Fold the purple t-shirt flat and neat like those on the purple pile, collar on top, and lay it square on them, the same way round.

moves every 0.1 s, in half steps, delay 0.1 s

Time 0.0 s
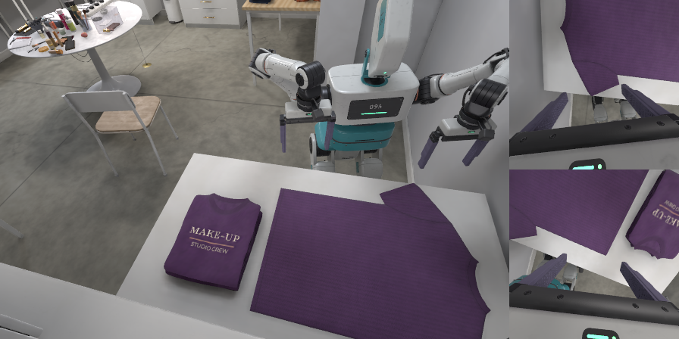C549 R529668417500600500400500500128e499626481 L639681402500600500400500500128e690628455

hold
B498500505
B494500519
B488500536
R504498501 L503500502 B483499551
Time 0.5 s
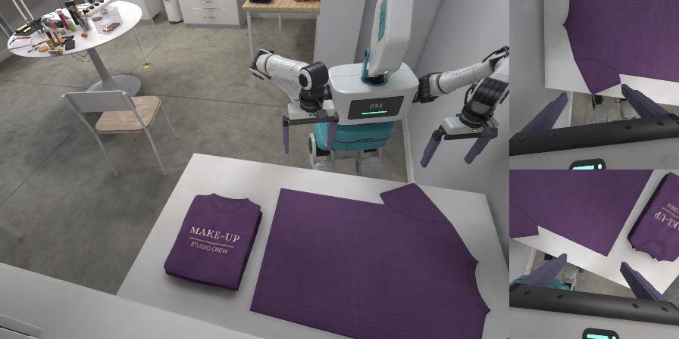C549 R533669416500600500400500496128e500626480 L643681405500600500400500496128e692628458

B480499561
L502498501 B479499564
B480499561
B482499553
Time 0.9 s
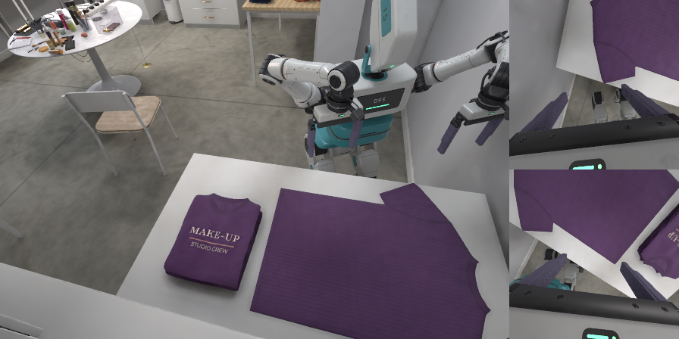C549 R552668413500600500402500478128e508625470 L662681422500600500402500478128e700628482

B487499540
B493499523
R497502498 L498502496 B495500507
B486500500
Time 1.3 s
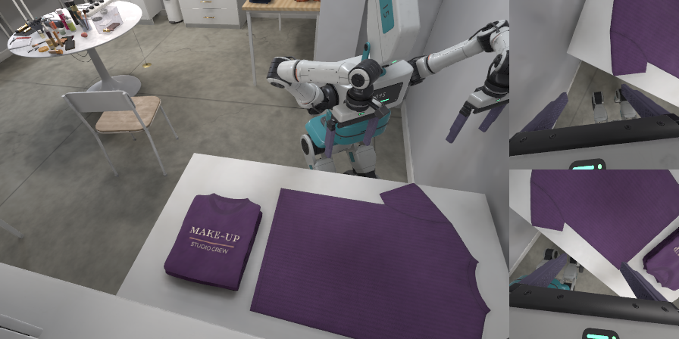C549 R563668413500600500405500468128e514625464 L671681433500600500405500468128e703628500

B470500499
L498496506 B455500500
B448500500
B449500500
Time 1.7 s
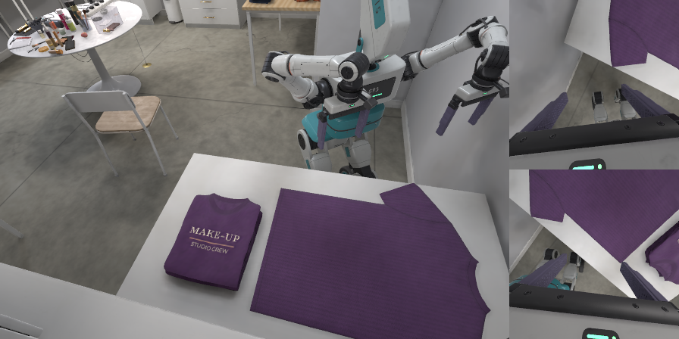C549 R558668426500600500405500468128e510626475 L666681447500600500405500468128e699628510

B457500500
B470500500
B487500500
B499500494
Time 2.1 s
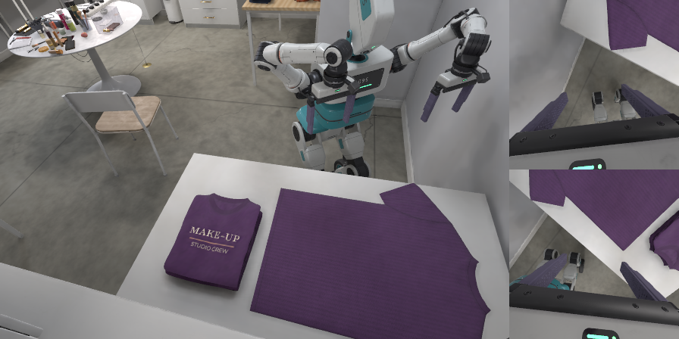C549 R552668443500600500405500468128e503626493 L660681463500600500405500468128e693628528

B502500484
B501500471
R497498505 L496498502 B500500459
B500500448
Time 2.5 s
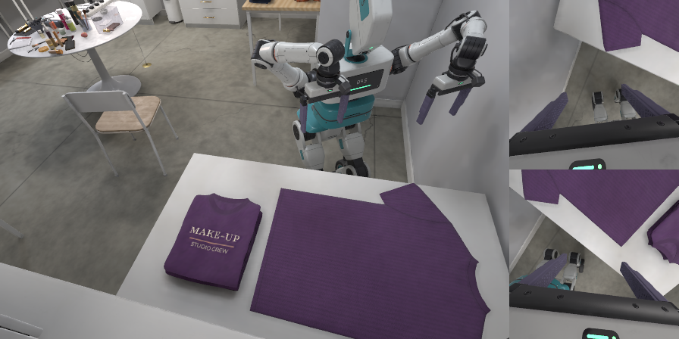C549 R545668445500600500403500474128e500626497 L655681458500600500403500474128e692628524

L497500498 B500500440
R497500500 B500500433
B499500427
B499500424
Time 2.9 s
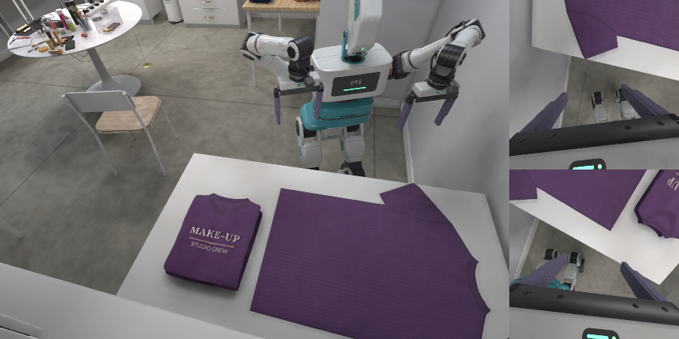C549 R524668456500600500400500493128e490626515 L634681448500600500400500493128e683628507

B500500424
B500500426
B500500429
B500500435
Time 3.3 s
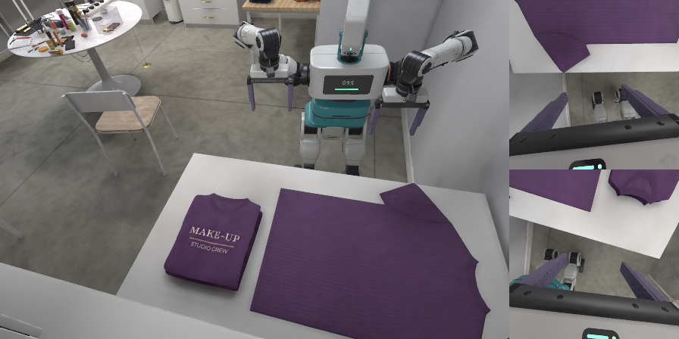C549 R502668475500600500401500516128e483626540 L607681442500600500401500516128e668628488

B500500443
R501500498 B500500452
B500500462
R501500498 L503500500 B500500474
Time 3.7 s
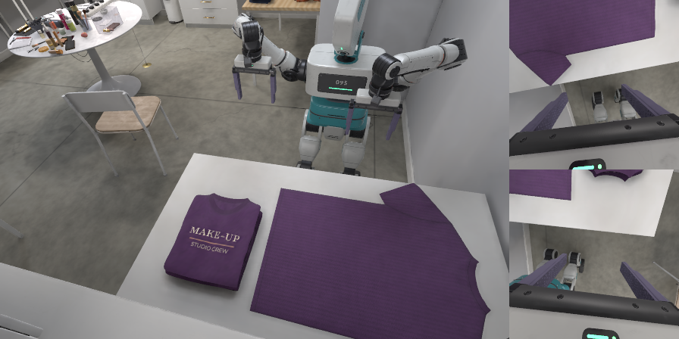C549 R489668492500600500405500532128e481626561 L587681442500600500405500532128e654628476

B500500487
R502500497 L503500500
hold
hold
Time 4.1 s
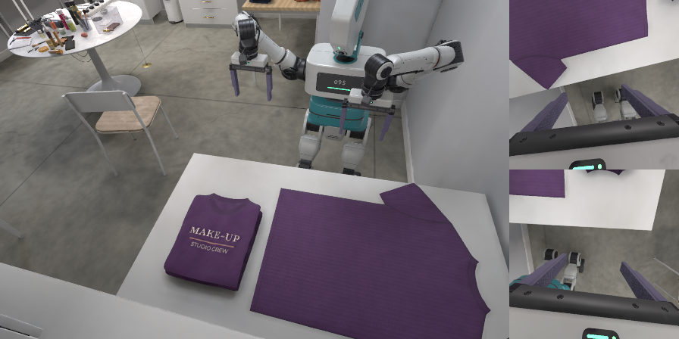C549 R487668495500600500406500535128e481626566 L583681442500600500406500535128e650628473

L500500500
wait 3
R499500502
R495498504498502499500
R487494508497506500500
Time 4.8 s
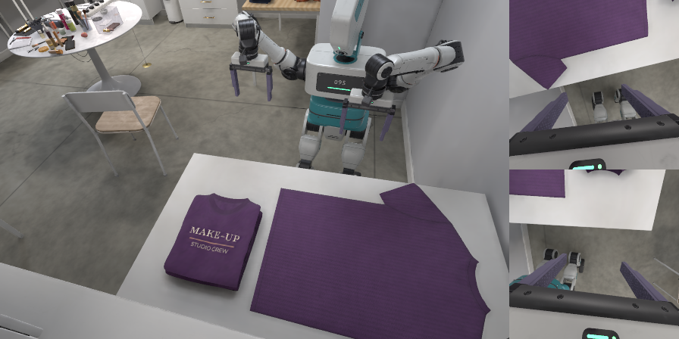C549 R487668495500600500406500535128e481626566 L584681442500600500406500535128e651628473

R482492512496508499500
R478492517494510498500
R472490522492512497500
R468490524492514497500e493508537
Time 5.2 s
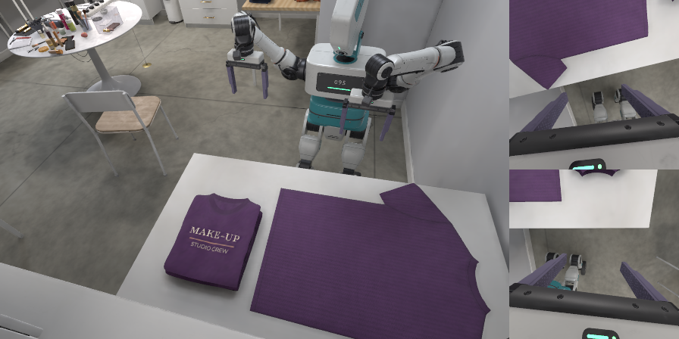C549 R482667498501600496409503542128e479627570 L584681442500600500406500535128e651628473

R466490527491516496500e493510541
R462490532489518495500e488518545
R459492537489520495500e485524548
R459496540489522492500e484528550
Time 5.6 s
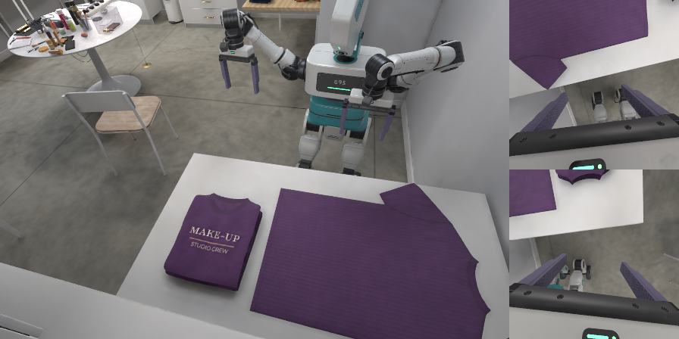C549 R474665505504599488415510552128e477630579 L584681442500600500406500535128e651628473

R459500540488522489500e482536549
R459506540488520489500e481542548
R462510539486520488500e481548548
R465514536486520485500e480552545
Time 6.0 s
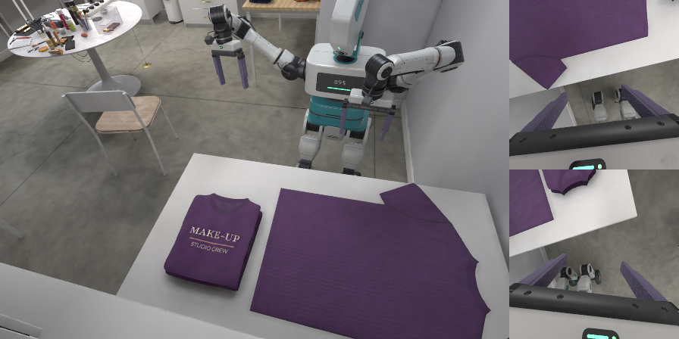C549 R466665513509597477426522564128e473638590 L584681442500600500406500535128e651628473

R467520533487518484500e478560538
R474526526488516482500e477566533
R480532518488514479500e477570523
R486534510488512479500e478574517
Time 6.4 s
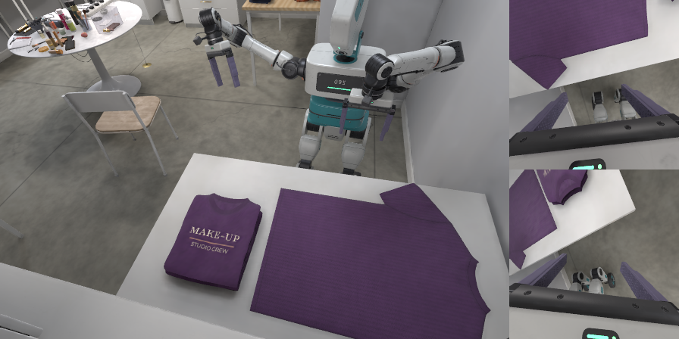C549 R459670520518592465439539569128e468652599 L584681442500600500406500535128e651628473

R491536499488510479500e476576503
R502536487489506477500e475576490
R511534474491500479500e476574475
R521530463491496481500e475568465
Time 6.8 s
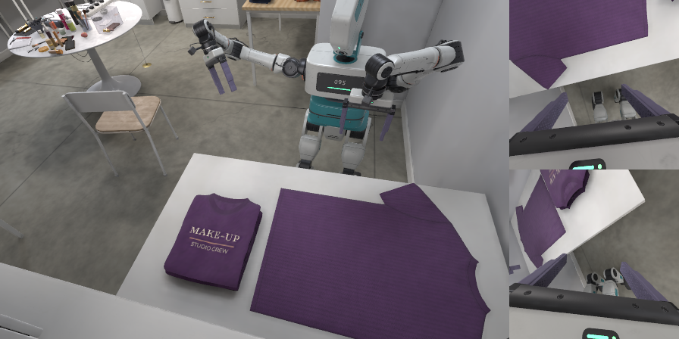C549 R459678518531584455451555568128e463669600 L584681442500600500406500535128e651628473

R530524455493494483500e481564457
R539516445492492484500e480558442 Le501496498
R550508437492488487500
R561500428495484489500e485540414
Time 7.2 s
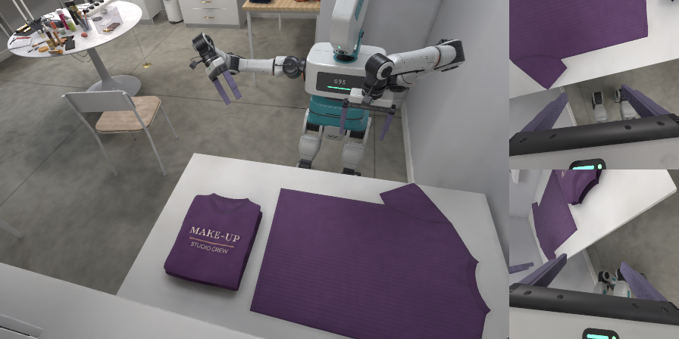C549 R466682507544576452455565562128e458683590 L584681442500600500406500535128e651627473

R569496424498480489500e489524401
R579496416501476488500e495508396
R584500413508476489500e503496392
R586508414514478488500e510488392
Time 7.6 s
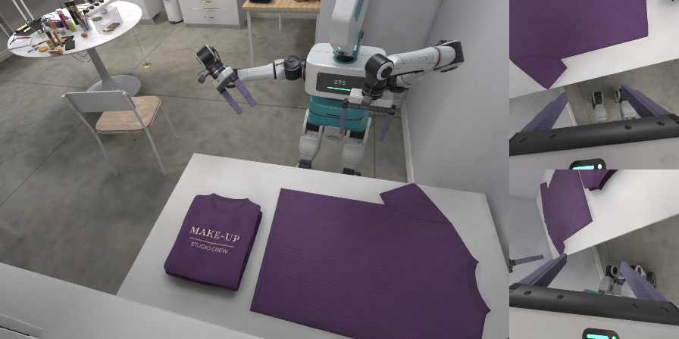C549 R482682490557572461451568555128e456689569 L584681442500600500406500535128e651628473

R581516420518478488500e517482404
R577524427520482492500e522474407
R572528433522484496500e526470418 Le498500499
R567530440523488502500e532464424 Le500500500
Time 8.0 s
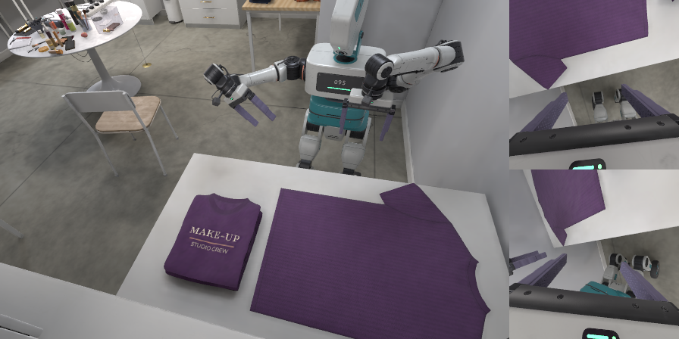C549 R499686473566572482447563557128e460685546 L584681442500600500406500535128e651628473

R563528446523492506500e534462431
R558528450520494509500e539456432
R551528453520496514500e543452440
R540526457517498517500e544450448
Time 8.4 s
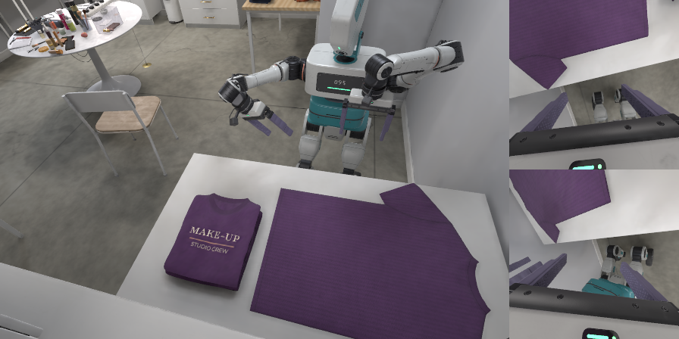C549 R513692461563577500440549563128e467676530 L584681442500600500406500535128e651628473

R532522462515502520500e545450454
R523520465513504524500e548450460
R514516466509506526500e547454465
R508510469506506526500e548454470
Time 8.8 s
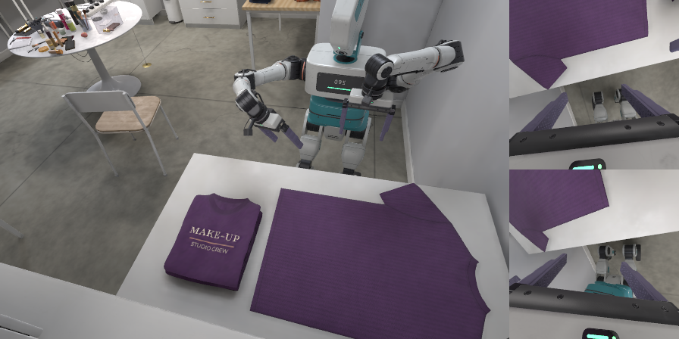C549 R519697453550586509434531568128e478665519 L584681442500600500406500535128e651628473

R499502470504508525500e549452476
R494496471501510526500e548454478
R490492473500510527500e546458486
R487488476499510526500e545460488
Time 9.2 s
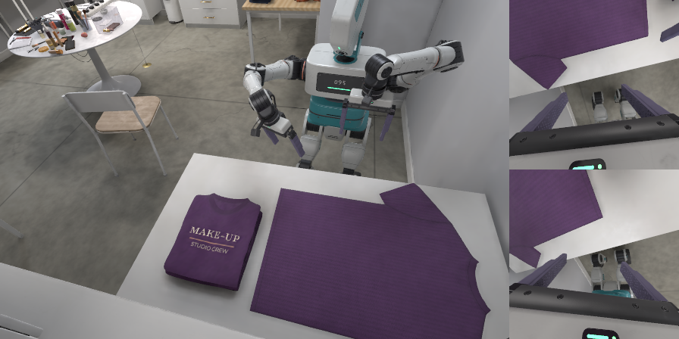C549 R519697446533594509434516573128e489655513 L584681442500600500406500535128e651628473

R483484478498508523500e545464492
R482480480497508522500e541468495
R483478483495508521500e534472497
R484478484494508518500e530476499
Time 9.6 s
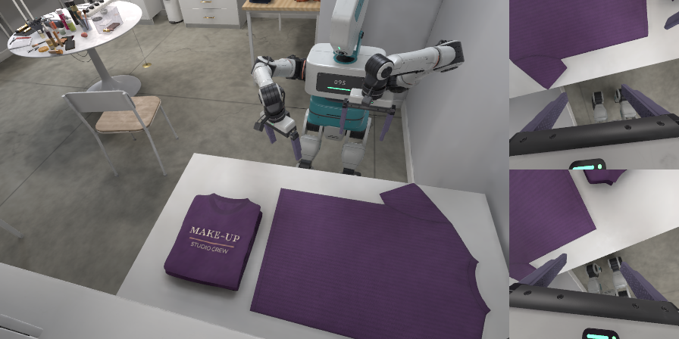C549 R515693442516598506437506578128e499647510 L584681442500600500406500535128e651628473

R485478487496508517500
R488478489494506515500
R490480490495504514500
R490484493496504509500
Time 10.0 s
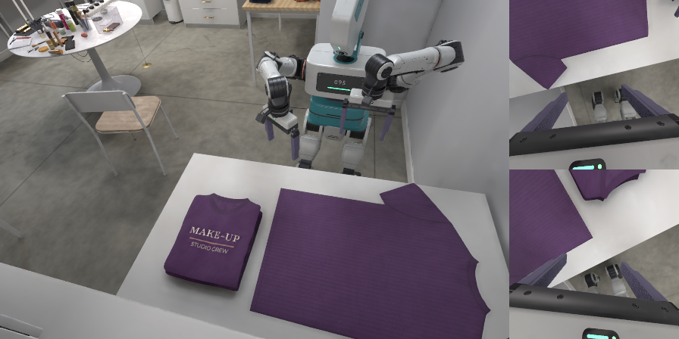C549 R512688439504600502441501581128e504643510 L584681442500600500406500535128e651628473

R493490495498504506500e513488502
R495494497499502504500e512492504
hold
R500500500
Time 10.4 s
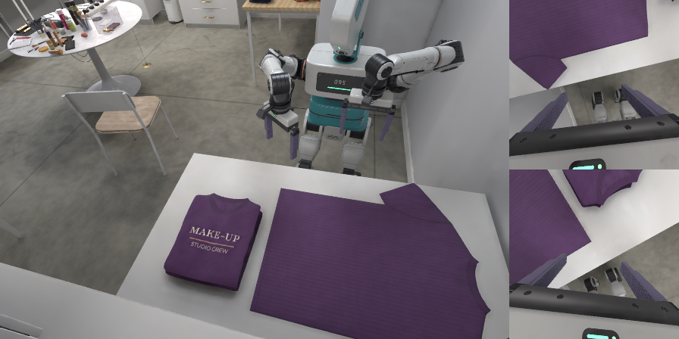C549 R511686438500600500442500582128e508641510 L584681442500600500406500535128e651628473

hold
hold
R502506497500500500495 L513502495500494500496
R503512492500502500489 L526504491500486500491
R503516490 L534506487500482500500
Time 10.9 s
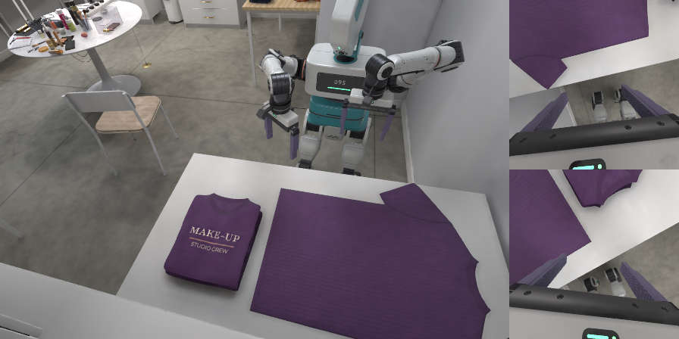C549 R511687438500600500442500582128e508641510 L585682442500600500406500534128e651628473

R503516490500502500482 L538508485500482500494
R501518488 L540510485500478500500
R502522487500502500491 L544512482500476500493
R503524485 L547516482500474500500e534502507
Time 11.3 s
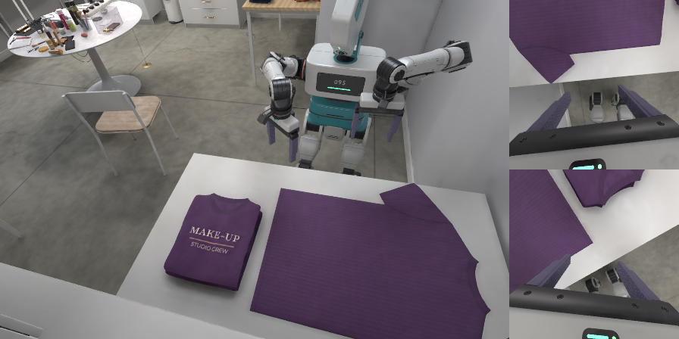C549 R511690436500600500444500583110e509644508 L593683439500600500402500519113e658629473

R503526485500502500490 L549518483500472500492
R503528485 L550518481500470500500
R503528485497504500490 L551522480501470498491
R505530486 L553526481501468498500
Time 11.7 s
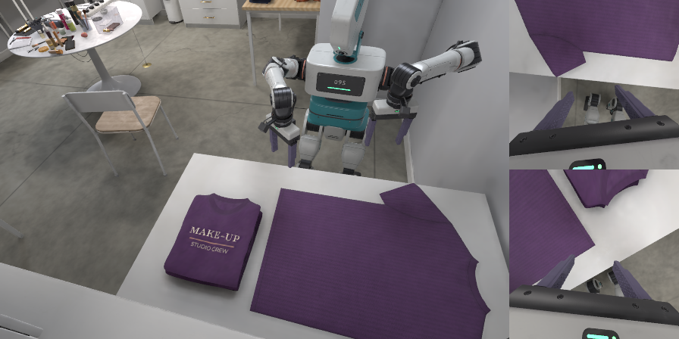C549 R512696433500600500445500583091e510647505 L603687435499600500400499498098e667630474

R503530485500502500489 L553526481500466500491
R503532485500502500500 L551528480498464499500e540522499
R505534486500504500488 L551532480498464499490e540532492
R501534488 L549536483500464500500e538532495
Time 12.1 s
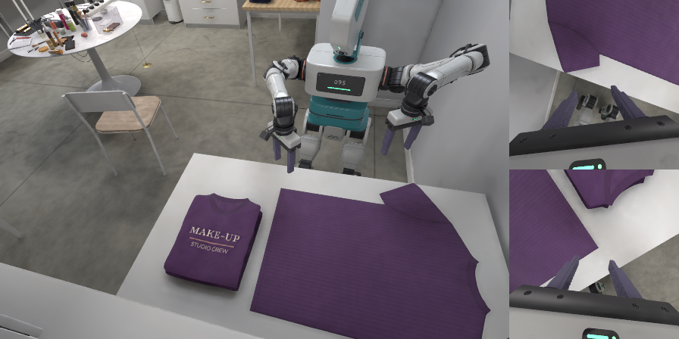C549 R513703429500600500446500584070e511651503 L615693430500600500404500473080e675634474

R503534490500502500489 L546538484500464500490e534526500
R501536491500504500500 L543538484500464500500e532530496
R503536492 L540538485500464500491e531534495
R502536494 L539540486501464498500e528536495
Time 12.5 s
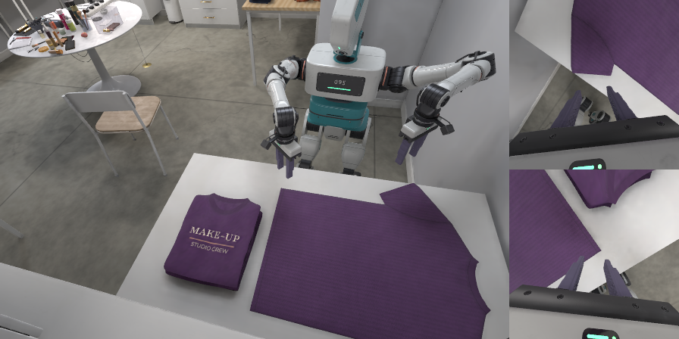C549 R513710427500600500449500586047e511654501 L625701427500600500415500447060e683641474

R501534496 L536540487500464500494e525534496
R499532494 L531540488500466500500e523528499
R501534496498500499497 L527540490500472500500e518524498
R502534497498500499497 L526542491500478500500e518528498
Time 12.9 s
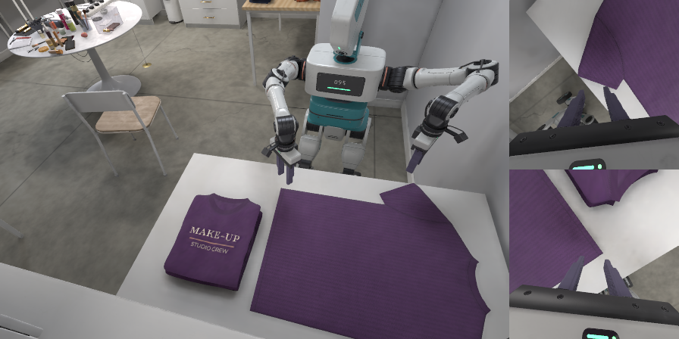C549 R514718426500600500449500586047e510657501 L633710424500600500432500427045e689648473

R500530497 L523542492498484499500e520532497
R500528497 L520542492498488499500
R501528498500500500497 L517544493500490500500
R501528498 L516544494500490500500e511526498
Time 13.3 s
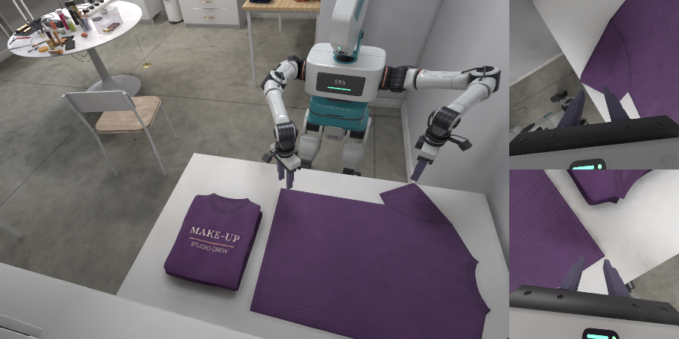C549 R514725425500600499449501586044e508659501 L638719422500600500443500418045e693655473

R500524497 L513542495500490500500e512532496
R498522499 L511538495500490500500
R500522500 L510534497500490500500
R500520500 L507530497500492500500
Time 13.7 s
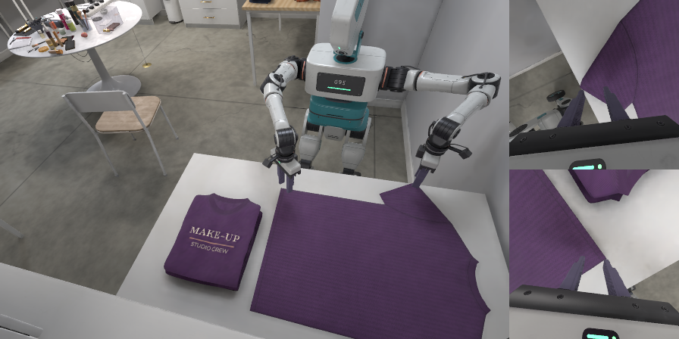C549 R514730425500600499449501586044e507662500 L641728421500600500449500414045e695660472

R501514498 L506526499500494500500
R501508498 L503516500
hold
hold
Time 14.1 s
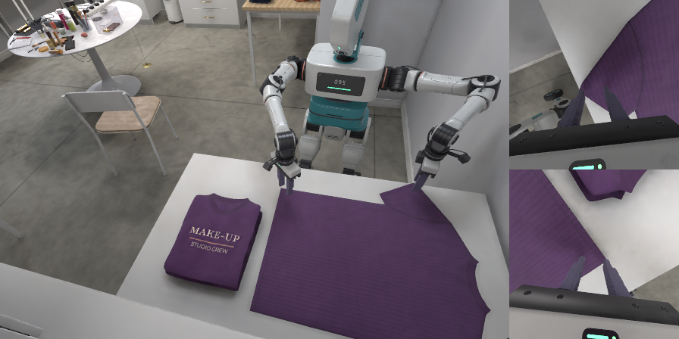C549 R514734425500600499449501586044e506663500 L642734420500600500453500411045e696662472

hold
R502504501 L500504500
R502510501 L500510500
R502514501502502501500 L499516502
R503518502 L499518502
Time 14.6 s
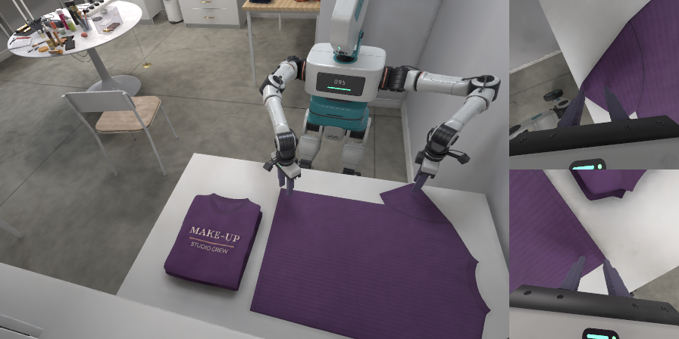C549 R514735425500600499449501586044e506663500 L642735420500600500453500412045e696663472

R504518501 L499518502
R502518501 L499518502
R503516500 L499516502
R502512501 L500512500
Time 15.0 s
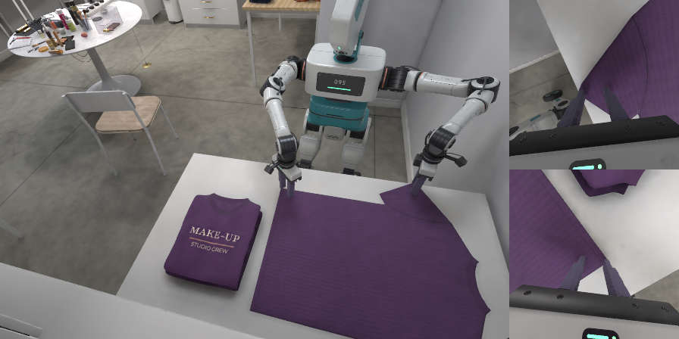C549 R515739425500600500450500587044e506665500 L642739421500600500453500412045e696664471

R502506501 L500506500
hold
hold
L500502500
R500502500 L500506500
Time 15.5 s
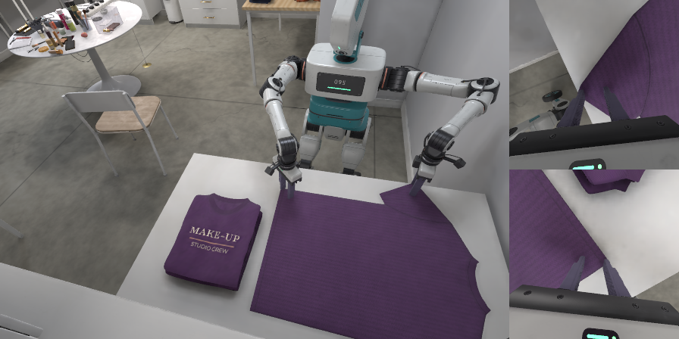C549 R515740425500600500450500587044e506665500 L641740421500600500453500412045e696664471

R500504500 L500508500
L502510501
R500502500 L502510501
R500502500 L500510500
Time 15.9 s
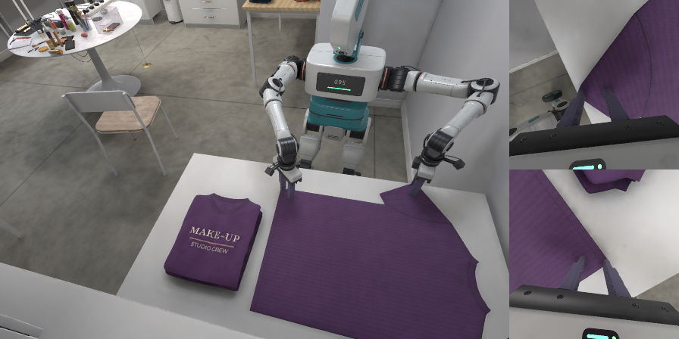C549 R515741425500600500450500587044e506666499 L642742421500600500453500412045e696665471

R500504500 L500510500
hold
hold
R500502497
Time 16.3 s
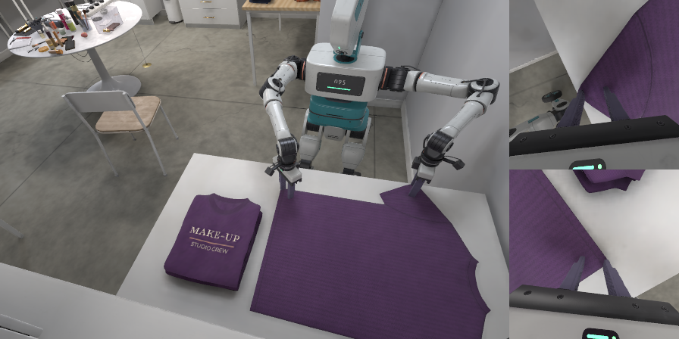C549 R515741425500600500450500587044e506666499 L642742421500600500453500412045e696665471

R500504497
R501504498
R500504500500500500495 L500508500500500500494
R500504500
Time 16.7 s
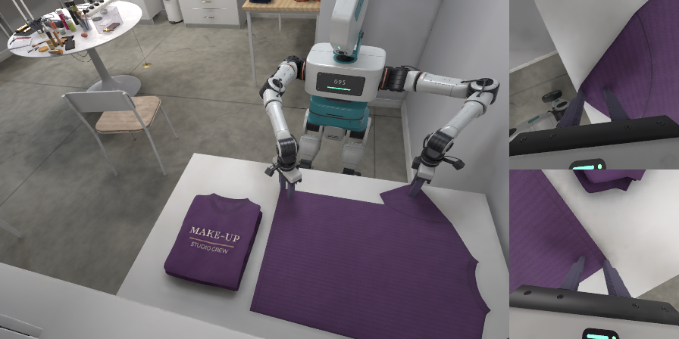C549 R515742425500600500450500587044e506666499 L642742421500600500453500412045e696665471

R500504500
R500506500
hold
hold
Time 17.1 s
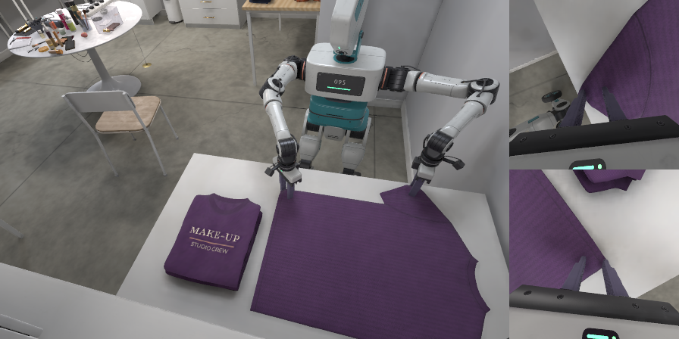C549 R515742425500600500450500587039e506666499 L641742421500600500453500412039e696665471

R501506498502500501495 L500508500500500500495
R502506497 L500508497
R502504497501500498495 L498508496500500500494
R503506495 L498508496
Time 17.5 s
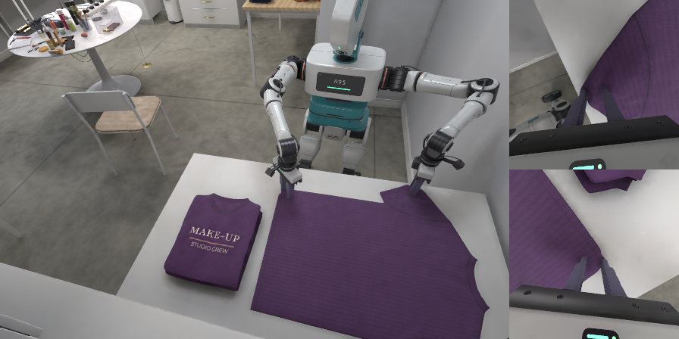C549 R515742425499600500450500587034e507667499 L641742421500600500453500412034e696665471

R503506495500500500495 L498508496500500500495
R503506495 L497508493
R501506496500500500495 L497508493500500500495
R502506494 L497508493
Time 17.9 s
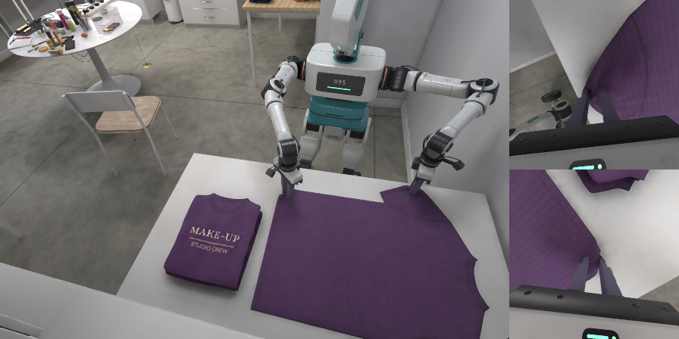C549 R516742424500600500450500587024e508667498 L641742420500600500453500412024e696665470

R503506495502500501494 L499508494500500500495
R503506495 L497508493
R502508497501500498496 L499508494500500500495
R503508495 L497508493
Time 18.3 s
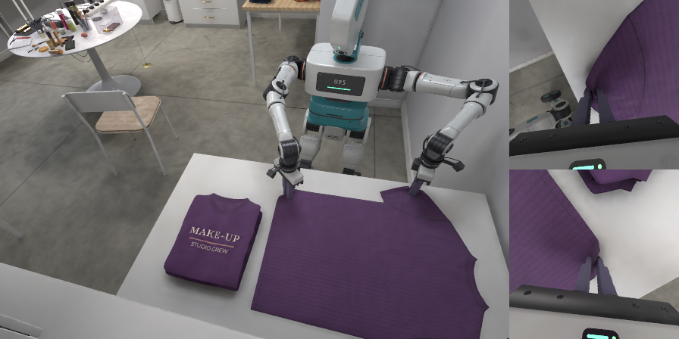C549 R516742423499600500450500587014e510668498 L640742419500600500453500412014e695665470

R503508495500500500497 L499508494500500500497
R503508495 L497508493
R503506495 L499508494
R502506494 L499510494
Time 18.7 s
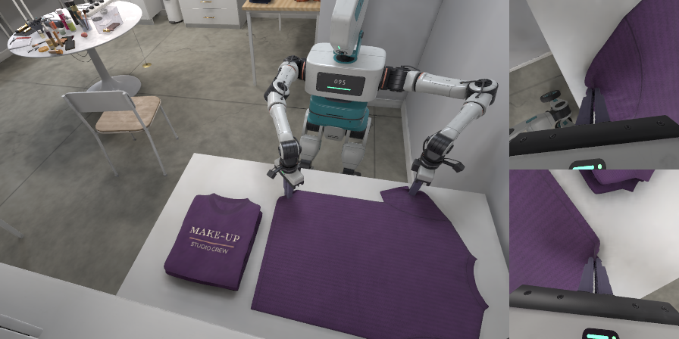C549 R517742422500600500450500587005e511669497 L640742418499600500453499412004e694665469

R503508495 L499508494
R503508495 L497508493
R503506495
hold
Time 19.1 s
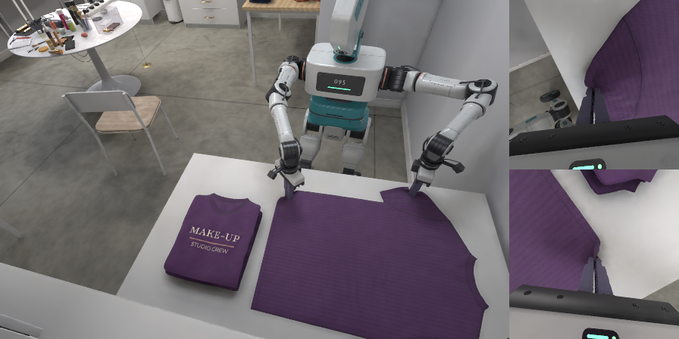C549 R517742422500600500450500587005e512670496 L639742417499600500453500412004e693665469

L500508497
R501508498
hold
hold
R500500503 L502502501
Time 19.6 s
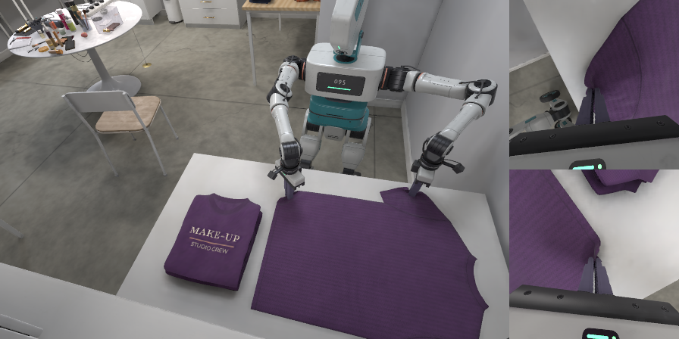C549 R517742421500600500450500587005e513671496 L639742417499600500453500412004e693665469

R503492507 L502494504
R503484510 L503486507
R502478511 L503480510
R500480514 L504480512
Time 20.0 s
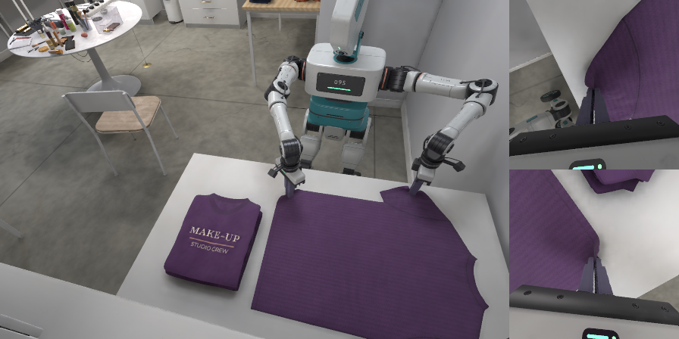C549 R518740423500600500450500587005e511668497 L640740418499600500453500412004e694664469

R500486517 L505482513
R502490521 L504488518
R505492523 L507492522
R506494529 L509494526501500498500
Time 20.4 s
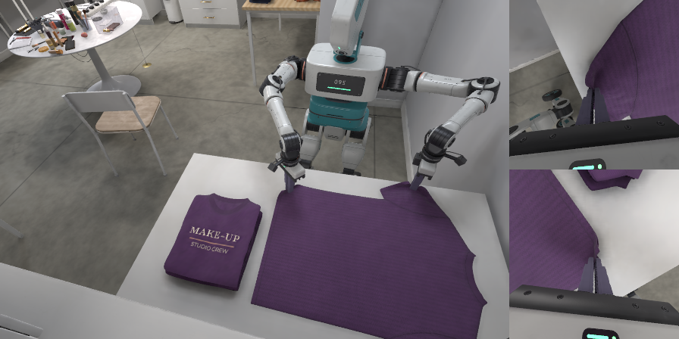C549 R518737427500600500450500587005e506663500 L641737421499600500453499412004e696664472

R507496532 L510494527
R508498533 L509496529
R510496534 L510496531
R509496536 L510496534
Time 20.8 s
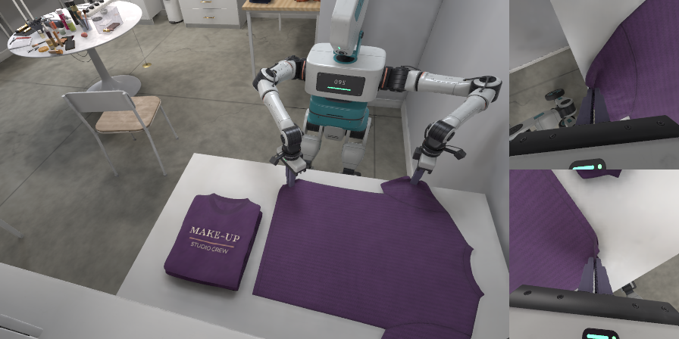C549 R520736434500600500450500587005e500658505 L643736427500600500453500412004e700665475

R508498537 L512496535
R511500537 L513498534
R512498535 L511498533
R510498534 L511500533
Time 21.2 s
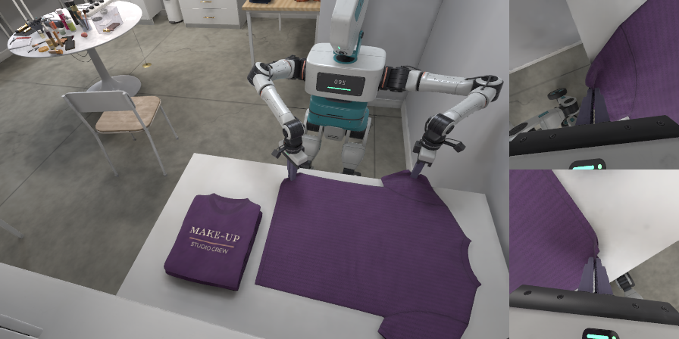C549 R522735442500600500450500587005e495654509 L645735435500600500453500412004e705668479

R510500531e491482516 L510500531
R508500527 L509500526
R507500522 L508500520
R504500512 L504500512
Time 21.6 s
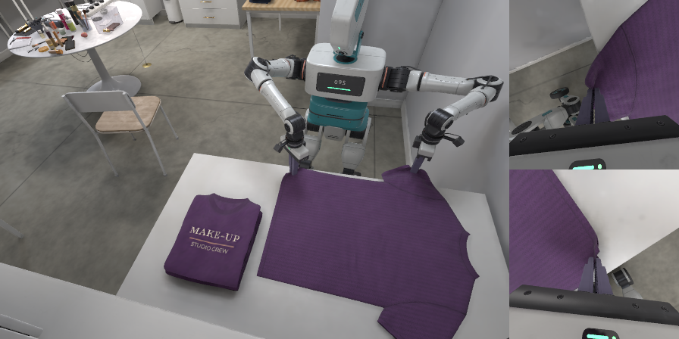C549 R524735448500600500450500587005e492650513 L647735441500600500453500412004e709671483

hold
hold
hold
hold
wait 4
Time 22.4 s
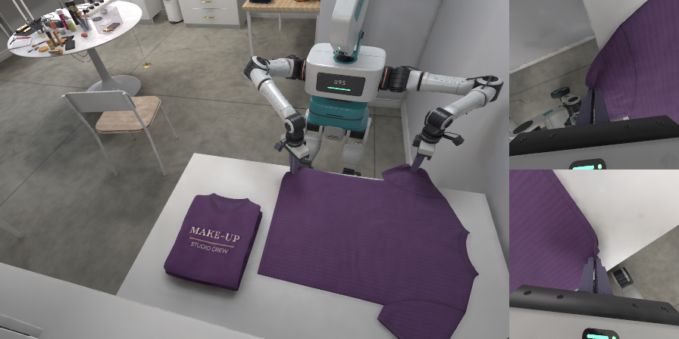C549 R524735449500600500450500587005e491649514 L648735442500600500453500412004e710672484

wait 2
R503500507 L503500507
R504500512 L505500513
R504500515 L507500517
R506500519 L506500519
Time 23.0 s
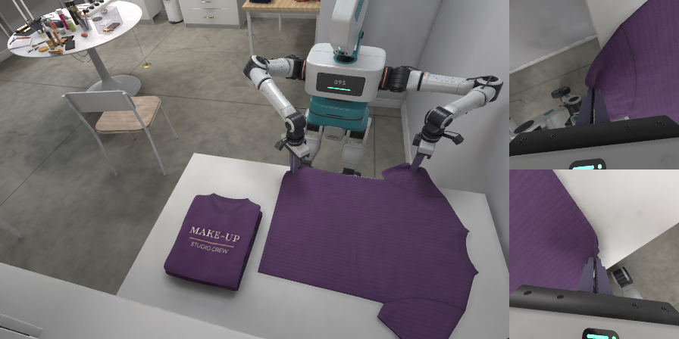C549 R525735450500600500450500587005e491649515 L648735444500600500453500412004e710672485

R507500522 L508498523
R508500523 L510498524
R510500524 L510500527
R510500527503500500500 L509500529
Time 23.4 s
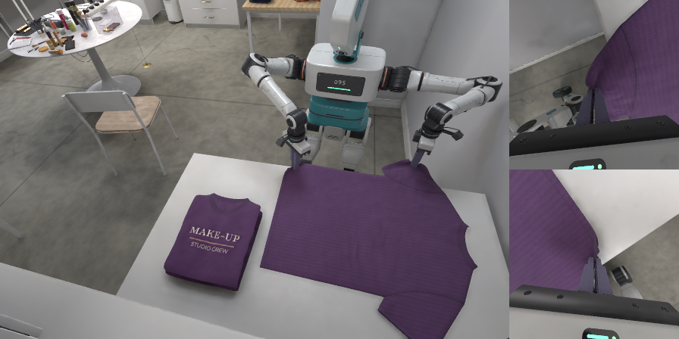C549 R527735455500600500450500587005e489647517 L650735449500600500453500412004e713675489

R509500529 L511498530
R509500529 L511498530
R510500527500498500500 L510500531
R510500527e495486514 L510500531
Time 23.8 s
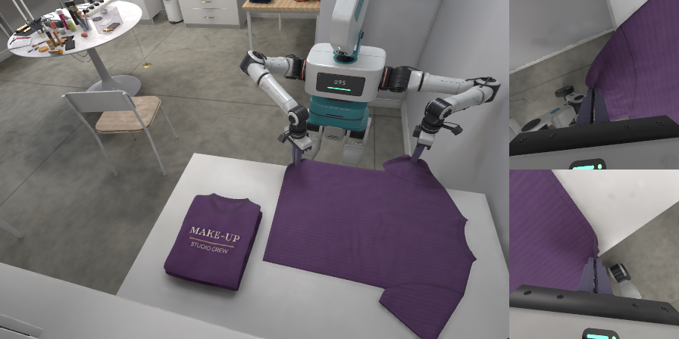C549 R529735461500600501450499587005e488646519 L652734455500600500453500412004e716679493

R509500526e498486513 L509500529
R507500525 L509500526
R507500522 L508500523
R506500519 L508500520
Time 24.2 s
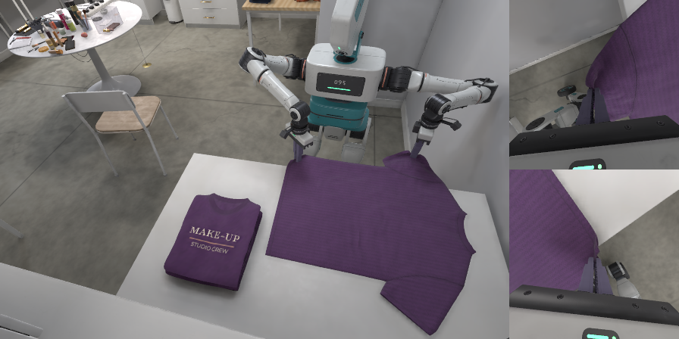C549 R531735467500600501449499586005e487644522 L654734461500600500453500412004e718683497

R506500516 L507500517
R505500513 L507500515
hold
L500500503
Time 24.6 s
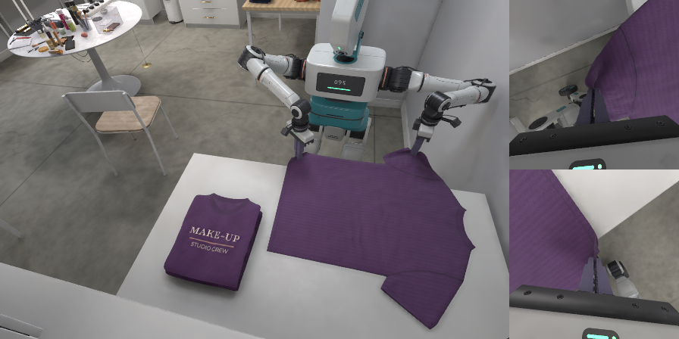C549 R532735470500600500449500586005e486643524 L656734465500600500453500412004e719686501

R500500500
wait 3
R498498499500504500500 L500492497500498500500
R500494497500506500500 L497484493
R499492494500508500500 L496480488500498500500
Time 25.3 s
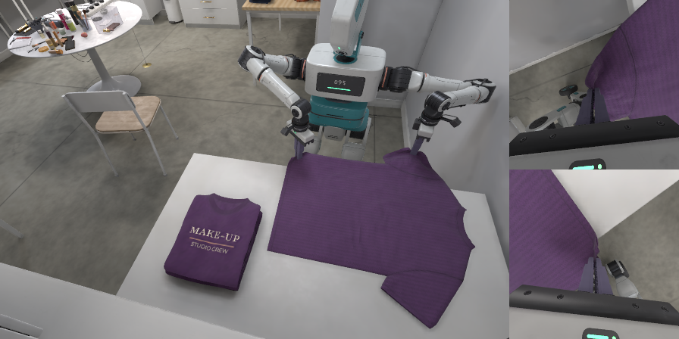C549 R532735470500600501450499587005e486643524 L656734465500600500454500411004e719686500

R499492494500510500500 L496478488500496500500
R499492494500512500500 L496476485
R499492494500512500500 L494474484500496500500
R497492493500514500500 L496474482
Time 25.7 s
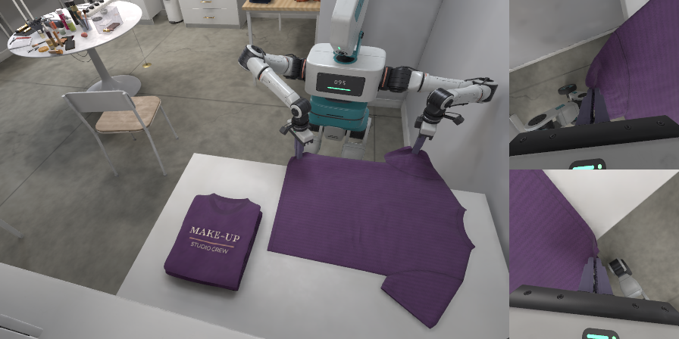C549 R532733469500600501457499590005e487642524 L655729462500600500456500410004e718682497

R497492493500514500500 L495472479500496500500
R497490490498514499500 L495468477500496500500
R497490490498516499500 L494468474500496500500
R497490490500518500500 L492468473500496500500e487466484
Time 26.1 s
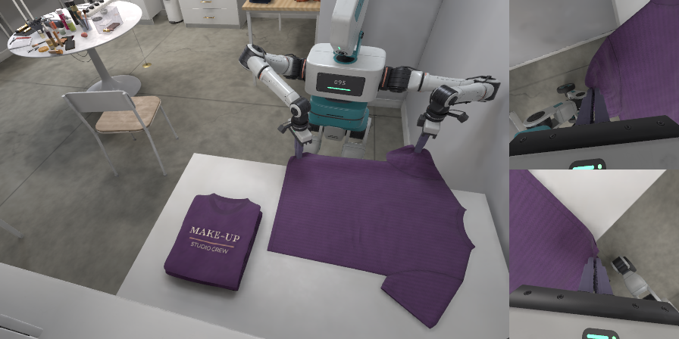C549 R531732467501600500466500594005e487641524 L654723457500600500458500409004e716678493

R498490489500518503500 L492466470500494500500
R496492488499518502500 L492464467498494499500
R496492488500518500500e508492499 L492466467498494499500
R496492485500520500500e510492497 L490466466500494500500
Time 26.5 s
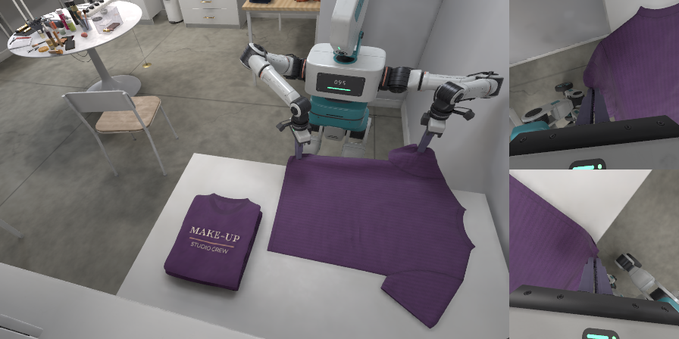C549 R531730465500600500480500598005e489640523 L652715451500600500462500408004e712670489

R496492485500520500500e511494495 L489468463499494502500
R496494485500518500500 L491472461499494502500
R496494485500518500500 L491474461500494500495
R496494485500518500500 L491478461500494500500
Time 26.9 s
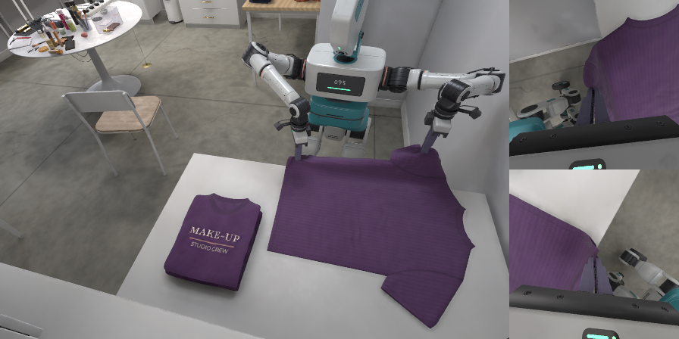C549 R530728462500600500494500600005e491639522 L650708443499600500466500406004e708664485

R495494487500518500500 L491482461498496499500
R496494485500518500500 L491484461498496499500
R496496485500518500500 L489486463498494499500
R495498487499516502500 L491490464500494500500
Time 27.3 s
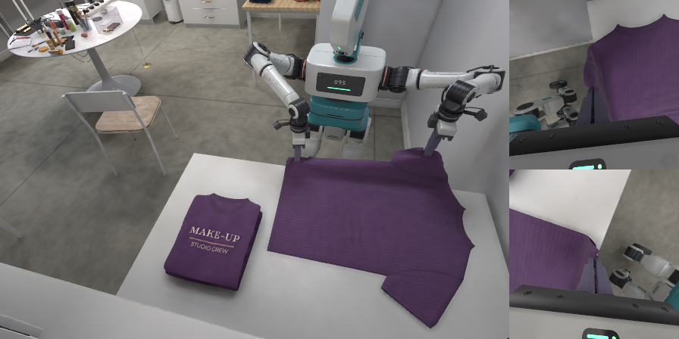C549 R529726458500600500508500600005e492639521 L647704435500600500470500405003e703659480

R495498487499514502500 L492492467500496500500
R498496486500514500500 L492492470497496500500
R498498489500512500500 L494494471497496500500
R497498490500510500500 L494496474
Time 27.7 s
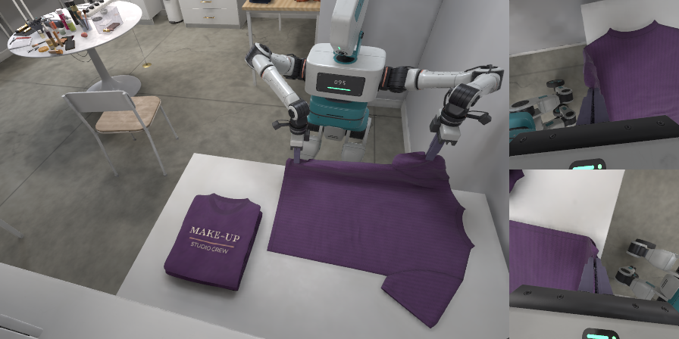C549 R528726455500600500519500598005e494639520 L645702427500600500473500404003e698656477

R497500490500510500500 L493496478500498500500
L496498488
hold
hold
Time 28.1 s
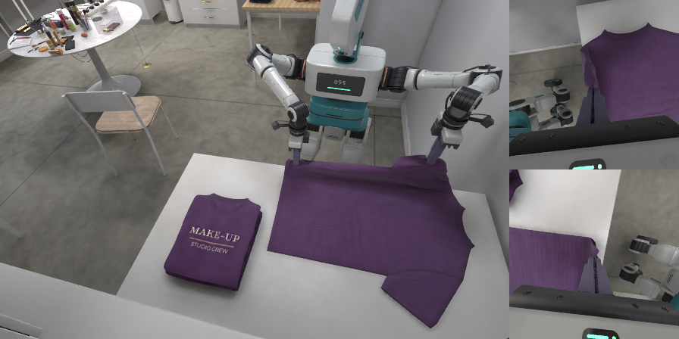C549 R528726454500600500526500597005e495640519 L644701423500600500475500403003e695654474

R500498500
hold
hold
R500498500
hold
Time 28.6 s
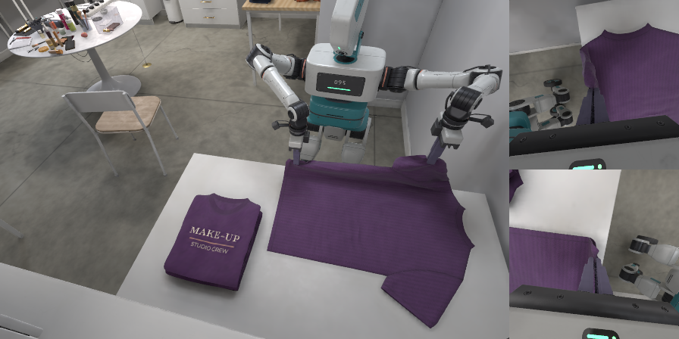C549 R528726454500600500526500597005e495639519 L644701423500600500475500403003e695655475

hold
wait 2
R498502499501504498500 L497502490500498500500
R499502494503508495500 L496504482
R499504492506510495500 L493508475500496500500
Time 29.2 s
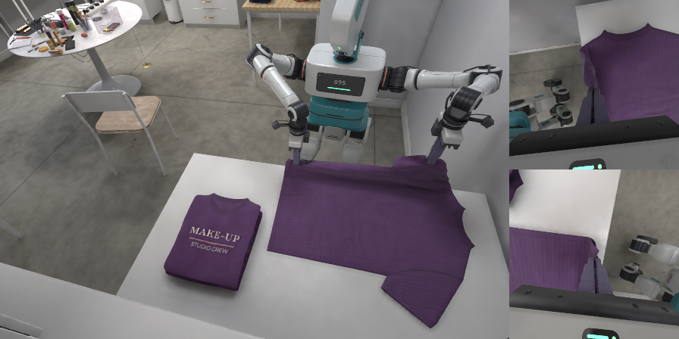C549 R528725453501600500527500596005e495640519 L644701422500600500475500403003e695654474

R499504492506510495500 L492508473500496500500
R499504492506512495500e494522488 L491510471500496500500
R497504490505514493500 L490512469498496499500
R495506489506516492500 L490514466498496499500e476492485
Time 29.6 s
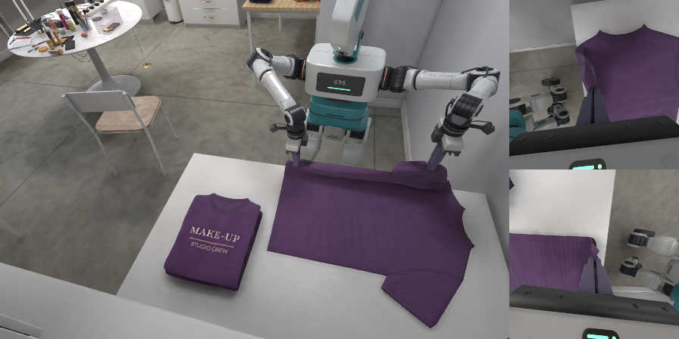C549 R528726452505600504534494594005e494643516 L642703416500600500477500403003e691654471

R498506489509516491500 L490516466500496500500
R498508489509516491500 L489518463500494500500
R498508489507516493500 L489522463498494499500
R500508490510518493500 L489524463498494499500
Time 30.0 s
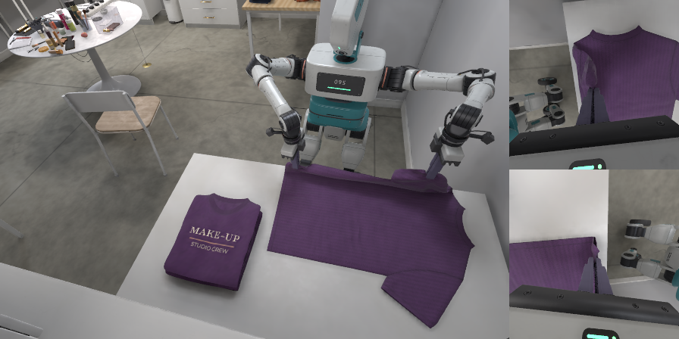C549 R527728449512599509544486589005e494648513 L640707409500600501481501402003e685653467

R500508490512518494500 L489528463500494500500
R500508490510518493500 L489532463499494502500
R499510492509520494500 L489534463497494500500
R499510492512520494500 L490534466498494499500
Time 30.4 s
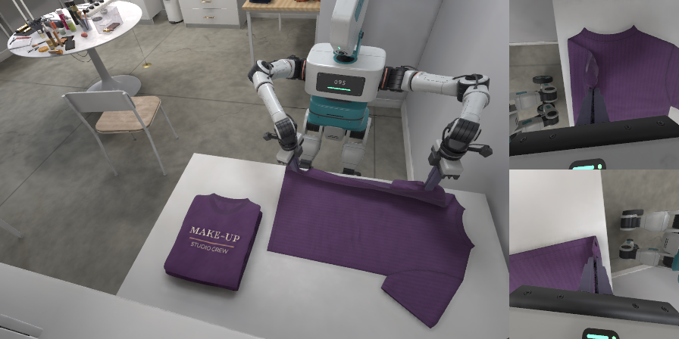C549 R527729447520597515555477580005e496652509 L638713401500600501485501401003e679655463

R499510492512518494500 L490536466500494500500
R500510490510518493500 L490534469500494500500
R500508490509518494500 L491532471498494499500
R499510492510516493500 L491532474498494499500
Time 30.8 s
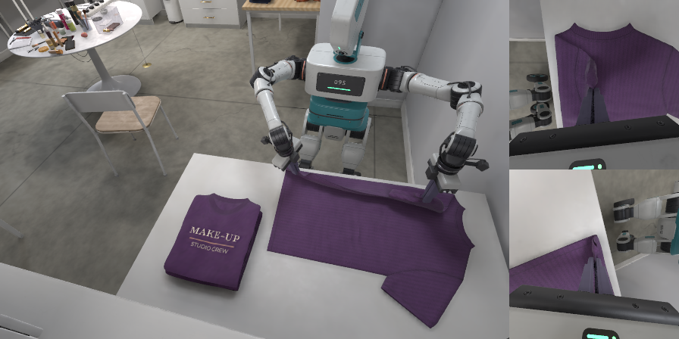C549 R527731445527594519564468569005e497658506 L636721393500600501489501401003e672659459

R501510491510516493500 L493532475499496502500
R501510491509516494500 L493528478499496502500
R500510493508514496500 L495526479500496500500
R499510494509512494500 L496526482498496499500
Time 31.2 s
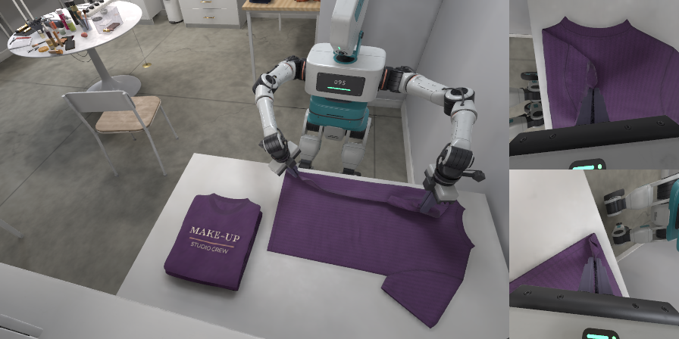C549 R527733443534591522571459558005e499664503 L634727388500600500493500400003e667663456

R499510494509512494500 L494526484498496499500
R499508494508510496500 L496522488500496500500
R502506494505510496500 L496518488
R502506494505508496500 L498516489500498500500
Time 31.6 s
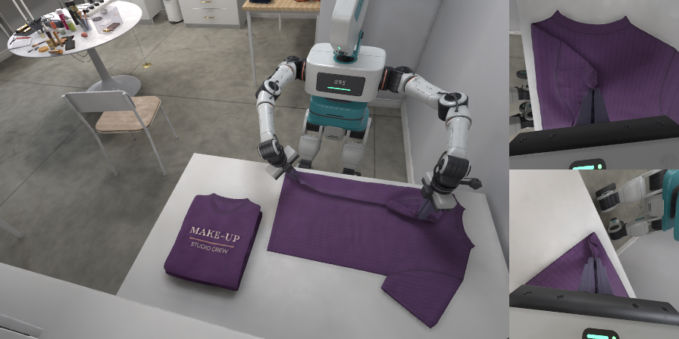C549 R526735442540588525574453549005e502670500 L633733385500600500496500400003e662666454

R498506496504508498500 L497514493
L498508496498498499500
hold
hold
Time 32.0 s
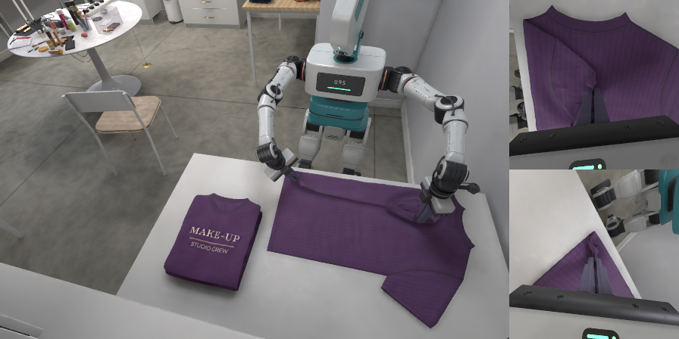C549 R526737441543587525575450543005e504672499 L632736383500600500497500400003e660668453

R501500498
hold
R500500500501500498500
hold
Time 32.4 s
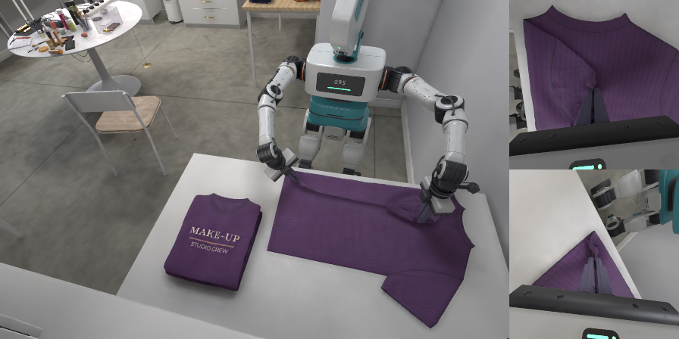C549 R527736441543587525575450544005e504673499 L632736383500600500497500400003e660668453

hold
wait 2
R500502500
hold
hold
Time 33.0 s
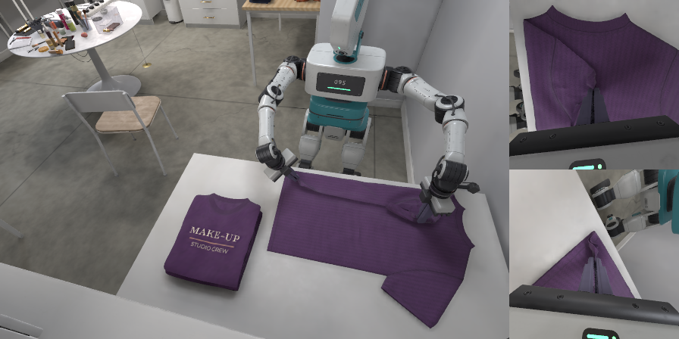C549 R526737441543586525575450543005e504673499 L632735383500600500497500400003e660668453

hold
R500500500500500500504 L500500500502500501510
L500502497502500501505
R500500500500500500508 L500502497500500500509
R500498500 L500500497
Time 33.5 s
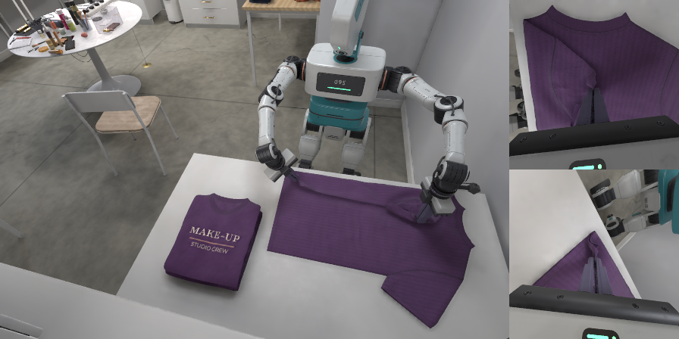C549 R526737441543586525575450543005e504673499 L632736383500600501497501400005e659668453

R498498499499500502509 L500498497500500500506
R500498497 L500500497500500500500
R498498496499500502508 L499500494500500500508
R495498497498500503500 L499500494
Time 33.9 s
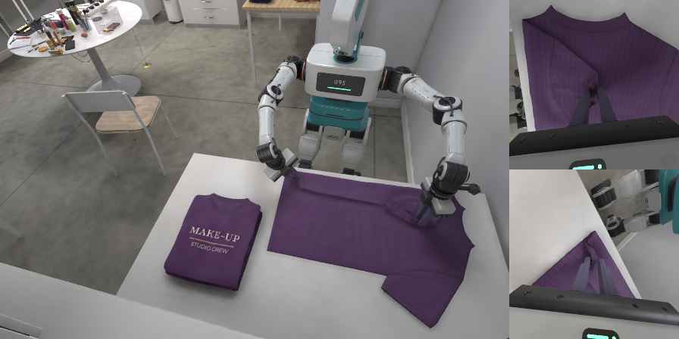C549 R526736441543587525575451544019e504673499 L632736382500600501497501400019e658668452

R492498497497500505507 L499500494500500500508
R491498496498500506500 L500500493
R489496492498500506508 L500500490500500500508
R489498492497500505500 L498502489
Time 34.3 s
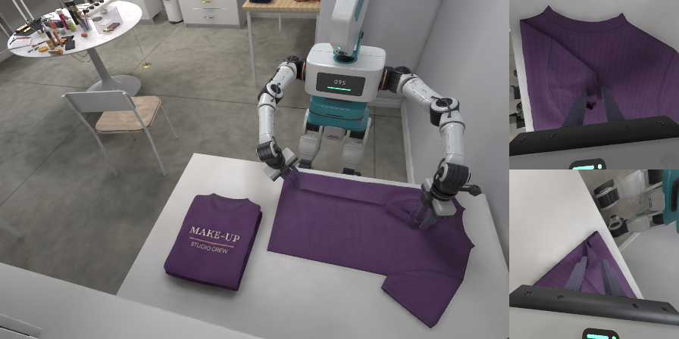C549 R525736440540589523577454544034e504672499 L632736381500600500497500400035e656669452

R486496492497500505508 L498500489500500500507
R486496492 L499498487
R489498495498498503500 L501500488
hold
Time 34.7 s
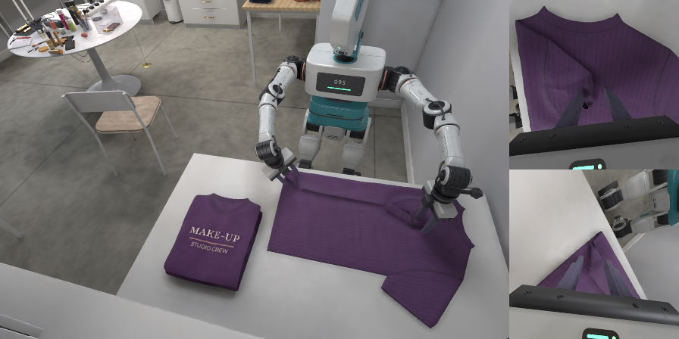C549 R522735438537590521578457545050e506672498 L632735378500600501497501400050e649671451

hold
hold
hold
R506502502497502508500 L499500502497502500500
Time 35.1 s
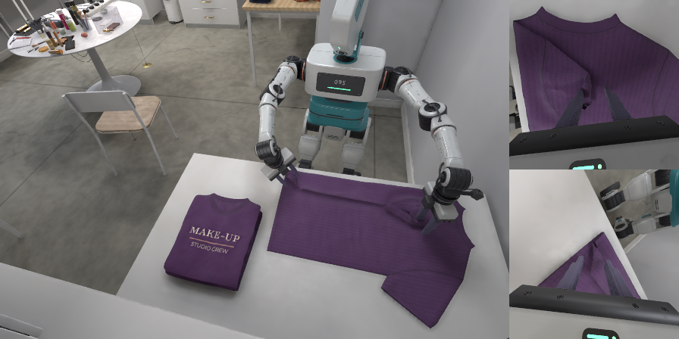C549 R521735438536591521578458546050e506672498 L632736378500600501497501400050e647672451

R514502508491502516500 L498502503496502499500
R517500510489500519500e462446532 L499500504496504499500
R514502508489500519500 L497502505494504501500
R511504505489500519500 L496502502494504501500
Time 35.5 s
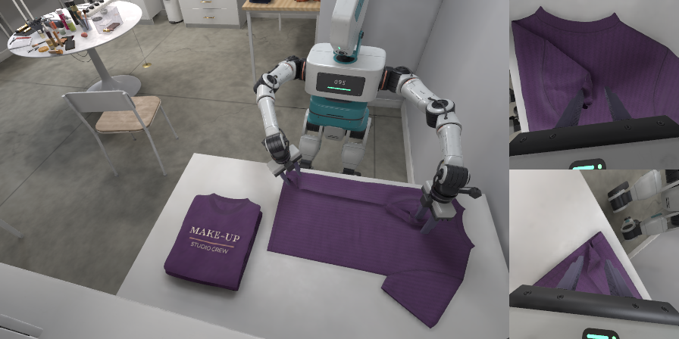C549 R524735439525596515583470548050e500663503 L632736378500600498495498400050e653670451

R507502505487500518500 L497502500496504502500
R502504501490500515500 L496502499496504502500
R498506499492500514500e497486508 L494502498494506501500
R498508499494500513500 L493502495492508501500
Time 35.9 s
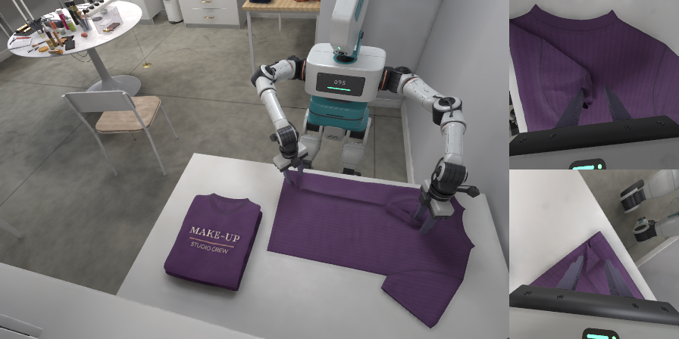C549 R525736440513599507586486550050e498655506 L631736379499600494492494401050e658669452

R497510498493500510500e498496503 L496502492492508501500
R495510497495500511500e499498502 L497504490493508503500e508494503
R495510497495500511500 L494504491493508503500e506494499
R497506498494500508500 L494500491492506501500
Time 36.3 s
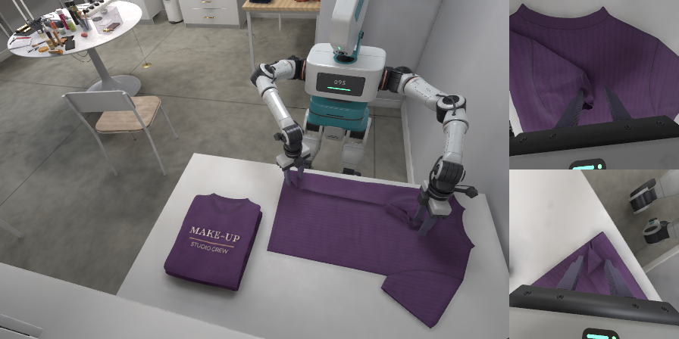C549 R524738439504600502587495550050e498654507 L630737377497599488486488402050e662668453

R497502498494500508500 L495500489492506501500
R492500497494500505500 L495498487492504501500
R489502495495500504500 L492500487492504501500
R486500492496500502500 L490500486492504501500
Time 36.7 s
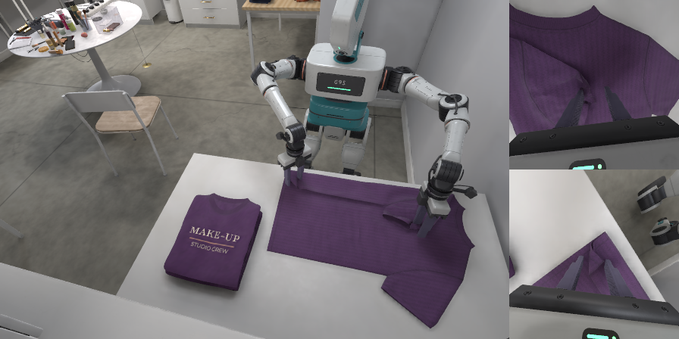C549 R523739439499600498587502550050e498652508 L628737374496598482482482403050e664667454

R484500491496500502500 L493500485492504501500
R481500489496500502500e489510502 L494500484490504500500
R479500488495500504500e487514501 L493498483490504500500
R475500487 L491498481492504501500
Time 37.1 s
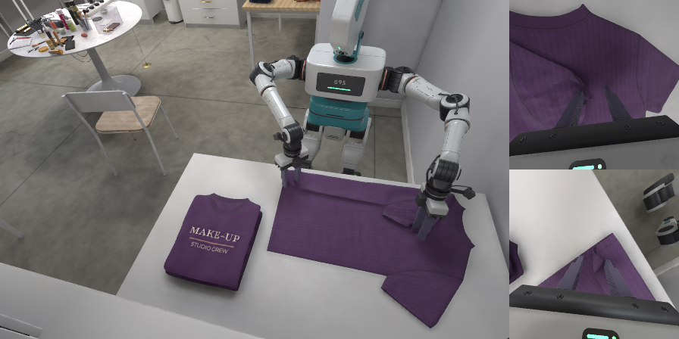C549 R519739436497600495586505550050e497653508 L627737371494597476479475405050e665667454

R475498487496500502500 L491498481492504501500
R476498485495500504500 L493500483490504500500
R474500484495500504500 L491498481490504500500
R474500484495500504500 L492498480492504501500
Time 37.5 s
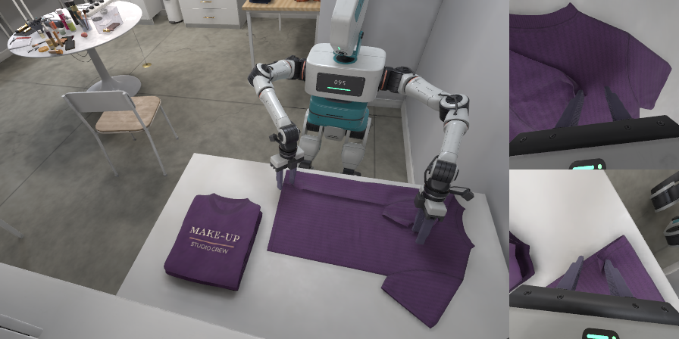C549 R514739433494599492586509550050e495655509 L625737367493595469476469408050e665668454

R473500486 L492498480492506501500
R474498484496500502500 L493498483492504501500
R474498484495500504500 L493498483492504501500
R478498487495500504500 L491498481490504500500
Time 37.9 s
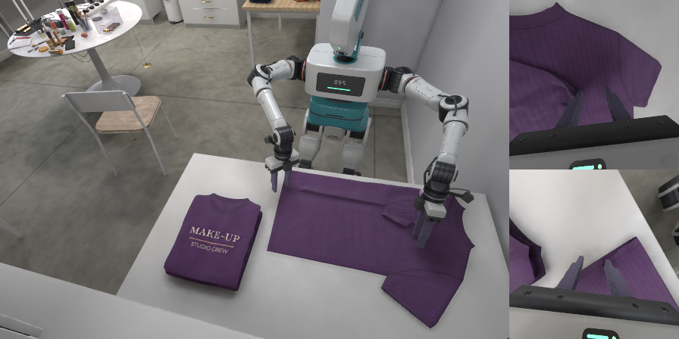C549 R508739430493599489586512549050e494656509 L623736363491593464474463411050e664668454

R480498486495500504500 L491498481490504500500
R482500484495500504500 L494498484492504501500
R485500487495500504500 L494498484492504501500
R488498489 L496498485492504501500
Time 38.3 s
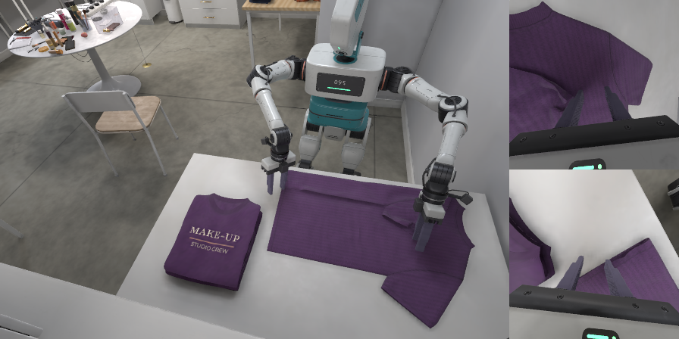C549 R504738427490598485586516549050e494656509 L622736359489590458471457415050e664669454

R490496490496500502500 L495496487492504501500
R494490491 L496490488
R496480492 L498482489496500499500
R496470492 L498472489
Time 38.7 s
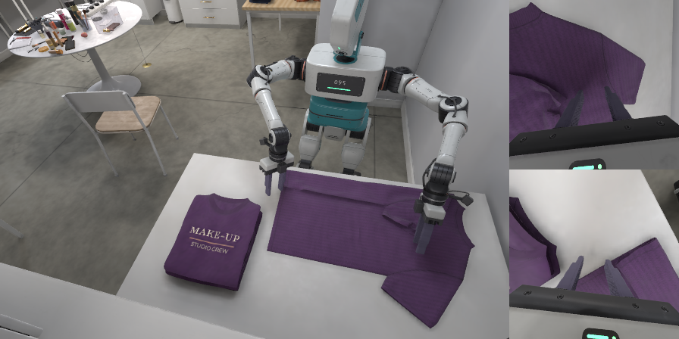C549 R502737425489598483586518548050e494656509 L621734356488588454470452417050e664669454

R497464493 L497466490497500500500
R497460493 L496464492
R499460494 L497462490497500500500
R500474497 L497474493497500500500
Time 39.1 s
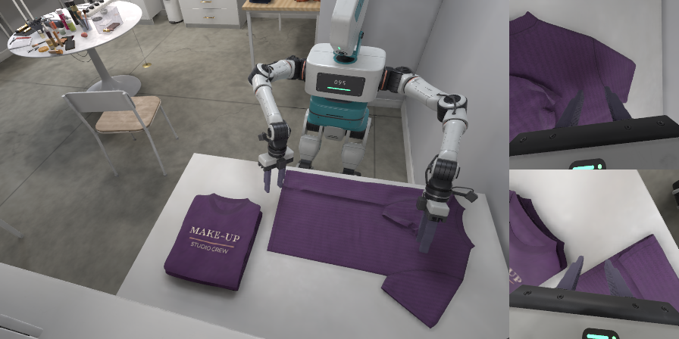C549 R501729423489598483585518549050e495655509 L620727354488587452470451418050e662667454

hold
R500500500
hold
L503500502
L511502520503492502500
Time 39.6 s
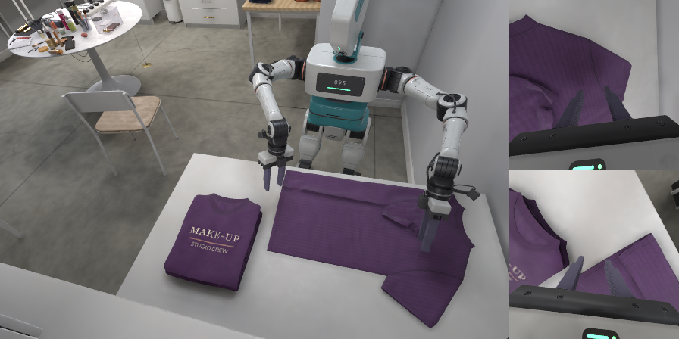C549 R501727423489598483586518549050e496654509 L620725354488586451470450419050e662666454

L518502540507480505500
L520502548509476504500
L520504548509476504500e528474515
L518506544511476505500e524480515
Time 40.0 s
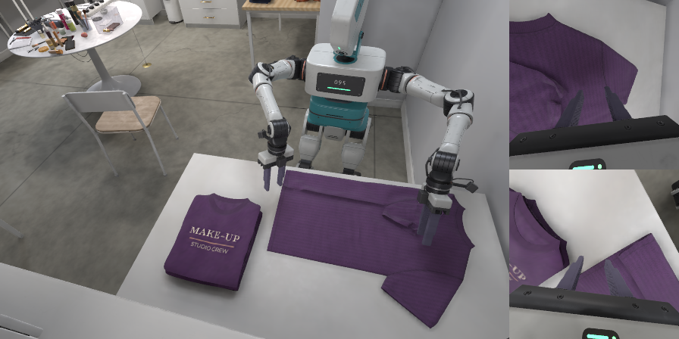C549 R501726423489598483586518549050e496654509 L623725361491588453481453414050e668664456

L516506543511476505500
L515508538510476503500
L514508532510476503500
L511506525511476505500
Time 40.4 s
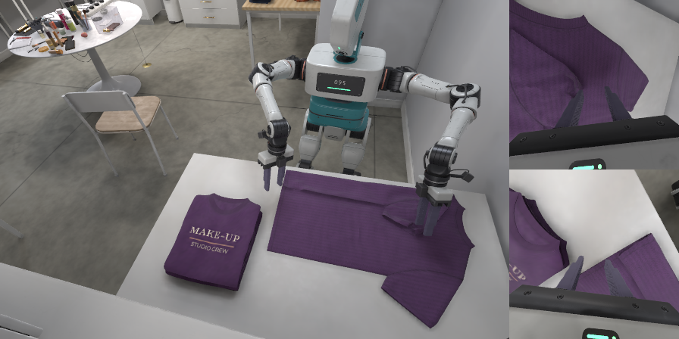C549 R501727423489598483586518549050e496654509 L627726370496591459498459409050e673660459

L509508521509476504500
L507510515508478503500
L503514510506482502500
L504520505503486502500
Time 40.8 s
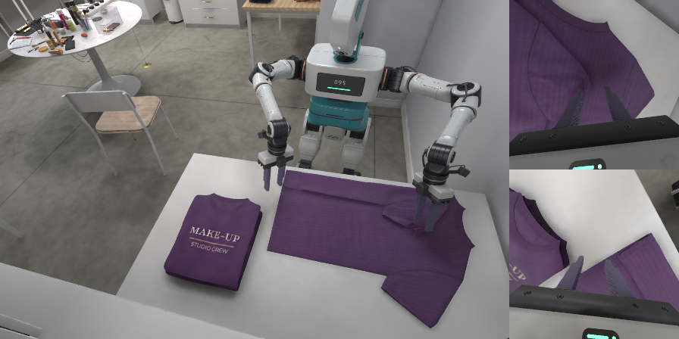C549 R501727423489598483586518548050e496654509 L629728374500593464516465408050e673660459

L505526503500488500500
L503530502500486500500
L500530503500486500500
L503526502500488500500
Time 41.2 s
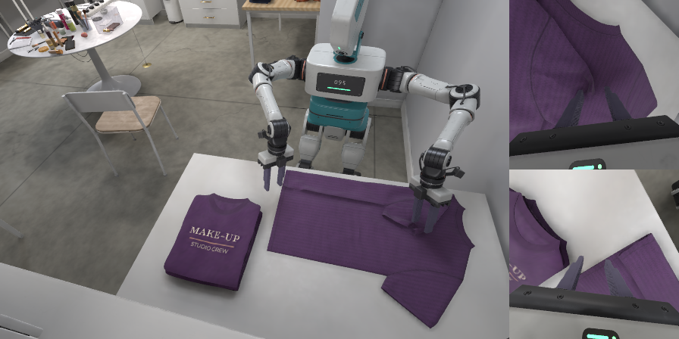C549 R501726423489598483586518549050e496654509 L629733375503594466526466410050e672661458

L504518501500490500500
L504508498498492499500
L503502495497496500500
L507500490497498500500
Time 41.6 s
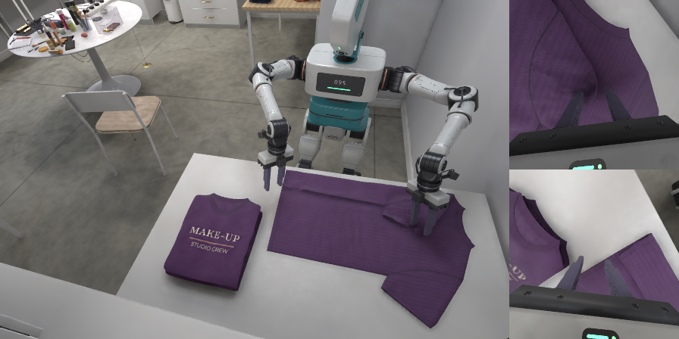C549 R501727423489598483586518548050e496654509 L630737375506594466533466412050e671662457

L512500486497498500500
L513502482496498499500
L515500479496498499500
L516500477497498500500
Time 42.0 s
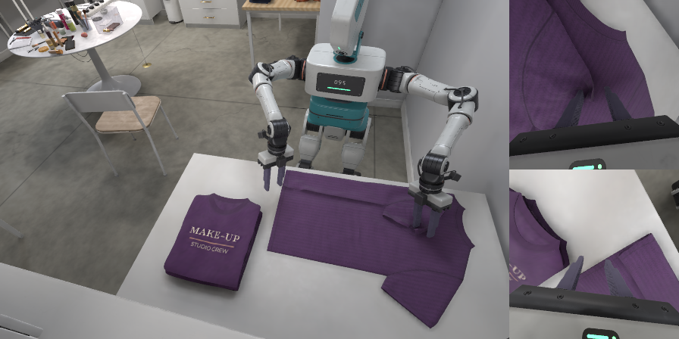C549 R501727423489598483586518549050e496654509 L632738373507593464535464414050e671663457

L516500474497498500500
L514500473496498499500
L514500473
L513500475497498500500
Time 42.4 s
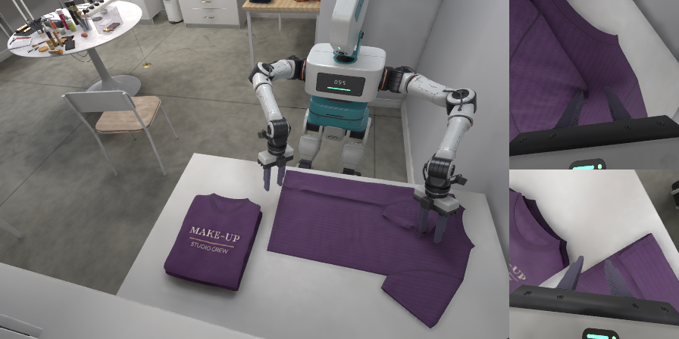C549 R501727423489598483586518549050e496654509 L636738367507592462536462415050e670665456

L511500474494498501500
L507500476
L505500479497500500500
L501494481497504500500
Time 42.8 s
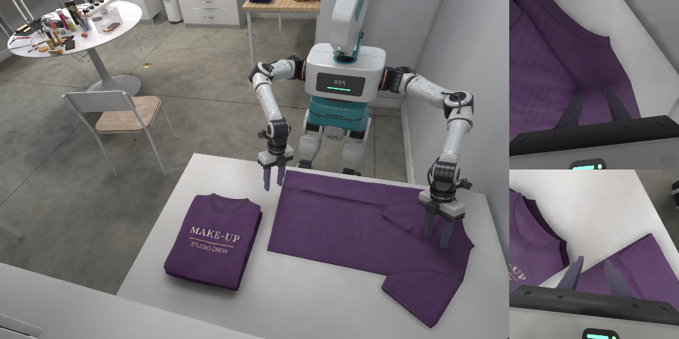C549 R501726423489598483586518548050e496654509 L638738362507591459537460416050e668666455

L501488481497510500500
L498480482499514502500
L497472483500516500500
L498464486500516500500
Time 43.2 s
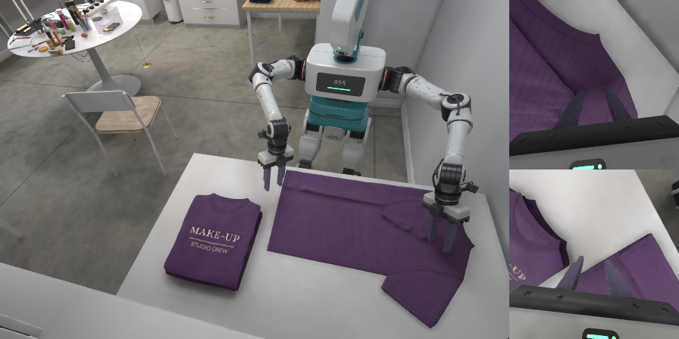C549 R501727423489598483586518548050e496654509 L638735358504591458532459415050e666667454

L496458485499516502500
L496456485499514502500
L498458486500514500500
L499472492500510500500
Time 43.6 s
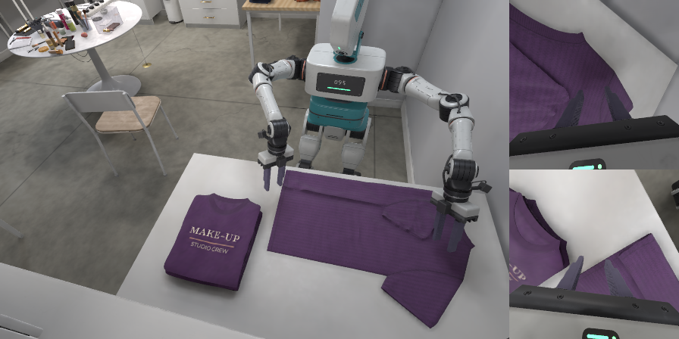C549 R501727423489598483586518548050e496654509 L638726354498591458522459412050e664666454

L500490497
hold
hold
R510498500 L505500506503500500500
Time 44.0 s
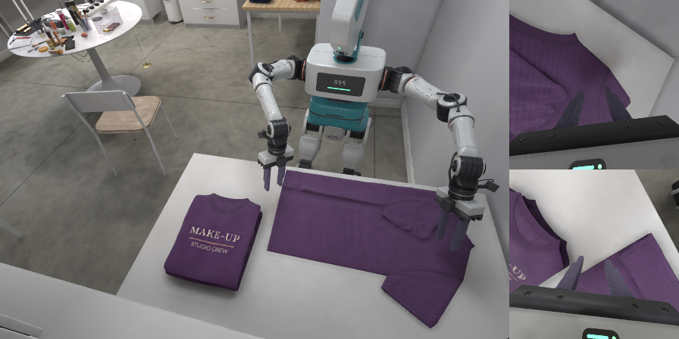C549 R501727423489598483586518549050e496654509 L637723353496591458518459411050e662666454

R522496501503498500500 L510500514506500499500
R532494500504496498500 L513498519507500500500
R536494501504496498500 L515498523510500500500
R539494501504496498500 L518500527511500498500
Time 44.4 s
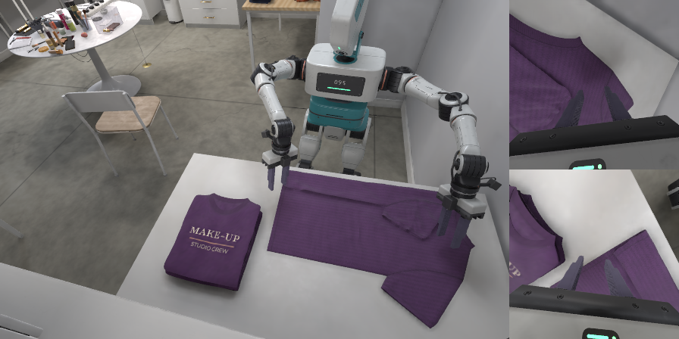C549 R506726423490598485585516550050e498654508 L640723357497592462518463409050e663665454

R543492501504496498497 L518500530511502498500
R548492502507496497500 L521500532513502499500
R552492503507494497500 L523498536516500499497
R554492504507494497500 L522498538516500499500
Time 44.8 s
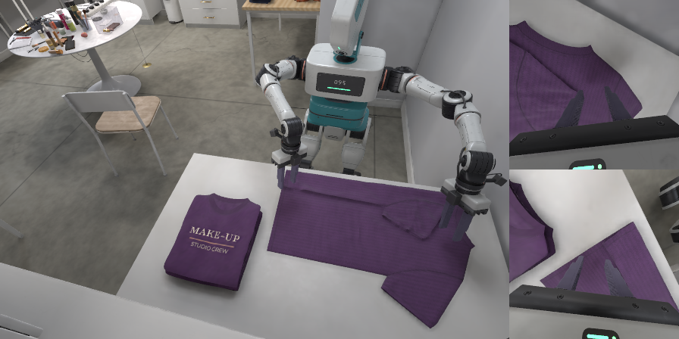C549 R516724424492599488583513554050e503654505 L644722363497595470517471406050e666664455

R555492502505494496500 L524498539516502499500
R556490501505494496500 L524498539516502499500
R555492502507494497500 L524498539516500499500e509490504
R552492503507494497500 L523498536514500498500e509490504
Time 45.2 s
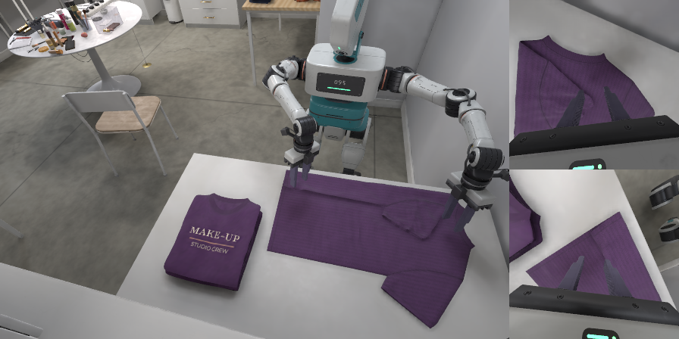C549 R528722424495600492581509558047e510654502 L649722372498598481516482403047e669663456

R552492503505494496500 L523498536514500498500e509494504
R550492501505494496500 L522500535514502498500
R546492501505496496500 L520500531514502498500
R540492502505496496500 L518498527513500499500
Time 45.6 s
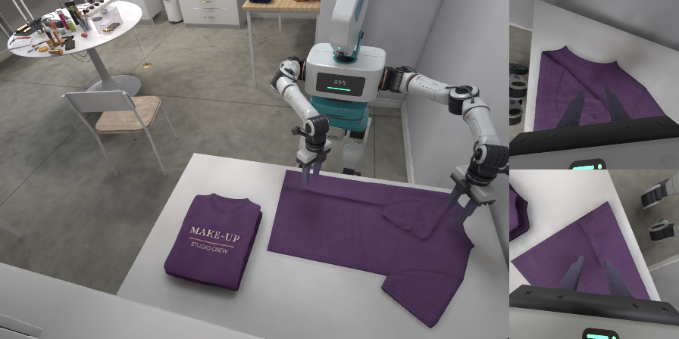C549 R539720425497600497578504562047e518656499 L654722379499600491515492401047e672662458

R536494501504496498500 L516498526510500500500
R532496500504496498500 L514498522508500499500
R526496501 L512498518508500499500
R514498500
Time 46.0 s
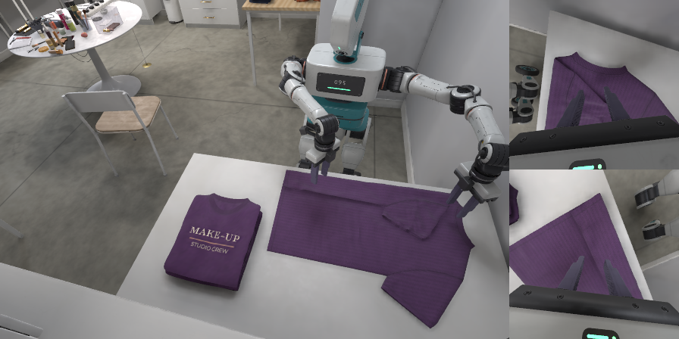C549 R547719425500600500577500564047e526658497 L657721384500600499515499401047e673662458

L500500503
hold
hold
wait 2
B503500500
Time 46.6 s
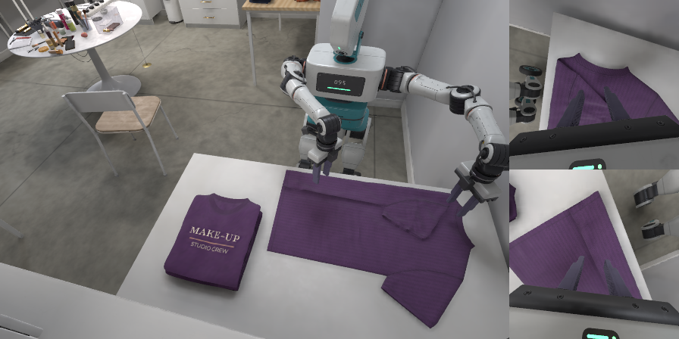C549 R548719425500600500577501564047e527658497 L658721385500600500515500401047e673662458

B513500500
B527500500
B540500500
B550500500
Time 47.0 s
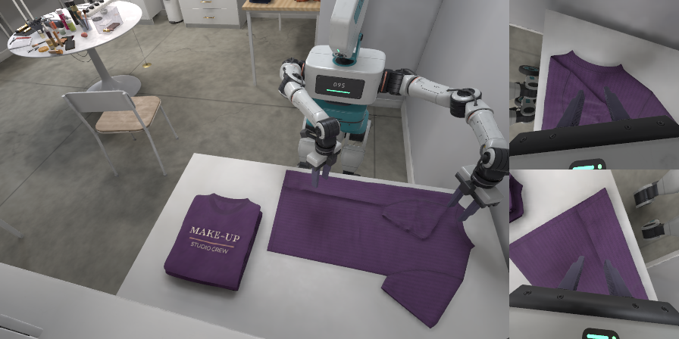C549 R546718418499600499577501564047e525658492 L655721378500600500515500401047e671662453

B557500501
B561500501
B560500500
B556500500
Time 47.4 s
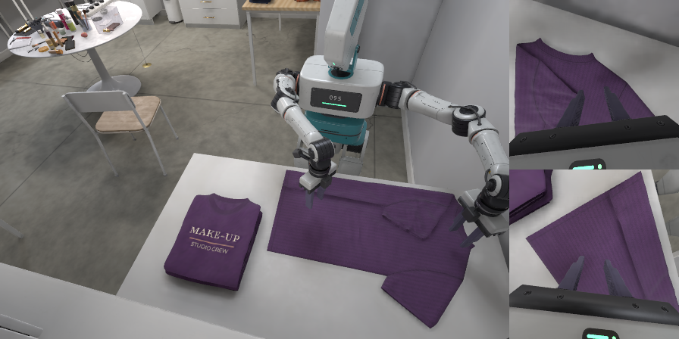C549 R537719394500600500577501564047e517658469 L646721354500600500515500401047e663662431

B549500500
B539500500
B526500500
B513500500
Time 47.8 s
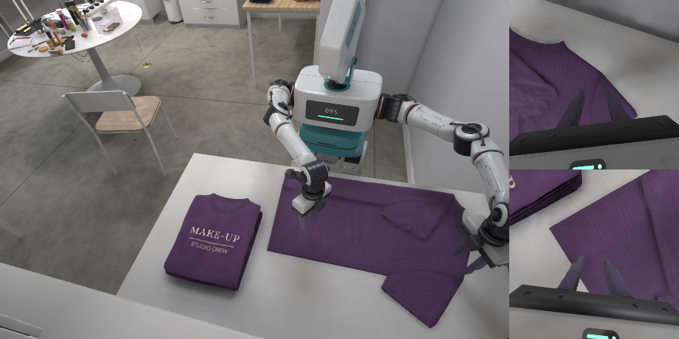C549 R530719375500600500577500564047e509658449 L639721335500600501515501401047e655662410

B506500493
B511500477
R497500500 B520499460
R492504497 L493502495 B527499450
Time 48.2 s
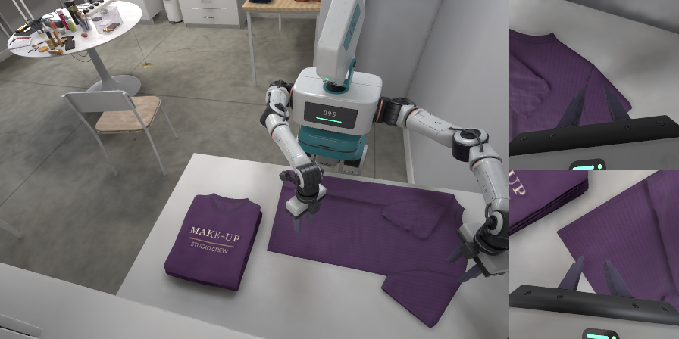C549 R523718373499600499579501561047e506658446 L630721329500600500511500401047e650662403

R496502499501500498500 B527499450
B521499462
B510500481
R504498501
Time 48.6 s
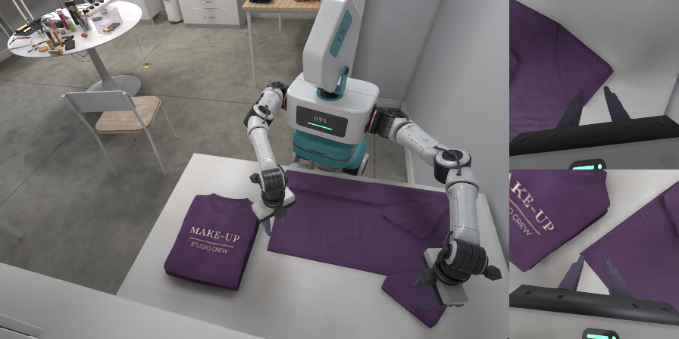C549 R500719372500600500587500550047e492658446 L601721313501600501497501400047e630662384

L508498503
hold
hold
R500500500
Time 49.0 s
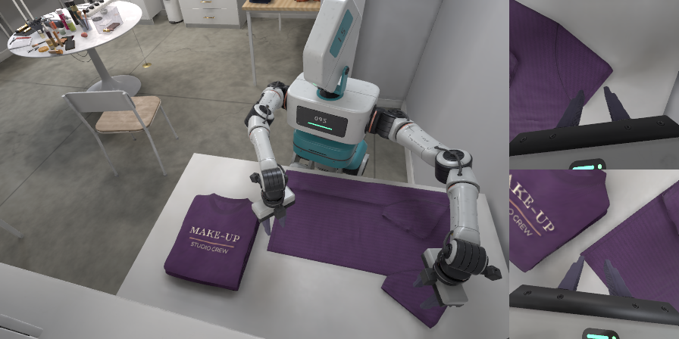C549 R501719372500600500587500550047e493658446 L602721314500600500497500400047e630662383

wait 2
R500506497500500500497 L505504496500500500497
R499512494 L509508494
R500518493 L511514491
R500520493 L513516489
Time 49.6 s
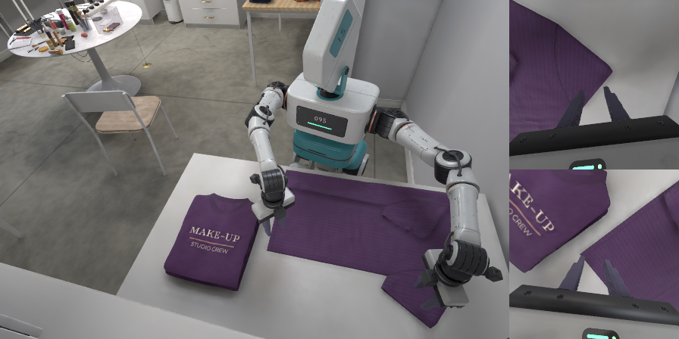C549 R501720371500600500587500550044e493659446 L603722313500600500497500400043e629662383

R500522493 L515518489
R499524492 L515520489
R499526492 L515522489
R499528492 L513522489
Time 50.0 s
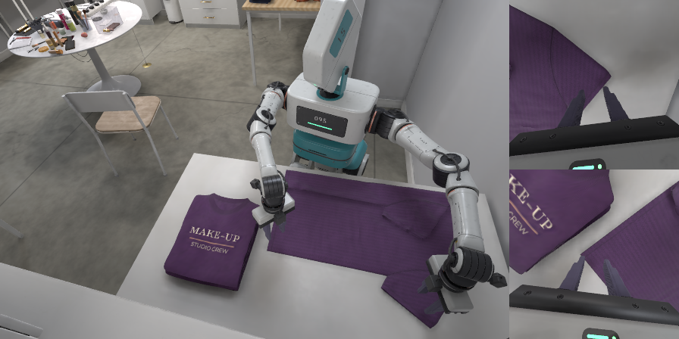C549 R501725370500600500587500550044e494663444 L606726311500600500497500400044e629665382

R500528493 L513524489
R500528493 L511526491
R500528493 L510526493
R501528496500498500500 L506524495
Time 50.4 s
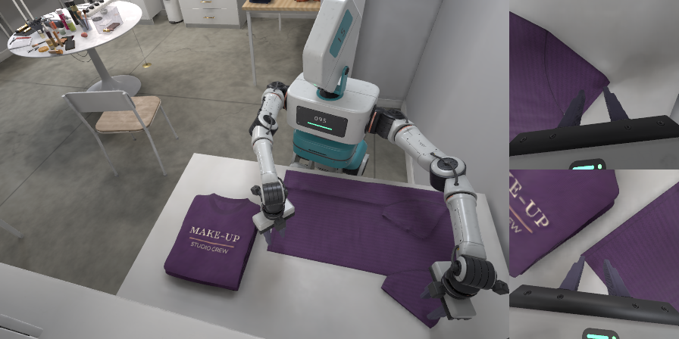C549 R500731368500600500587500550044e496667443 L609731309500600500497500400044e627668381

R500524497 L505524496
R500524497 L504524498
R500522497 L501522498
R501520498 L501520498
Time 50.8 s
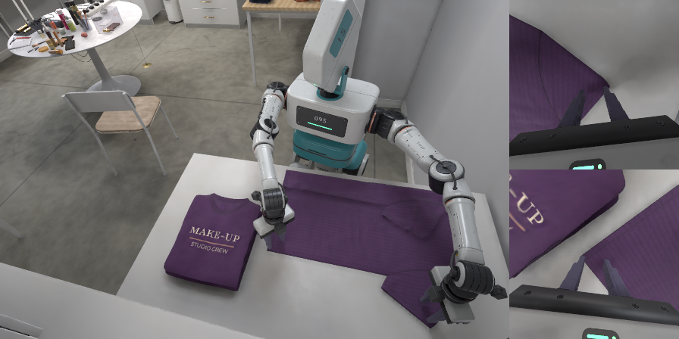C549 R500736367500600500586500551044e496670442 L610736308500600500497500400044e628671381

R501516498 L501516498
R500514500 L501514498
hold
R500502500 L500502500
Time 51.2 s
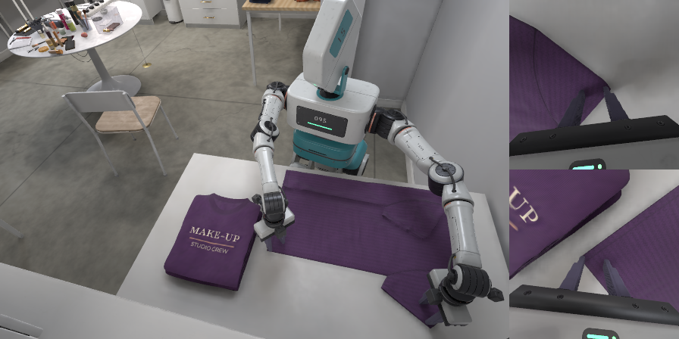C549 R501740367500600500586500551044e496672442 L610740307500600500497500400044e628672380

hold
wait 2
R500502500 L500502500
L500506500
R498504499 L500508500
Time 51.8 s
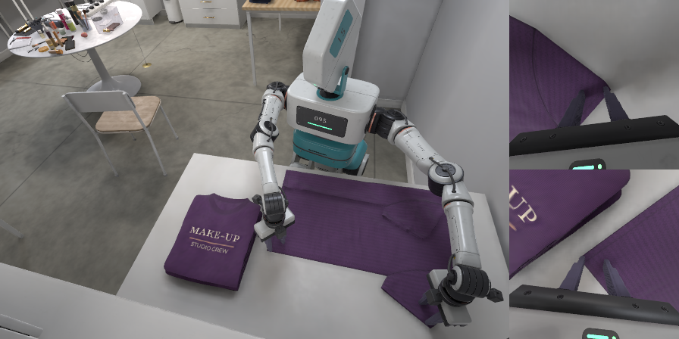C549 R501741367500600500586500551044e496672442 L610741307500600500497500400044e628672380

L500506500
R500502500 L500506500
R502502501 L500508500500502500497
R500504500 L500508500500502500508
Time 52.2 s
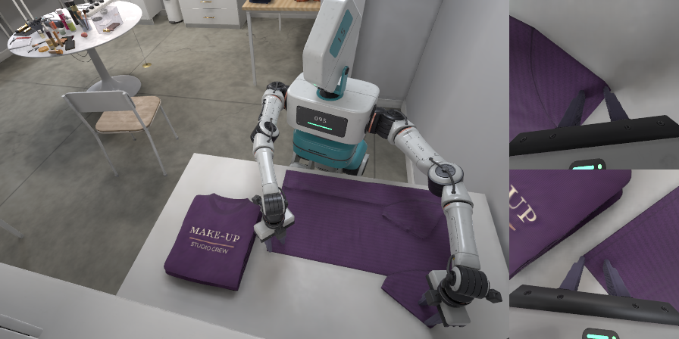C549 R501741367500600500586500551044e496673442 L610742307500600500497500400044e628673380

L500510500500500500500
R501504498500500500497
R501502498500500500492 L502508501500500500496
R500504500
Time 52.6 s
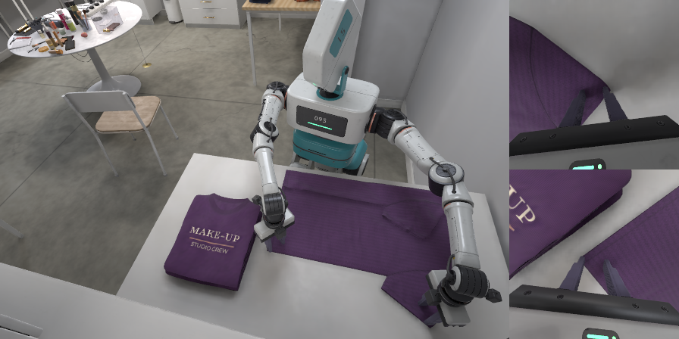C549 R501742367500600500586500550044e496673442 L610742307500600500497500400041e628673380

L500510500501500498495
hold
R501504498500500500496 L500510500502500501495
R503506500 L500510503
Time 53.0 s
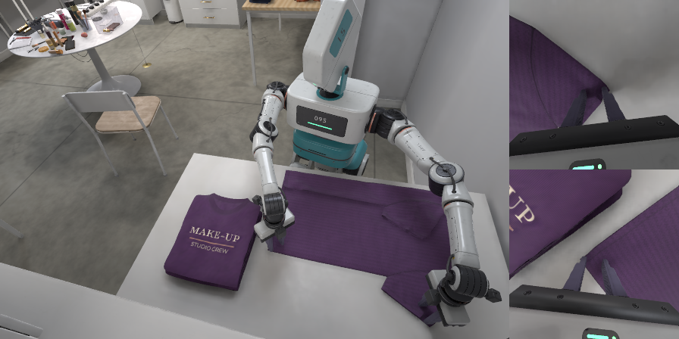C549 R501742367500600500586500550036e496673442 L610742308500600500497500400037e628673380

R504506501500500500495 L501510506500500500495
R504504501 L501510506
R506504502500500500495 L501512506501502498495
R508506503 L501512506
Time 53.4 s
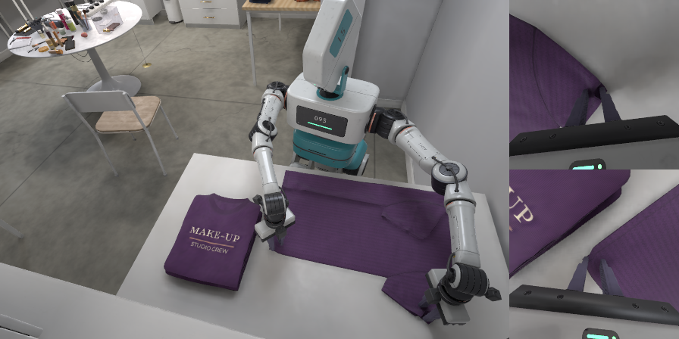C549 R501742367500600500586501550027e495672442 L610742308499600499497499400027e631673381

R506506502501500498496 L501512506503500500496
R506506502 L501512508
R506508502500500500494 L501512508501500498494
R508508503 L503512507
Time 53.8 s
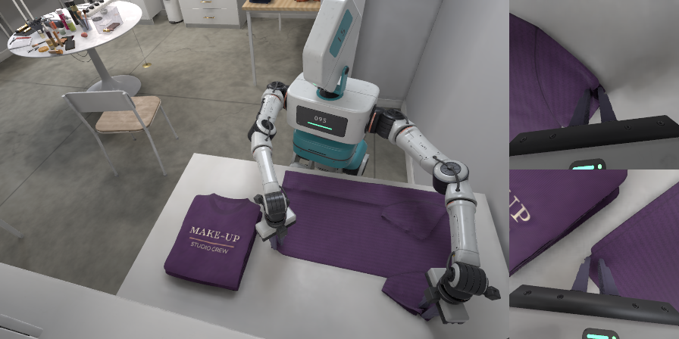C549 R502742368500600500586500550019e494671443 L610742309499600500497500400018e632672381

R505508503501500498497 L503512507501500498497
R508506503 L503510507
R508508503503500500497 L503510507503500500497
R508508503 L503512507
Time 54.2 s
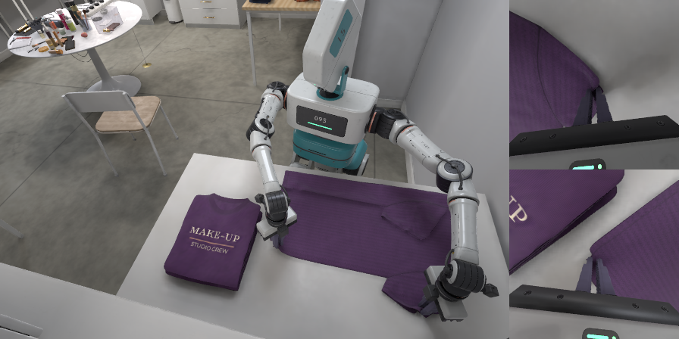C549 R503742369500600499587500550010e493670443 L610742310500600499497499400009e634672382

R507506505500500500495 L503510507
R507508505 L503510507
R506506502 L501510508
R508506503 L501510508
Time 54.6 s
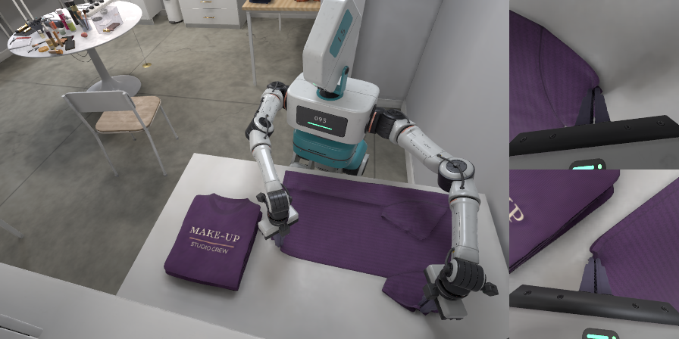C549 R504742369500600499587501550002e492669444 L610742311500600500497500400004e635671382

R508506503 L503512507
R506506502
hold
hold
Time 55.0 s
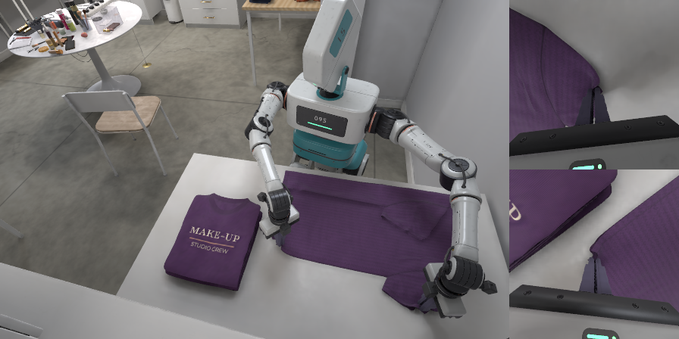C549 R505742370500600499587501550002e492669444 L610742312500600499497499400004e637671383

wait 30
L502510504
R503504500501498498500 L504504505
R502500501501496498500 L504498508
R503496502502494501500 L504490508501502498500
R503494502502492501500 L503480510
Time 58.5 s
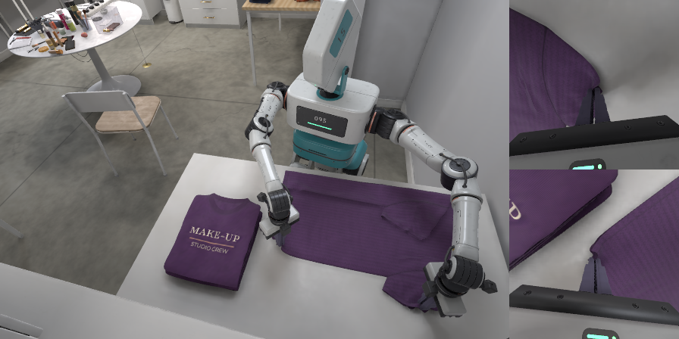C549 R505742370500600500586500551002e491669444 L610742313500600500497500400004e638671383

R502490501500492500500 L503476510500502500500
R500488503500492500500 L503474510500502500495
R501488506500492500500 L505472513
R501488506501490498500 L503470517502502501500
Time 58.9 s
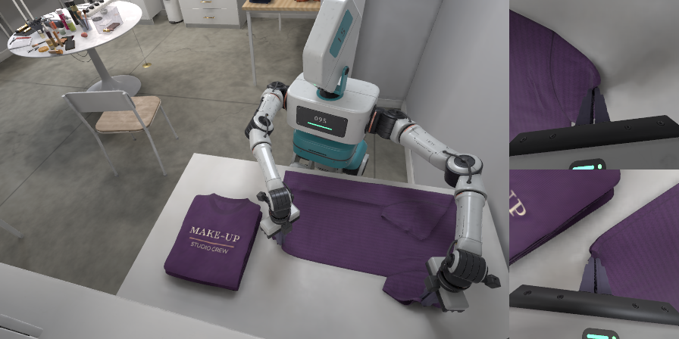C549 R505740370500600500583500556002e492668444 L611737315500600500496500400004e640668384

R501488506501488498500 L504468518502504501500
R503490507500486500500 L506466519
R503488510500484500500 L508466523501504498500
R503486510500484500500 L507464525501504498500
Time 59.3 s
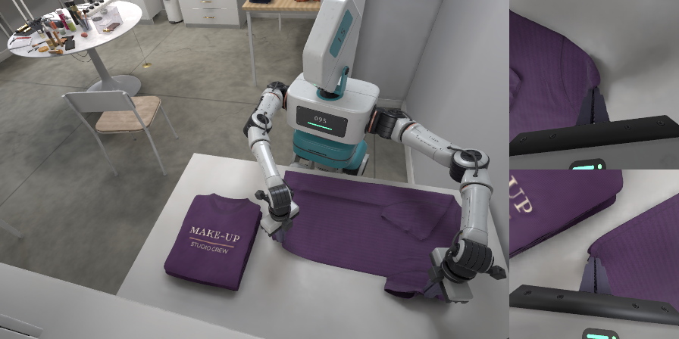C549 R506737372500600501578499563002e490666445 L612730319500600501494501400003e645666386

R503488510500482500500 L508464527500504500500
R503490510500482500500 L508466530500504500500
R504490512500482500500 L508468530500506500500
R504490512500482500500 L508468530502506501500
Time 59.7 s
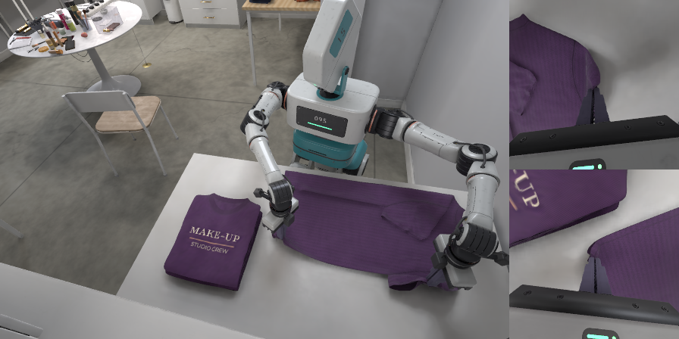C549 R506735374500600501569500573002e488663446 L614722325500600500491500400003e650663390

R502490511500482500500 L510468531502506501500
R502490511500482500500 L510470531500506500500
R504492512500482500500 L508474533501506498500
R504492512500482500500 L509476536503506500500
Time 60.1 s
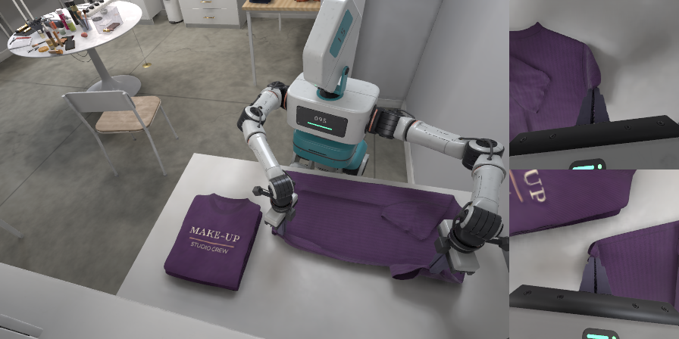C549 R507732376500600500558500581002e485660448 L616715332500600500486500401003e656663393

R502494511500482500500 L510478534502506501500
R502494511500484500500 L508482533500506500500
R502496511501484498500 L508484533500506500500e522498518
R504496512503484500500 L510486531501506498500
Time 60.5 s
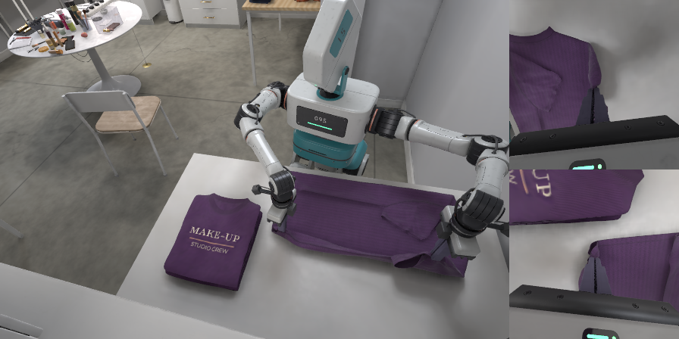C549 R508731379500600500547500588002e483658450 L618710339500600500482500402003e661663397

R504496512502486501500 L510488531
R503498510500486500500 L508490530502504501500
R503498510500486500500 L506492529502504501500
R503498510500488500500 L508494527500504500500
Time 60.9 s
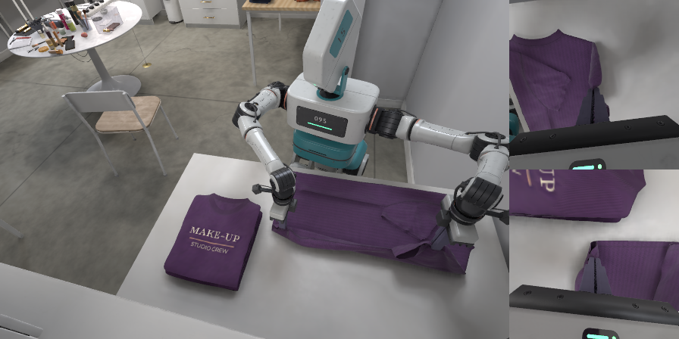C549 R508730381500600501537500593002e481658451 L620708346500600500478500402003e665664400

R501498508500490500500 L507494525500504500500
R501498508500490500500 L507494522500504500500
R501498508500490500500 L505496521
R501500506500492500500 L504498518501502498500
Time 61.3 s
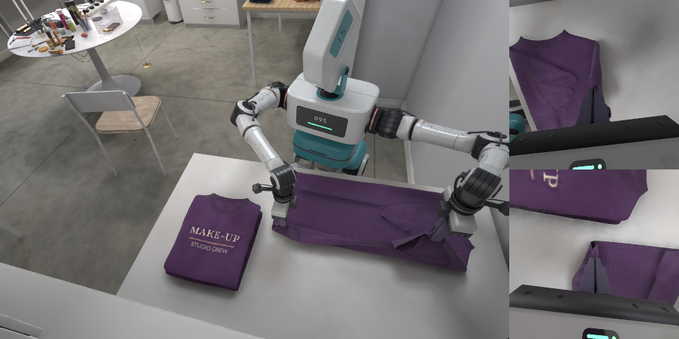C549 R509730383500600501529500596002e479657452 L621706351500600500476500403003e669666403

R500500503 L503500510503502500500
hold
hold
hold
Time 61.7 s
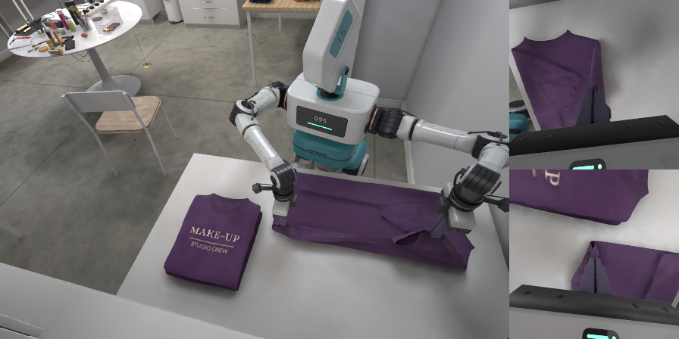C549 R509730384500600500525500597002e479656452 L622706354500600501475501403003e670667403

hold
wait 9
R497500500 L498500499
R494500498 L493500495500502500500 B498500503
R489500495 L490500490 B495500507
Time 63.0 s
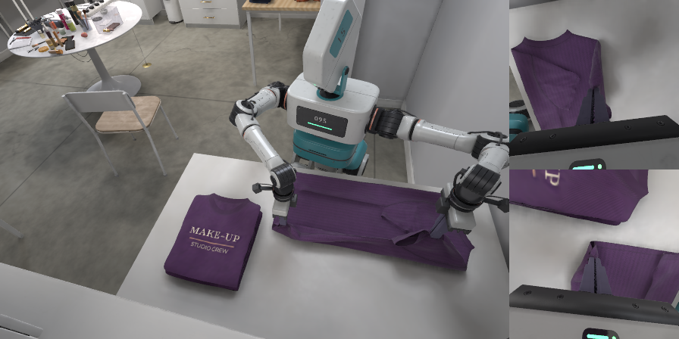C549 R509729384500600500525500597002e479656452 L622706354500600501475501403003e670667403

R489500492500502500500 L486498485497502500500 B493500510
R483500490 L479498481497502500500 B491500513
R476500488500504500500 L471500475500504500500 B489500517
R469500488500506500500 L465500470500506500500 B488500519
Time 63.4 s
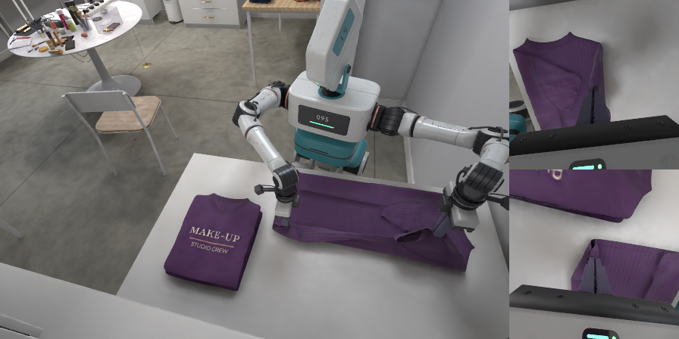C549 R511730383500600501523499597002e481657452 L624706355500600501476501403003e671665406

R465500487500506500500 L460500467499506502500 B487500520
R459500488500506500500 L455500463499506502500 B486499521
R458500490500506500500 L452500461500506500500e452474471 B486499522
R457500492499506502500 L449498461498508499500e449474471 B486500521
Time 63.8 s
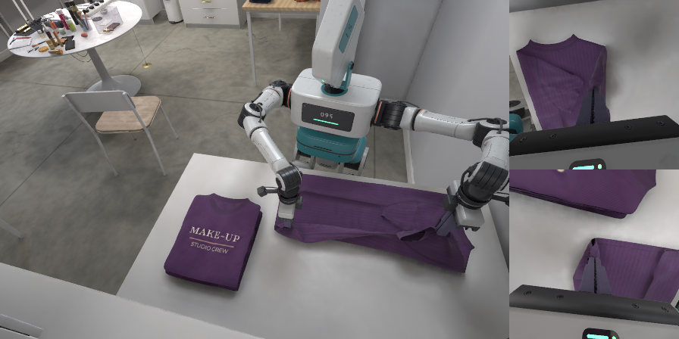C549 R513729382500600501522499598002e486659451 L627706356500600501478501402003e671661412

R457500492499508502500 L451500462498508499500e451480472 B487500520
R459500495500508500500 L454500465499508502500 B488500518
R462500498500506500500 L454500468499508502500 B490500515
R464502499500506500500 L458500473498506499500 B492500512
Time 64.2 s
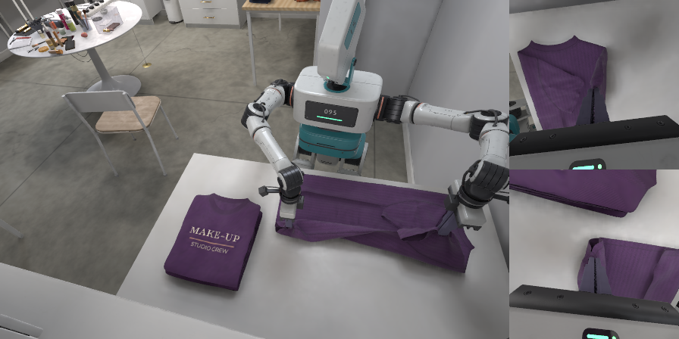C549 R514730382500600501522499598002e489660452 L628706356500600501478501402003e668656416

R470500501500506500500 L463500479498506499500 B494500509
R475500504500504500500 L470500486 B497500506
R481500506500504500500 L479500492500504500500
R487500505 L483500493500504500500
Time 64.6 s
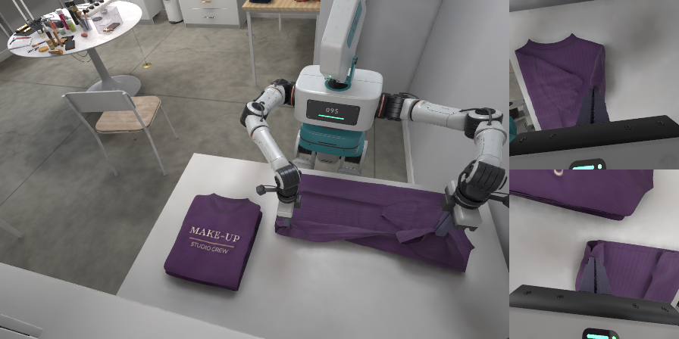C549 R512729383500600500523500597002e488660453 L625706355500600500477500403003e664655417

R489500505500502500500e494490505 L486500495
L494500498500502500500
hold
L500500500
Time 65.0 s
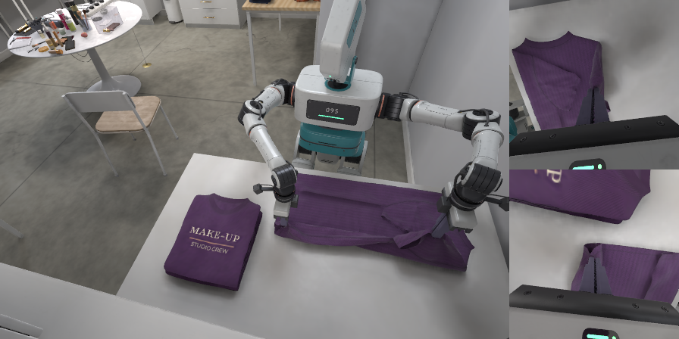C549 R510729383500600500525500597002e486659454 L623706354501600501475501403003e662654416

R499500502
hold
R500500500
hold
R500500500
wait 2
R500500503498496499500 L501502508500502500500
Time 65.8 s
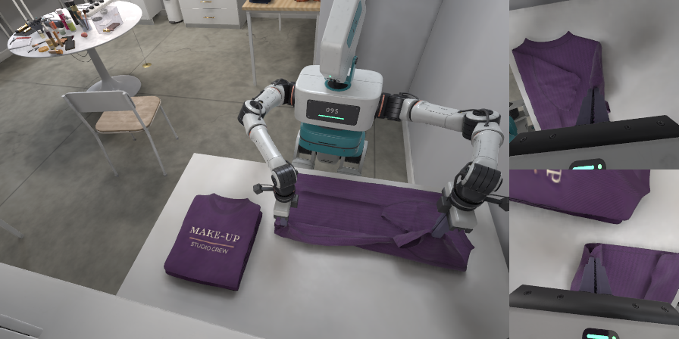C549 R510729384500600500525500597002e486659454 L623706354501600501475501403003e662654416

R500500507494494498500 L503502517
R500500507492492497500 L504502522500504500500
R501500508492490497500 L504504525
R501500508492488497500 L505506528500504500500
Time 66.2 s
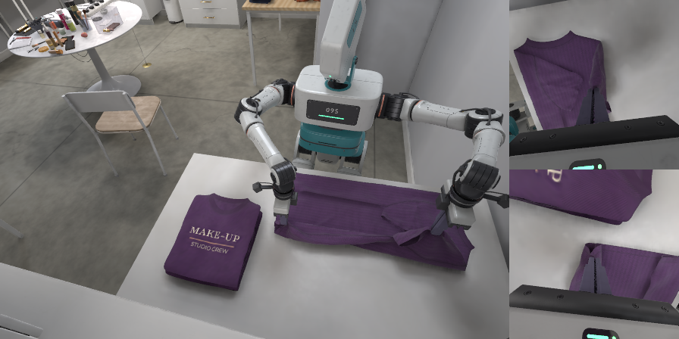C549 R510730385501600497521503598002e482658457 L623706357501600500473500404003e665655417

R502500511491486496500 L507506532502504501500
R501500513491484496500 L507508532502504501500
R501502513490484497500 L508512533500506500500
R502502511488484496500 L507514535500506500500
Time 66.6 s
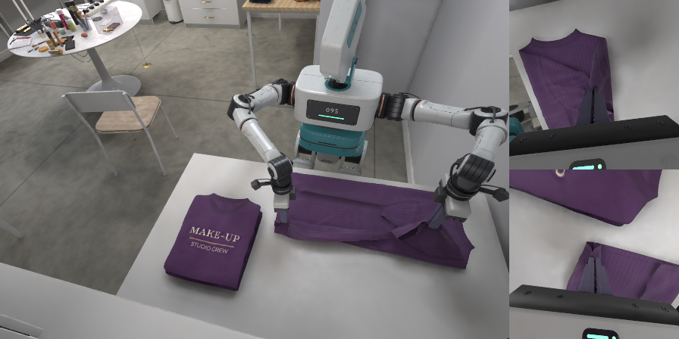C549 R510730387504599490511509599002e475656461 L625708363500600500471500404003e671656420

R502502511488484496500 L509514536500506500500
R502502511488482496500 L509516536502506501500
R502504511488482499500 L509522536502506501500
R502504511488482499500 L509526536500506500500
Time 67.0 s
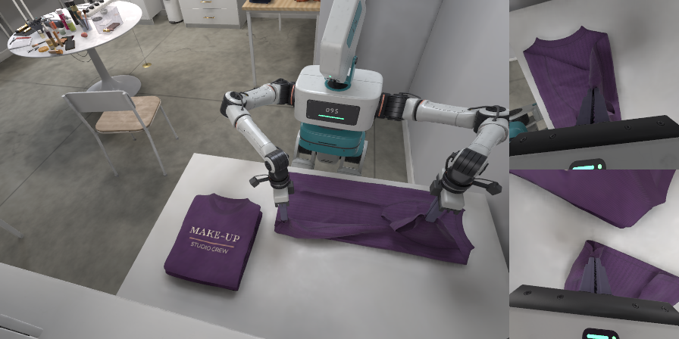C549 R510730389508598482498518598002e468656467 L627711371500600500467500406003e677659424

R502506511488482499500 L510528534500506500500
R502508511487480498500 L510530534502506501500
R505508511487480498500 L510532531502506501500
R505508511487482501500 L508532530500506500500
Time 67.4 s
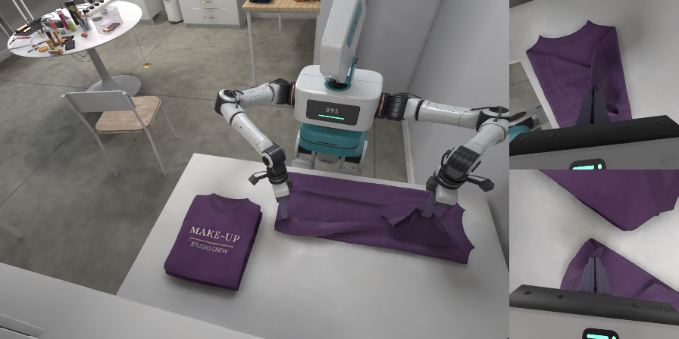C549 R511732392512596474485528595002e462657472 L629717379500600500462500407003e684664429

R503508510487482501500 L509530529501506498500
R503506510488484499500 L509528526501506498500
R501506508490484497500 L505528523500504500500
R501508508488484499500 L505528521500504500500e514508515
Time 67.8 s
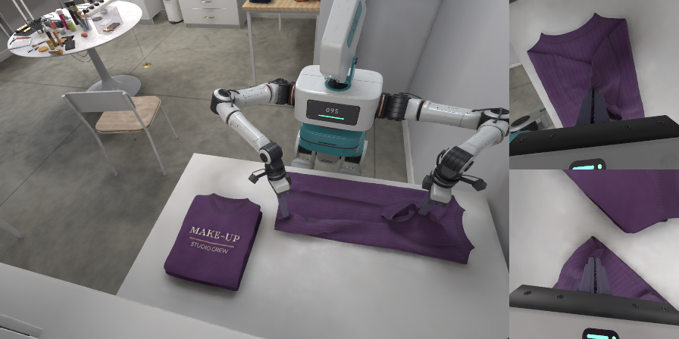C549 R512733394516593467473537589002e457659477 L631724385500600500458500409003e688668432

R503508510488486499500 L504526518502504501500
R503508507491488499500 L503522517502504501500
R503506507491488499500 L503522517500504500500
R504506505491488499500e490504515 L505520513500504500500
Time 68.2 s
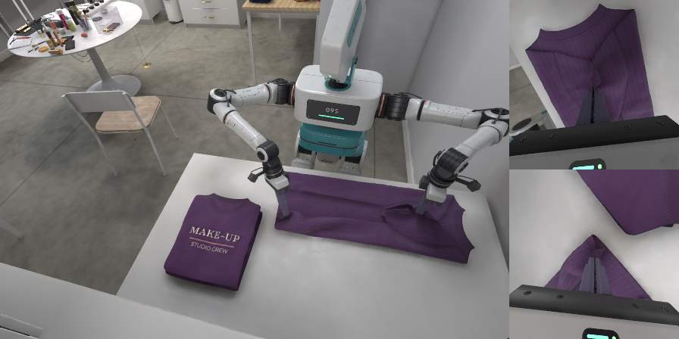C549 R512735396520590461464544582002e453662481 L631730389500600500456500410003e691670435

R501506506493490500500 L505518511500504500500
R500504503493492500500 L503516510
R502504504496492499500 L501512508
R500502503497496500500
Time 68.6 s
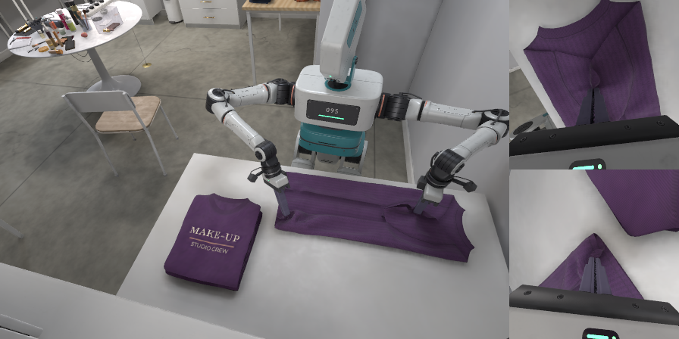C549 R513736397524587457458549576002e451663484 L632734392500600500454500411003e692672437

L500502500500502500500
L500502500
R500500500
hold
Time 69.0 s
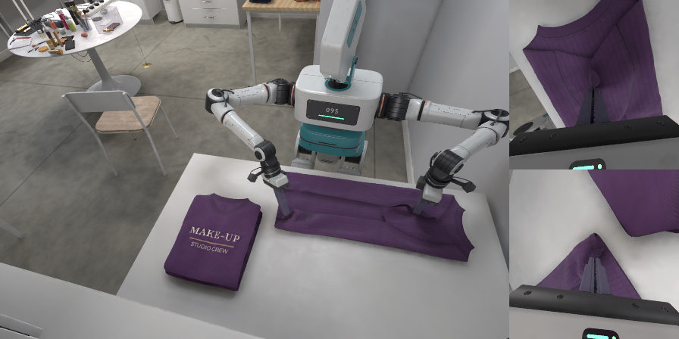C549 R513736397525587457456550575002e451663484 L632735392500600500453500412003e693673437

hold
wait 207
R499500502498500499500 L500500500500500500510
R498500506 L500500500500500500508
R497502508498500499500 L500500503
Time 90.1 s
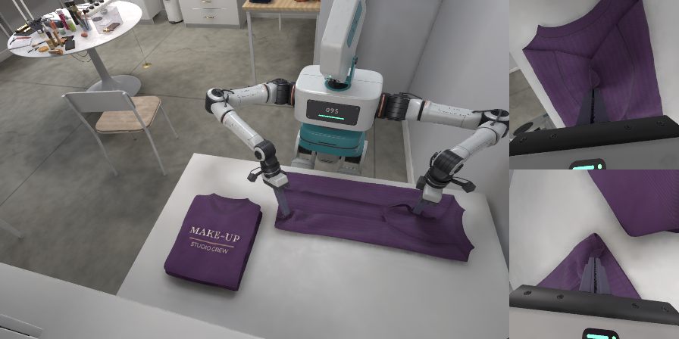C549 R513736397525586456457550575002e451663485 L632735392500600500453500412003e693673437

R497500508498500499500 L500500503500500500513
R496500509497500498500
R496500509 L500498503500500500510
R495500511497498498500 L502500504
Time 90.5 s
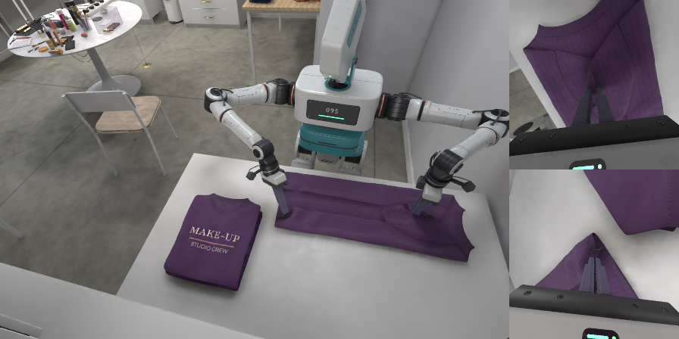C549 R512736399526585455457552574002e449664487 L632735393500600500453500412013e693673437

R496500512497498498500 L502500504500500500517
R496502512497500498500 L502500504
R495502511497500498500 L503500507500500500506
R495500511 L504500508
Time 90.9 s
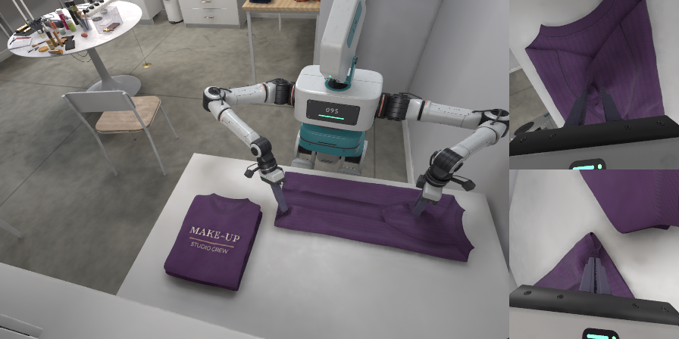C549 R511737402528584453458555572002e447665491 L633734394500600500453500412036e693674438

R496500509498500499500 L504500508500500500507
R496500509497500498500 L506500509
R496500509 L505500511500500500507
R497500508498500499500 L506500512
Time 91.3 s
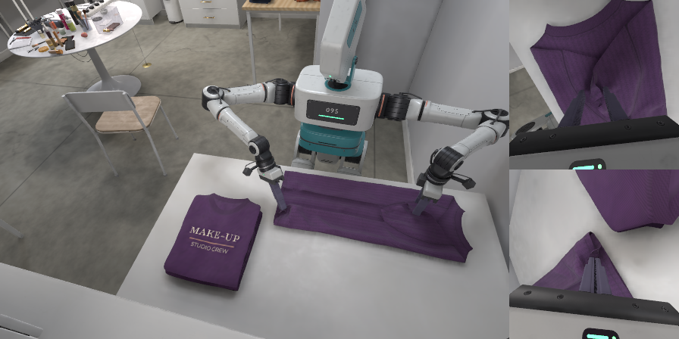C549 R510737404529582451459557571002e445666494 L634734396500600500453500412050e695675439

R498500506 L507500510
hold
hold
hold
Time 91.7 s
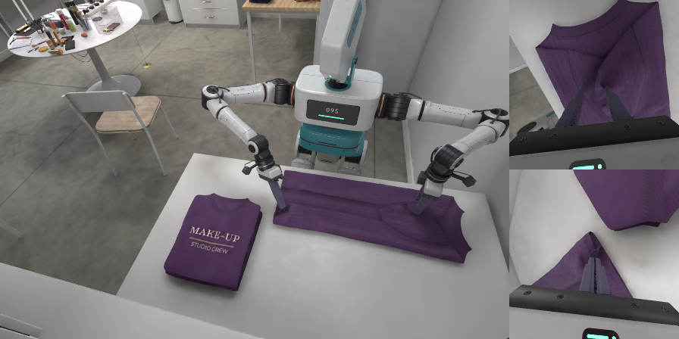C549 R510737405529582451459557571002e444667496 L635734397500600500453500412050e696676441

hold
R500500500500500500510 L492498497503500500500
R501500498502500501507 L486496492505500496500
L484496488505500496500
R500500500500500503512 L487498491505500496500
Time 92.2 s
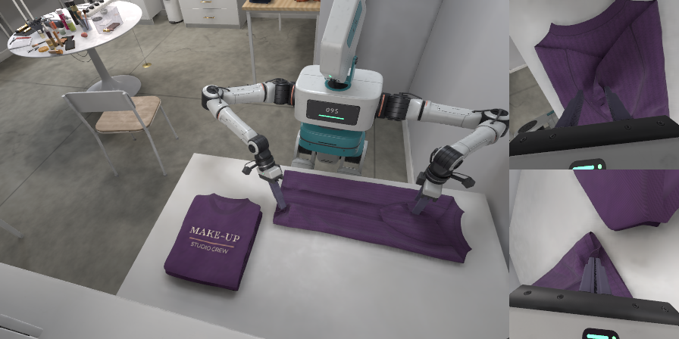C549 R510737405529582451459557571002e445667496 L633734396501600502453502412050e694674439

L489498495506500499500
R502498501502500501507 L493500495506500499500
R500498503504500501500 L497502498505500496500
R499498502505500503505 L500504500508500496500
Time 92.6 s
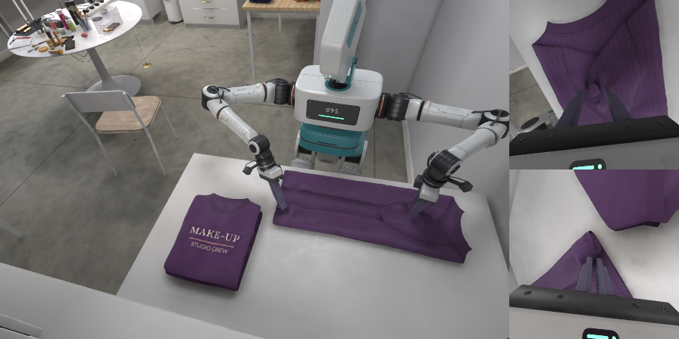C549 R510737405528583452458555572019e445666495 L631734395503600506453506412050e691671434

R498498503505500503500 L500506500508500496500
R497498505505500503506 L500510500508500496500
R494498508505500503500 L500510503508500496500
R495498511508500503505 L500508503508500496500
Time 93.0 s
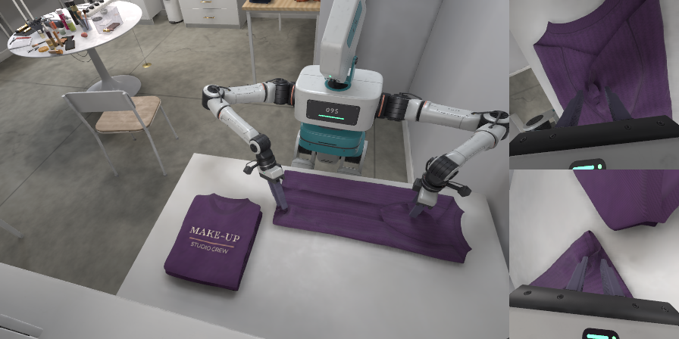C549 R509736406526586455457552574030e446665494 L631735395506599512454513412050e688670431

R496496509508500503500 L502504504507500497500
R494496508505500503506 L504502505507500497500
R494498508505500503500 L506502509507500497500e495494497
R496498509505500503504 L505500513507500497500e495494497
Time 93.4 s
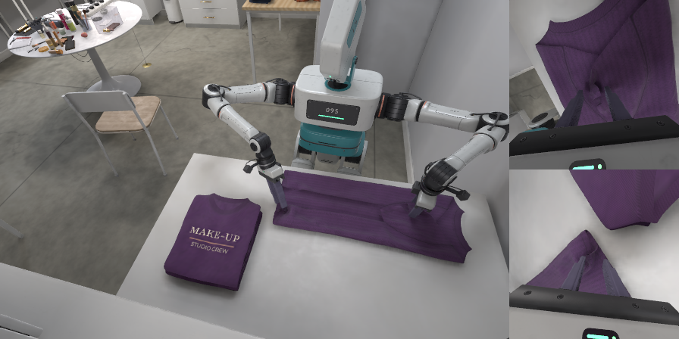C549 R508735408524588459456547576041e446663494 L632736396508598517454519413050e686669429

R498498506505500503500 L507498515507500497500e498498499
R499500504505500503500 L510500517508500496500e502500501
R499500502506500502500 L511502520508500496500e504498505
L511500520507500497500e505500506
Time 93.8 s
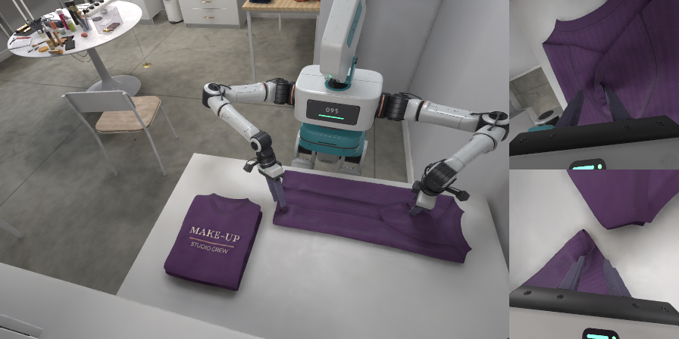C549 R508735409521590462455543578045e447662493 L633736399511597523455525414050e686669429

L511498520507500497500
R500498500 L511498520507500497500
R500500500502500501500 L512500518505500496500
L512500518505500496500
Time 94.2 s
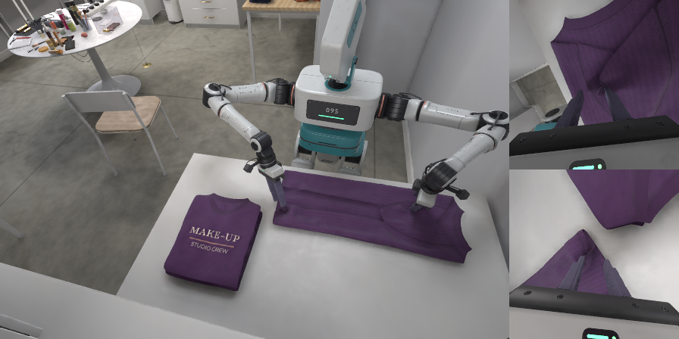C549 R507735409521591464454542579045e447662492 L635736403513595528455530416050e687669430

R500498500502500501500 L513500516504500498500
L513500516506500499500
R500500500502500501500 L514500518506500499500
R499500502 L516500519505500496500
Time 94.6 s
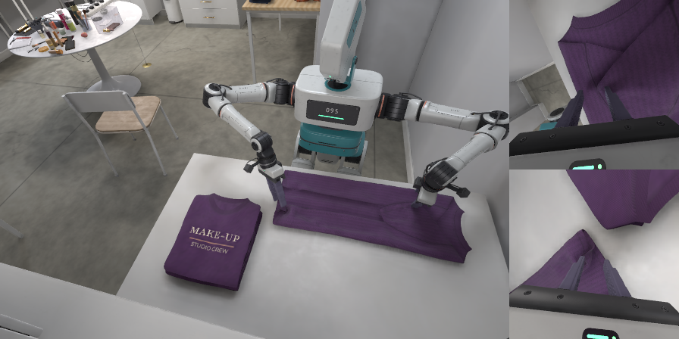C549 R507735409520591465454540579045e448662491 L638736407514594531456534417050e688670432

R499500502502500501500 L514498518504500498500
L513498519504500498500
R501498498502500501500 L513500519504500498500
L513500516505500496500
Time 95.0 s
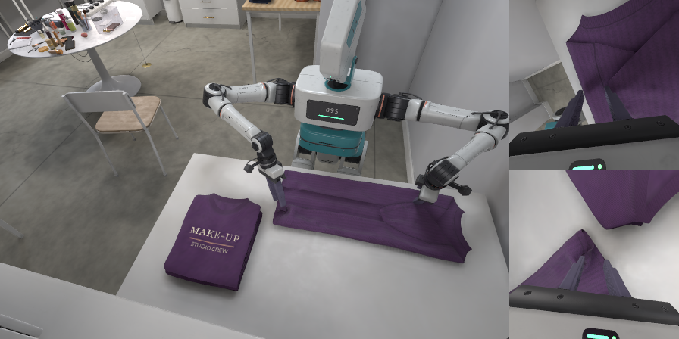C549 R507735409520592466454539580045e448661491 L641736411516593534456537418050e690672434

R500500500502500501500 L511500515507500497500
L508500516
R500500500502500501500 L504498515503500500500
L501496513500502500500
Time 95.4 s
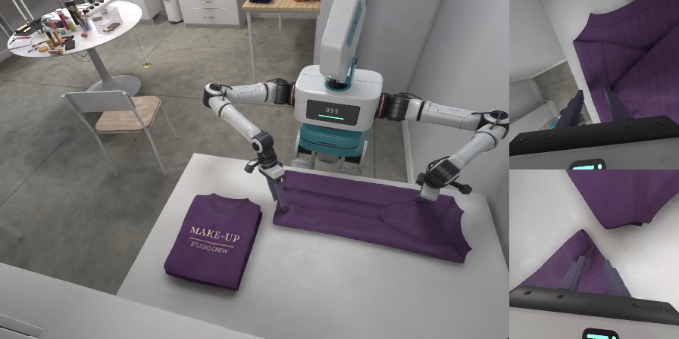C549 R507734409519592467454538580045e449661490 L644736415517591537457541420050e692673436

R500498500502500501500 L500492510499504502500
L500484510498506503500
R500500500502498501500 L499476509498506503500
L497470508497506505500
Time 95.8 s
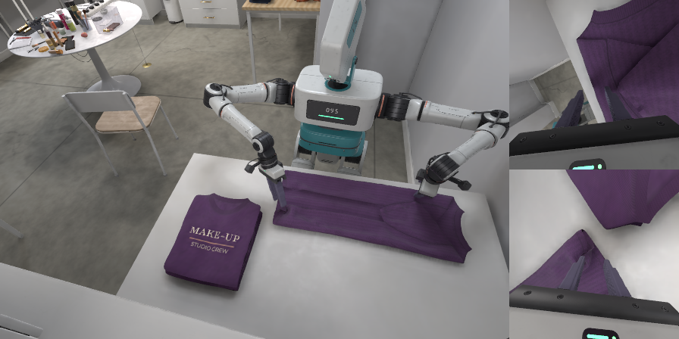C549 R507734409518593468453537580045e449660490 L644734417517592536454540420050e693674437

R501500498502500501500 L497464508497508505500
L497460508498508506500
R501500498502500501500 L494458505497506505500e501484506
L494460505498506503500e499476504
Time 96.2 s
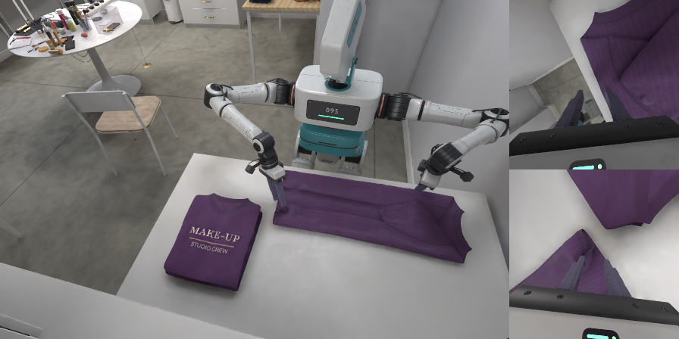C549 R507734409518593469453536581045e450660489 L643726419516593533448536422050e694674439

L497474505e499484502
Le500492503
hold
hold
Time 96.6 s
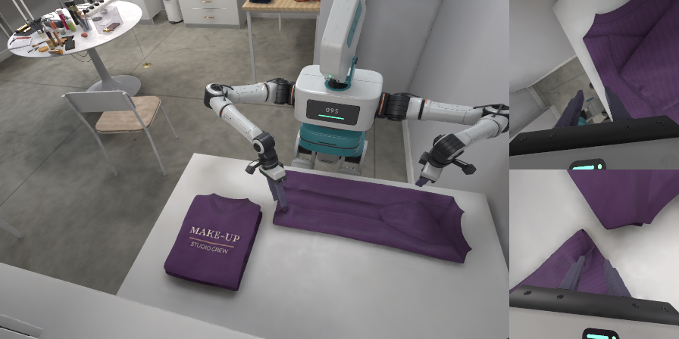C549 R507734409518594470452535581045e450660488 L643721420515594531446534423050e694670440

hold
hold
R502500487508506503500e519486474 L491498499499504502500
R506498475515510506500e538476451 L484498498498506503500
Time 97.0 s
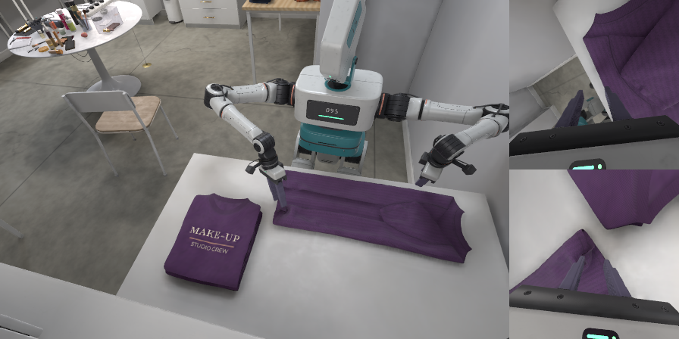C549 R507734409517594470453534581045e450660488 L642721420515594531446534423050e694670440

R509498470517510507500e543482442 L481500499497508505500
R510500473516510509500 L480498501495510504500
R506500477516510509500 L477496501495510504500
R505500479517510507500 L476498500497510505500
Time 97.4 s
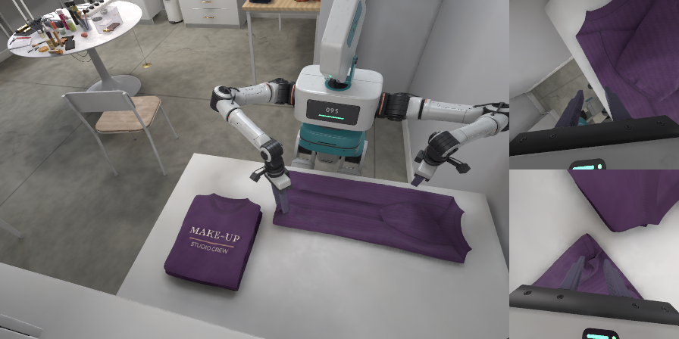C549 R509734403510598482458521588045e458656477 L638720420515595527440530426050e693668439

R504500483517510507500 L473498500497512505500
R505500489515510506500 L470498501494512505500
R502502494514510508500 L470496501494512505500
R500504497514508508500 L467496501495514507500
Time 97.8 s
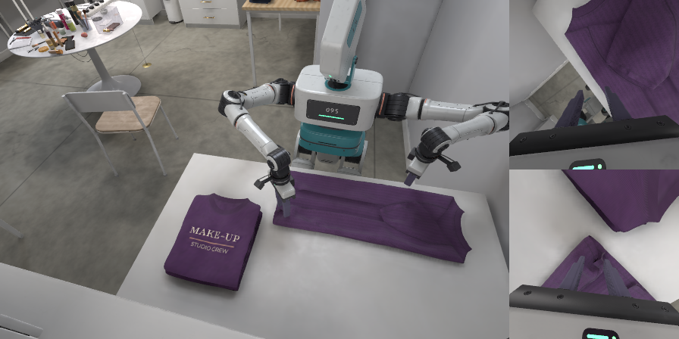C549 R510734400504600494464507593045e467656468 L632720420513597522432525431050e691665437

R498506499514508505500 L466498500494514508500
R500508500512506504500 L464498502493516507500
R502512501512506504500 L464498502493516507500
R502514501512506504500 L462498502493516507500
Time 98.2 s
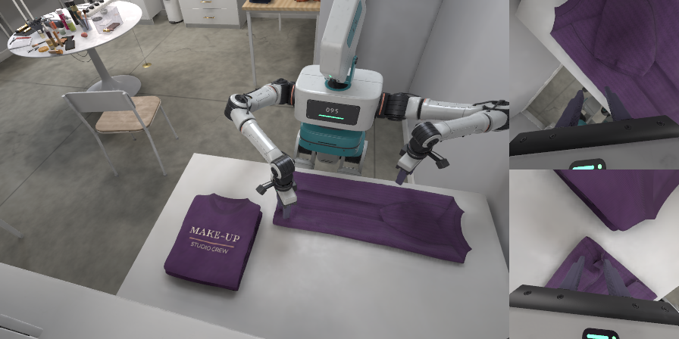C549 R510735400500600504469496595045e473657462 L624719420511598516424519438050e688662434

R499512502512506504500 L460500501493516507500
R499508502512506504500 L459500503494518508500
R499506504509504504500 L459498503494518508500
R500502507508502503500 L458498504491518509500
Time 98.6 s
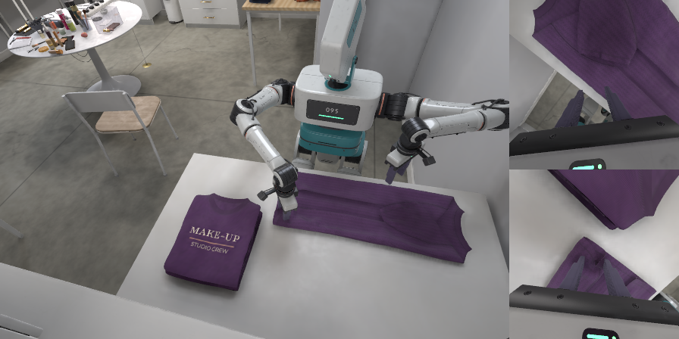C549 R510738400498599514474486596045e478660458 L616719421507599510415511448050e684659431

R496500512506502502500 L456498503491518509500
R494502515506502502500 L456500503491518509500e480480491
R494502518506502502500 L455500505493520507500e480478491
R497500522506502502500 L457500506493520507500e476482488
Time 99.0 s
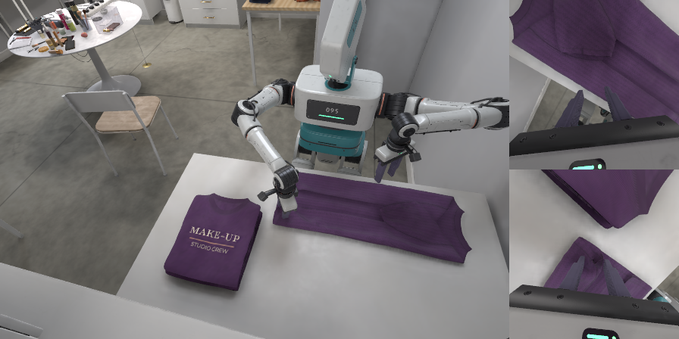C549 R509738403496598519476481595045e479660457 L606719421503600502408503460050e680655429

R495500524506502502500 L457500506497518505500e472482485
R495500524506502502500 L458500507500516503500
R494500523504502501500 L458502507502514501500
R494498523504502501500 L458502507500516500500
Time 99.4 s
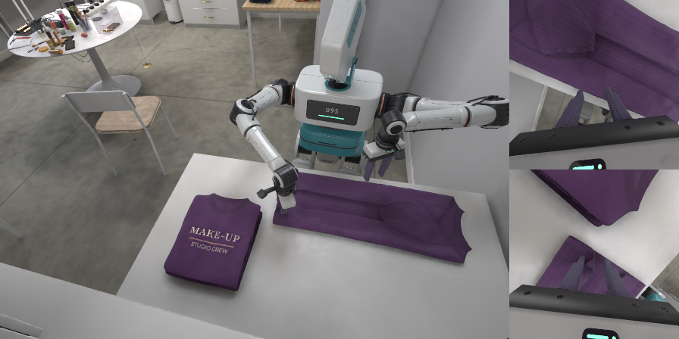C549 R508738408495597523477477595045e478660458 L597719423500600500404500473050e673650425

R495500524504502501500 L459502510499516502500
R496500527504500501500 L460504511499516502500
R495500528504500501500 L461504509500514500500
R493500527504500501500 L461504509500514500500
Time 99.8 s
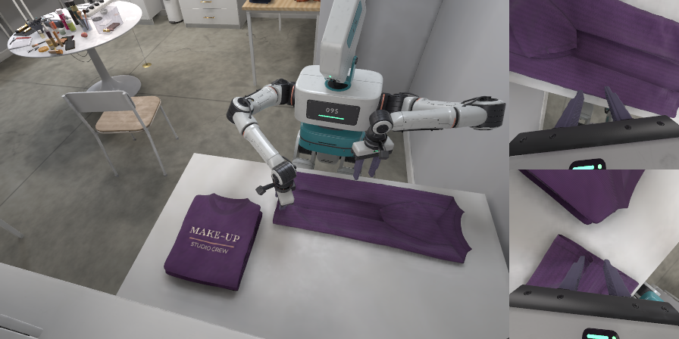C549 R507738413495597526478474594045e475659460 L588719425500600500401500484050e664647421

R494500525504500501500 L461506509502514501500e464488489
R495498524504500501500e495490507 L463504508500514503500
R496498519504500501500 L467504508499514502500
R496500512504498501500 L466506510500514500500
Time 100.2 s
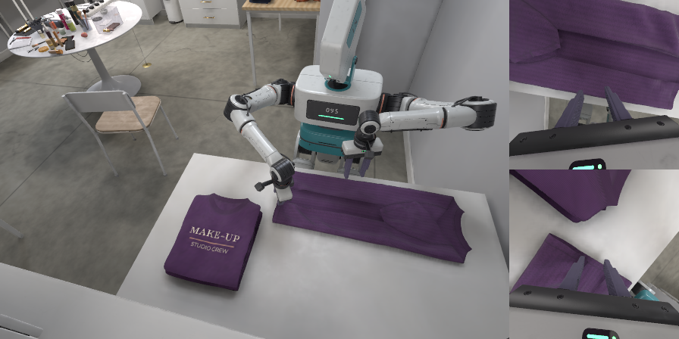C549 R506738419495596528478471593045e473657463 L580720427500600500400500495050e655645418

R499500504501492498500 L467506508500512500500
R500496500495486497500 L470506508500512500500
R500490497490482493500 L471504509500512500500
R501486496489480492500 L471504509500510500500
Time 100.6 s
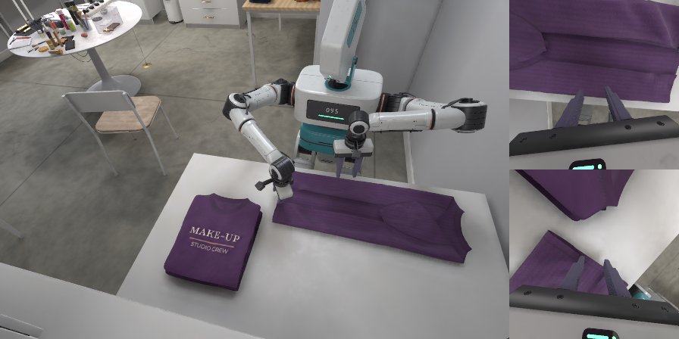C549 R506737420494596527471473592045e472657464 L573722429500600500400500505050e647644416

R501482491487480494500 L474506509500510500500
R503476490489480495500 L477506508500510503500
R503472490489480495500 L478504507500508503500
R502470487489480495500 L481504506500508500500
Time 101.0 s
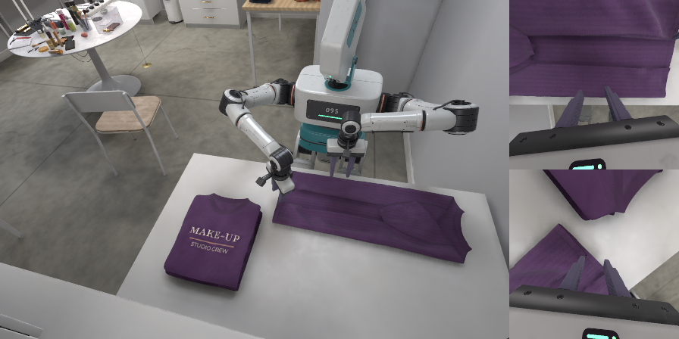C549 R506733418496598517456482588045e468655467 L567723431500600500401499512050e640644414

R503468482490480493500 L483504507500508500500e477494501
R503470482490482493500 L484504506500506500500
R501480488493488495500
hold
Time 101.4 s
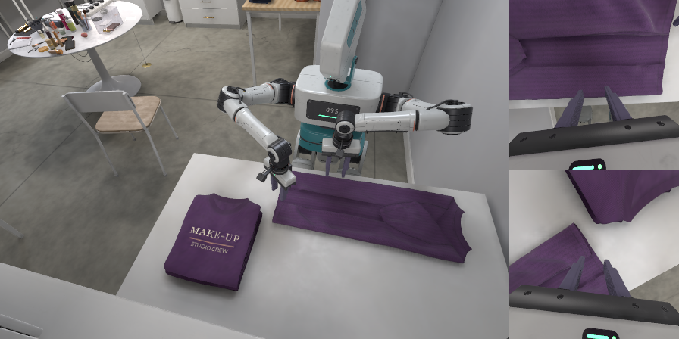C549 R507726414498600509443492582045e466653470 L564724432500600500401500517050e636643414

L500500500
hold
L497500500
R502500494500496500500 L488500504
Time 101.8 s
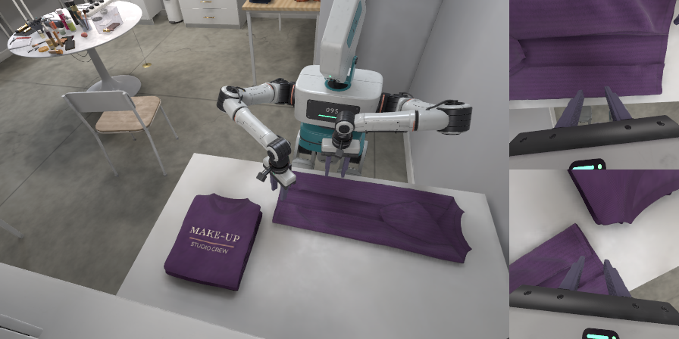C549 R507726414499600509443492581045e466653471 L563724432500600500401500517050e635643414

R504500488498490499500 L475500507500502500500
R505500486498486499500 L469500510
R504502483497484500500 L463502511500502500500
R506502482497482500500 L460502511
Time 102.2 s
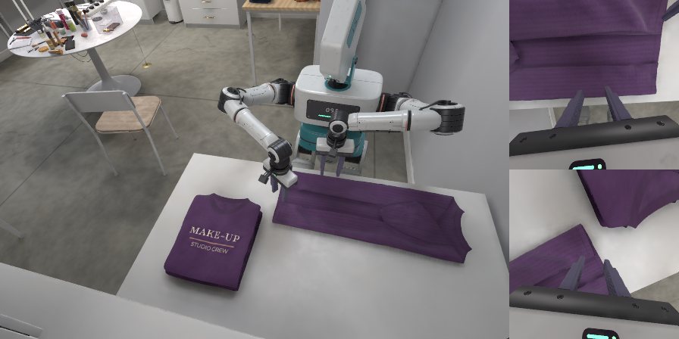C549 R507726412498600508436493577045e467653469 L558724434500600500402500518050e630643414

R505502479497480498503 L457502512500502500500
R505502479497478498500 L455504512500504500500
R506502477497478498500 L454506514499504502500e453498508
R508502479497476498500 L454506514499504502500e453496511
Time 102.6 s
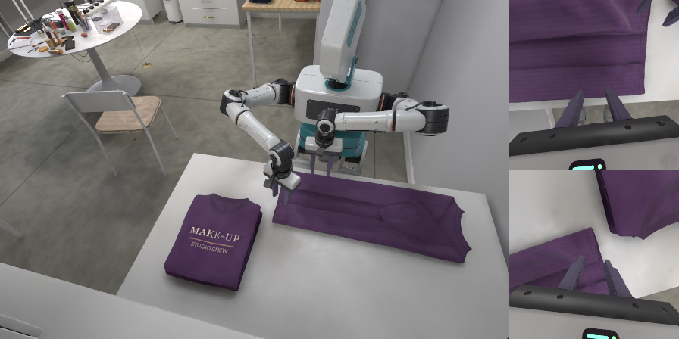C549 R509726407498600506425495566048e469655467 L548724436501600500402501520050e620643414

R507504480496474499500 L454506514
R504504481496474499500 L455508512502504501500
R506504482498474499500 L457508512
R506506485497474498500 L460510511500504500500
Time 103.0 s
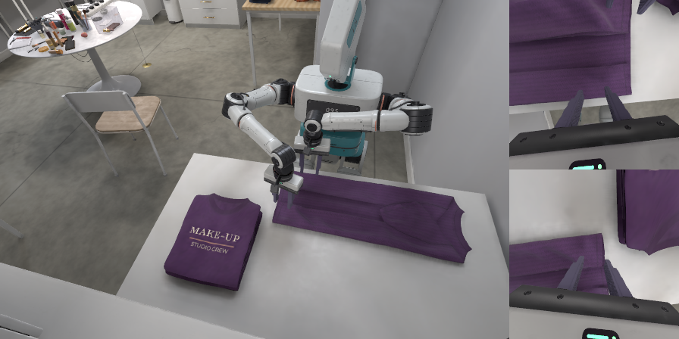C549 R510727403499600503414497550048e470656465 L538726439500600500403500523050e610644416

R505506486497474498503e505500496 L463510511
R504506488496474499500e504500498 L467512508499504502500
R505506489496478499500 L473512508
R503512492498486499500 L477516505
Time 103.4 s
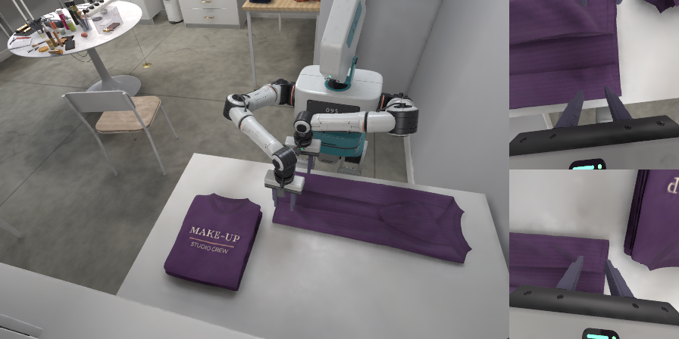C549 R511729400499600500405499532051e472657463 L531728441500600500403500525050e601646418

R500516493500494500500 L477518505
R502522494500496500500 L480522503
R502524497 L485524504
R502526497500498500500 L487524505
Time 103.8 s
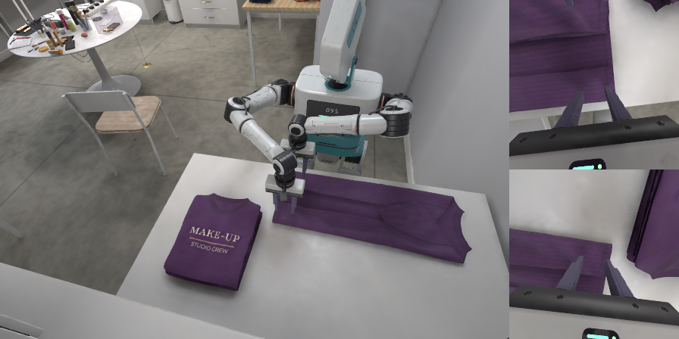C549 R511732399500600500404500527051e472660462 L526733442500600500403500525050e596649419

R501524498 L489522502
R501522498 L492520501e488504504
R500518500500498500500 L494518501
L497510500
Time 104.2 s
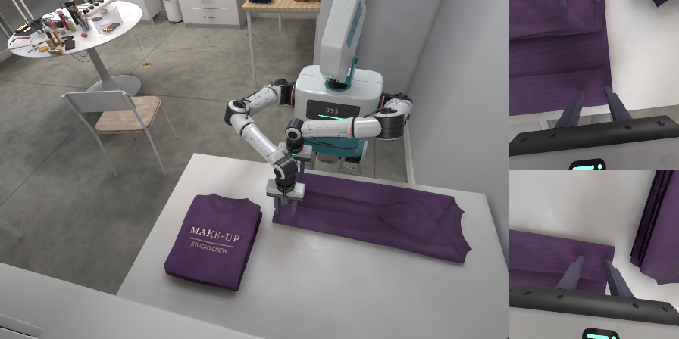C549 R512737398500600500403500526051e472662461 L524737443500600500403500526050e593651420

R500502500
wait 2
R500502500 L500502500
L500504500
R500504500 L500508500
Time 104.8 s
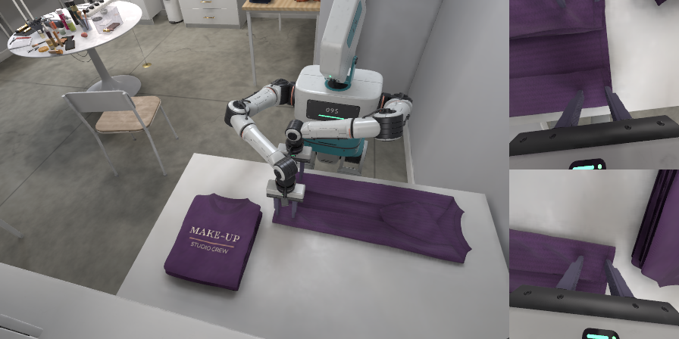C549 R512738398500600500403500525051e472663461 L524738443500600500403500525050e593651420

R500504500 L500508500
R500504500 L500508500
L500508500
R500504500 L500508500
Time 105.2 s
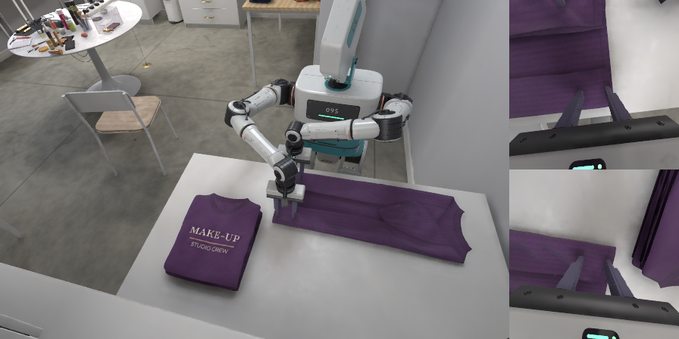C549 R512739398500600500403500525051e472663461 L524740443500600500403500525050e592652419

R500504500 L500508500
R500504500500500500497 L500506500
R500502500500500500509 L500506500
R500504500
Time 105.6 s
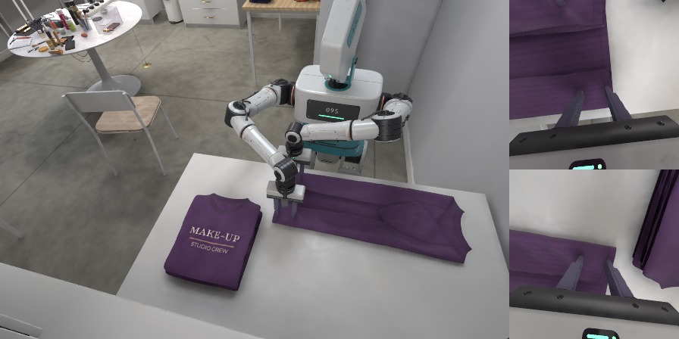C549 R512740398500600500403500525051e472663461 L524741443500600500403500525050e592653419

hold
R498504499 L500506500
hold
R500504500500500500494 L500506500500500500494
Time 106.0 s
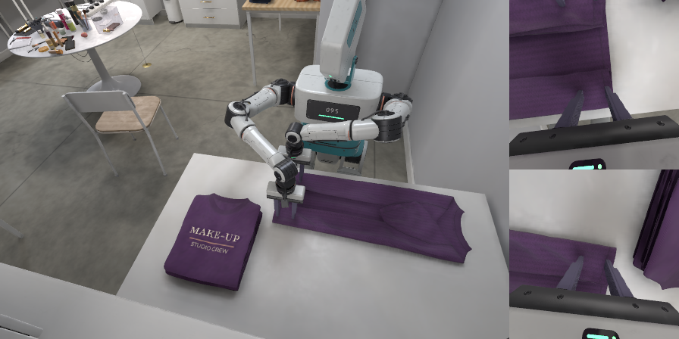C549 R512741398500600500403499525050e472664461 L524741443499600500403500525050e592653419

hold
R498504499
hold
R500504500
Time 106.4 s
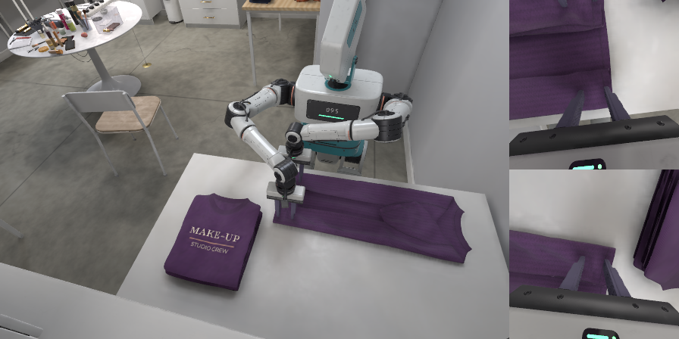C549 R512741398500600500403499525044e472664461 L524741443499600500403499525044e592653419

R500504500
R501504498500500500495 L503506500501500498494
R503504500 L506506499
R506506499500500500495 L506506499500500500495
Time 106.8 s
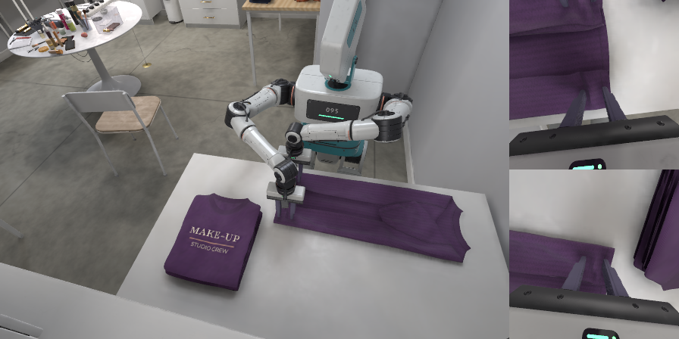C549 R512741398499600500403499525039e472664461 L524741443499600500403499525039e592653419

R507504497 L508506499
R507506497500500500495 L508506499500500497495
R507506497 L508506499
R507506500501500498494 L507506497501500498494
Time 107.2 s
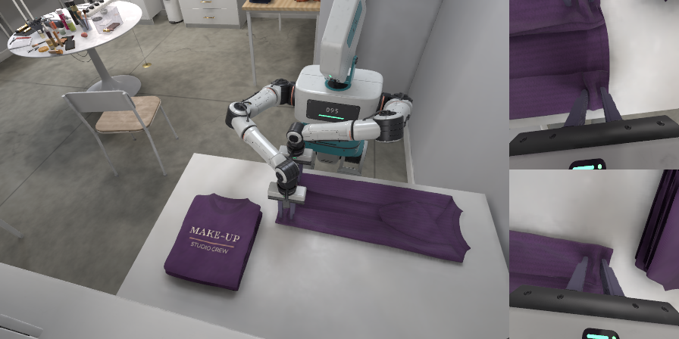C549 R513741398499600500403499526030e473664460 L525741443500600500403500526030e593652419

R508506499 L508508499
R508506499500500500495 L507508497500500500495
R508506499 L508506499
R507508500500500500494 L508508499501500498494
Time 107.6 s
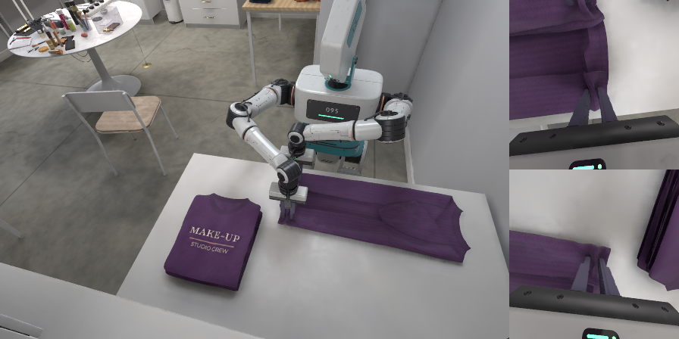C549 R514741397499600500403499526020e473664460 L526741443499600500403499526020e594652418

R506506499 L508508499
R507508497501500498494 L508508499500500497494
R508508499 L510508497
R507508500501500498496 L510508497501500498495
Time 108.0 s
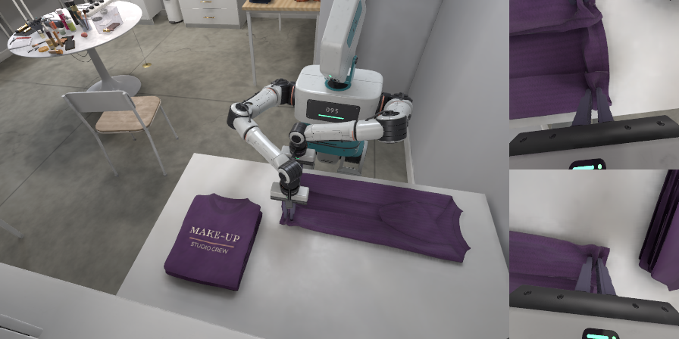C549 R515741397499600500403499526011e474664459 L527741442499600500403500526012e595652418

R508508499 L510508497
R508506499 L508508499
R508506499 L508508499
R508508499 L508508499
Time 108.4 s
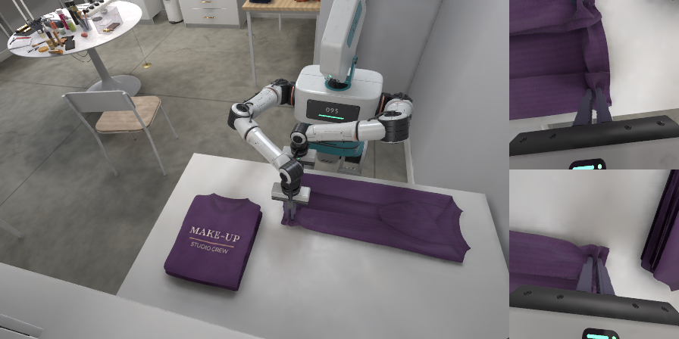C549 R516741397499600500403500526009e475664459 L528741442499600500403499526009e596652417

R508506499 L510510497
R507506500 L508508499
hold
R502508501 L506510499
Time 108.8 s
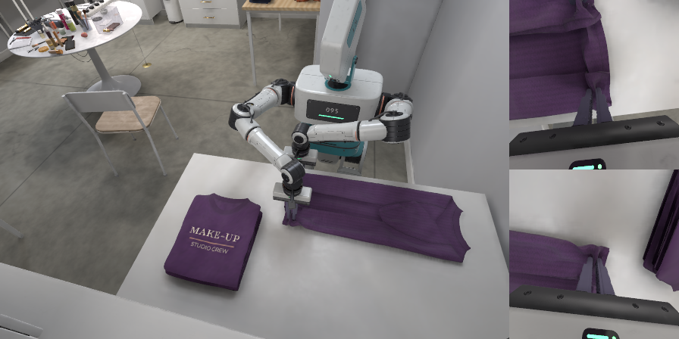C549 R518741397500600500403500526009e476664458 L529741442499600500403499526009e597652417

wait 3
R500504500 L503506500
R497500500 L500502500500500500500
R496496502 L497496500
R493492503 L494492501500500503500
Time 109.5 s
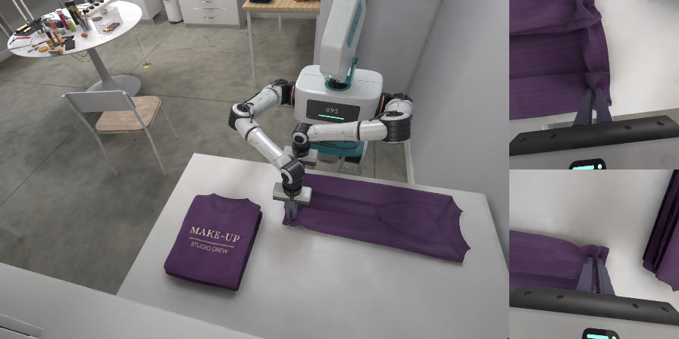C549 R517741397500600500403500526009e475664458 L529741442499600500403499525009e597652417

R492488501 L493488503
R492486501500498500500 L493486503500500503500
R490486503 L490484503502500504500
R490484503 L488484504502500504500
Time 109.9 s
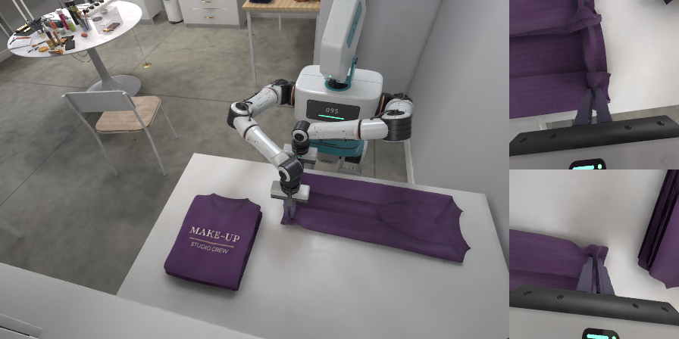C549 R515738397500600500403500525009e474663459 L528738442497600500403497525009e598651417

R490482503 L488482504502500504500
R488482504 L487482505501500506500
R485482504 L485480504501500508500
R482480504 L482480504503500510500
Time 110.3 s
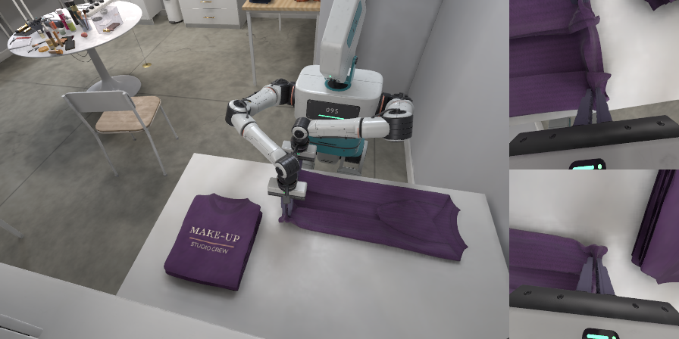C549 R513734398500600500403500525009e473662461 L525735443493600502404493525009e598650417

R479478505 L479478505503500510500
R477478505 L477478505503500510500
R475478507 L477478505502500511500
R478478507 L477478505502500511500
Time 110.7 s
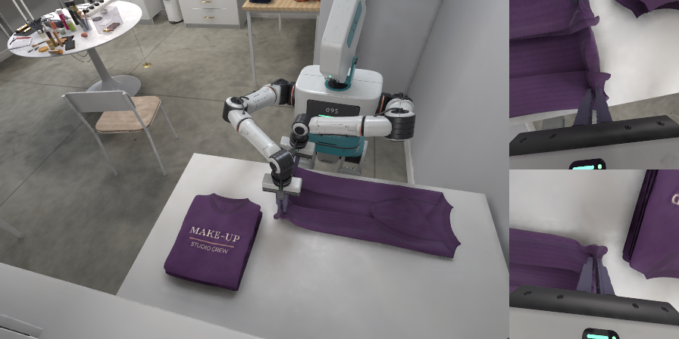C549 R508730399500600500403500525009e470660463 L520730444486599504404485525008e599649417

R479476505 L479476505502500511500
R482474504 L482474504502500511500
R485472504 L485472504503500510500
R488470504 L487472505505500511500
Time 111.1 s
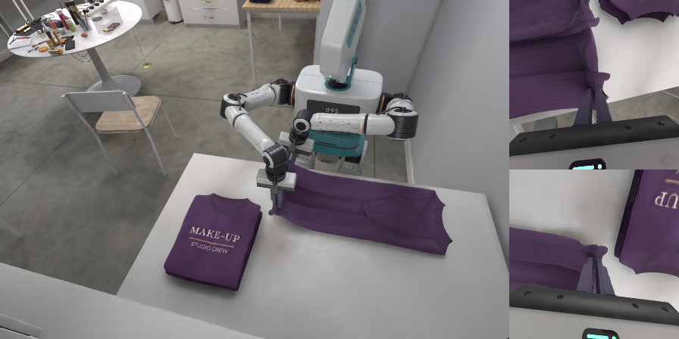C549 R504724400500600500403500525009e468658466 L516724445478597505406477525008e601648417

R488470504 L488470504504500512500
R488470504 L490470503502500511500
R489470502 L490470503503500510500e513488502
R492470501 L490470503503500510500
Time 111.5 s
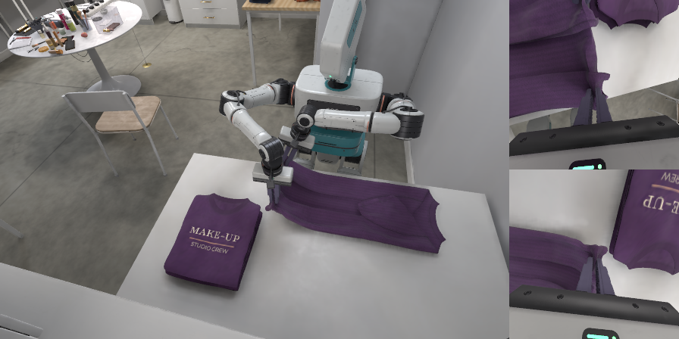C549 R501717401500600500403500525009e467656468 L514718446470595508408469524008e604648416

R493470503 L492468501501500508500
R493470503 L494470501501502508500
R494472501 L494472501503500507500
R494474501e507482505 L494474501503500507500
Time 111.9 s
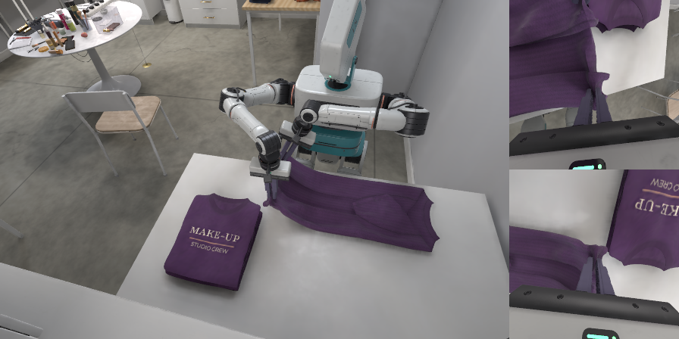C549 R500711401500600500403500525009e468653469 L512711446464593509410463524008e607646416

R496476502 L494476501503500507500
R497476500 L497478500503500507500
R498480499 L497478500501500506500
R498482499 L497482500501500506500
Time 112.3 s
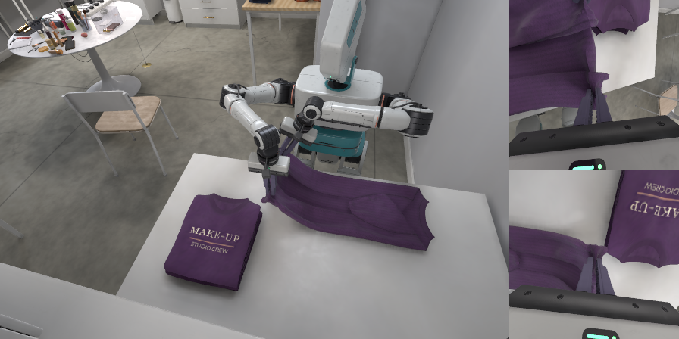C549 R499705402500600500403500525009e469650469 L511706447460591511412458523008e609645415

L500490500
hold
R499500502
hold
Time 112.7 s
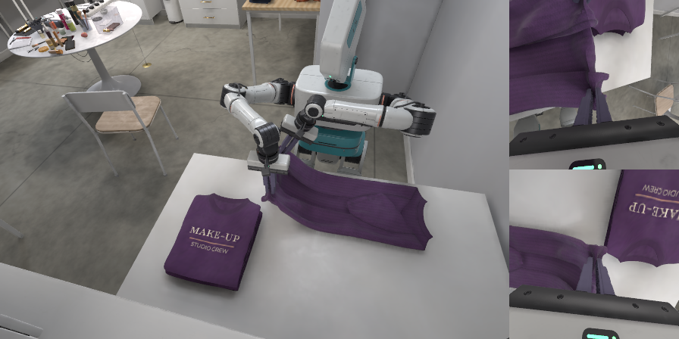C549 R499704401500600500403500525009e470649469 L511704447458590511413457523008e611645415

hold
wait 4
R507494497 L506494499
R515488496 L512488496500500503500
R521484495 L518482496501500506500
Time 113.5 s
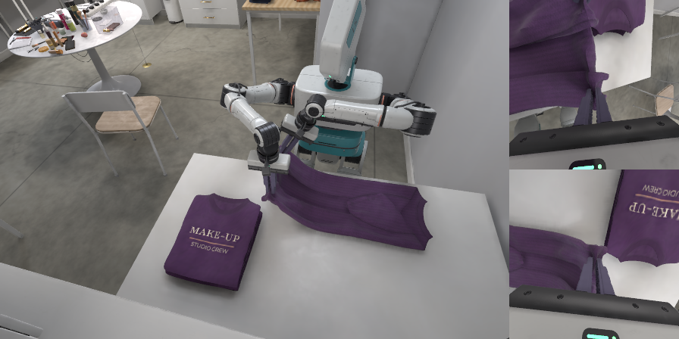C549 R500703401500600500403500525009e470649469 L512703447458590511413457523008e611645415

R521482495 L521480495501500506500
R523482495 L523480495502500504500
R527480492 L526480494502500504500
R530478492 L530478492501500506500
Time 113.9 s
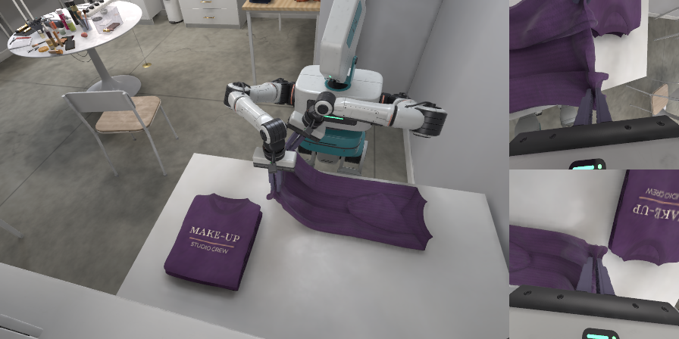C549 R504699400500600500403500525009e474647467 L517699445455588512415453522008e618644414

R533478492 L533476492501500506500
R536478491 L533478492501500506500
R536480491 L536480491503500507500
R539482491 L539482491503500507500e554506497
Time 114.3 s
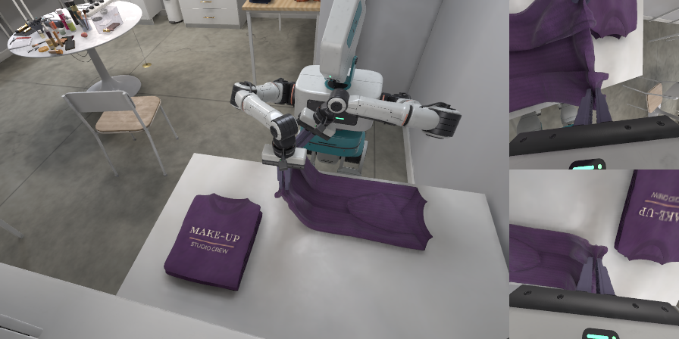C549 R512694398500600500403500525009e480645464 L524694443451586513417449522008e627645413

R541484490 L540484489503502507500e554508499
R543486488 L541486490501502506500
R543488488 L541488490501500506500
R543488488 L543488488501500506500
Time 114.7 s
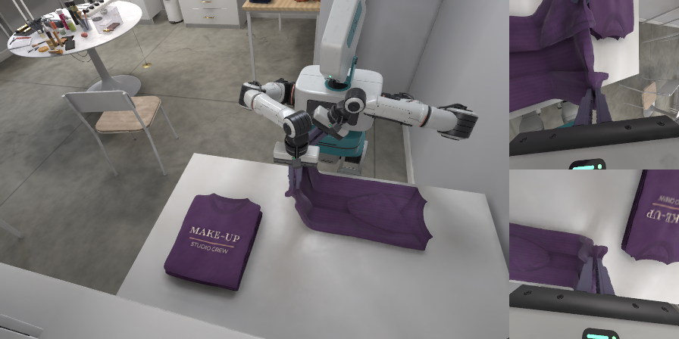C549 R521691396500600500403500525009e488644461 L533691441446583514420444522008e639647412

R543488488 L543490488502500504500
R543490488 L543490488502500504500
R541490490 L541490490502500504500
R541492490 L541492490502500504500
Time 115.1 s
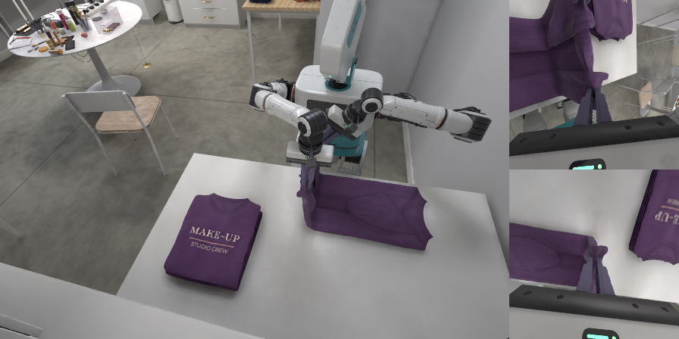C549 R530688393500600500403500525009e497644458 L542688439443581515422441521008e650651413

R540494489 L539494491501500506500
R537494489 L537496489502500504500
R534496490 L533496492502500504500e540514513
R530498492 L530496492
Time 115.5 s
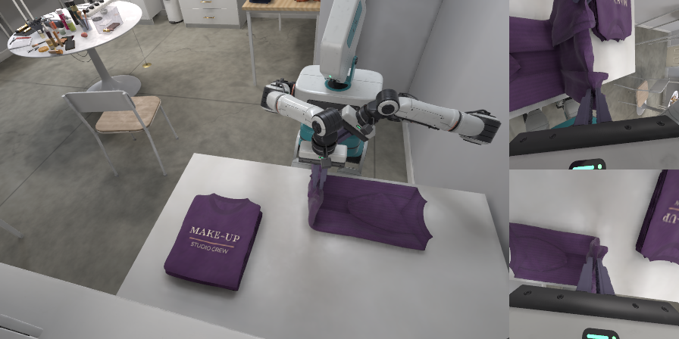C549 R539687391500600500403500525009e507644455 L550687437440579516424438520008e661656415

R527498492 L527498492500500503500
R525498493 L523500495
R521500495 L521500495500500503500
R511500498 L512498496
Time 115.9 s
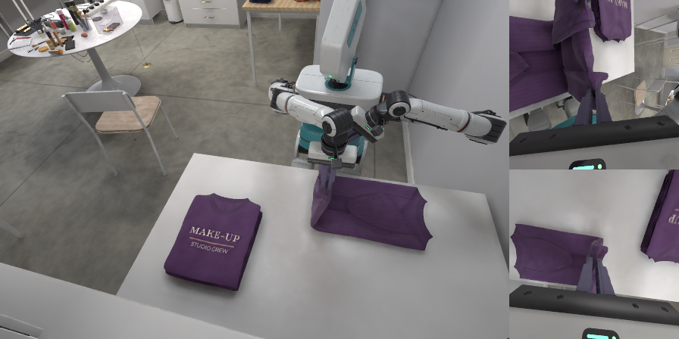C549 R545686390500600500403500525009e515645454 L556687435438577516425436520008e668659417

hold
hold
hold
hold
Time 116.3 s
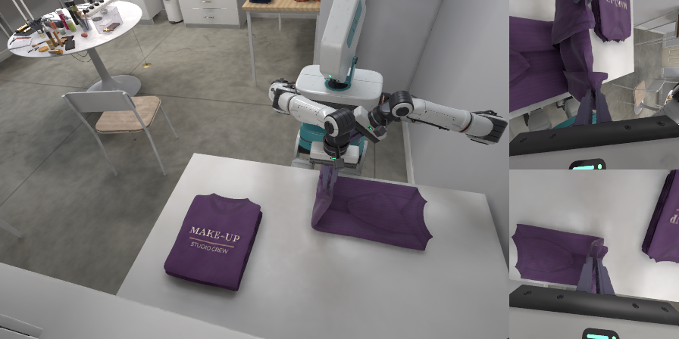C549 R545686390500600500403500525009e517645454 L557686435438577516426436520008e670660418

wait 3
R498500499
L497500500500502500500 B500500502
R497500500500502500500 B500500503
R497500500 B500500504
R494500501 L497500500 B500500505
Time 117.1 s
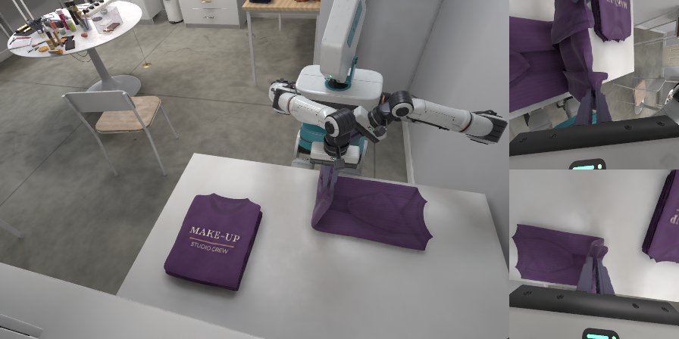C549 R546686389500600500403500525009e517645454 L557686435438577516426436520008e669660418

R493500503 B500500507
R492500501501502498500 L494500501500502500500 B500500508
R490500503 L493500503500504500500 B500500509
R488500504500504500500 L492500501 B500500510
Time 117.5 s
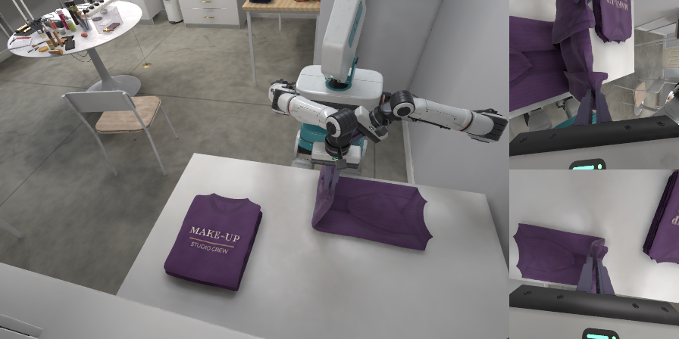C549 R547686389500600500403500524009e516645452 L558686434438577516426436519008e671660420

R485500504 L490500503500504500500 B500500511
R483498503500504500500 L490500503 B500500512
R482500504500504500500 L488500504500504500500 B500500513
R479500505500506500500 L486500502500506500500 B500500514
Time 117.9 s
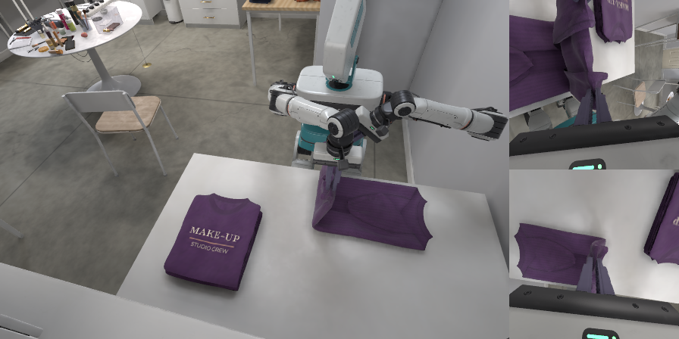C549 R548686389500600500403500524009e514644451 L559687434438577515425436518008e671660421

R478500507500506500500 L486498502 B500500515
R477500505500504500500 L486498502500504503500 B500500516
R475500507500504500500 L485500504499506502500 B500500517
R474500506500506500500 L482500504500506500500 B500500517
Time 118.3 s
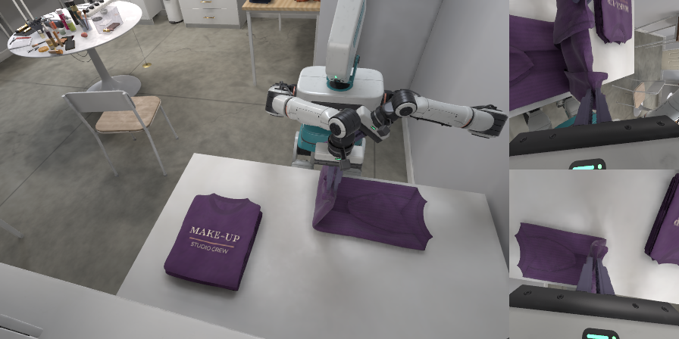C549 R549686389500600500403500523009e511643449 L559686434437577515426436518008e672659424

R471498506500508500500 L482500504500506500500 B500500518
R471498506500508500500 L482500504500508500500 B500500519
R470500508500506500500 L482500504500508500500e481492492 B500500520
R468500507500506500500 L479500505500508500500 B500500521
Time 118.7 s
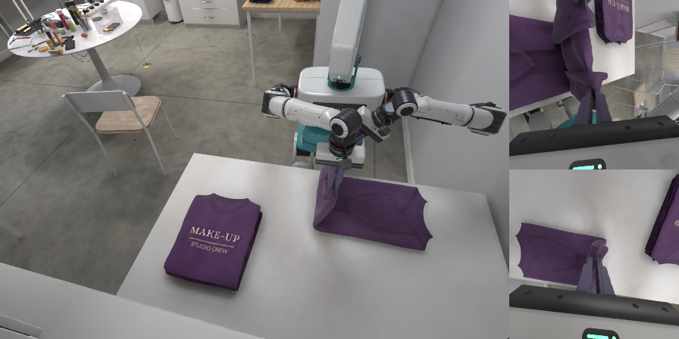C549 R550686388500600500403500523009e507643446 L560687434438577514425436518008e673659427

R467500508500508500500 L478498507500508500500 B500500522
R467500508502508501500 L479500505502508501500 B500500522
R464500509502508501500 L478500504502508501500 B500500522
R461500509500508500500 L477500505500508500500 B500500523
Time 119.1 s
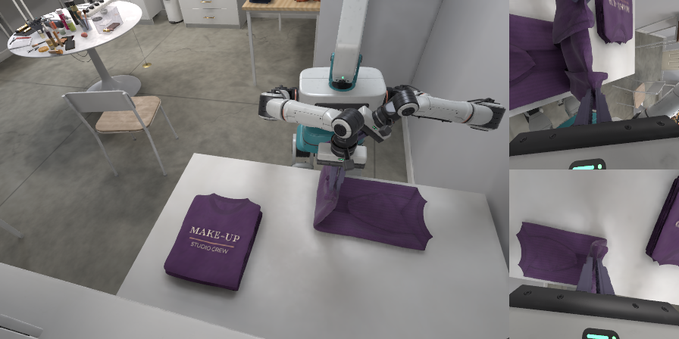C549 R550686388500600500402500522009e504642443 L560686434437577515425436517008e674658430

R460500508500510500500 L474500506499508502500 B500500523
R461500509500510500500 L475500504499508502500 B500500524
R461500509500508500500 L477500505500508500500 B500500524
R460500508501508498500 L475500507500510500500 B500500524
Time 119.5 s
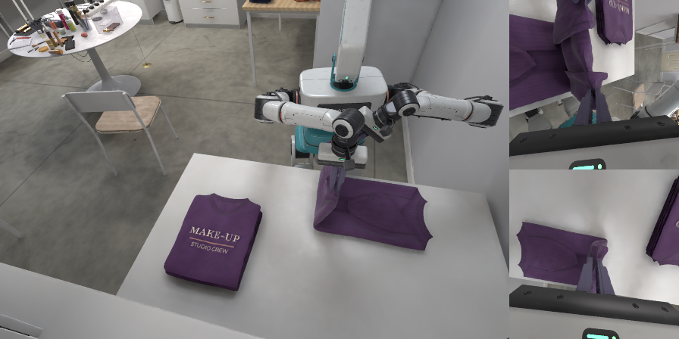C549 R551687388500600500402500521009e501642439 L561686434437577514425436516008e674657434

R460500508501510498500 L474500506500510500500 B500500524
R459500510502510501500 L475500504500508500500 B500500525
R459498510502510501500e467494516 L474500506500508500500 B500500525
R459498510500508500500 L474498506500510500500 B500500525
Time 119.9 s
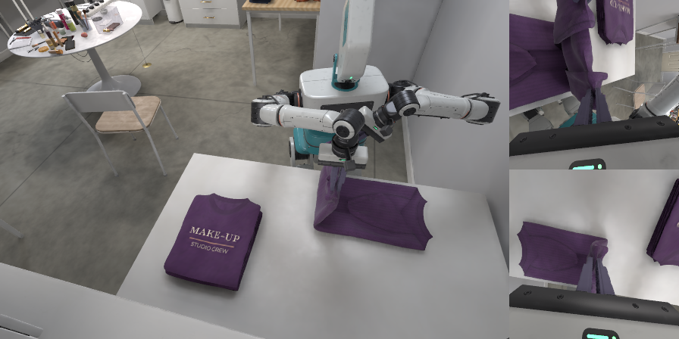C549 R551687388500600501402500521009e498642436 L561687434437577513425436516008e674657438

R459500510500508500500 L474500506500510500500e474494489 B500500525
R459502510500510500500 L474500506499510502500 B500500525
R459500510500510500500 L474500506499510502500 B500500525
R457498509500510500500 L474500506500510500500 B500500524
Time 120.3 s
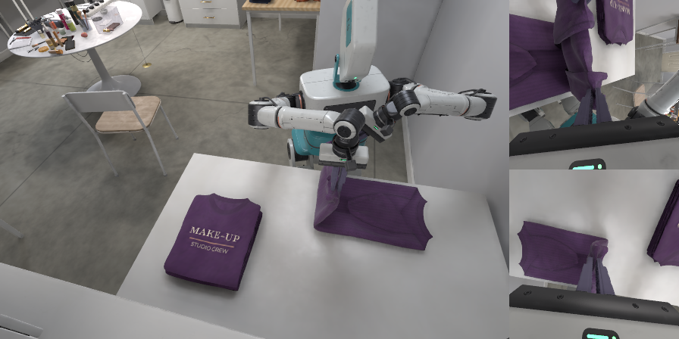C549 R552687388501600500402501521009e495642433 L561686434437577513425436516008e673656442

R457498509502510501500 L474500506500510500500 B500500524
R459500510502510501500 L474500506500508500500 B500500524
R461500509500508500500 L474500506500508500500 B500500524
R460500508500508500500 L474498506500510500500 B500500523
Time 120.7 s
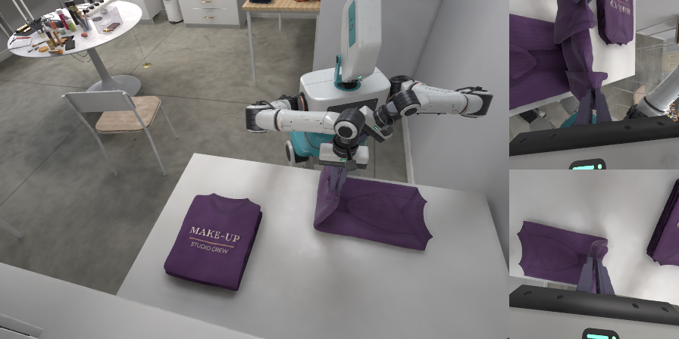C549 R552686388500600501402500521009e493643429 L561687434437577513425436516008e672656446

R460500508500510500500 L474498506502510501500 B500500523
R460500508500510500500 L475500504500508500500 B500500522
R461500509500508500500 L477500505499508502500 B500500522
R461500509500508500500e468500517 L475500507499508502500 B500500521
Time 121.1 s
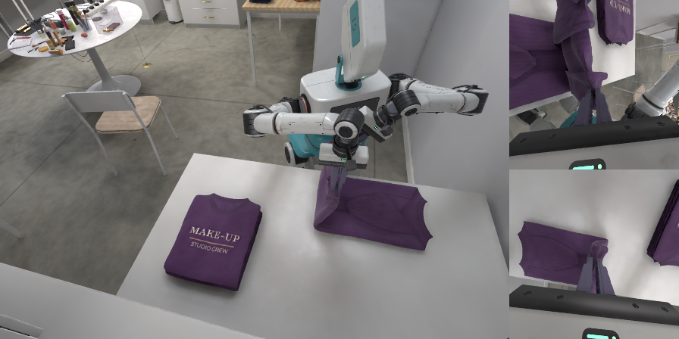C549 R551686388501600500402501521009e491644426 L561686434437577513425436516008e671657449

R463500508502508501500 L477500505500508500500 B500500521
R463500508502508501500 L478500504500508500500 B500500520
R465500507500508500500 L478500504500508500500 B500500519
R467500508500508500500 L479500505500508500500 B500500518
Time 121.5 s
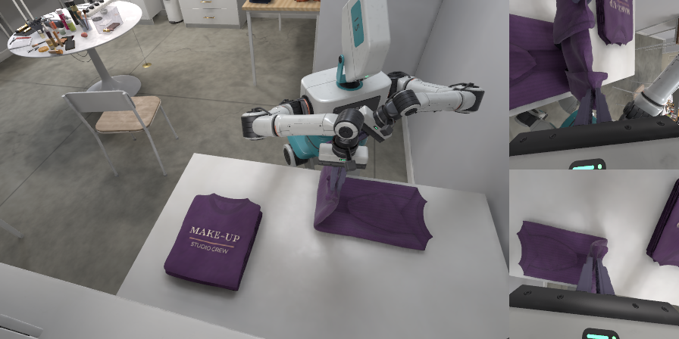C549 R551687388500600501402500521009e490645424 L561686434437577513425436516008e669657453

R467498508500508500500 L479500505500508500500 B500500517
R468498507500508500500 L479500505500508500500 B500500517
R471500506500506500500 L480500503500506500500e480494493 B500500516
R474500506500506500500 L482500504500506500500e483492496 B500500515
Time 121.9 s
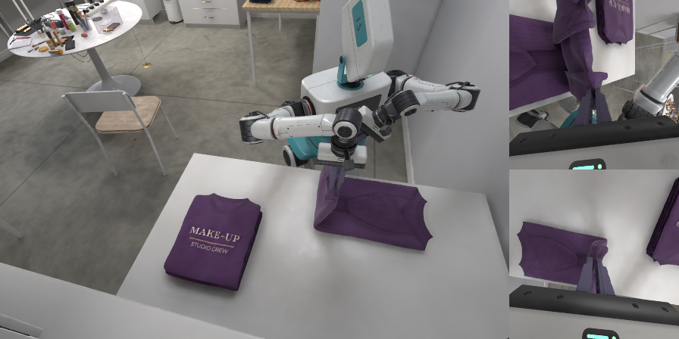C549 R551686388501600500402501521009e489647421 L560686434437577514425436517008e668657455

R474500506500506503500 L483500503500506500500 B500500513
R474500506502506501500 L483500503500506500500 B500500512
R475500504500506500500 L485500504500506500500 B500500512
R478500504500506500500 L488500504 B500500511
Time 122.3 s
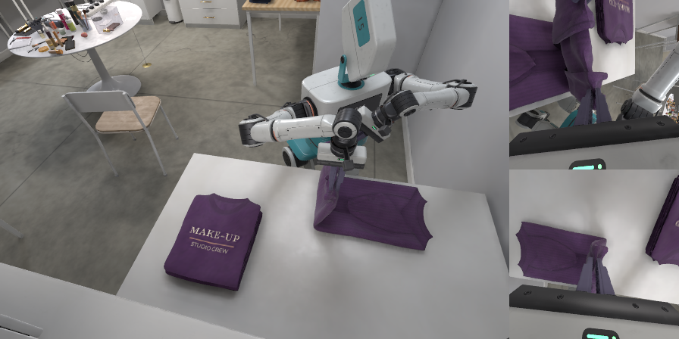C549 R550686388500600501402500522009e488648419 L560687434438577514425436517008e666656458

R482500504500504500500 L488500504499504502500 B500500510
R482500504500504500500 L489500502499504502500 B500500508
R482500504500504500500 L489500502502504501500 B500500507
R485500504 L490500503500504500500 B500500506
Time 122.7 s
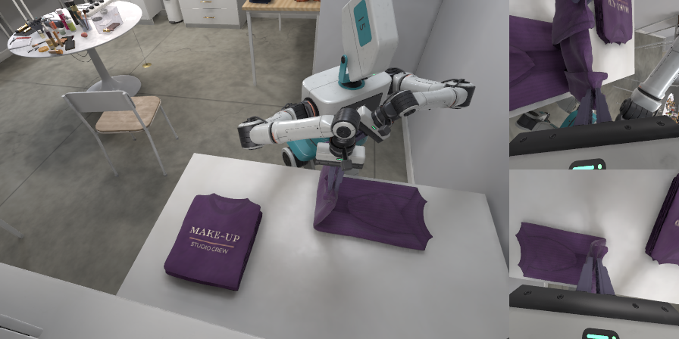C549 R549686389500600500403500523009e488650418 L560687434437577514425436518008e665657459

R489500502500502500500 L492500501500504500500 B500500505
R489500502 L494498501 B500500504
R490500503500502500500 L494498501 B500500503
R493500503500502500500 L494500501500502500500
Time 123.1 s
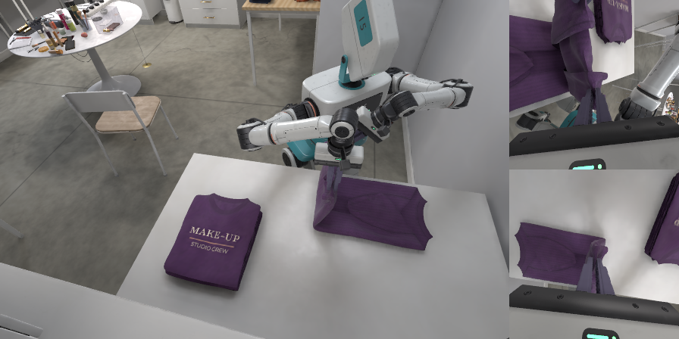C549 R548687389500600500403500523009e487651418 L559686434437577515426436518008e664657460

R494498501 L496500502
R496500499500502500500 L497500500
R497500500
hold
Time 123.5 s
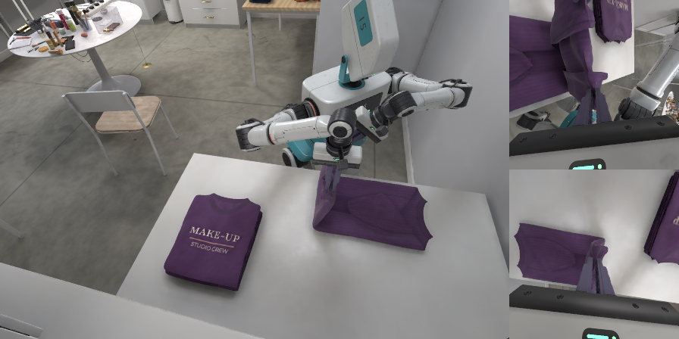C549 R547686389501600500403500524009e486652418 L558686434438577515426436518008e663657460

L500500500
hold
hold
R500500500
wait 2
R510500497 L510500497
R518500496e516484499 L521500495
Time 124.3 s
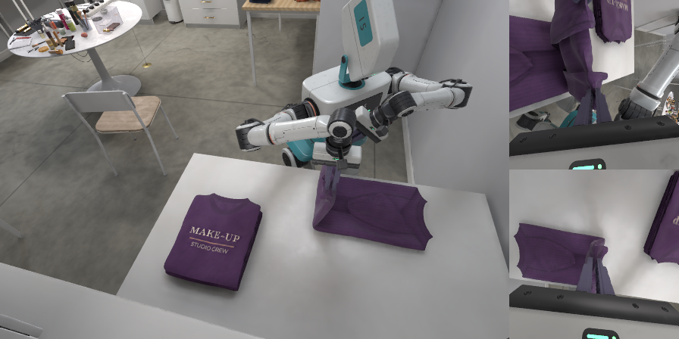C549 R547686389501600500403500524009e486652418 L558687434438577515426436518008e663657460

R526502494500500503500e522474501 L526500494
R527502492e524472500 L527502492
R530502492500500503500e527472500 L530504492502502501500
R533504492e530478496 L535504493
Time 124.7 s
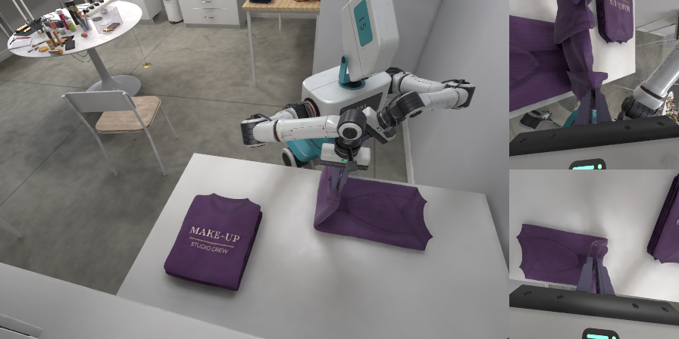C549 R553687387499600501403499524009e490647418 L564687433437577515426436518008e666658461

R536504491500500503500 L539504491500500503500
R539506491 L540506489
R540508489500502503500 L541508487
R541510490 L543510488500502500500
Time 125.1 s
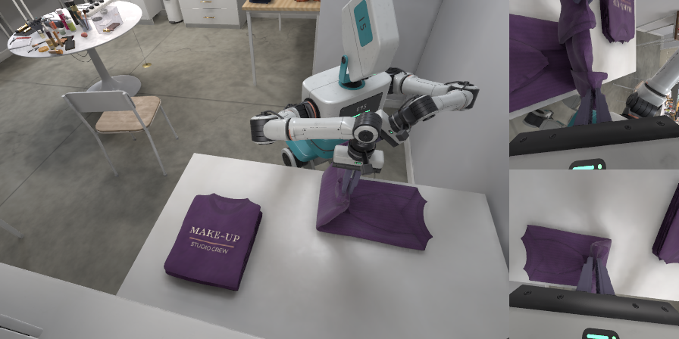C549 R561688385497600501403497524009e497643416 L573688431436575516427434518008e672661462

R544512490500500503500 L547512489502502501500
R546512486499500504500 L547512489
R548514488 L548514488
R548516488500500503500 L549516486
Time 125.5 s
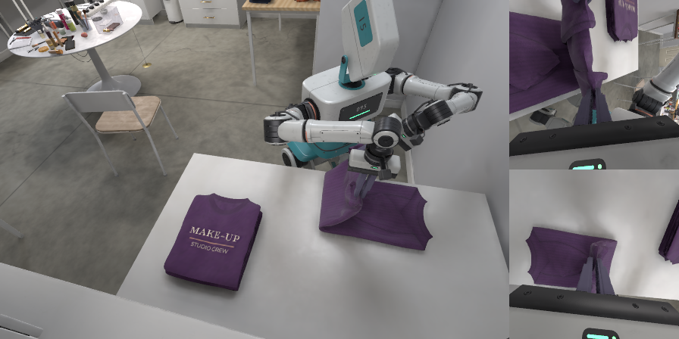C549 R571691383494600502403494525009e508642413 L583690428436575517428434519008e677665464

R551520487 L551522487
R554526487499500502500 L554528487e527512517
R554534487499500502500 L555534485500500497500e524514515
R552538485 L555536485e522520513
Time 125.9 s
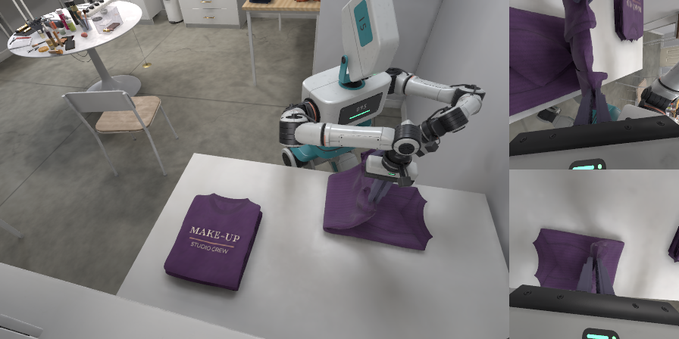C549 R582696380492600502404492525009e519642410 L594696425436575517427434519008e683669467

R553542484500500500500 L552542485500500497500e521524512
R552542485500500503500 L551544487e521520515
R550542489 L547542489500500497500e518520513
R545544488 L545542488498500496500e515518510
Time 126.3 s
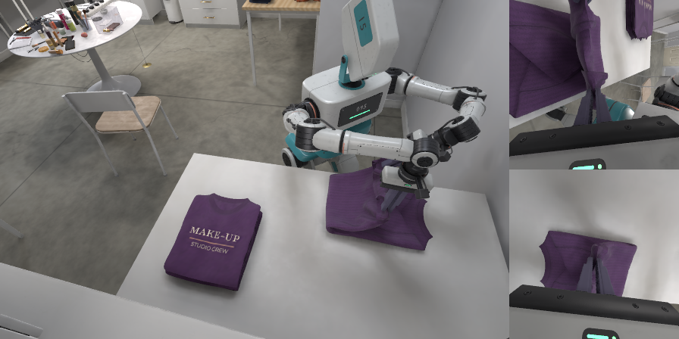C549 R594705377490599503404490525009e531646407 L605705422437576517426435519008e688673470

R543544488 L543544488497500493500
R540544489 L541544490498500489500
R537544489 L539544491496500488500
R534544490500500500500 L534544490496500488500
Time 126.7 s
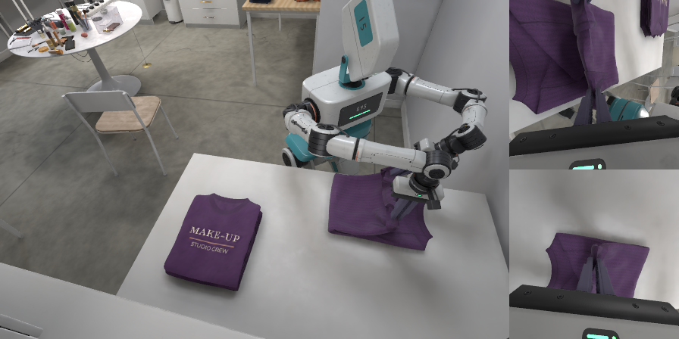C549 R603714374490599503404490525009e541651406 L615714420442580515423440520008e691677472

R532540493 L530542492498500489500
R529538494 L529538494497500490500
R525534493 L526532494497500490500
R522530493498500499500e525510503 L522528493498500489500
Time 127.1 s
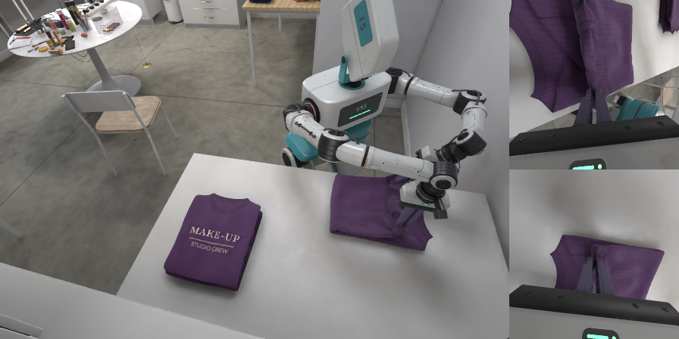C549 R609723373490599503404489525009e549656406 L621723418448584514418446521008e692679473

R521526495 L519526494496500488500
R518522496 L515524496497500490500
R515520496500500497500 L515522496497500490500
R512518496 L515518496499500492500
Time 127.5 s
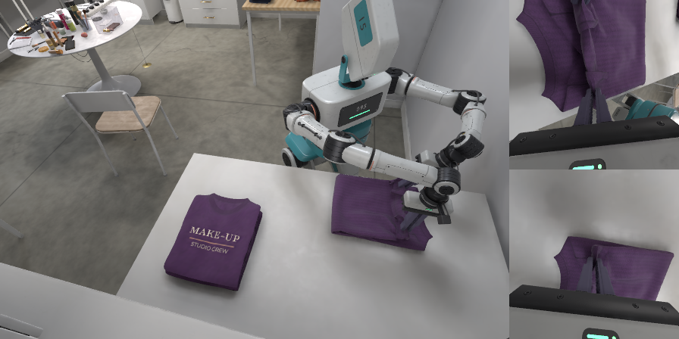C549 R614729372490600502404490525009e554659406 L625729417455588512415453522008e692679474

R510516497 L511514498497500493500
R510514497 L508512499497500493500
L506508499
L501502498
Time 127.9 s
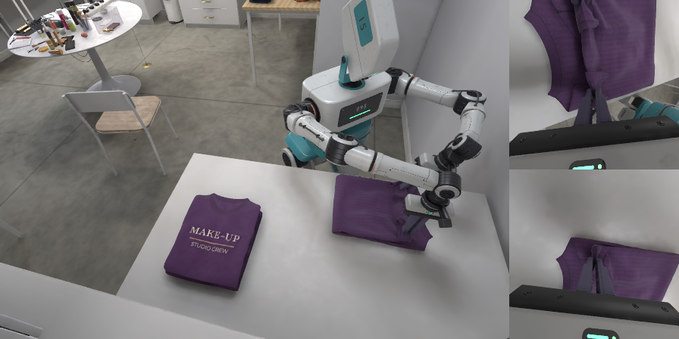C549 R616732371491600502404491525009e556662406 L628732416459591511412458523008e692679474

hold
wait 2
L500500500500500497500
R500500500500500497505 L500500500500500497505
L502500501500500497500
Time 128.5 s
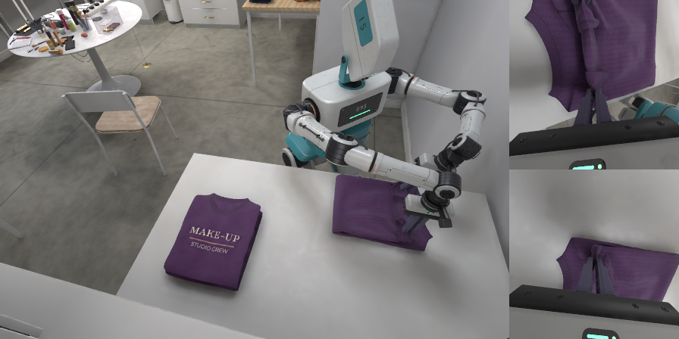C549 R616732371491600502404491525009e556662406 L628732416460591510412459523008e692679474

R501500498500500497511 L503500500499500494511
L503500500499500492500
R500500500500500497513 L501500498499500492505
R500500500 L503500500497500490500
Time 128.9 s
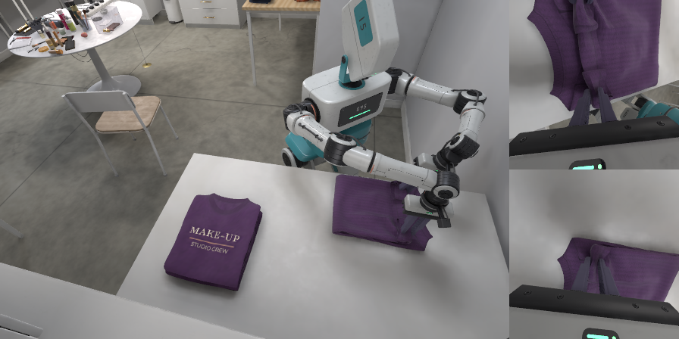C549 R616732371493600502403493525020e555661406 L628732416464593510410462523019e692678473

R503500500500500497504 L506500499495500487504
R506500499500500497500 L507500497496500485500
R504500498500500497505 L506500499497500483504e487476491
R504500498500500497500 L506500499497500483500
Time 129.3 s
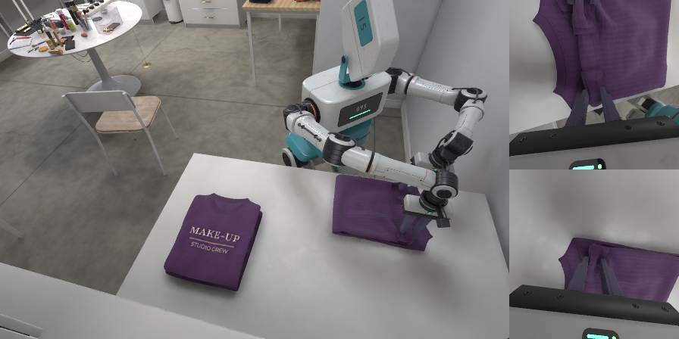C549 R616732371495600501403495525028e553661405 L629732416472596507407471524028e690675472

R506500499500500497504 L504498498496500485505
R508498499500500497500 L506500499496500485500
R508498499500500497504 L506500499496500485504
R508500499500500497500 L506500499496500485500
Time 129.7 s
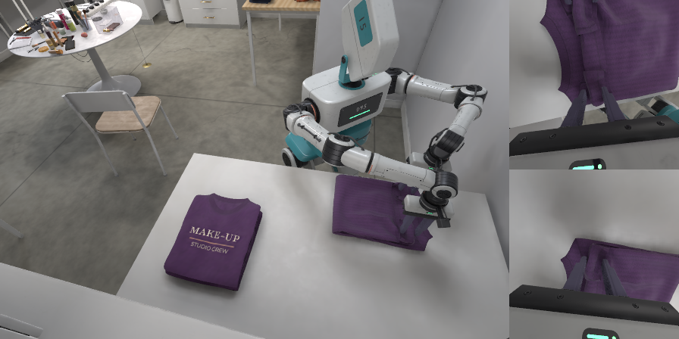C549 R618732370497600501403497525037e553661405 L630732415484599505405483525037e688671471

R508500499500500497505 L507498497496500485504
R508500499498500496500 L507498497496500485500
R510498497 L506498499496500485500
L503498500497500490500
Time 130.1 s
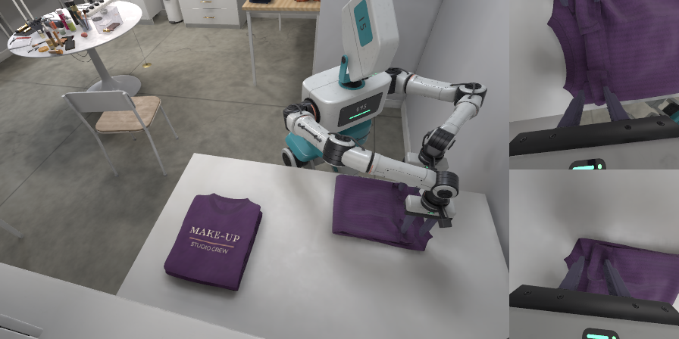C549 R619732370500600500403500525046e553662405 L632732415496600502403495525045e685667469

hold
hold
hold
hold
R495492504497500493507 L494492501497502493508
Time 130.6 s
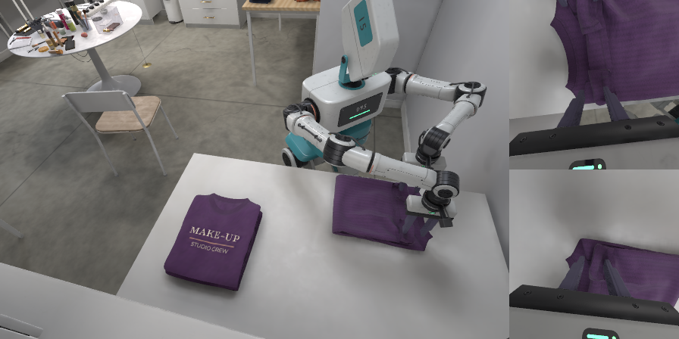C549 R620732370500600500403500525046e554662406 L632732415500600500403500525045e684666469

R490484507496500485515 L489486502496502485515
R485482507496500482500 L484484501496500482500
R488488506497500483522 L487488501496500482522
R488494506497500483500 L489492502497500483500
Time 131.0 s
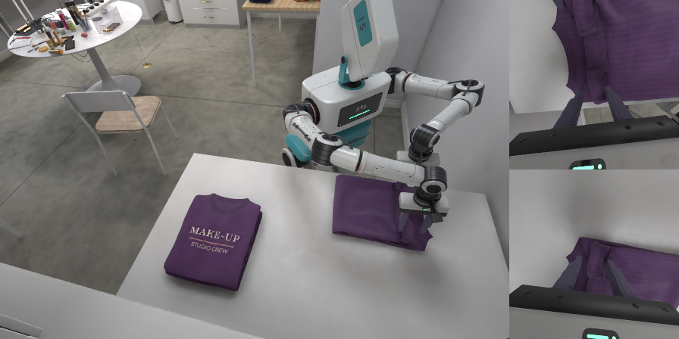C549 R618729371510599497404511525067e544658404 L630729415510599497404510526063e680663467

R487496505497500483506 L486496502496500485507
R485500504496500485500 L484500501496500485500
R487504505498500486506 L485504504496500485506
R488508504498500486500 L488506504496500485500
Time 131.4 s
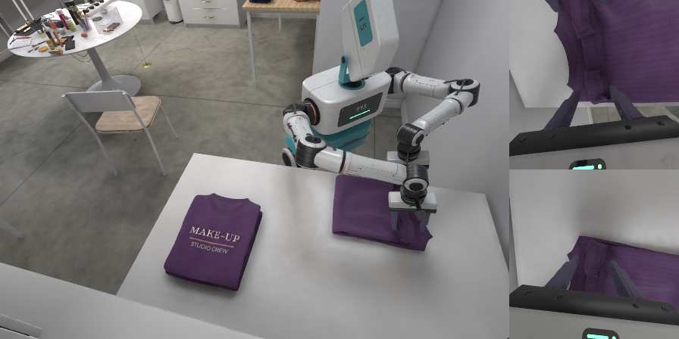C549 R615728372522597494406523525080e531658402 L627728416522597494406523525080e674659464

R490508503498500486500 L492508501498500486500
R496510502497500490500 L497510500497500490500
R500512500499500494500 L500514500499500494500
R503516500500500497500 L502516501500500497500
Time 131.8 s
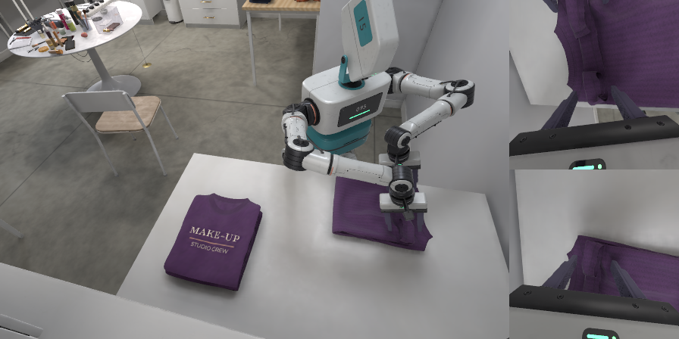C549 R613730373530595492408532524080e522659402 L625730416531595492408532524080e668658461

R501516498500500497500 L500514500500500497500
R500512500500500497500 L500512500500500497500
R502508501500500497500 L503508500500500497500
R504504498 L506504499
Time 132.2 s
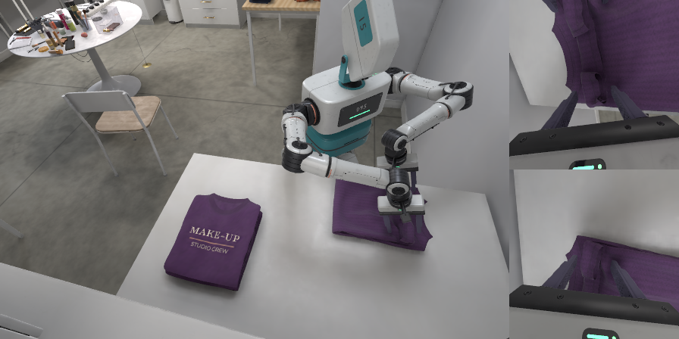C549 R614733372533594491409534524080e521661401 L625733416533594492409534524080e667659460

R507502497 L508502499
R514500498 L512502496
R520500497 L518500496
R523500495 L523500495
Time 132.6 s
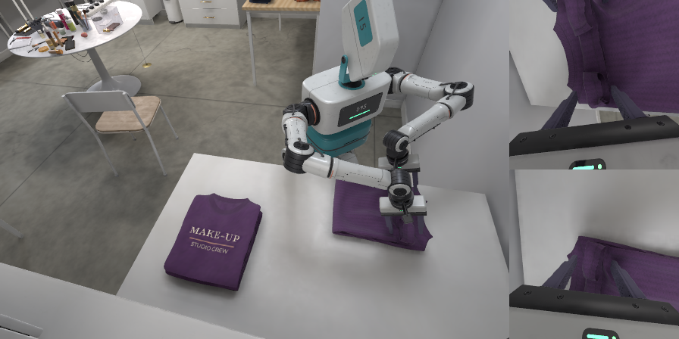C549 R616734372533594491409534524080e522662401 L627734416533594492409534524080e668660461

R525500493 L525500493
R527500492 L527500492
R530500492 L530500492
R530500492 L530500492
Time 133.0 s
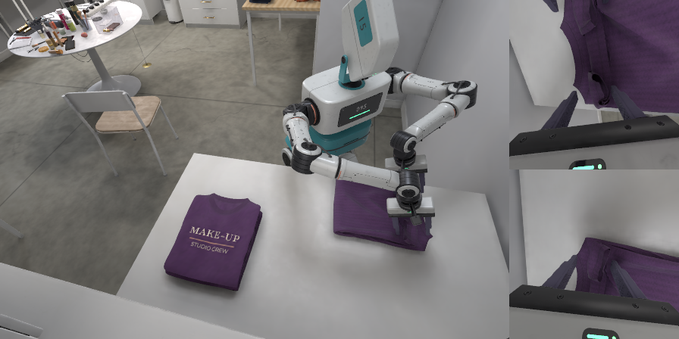C549 R622734370533594492409534524080e528662401 L633734414533594492409534524080e671660462

R530500492 L530500492
R527500492 L527500492
R526500494e527498504 L526500494e513494509
R526500494 L525500493
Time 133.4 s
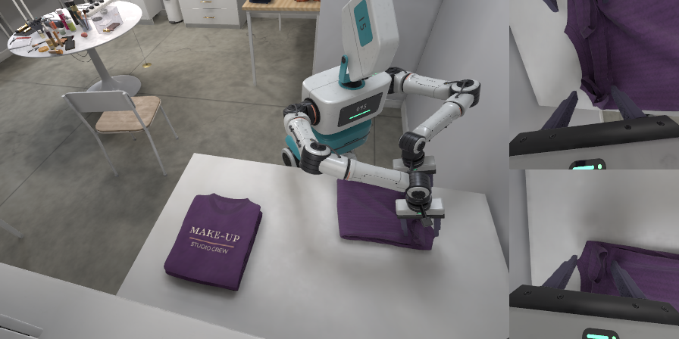C549 R628734369533594492409534524080e535663401 L640734412533594492409534524080e675660464

R527500492500500497500 L525500493
R529500491 L527500492500500497500
R529500491 L530500492
R530500492498500499500 L530500492
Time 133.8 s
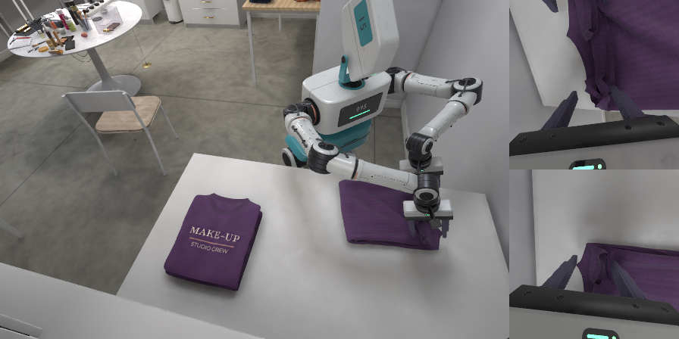C549 R634734367534594492409534524080e541664401 L645734411534594492410535524080e677660466

R530500492498500496500 L529500494498500499500
R527500492 L529500494
R526500494 L527500492500500497500
R525500496 L525500493
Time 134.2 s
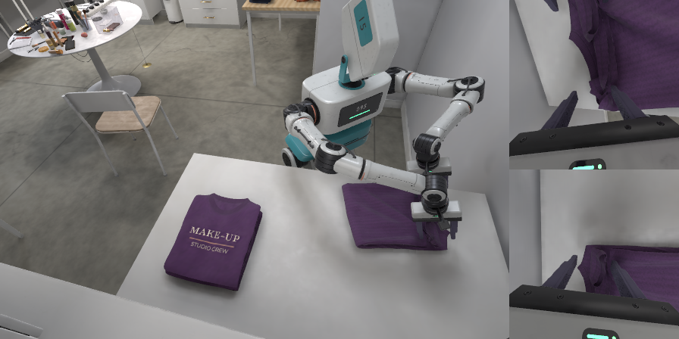C549 R640733365535593491410536524080e547666402 L652734409535593491410536524080e681660468

R522500493498500499500 L518500496
R516500494 L512500496
R510500497 L510500497
R504498498 L506496499
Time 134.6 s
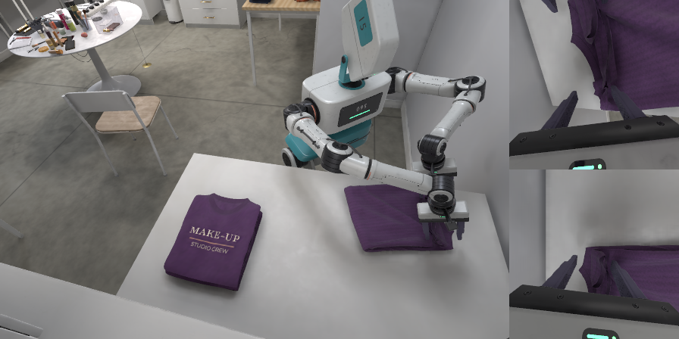C549 R644733365535593491410536524080e552667404 L655734408535593491410536524080e682660469

R500494500500500503497 L500492500500500503497
R498486499503500507500 L497486500501500508500
R498480499501500508500 L497480500501500508500
R497474500501502508500 L497474500501500508500
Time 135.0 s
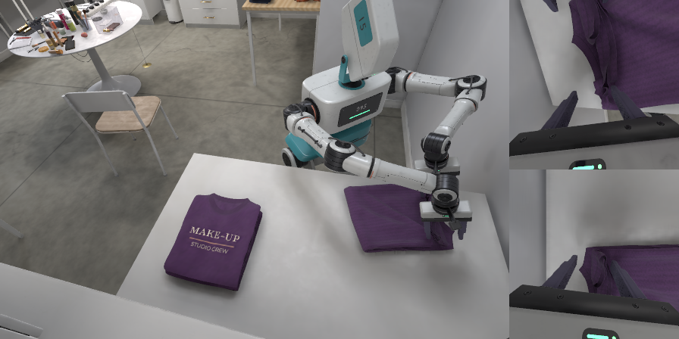C549 R644731364532594492409533524080e555667405 L656731408532594492409533524080e683660470

R496468502501500508496 L497468500503500507495
R496464502501500508500 L497466500503500507500
R496468502503500507500 L496468502501500508500
R497480500502500504500 L497480500501500506500
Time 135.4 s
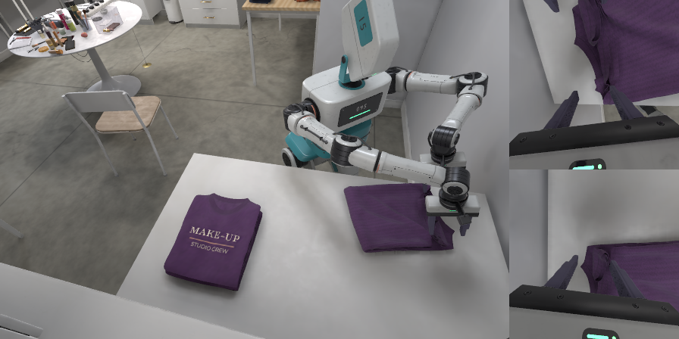C549 R643724365526596493407527525076e560664407 L655725408527596493407527525075e684658471

hold
hold
L500500500
B500500499
B500500490
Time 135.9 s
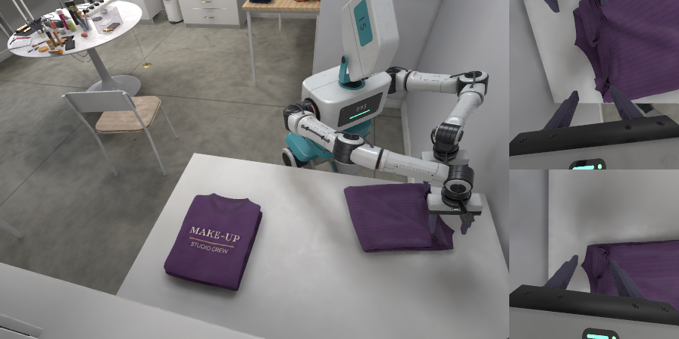C549 R643723365525597494407526525076e562663409 L654723408525597494407526525075e684657472

B500500473
R497500498 L498500499 B500500455
B500500444
L498500499 B500500440
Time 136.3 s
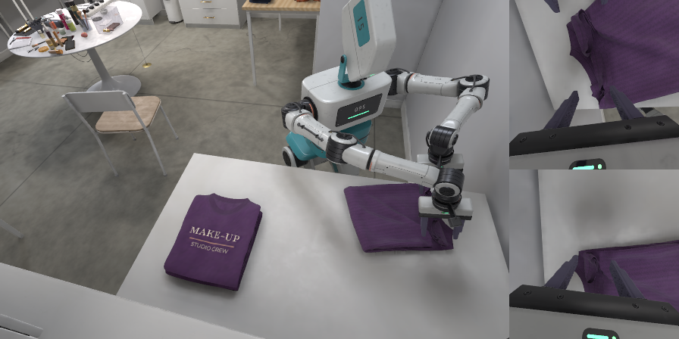C549 R632723360525597492409526532076e554663410 L647723403524597492409526532075e681657464

R500500500 B500500443
B500500453
B500500470
B500500488
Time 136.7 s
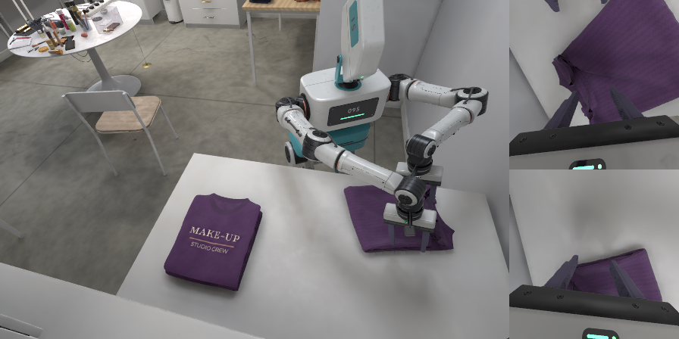C549 R605723353523596488416526547076e537663415 L627723393523597488416526547075e671657447

R504500501 L504500501
hold
R502500501
hold
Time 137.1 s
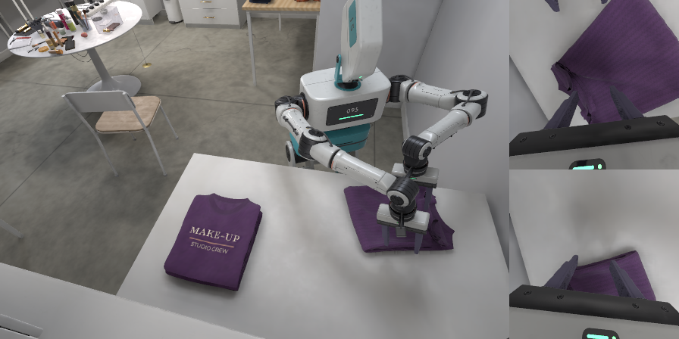C549 R602723352523597487416526548076e536664416 L625723392522597487416526548075e670657445

hold
R497500500500502500500 L499500502500496500500
R488500506503514502500 L492498511499480504500
R476500510508526506497 L482498522499462509500
R472498512510530507500 L478496528499452512500
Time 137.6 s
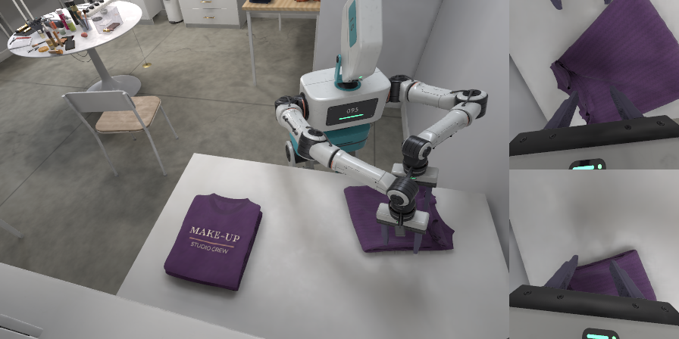C549 R601723353522597487418525552076e535663416 L624723393522597488413525543075e669657445

R472500512509530509500 L476496527501450513497
R472500512509530509500 L477496525501452513500
R474498513510530507500 L478498524499452512500
R476498513510532507500 L477498523499452512500
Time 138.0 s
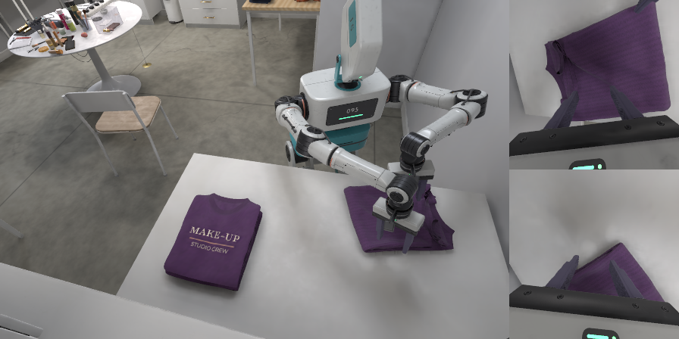C549 R595723356513599490431517571073e534661416 L619722398516599495402517509075e669657445

R477500511509532509500 L477498523499450512500
R477500511509530509500 L477498523499450512500
R479500512508530506497 L476498520499452512500e507492507
R480500511508530506500 L474498519501452513500e507490507
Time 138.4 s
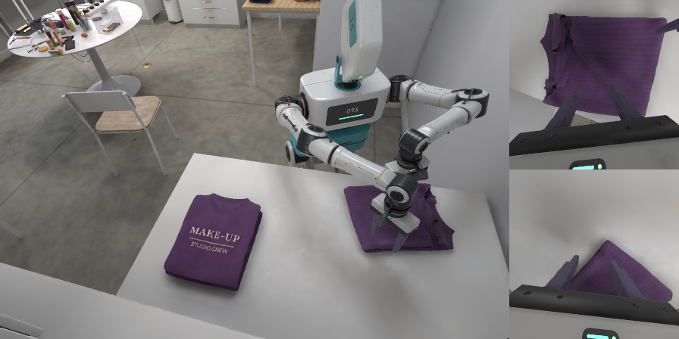C549 R590722358506600494450508586073e534660417 L614722403509600499404508472072e671657446

R481500509510530507500 L476498517499452512497
R487500508507532505500 L478500517499452509500
R488502506503532502496 L478500517501452506500
R487500505502534501500 L478500517500452503500
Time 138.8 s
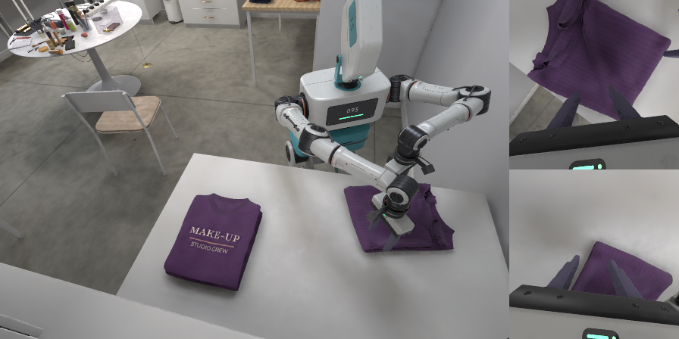C549 R586722360501600499471501596070e536660417 L609721407501600500420501439069e672655447

R489500505502534501500 L478500517500450500497
R489500505500534500500 L477500518500450500500
R489500505500534500497 L477500518500452500500
R490498503500534500500 L478500517500452500500
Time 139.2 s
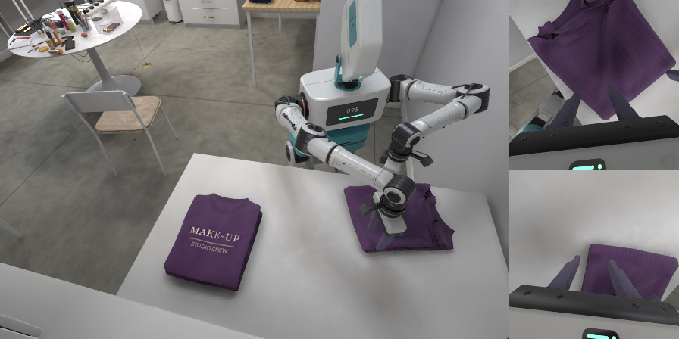C549 R584723361500600500497500600068e532659417 L604721411500600500448500414066e670653447

R492500501500534500500 L480500515500452500497e485480504
R492500501500534500500 L478500514500452500500
R492500504500532500497 L479500512500452500500
R494500505500532500500 L479500509499450502500
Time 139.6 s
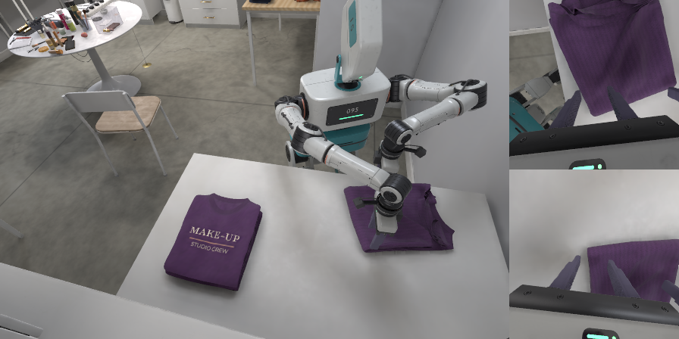C549 R581723362500600500523500597065e530658417 L599721414501600500482500402063e666649448

R494500505500534500500 L480500508499450502497
R493500503500534500500e495488504 L478500507500452500500
R495500504500534500500 L479500505502452501500
R498500506500534500500 L479500502500452500500
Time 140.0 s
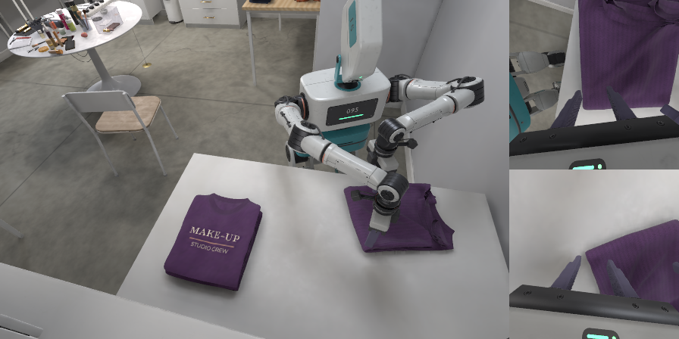C549 R580722363500600499547500588062e528656417 L595721416500600500519500402060e663646448

R497500505500536500497 L481500499500452500500
R495502507500536500500 L481502499500452500500e479482502
R495504507500536500500 L481504499500450500497
R497504508500536500500 L481504499500450500500
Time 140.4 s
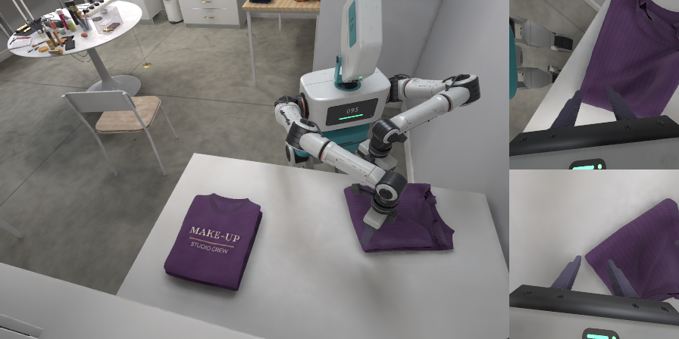C549 R579723364500600499569500573062e526654418 L590722417500600500553500415060e658643448

R497504508500536500497 L481506499500452500500
R497504508500534500500 L481506499499452502500
R497506508500534500500 L481506499499450502500
R499508509501536498500 L480508498500450500500
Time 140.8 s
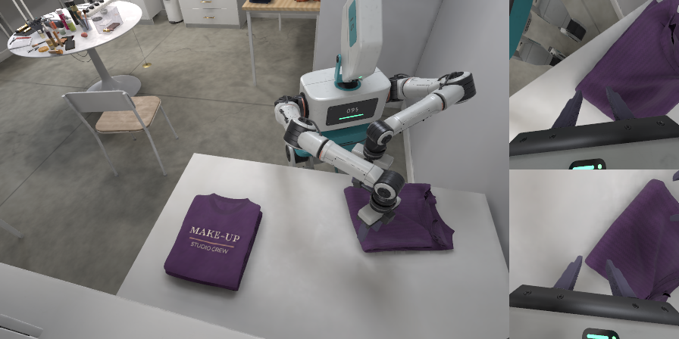C549 R579724366500600499586500551056e524652418 L586723416500600500581500441057e653641448

R499508509501536498500 L477510498500452500500
R499510509500536500500 L477512498500452500500
R499512512502534501500 L475512494500452500500e466490503
R499516512502534501500 L471518489500452500500
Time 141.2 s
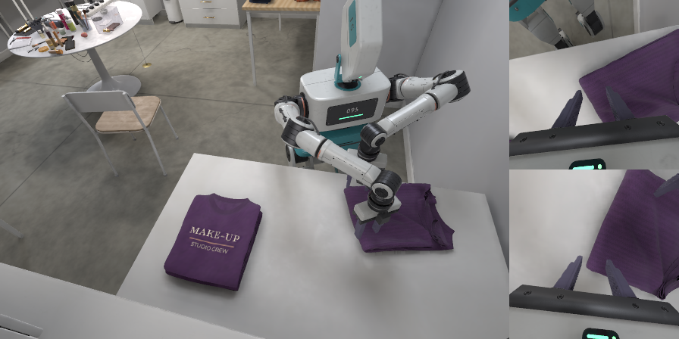C549 R578725368500600499597500526056e523651419 L581725416500600500597500474057e647640448

R500518510500532500500 L470522484500454500500
R500512507500518500500 L481516489500472500500
R500504503500506500500 L495506497
hold
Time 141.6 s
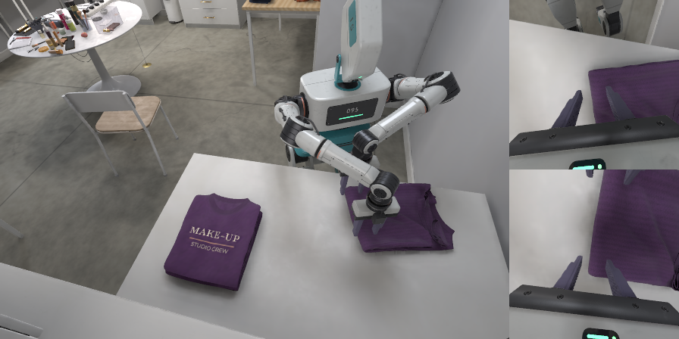C549 R578729370500600500600500505056e522651419 L576729413500600501600500505057e639640447

hold
R500504500 L500504500
R500508500 L500510500
R500514500 L500514500
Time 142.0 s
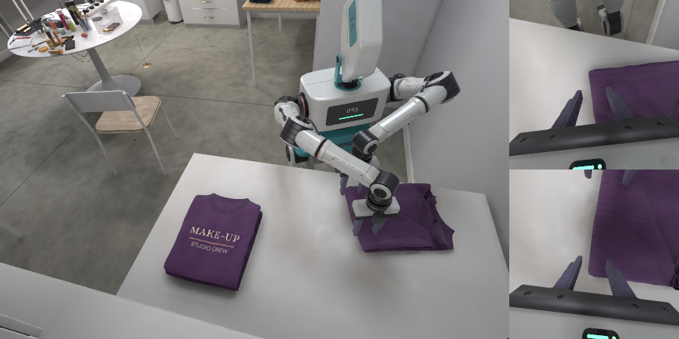C549 R578729370500600500600500505056e522651419 L576729413500600500600500505057e640640447

R500518500 L500516500
R500520500 L500518500
R500520500 L500520500
R500518500 L500520500499500502500
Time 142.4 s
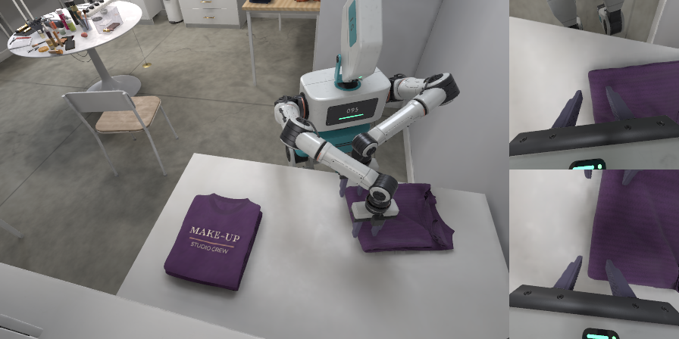C549 R578733370500600500600500505056e522653418 L576732413500600500600500505057e639641446

R500516500 L502518501
R500514500 L503514500
R500512500 L501510498
L500506500
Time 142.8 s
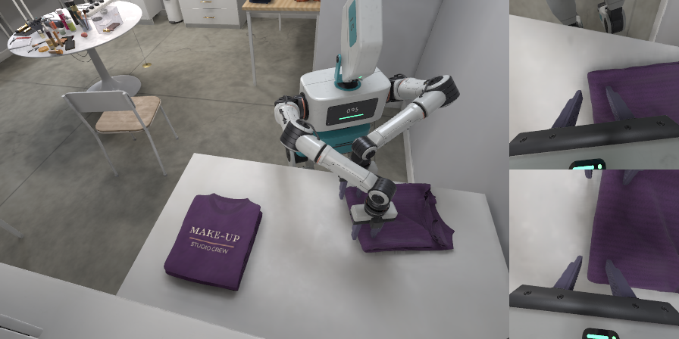C549 R578736370500600500600500505056e522654417 L576736413499600500600501505057e639642445

hold
hold
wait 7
R500502500 L500502500
R500504500 L500506500
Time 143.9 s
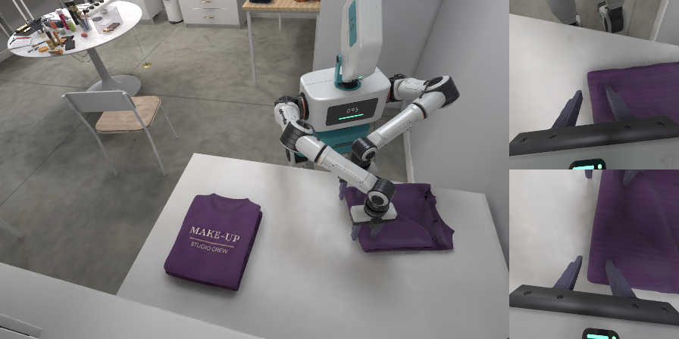C549 R578737370500600500600500505056e522654417 L576737413499600500600501505057e639643445

L500508500
R500502500 L500510500
R502504501 L500510500
L500508500
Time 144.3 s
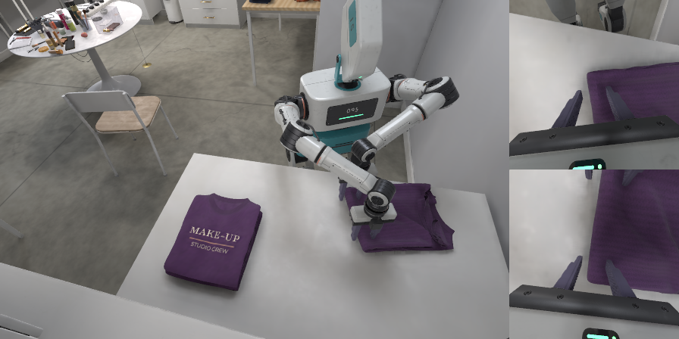C549 R578737370500600500600500505056e522655417 L576739413499600500600501505057e639643445

R500504500 L500508500
L500508500
L500508500
R500502500 L500508500
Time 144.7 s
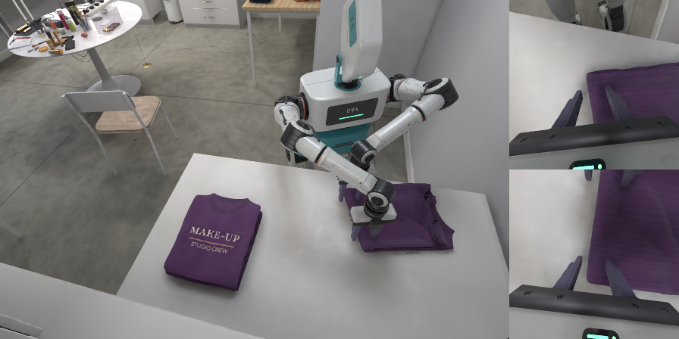C549 R578738370500600500600500505056e522655417 L576740413499600500600501505057e639644444

R500504500 L500508500
hold
R498502499
R500504500500498500495 L500508500500500500494
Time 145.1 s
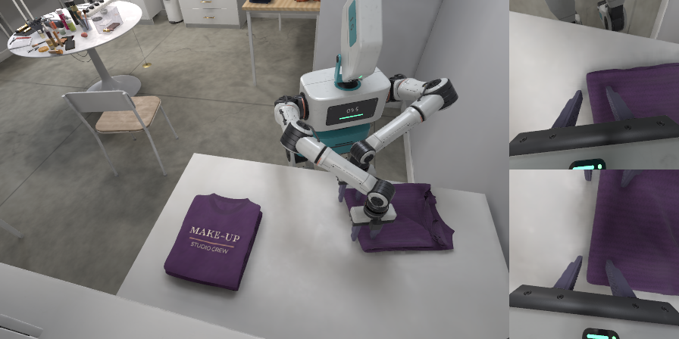C549 R578739370500600500600500505056e522655417 L576741413500600500600500505057e639644444

R500504500
R500502500500500500500
R500504500
L500508500
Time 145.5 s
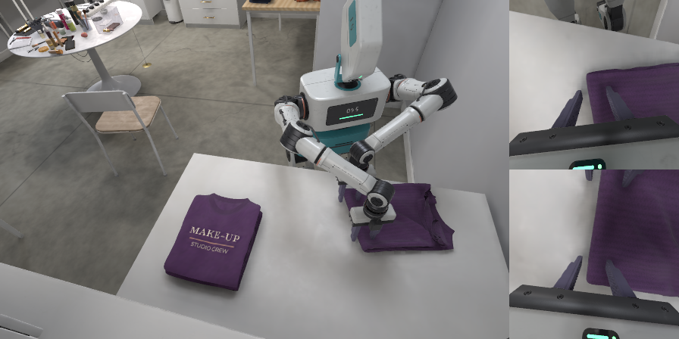C549 R578739370500600500600500506056e522655417 L576741413501600499600499505057e638644444

R498504499
R498504499
R500506500
R501506498500500500495 L498510499500500503495
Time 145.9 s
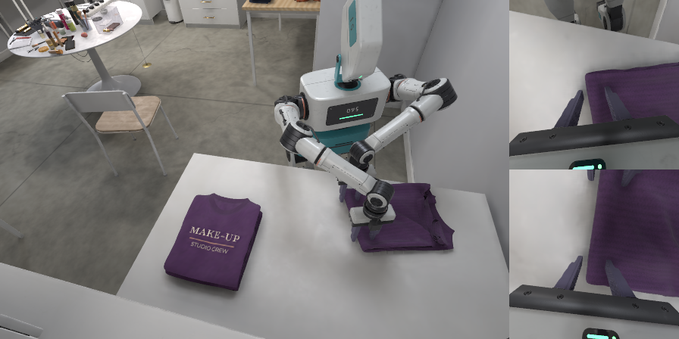C549 R578740370500600500600500506051e522656417 L576741413501600499600499505051e638644444

L500510500
R501504498500500500495 L502508501500500503494
R504506498 L503508500
R506506499500500503493 L503510500500500503494
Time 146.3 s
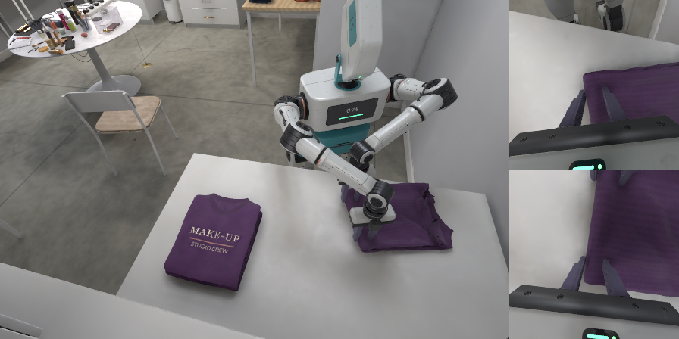C549 R579740370501600500600499506041e522656417 L577741413501600499600499505041e638644444

R507504500 L504510501
R504506501500500500496 L504508501500500503495
R504506501 L506508502
R506506499500500500493 L506510502502500501493
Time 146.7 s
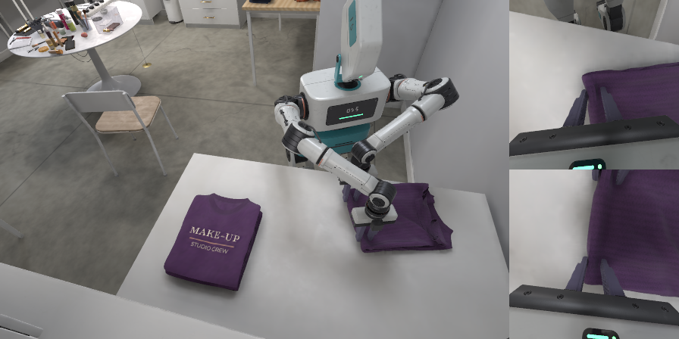C549 R580740370500600500600500505031e523656417 L578741413500600499600500505031e640644444

R507506500 L507510500
R507506500502500501496 L507512500502500501493
R507506500 L507510500
R507508500500500500493 L507510500500500500493
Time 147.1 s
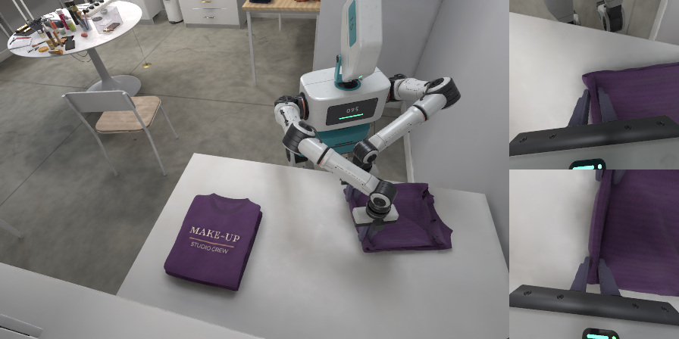C549 R581740370500600500600500505021e524657417 L579741413500600499600500505021e641644444

R507508500 L509508501
R507506500500500500495 L509510501501500498493
R507508500 L509510501
R507508500502498501494 L509510501502500501493
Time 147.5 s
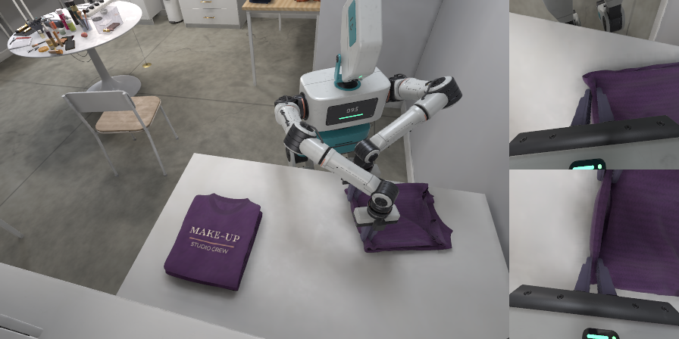C549 R582740370500600499600500505013e525657417 L580740413500600499600500505014e642643445

R509508501 L509510501
R509508501 L508510503501500498495
R507508500 L509508501501500498495
R507508500 L509510501501502498495
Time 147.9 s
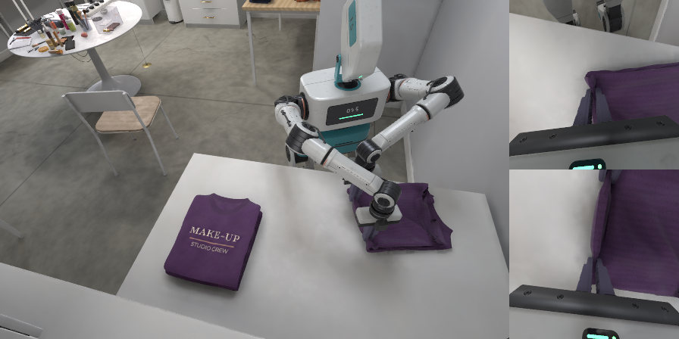C549 R583740370499600500600501506009e527657417 L581741413499600499600501506009e643643445

R509506501 L510510503
R509506501
L508510503
hold
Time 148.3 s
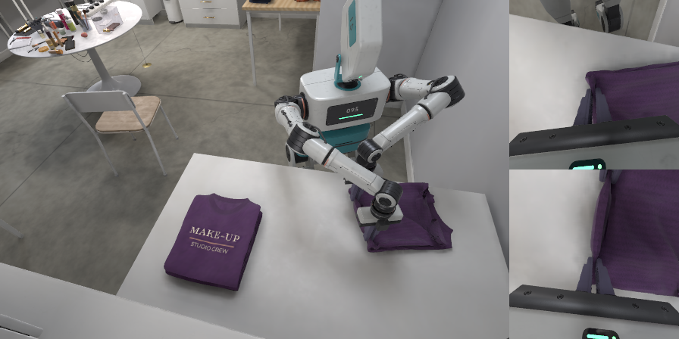C549 R584740370499600500600501506008e528657417 L582741413499600499600501505009e644643445

R504508501
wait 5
R503506500
R503500500 L503504502
R504488501e498484499 L503492502e501488498
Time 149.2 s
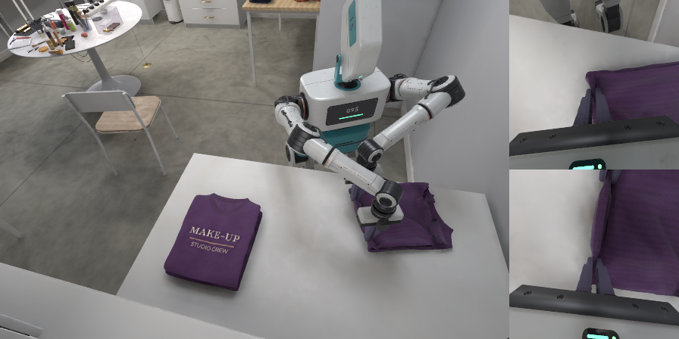C549 R584740370499600500600501506008e528657417 L582740413499600499600501505009e644643445

R504474501e498470499 L503478502e500472497
R503462500e498458499 L502464501e500460497
R500454500e497454500 L500454500e500456500
R500444500e498448503 L500444500e502452504
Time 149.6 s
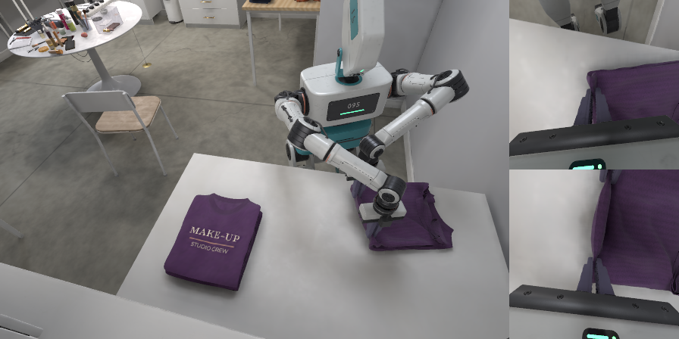C549 R585734370500600500600500506007e528652416 L583734414500600499600500505008e644638445

R500448500e499452502 L500448500e500454503
R500458500e500458500 L500456500e500458500
R500462500e498460499 L500460500e500460500
R500460500e498458499 L499460502e500460500
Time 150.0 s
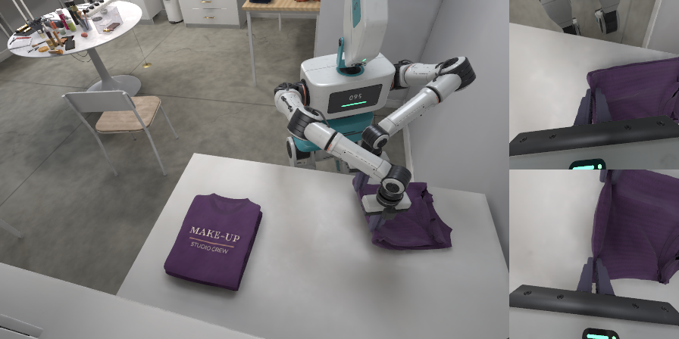C549 R585723370500600500600500506007e528642417 L583723414500600499600500505008e644627445

R500458500e498456499 L499458502e500458500
R500458500e500456500 L500458500e500456500
R500460497e500456500 L500460500e500458500
R501456498e499456502 L500456500e500456500
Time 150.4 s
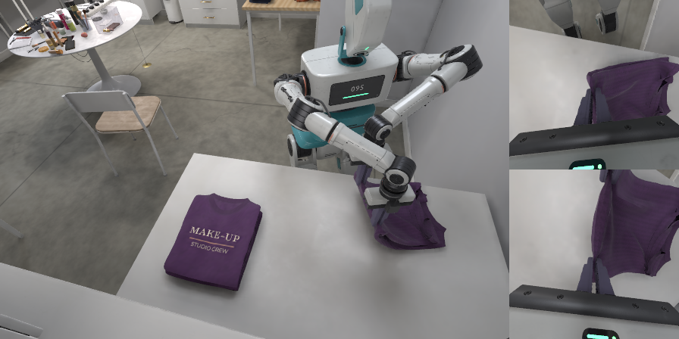C549 R585714370500600500600500506007e528632417 L583714414500600499600500505008e644618445

R500454500e497456500 L500454500e499456502
R500458500e497458500 L500458500e500458500
R500460500e497456500 L500460500e500458500
R500458500e499456502 L500458500e500458500
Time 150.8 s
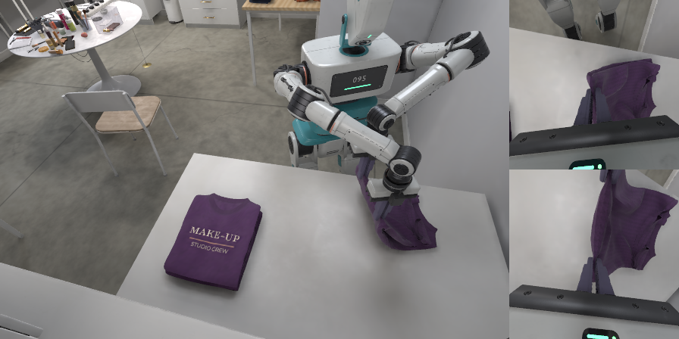C549 R585704370500600500600500506007e528623417 L583705414500600499600500505008e644609445

R500458500e499458502 L500460500e500460500
R500466500e498462499 L500466500e498462499
R500476500e498468499 L500476500e498468496
R500488500e498482499 L499488502e498482499
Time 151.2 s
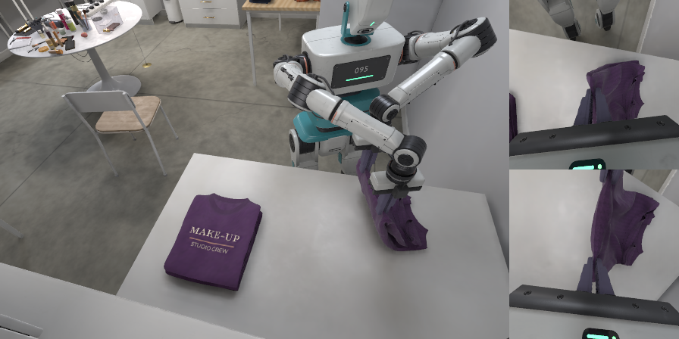C549 R585696370500600500600500506007e528614417 L583696414500600499600500505008e644600445

Re500496500
hold
hold
R501498498498500499500
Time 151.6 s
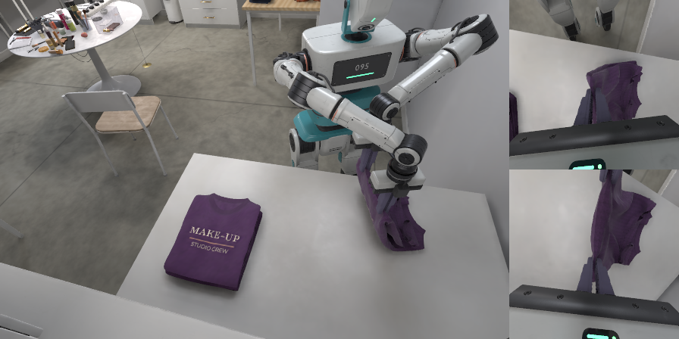C549 R585695370499600500600501506007e528612416 L583696414500600499600500505008e644597445

hold
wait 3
R500498500 L500498500
R503490500 L503492500
R506482499 L506482499
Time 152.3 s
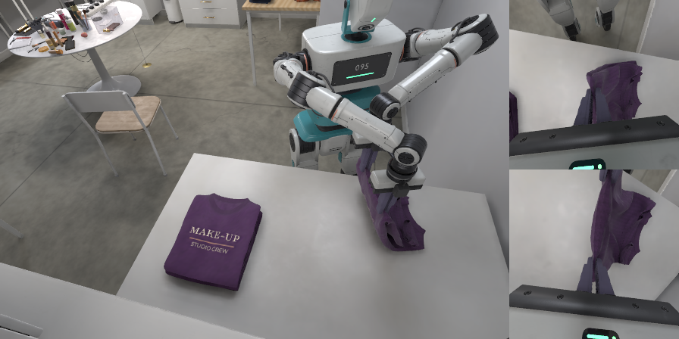C549 R585695370500600500600500506007e527612416 L583696414500600499600500505008e644597445

R509478501 L509476501
R510476503 L510474503
R512472501 L512472501
R512470501 L510470500
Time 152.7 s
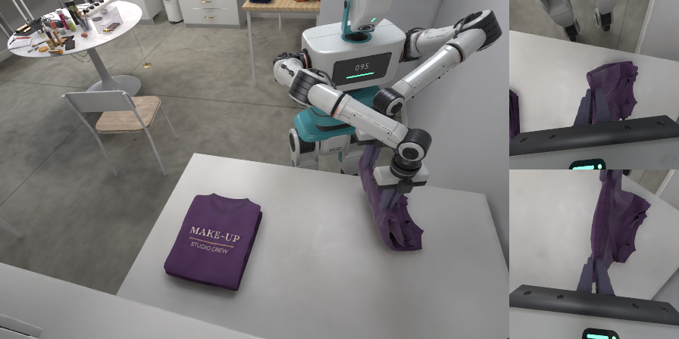C549 R586691370500600499600500506007e529610417 L584691414500600499600500505008e646595446

R512468501 L512466501
R513464499500502500500 L513462502
R514462500 L513460502
R515460503 L515460503503500500500
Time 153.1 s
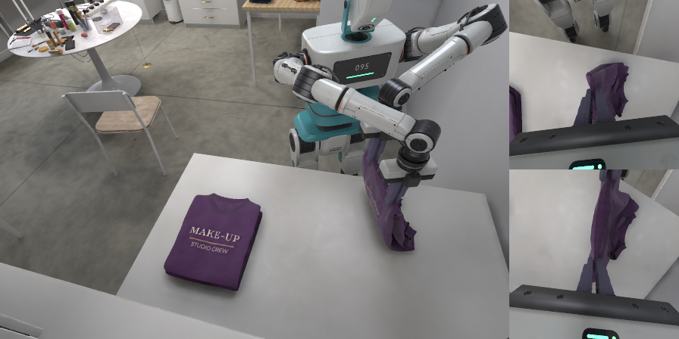C549 R589684370500600500600500505007e531608418 L587684414500600499600500505008e649592449

R515458503 L515458503
R515456503 L513456502
R513456502 L513456502
R513456502 L515456503
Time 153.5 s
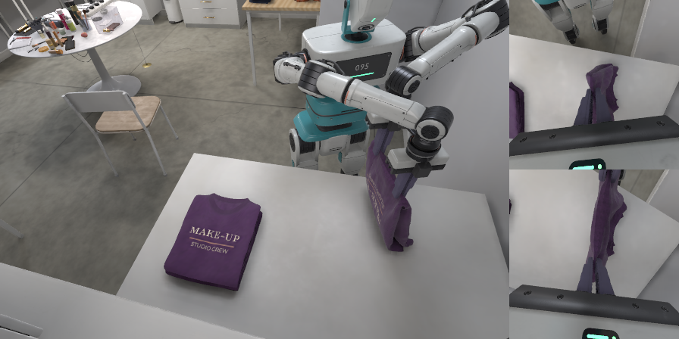C549 R592675371500600500600500505007e535606420 L590675414500600500600500505008e653589452

R515456503498500496500 L515454503498500499500
R515456503495500497500 L515454503497500498500
R513454502495500497500 L514456505496500495500
R515456503495500497500 L512456504495500494500
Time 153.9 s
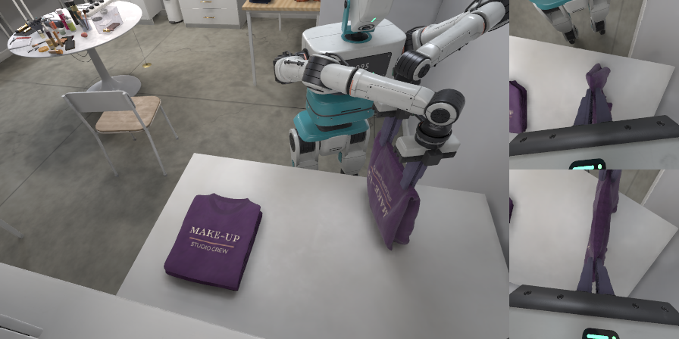C549 R595665372501600498600499505007e538602422 L593665415500600499600500505008e656586456

R514458505495500497500 L512458504493500495500e500474524
R512460504495500497500 L514458505495500497500
R511460505493500495500 L513462506495500497500
R511464505495500497500 L511464505495500497500
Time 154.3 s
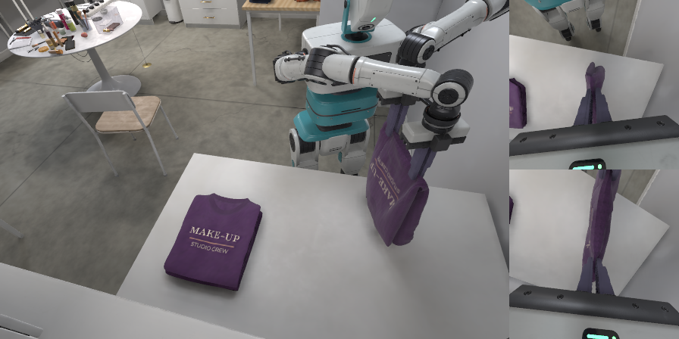C549 R598656373504600494600496505007e539599425 L596655416504600495600497506008e656581460

R509464504495500497500 L510466507496500495500
R509468504495500497500 L508466506498500496500
R508472506 L507470505497500498500
R507474505497500498500 L507474505497500498500
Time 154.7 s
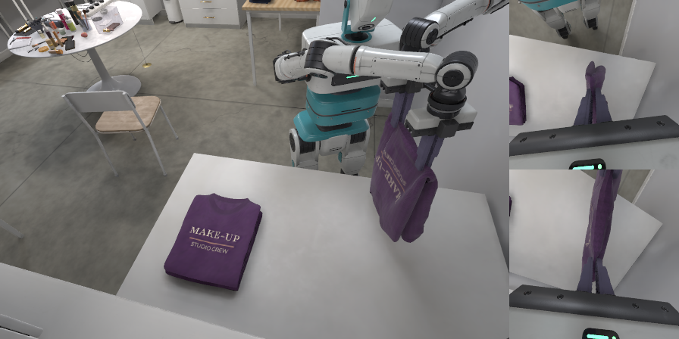C549 R601648374507599491600494505007e539595427 L598648417506599492600494506008e657578464

R507476505497500498500 L507478505497500498500
R503480502497500498500 L505480503497500498500
R502488501
L502496501
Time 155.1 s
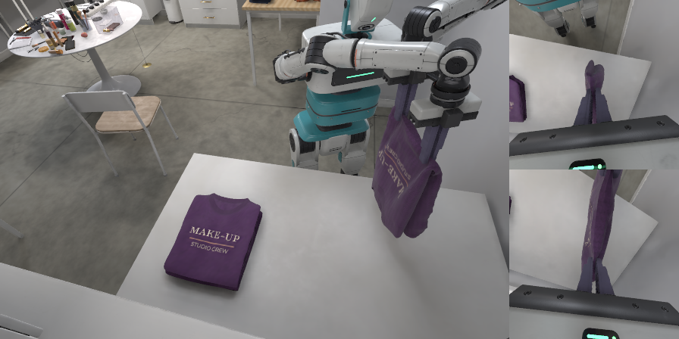C549 R602643375508599489600492505007e539593428 L599643418508599489600493506008e657576467

R501500498
hold
hold
hold
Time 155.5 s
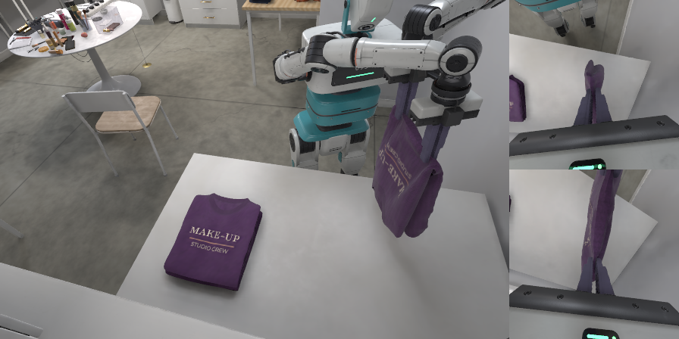C549 R602642375508599488600492505007e539593428 L600642418508599489600493506008e657576467

hold
hold
R500500500
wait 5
R496498502498504499500 L503498502498506499500
R492496501498510496500 L508496503500510497500
R490494503498512496500e483484507 L509494504500512497500
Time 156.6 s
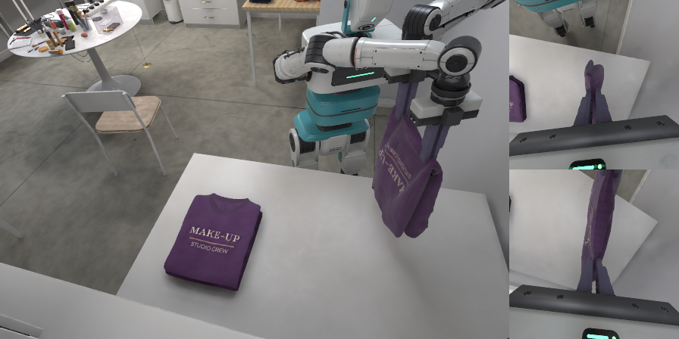C549 R602642375508599488600492504007e538592428 L600642418508599489600492504008e658576467

R489494505500514497500 L510494503498514496500
R488494506500514497500 L512492504498516496500
R485494507498516496500 L512492504498516496500
R485492507498518496500 L513492502498518496500
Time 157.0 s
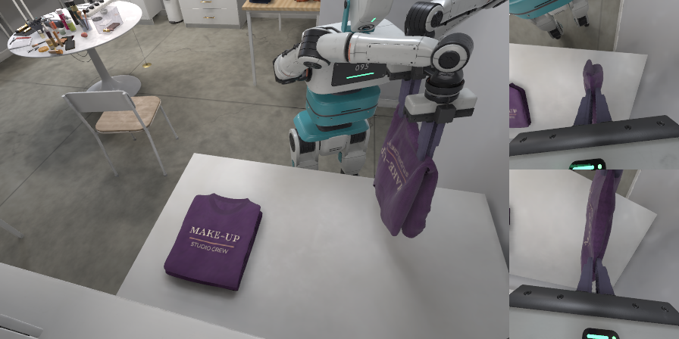C549 R599641376510599486599490494007e534589430 L602641419509599487599490494008e660576468

R485492507498518496500 L515492503498518496500
R484492508497520498500 L517492504498520496500
R483492510496522495500 L515492503496522495500e515496513
R482492512496522495500 L515492503496522495500
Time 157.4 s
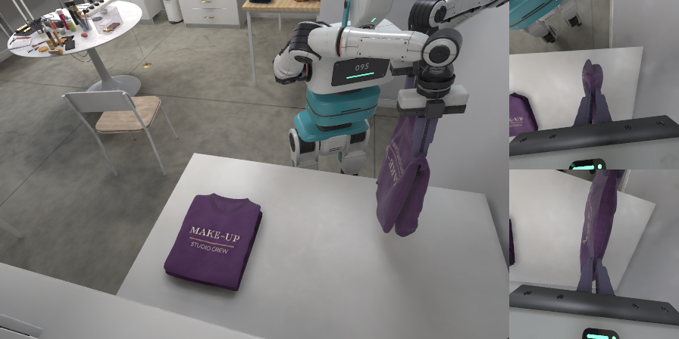C549 R596640377510598483597487481007e528586432 L605640419510598484597487481008e663577469

R481492513498522496500 L515492503496524495500
R481492513498524496500 L516492502496524495500
R482492514496524495500 L514494500499524494500
R481494516496524495500 L513492499497526493500
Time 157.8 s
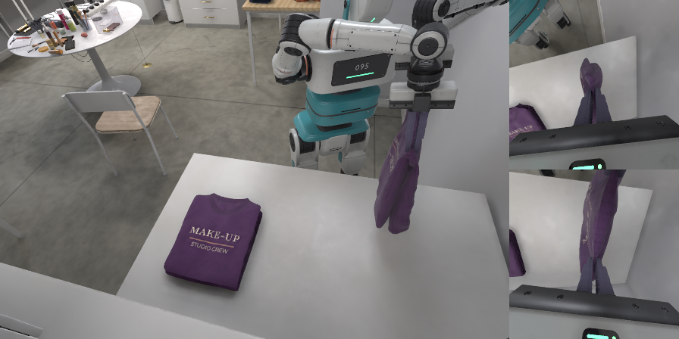C549 R592638380510597479592482464007e522582435 L609638420510597479592483465008e667577472

R481494516497526493500 L512492501496526495500
R481494516497526493500 L512494501496526495500
R483494517497526493500 L511496498496526492500
R482496519496526492500 L511496498495528489500
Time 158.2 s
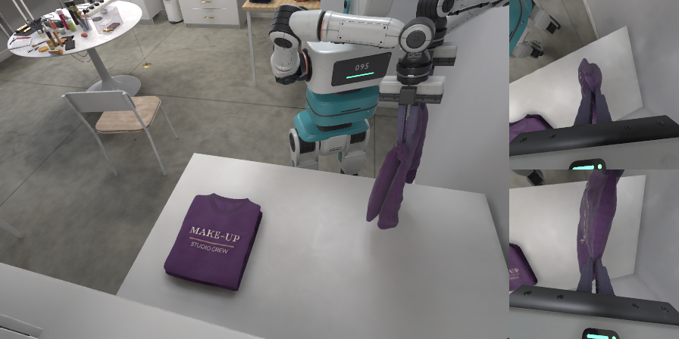C549 R588637384511596474582477448007e516578439 L612637420509596475583478448008e671578472

R483496520496526492500 L511494495495528489500
R482496522496526492500 L510494497497526490500
R484496523495526489500 L511496495495526489500
R484496523495526489500e470494515 L509496494494526491500
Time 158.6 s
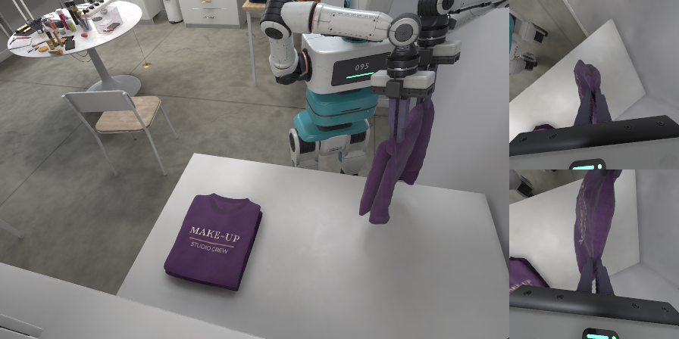C549 R584636388511594469569470434007e511574445 L614636419511595470568471433008e673579473

R485494524496524492500e471502506 L507496493494524491500
R487496522496524492500e474502506 L507498493497524490500
R487496522497524490500e478496514 L507496493497524490500
R487496525497522490500e483492520 L506496495496522492500
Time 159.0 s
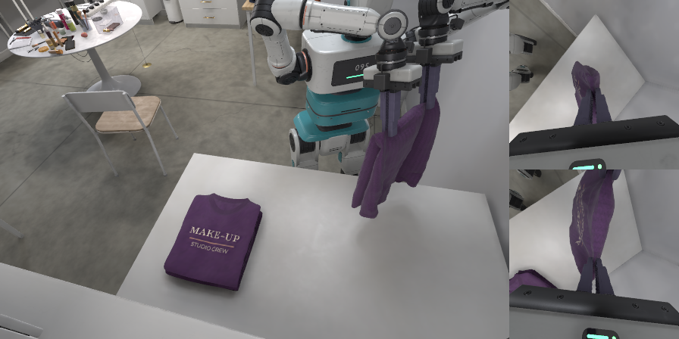C549 R581635393511592463553463424007e504573448 L616635418511593464552464423008e676580473

R487498525496522492500e484496516 L505498493496522492500
R488498524497520493500e483500507 L505498493496520492500
R489498522497518493500e486498510 L503498492496520492500
R491498520497518493500 L503498492497518493500
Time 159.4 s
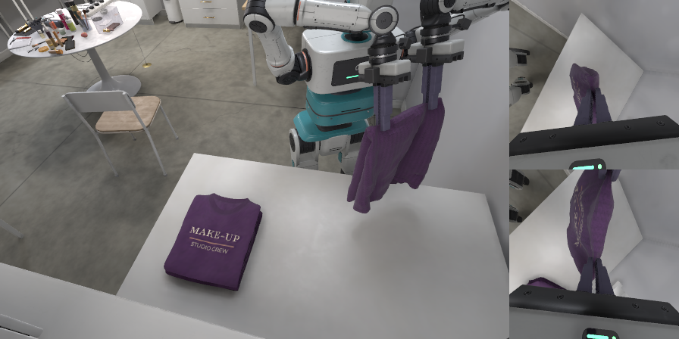C549 R578635398511590459537458417007e500572451 L617634416511591459537458417008e678582474

R492498521497518493500 L502498494497516493500
R492498519499516494500 L502498494496516495500e505500506
R493498517498514496500 L502498494496514495500
R494500515498512496500 L502498494496512495500
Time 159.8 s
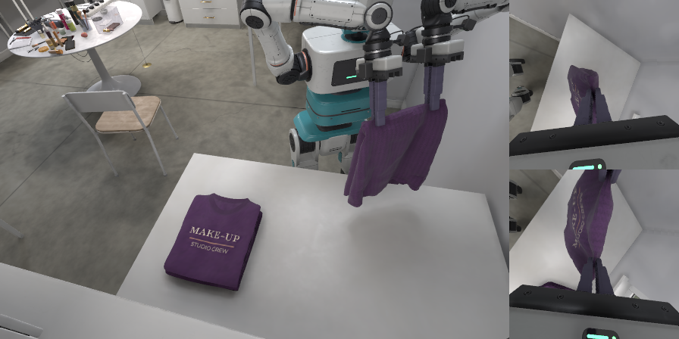C549 R576634403510589456524455414007e498571455 L617634415509589456524455414007e679582474

R495500514498510496500 L501500496498512496500
R495500507
R498500503500502500500
hold
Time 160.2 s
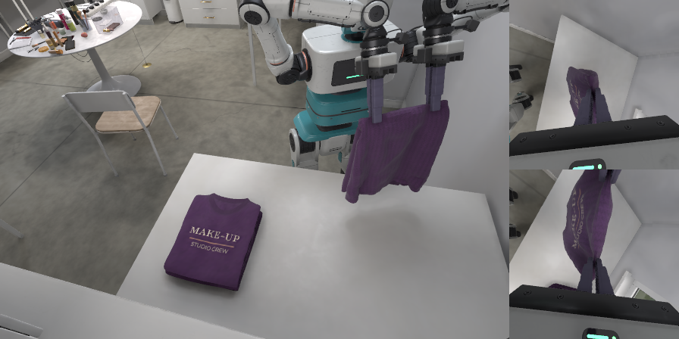C549 R575634405509588453516453413007e497570458 L618634414508588454516453413007e681583475

hold
hold
hold
hold
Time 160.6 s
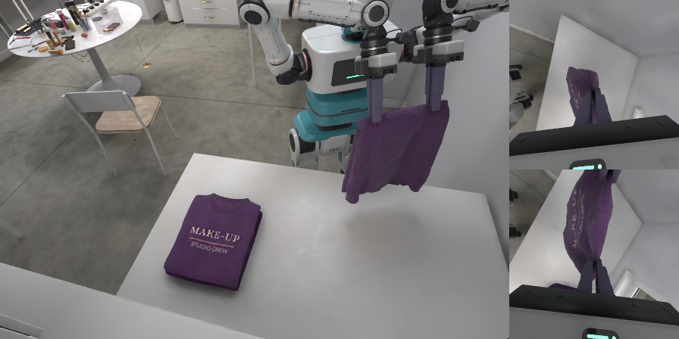C549 R575634406508588454516453413007e497569458 L618634414508588454516453413007e681583475

hold
B500500498
B500500493
B500500487
B500500481
B500500476
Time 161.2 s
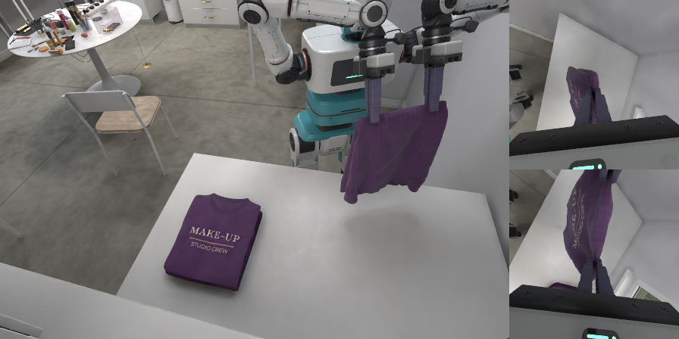C549 R573634406507588453515453413007e496569459 L616634413507588454515453413007e680583473

L498498499 B500500471
B500500466
R497498500 B500500461
B500500457
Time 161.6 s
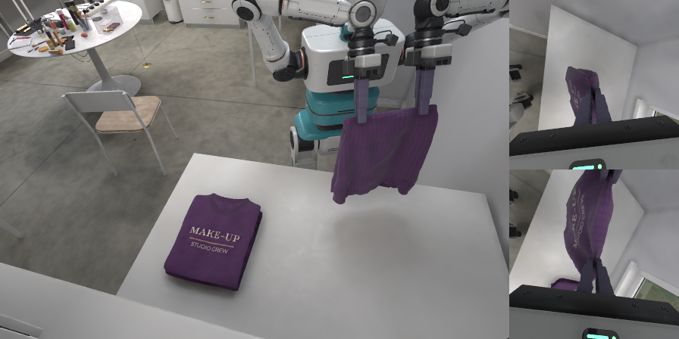C549 R564634406503588453507453412007e492569466 L607634410503588453507453412007e676583464

B500500452
B500500448
B500500444
B500500440
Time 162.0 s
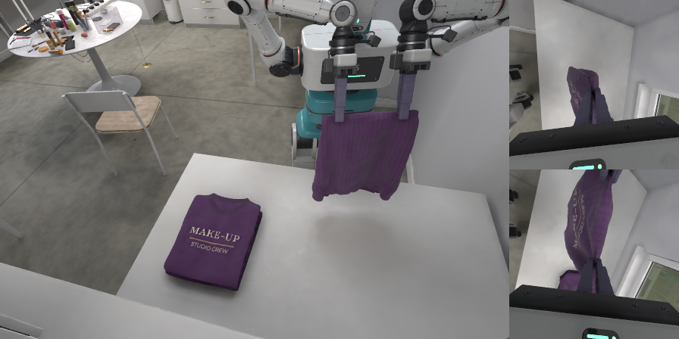C549 R548634409497588453494453412007e486570479 L592634406497588453494453412007e668583450

B500500435
B500500432
R499500502500502500500 L499500502498502499500 B500500429
B500500426
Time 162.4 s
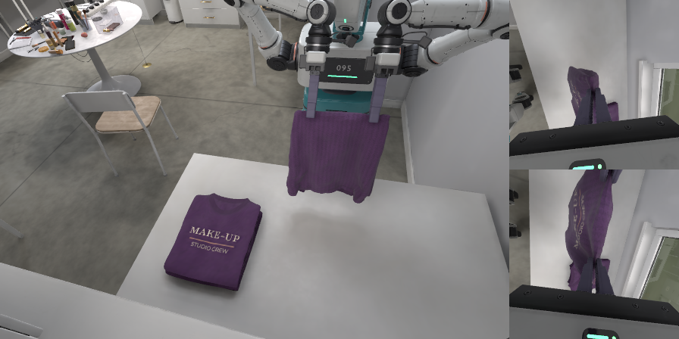C549 R529634417488588455478453415007e481570497 L571634406488588455477453415007e654583434

B500500424
B500500422
B500500419
L500500500 B500500417
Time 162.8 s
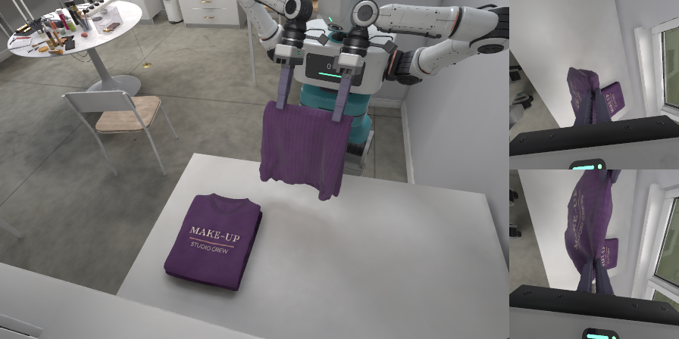C549 R508634430477588459458453422007e480569520 L546634410478588458458453423007e633583418

B500500416
B500500416
B500500415
B500500414
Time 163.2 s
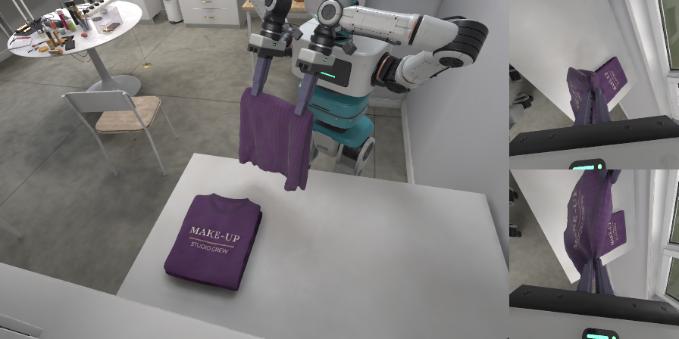C549 R489634451468588466440453436007e485570544 L521634421468588466440453436007e607583407

B500500414
B500500415
B500500416
B500500417
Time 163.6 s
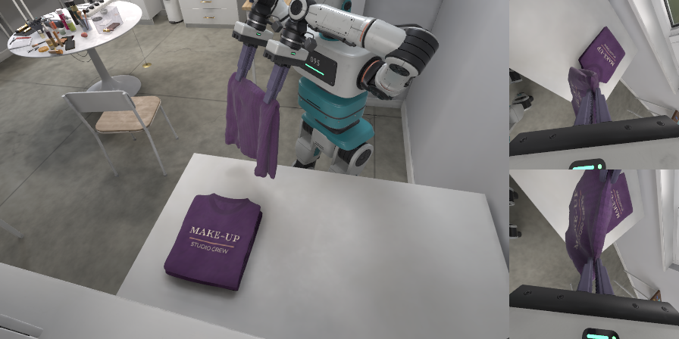C549 R476634475460588475425453454007e497570567 L499634439460588475425453454007e579583403

B500500418
B500500419
B500500421
B500500424
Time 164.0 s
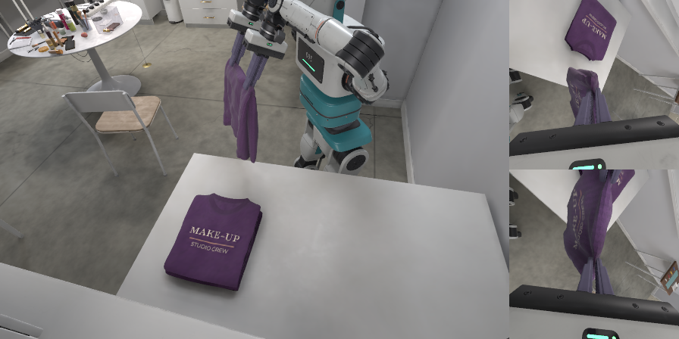C549 R470634502455588486416453474007e513570585 L483634461455588486416453474007e551583406

B500500427
B500500430
B500500433
B500500436
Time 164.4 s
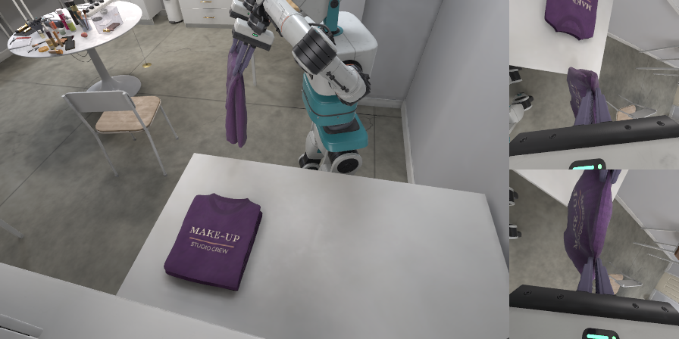C549 R470634526453588497412453493007e530570598 L474634483453588496412453494007e528583414

B500500440
B500500444
B500500448
B500500452
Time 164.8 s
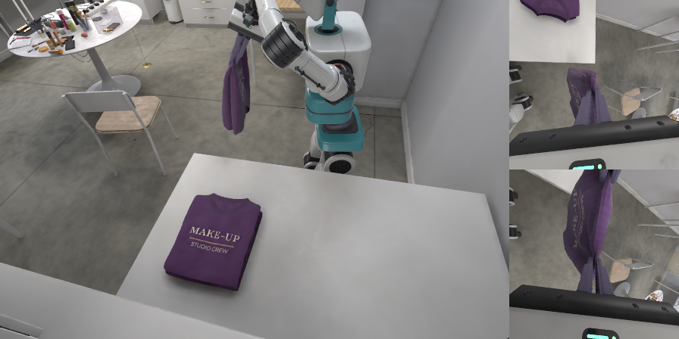C549 R475634545453588505412453510007e547570605 L470634503453588505412453510007e510583425

R498500499 B500500457
B500500462
L500500497 B500500467
B500500472
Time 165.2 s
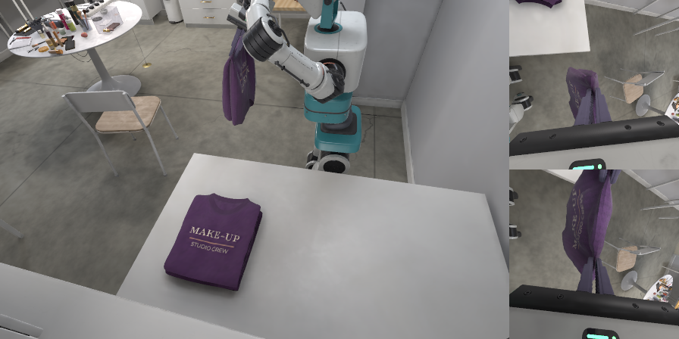C549 R480634559454588512414453521007e559569608 L470634517454588511415453522007e499583435

B500500477
B500500482
B500500488
B500500493
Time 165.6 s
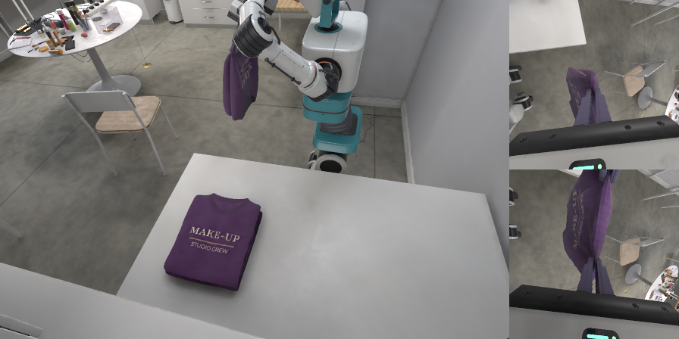C549 R483634566455588515416453528007e566569609 L470634525455588515416453528007e494583440

B502500498
B508500500
R498500499 L498500499 B517500500
L496500499498500499500 B528500500
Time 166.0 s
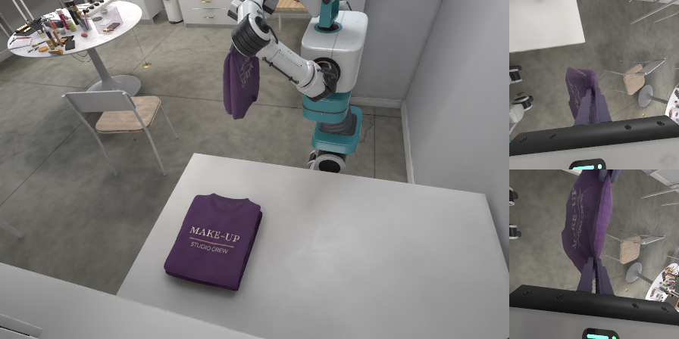C549 R483634567455588516417453529007e566569609 L469634526455588515417452529007e491583442

B539500500
B547500500
B554500499
B560500499
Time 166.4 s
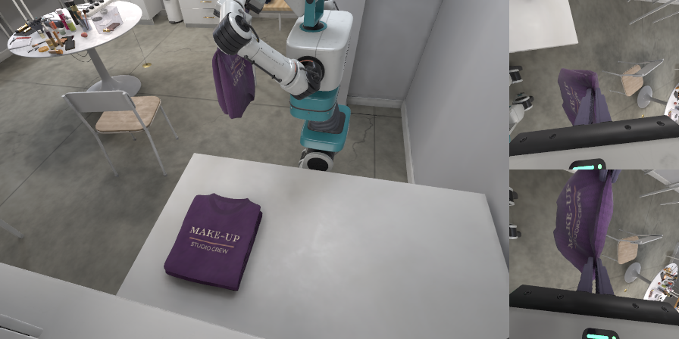C549 R468634572455588516417453529007e551569614 L454634531455588515417453529007e477583447

B564500499
B566500500
L500500500500500500500 B567500500
B566500499
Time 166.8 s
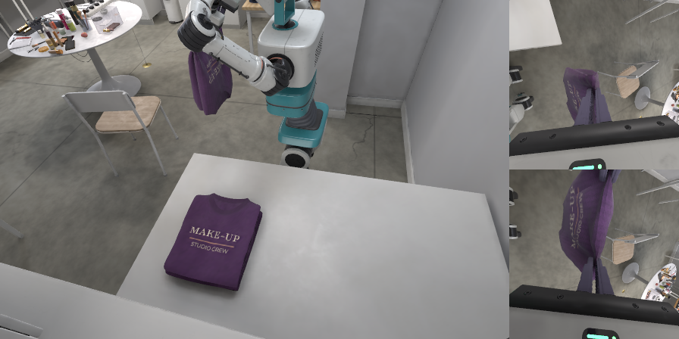C549 R442634581456588516417453529007e525569623 L428634540456588515417453529007e450583456

B564500499
B559500500
B554500500
B547500500
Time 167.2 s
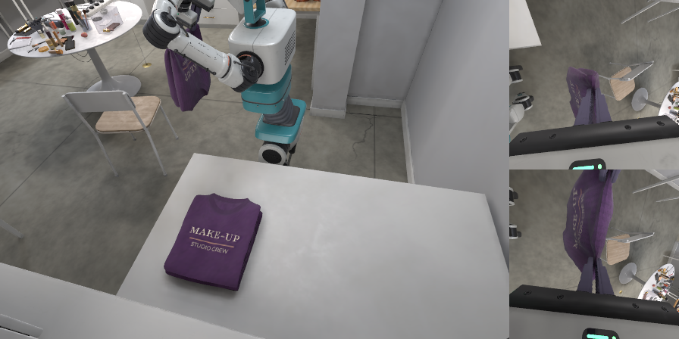C549 R415634590456588516417453529007e499569632 L401634550456588515416453529007e424583465

B538500499
B528500499
B519500500
hold
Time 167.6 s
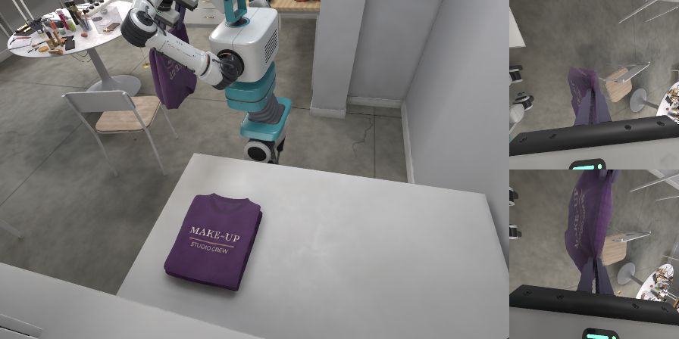C549 R398634596456588516417453529007e483569638 L385634555456588515416453529007e407583471

B501500503
B499500508
B500500515
B501500522
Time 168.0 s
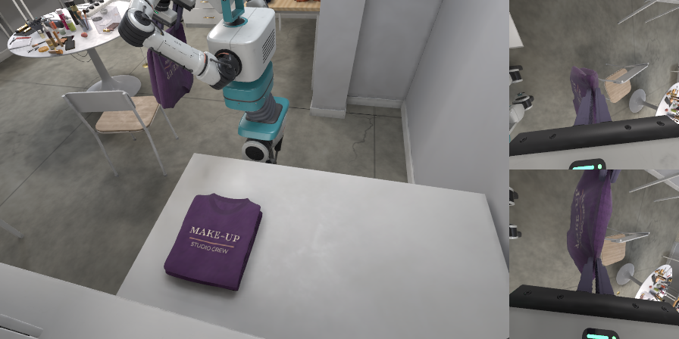C549 R397634596455588515416453528007e480569638 L383634555455588515416453528007e406583470

R498500499500498500500 B501500528
B500500535
L501500498 B500500541
B500500547
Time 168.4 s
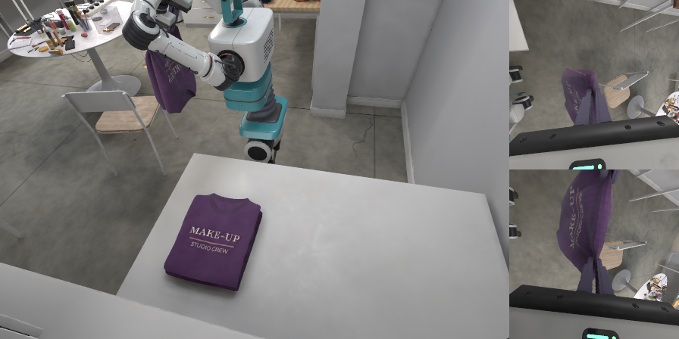C549 R392634588454588511414453520007e472570637 L382634546454588511414453521007e412583464

R498500499 B500500553
B500500558
L501498498 B500500562
B500500567
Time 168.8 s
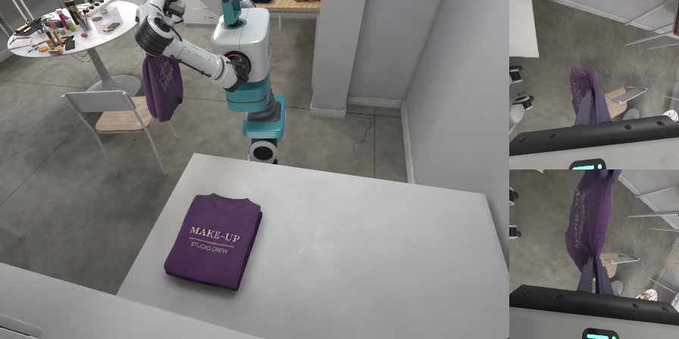C549 R386634572453588504412453507007e457569633 L383634529453588504412453507007e426583452

L501500498500498500500 B500500571
B500500574
B500500577
B500500580
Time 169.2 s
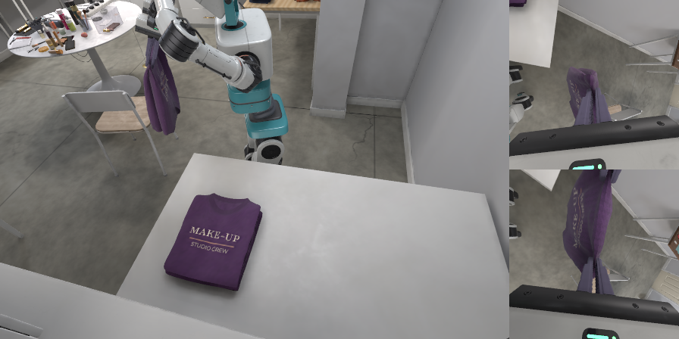C549 R383634549453588494413453488007e438569624 L389634506454588493412453488007e446583441

B500500582
B500500583
B500500584
B500500584
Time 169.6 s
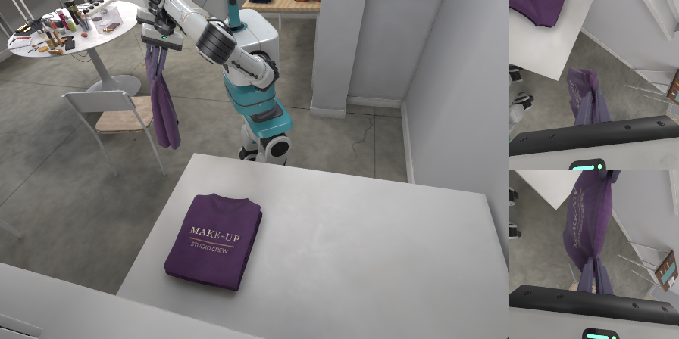C549 R384634522456588483418453467007e420569609 L401634482457588482418453467007e473583433

B500500583
B500500582
R500500500 B500500581
B500500580
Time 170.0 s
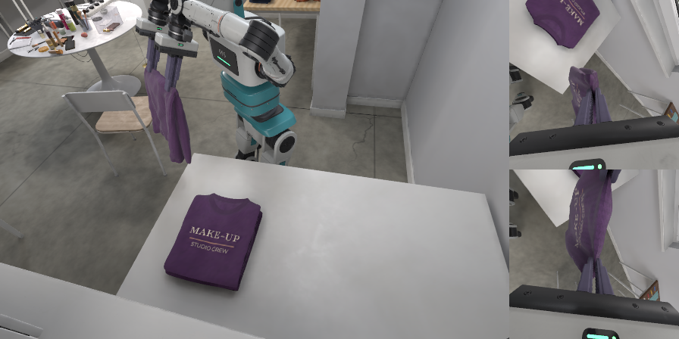C549 R393634496462588472429453447007e405569589 L419634462463588472429453447007e501583433

B500500577
L500498500 B500500573
B500500570
B500500566
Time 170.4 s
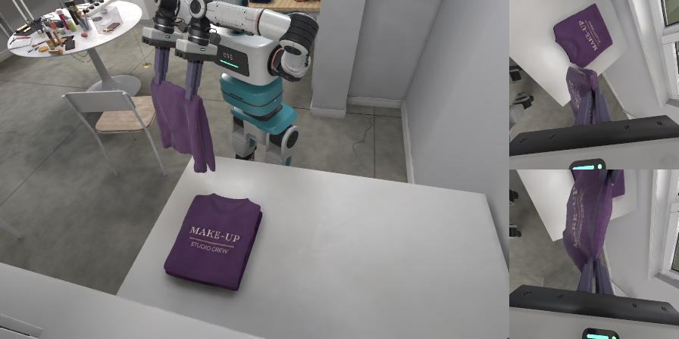C549 R406634475470588464444453432007e397569568 L440634447470588464444453432007e526583438

B500500562
B500500557
B500500551
B500500545
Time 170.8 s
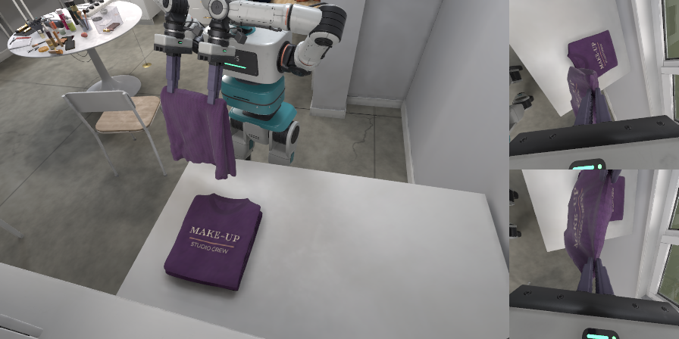C549 R421634460477588459458453422007e394569550 L459634440478588459458453423007e546583447

B500500539
R499498502 B500500534
L497500500 B500500527
B500500520
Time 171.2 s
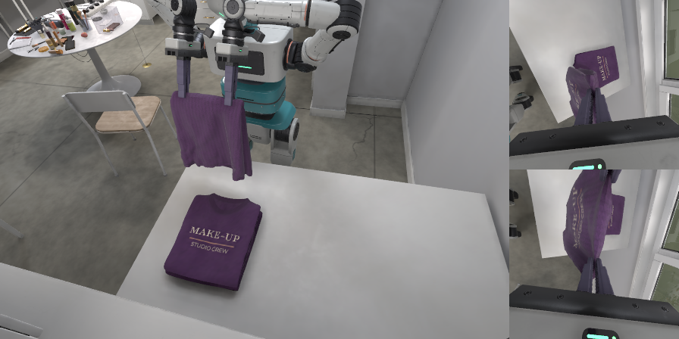C549 R431634452482588456468453418007e393569538 L472634437483588456467453418007e557583455

R497500500 B500500514
B500500507
hold
hold
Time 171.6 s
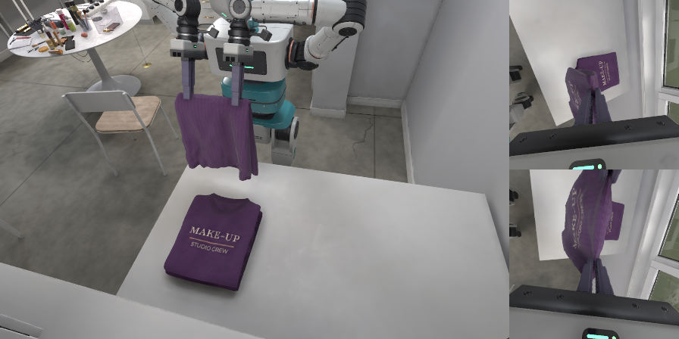C549 R435634450484588455472453417007e393570534 L476634436485588456471453417007e561583458

hold
hold
hold
hold
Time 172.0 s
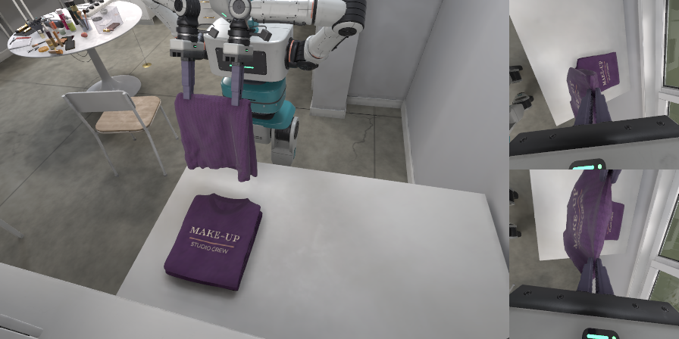C549 R435634450484588455471453417007e393570534 L476634436485588456471453417007e560583458

hold
hold
hold
hold
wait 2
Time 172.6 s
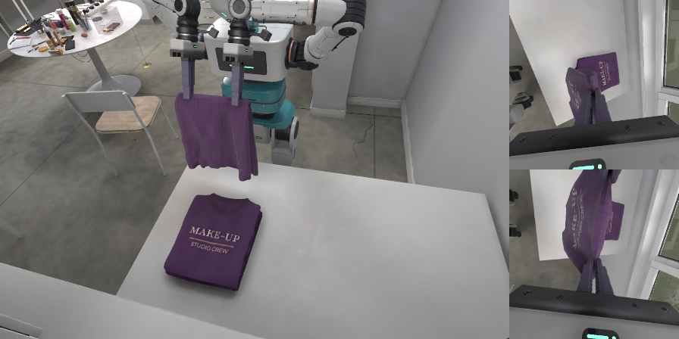C549 R435634450485588455471453417007e393570534 L476634436485588456471453417007e560583458

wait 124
B501500501
B510500506
B525500514
B539501521
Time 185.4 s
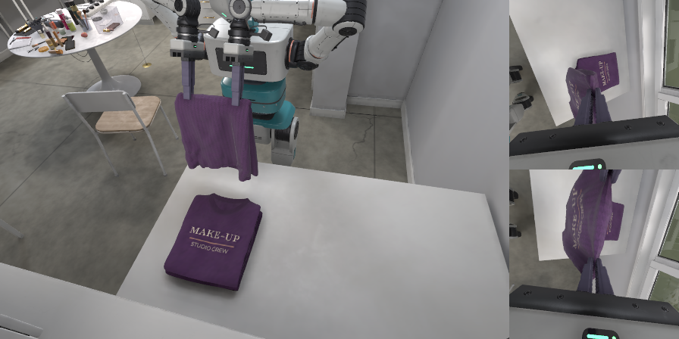C549 R436634449485588455472453417007e393570532 L476634435485588455472453417007e561583457

B544501524
R501502496 B539501521
B525500514
hold
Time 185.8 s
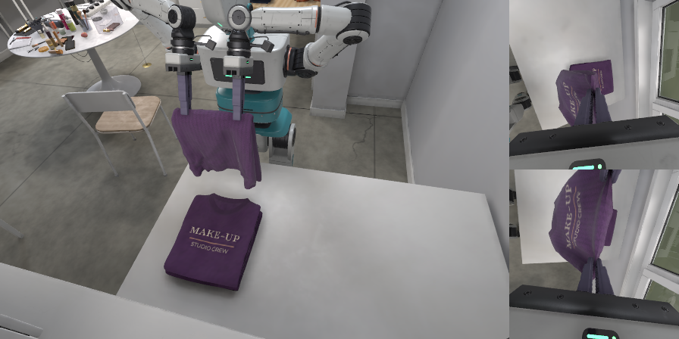C549 R436635428488588455477453415007e389570509 L478634417488588455477453415007e561583446

hold
hold
hold
R498502496
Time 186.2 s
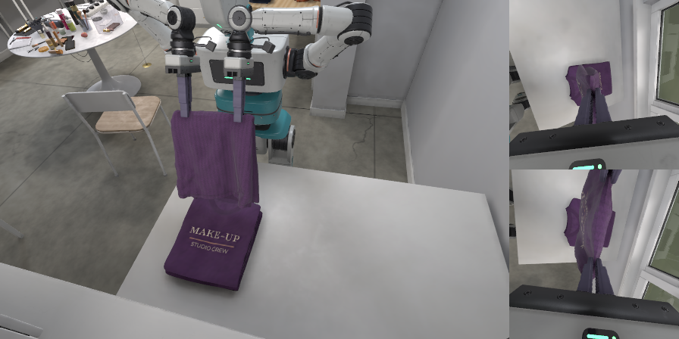C549 R437634427488588454478453415007e388570506 L479634416489588454478453415007e561583444

hold
hold
hold
hold
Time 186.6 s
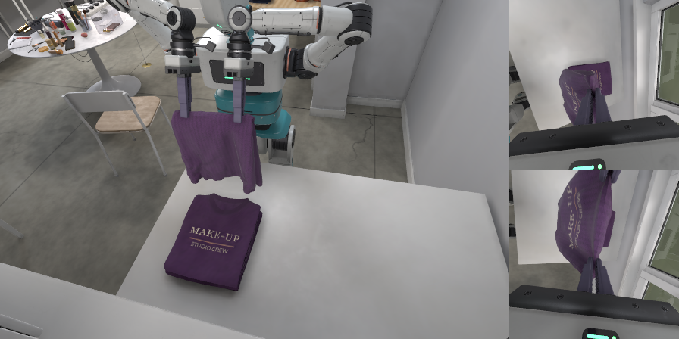C549 R437634426488588454478453415007e388570506 L479634416489588454478453415007e561583444

hold
hold
hold
hold
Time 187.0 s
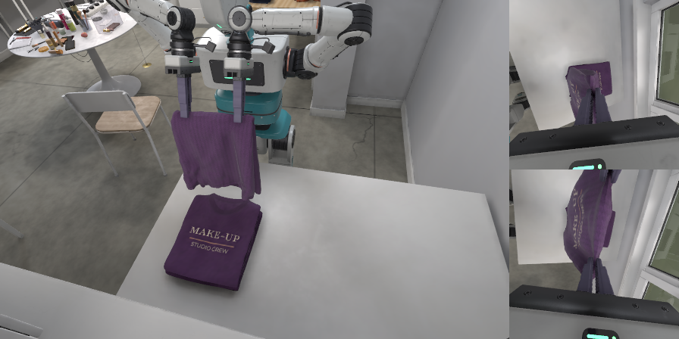C549 R437634426488588454478453415007e388570506 L479634416489588454478453414007e561583444

hold
hold
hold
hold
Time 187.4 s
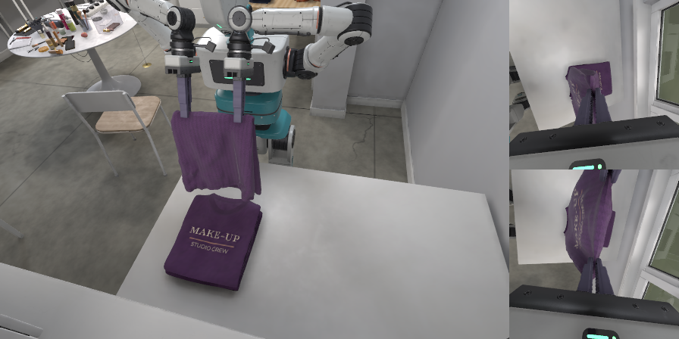C549 R437634426488588454478453415007e388570506 L479634416489588454478453414007e561583444

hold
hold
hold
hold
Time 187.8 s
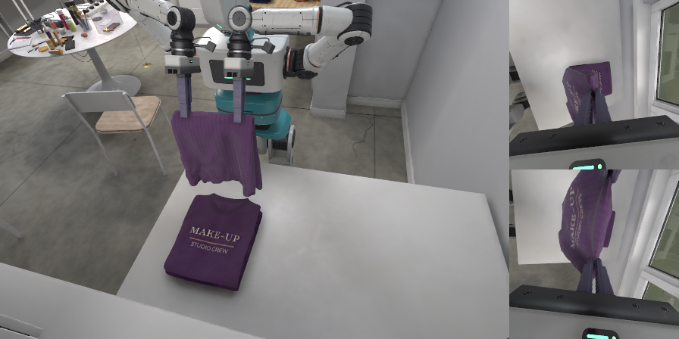C549 R437634426488588454478453415007e388570506 L479634416489588454478453414007e561583444

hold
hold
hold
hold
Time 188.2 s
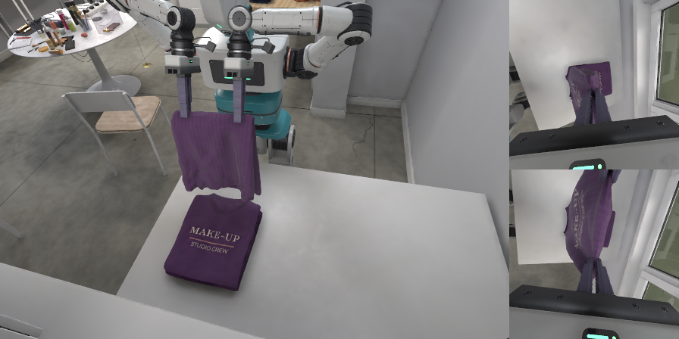C549 R437634426488588454478453415007e388570506 L479634416489588454478453414007e561583444

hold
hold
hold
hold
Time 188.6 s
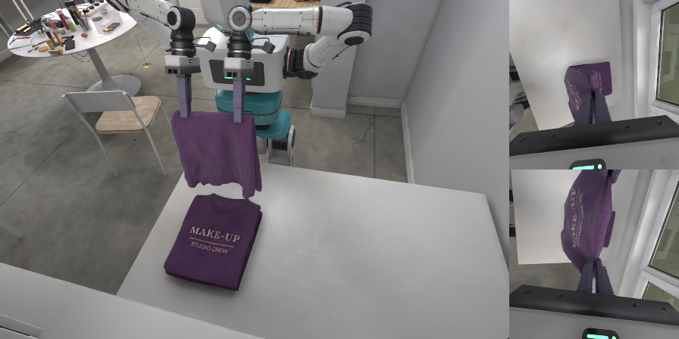C549 R437634426488588454478453415007e388570506 L479634416489588454478453414007e561583444

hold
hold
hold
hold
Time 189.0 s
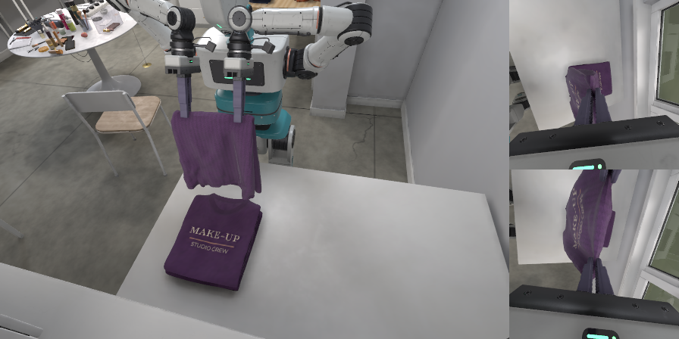C549 R437634426488588454478453415007e388570506 L479634416489588454478453414007e561583444

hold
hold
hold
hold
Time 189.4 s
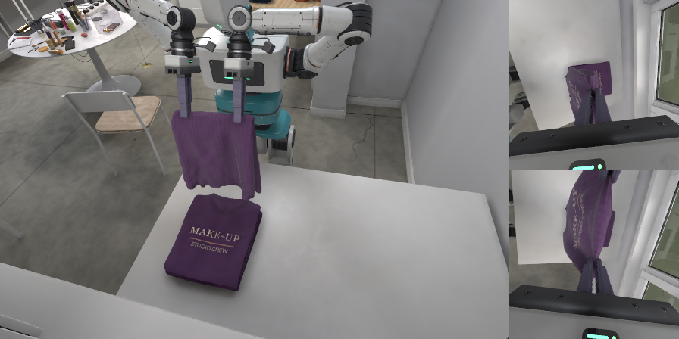C549 R437634426488588454478453415007e388570506 L479634416489588454478453414007e561583444

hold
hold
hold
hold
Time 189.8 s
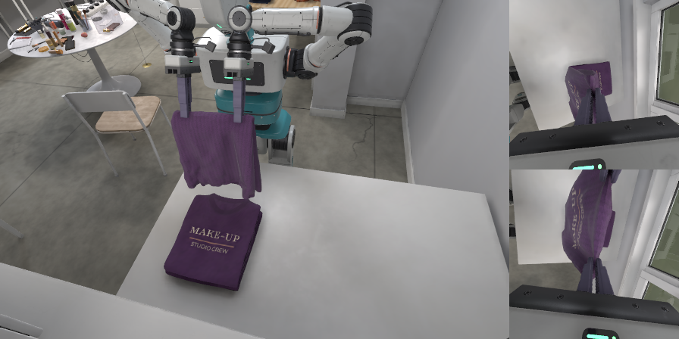C549 R437634426488588454478453415007e388570506 L479634416489588454478453414007e561583444

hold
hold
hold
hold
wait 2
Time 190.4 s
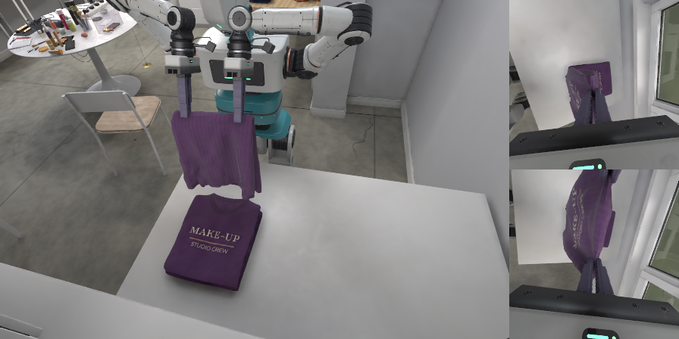C549 R437634426488588454478453415007e388570506 L479634416489588454478453414007e561583444

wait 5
R502508504 L500508503
R503516507 L503516507
R501520508 L504522508
R501522508 L503522507
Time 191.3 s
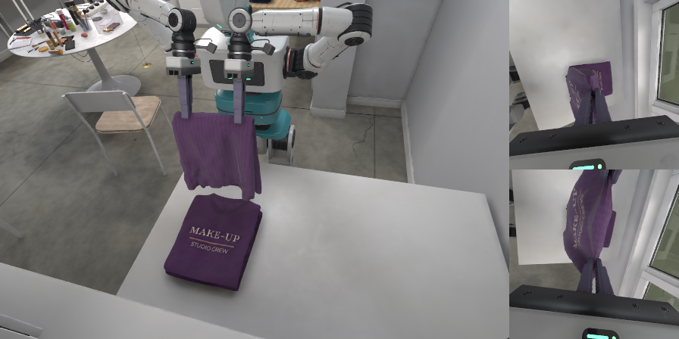C549 R437636427488588454478453414007e388570506 L479636416489588454478453415007e561583444

R501524508 L501524506
R501526506 L501526506
R502526504 L502528504
R502528504 L502528504
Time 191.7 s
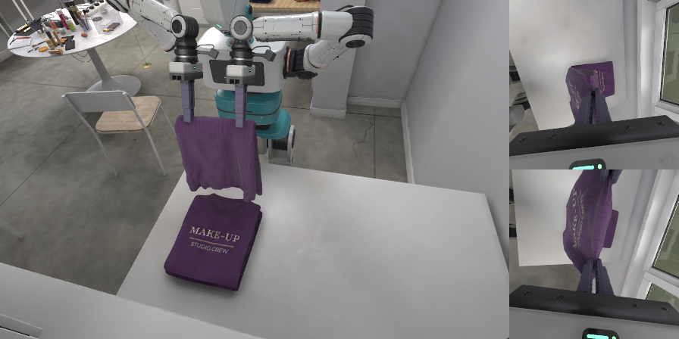C549 R437641428488588454478453415007e388570506 L479641417489588454478453415007e562584443

R500528503 L500528503
R500528503500502500500 L502528501
R499528502 L500528500
R500530500 L500528500
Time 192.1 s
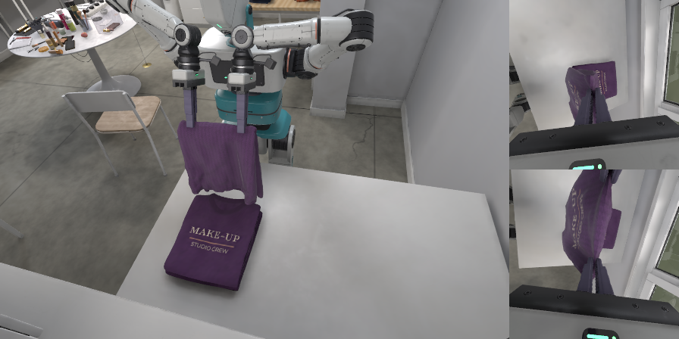C549 R438647429488588454478453415007e388570505 L479647418489588454478453415007e562586441

R498528496 L499528494500502500500
R497528490 L498528489e500508493
R496526482 L496528482e497506493
R493526475 L495526477
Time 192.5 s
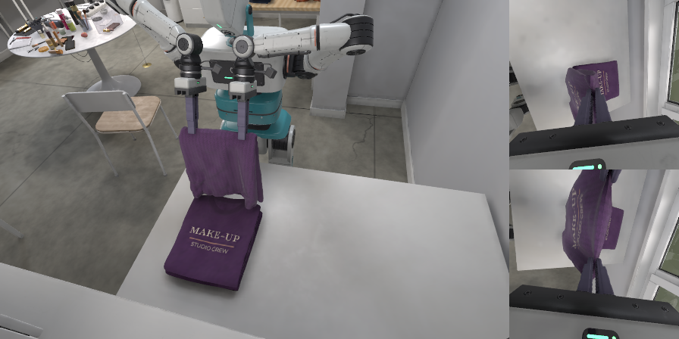C549 R437654428488588454478453415007e389571502 L479654417488588454477453415007e562588439

R492526470 L492526470
R492526467 L492526467
R491526464 L491526464
R491526464 L491526464
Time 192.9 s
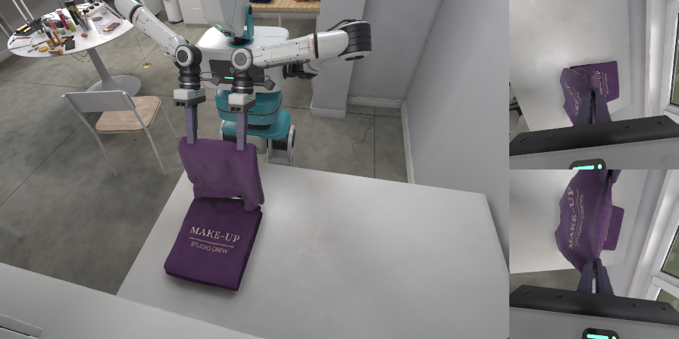C549 R436660422488588455478453415007e390572497 L478660411489588455477453415007e560591437

R490528466e507508476 L492528467
R490528469e507508476 L492528467
R492528470500500500500e506512475 L492528470
R492530470e504514473 L494530471
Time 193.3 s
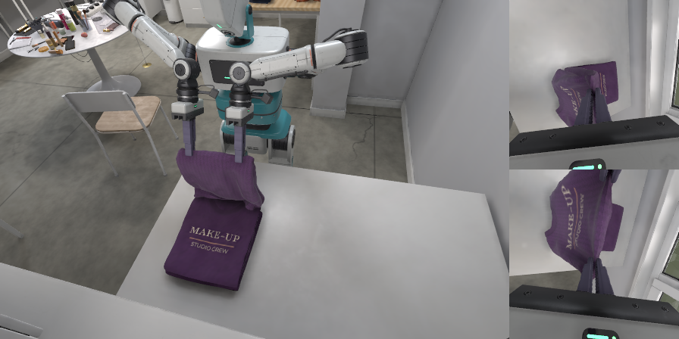C549 R434666414488588455478453415007e391575491 L476666403489588455477453415007e558595433

R492530470e504514473 L494530471
R494530471e506514475 L492530470
R492528473e505514476 L491530471
R492530473e505516476 L492530473
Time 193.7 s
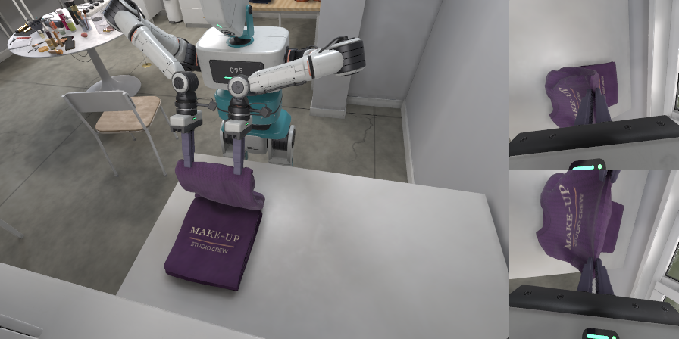C549 R432672408488588455477453415007e392578485 L474672397489588455477453415007e555598430

R494530471e505516476 L494528471
R492528473 L494528471
R492528473 L492528473
R492528473 L492528473
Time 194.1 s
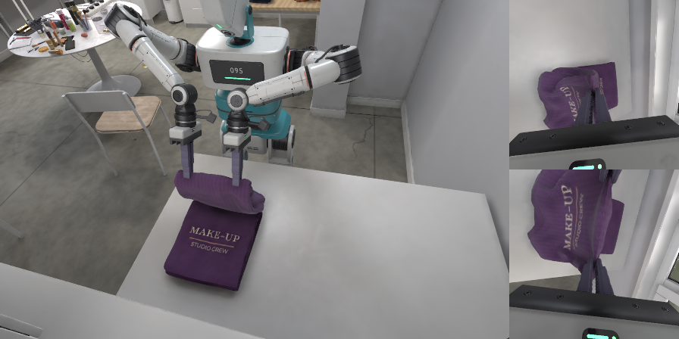C549 R430679401488588455477453415007e393582479 L472679390488588455477453415007e553602427

R492526473 L492526473
R492526473e492526477 L494526474
R493526475e483536476 L493526475
R493524475e477540477 L493524475
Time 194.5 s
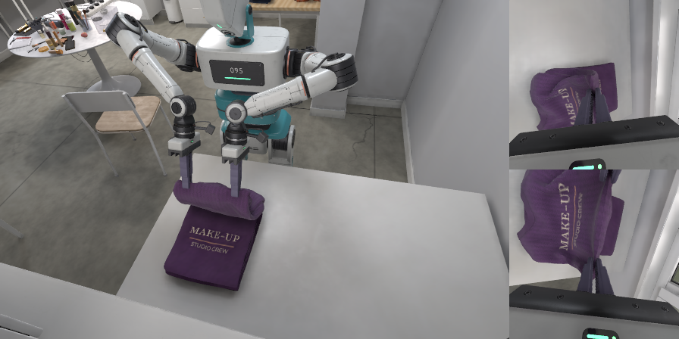C549 R429685395488588455477453415007e394587474 L471685384488588455477453415007e550606425

R493522475e479540478 L495522477
R495522477e481542479 L495522477
R493522478e481542482 L496522478
R495520479e484540484 L495522479
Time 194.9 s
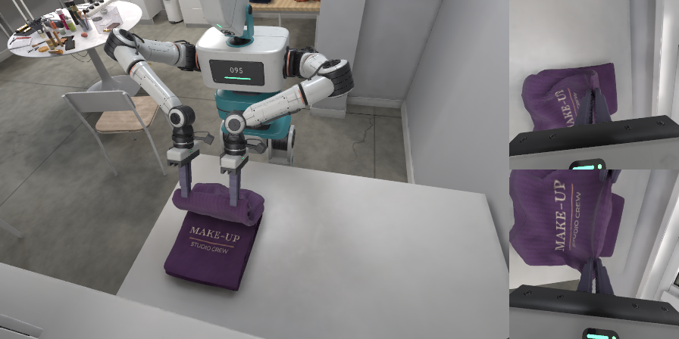C549 R427690390488588455477453415007e389596468 L469690379488588455477453415007e548610423

R495520479e488534486 L494520481
R494518481e492530487 L496518482
R496516482e496526488 L497516480
R496516485e494526491 L496516482
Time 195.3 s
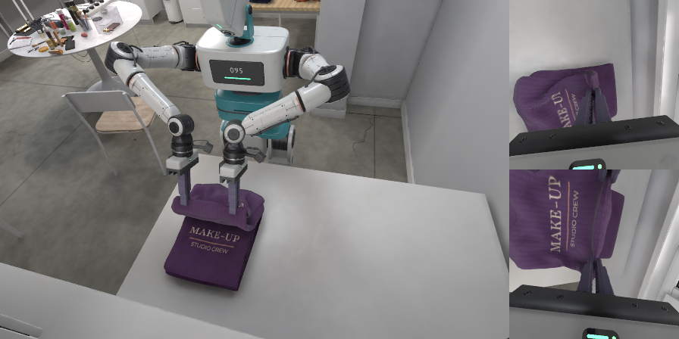C549 R426695386488588455477453415007e386604465 L468695375488588455477453415007e546613422

R496516485e494526491 L496514485
R496514485e496522492 L496514488
R496512488 L496512488
R498510489 L498510489
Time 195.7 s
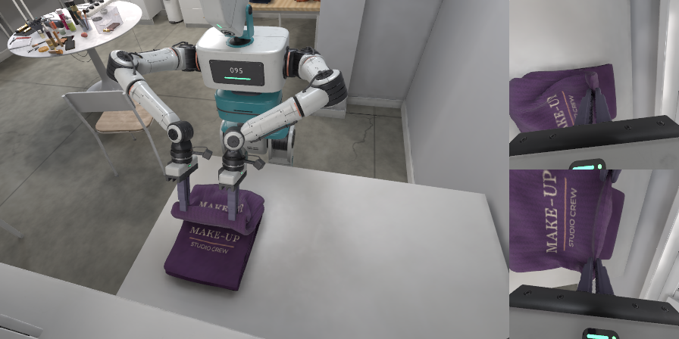C549 R425698382488588455477453415007e386609463 L467698371488588455477453415007e544615421

R499506492 L500506493
hold
hold
hold
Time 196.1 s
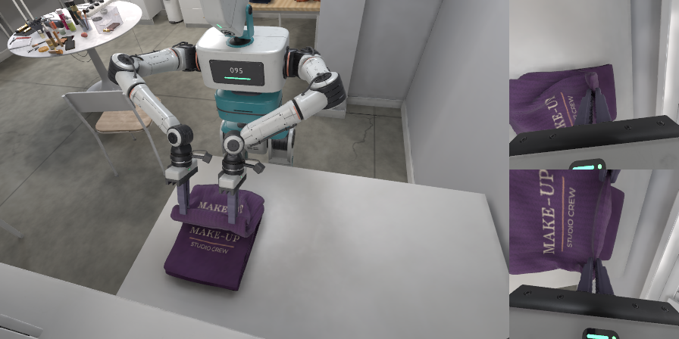C549 R425700381488588455477453415007e386611462 L467700370488588455477453415007e543616421

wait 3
R500504497 L498502496
R497506493 L497506493
R497510490 L497510490
R497510490 L498510489
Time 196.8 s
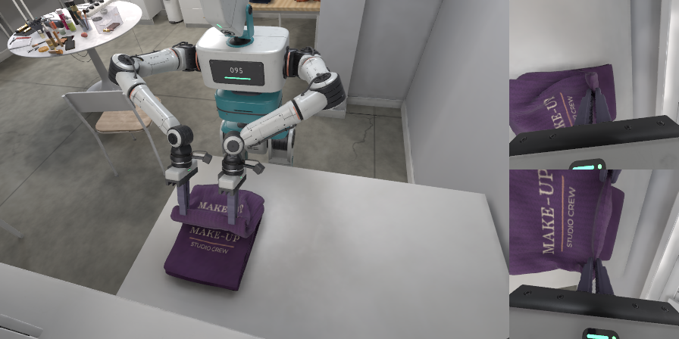C549 R425700380488588455477453415007e386611462 L467700369488588455477453415007e543617421

R498510489 L496510488
R498510486 L498512486
R496514485 L496512485499498502500
R496514485 L497512483
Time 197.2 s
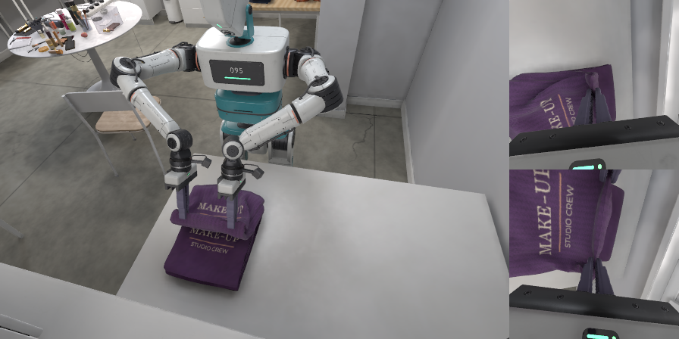C549 R424703378488588455477453415007e387614460 L466703366488588455477453415007e541619420

R494514484 L496514482
R494514481 L494516481
R495516479 L494516481
R493514478 L495516479
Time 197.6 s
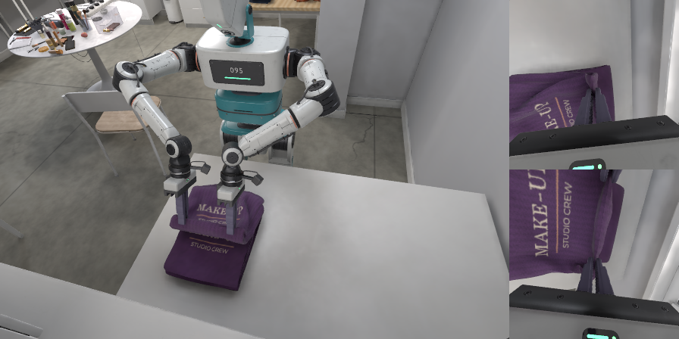C549 R423706374488588455477453415007e388617459 L465706363488588454478453415007e539622419

R493516478 L495516477
R495516477 L493514475
R493516475 L493516475
R493516475 L495516477
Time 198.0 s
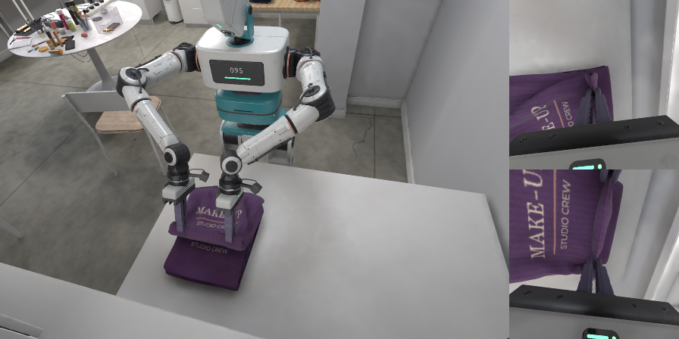C549 R422709369488588455477453415007e390621457 L463709358488588454478453415007e536625419

R493516475 L495516477
R493516475 L493514475
R493516475 L492514473
R494516474 L492516473
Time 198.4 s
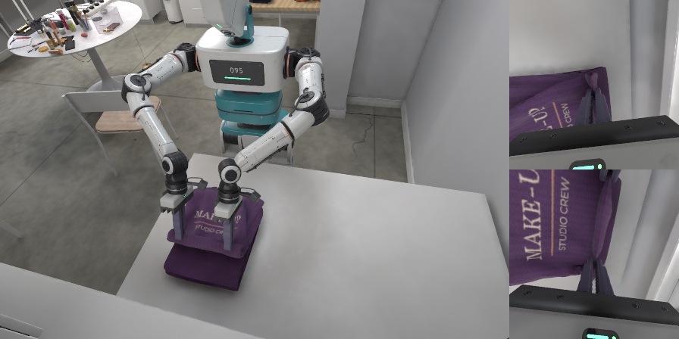C549 R420713364488588455477453414007e393626455 L462713352488588454478453415007e532630418

R494514474 L494514474
R494512474 L493514475
R493512475 L493512475499500502500
R493512475 L493514475
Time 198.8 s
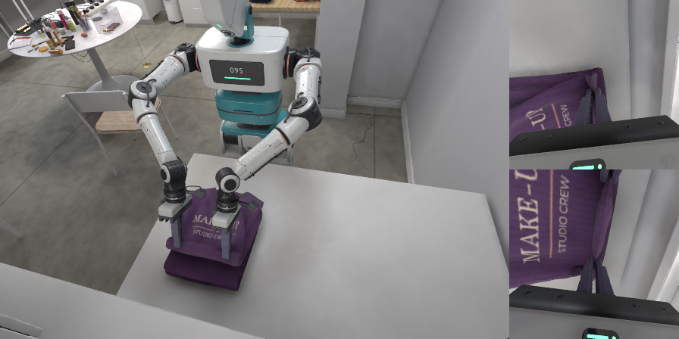C549 R419716358488588455477453414007e397631453 L461716347488588454478453415007e527634419

R493512475 L493512475
R493512475 L495510477
R495512479 L495508479
R494510481 L497510480
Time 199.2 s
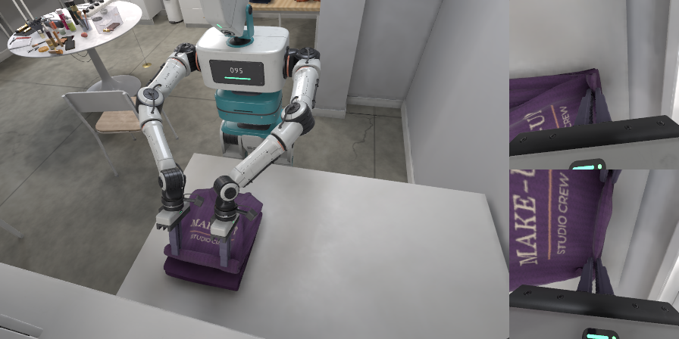C549 R417719353488589455477453414007e402637451 L459719342488588454478453415007e522639420

R494508481 L497508480
R496508482 L496508482
R497506483 L494506484
R496506488 L496506488
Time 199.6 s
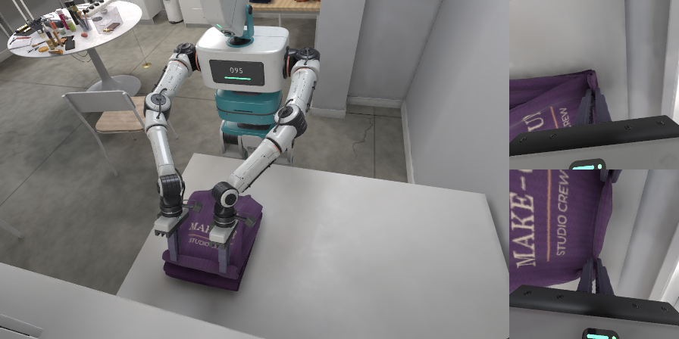C549 R416721349488589455477453414007e407642450 L458721338487588454478453415007e517643421

L499504492
R500502497
R500500497
hold
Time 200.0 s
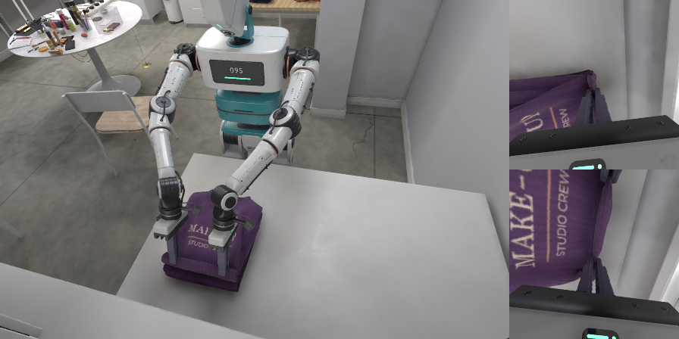C549 R416722347488588455477453415007e410644449 L458721336488588454478453415007e514645423

hold
hold
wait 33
R500500497497500500500 L500500497500500500508
R498500496496500499504 L501500496497500500510
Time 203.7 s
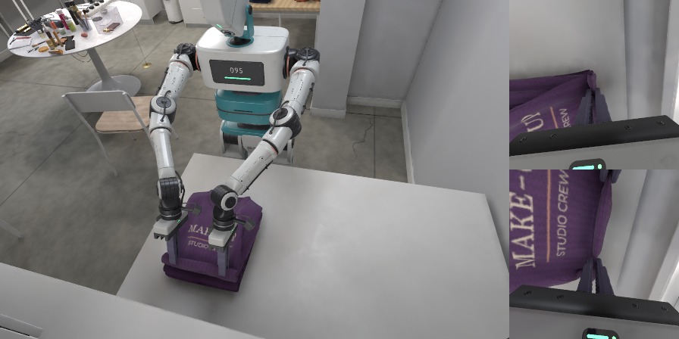C549 R416722347488588455477453415007e410644449 L458721336488588454478453415007e514645423

R498500496 L500500497497500500504
R499498494497500500510 L501498496497500500500
R501498496496498502500 L499498494496500502497
R499498494494498501515 L499498494496500502505
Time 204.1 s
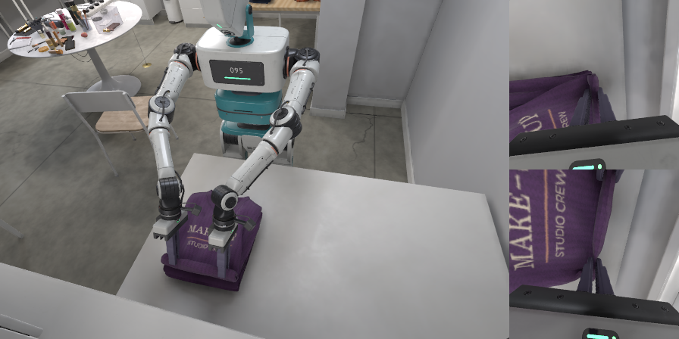C549 R416721346488587453477451416007e409644450 L458721335487587453478451416017e514645422

R497500493494500501500 L498498496497500500500
R498498496497502500505 L498498496496500499515
R501498496497500500500 L499498494
R499496494496500502504 L499498494497500500504
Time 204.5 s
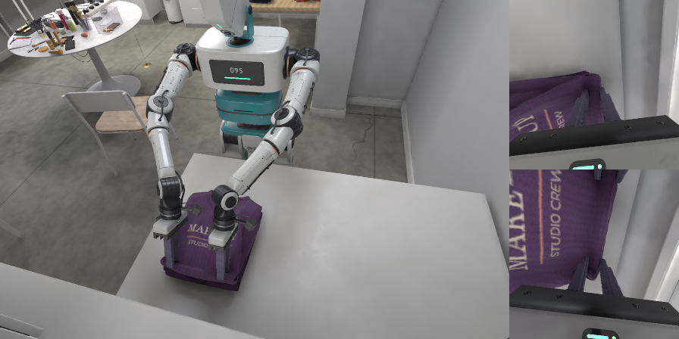C549 R415721345487586450478448417027e408643450 L457721334487586450478449417026e515644422

R497498493496500502500 L496498495496500502500
R497498493497500500505 L499498494496500502505
R499498494497500500500 L500496493497500500500
R499496494497500500504 L497496493497500500505
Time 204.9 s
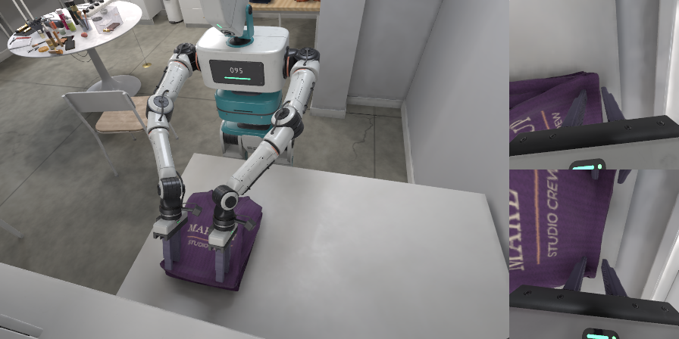C549 R415721344487584448479446419036e408643450 L457720333486584448479446418035e515644422

R497496493497500500500 L496498495497500500500
R497496493497500500505 L497498493497500500504
R499498494496500502500 L497496493497500500500
R499498494496500502500 L499496494496500502500
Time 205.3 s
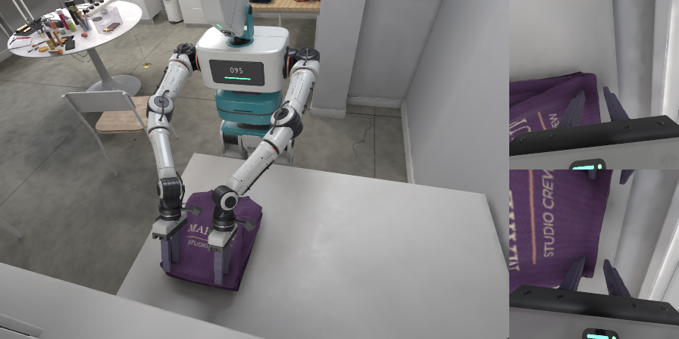C549 R415720343486583446479444420045e408643450 L457720331486583446479444420044e514645422

R498498496
R500498497
L498500499
hold
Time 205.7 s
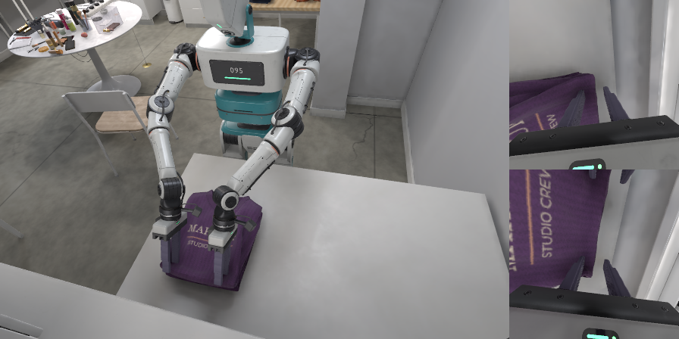C549 R414719342485582444479443421045e408643450 L457719331485582445479443420044e515644422

hold
hold
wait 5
R500496500 L500496500
R502490501 L500490503501500498503
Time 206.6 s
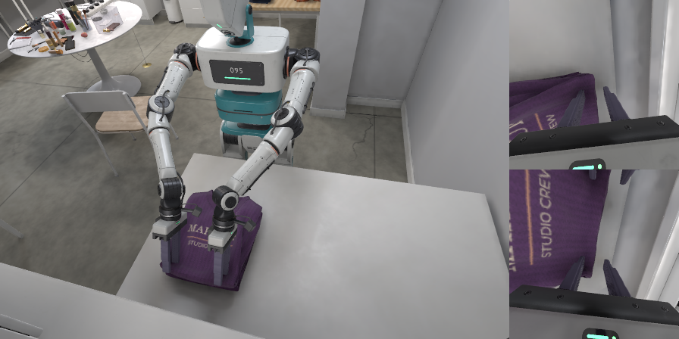C549 R414719342486582445479443421045e408643450 L456719331485582445479443421044e515645422

R500486503501500498500 L500486503501500498503
R500486503501500498503 L500484503
R502486504 L502484504
R504484505503500500500 L503484507503500500500
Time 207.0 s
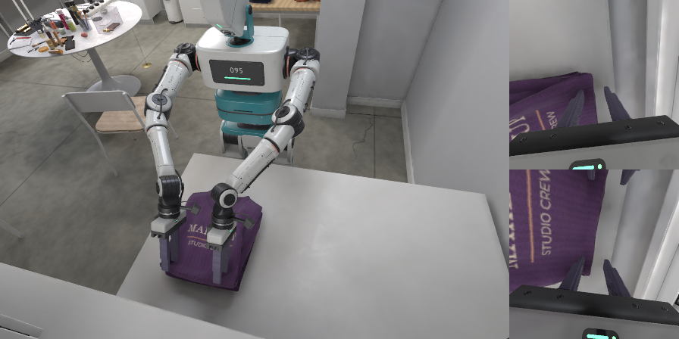C549 R415716342486582445479443420045e407641450 L457716331486582445479443420047e516643422

R500480507 L503482507
R501480508503500500505 L501482508501500498500
R500480510 L501482508501500498500
R503480510503500500504 L503480510503500500506
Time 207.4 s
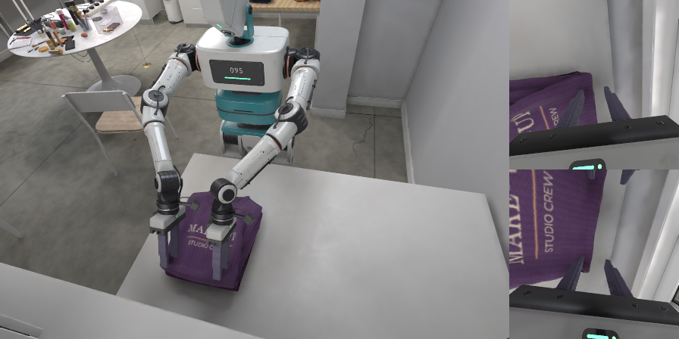C549 R415712344486583447479445419050e405638450 L457712333486583446478445420047e518639421

R504480512506500499500 L505478513506500502500
R504478518507498497504 L506480516510502503510
R505476521508498499500 L508478520512504504500
R501478526510500500504 L515476523514502505515
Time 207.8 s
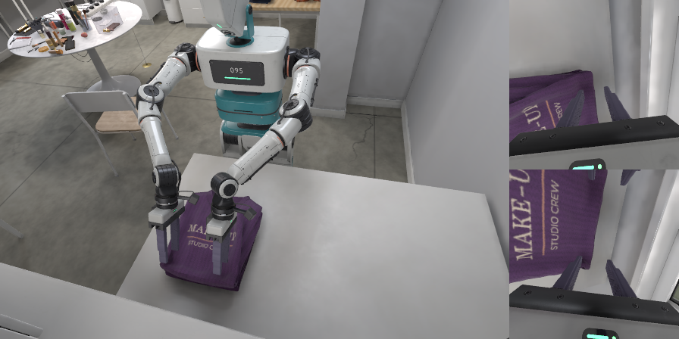C549 R416707347487585449479448417058e402633451 L458708336485586451478449417051e521636420

R505476531511500498500 L520476527514502505500
R505476535510498497505 L525476530514502505504
R504476540510498497500 L527476534514502505500e548472498
R504478542511498498505e479468512 L532476535515504506505
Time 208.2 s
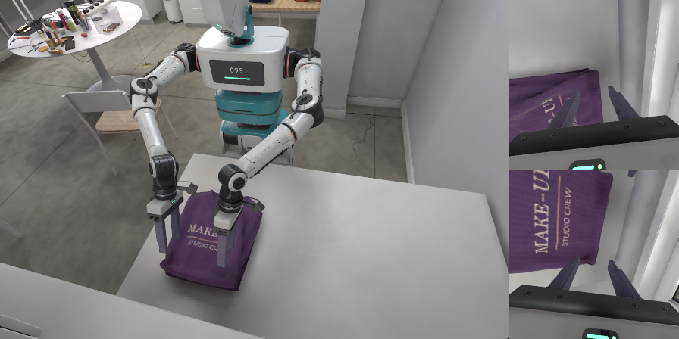C549 R417702354489589456479454414067e399628452 L463702342481590460479456413066e530631419

R506476543511498498500e482466512 L536478535515504506500
R503476544511500498504 L538478537515502506505
R504478547512500496500 L537478538515502506500
R505480545512498496505 L535478540517502504504
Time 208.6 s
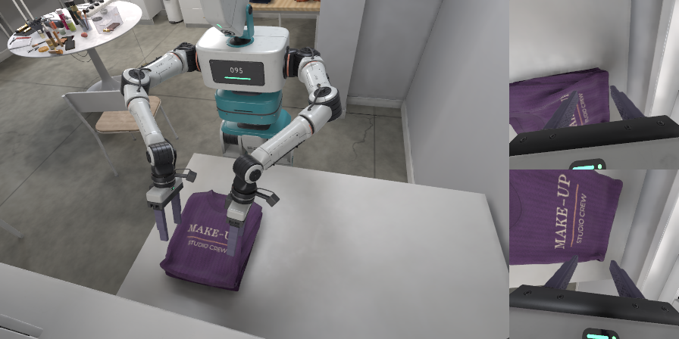C549 R418697364491592463479462410076e394621455 L471697350476592470479465409076e542626419

R504480542511498498500 L533480536515504503500
R504482542511498498503 L532480535514504505503
R503482541511498498500 L530482534513502506500
R502482538510496500503 L528482532511502508503
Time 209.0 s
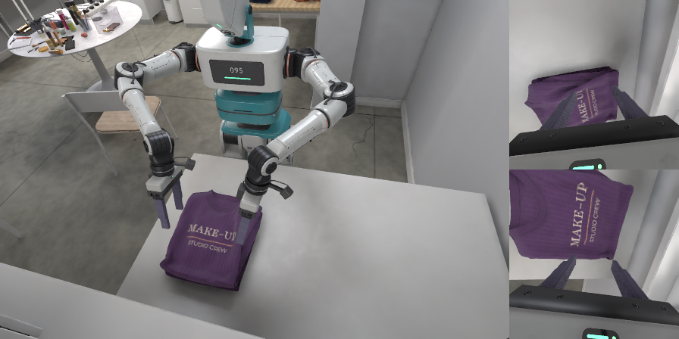C549 R419693373493595470479470407084e389616458 L478693358472594481478474406083e552624420

R502484538508496499500 L527484531510502507500
R504486540508496499503 L527484531510502507503
R503486537508496499500 L527486531510502507500
R503486534508496499503 L525486530508502506503
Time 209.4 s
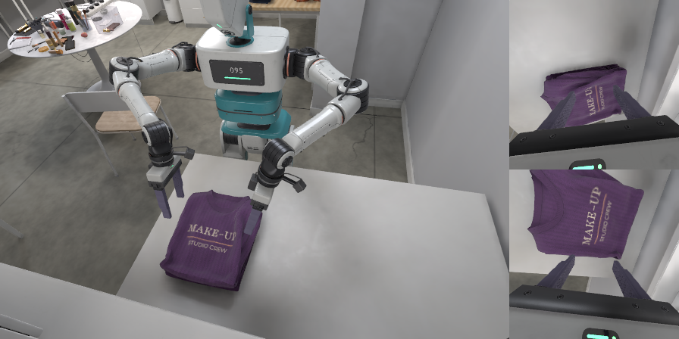C549 R419689382494597476482475405090e386613461 L484689365466593488478479405089e562624422

R503488534508496499500 L525486527508502506500
R502488536508496499500 L523488526508502506500
R501490533508496499500 L523490526509502504500
R502492528508496499504 L521490525509502504504
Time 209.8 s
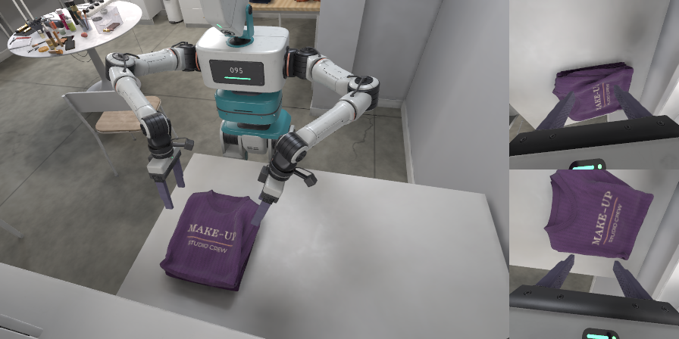C549 R420687389496598481485481403093e383611464 L489686371462592494477484404092e570624425

R502492528508498499500 L520490524507502505500
R503492527506498499500 L518492523507502505500
R501492526506498499500 L518492520507500505500
R501494523506498499503 L516494519505500503503
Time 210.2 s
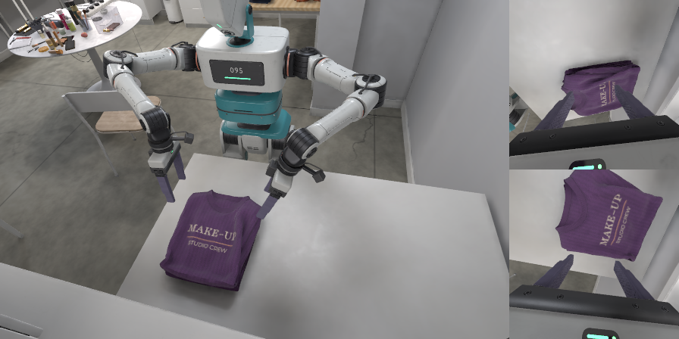C549 R420685395497599486487486402097e381609466 L494684376459591499477488403096e576625428

R501496520506498499500 L513494516505502503500
R500496517504498501500 L512494514
R500496510
L503500502502500501500
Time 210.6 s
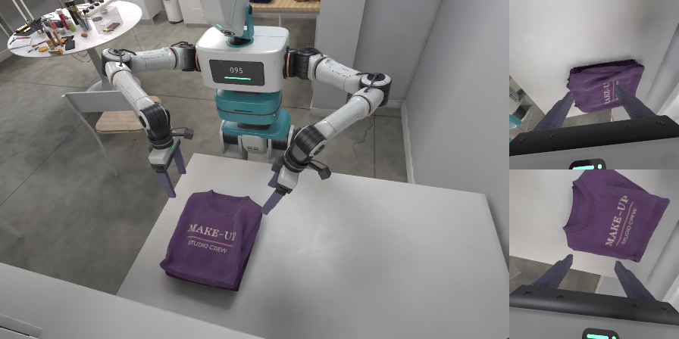C549 R420684399498599489488489401100e379609467 L497683379457590502476490403099e579626430

hold
hold
R500504490498500499496 L491504499500498497497
R500508483496502499490 L484510498499498494494
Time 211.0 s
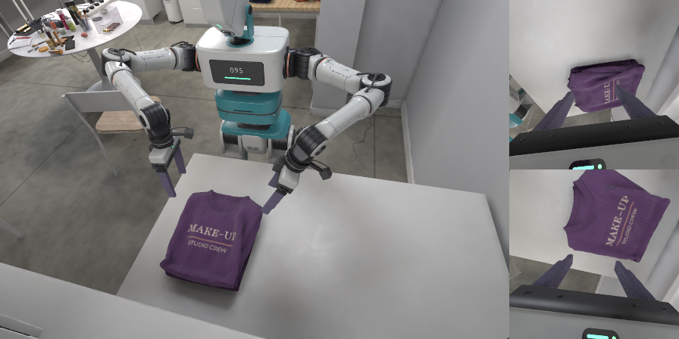C549 R420684399498599489488489401100e379608468 L497683379456590502477491403099e580626431

R500510476494502501500 L481514496500498493500
R500512473494502501482 L479514495501496491490e472486488
R499514470493502503500 L476516495501496491500
R496514468492504501491 L472518495501496491495
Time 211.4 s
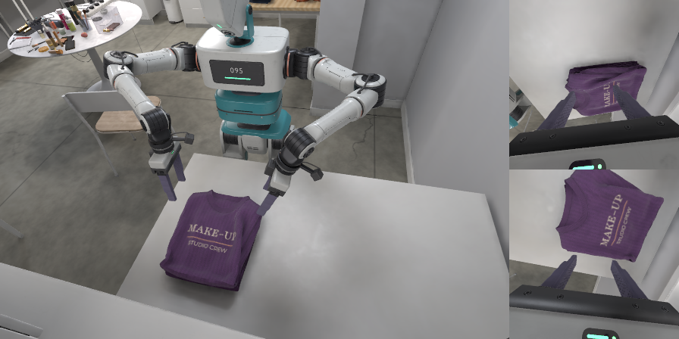C549 R420686394497599486487485402082e381610466 L492686379462592501478493403089e575624428

R498516464492504501500 L472522495500496490500
R498518462492502501490e515504489 L472522495501494488494
R496520460489502502500e514506488 L472524495501494488500
R496520458489504502490 L472526495499494487494
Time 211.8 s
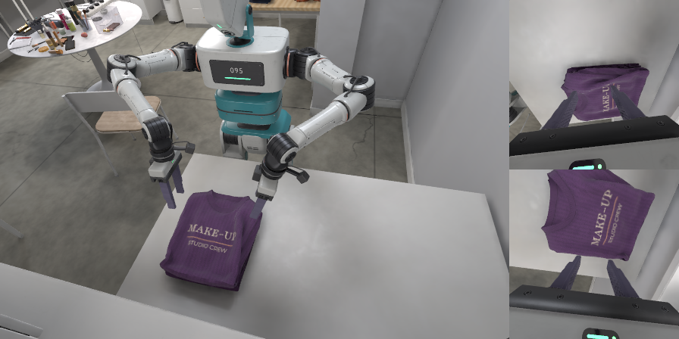C549 R420690386495598480485479403063e384612463 L486691377469595501481495402078e567623424

R494522457489504502500 L472528495500494486500
R494524457489504502489 L473530493502494487494
R494526457489504502500 L473530493502494487500
R494526454489504502489 L475530494500494486494
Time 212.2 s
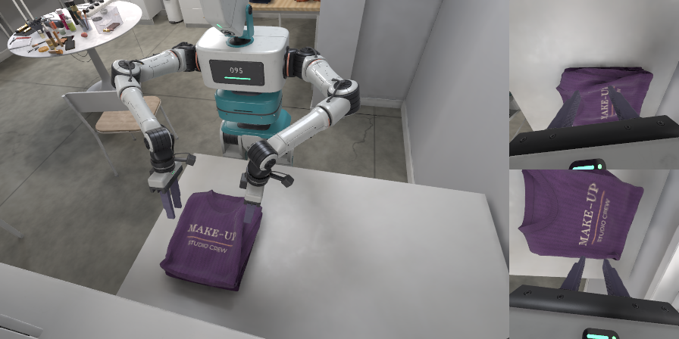C549 R418695376493596472482471406042e387615460 L480697376479598501485498401066e555623421

R494526454486504502500 L478530497500494486500
R492528455487504501493 L481532496499494487500
R493528458489504502500 L482532494500496490500
R492528460490502503494 L482530494499496492497
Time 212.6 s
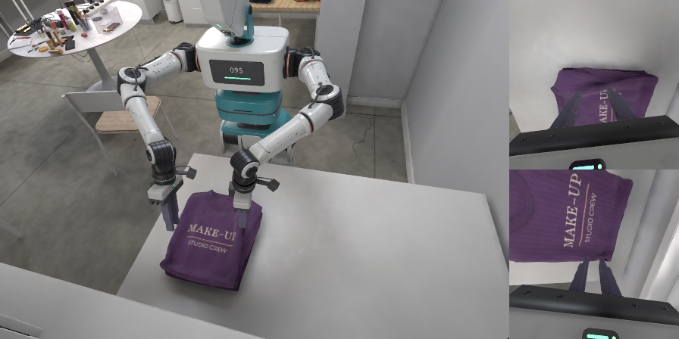C549 R417701367491593464480463409024e390620457 L475704375489599501490500401060e543625419

R492528460492502501500 L483530496499496494500
R491530461492502501494 L486530495499496494500
R491530464492502501500 L489530495499498494500
R490528466492502501497 L488530496499498494500
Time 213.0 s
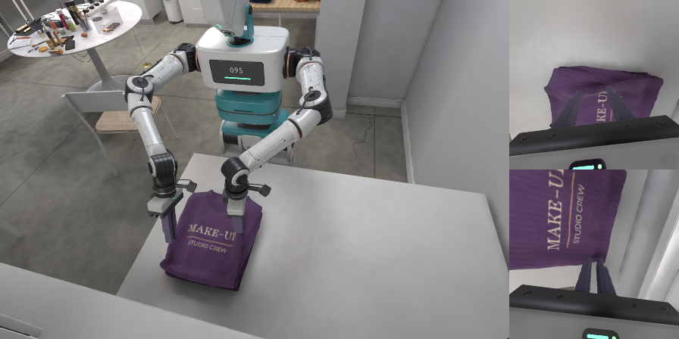C549 R415707358489591459479458412012e395627454 L472710374494600500492500400057e536629418

R490526469492500501500 L490526497499498494500
R488526472493500500500 L492526497501498496497
R490524476494502501500 L494524498500498497497
R492520477494502501492 L494522498500498497500
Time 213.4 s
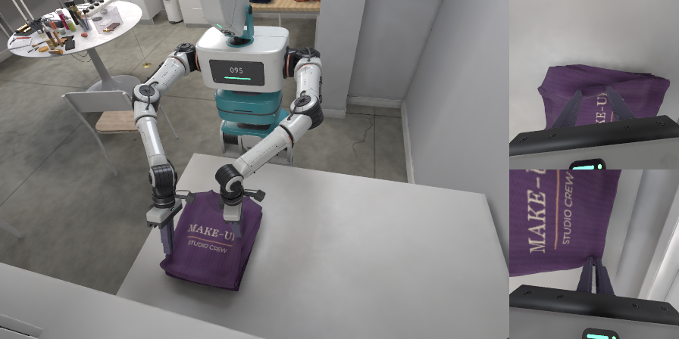C549 R413713352489588455478453414008e399633452 L470716373498600501494500400057e529632419

R493518478494500501500 L497518498500498497500
R493516483 L497514498500498497500
R496510492497502500500 L497508498
hold
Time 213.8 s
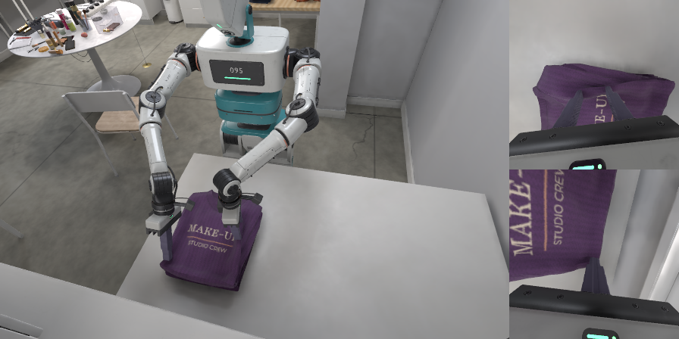C549 R411717348488587452478451416000e402639451 L469720373500600500495500400054e526635419

hold
hold
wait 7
L500502500
L500504500
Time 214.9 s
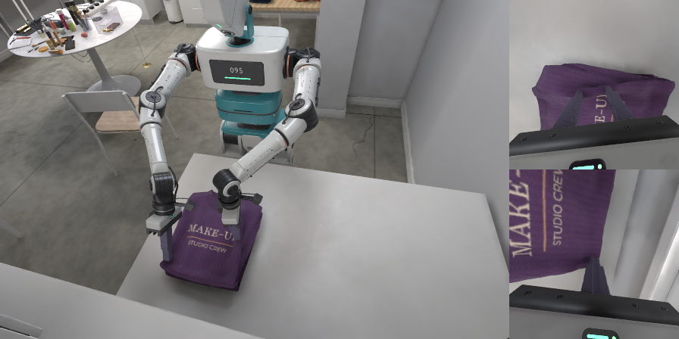C549 R411717348487587452478450416000e402639451 L469720373500600500495500400054e526635419

hold
L500504500
L500504500
L500504500
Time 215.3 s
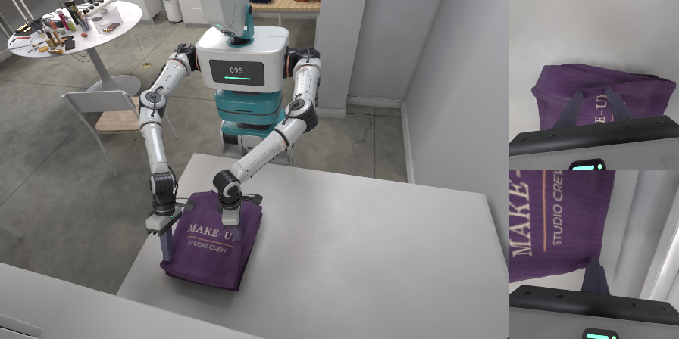C549 R411717348487587452478450416000e402639451 L469721373500600500495500400054e525636419

L500504500
L500504500
L500504500
L500504500
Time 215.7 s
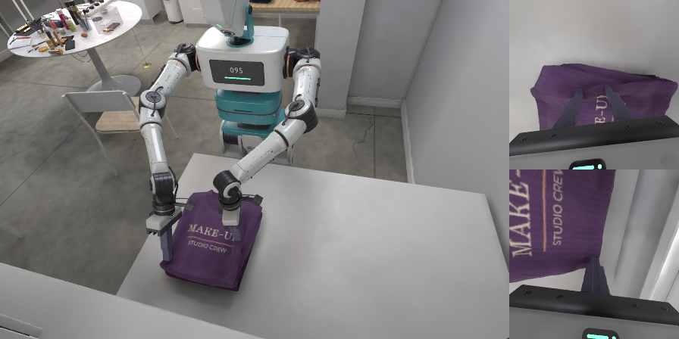C549 R411717348487587452478450416000e402639451 L469722373500600500495500400054e525636419

L500504500
L500504500
L500506500
hold
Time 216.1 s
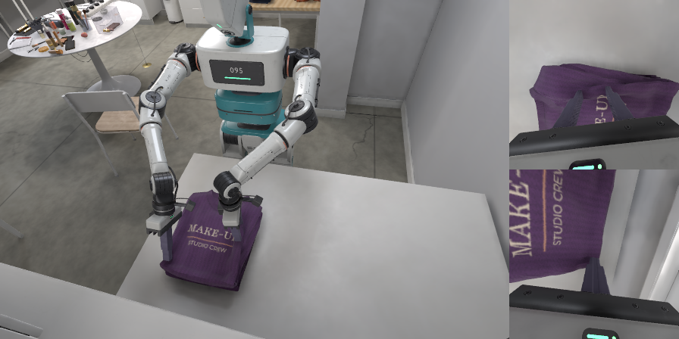C549 R411717348487587452478450416000e402639451 L469723373500600500495500400054e525637419

L500504500
L500506500
L500506500
L500506500
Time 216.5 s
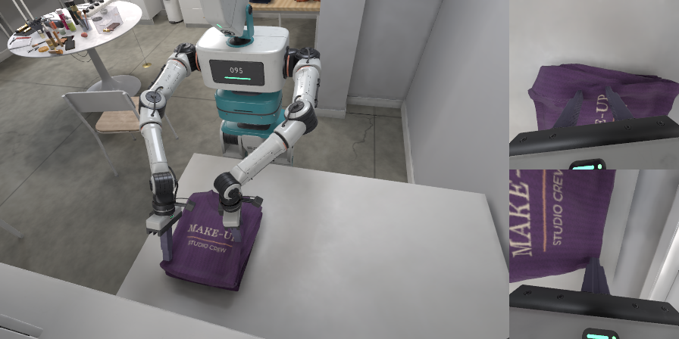C549 R411717348487587452478450416000e402639451 L469724373500600500495500400054e525637419

L500506500
L500506500
L500506500
hold
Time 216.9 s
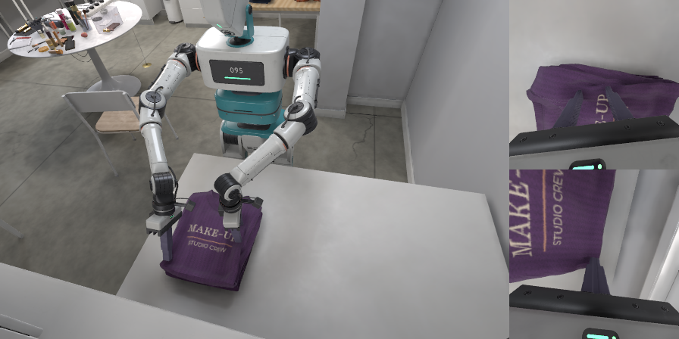C549 R411717348487587452478450416000e402639451 L469725373500600500495500400054e525638419

L500504500
L499504502
hold
L500502500
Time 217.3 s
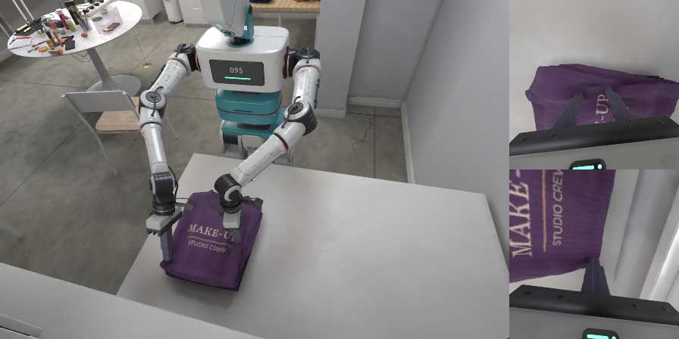C549 R411717348487587452478450416000e402639451 L469726373500600500495500400054e525638419

hold
hold
R502506497
R506514495
R508516496
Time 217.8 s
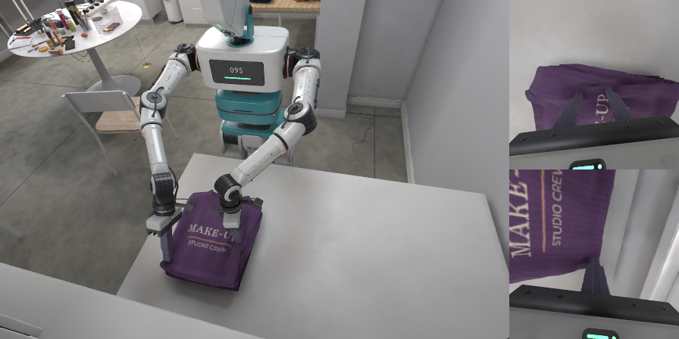C549 R412718347487587452477450416000e403639451 L469726373500600500495500400054e525639419

R502512497
R502512497
R502514497
R501512498
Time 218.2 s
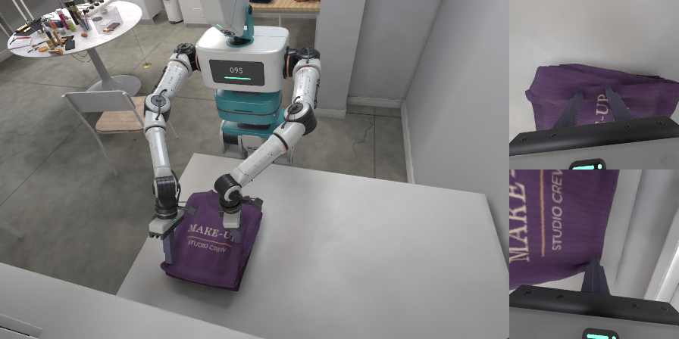C549 R413721346488587452478450416000e406642450 L469726373500600500495500400054e525639419

R501510498
R501508498
R501508498
R498506499
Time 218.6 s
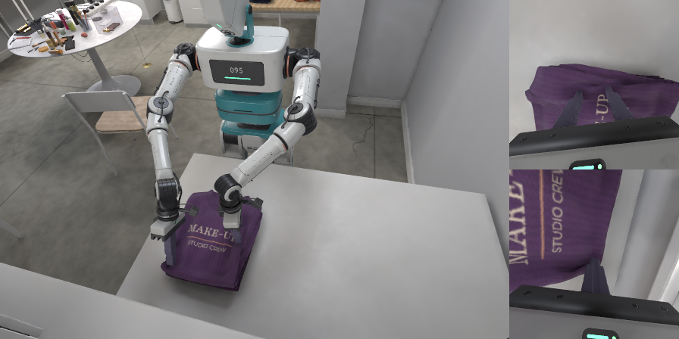C549 R413723346487587452478450416000e407644450 L469726373500600500495500400054e525638419

R497504500
R494502501
R490502500
R486502502
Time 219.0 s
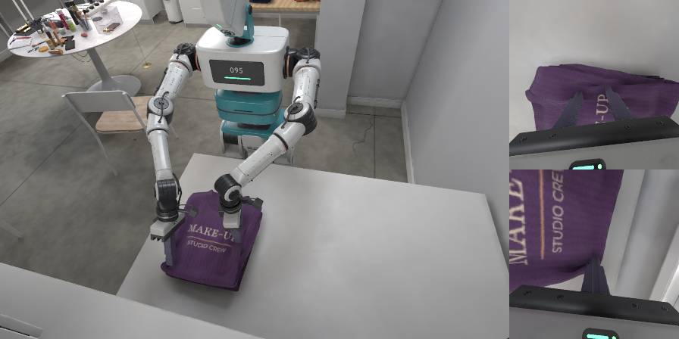C549 R412724346487587452478450416000e407645450 L469726373500600500495500400054e525638419

R485504504
R483502503
R482502502
R483502503
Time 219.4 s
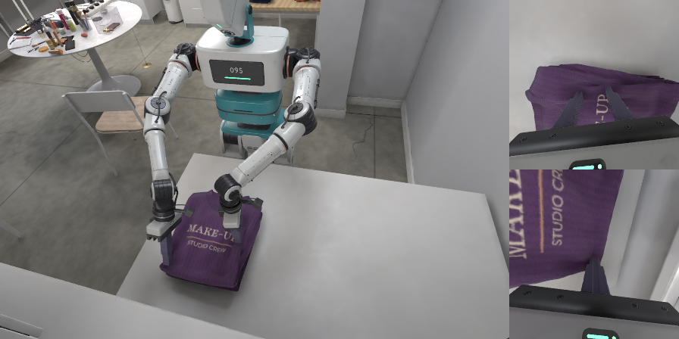C549 R408724347487587452478450416000e405645451 L469726373500600500495500400054e525639419

R485504504
R485502504
R488504504
R489504502
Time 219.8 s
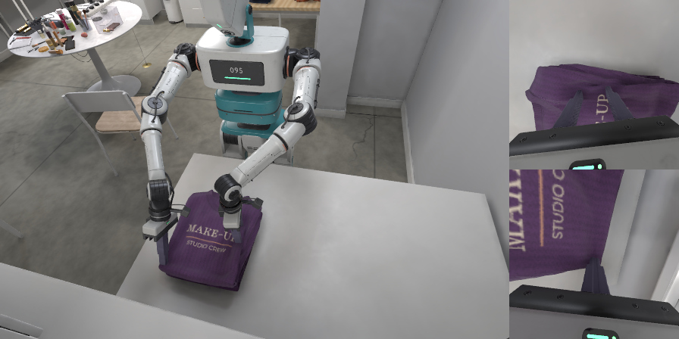C549 R405725348487587452478450416000e402645451 L469726373500600500495500400054e525639419

R492504501
R494502501 L502500501
L504500501
L508500499
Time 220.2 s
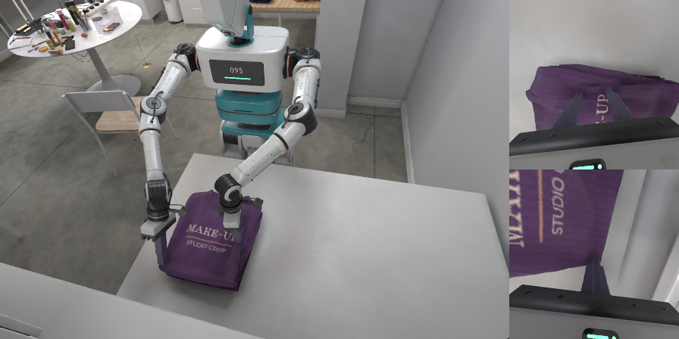C549 R404726348487587452478450416000e401645452 L469726373500600500495500400054e525638419

L508500499
L511498498
L513498499
L513498499
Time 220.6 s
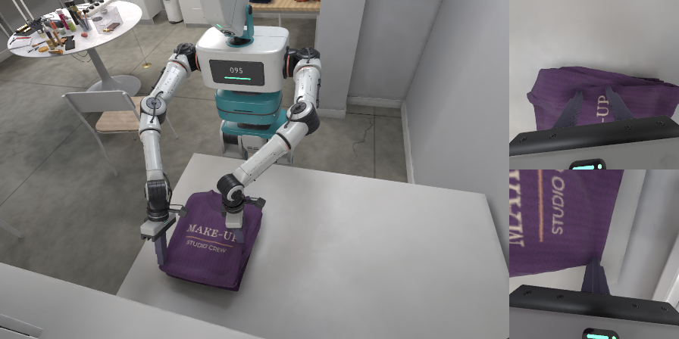C549 R404726348487587452478450416000e401645452 L471725373500600500495500400054e527638419

L513500499
L511498498
L510498500
L510498500
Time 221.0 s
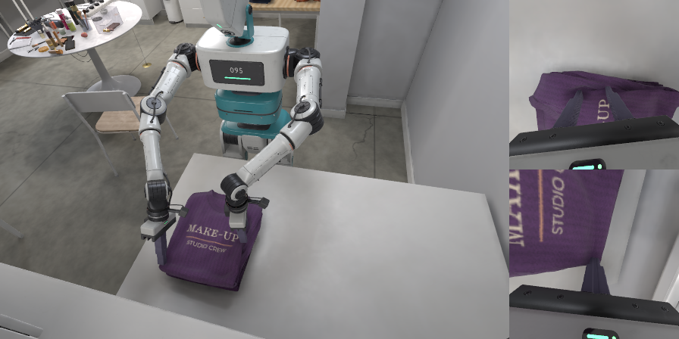C549 R404726348487587452478450416000e401645452 L474725373500600500495500400054e530637418

L508498499
L508496499
L510496500
L510496500
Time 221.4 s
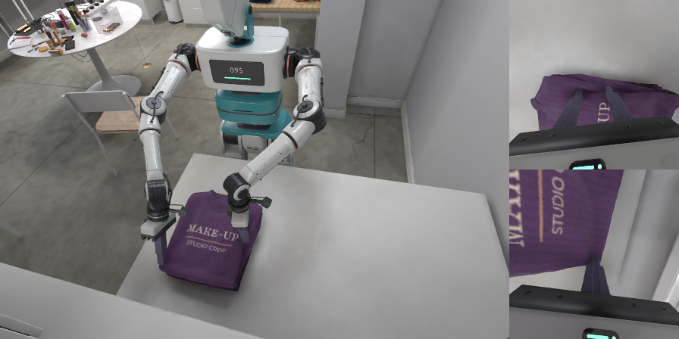C549 R404726348487587452478450416000e401645452 L476725373500600500495500400054e532637418

L507496500
L504498501
hold
hold
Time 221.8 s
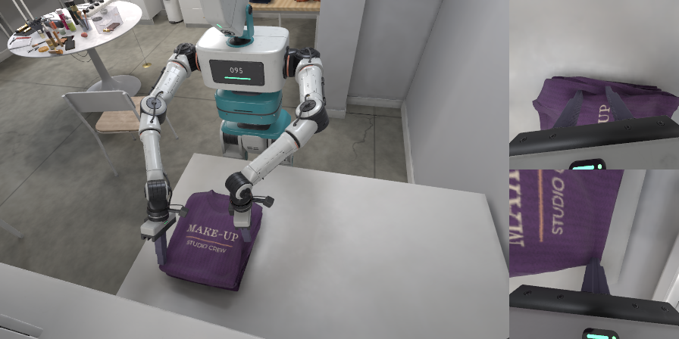C549 R404726348487587452478450416000e401645452 L477724373500600500495500400054e533636418

hold
R500492500 L500496500500502500500
R502486501502498501510 L501490498500502500503
R500480503502498501507 L501484498500502503500
R502480504500500500500 L503484500
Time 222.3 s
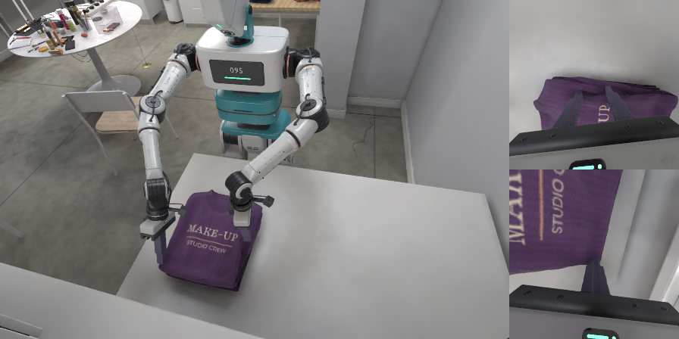C549 R404724348487587452479450416000e401644452 L477722372500600500494500400054e534635418

R502476504 L503482500500502503500
R502474504 L503480500500502503500
R503474507500500500505 L503478500500502503500
R504472508500500500508 L504476501499502504504
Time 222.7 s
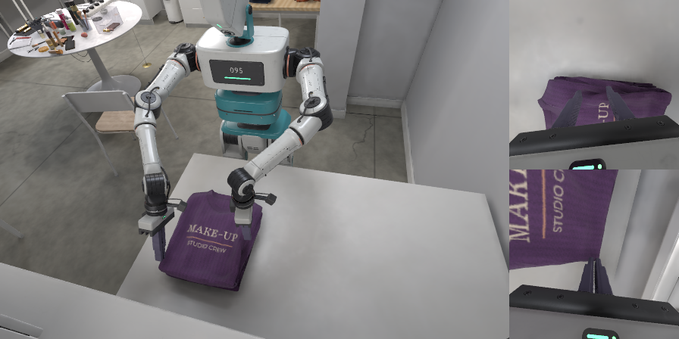C549 R404718349487587452478450416004e398640452 L478718372498600500493500400057e536633418

R503470510502500501500 L504476501499502504500
R504468512502500501520 L507474500499502504506
R507470515506498499500 L507474500500504507500
R507468517511496498516 L507474500500504510508
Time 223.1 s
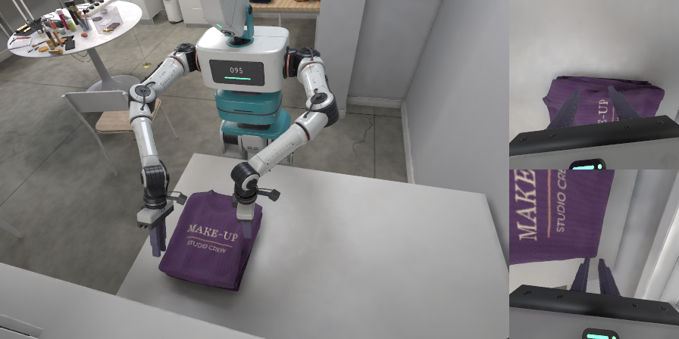C549 R405712351487587452479451416024e395634453 L479713372494600500491499400067e540631418

R507468522511496498500 L508472503500504510500
R508468527511496498513 L510470503500506510507
R507468532511496498500 L511470505499506512500
R510466534513496499513 L513470506501504513508
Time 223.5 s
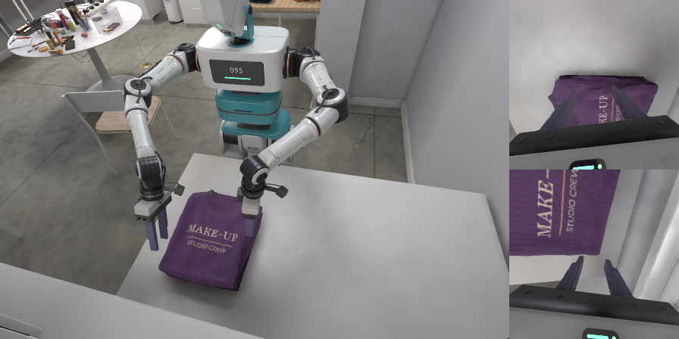C549 R407705357490591459481458411050e393629454 L481707373486599500487498401082e548628419

R511468540514496498500 L515470506501504513500
R510468541512496496512 L515470506499506512507
R509468546511496498500e484466513 L516468509499506512500
R509470550513496499512e485466514 L517470510500504510507
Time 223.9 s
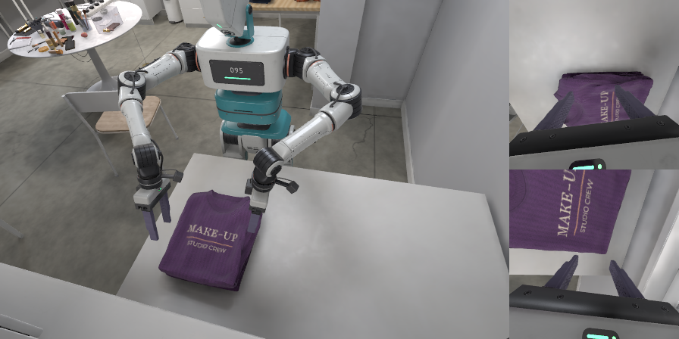C549 R409697365492594467483467407075e389623457 L484700374477597500484496401097e557627421

R510472551514496498500 L519472511500504510500
R510472551512498496511 L517472510500504510506
R510472551511498498500 L517472510500504510500
R511474554511496498510 L519474511500504510506
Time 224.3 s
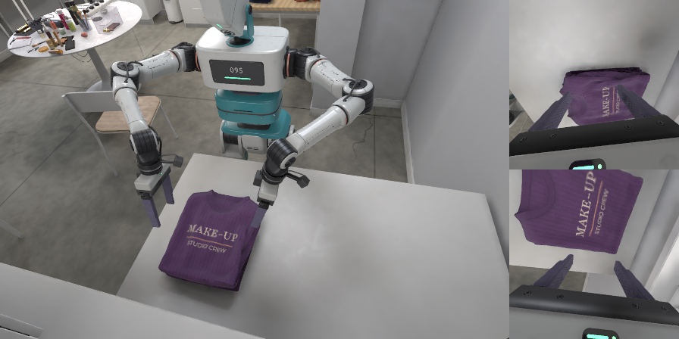C549 R411691376494597476485475404098e385617460 L488694376469595501481494402110e566626424

R511476554511496498500 L522476511500504510500
R509478553510498500508 L520478509499504509505
R510480549510498500500 L517478510500504507500
R509482546508498499507 L516478512500504507503
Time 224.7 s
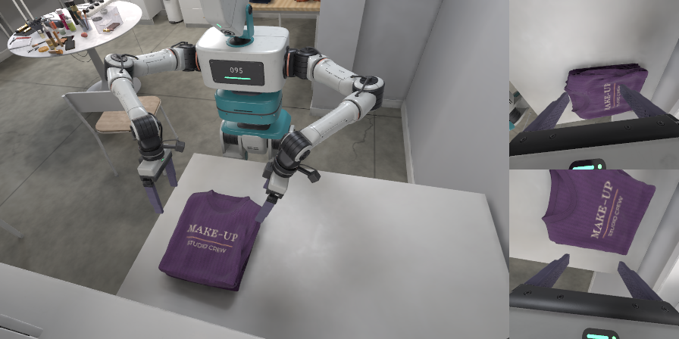C549 R413686388495598483487482403116e381612465 L493688379462593501479492403121e574626427

R506484543508498499500 L517482510500504507500
R507484542508498499505 L516484509501502506504
R506486536507498497500 L514486508501502506500
R505490531506498499500 L510488507499502504500
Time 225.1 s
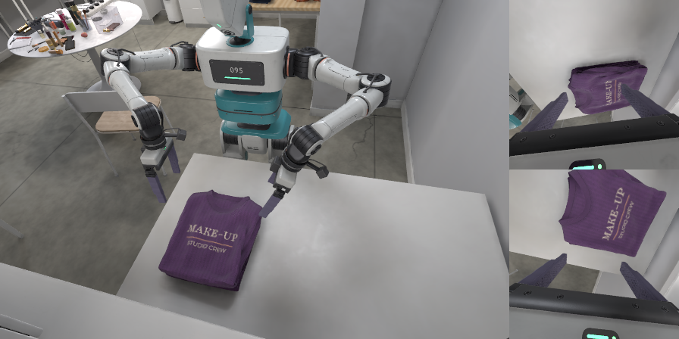C549 R415682397496599488488488401128e378609468 L496684381458591502477491403128e579626430

R504494518 L507492505
hold
R500502500
hold
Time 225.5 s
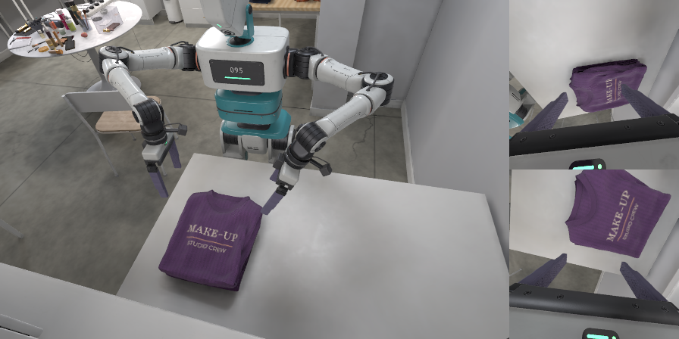C549 R416681401497599490489489401128e377608470 L497683382457590502477490403128e582626432

hold
hold
hold
hold
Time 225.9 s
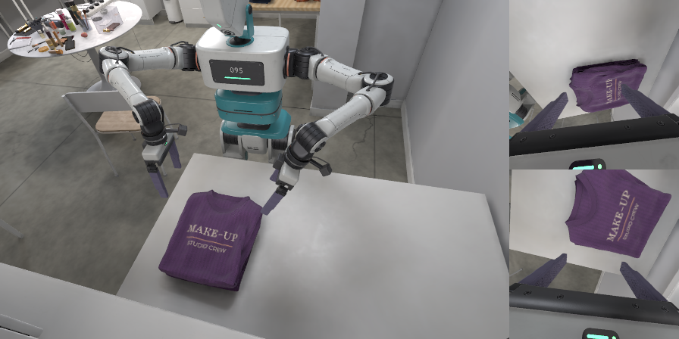C549 R416681401497599490489490401128e377608470 L497683382457590502477491403128e582626432

hold
hold
hold
hold
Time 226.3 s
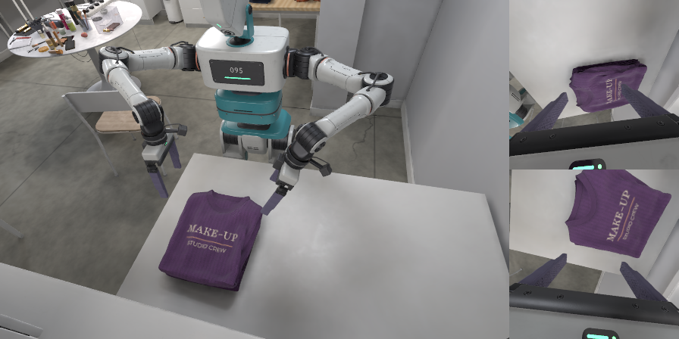C549 R416681401497599490489490401128e377608470 L497683382457590502477491403128e582626432

done
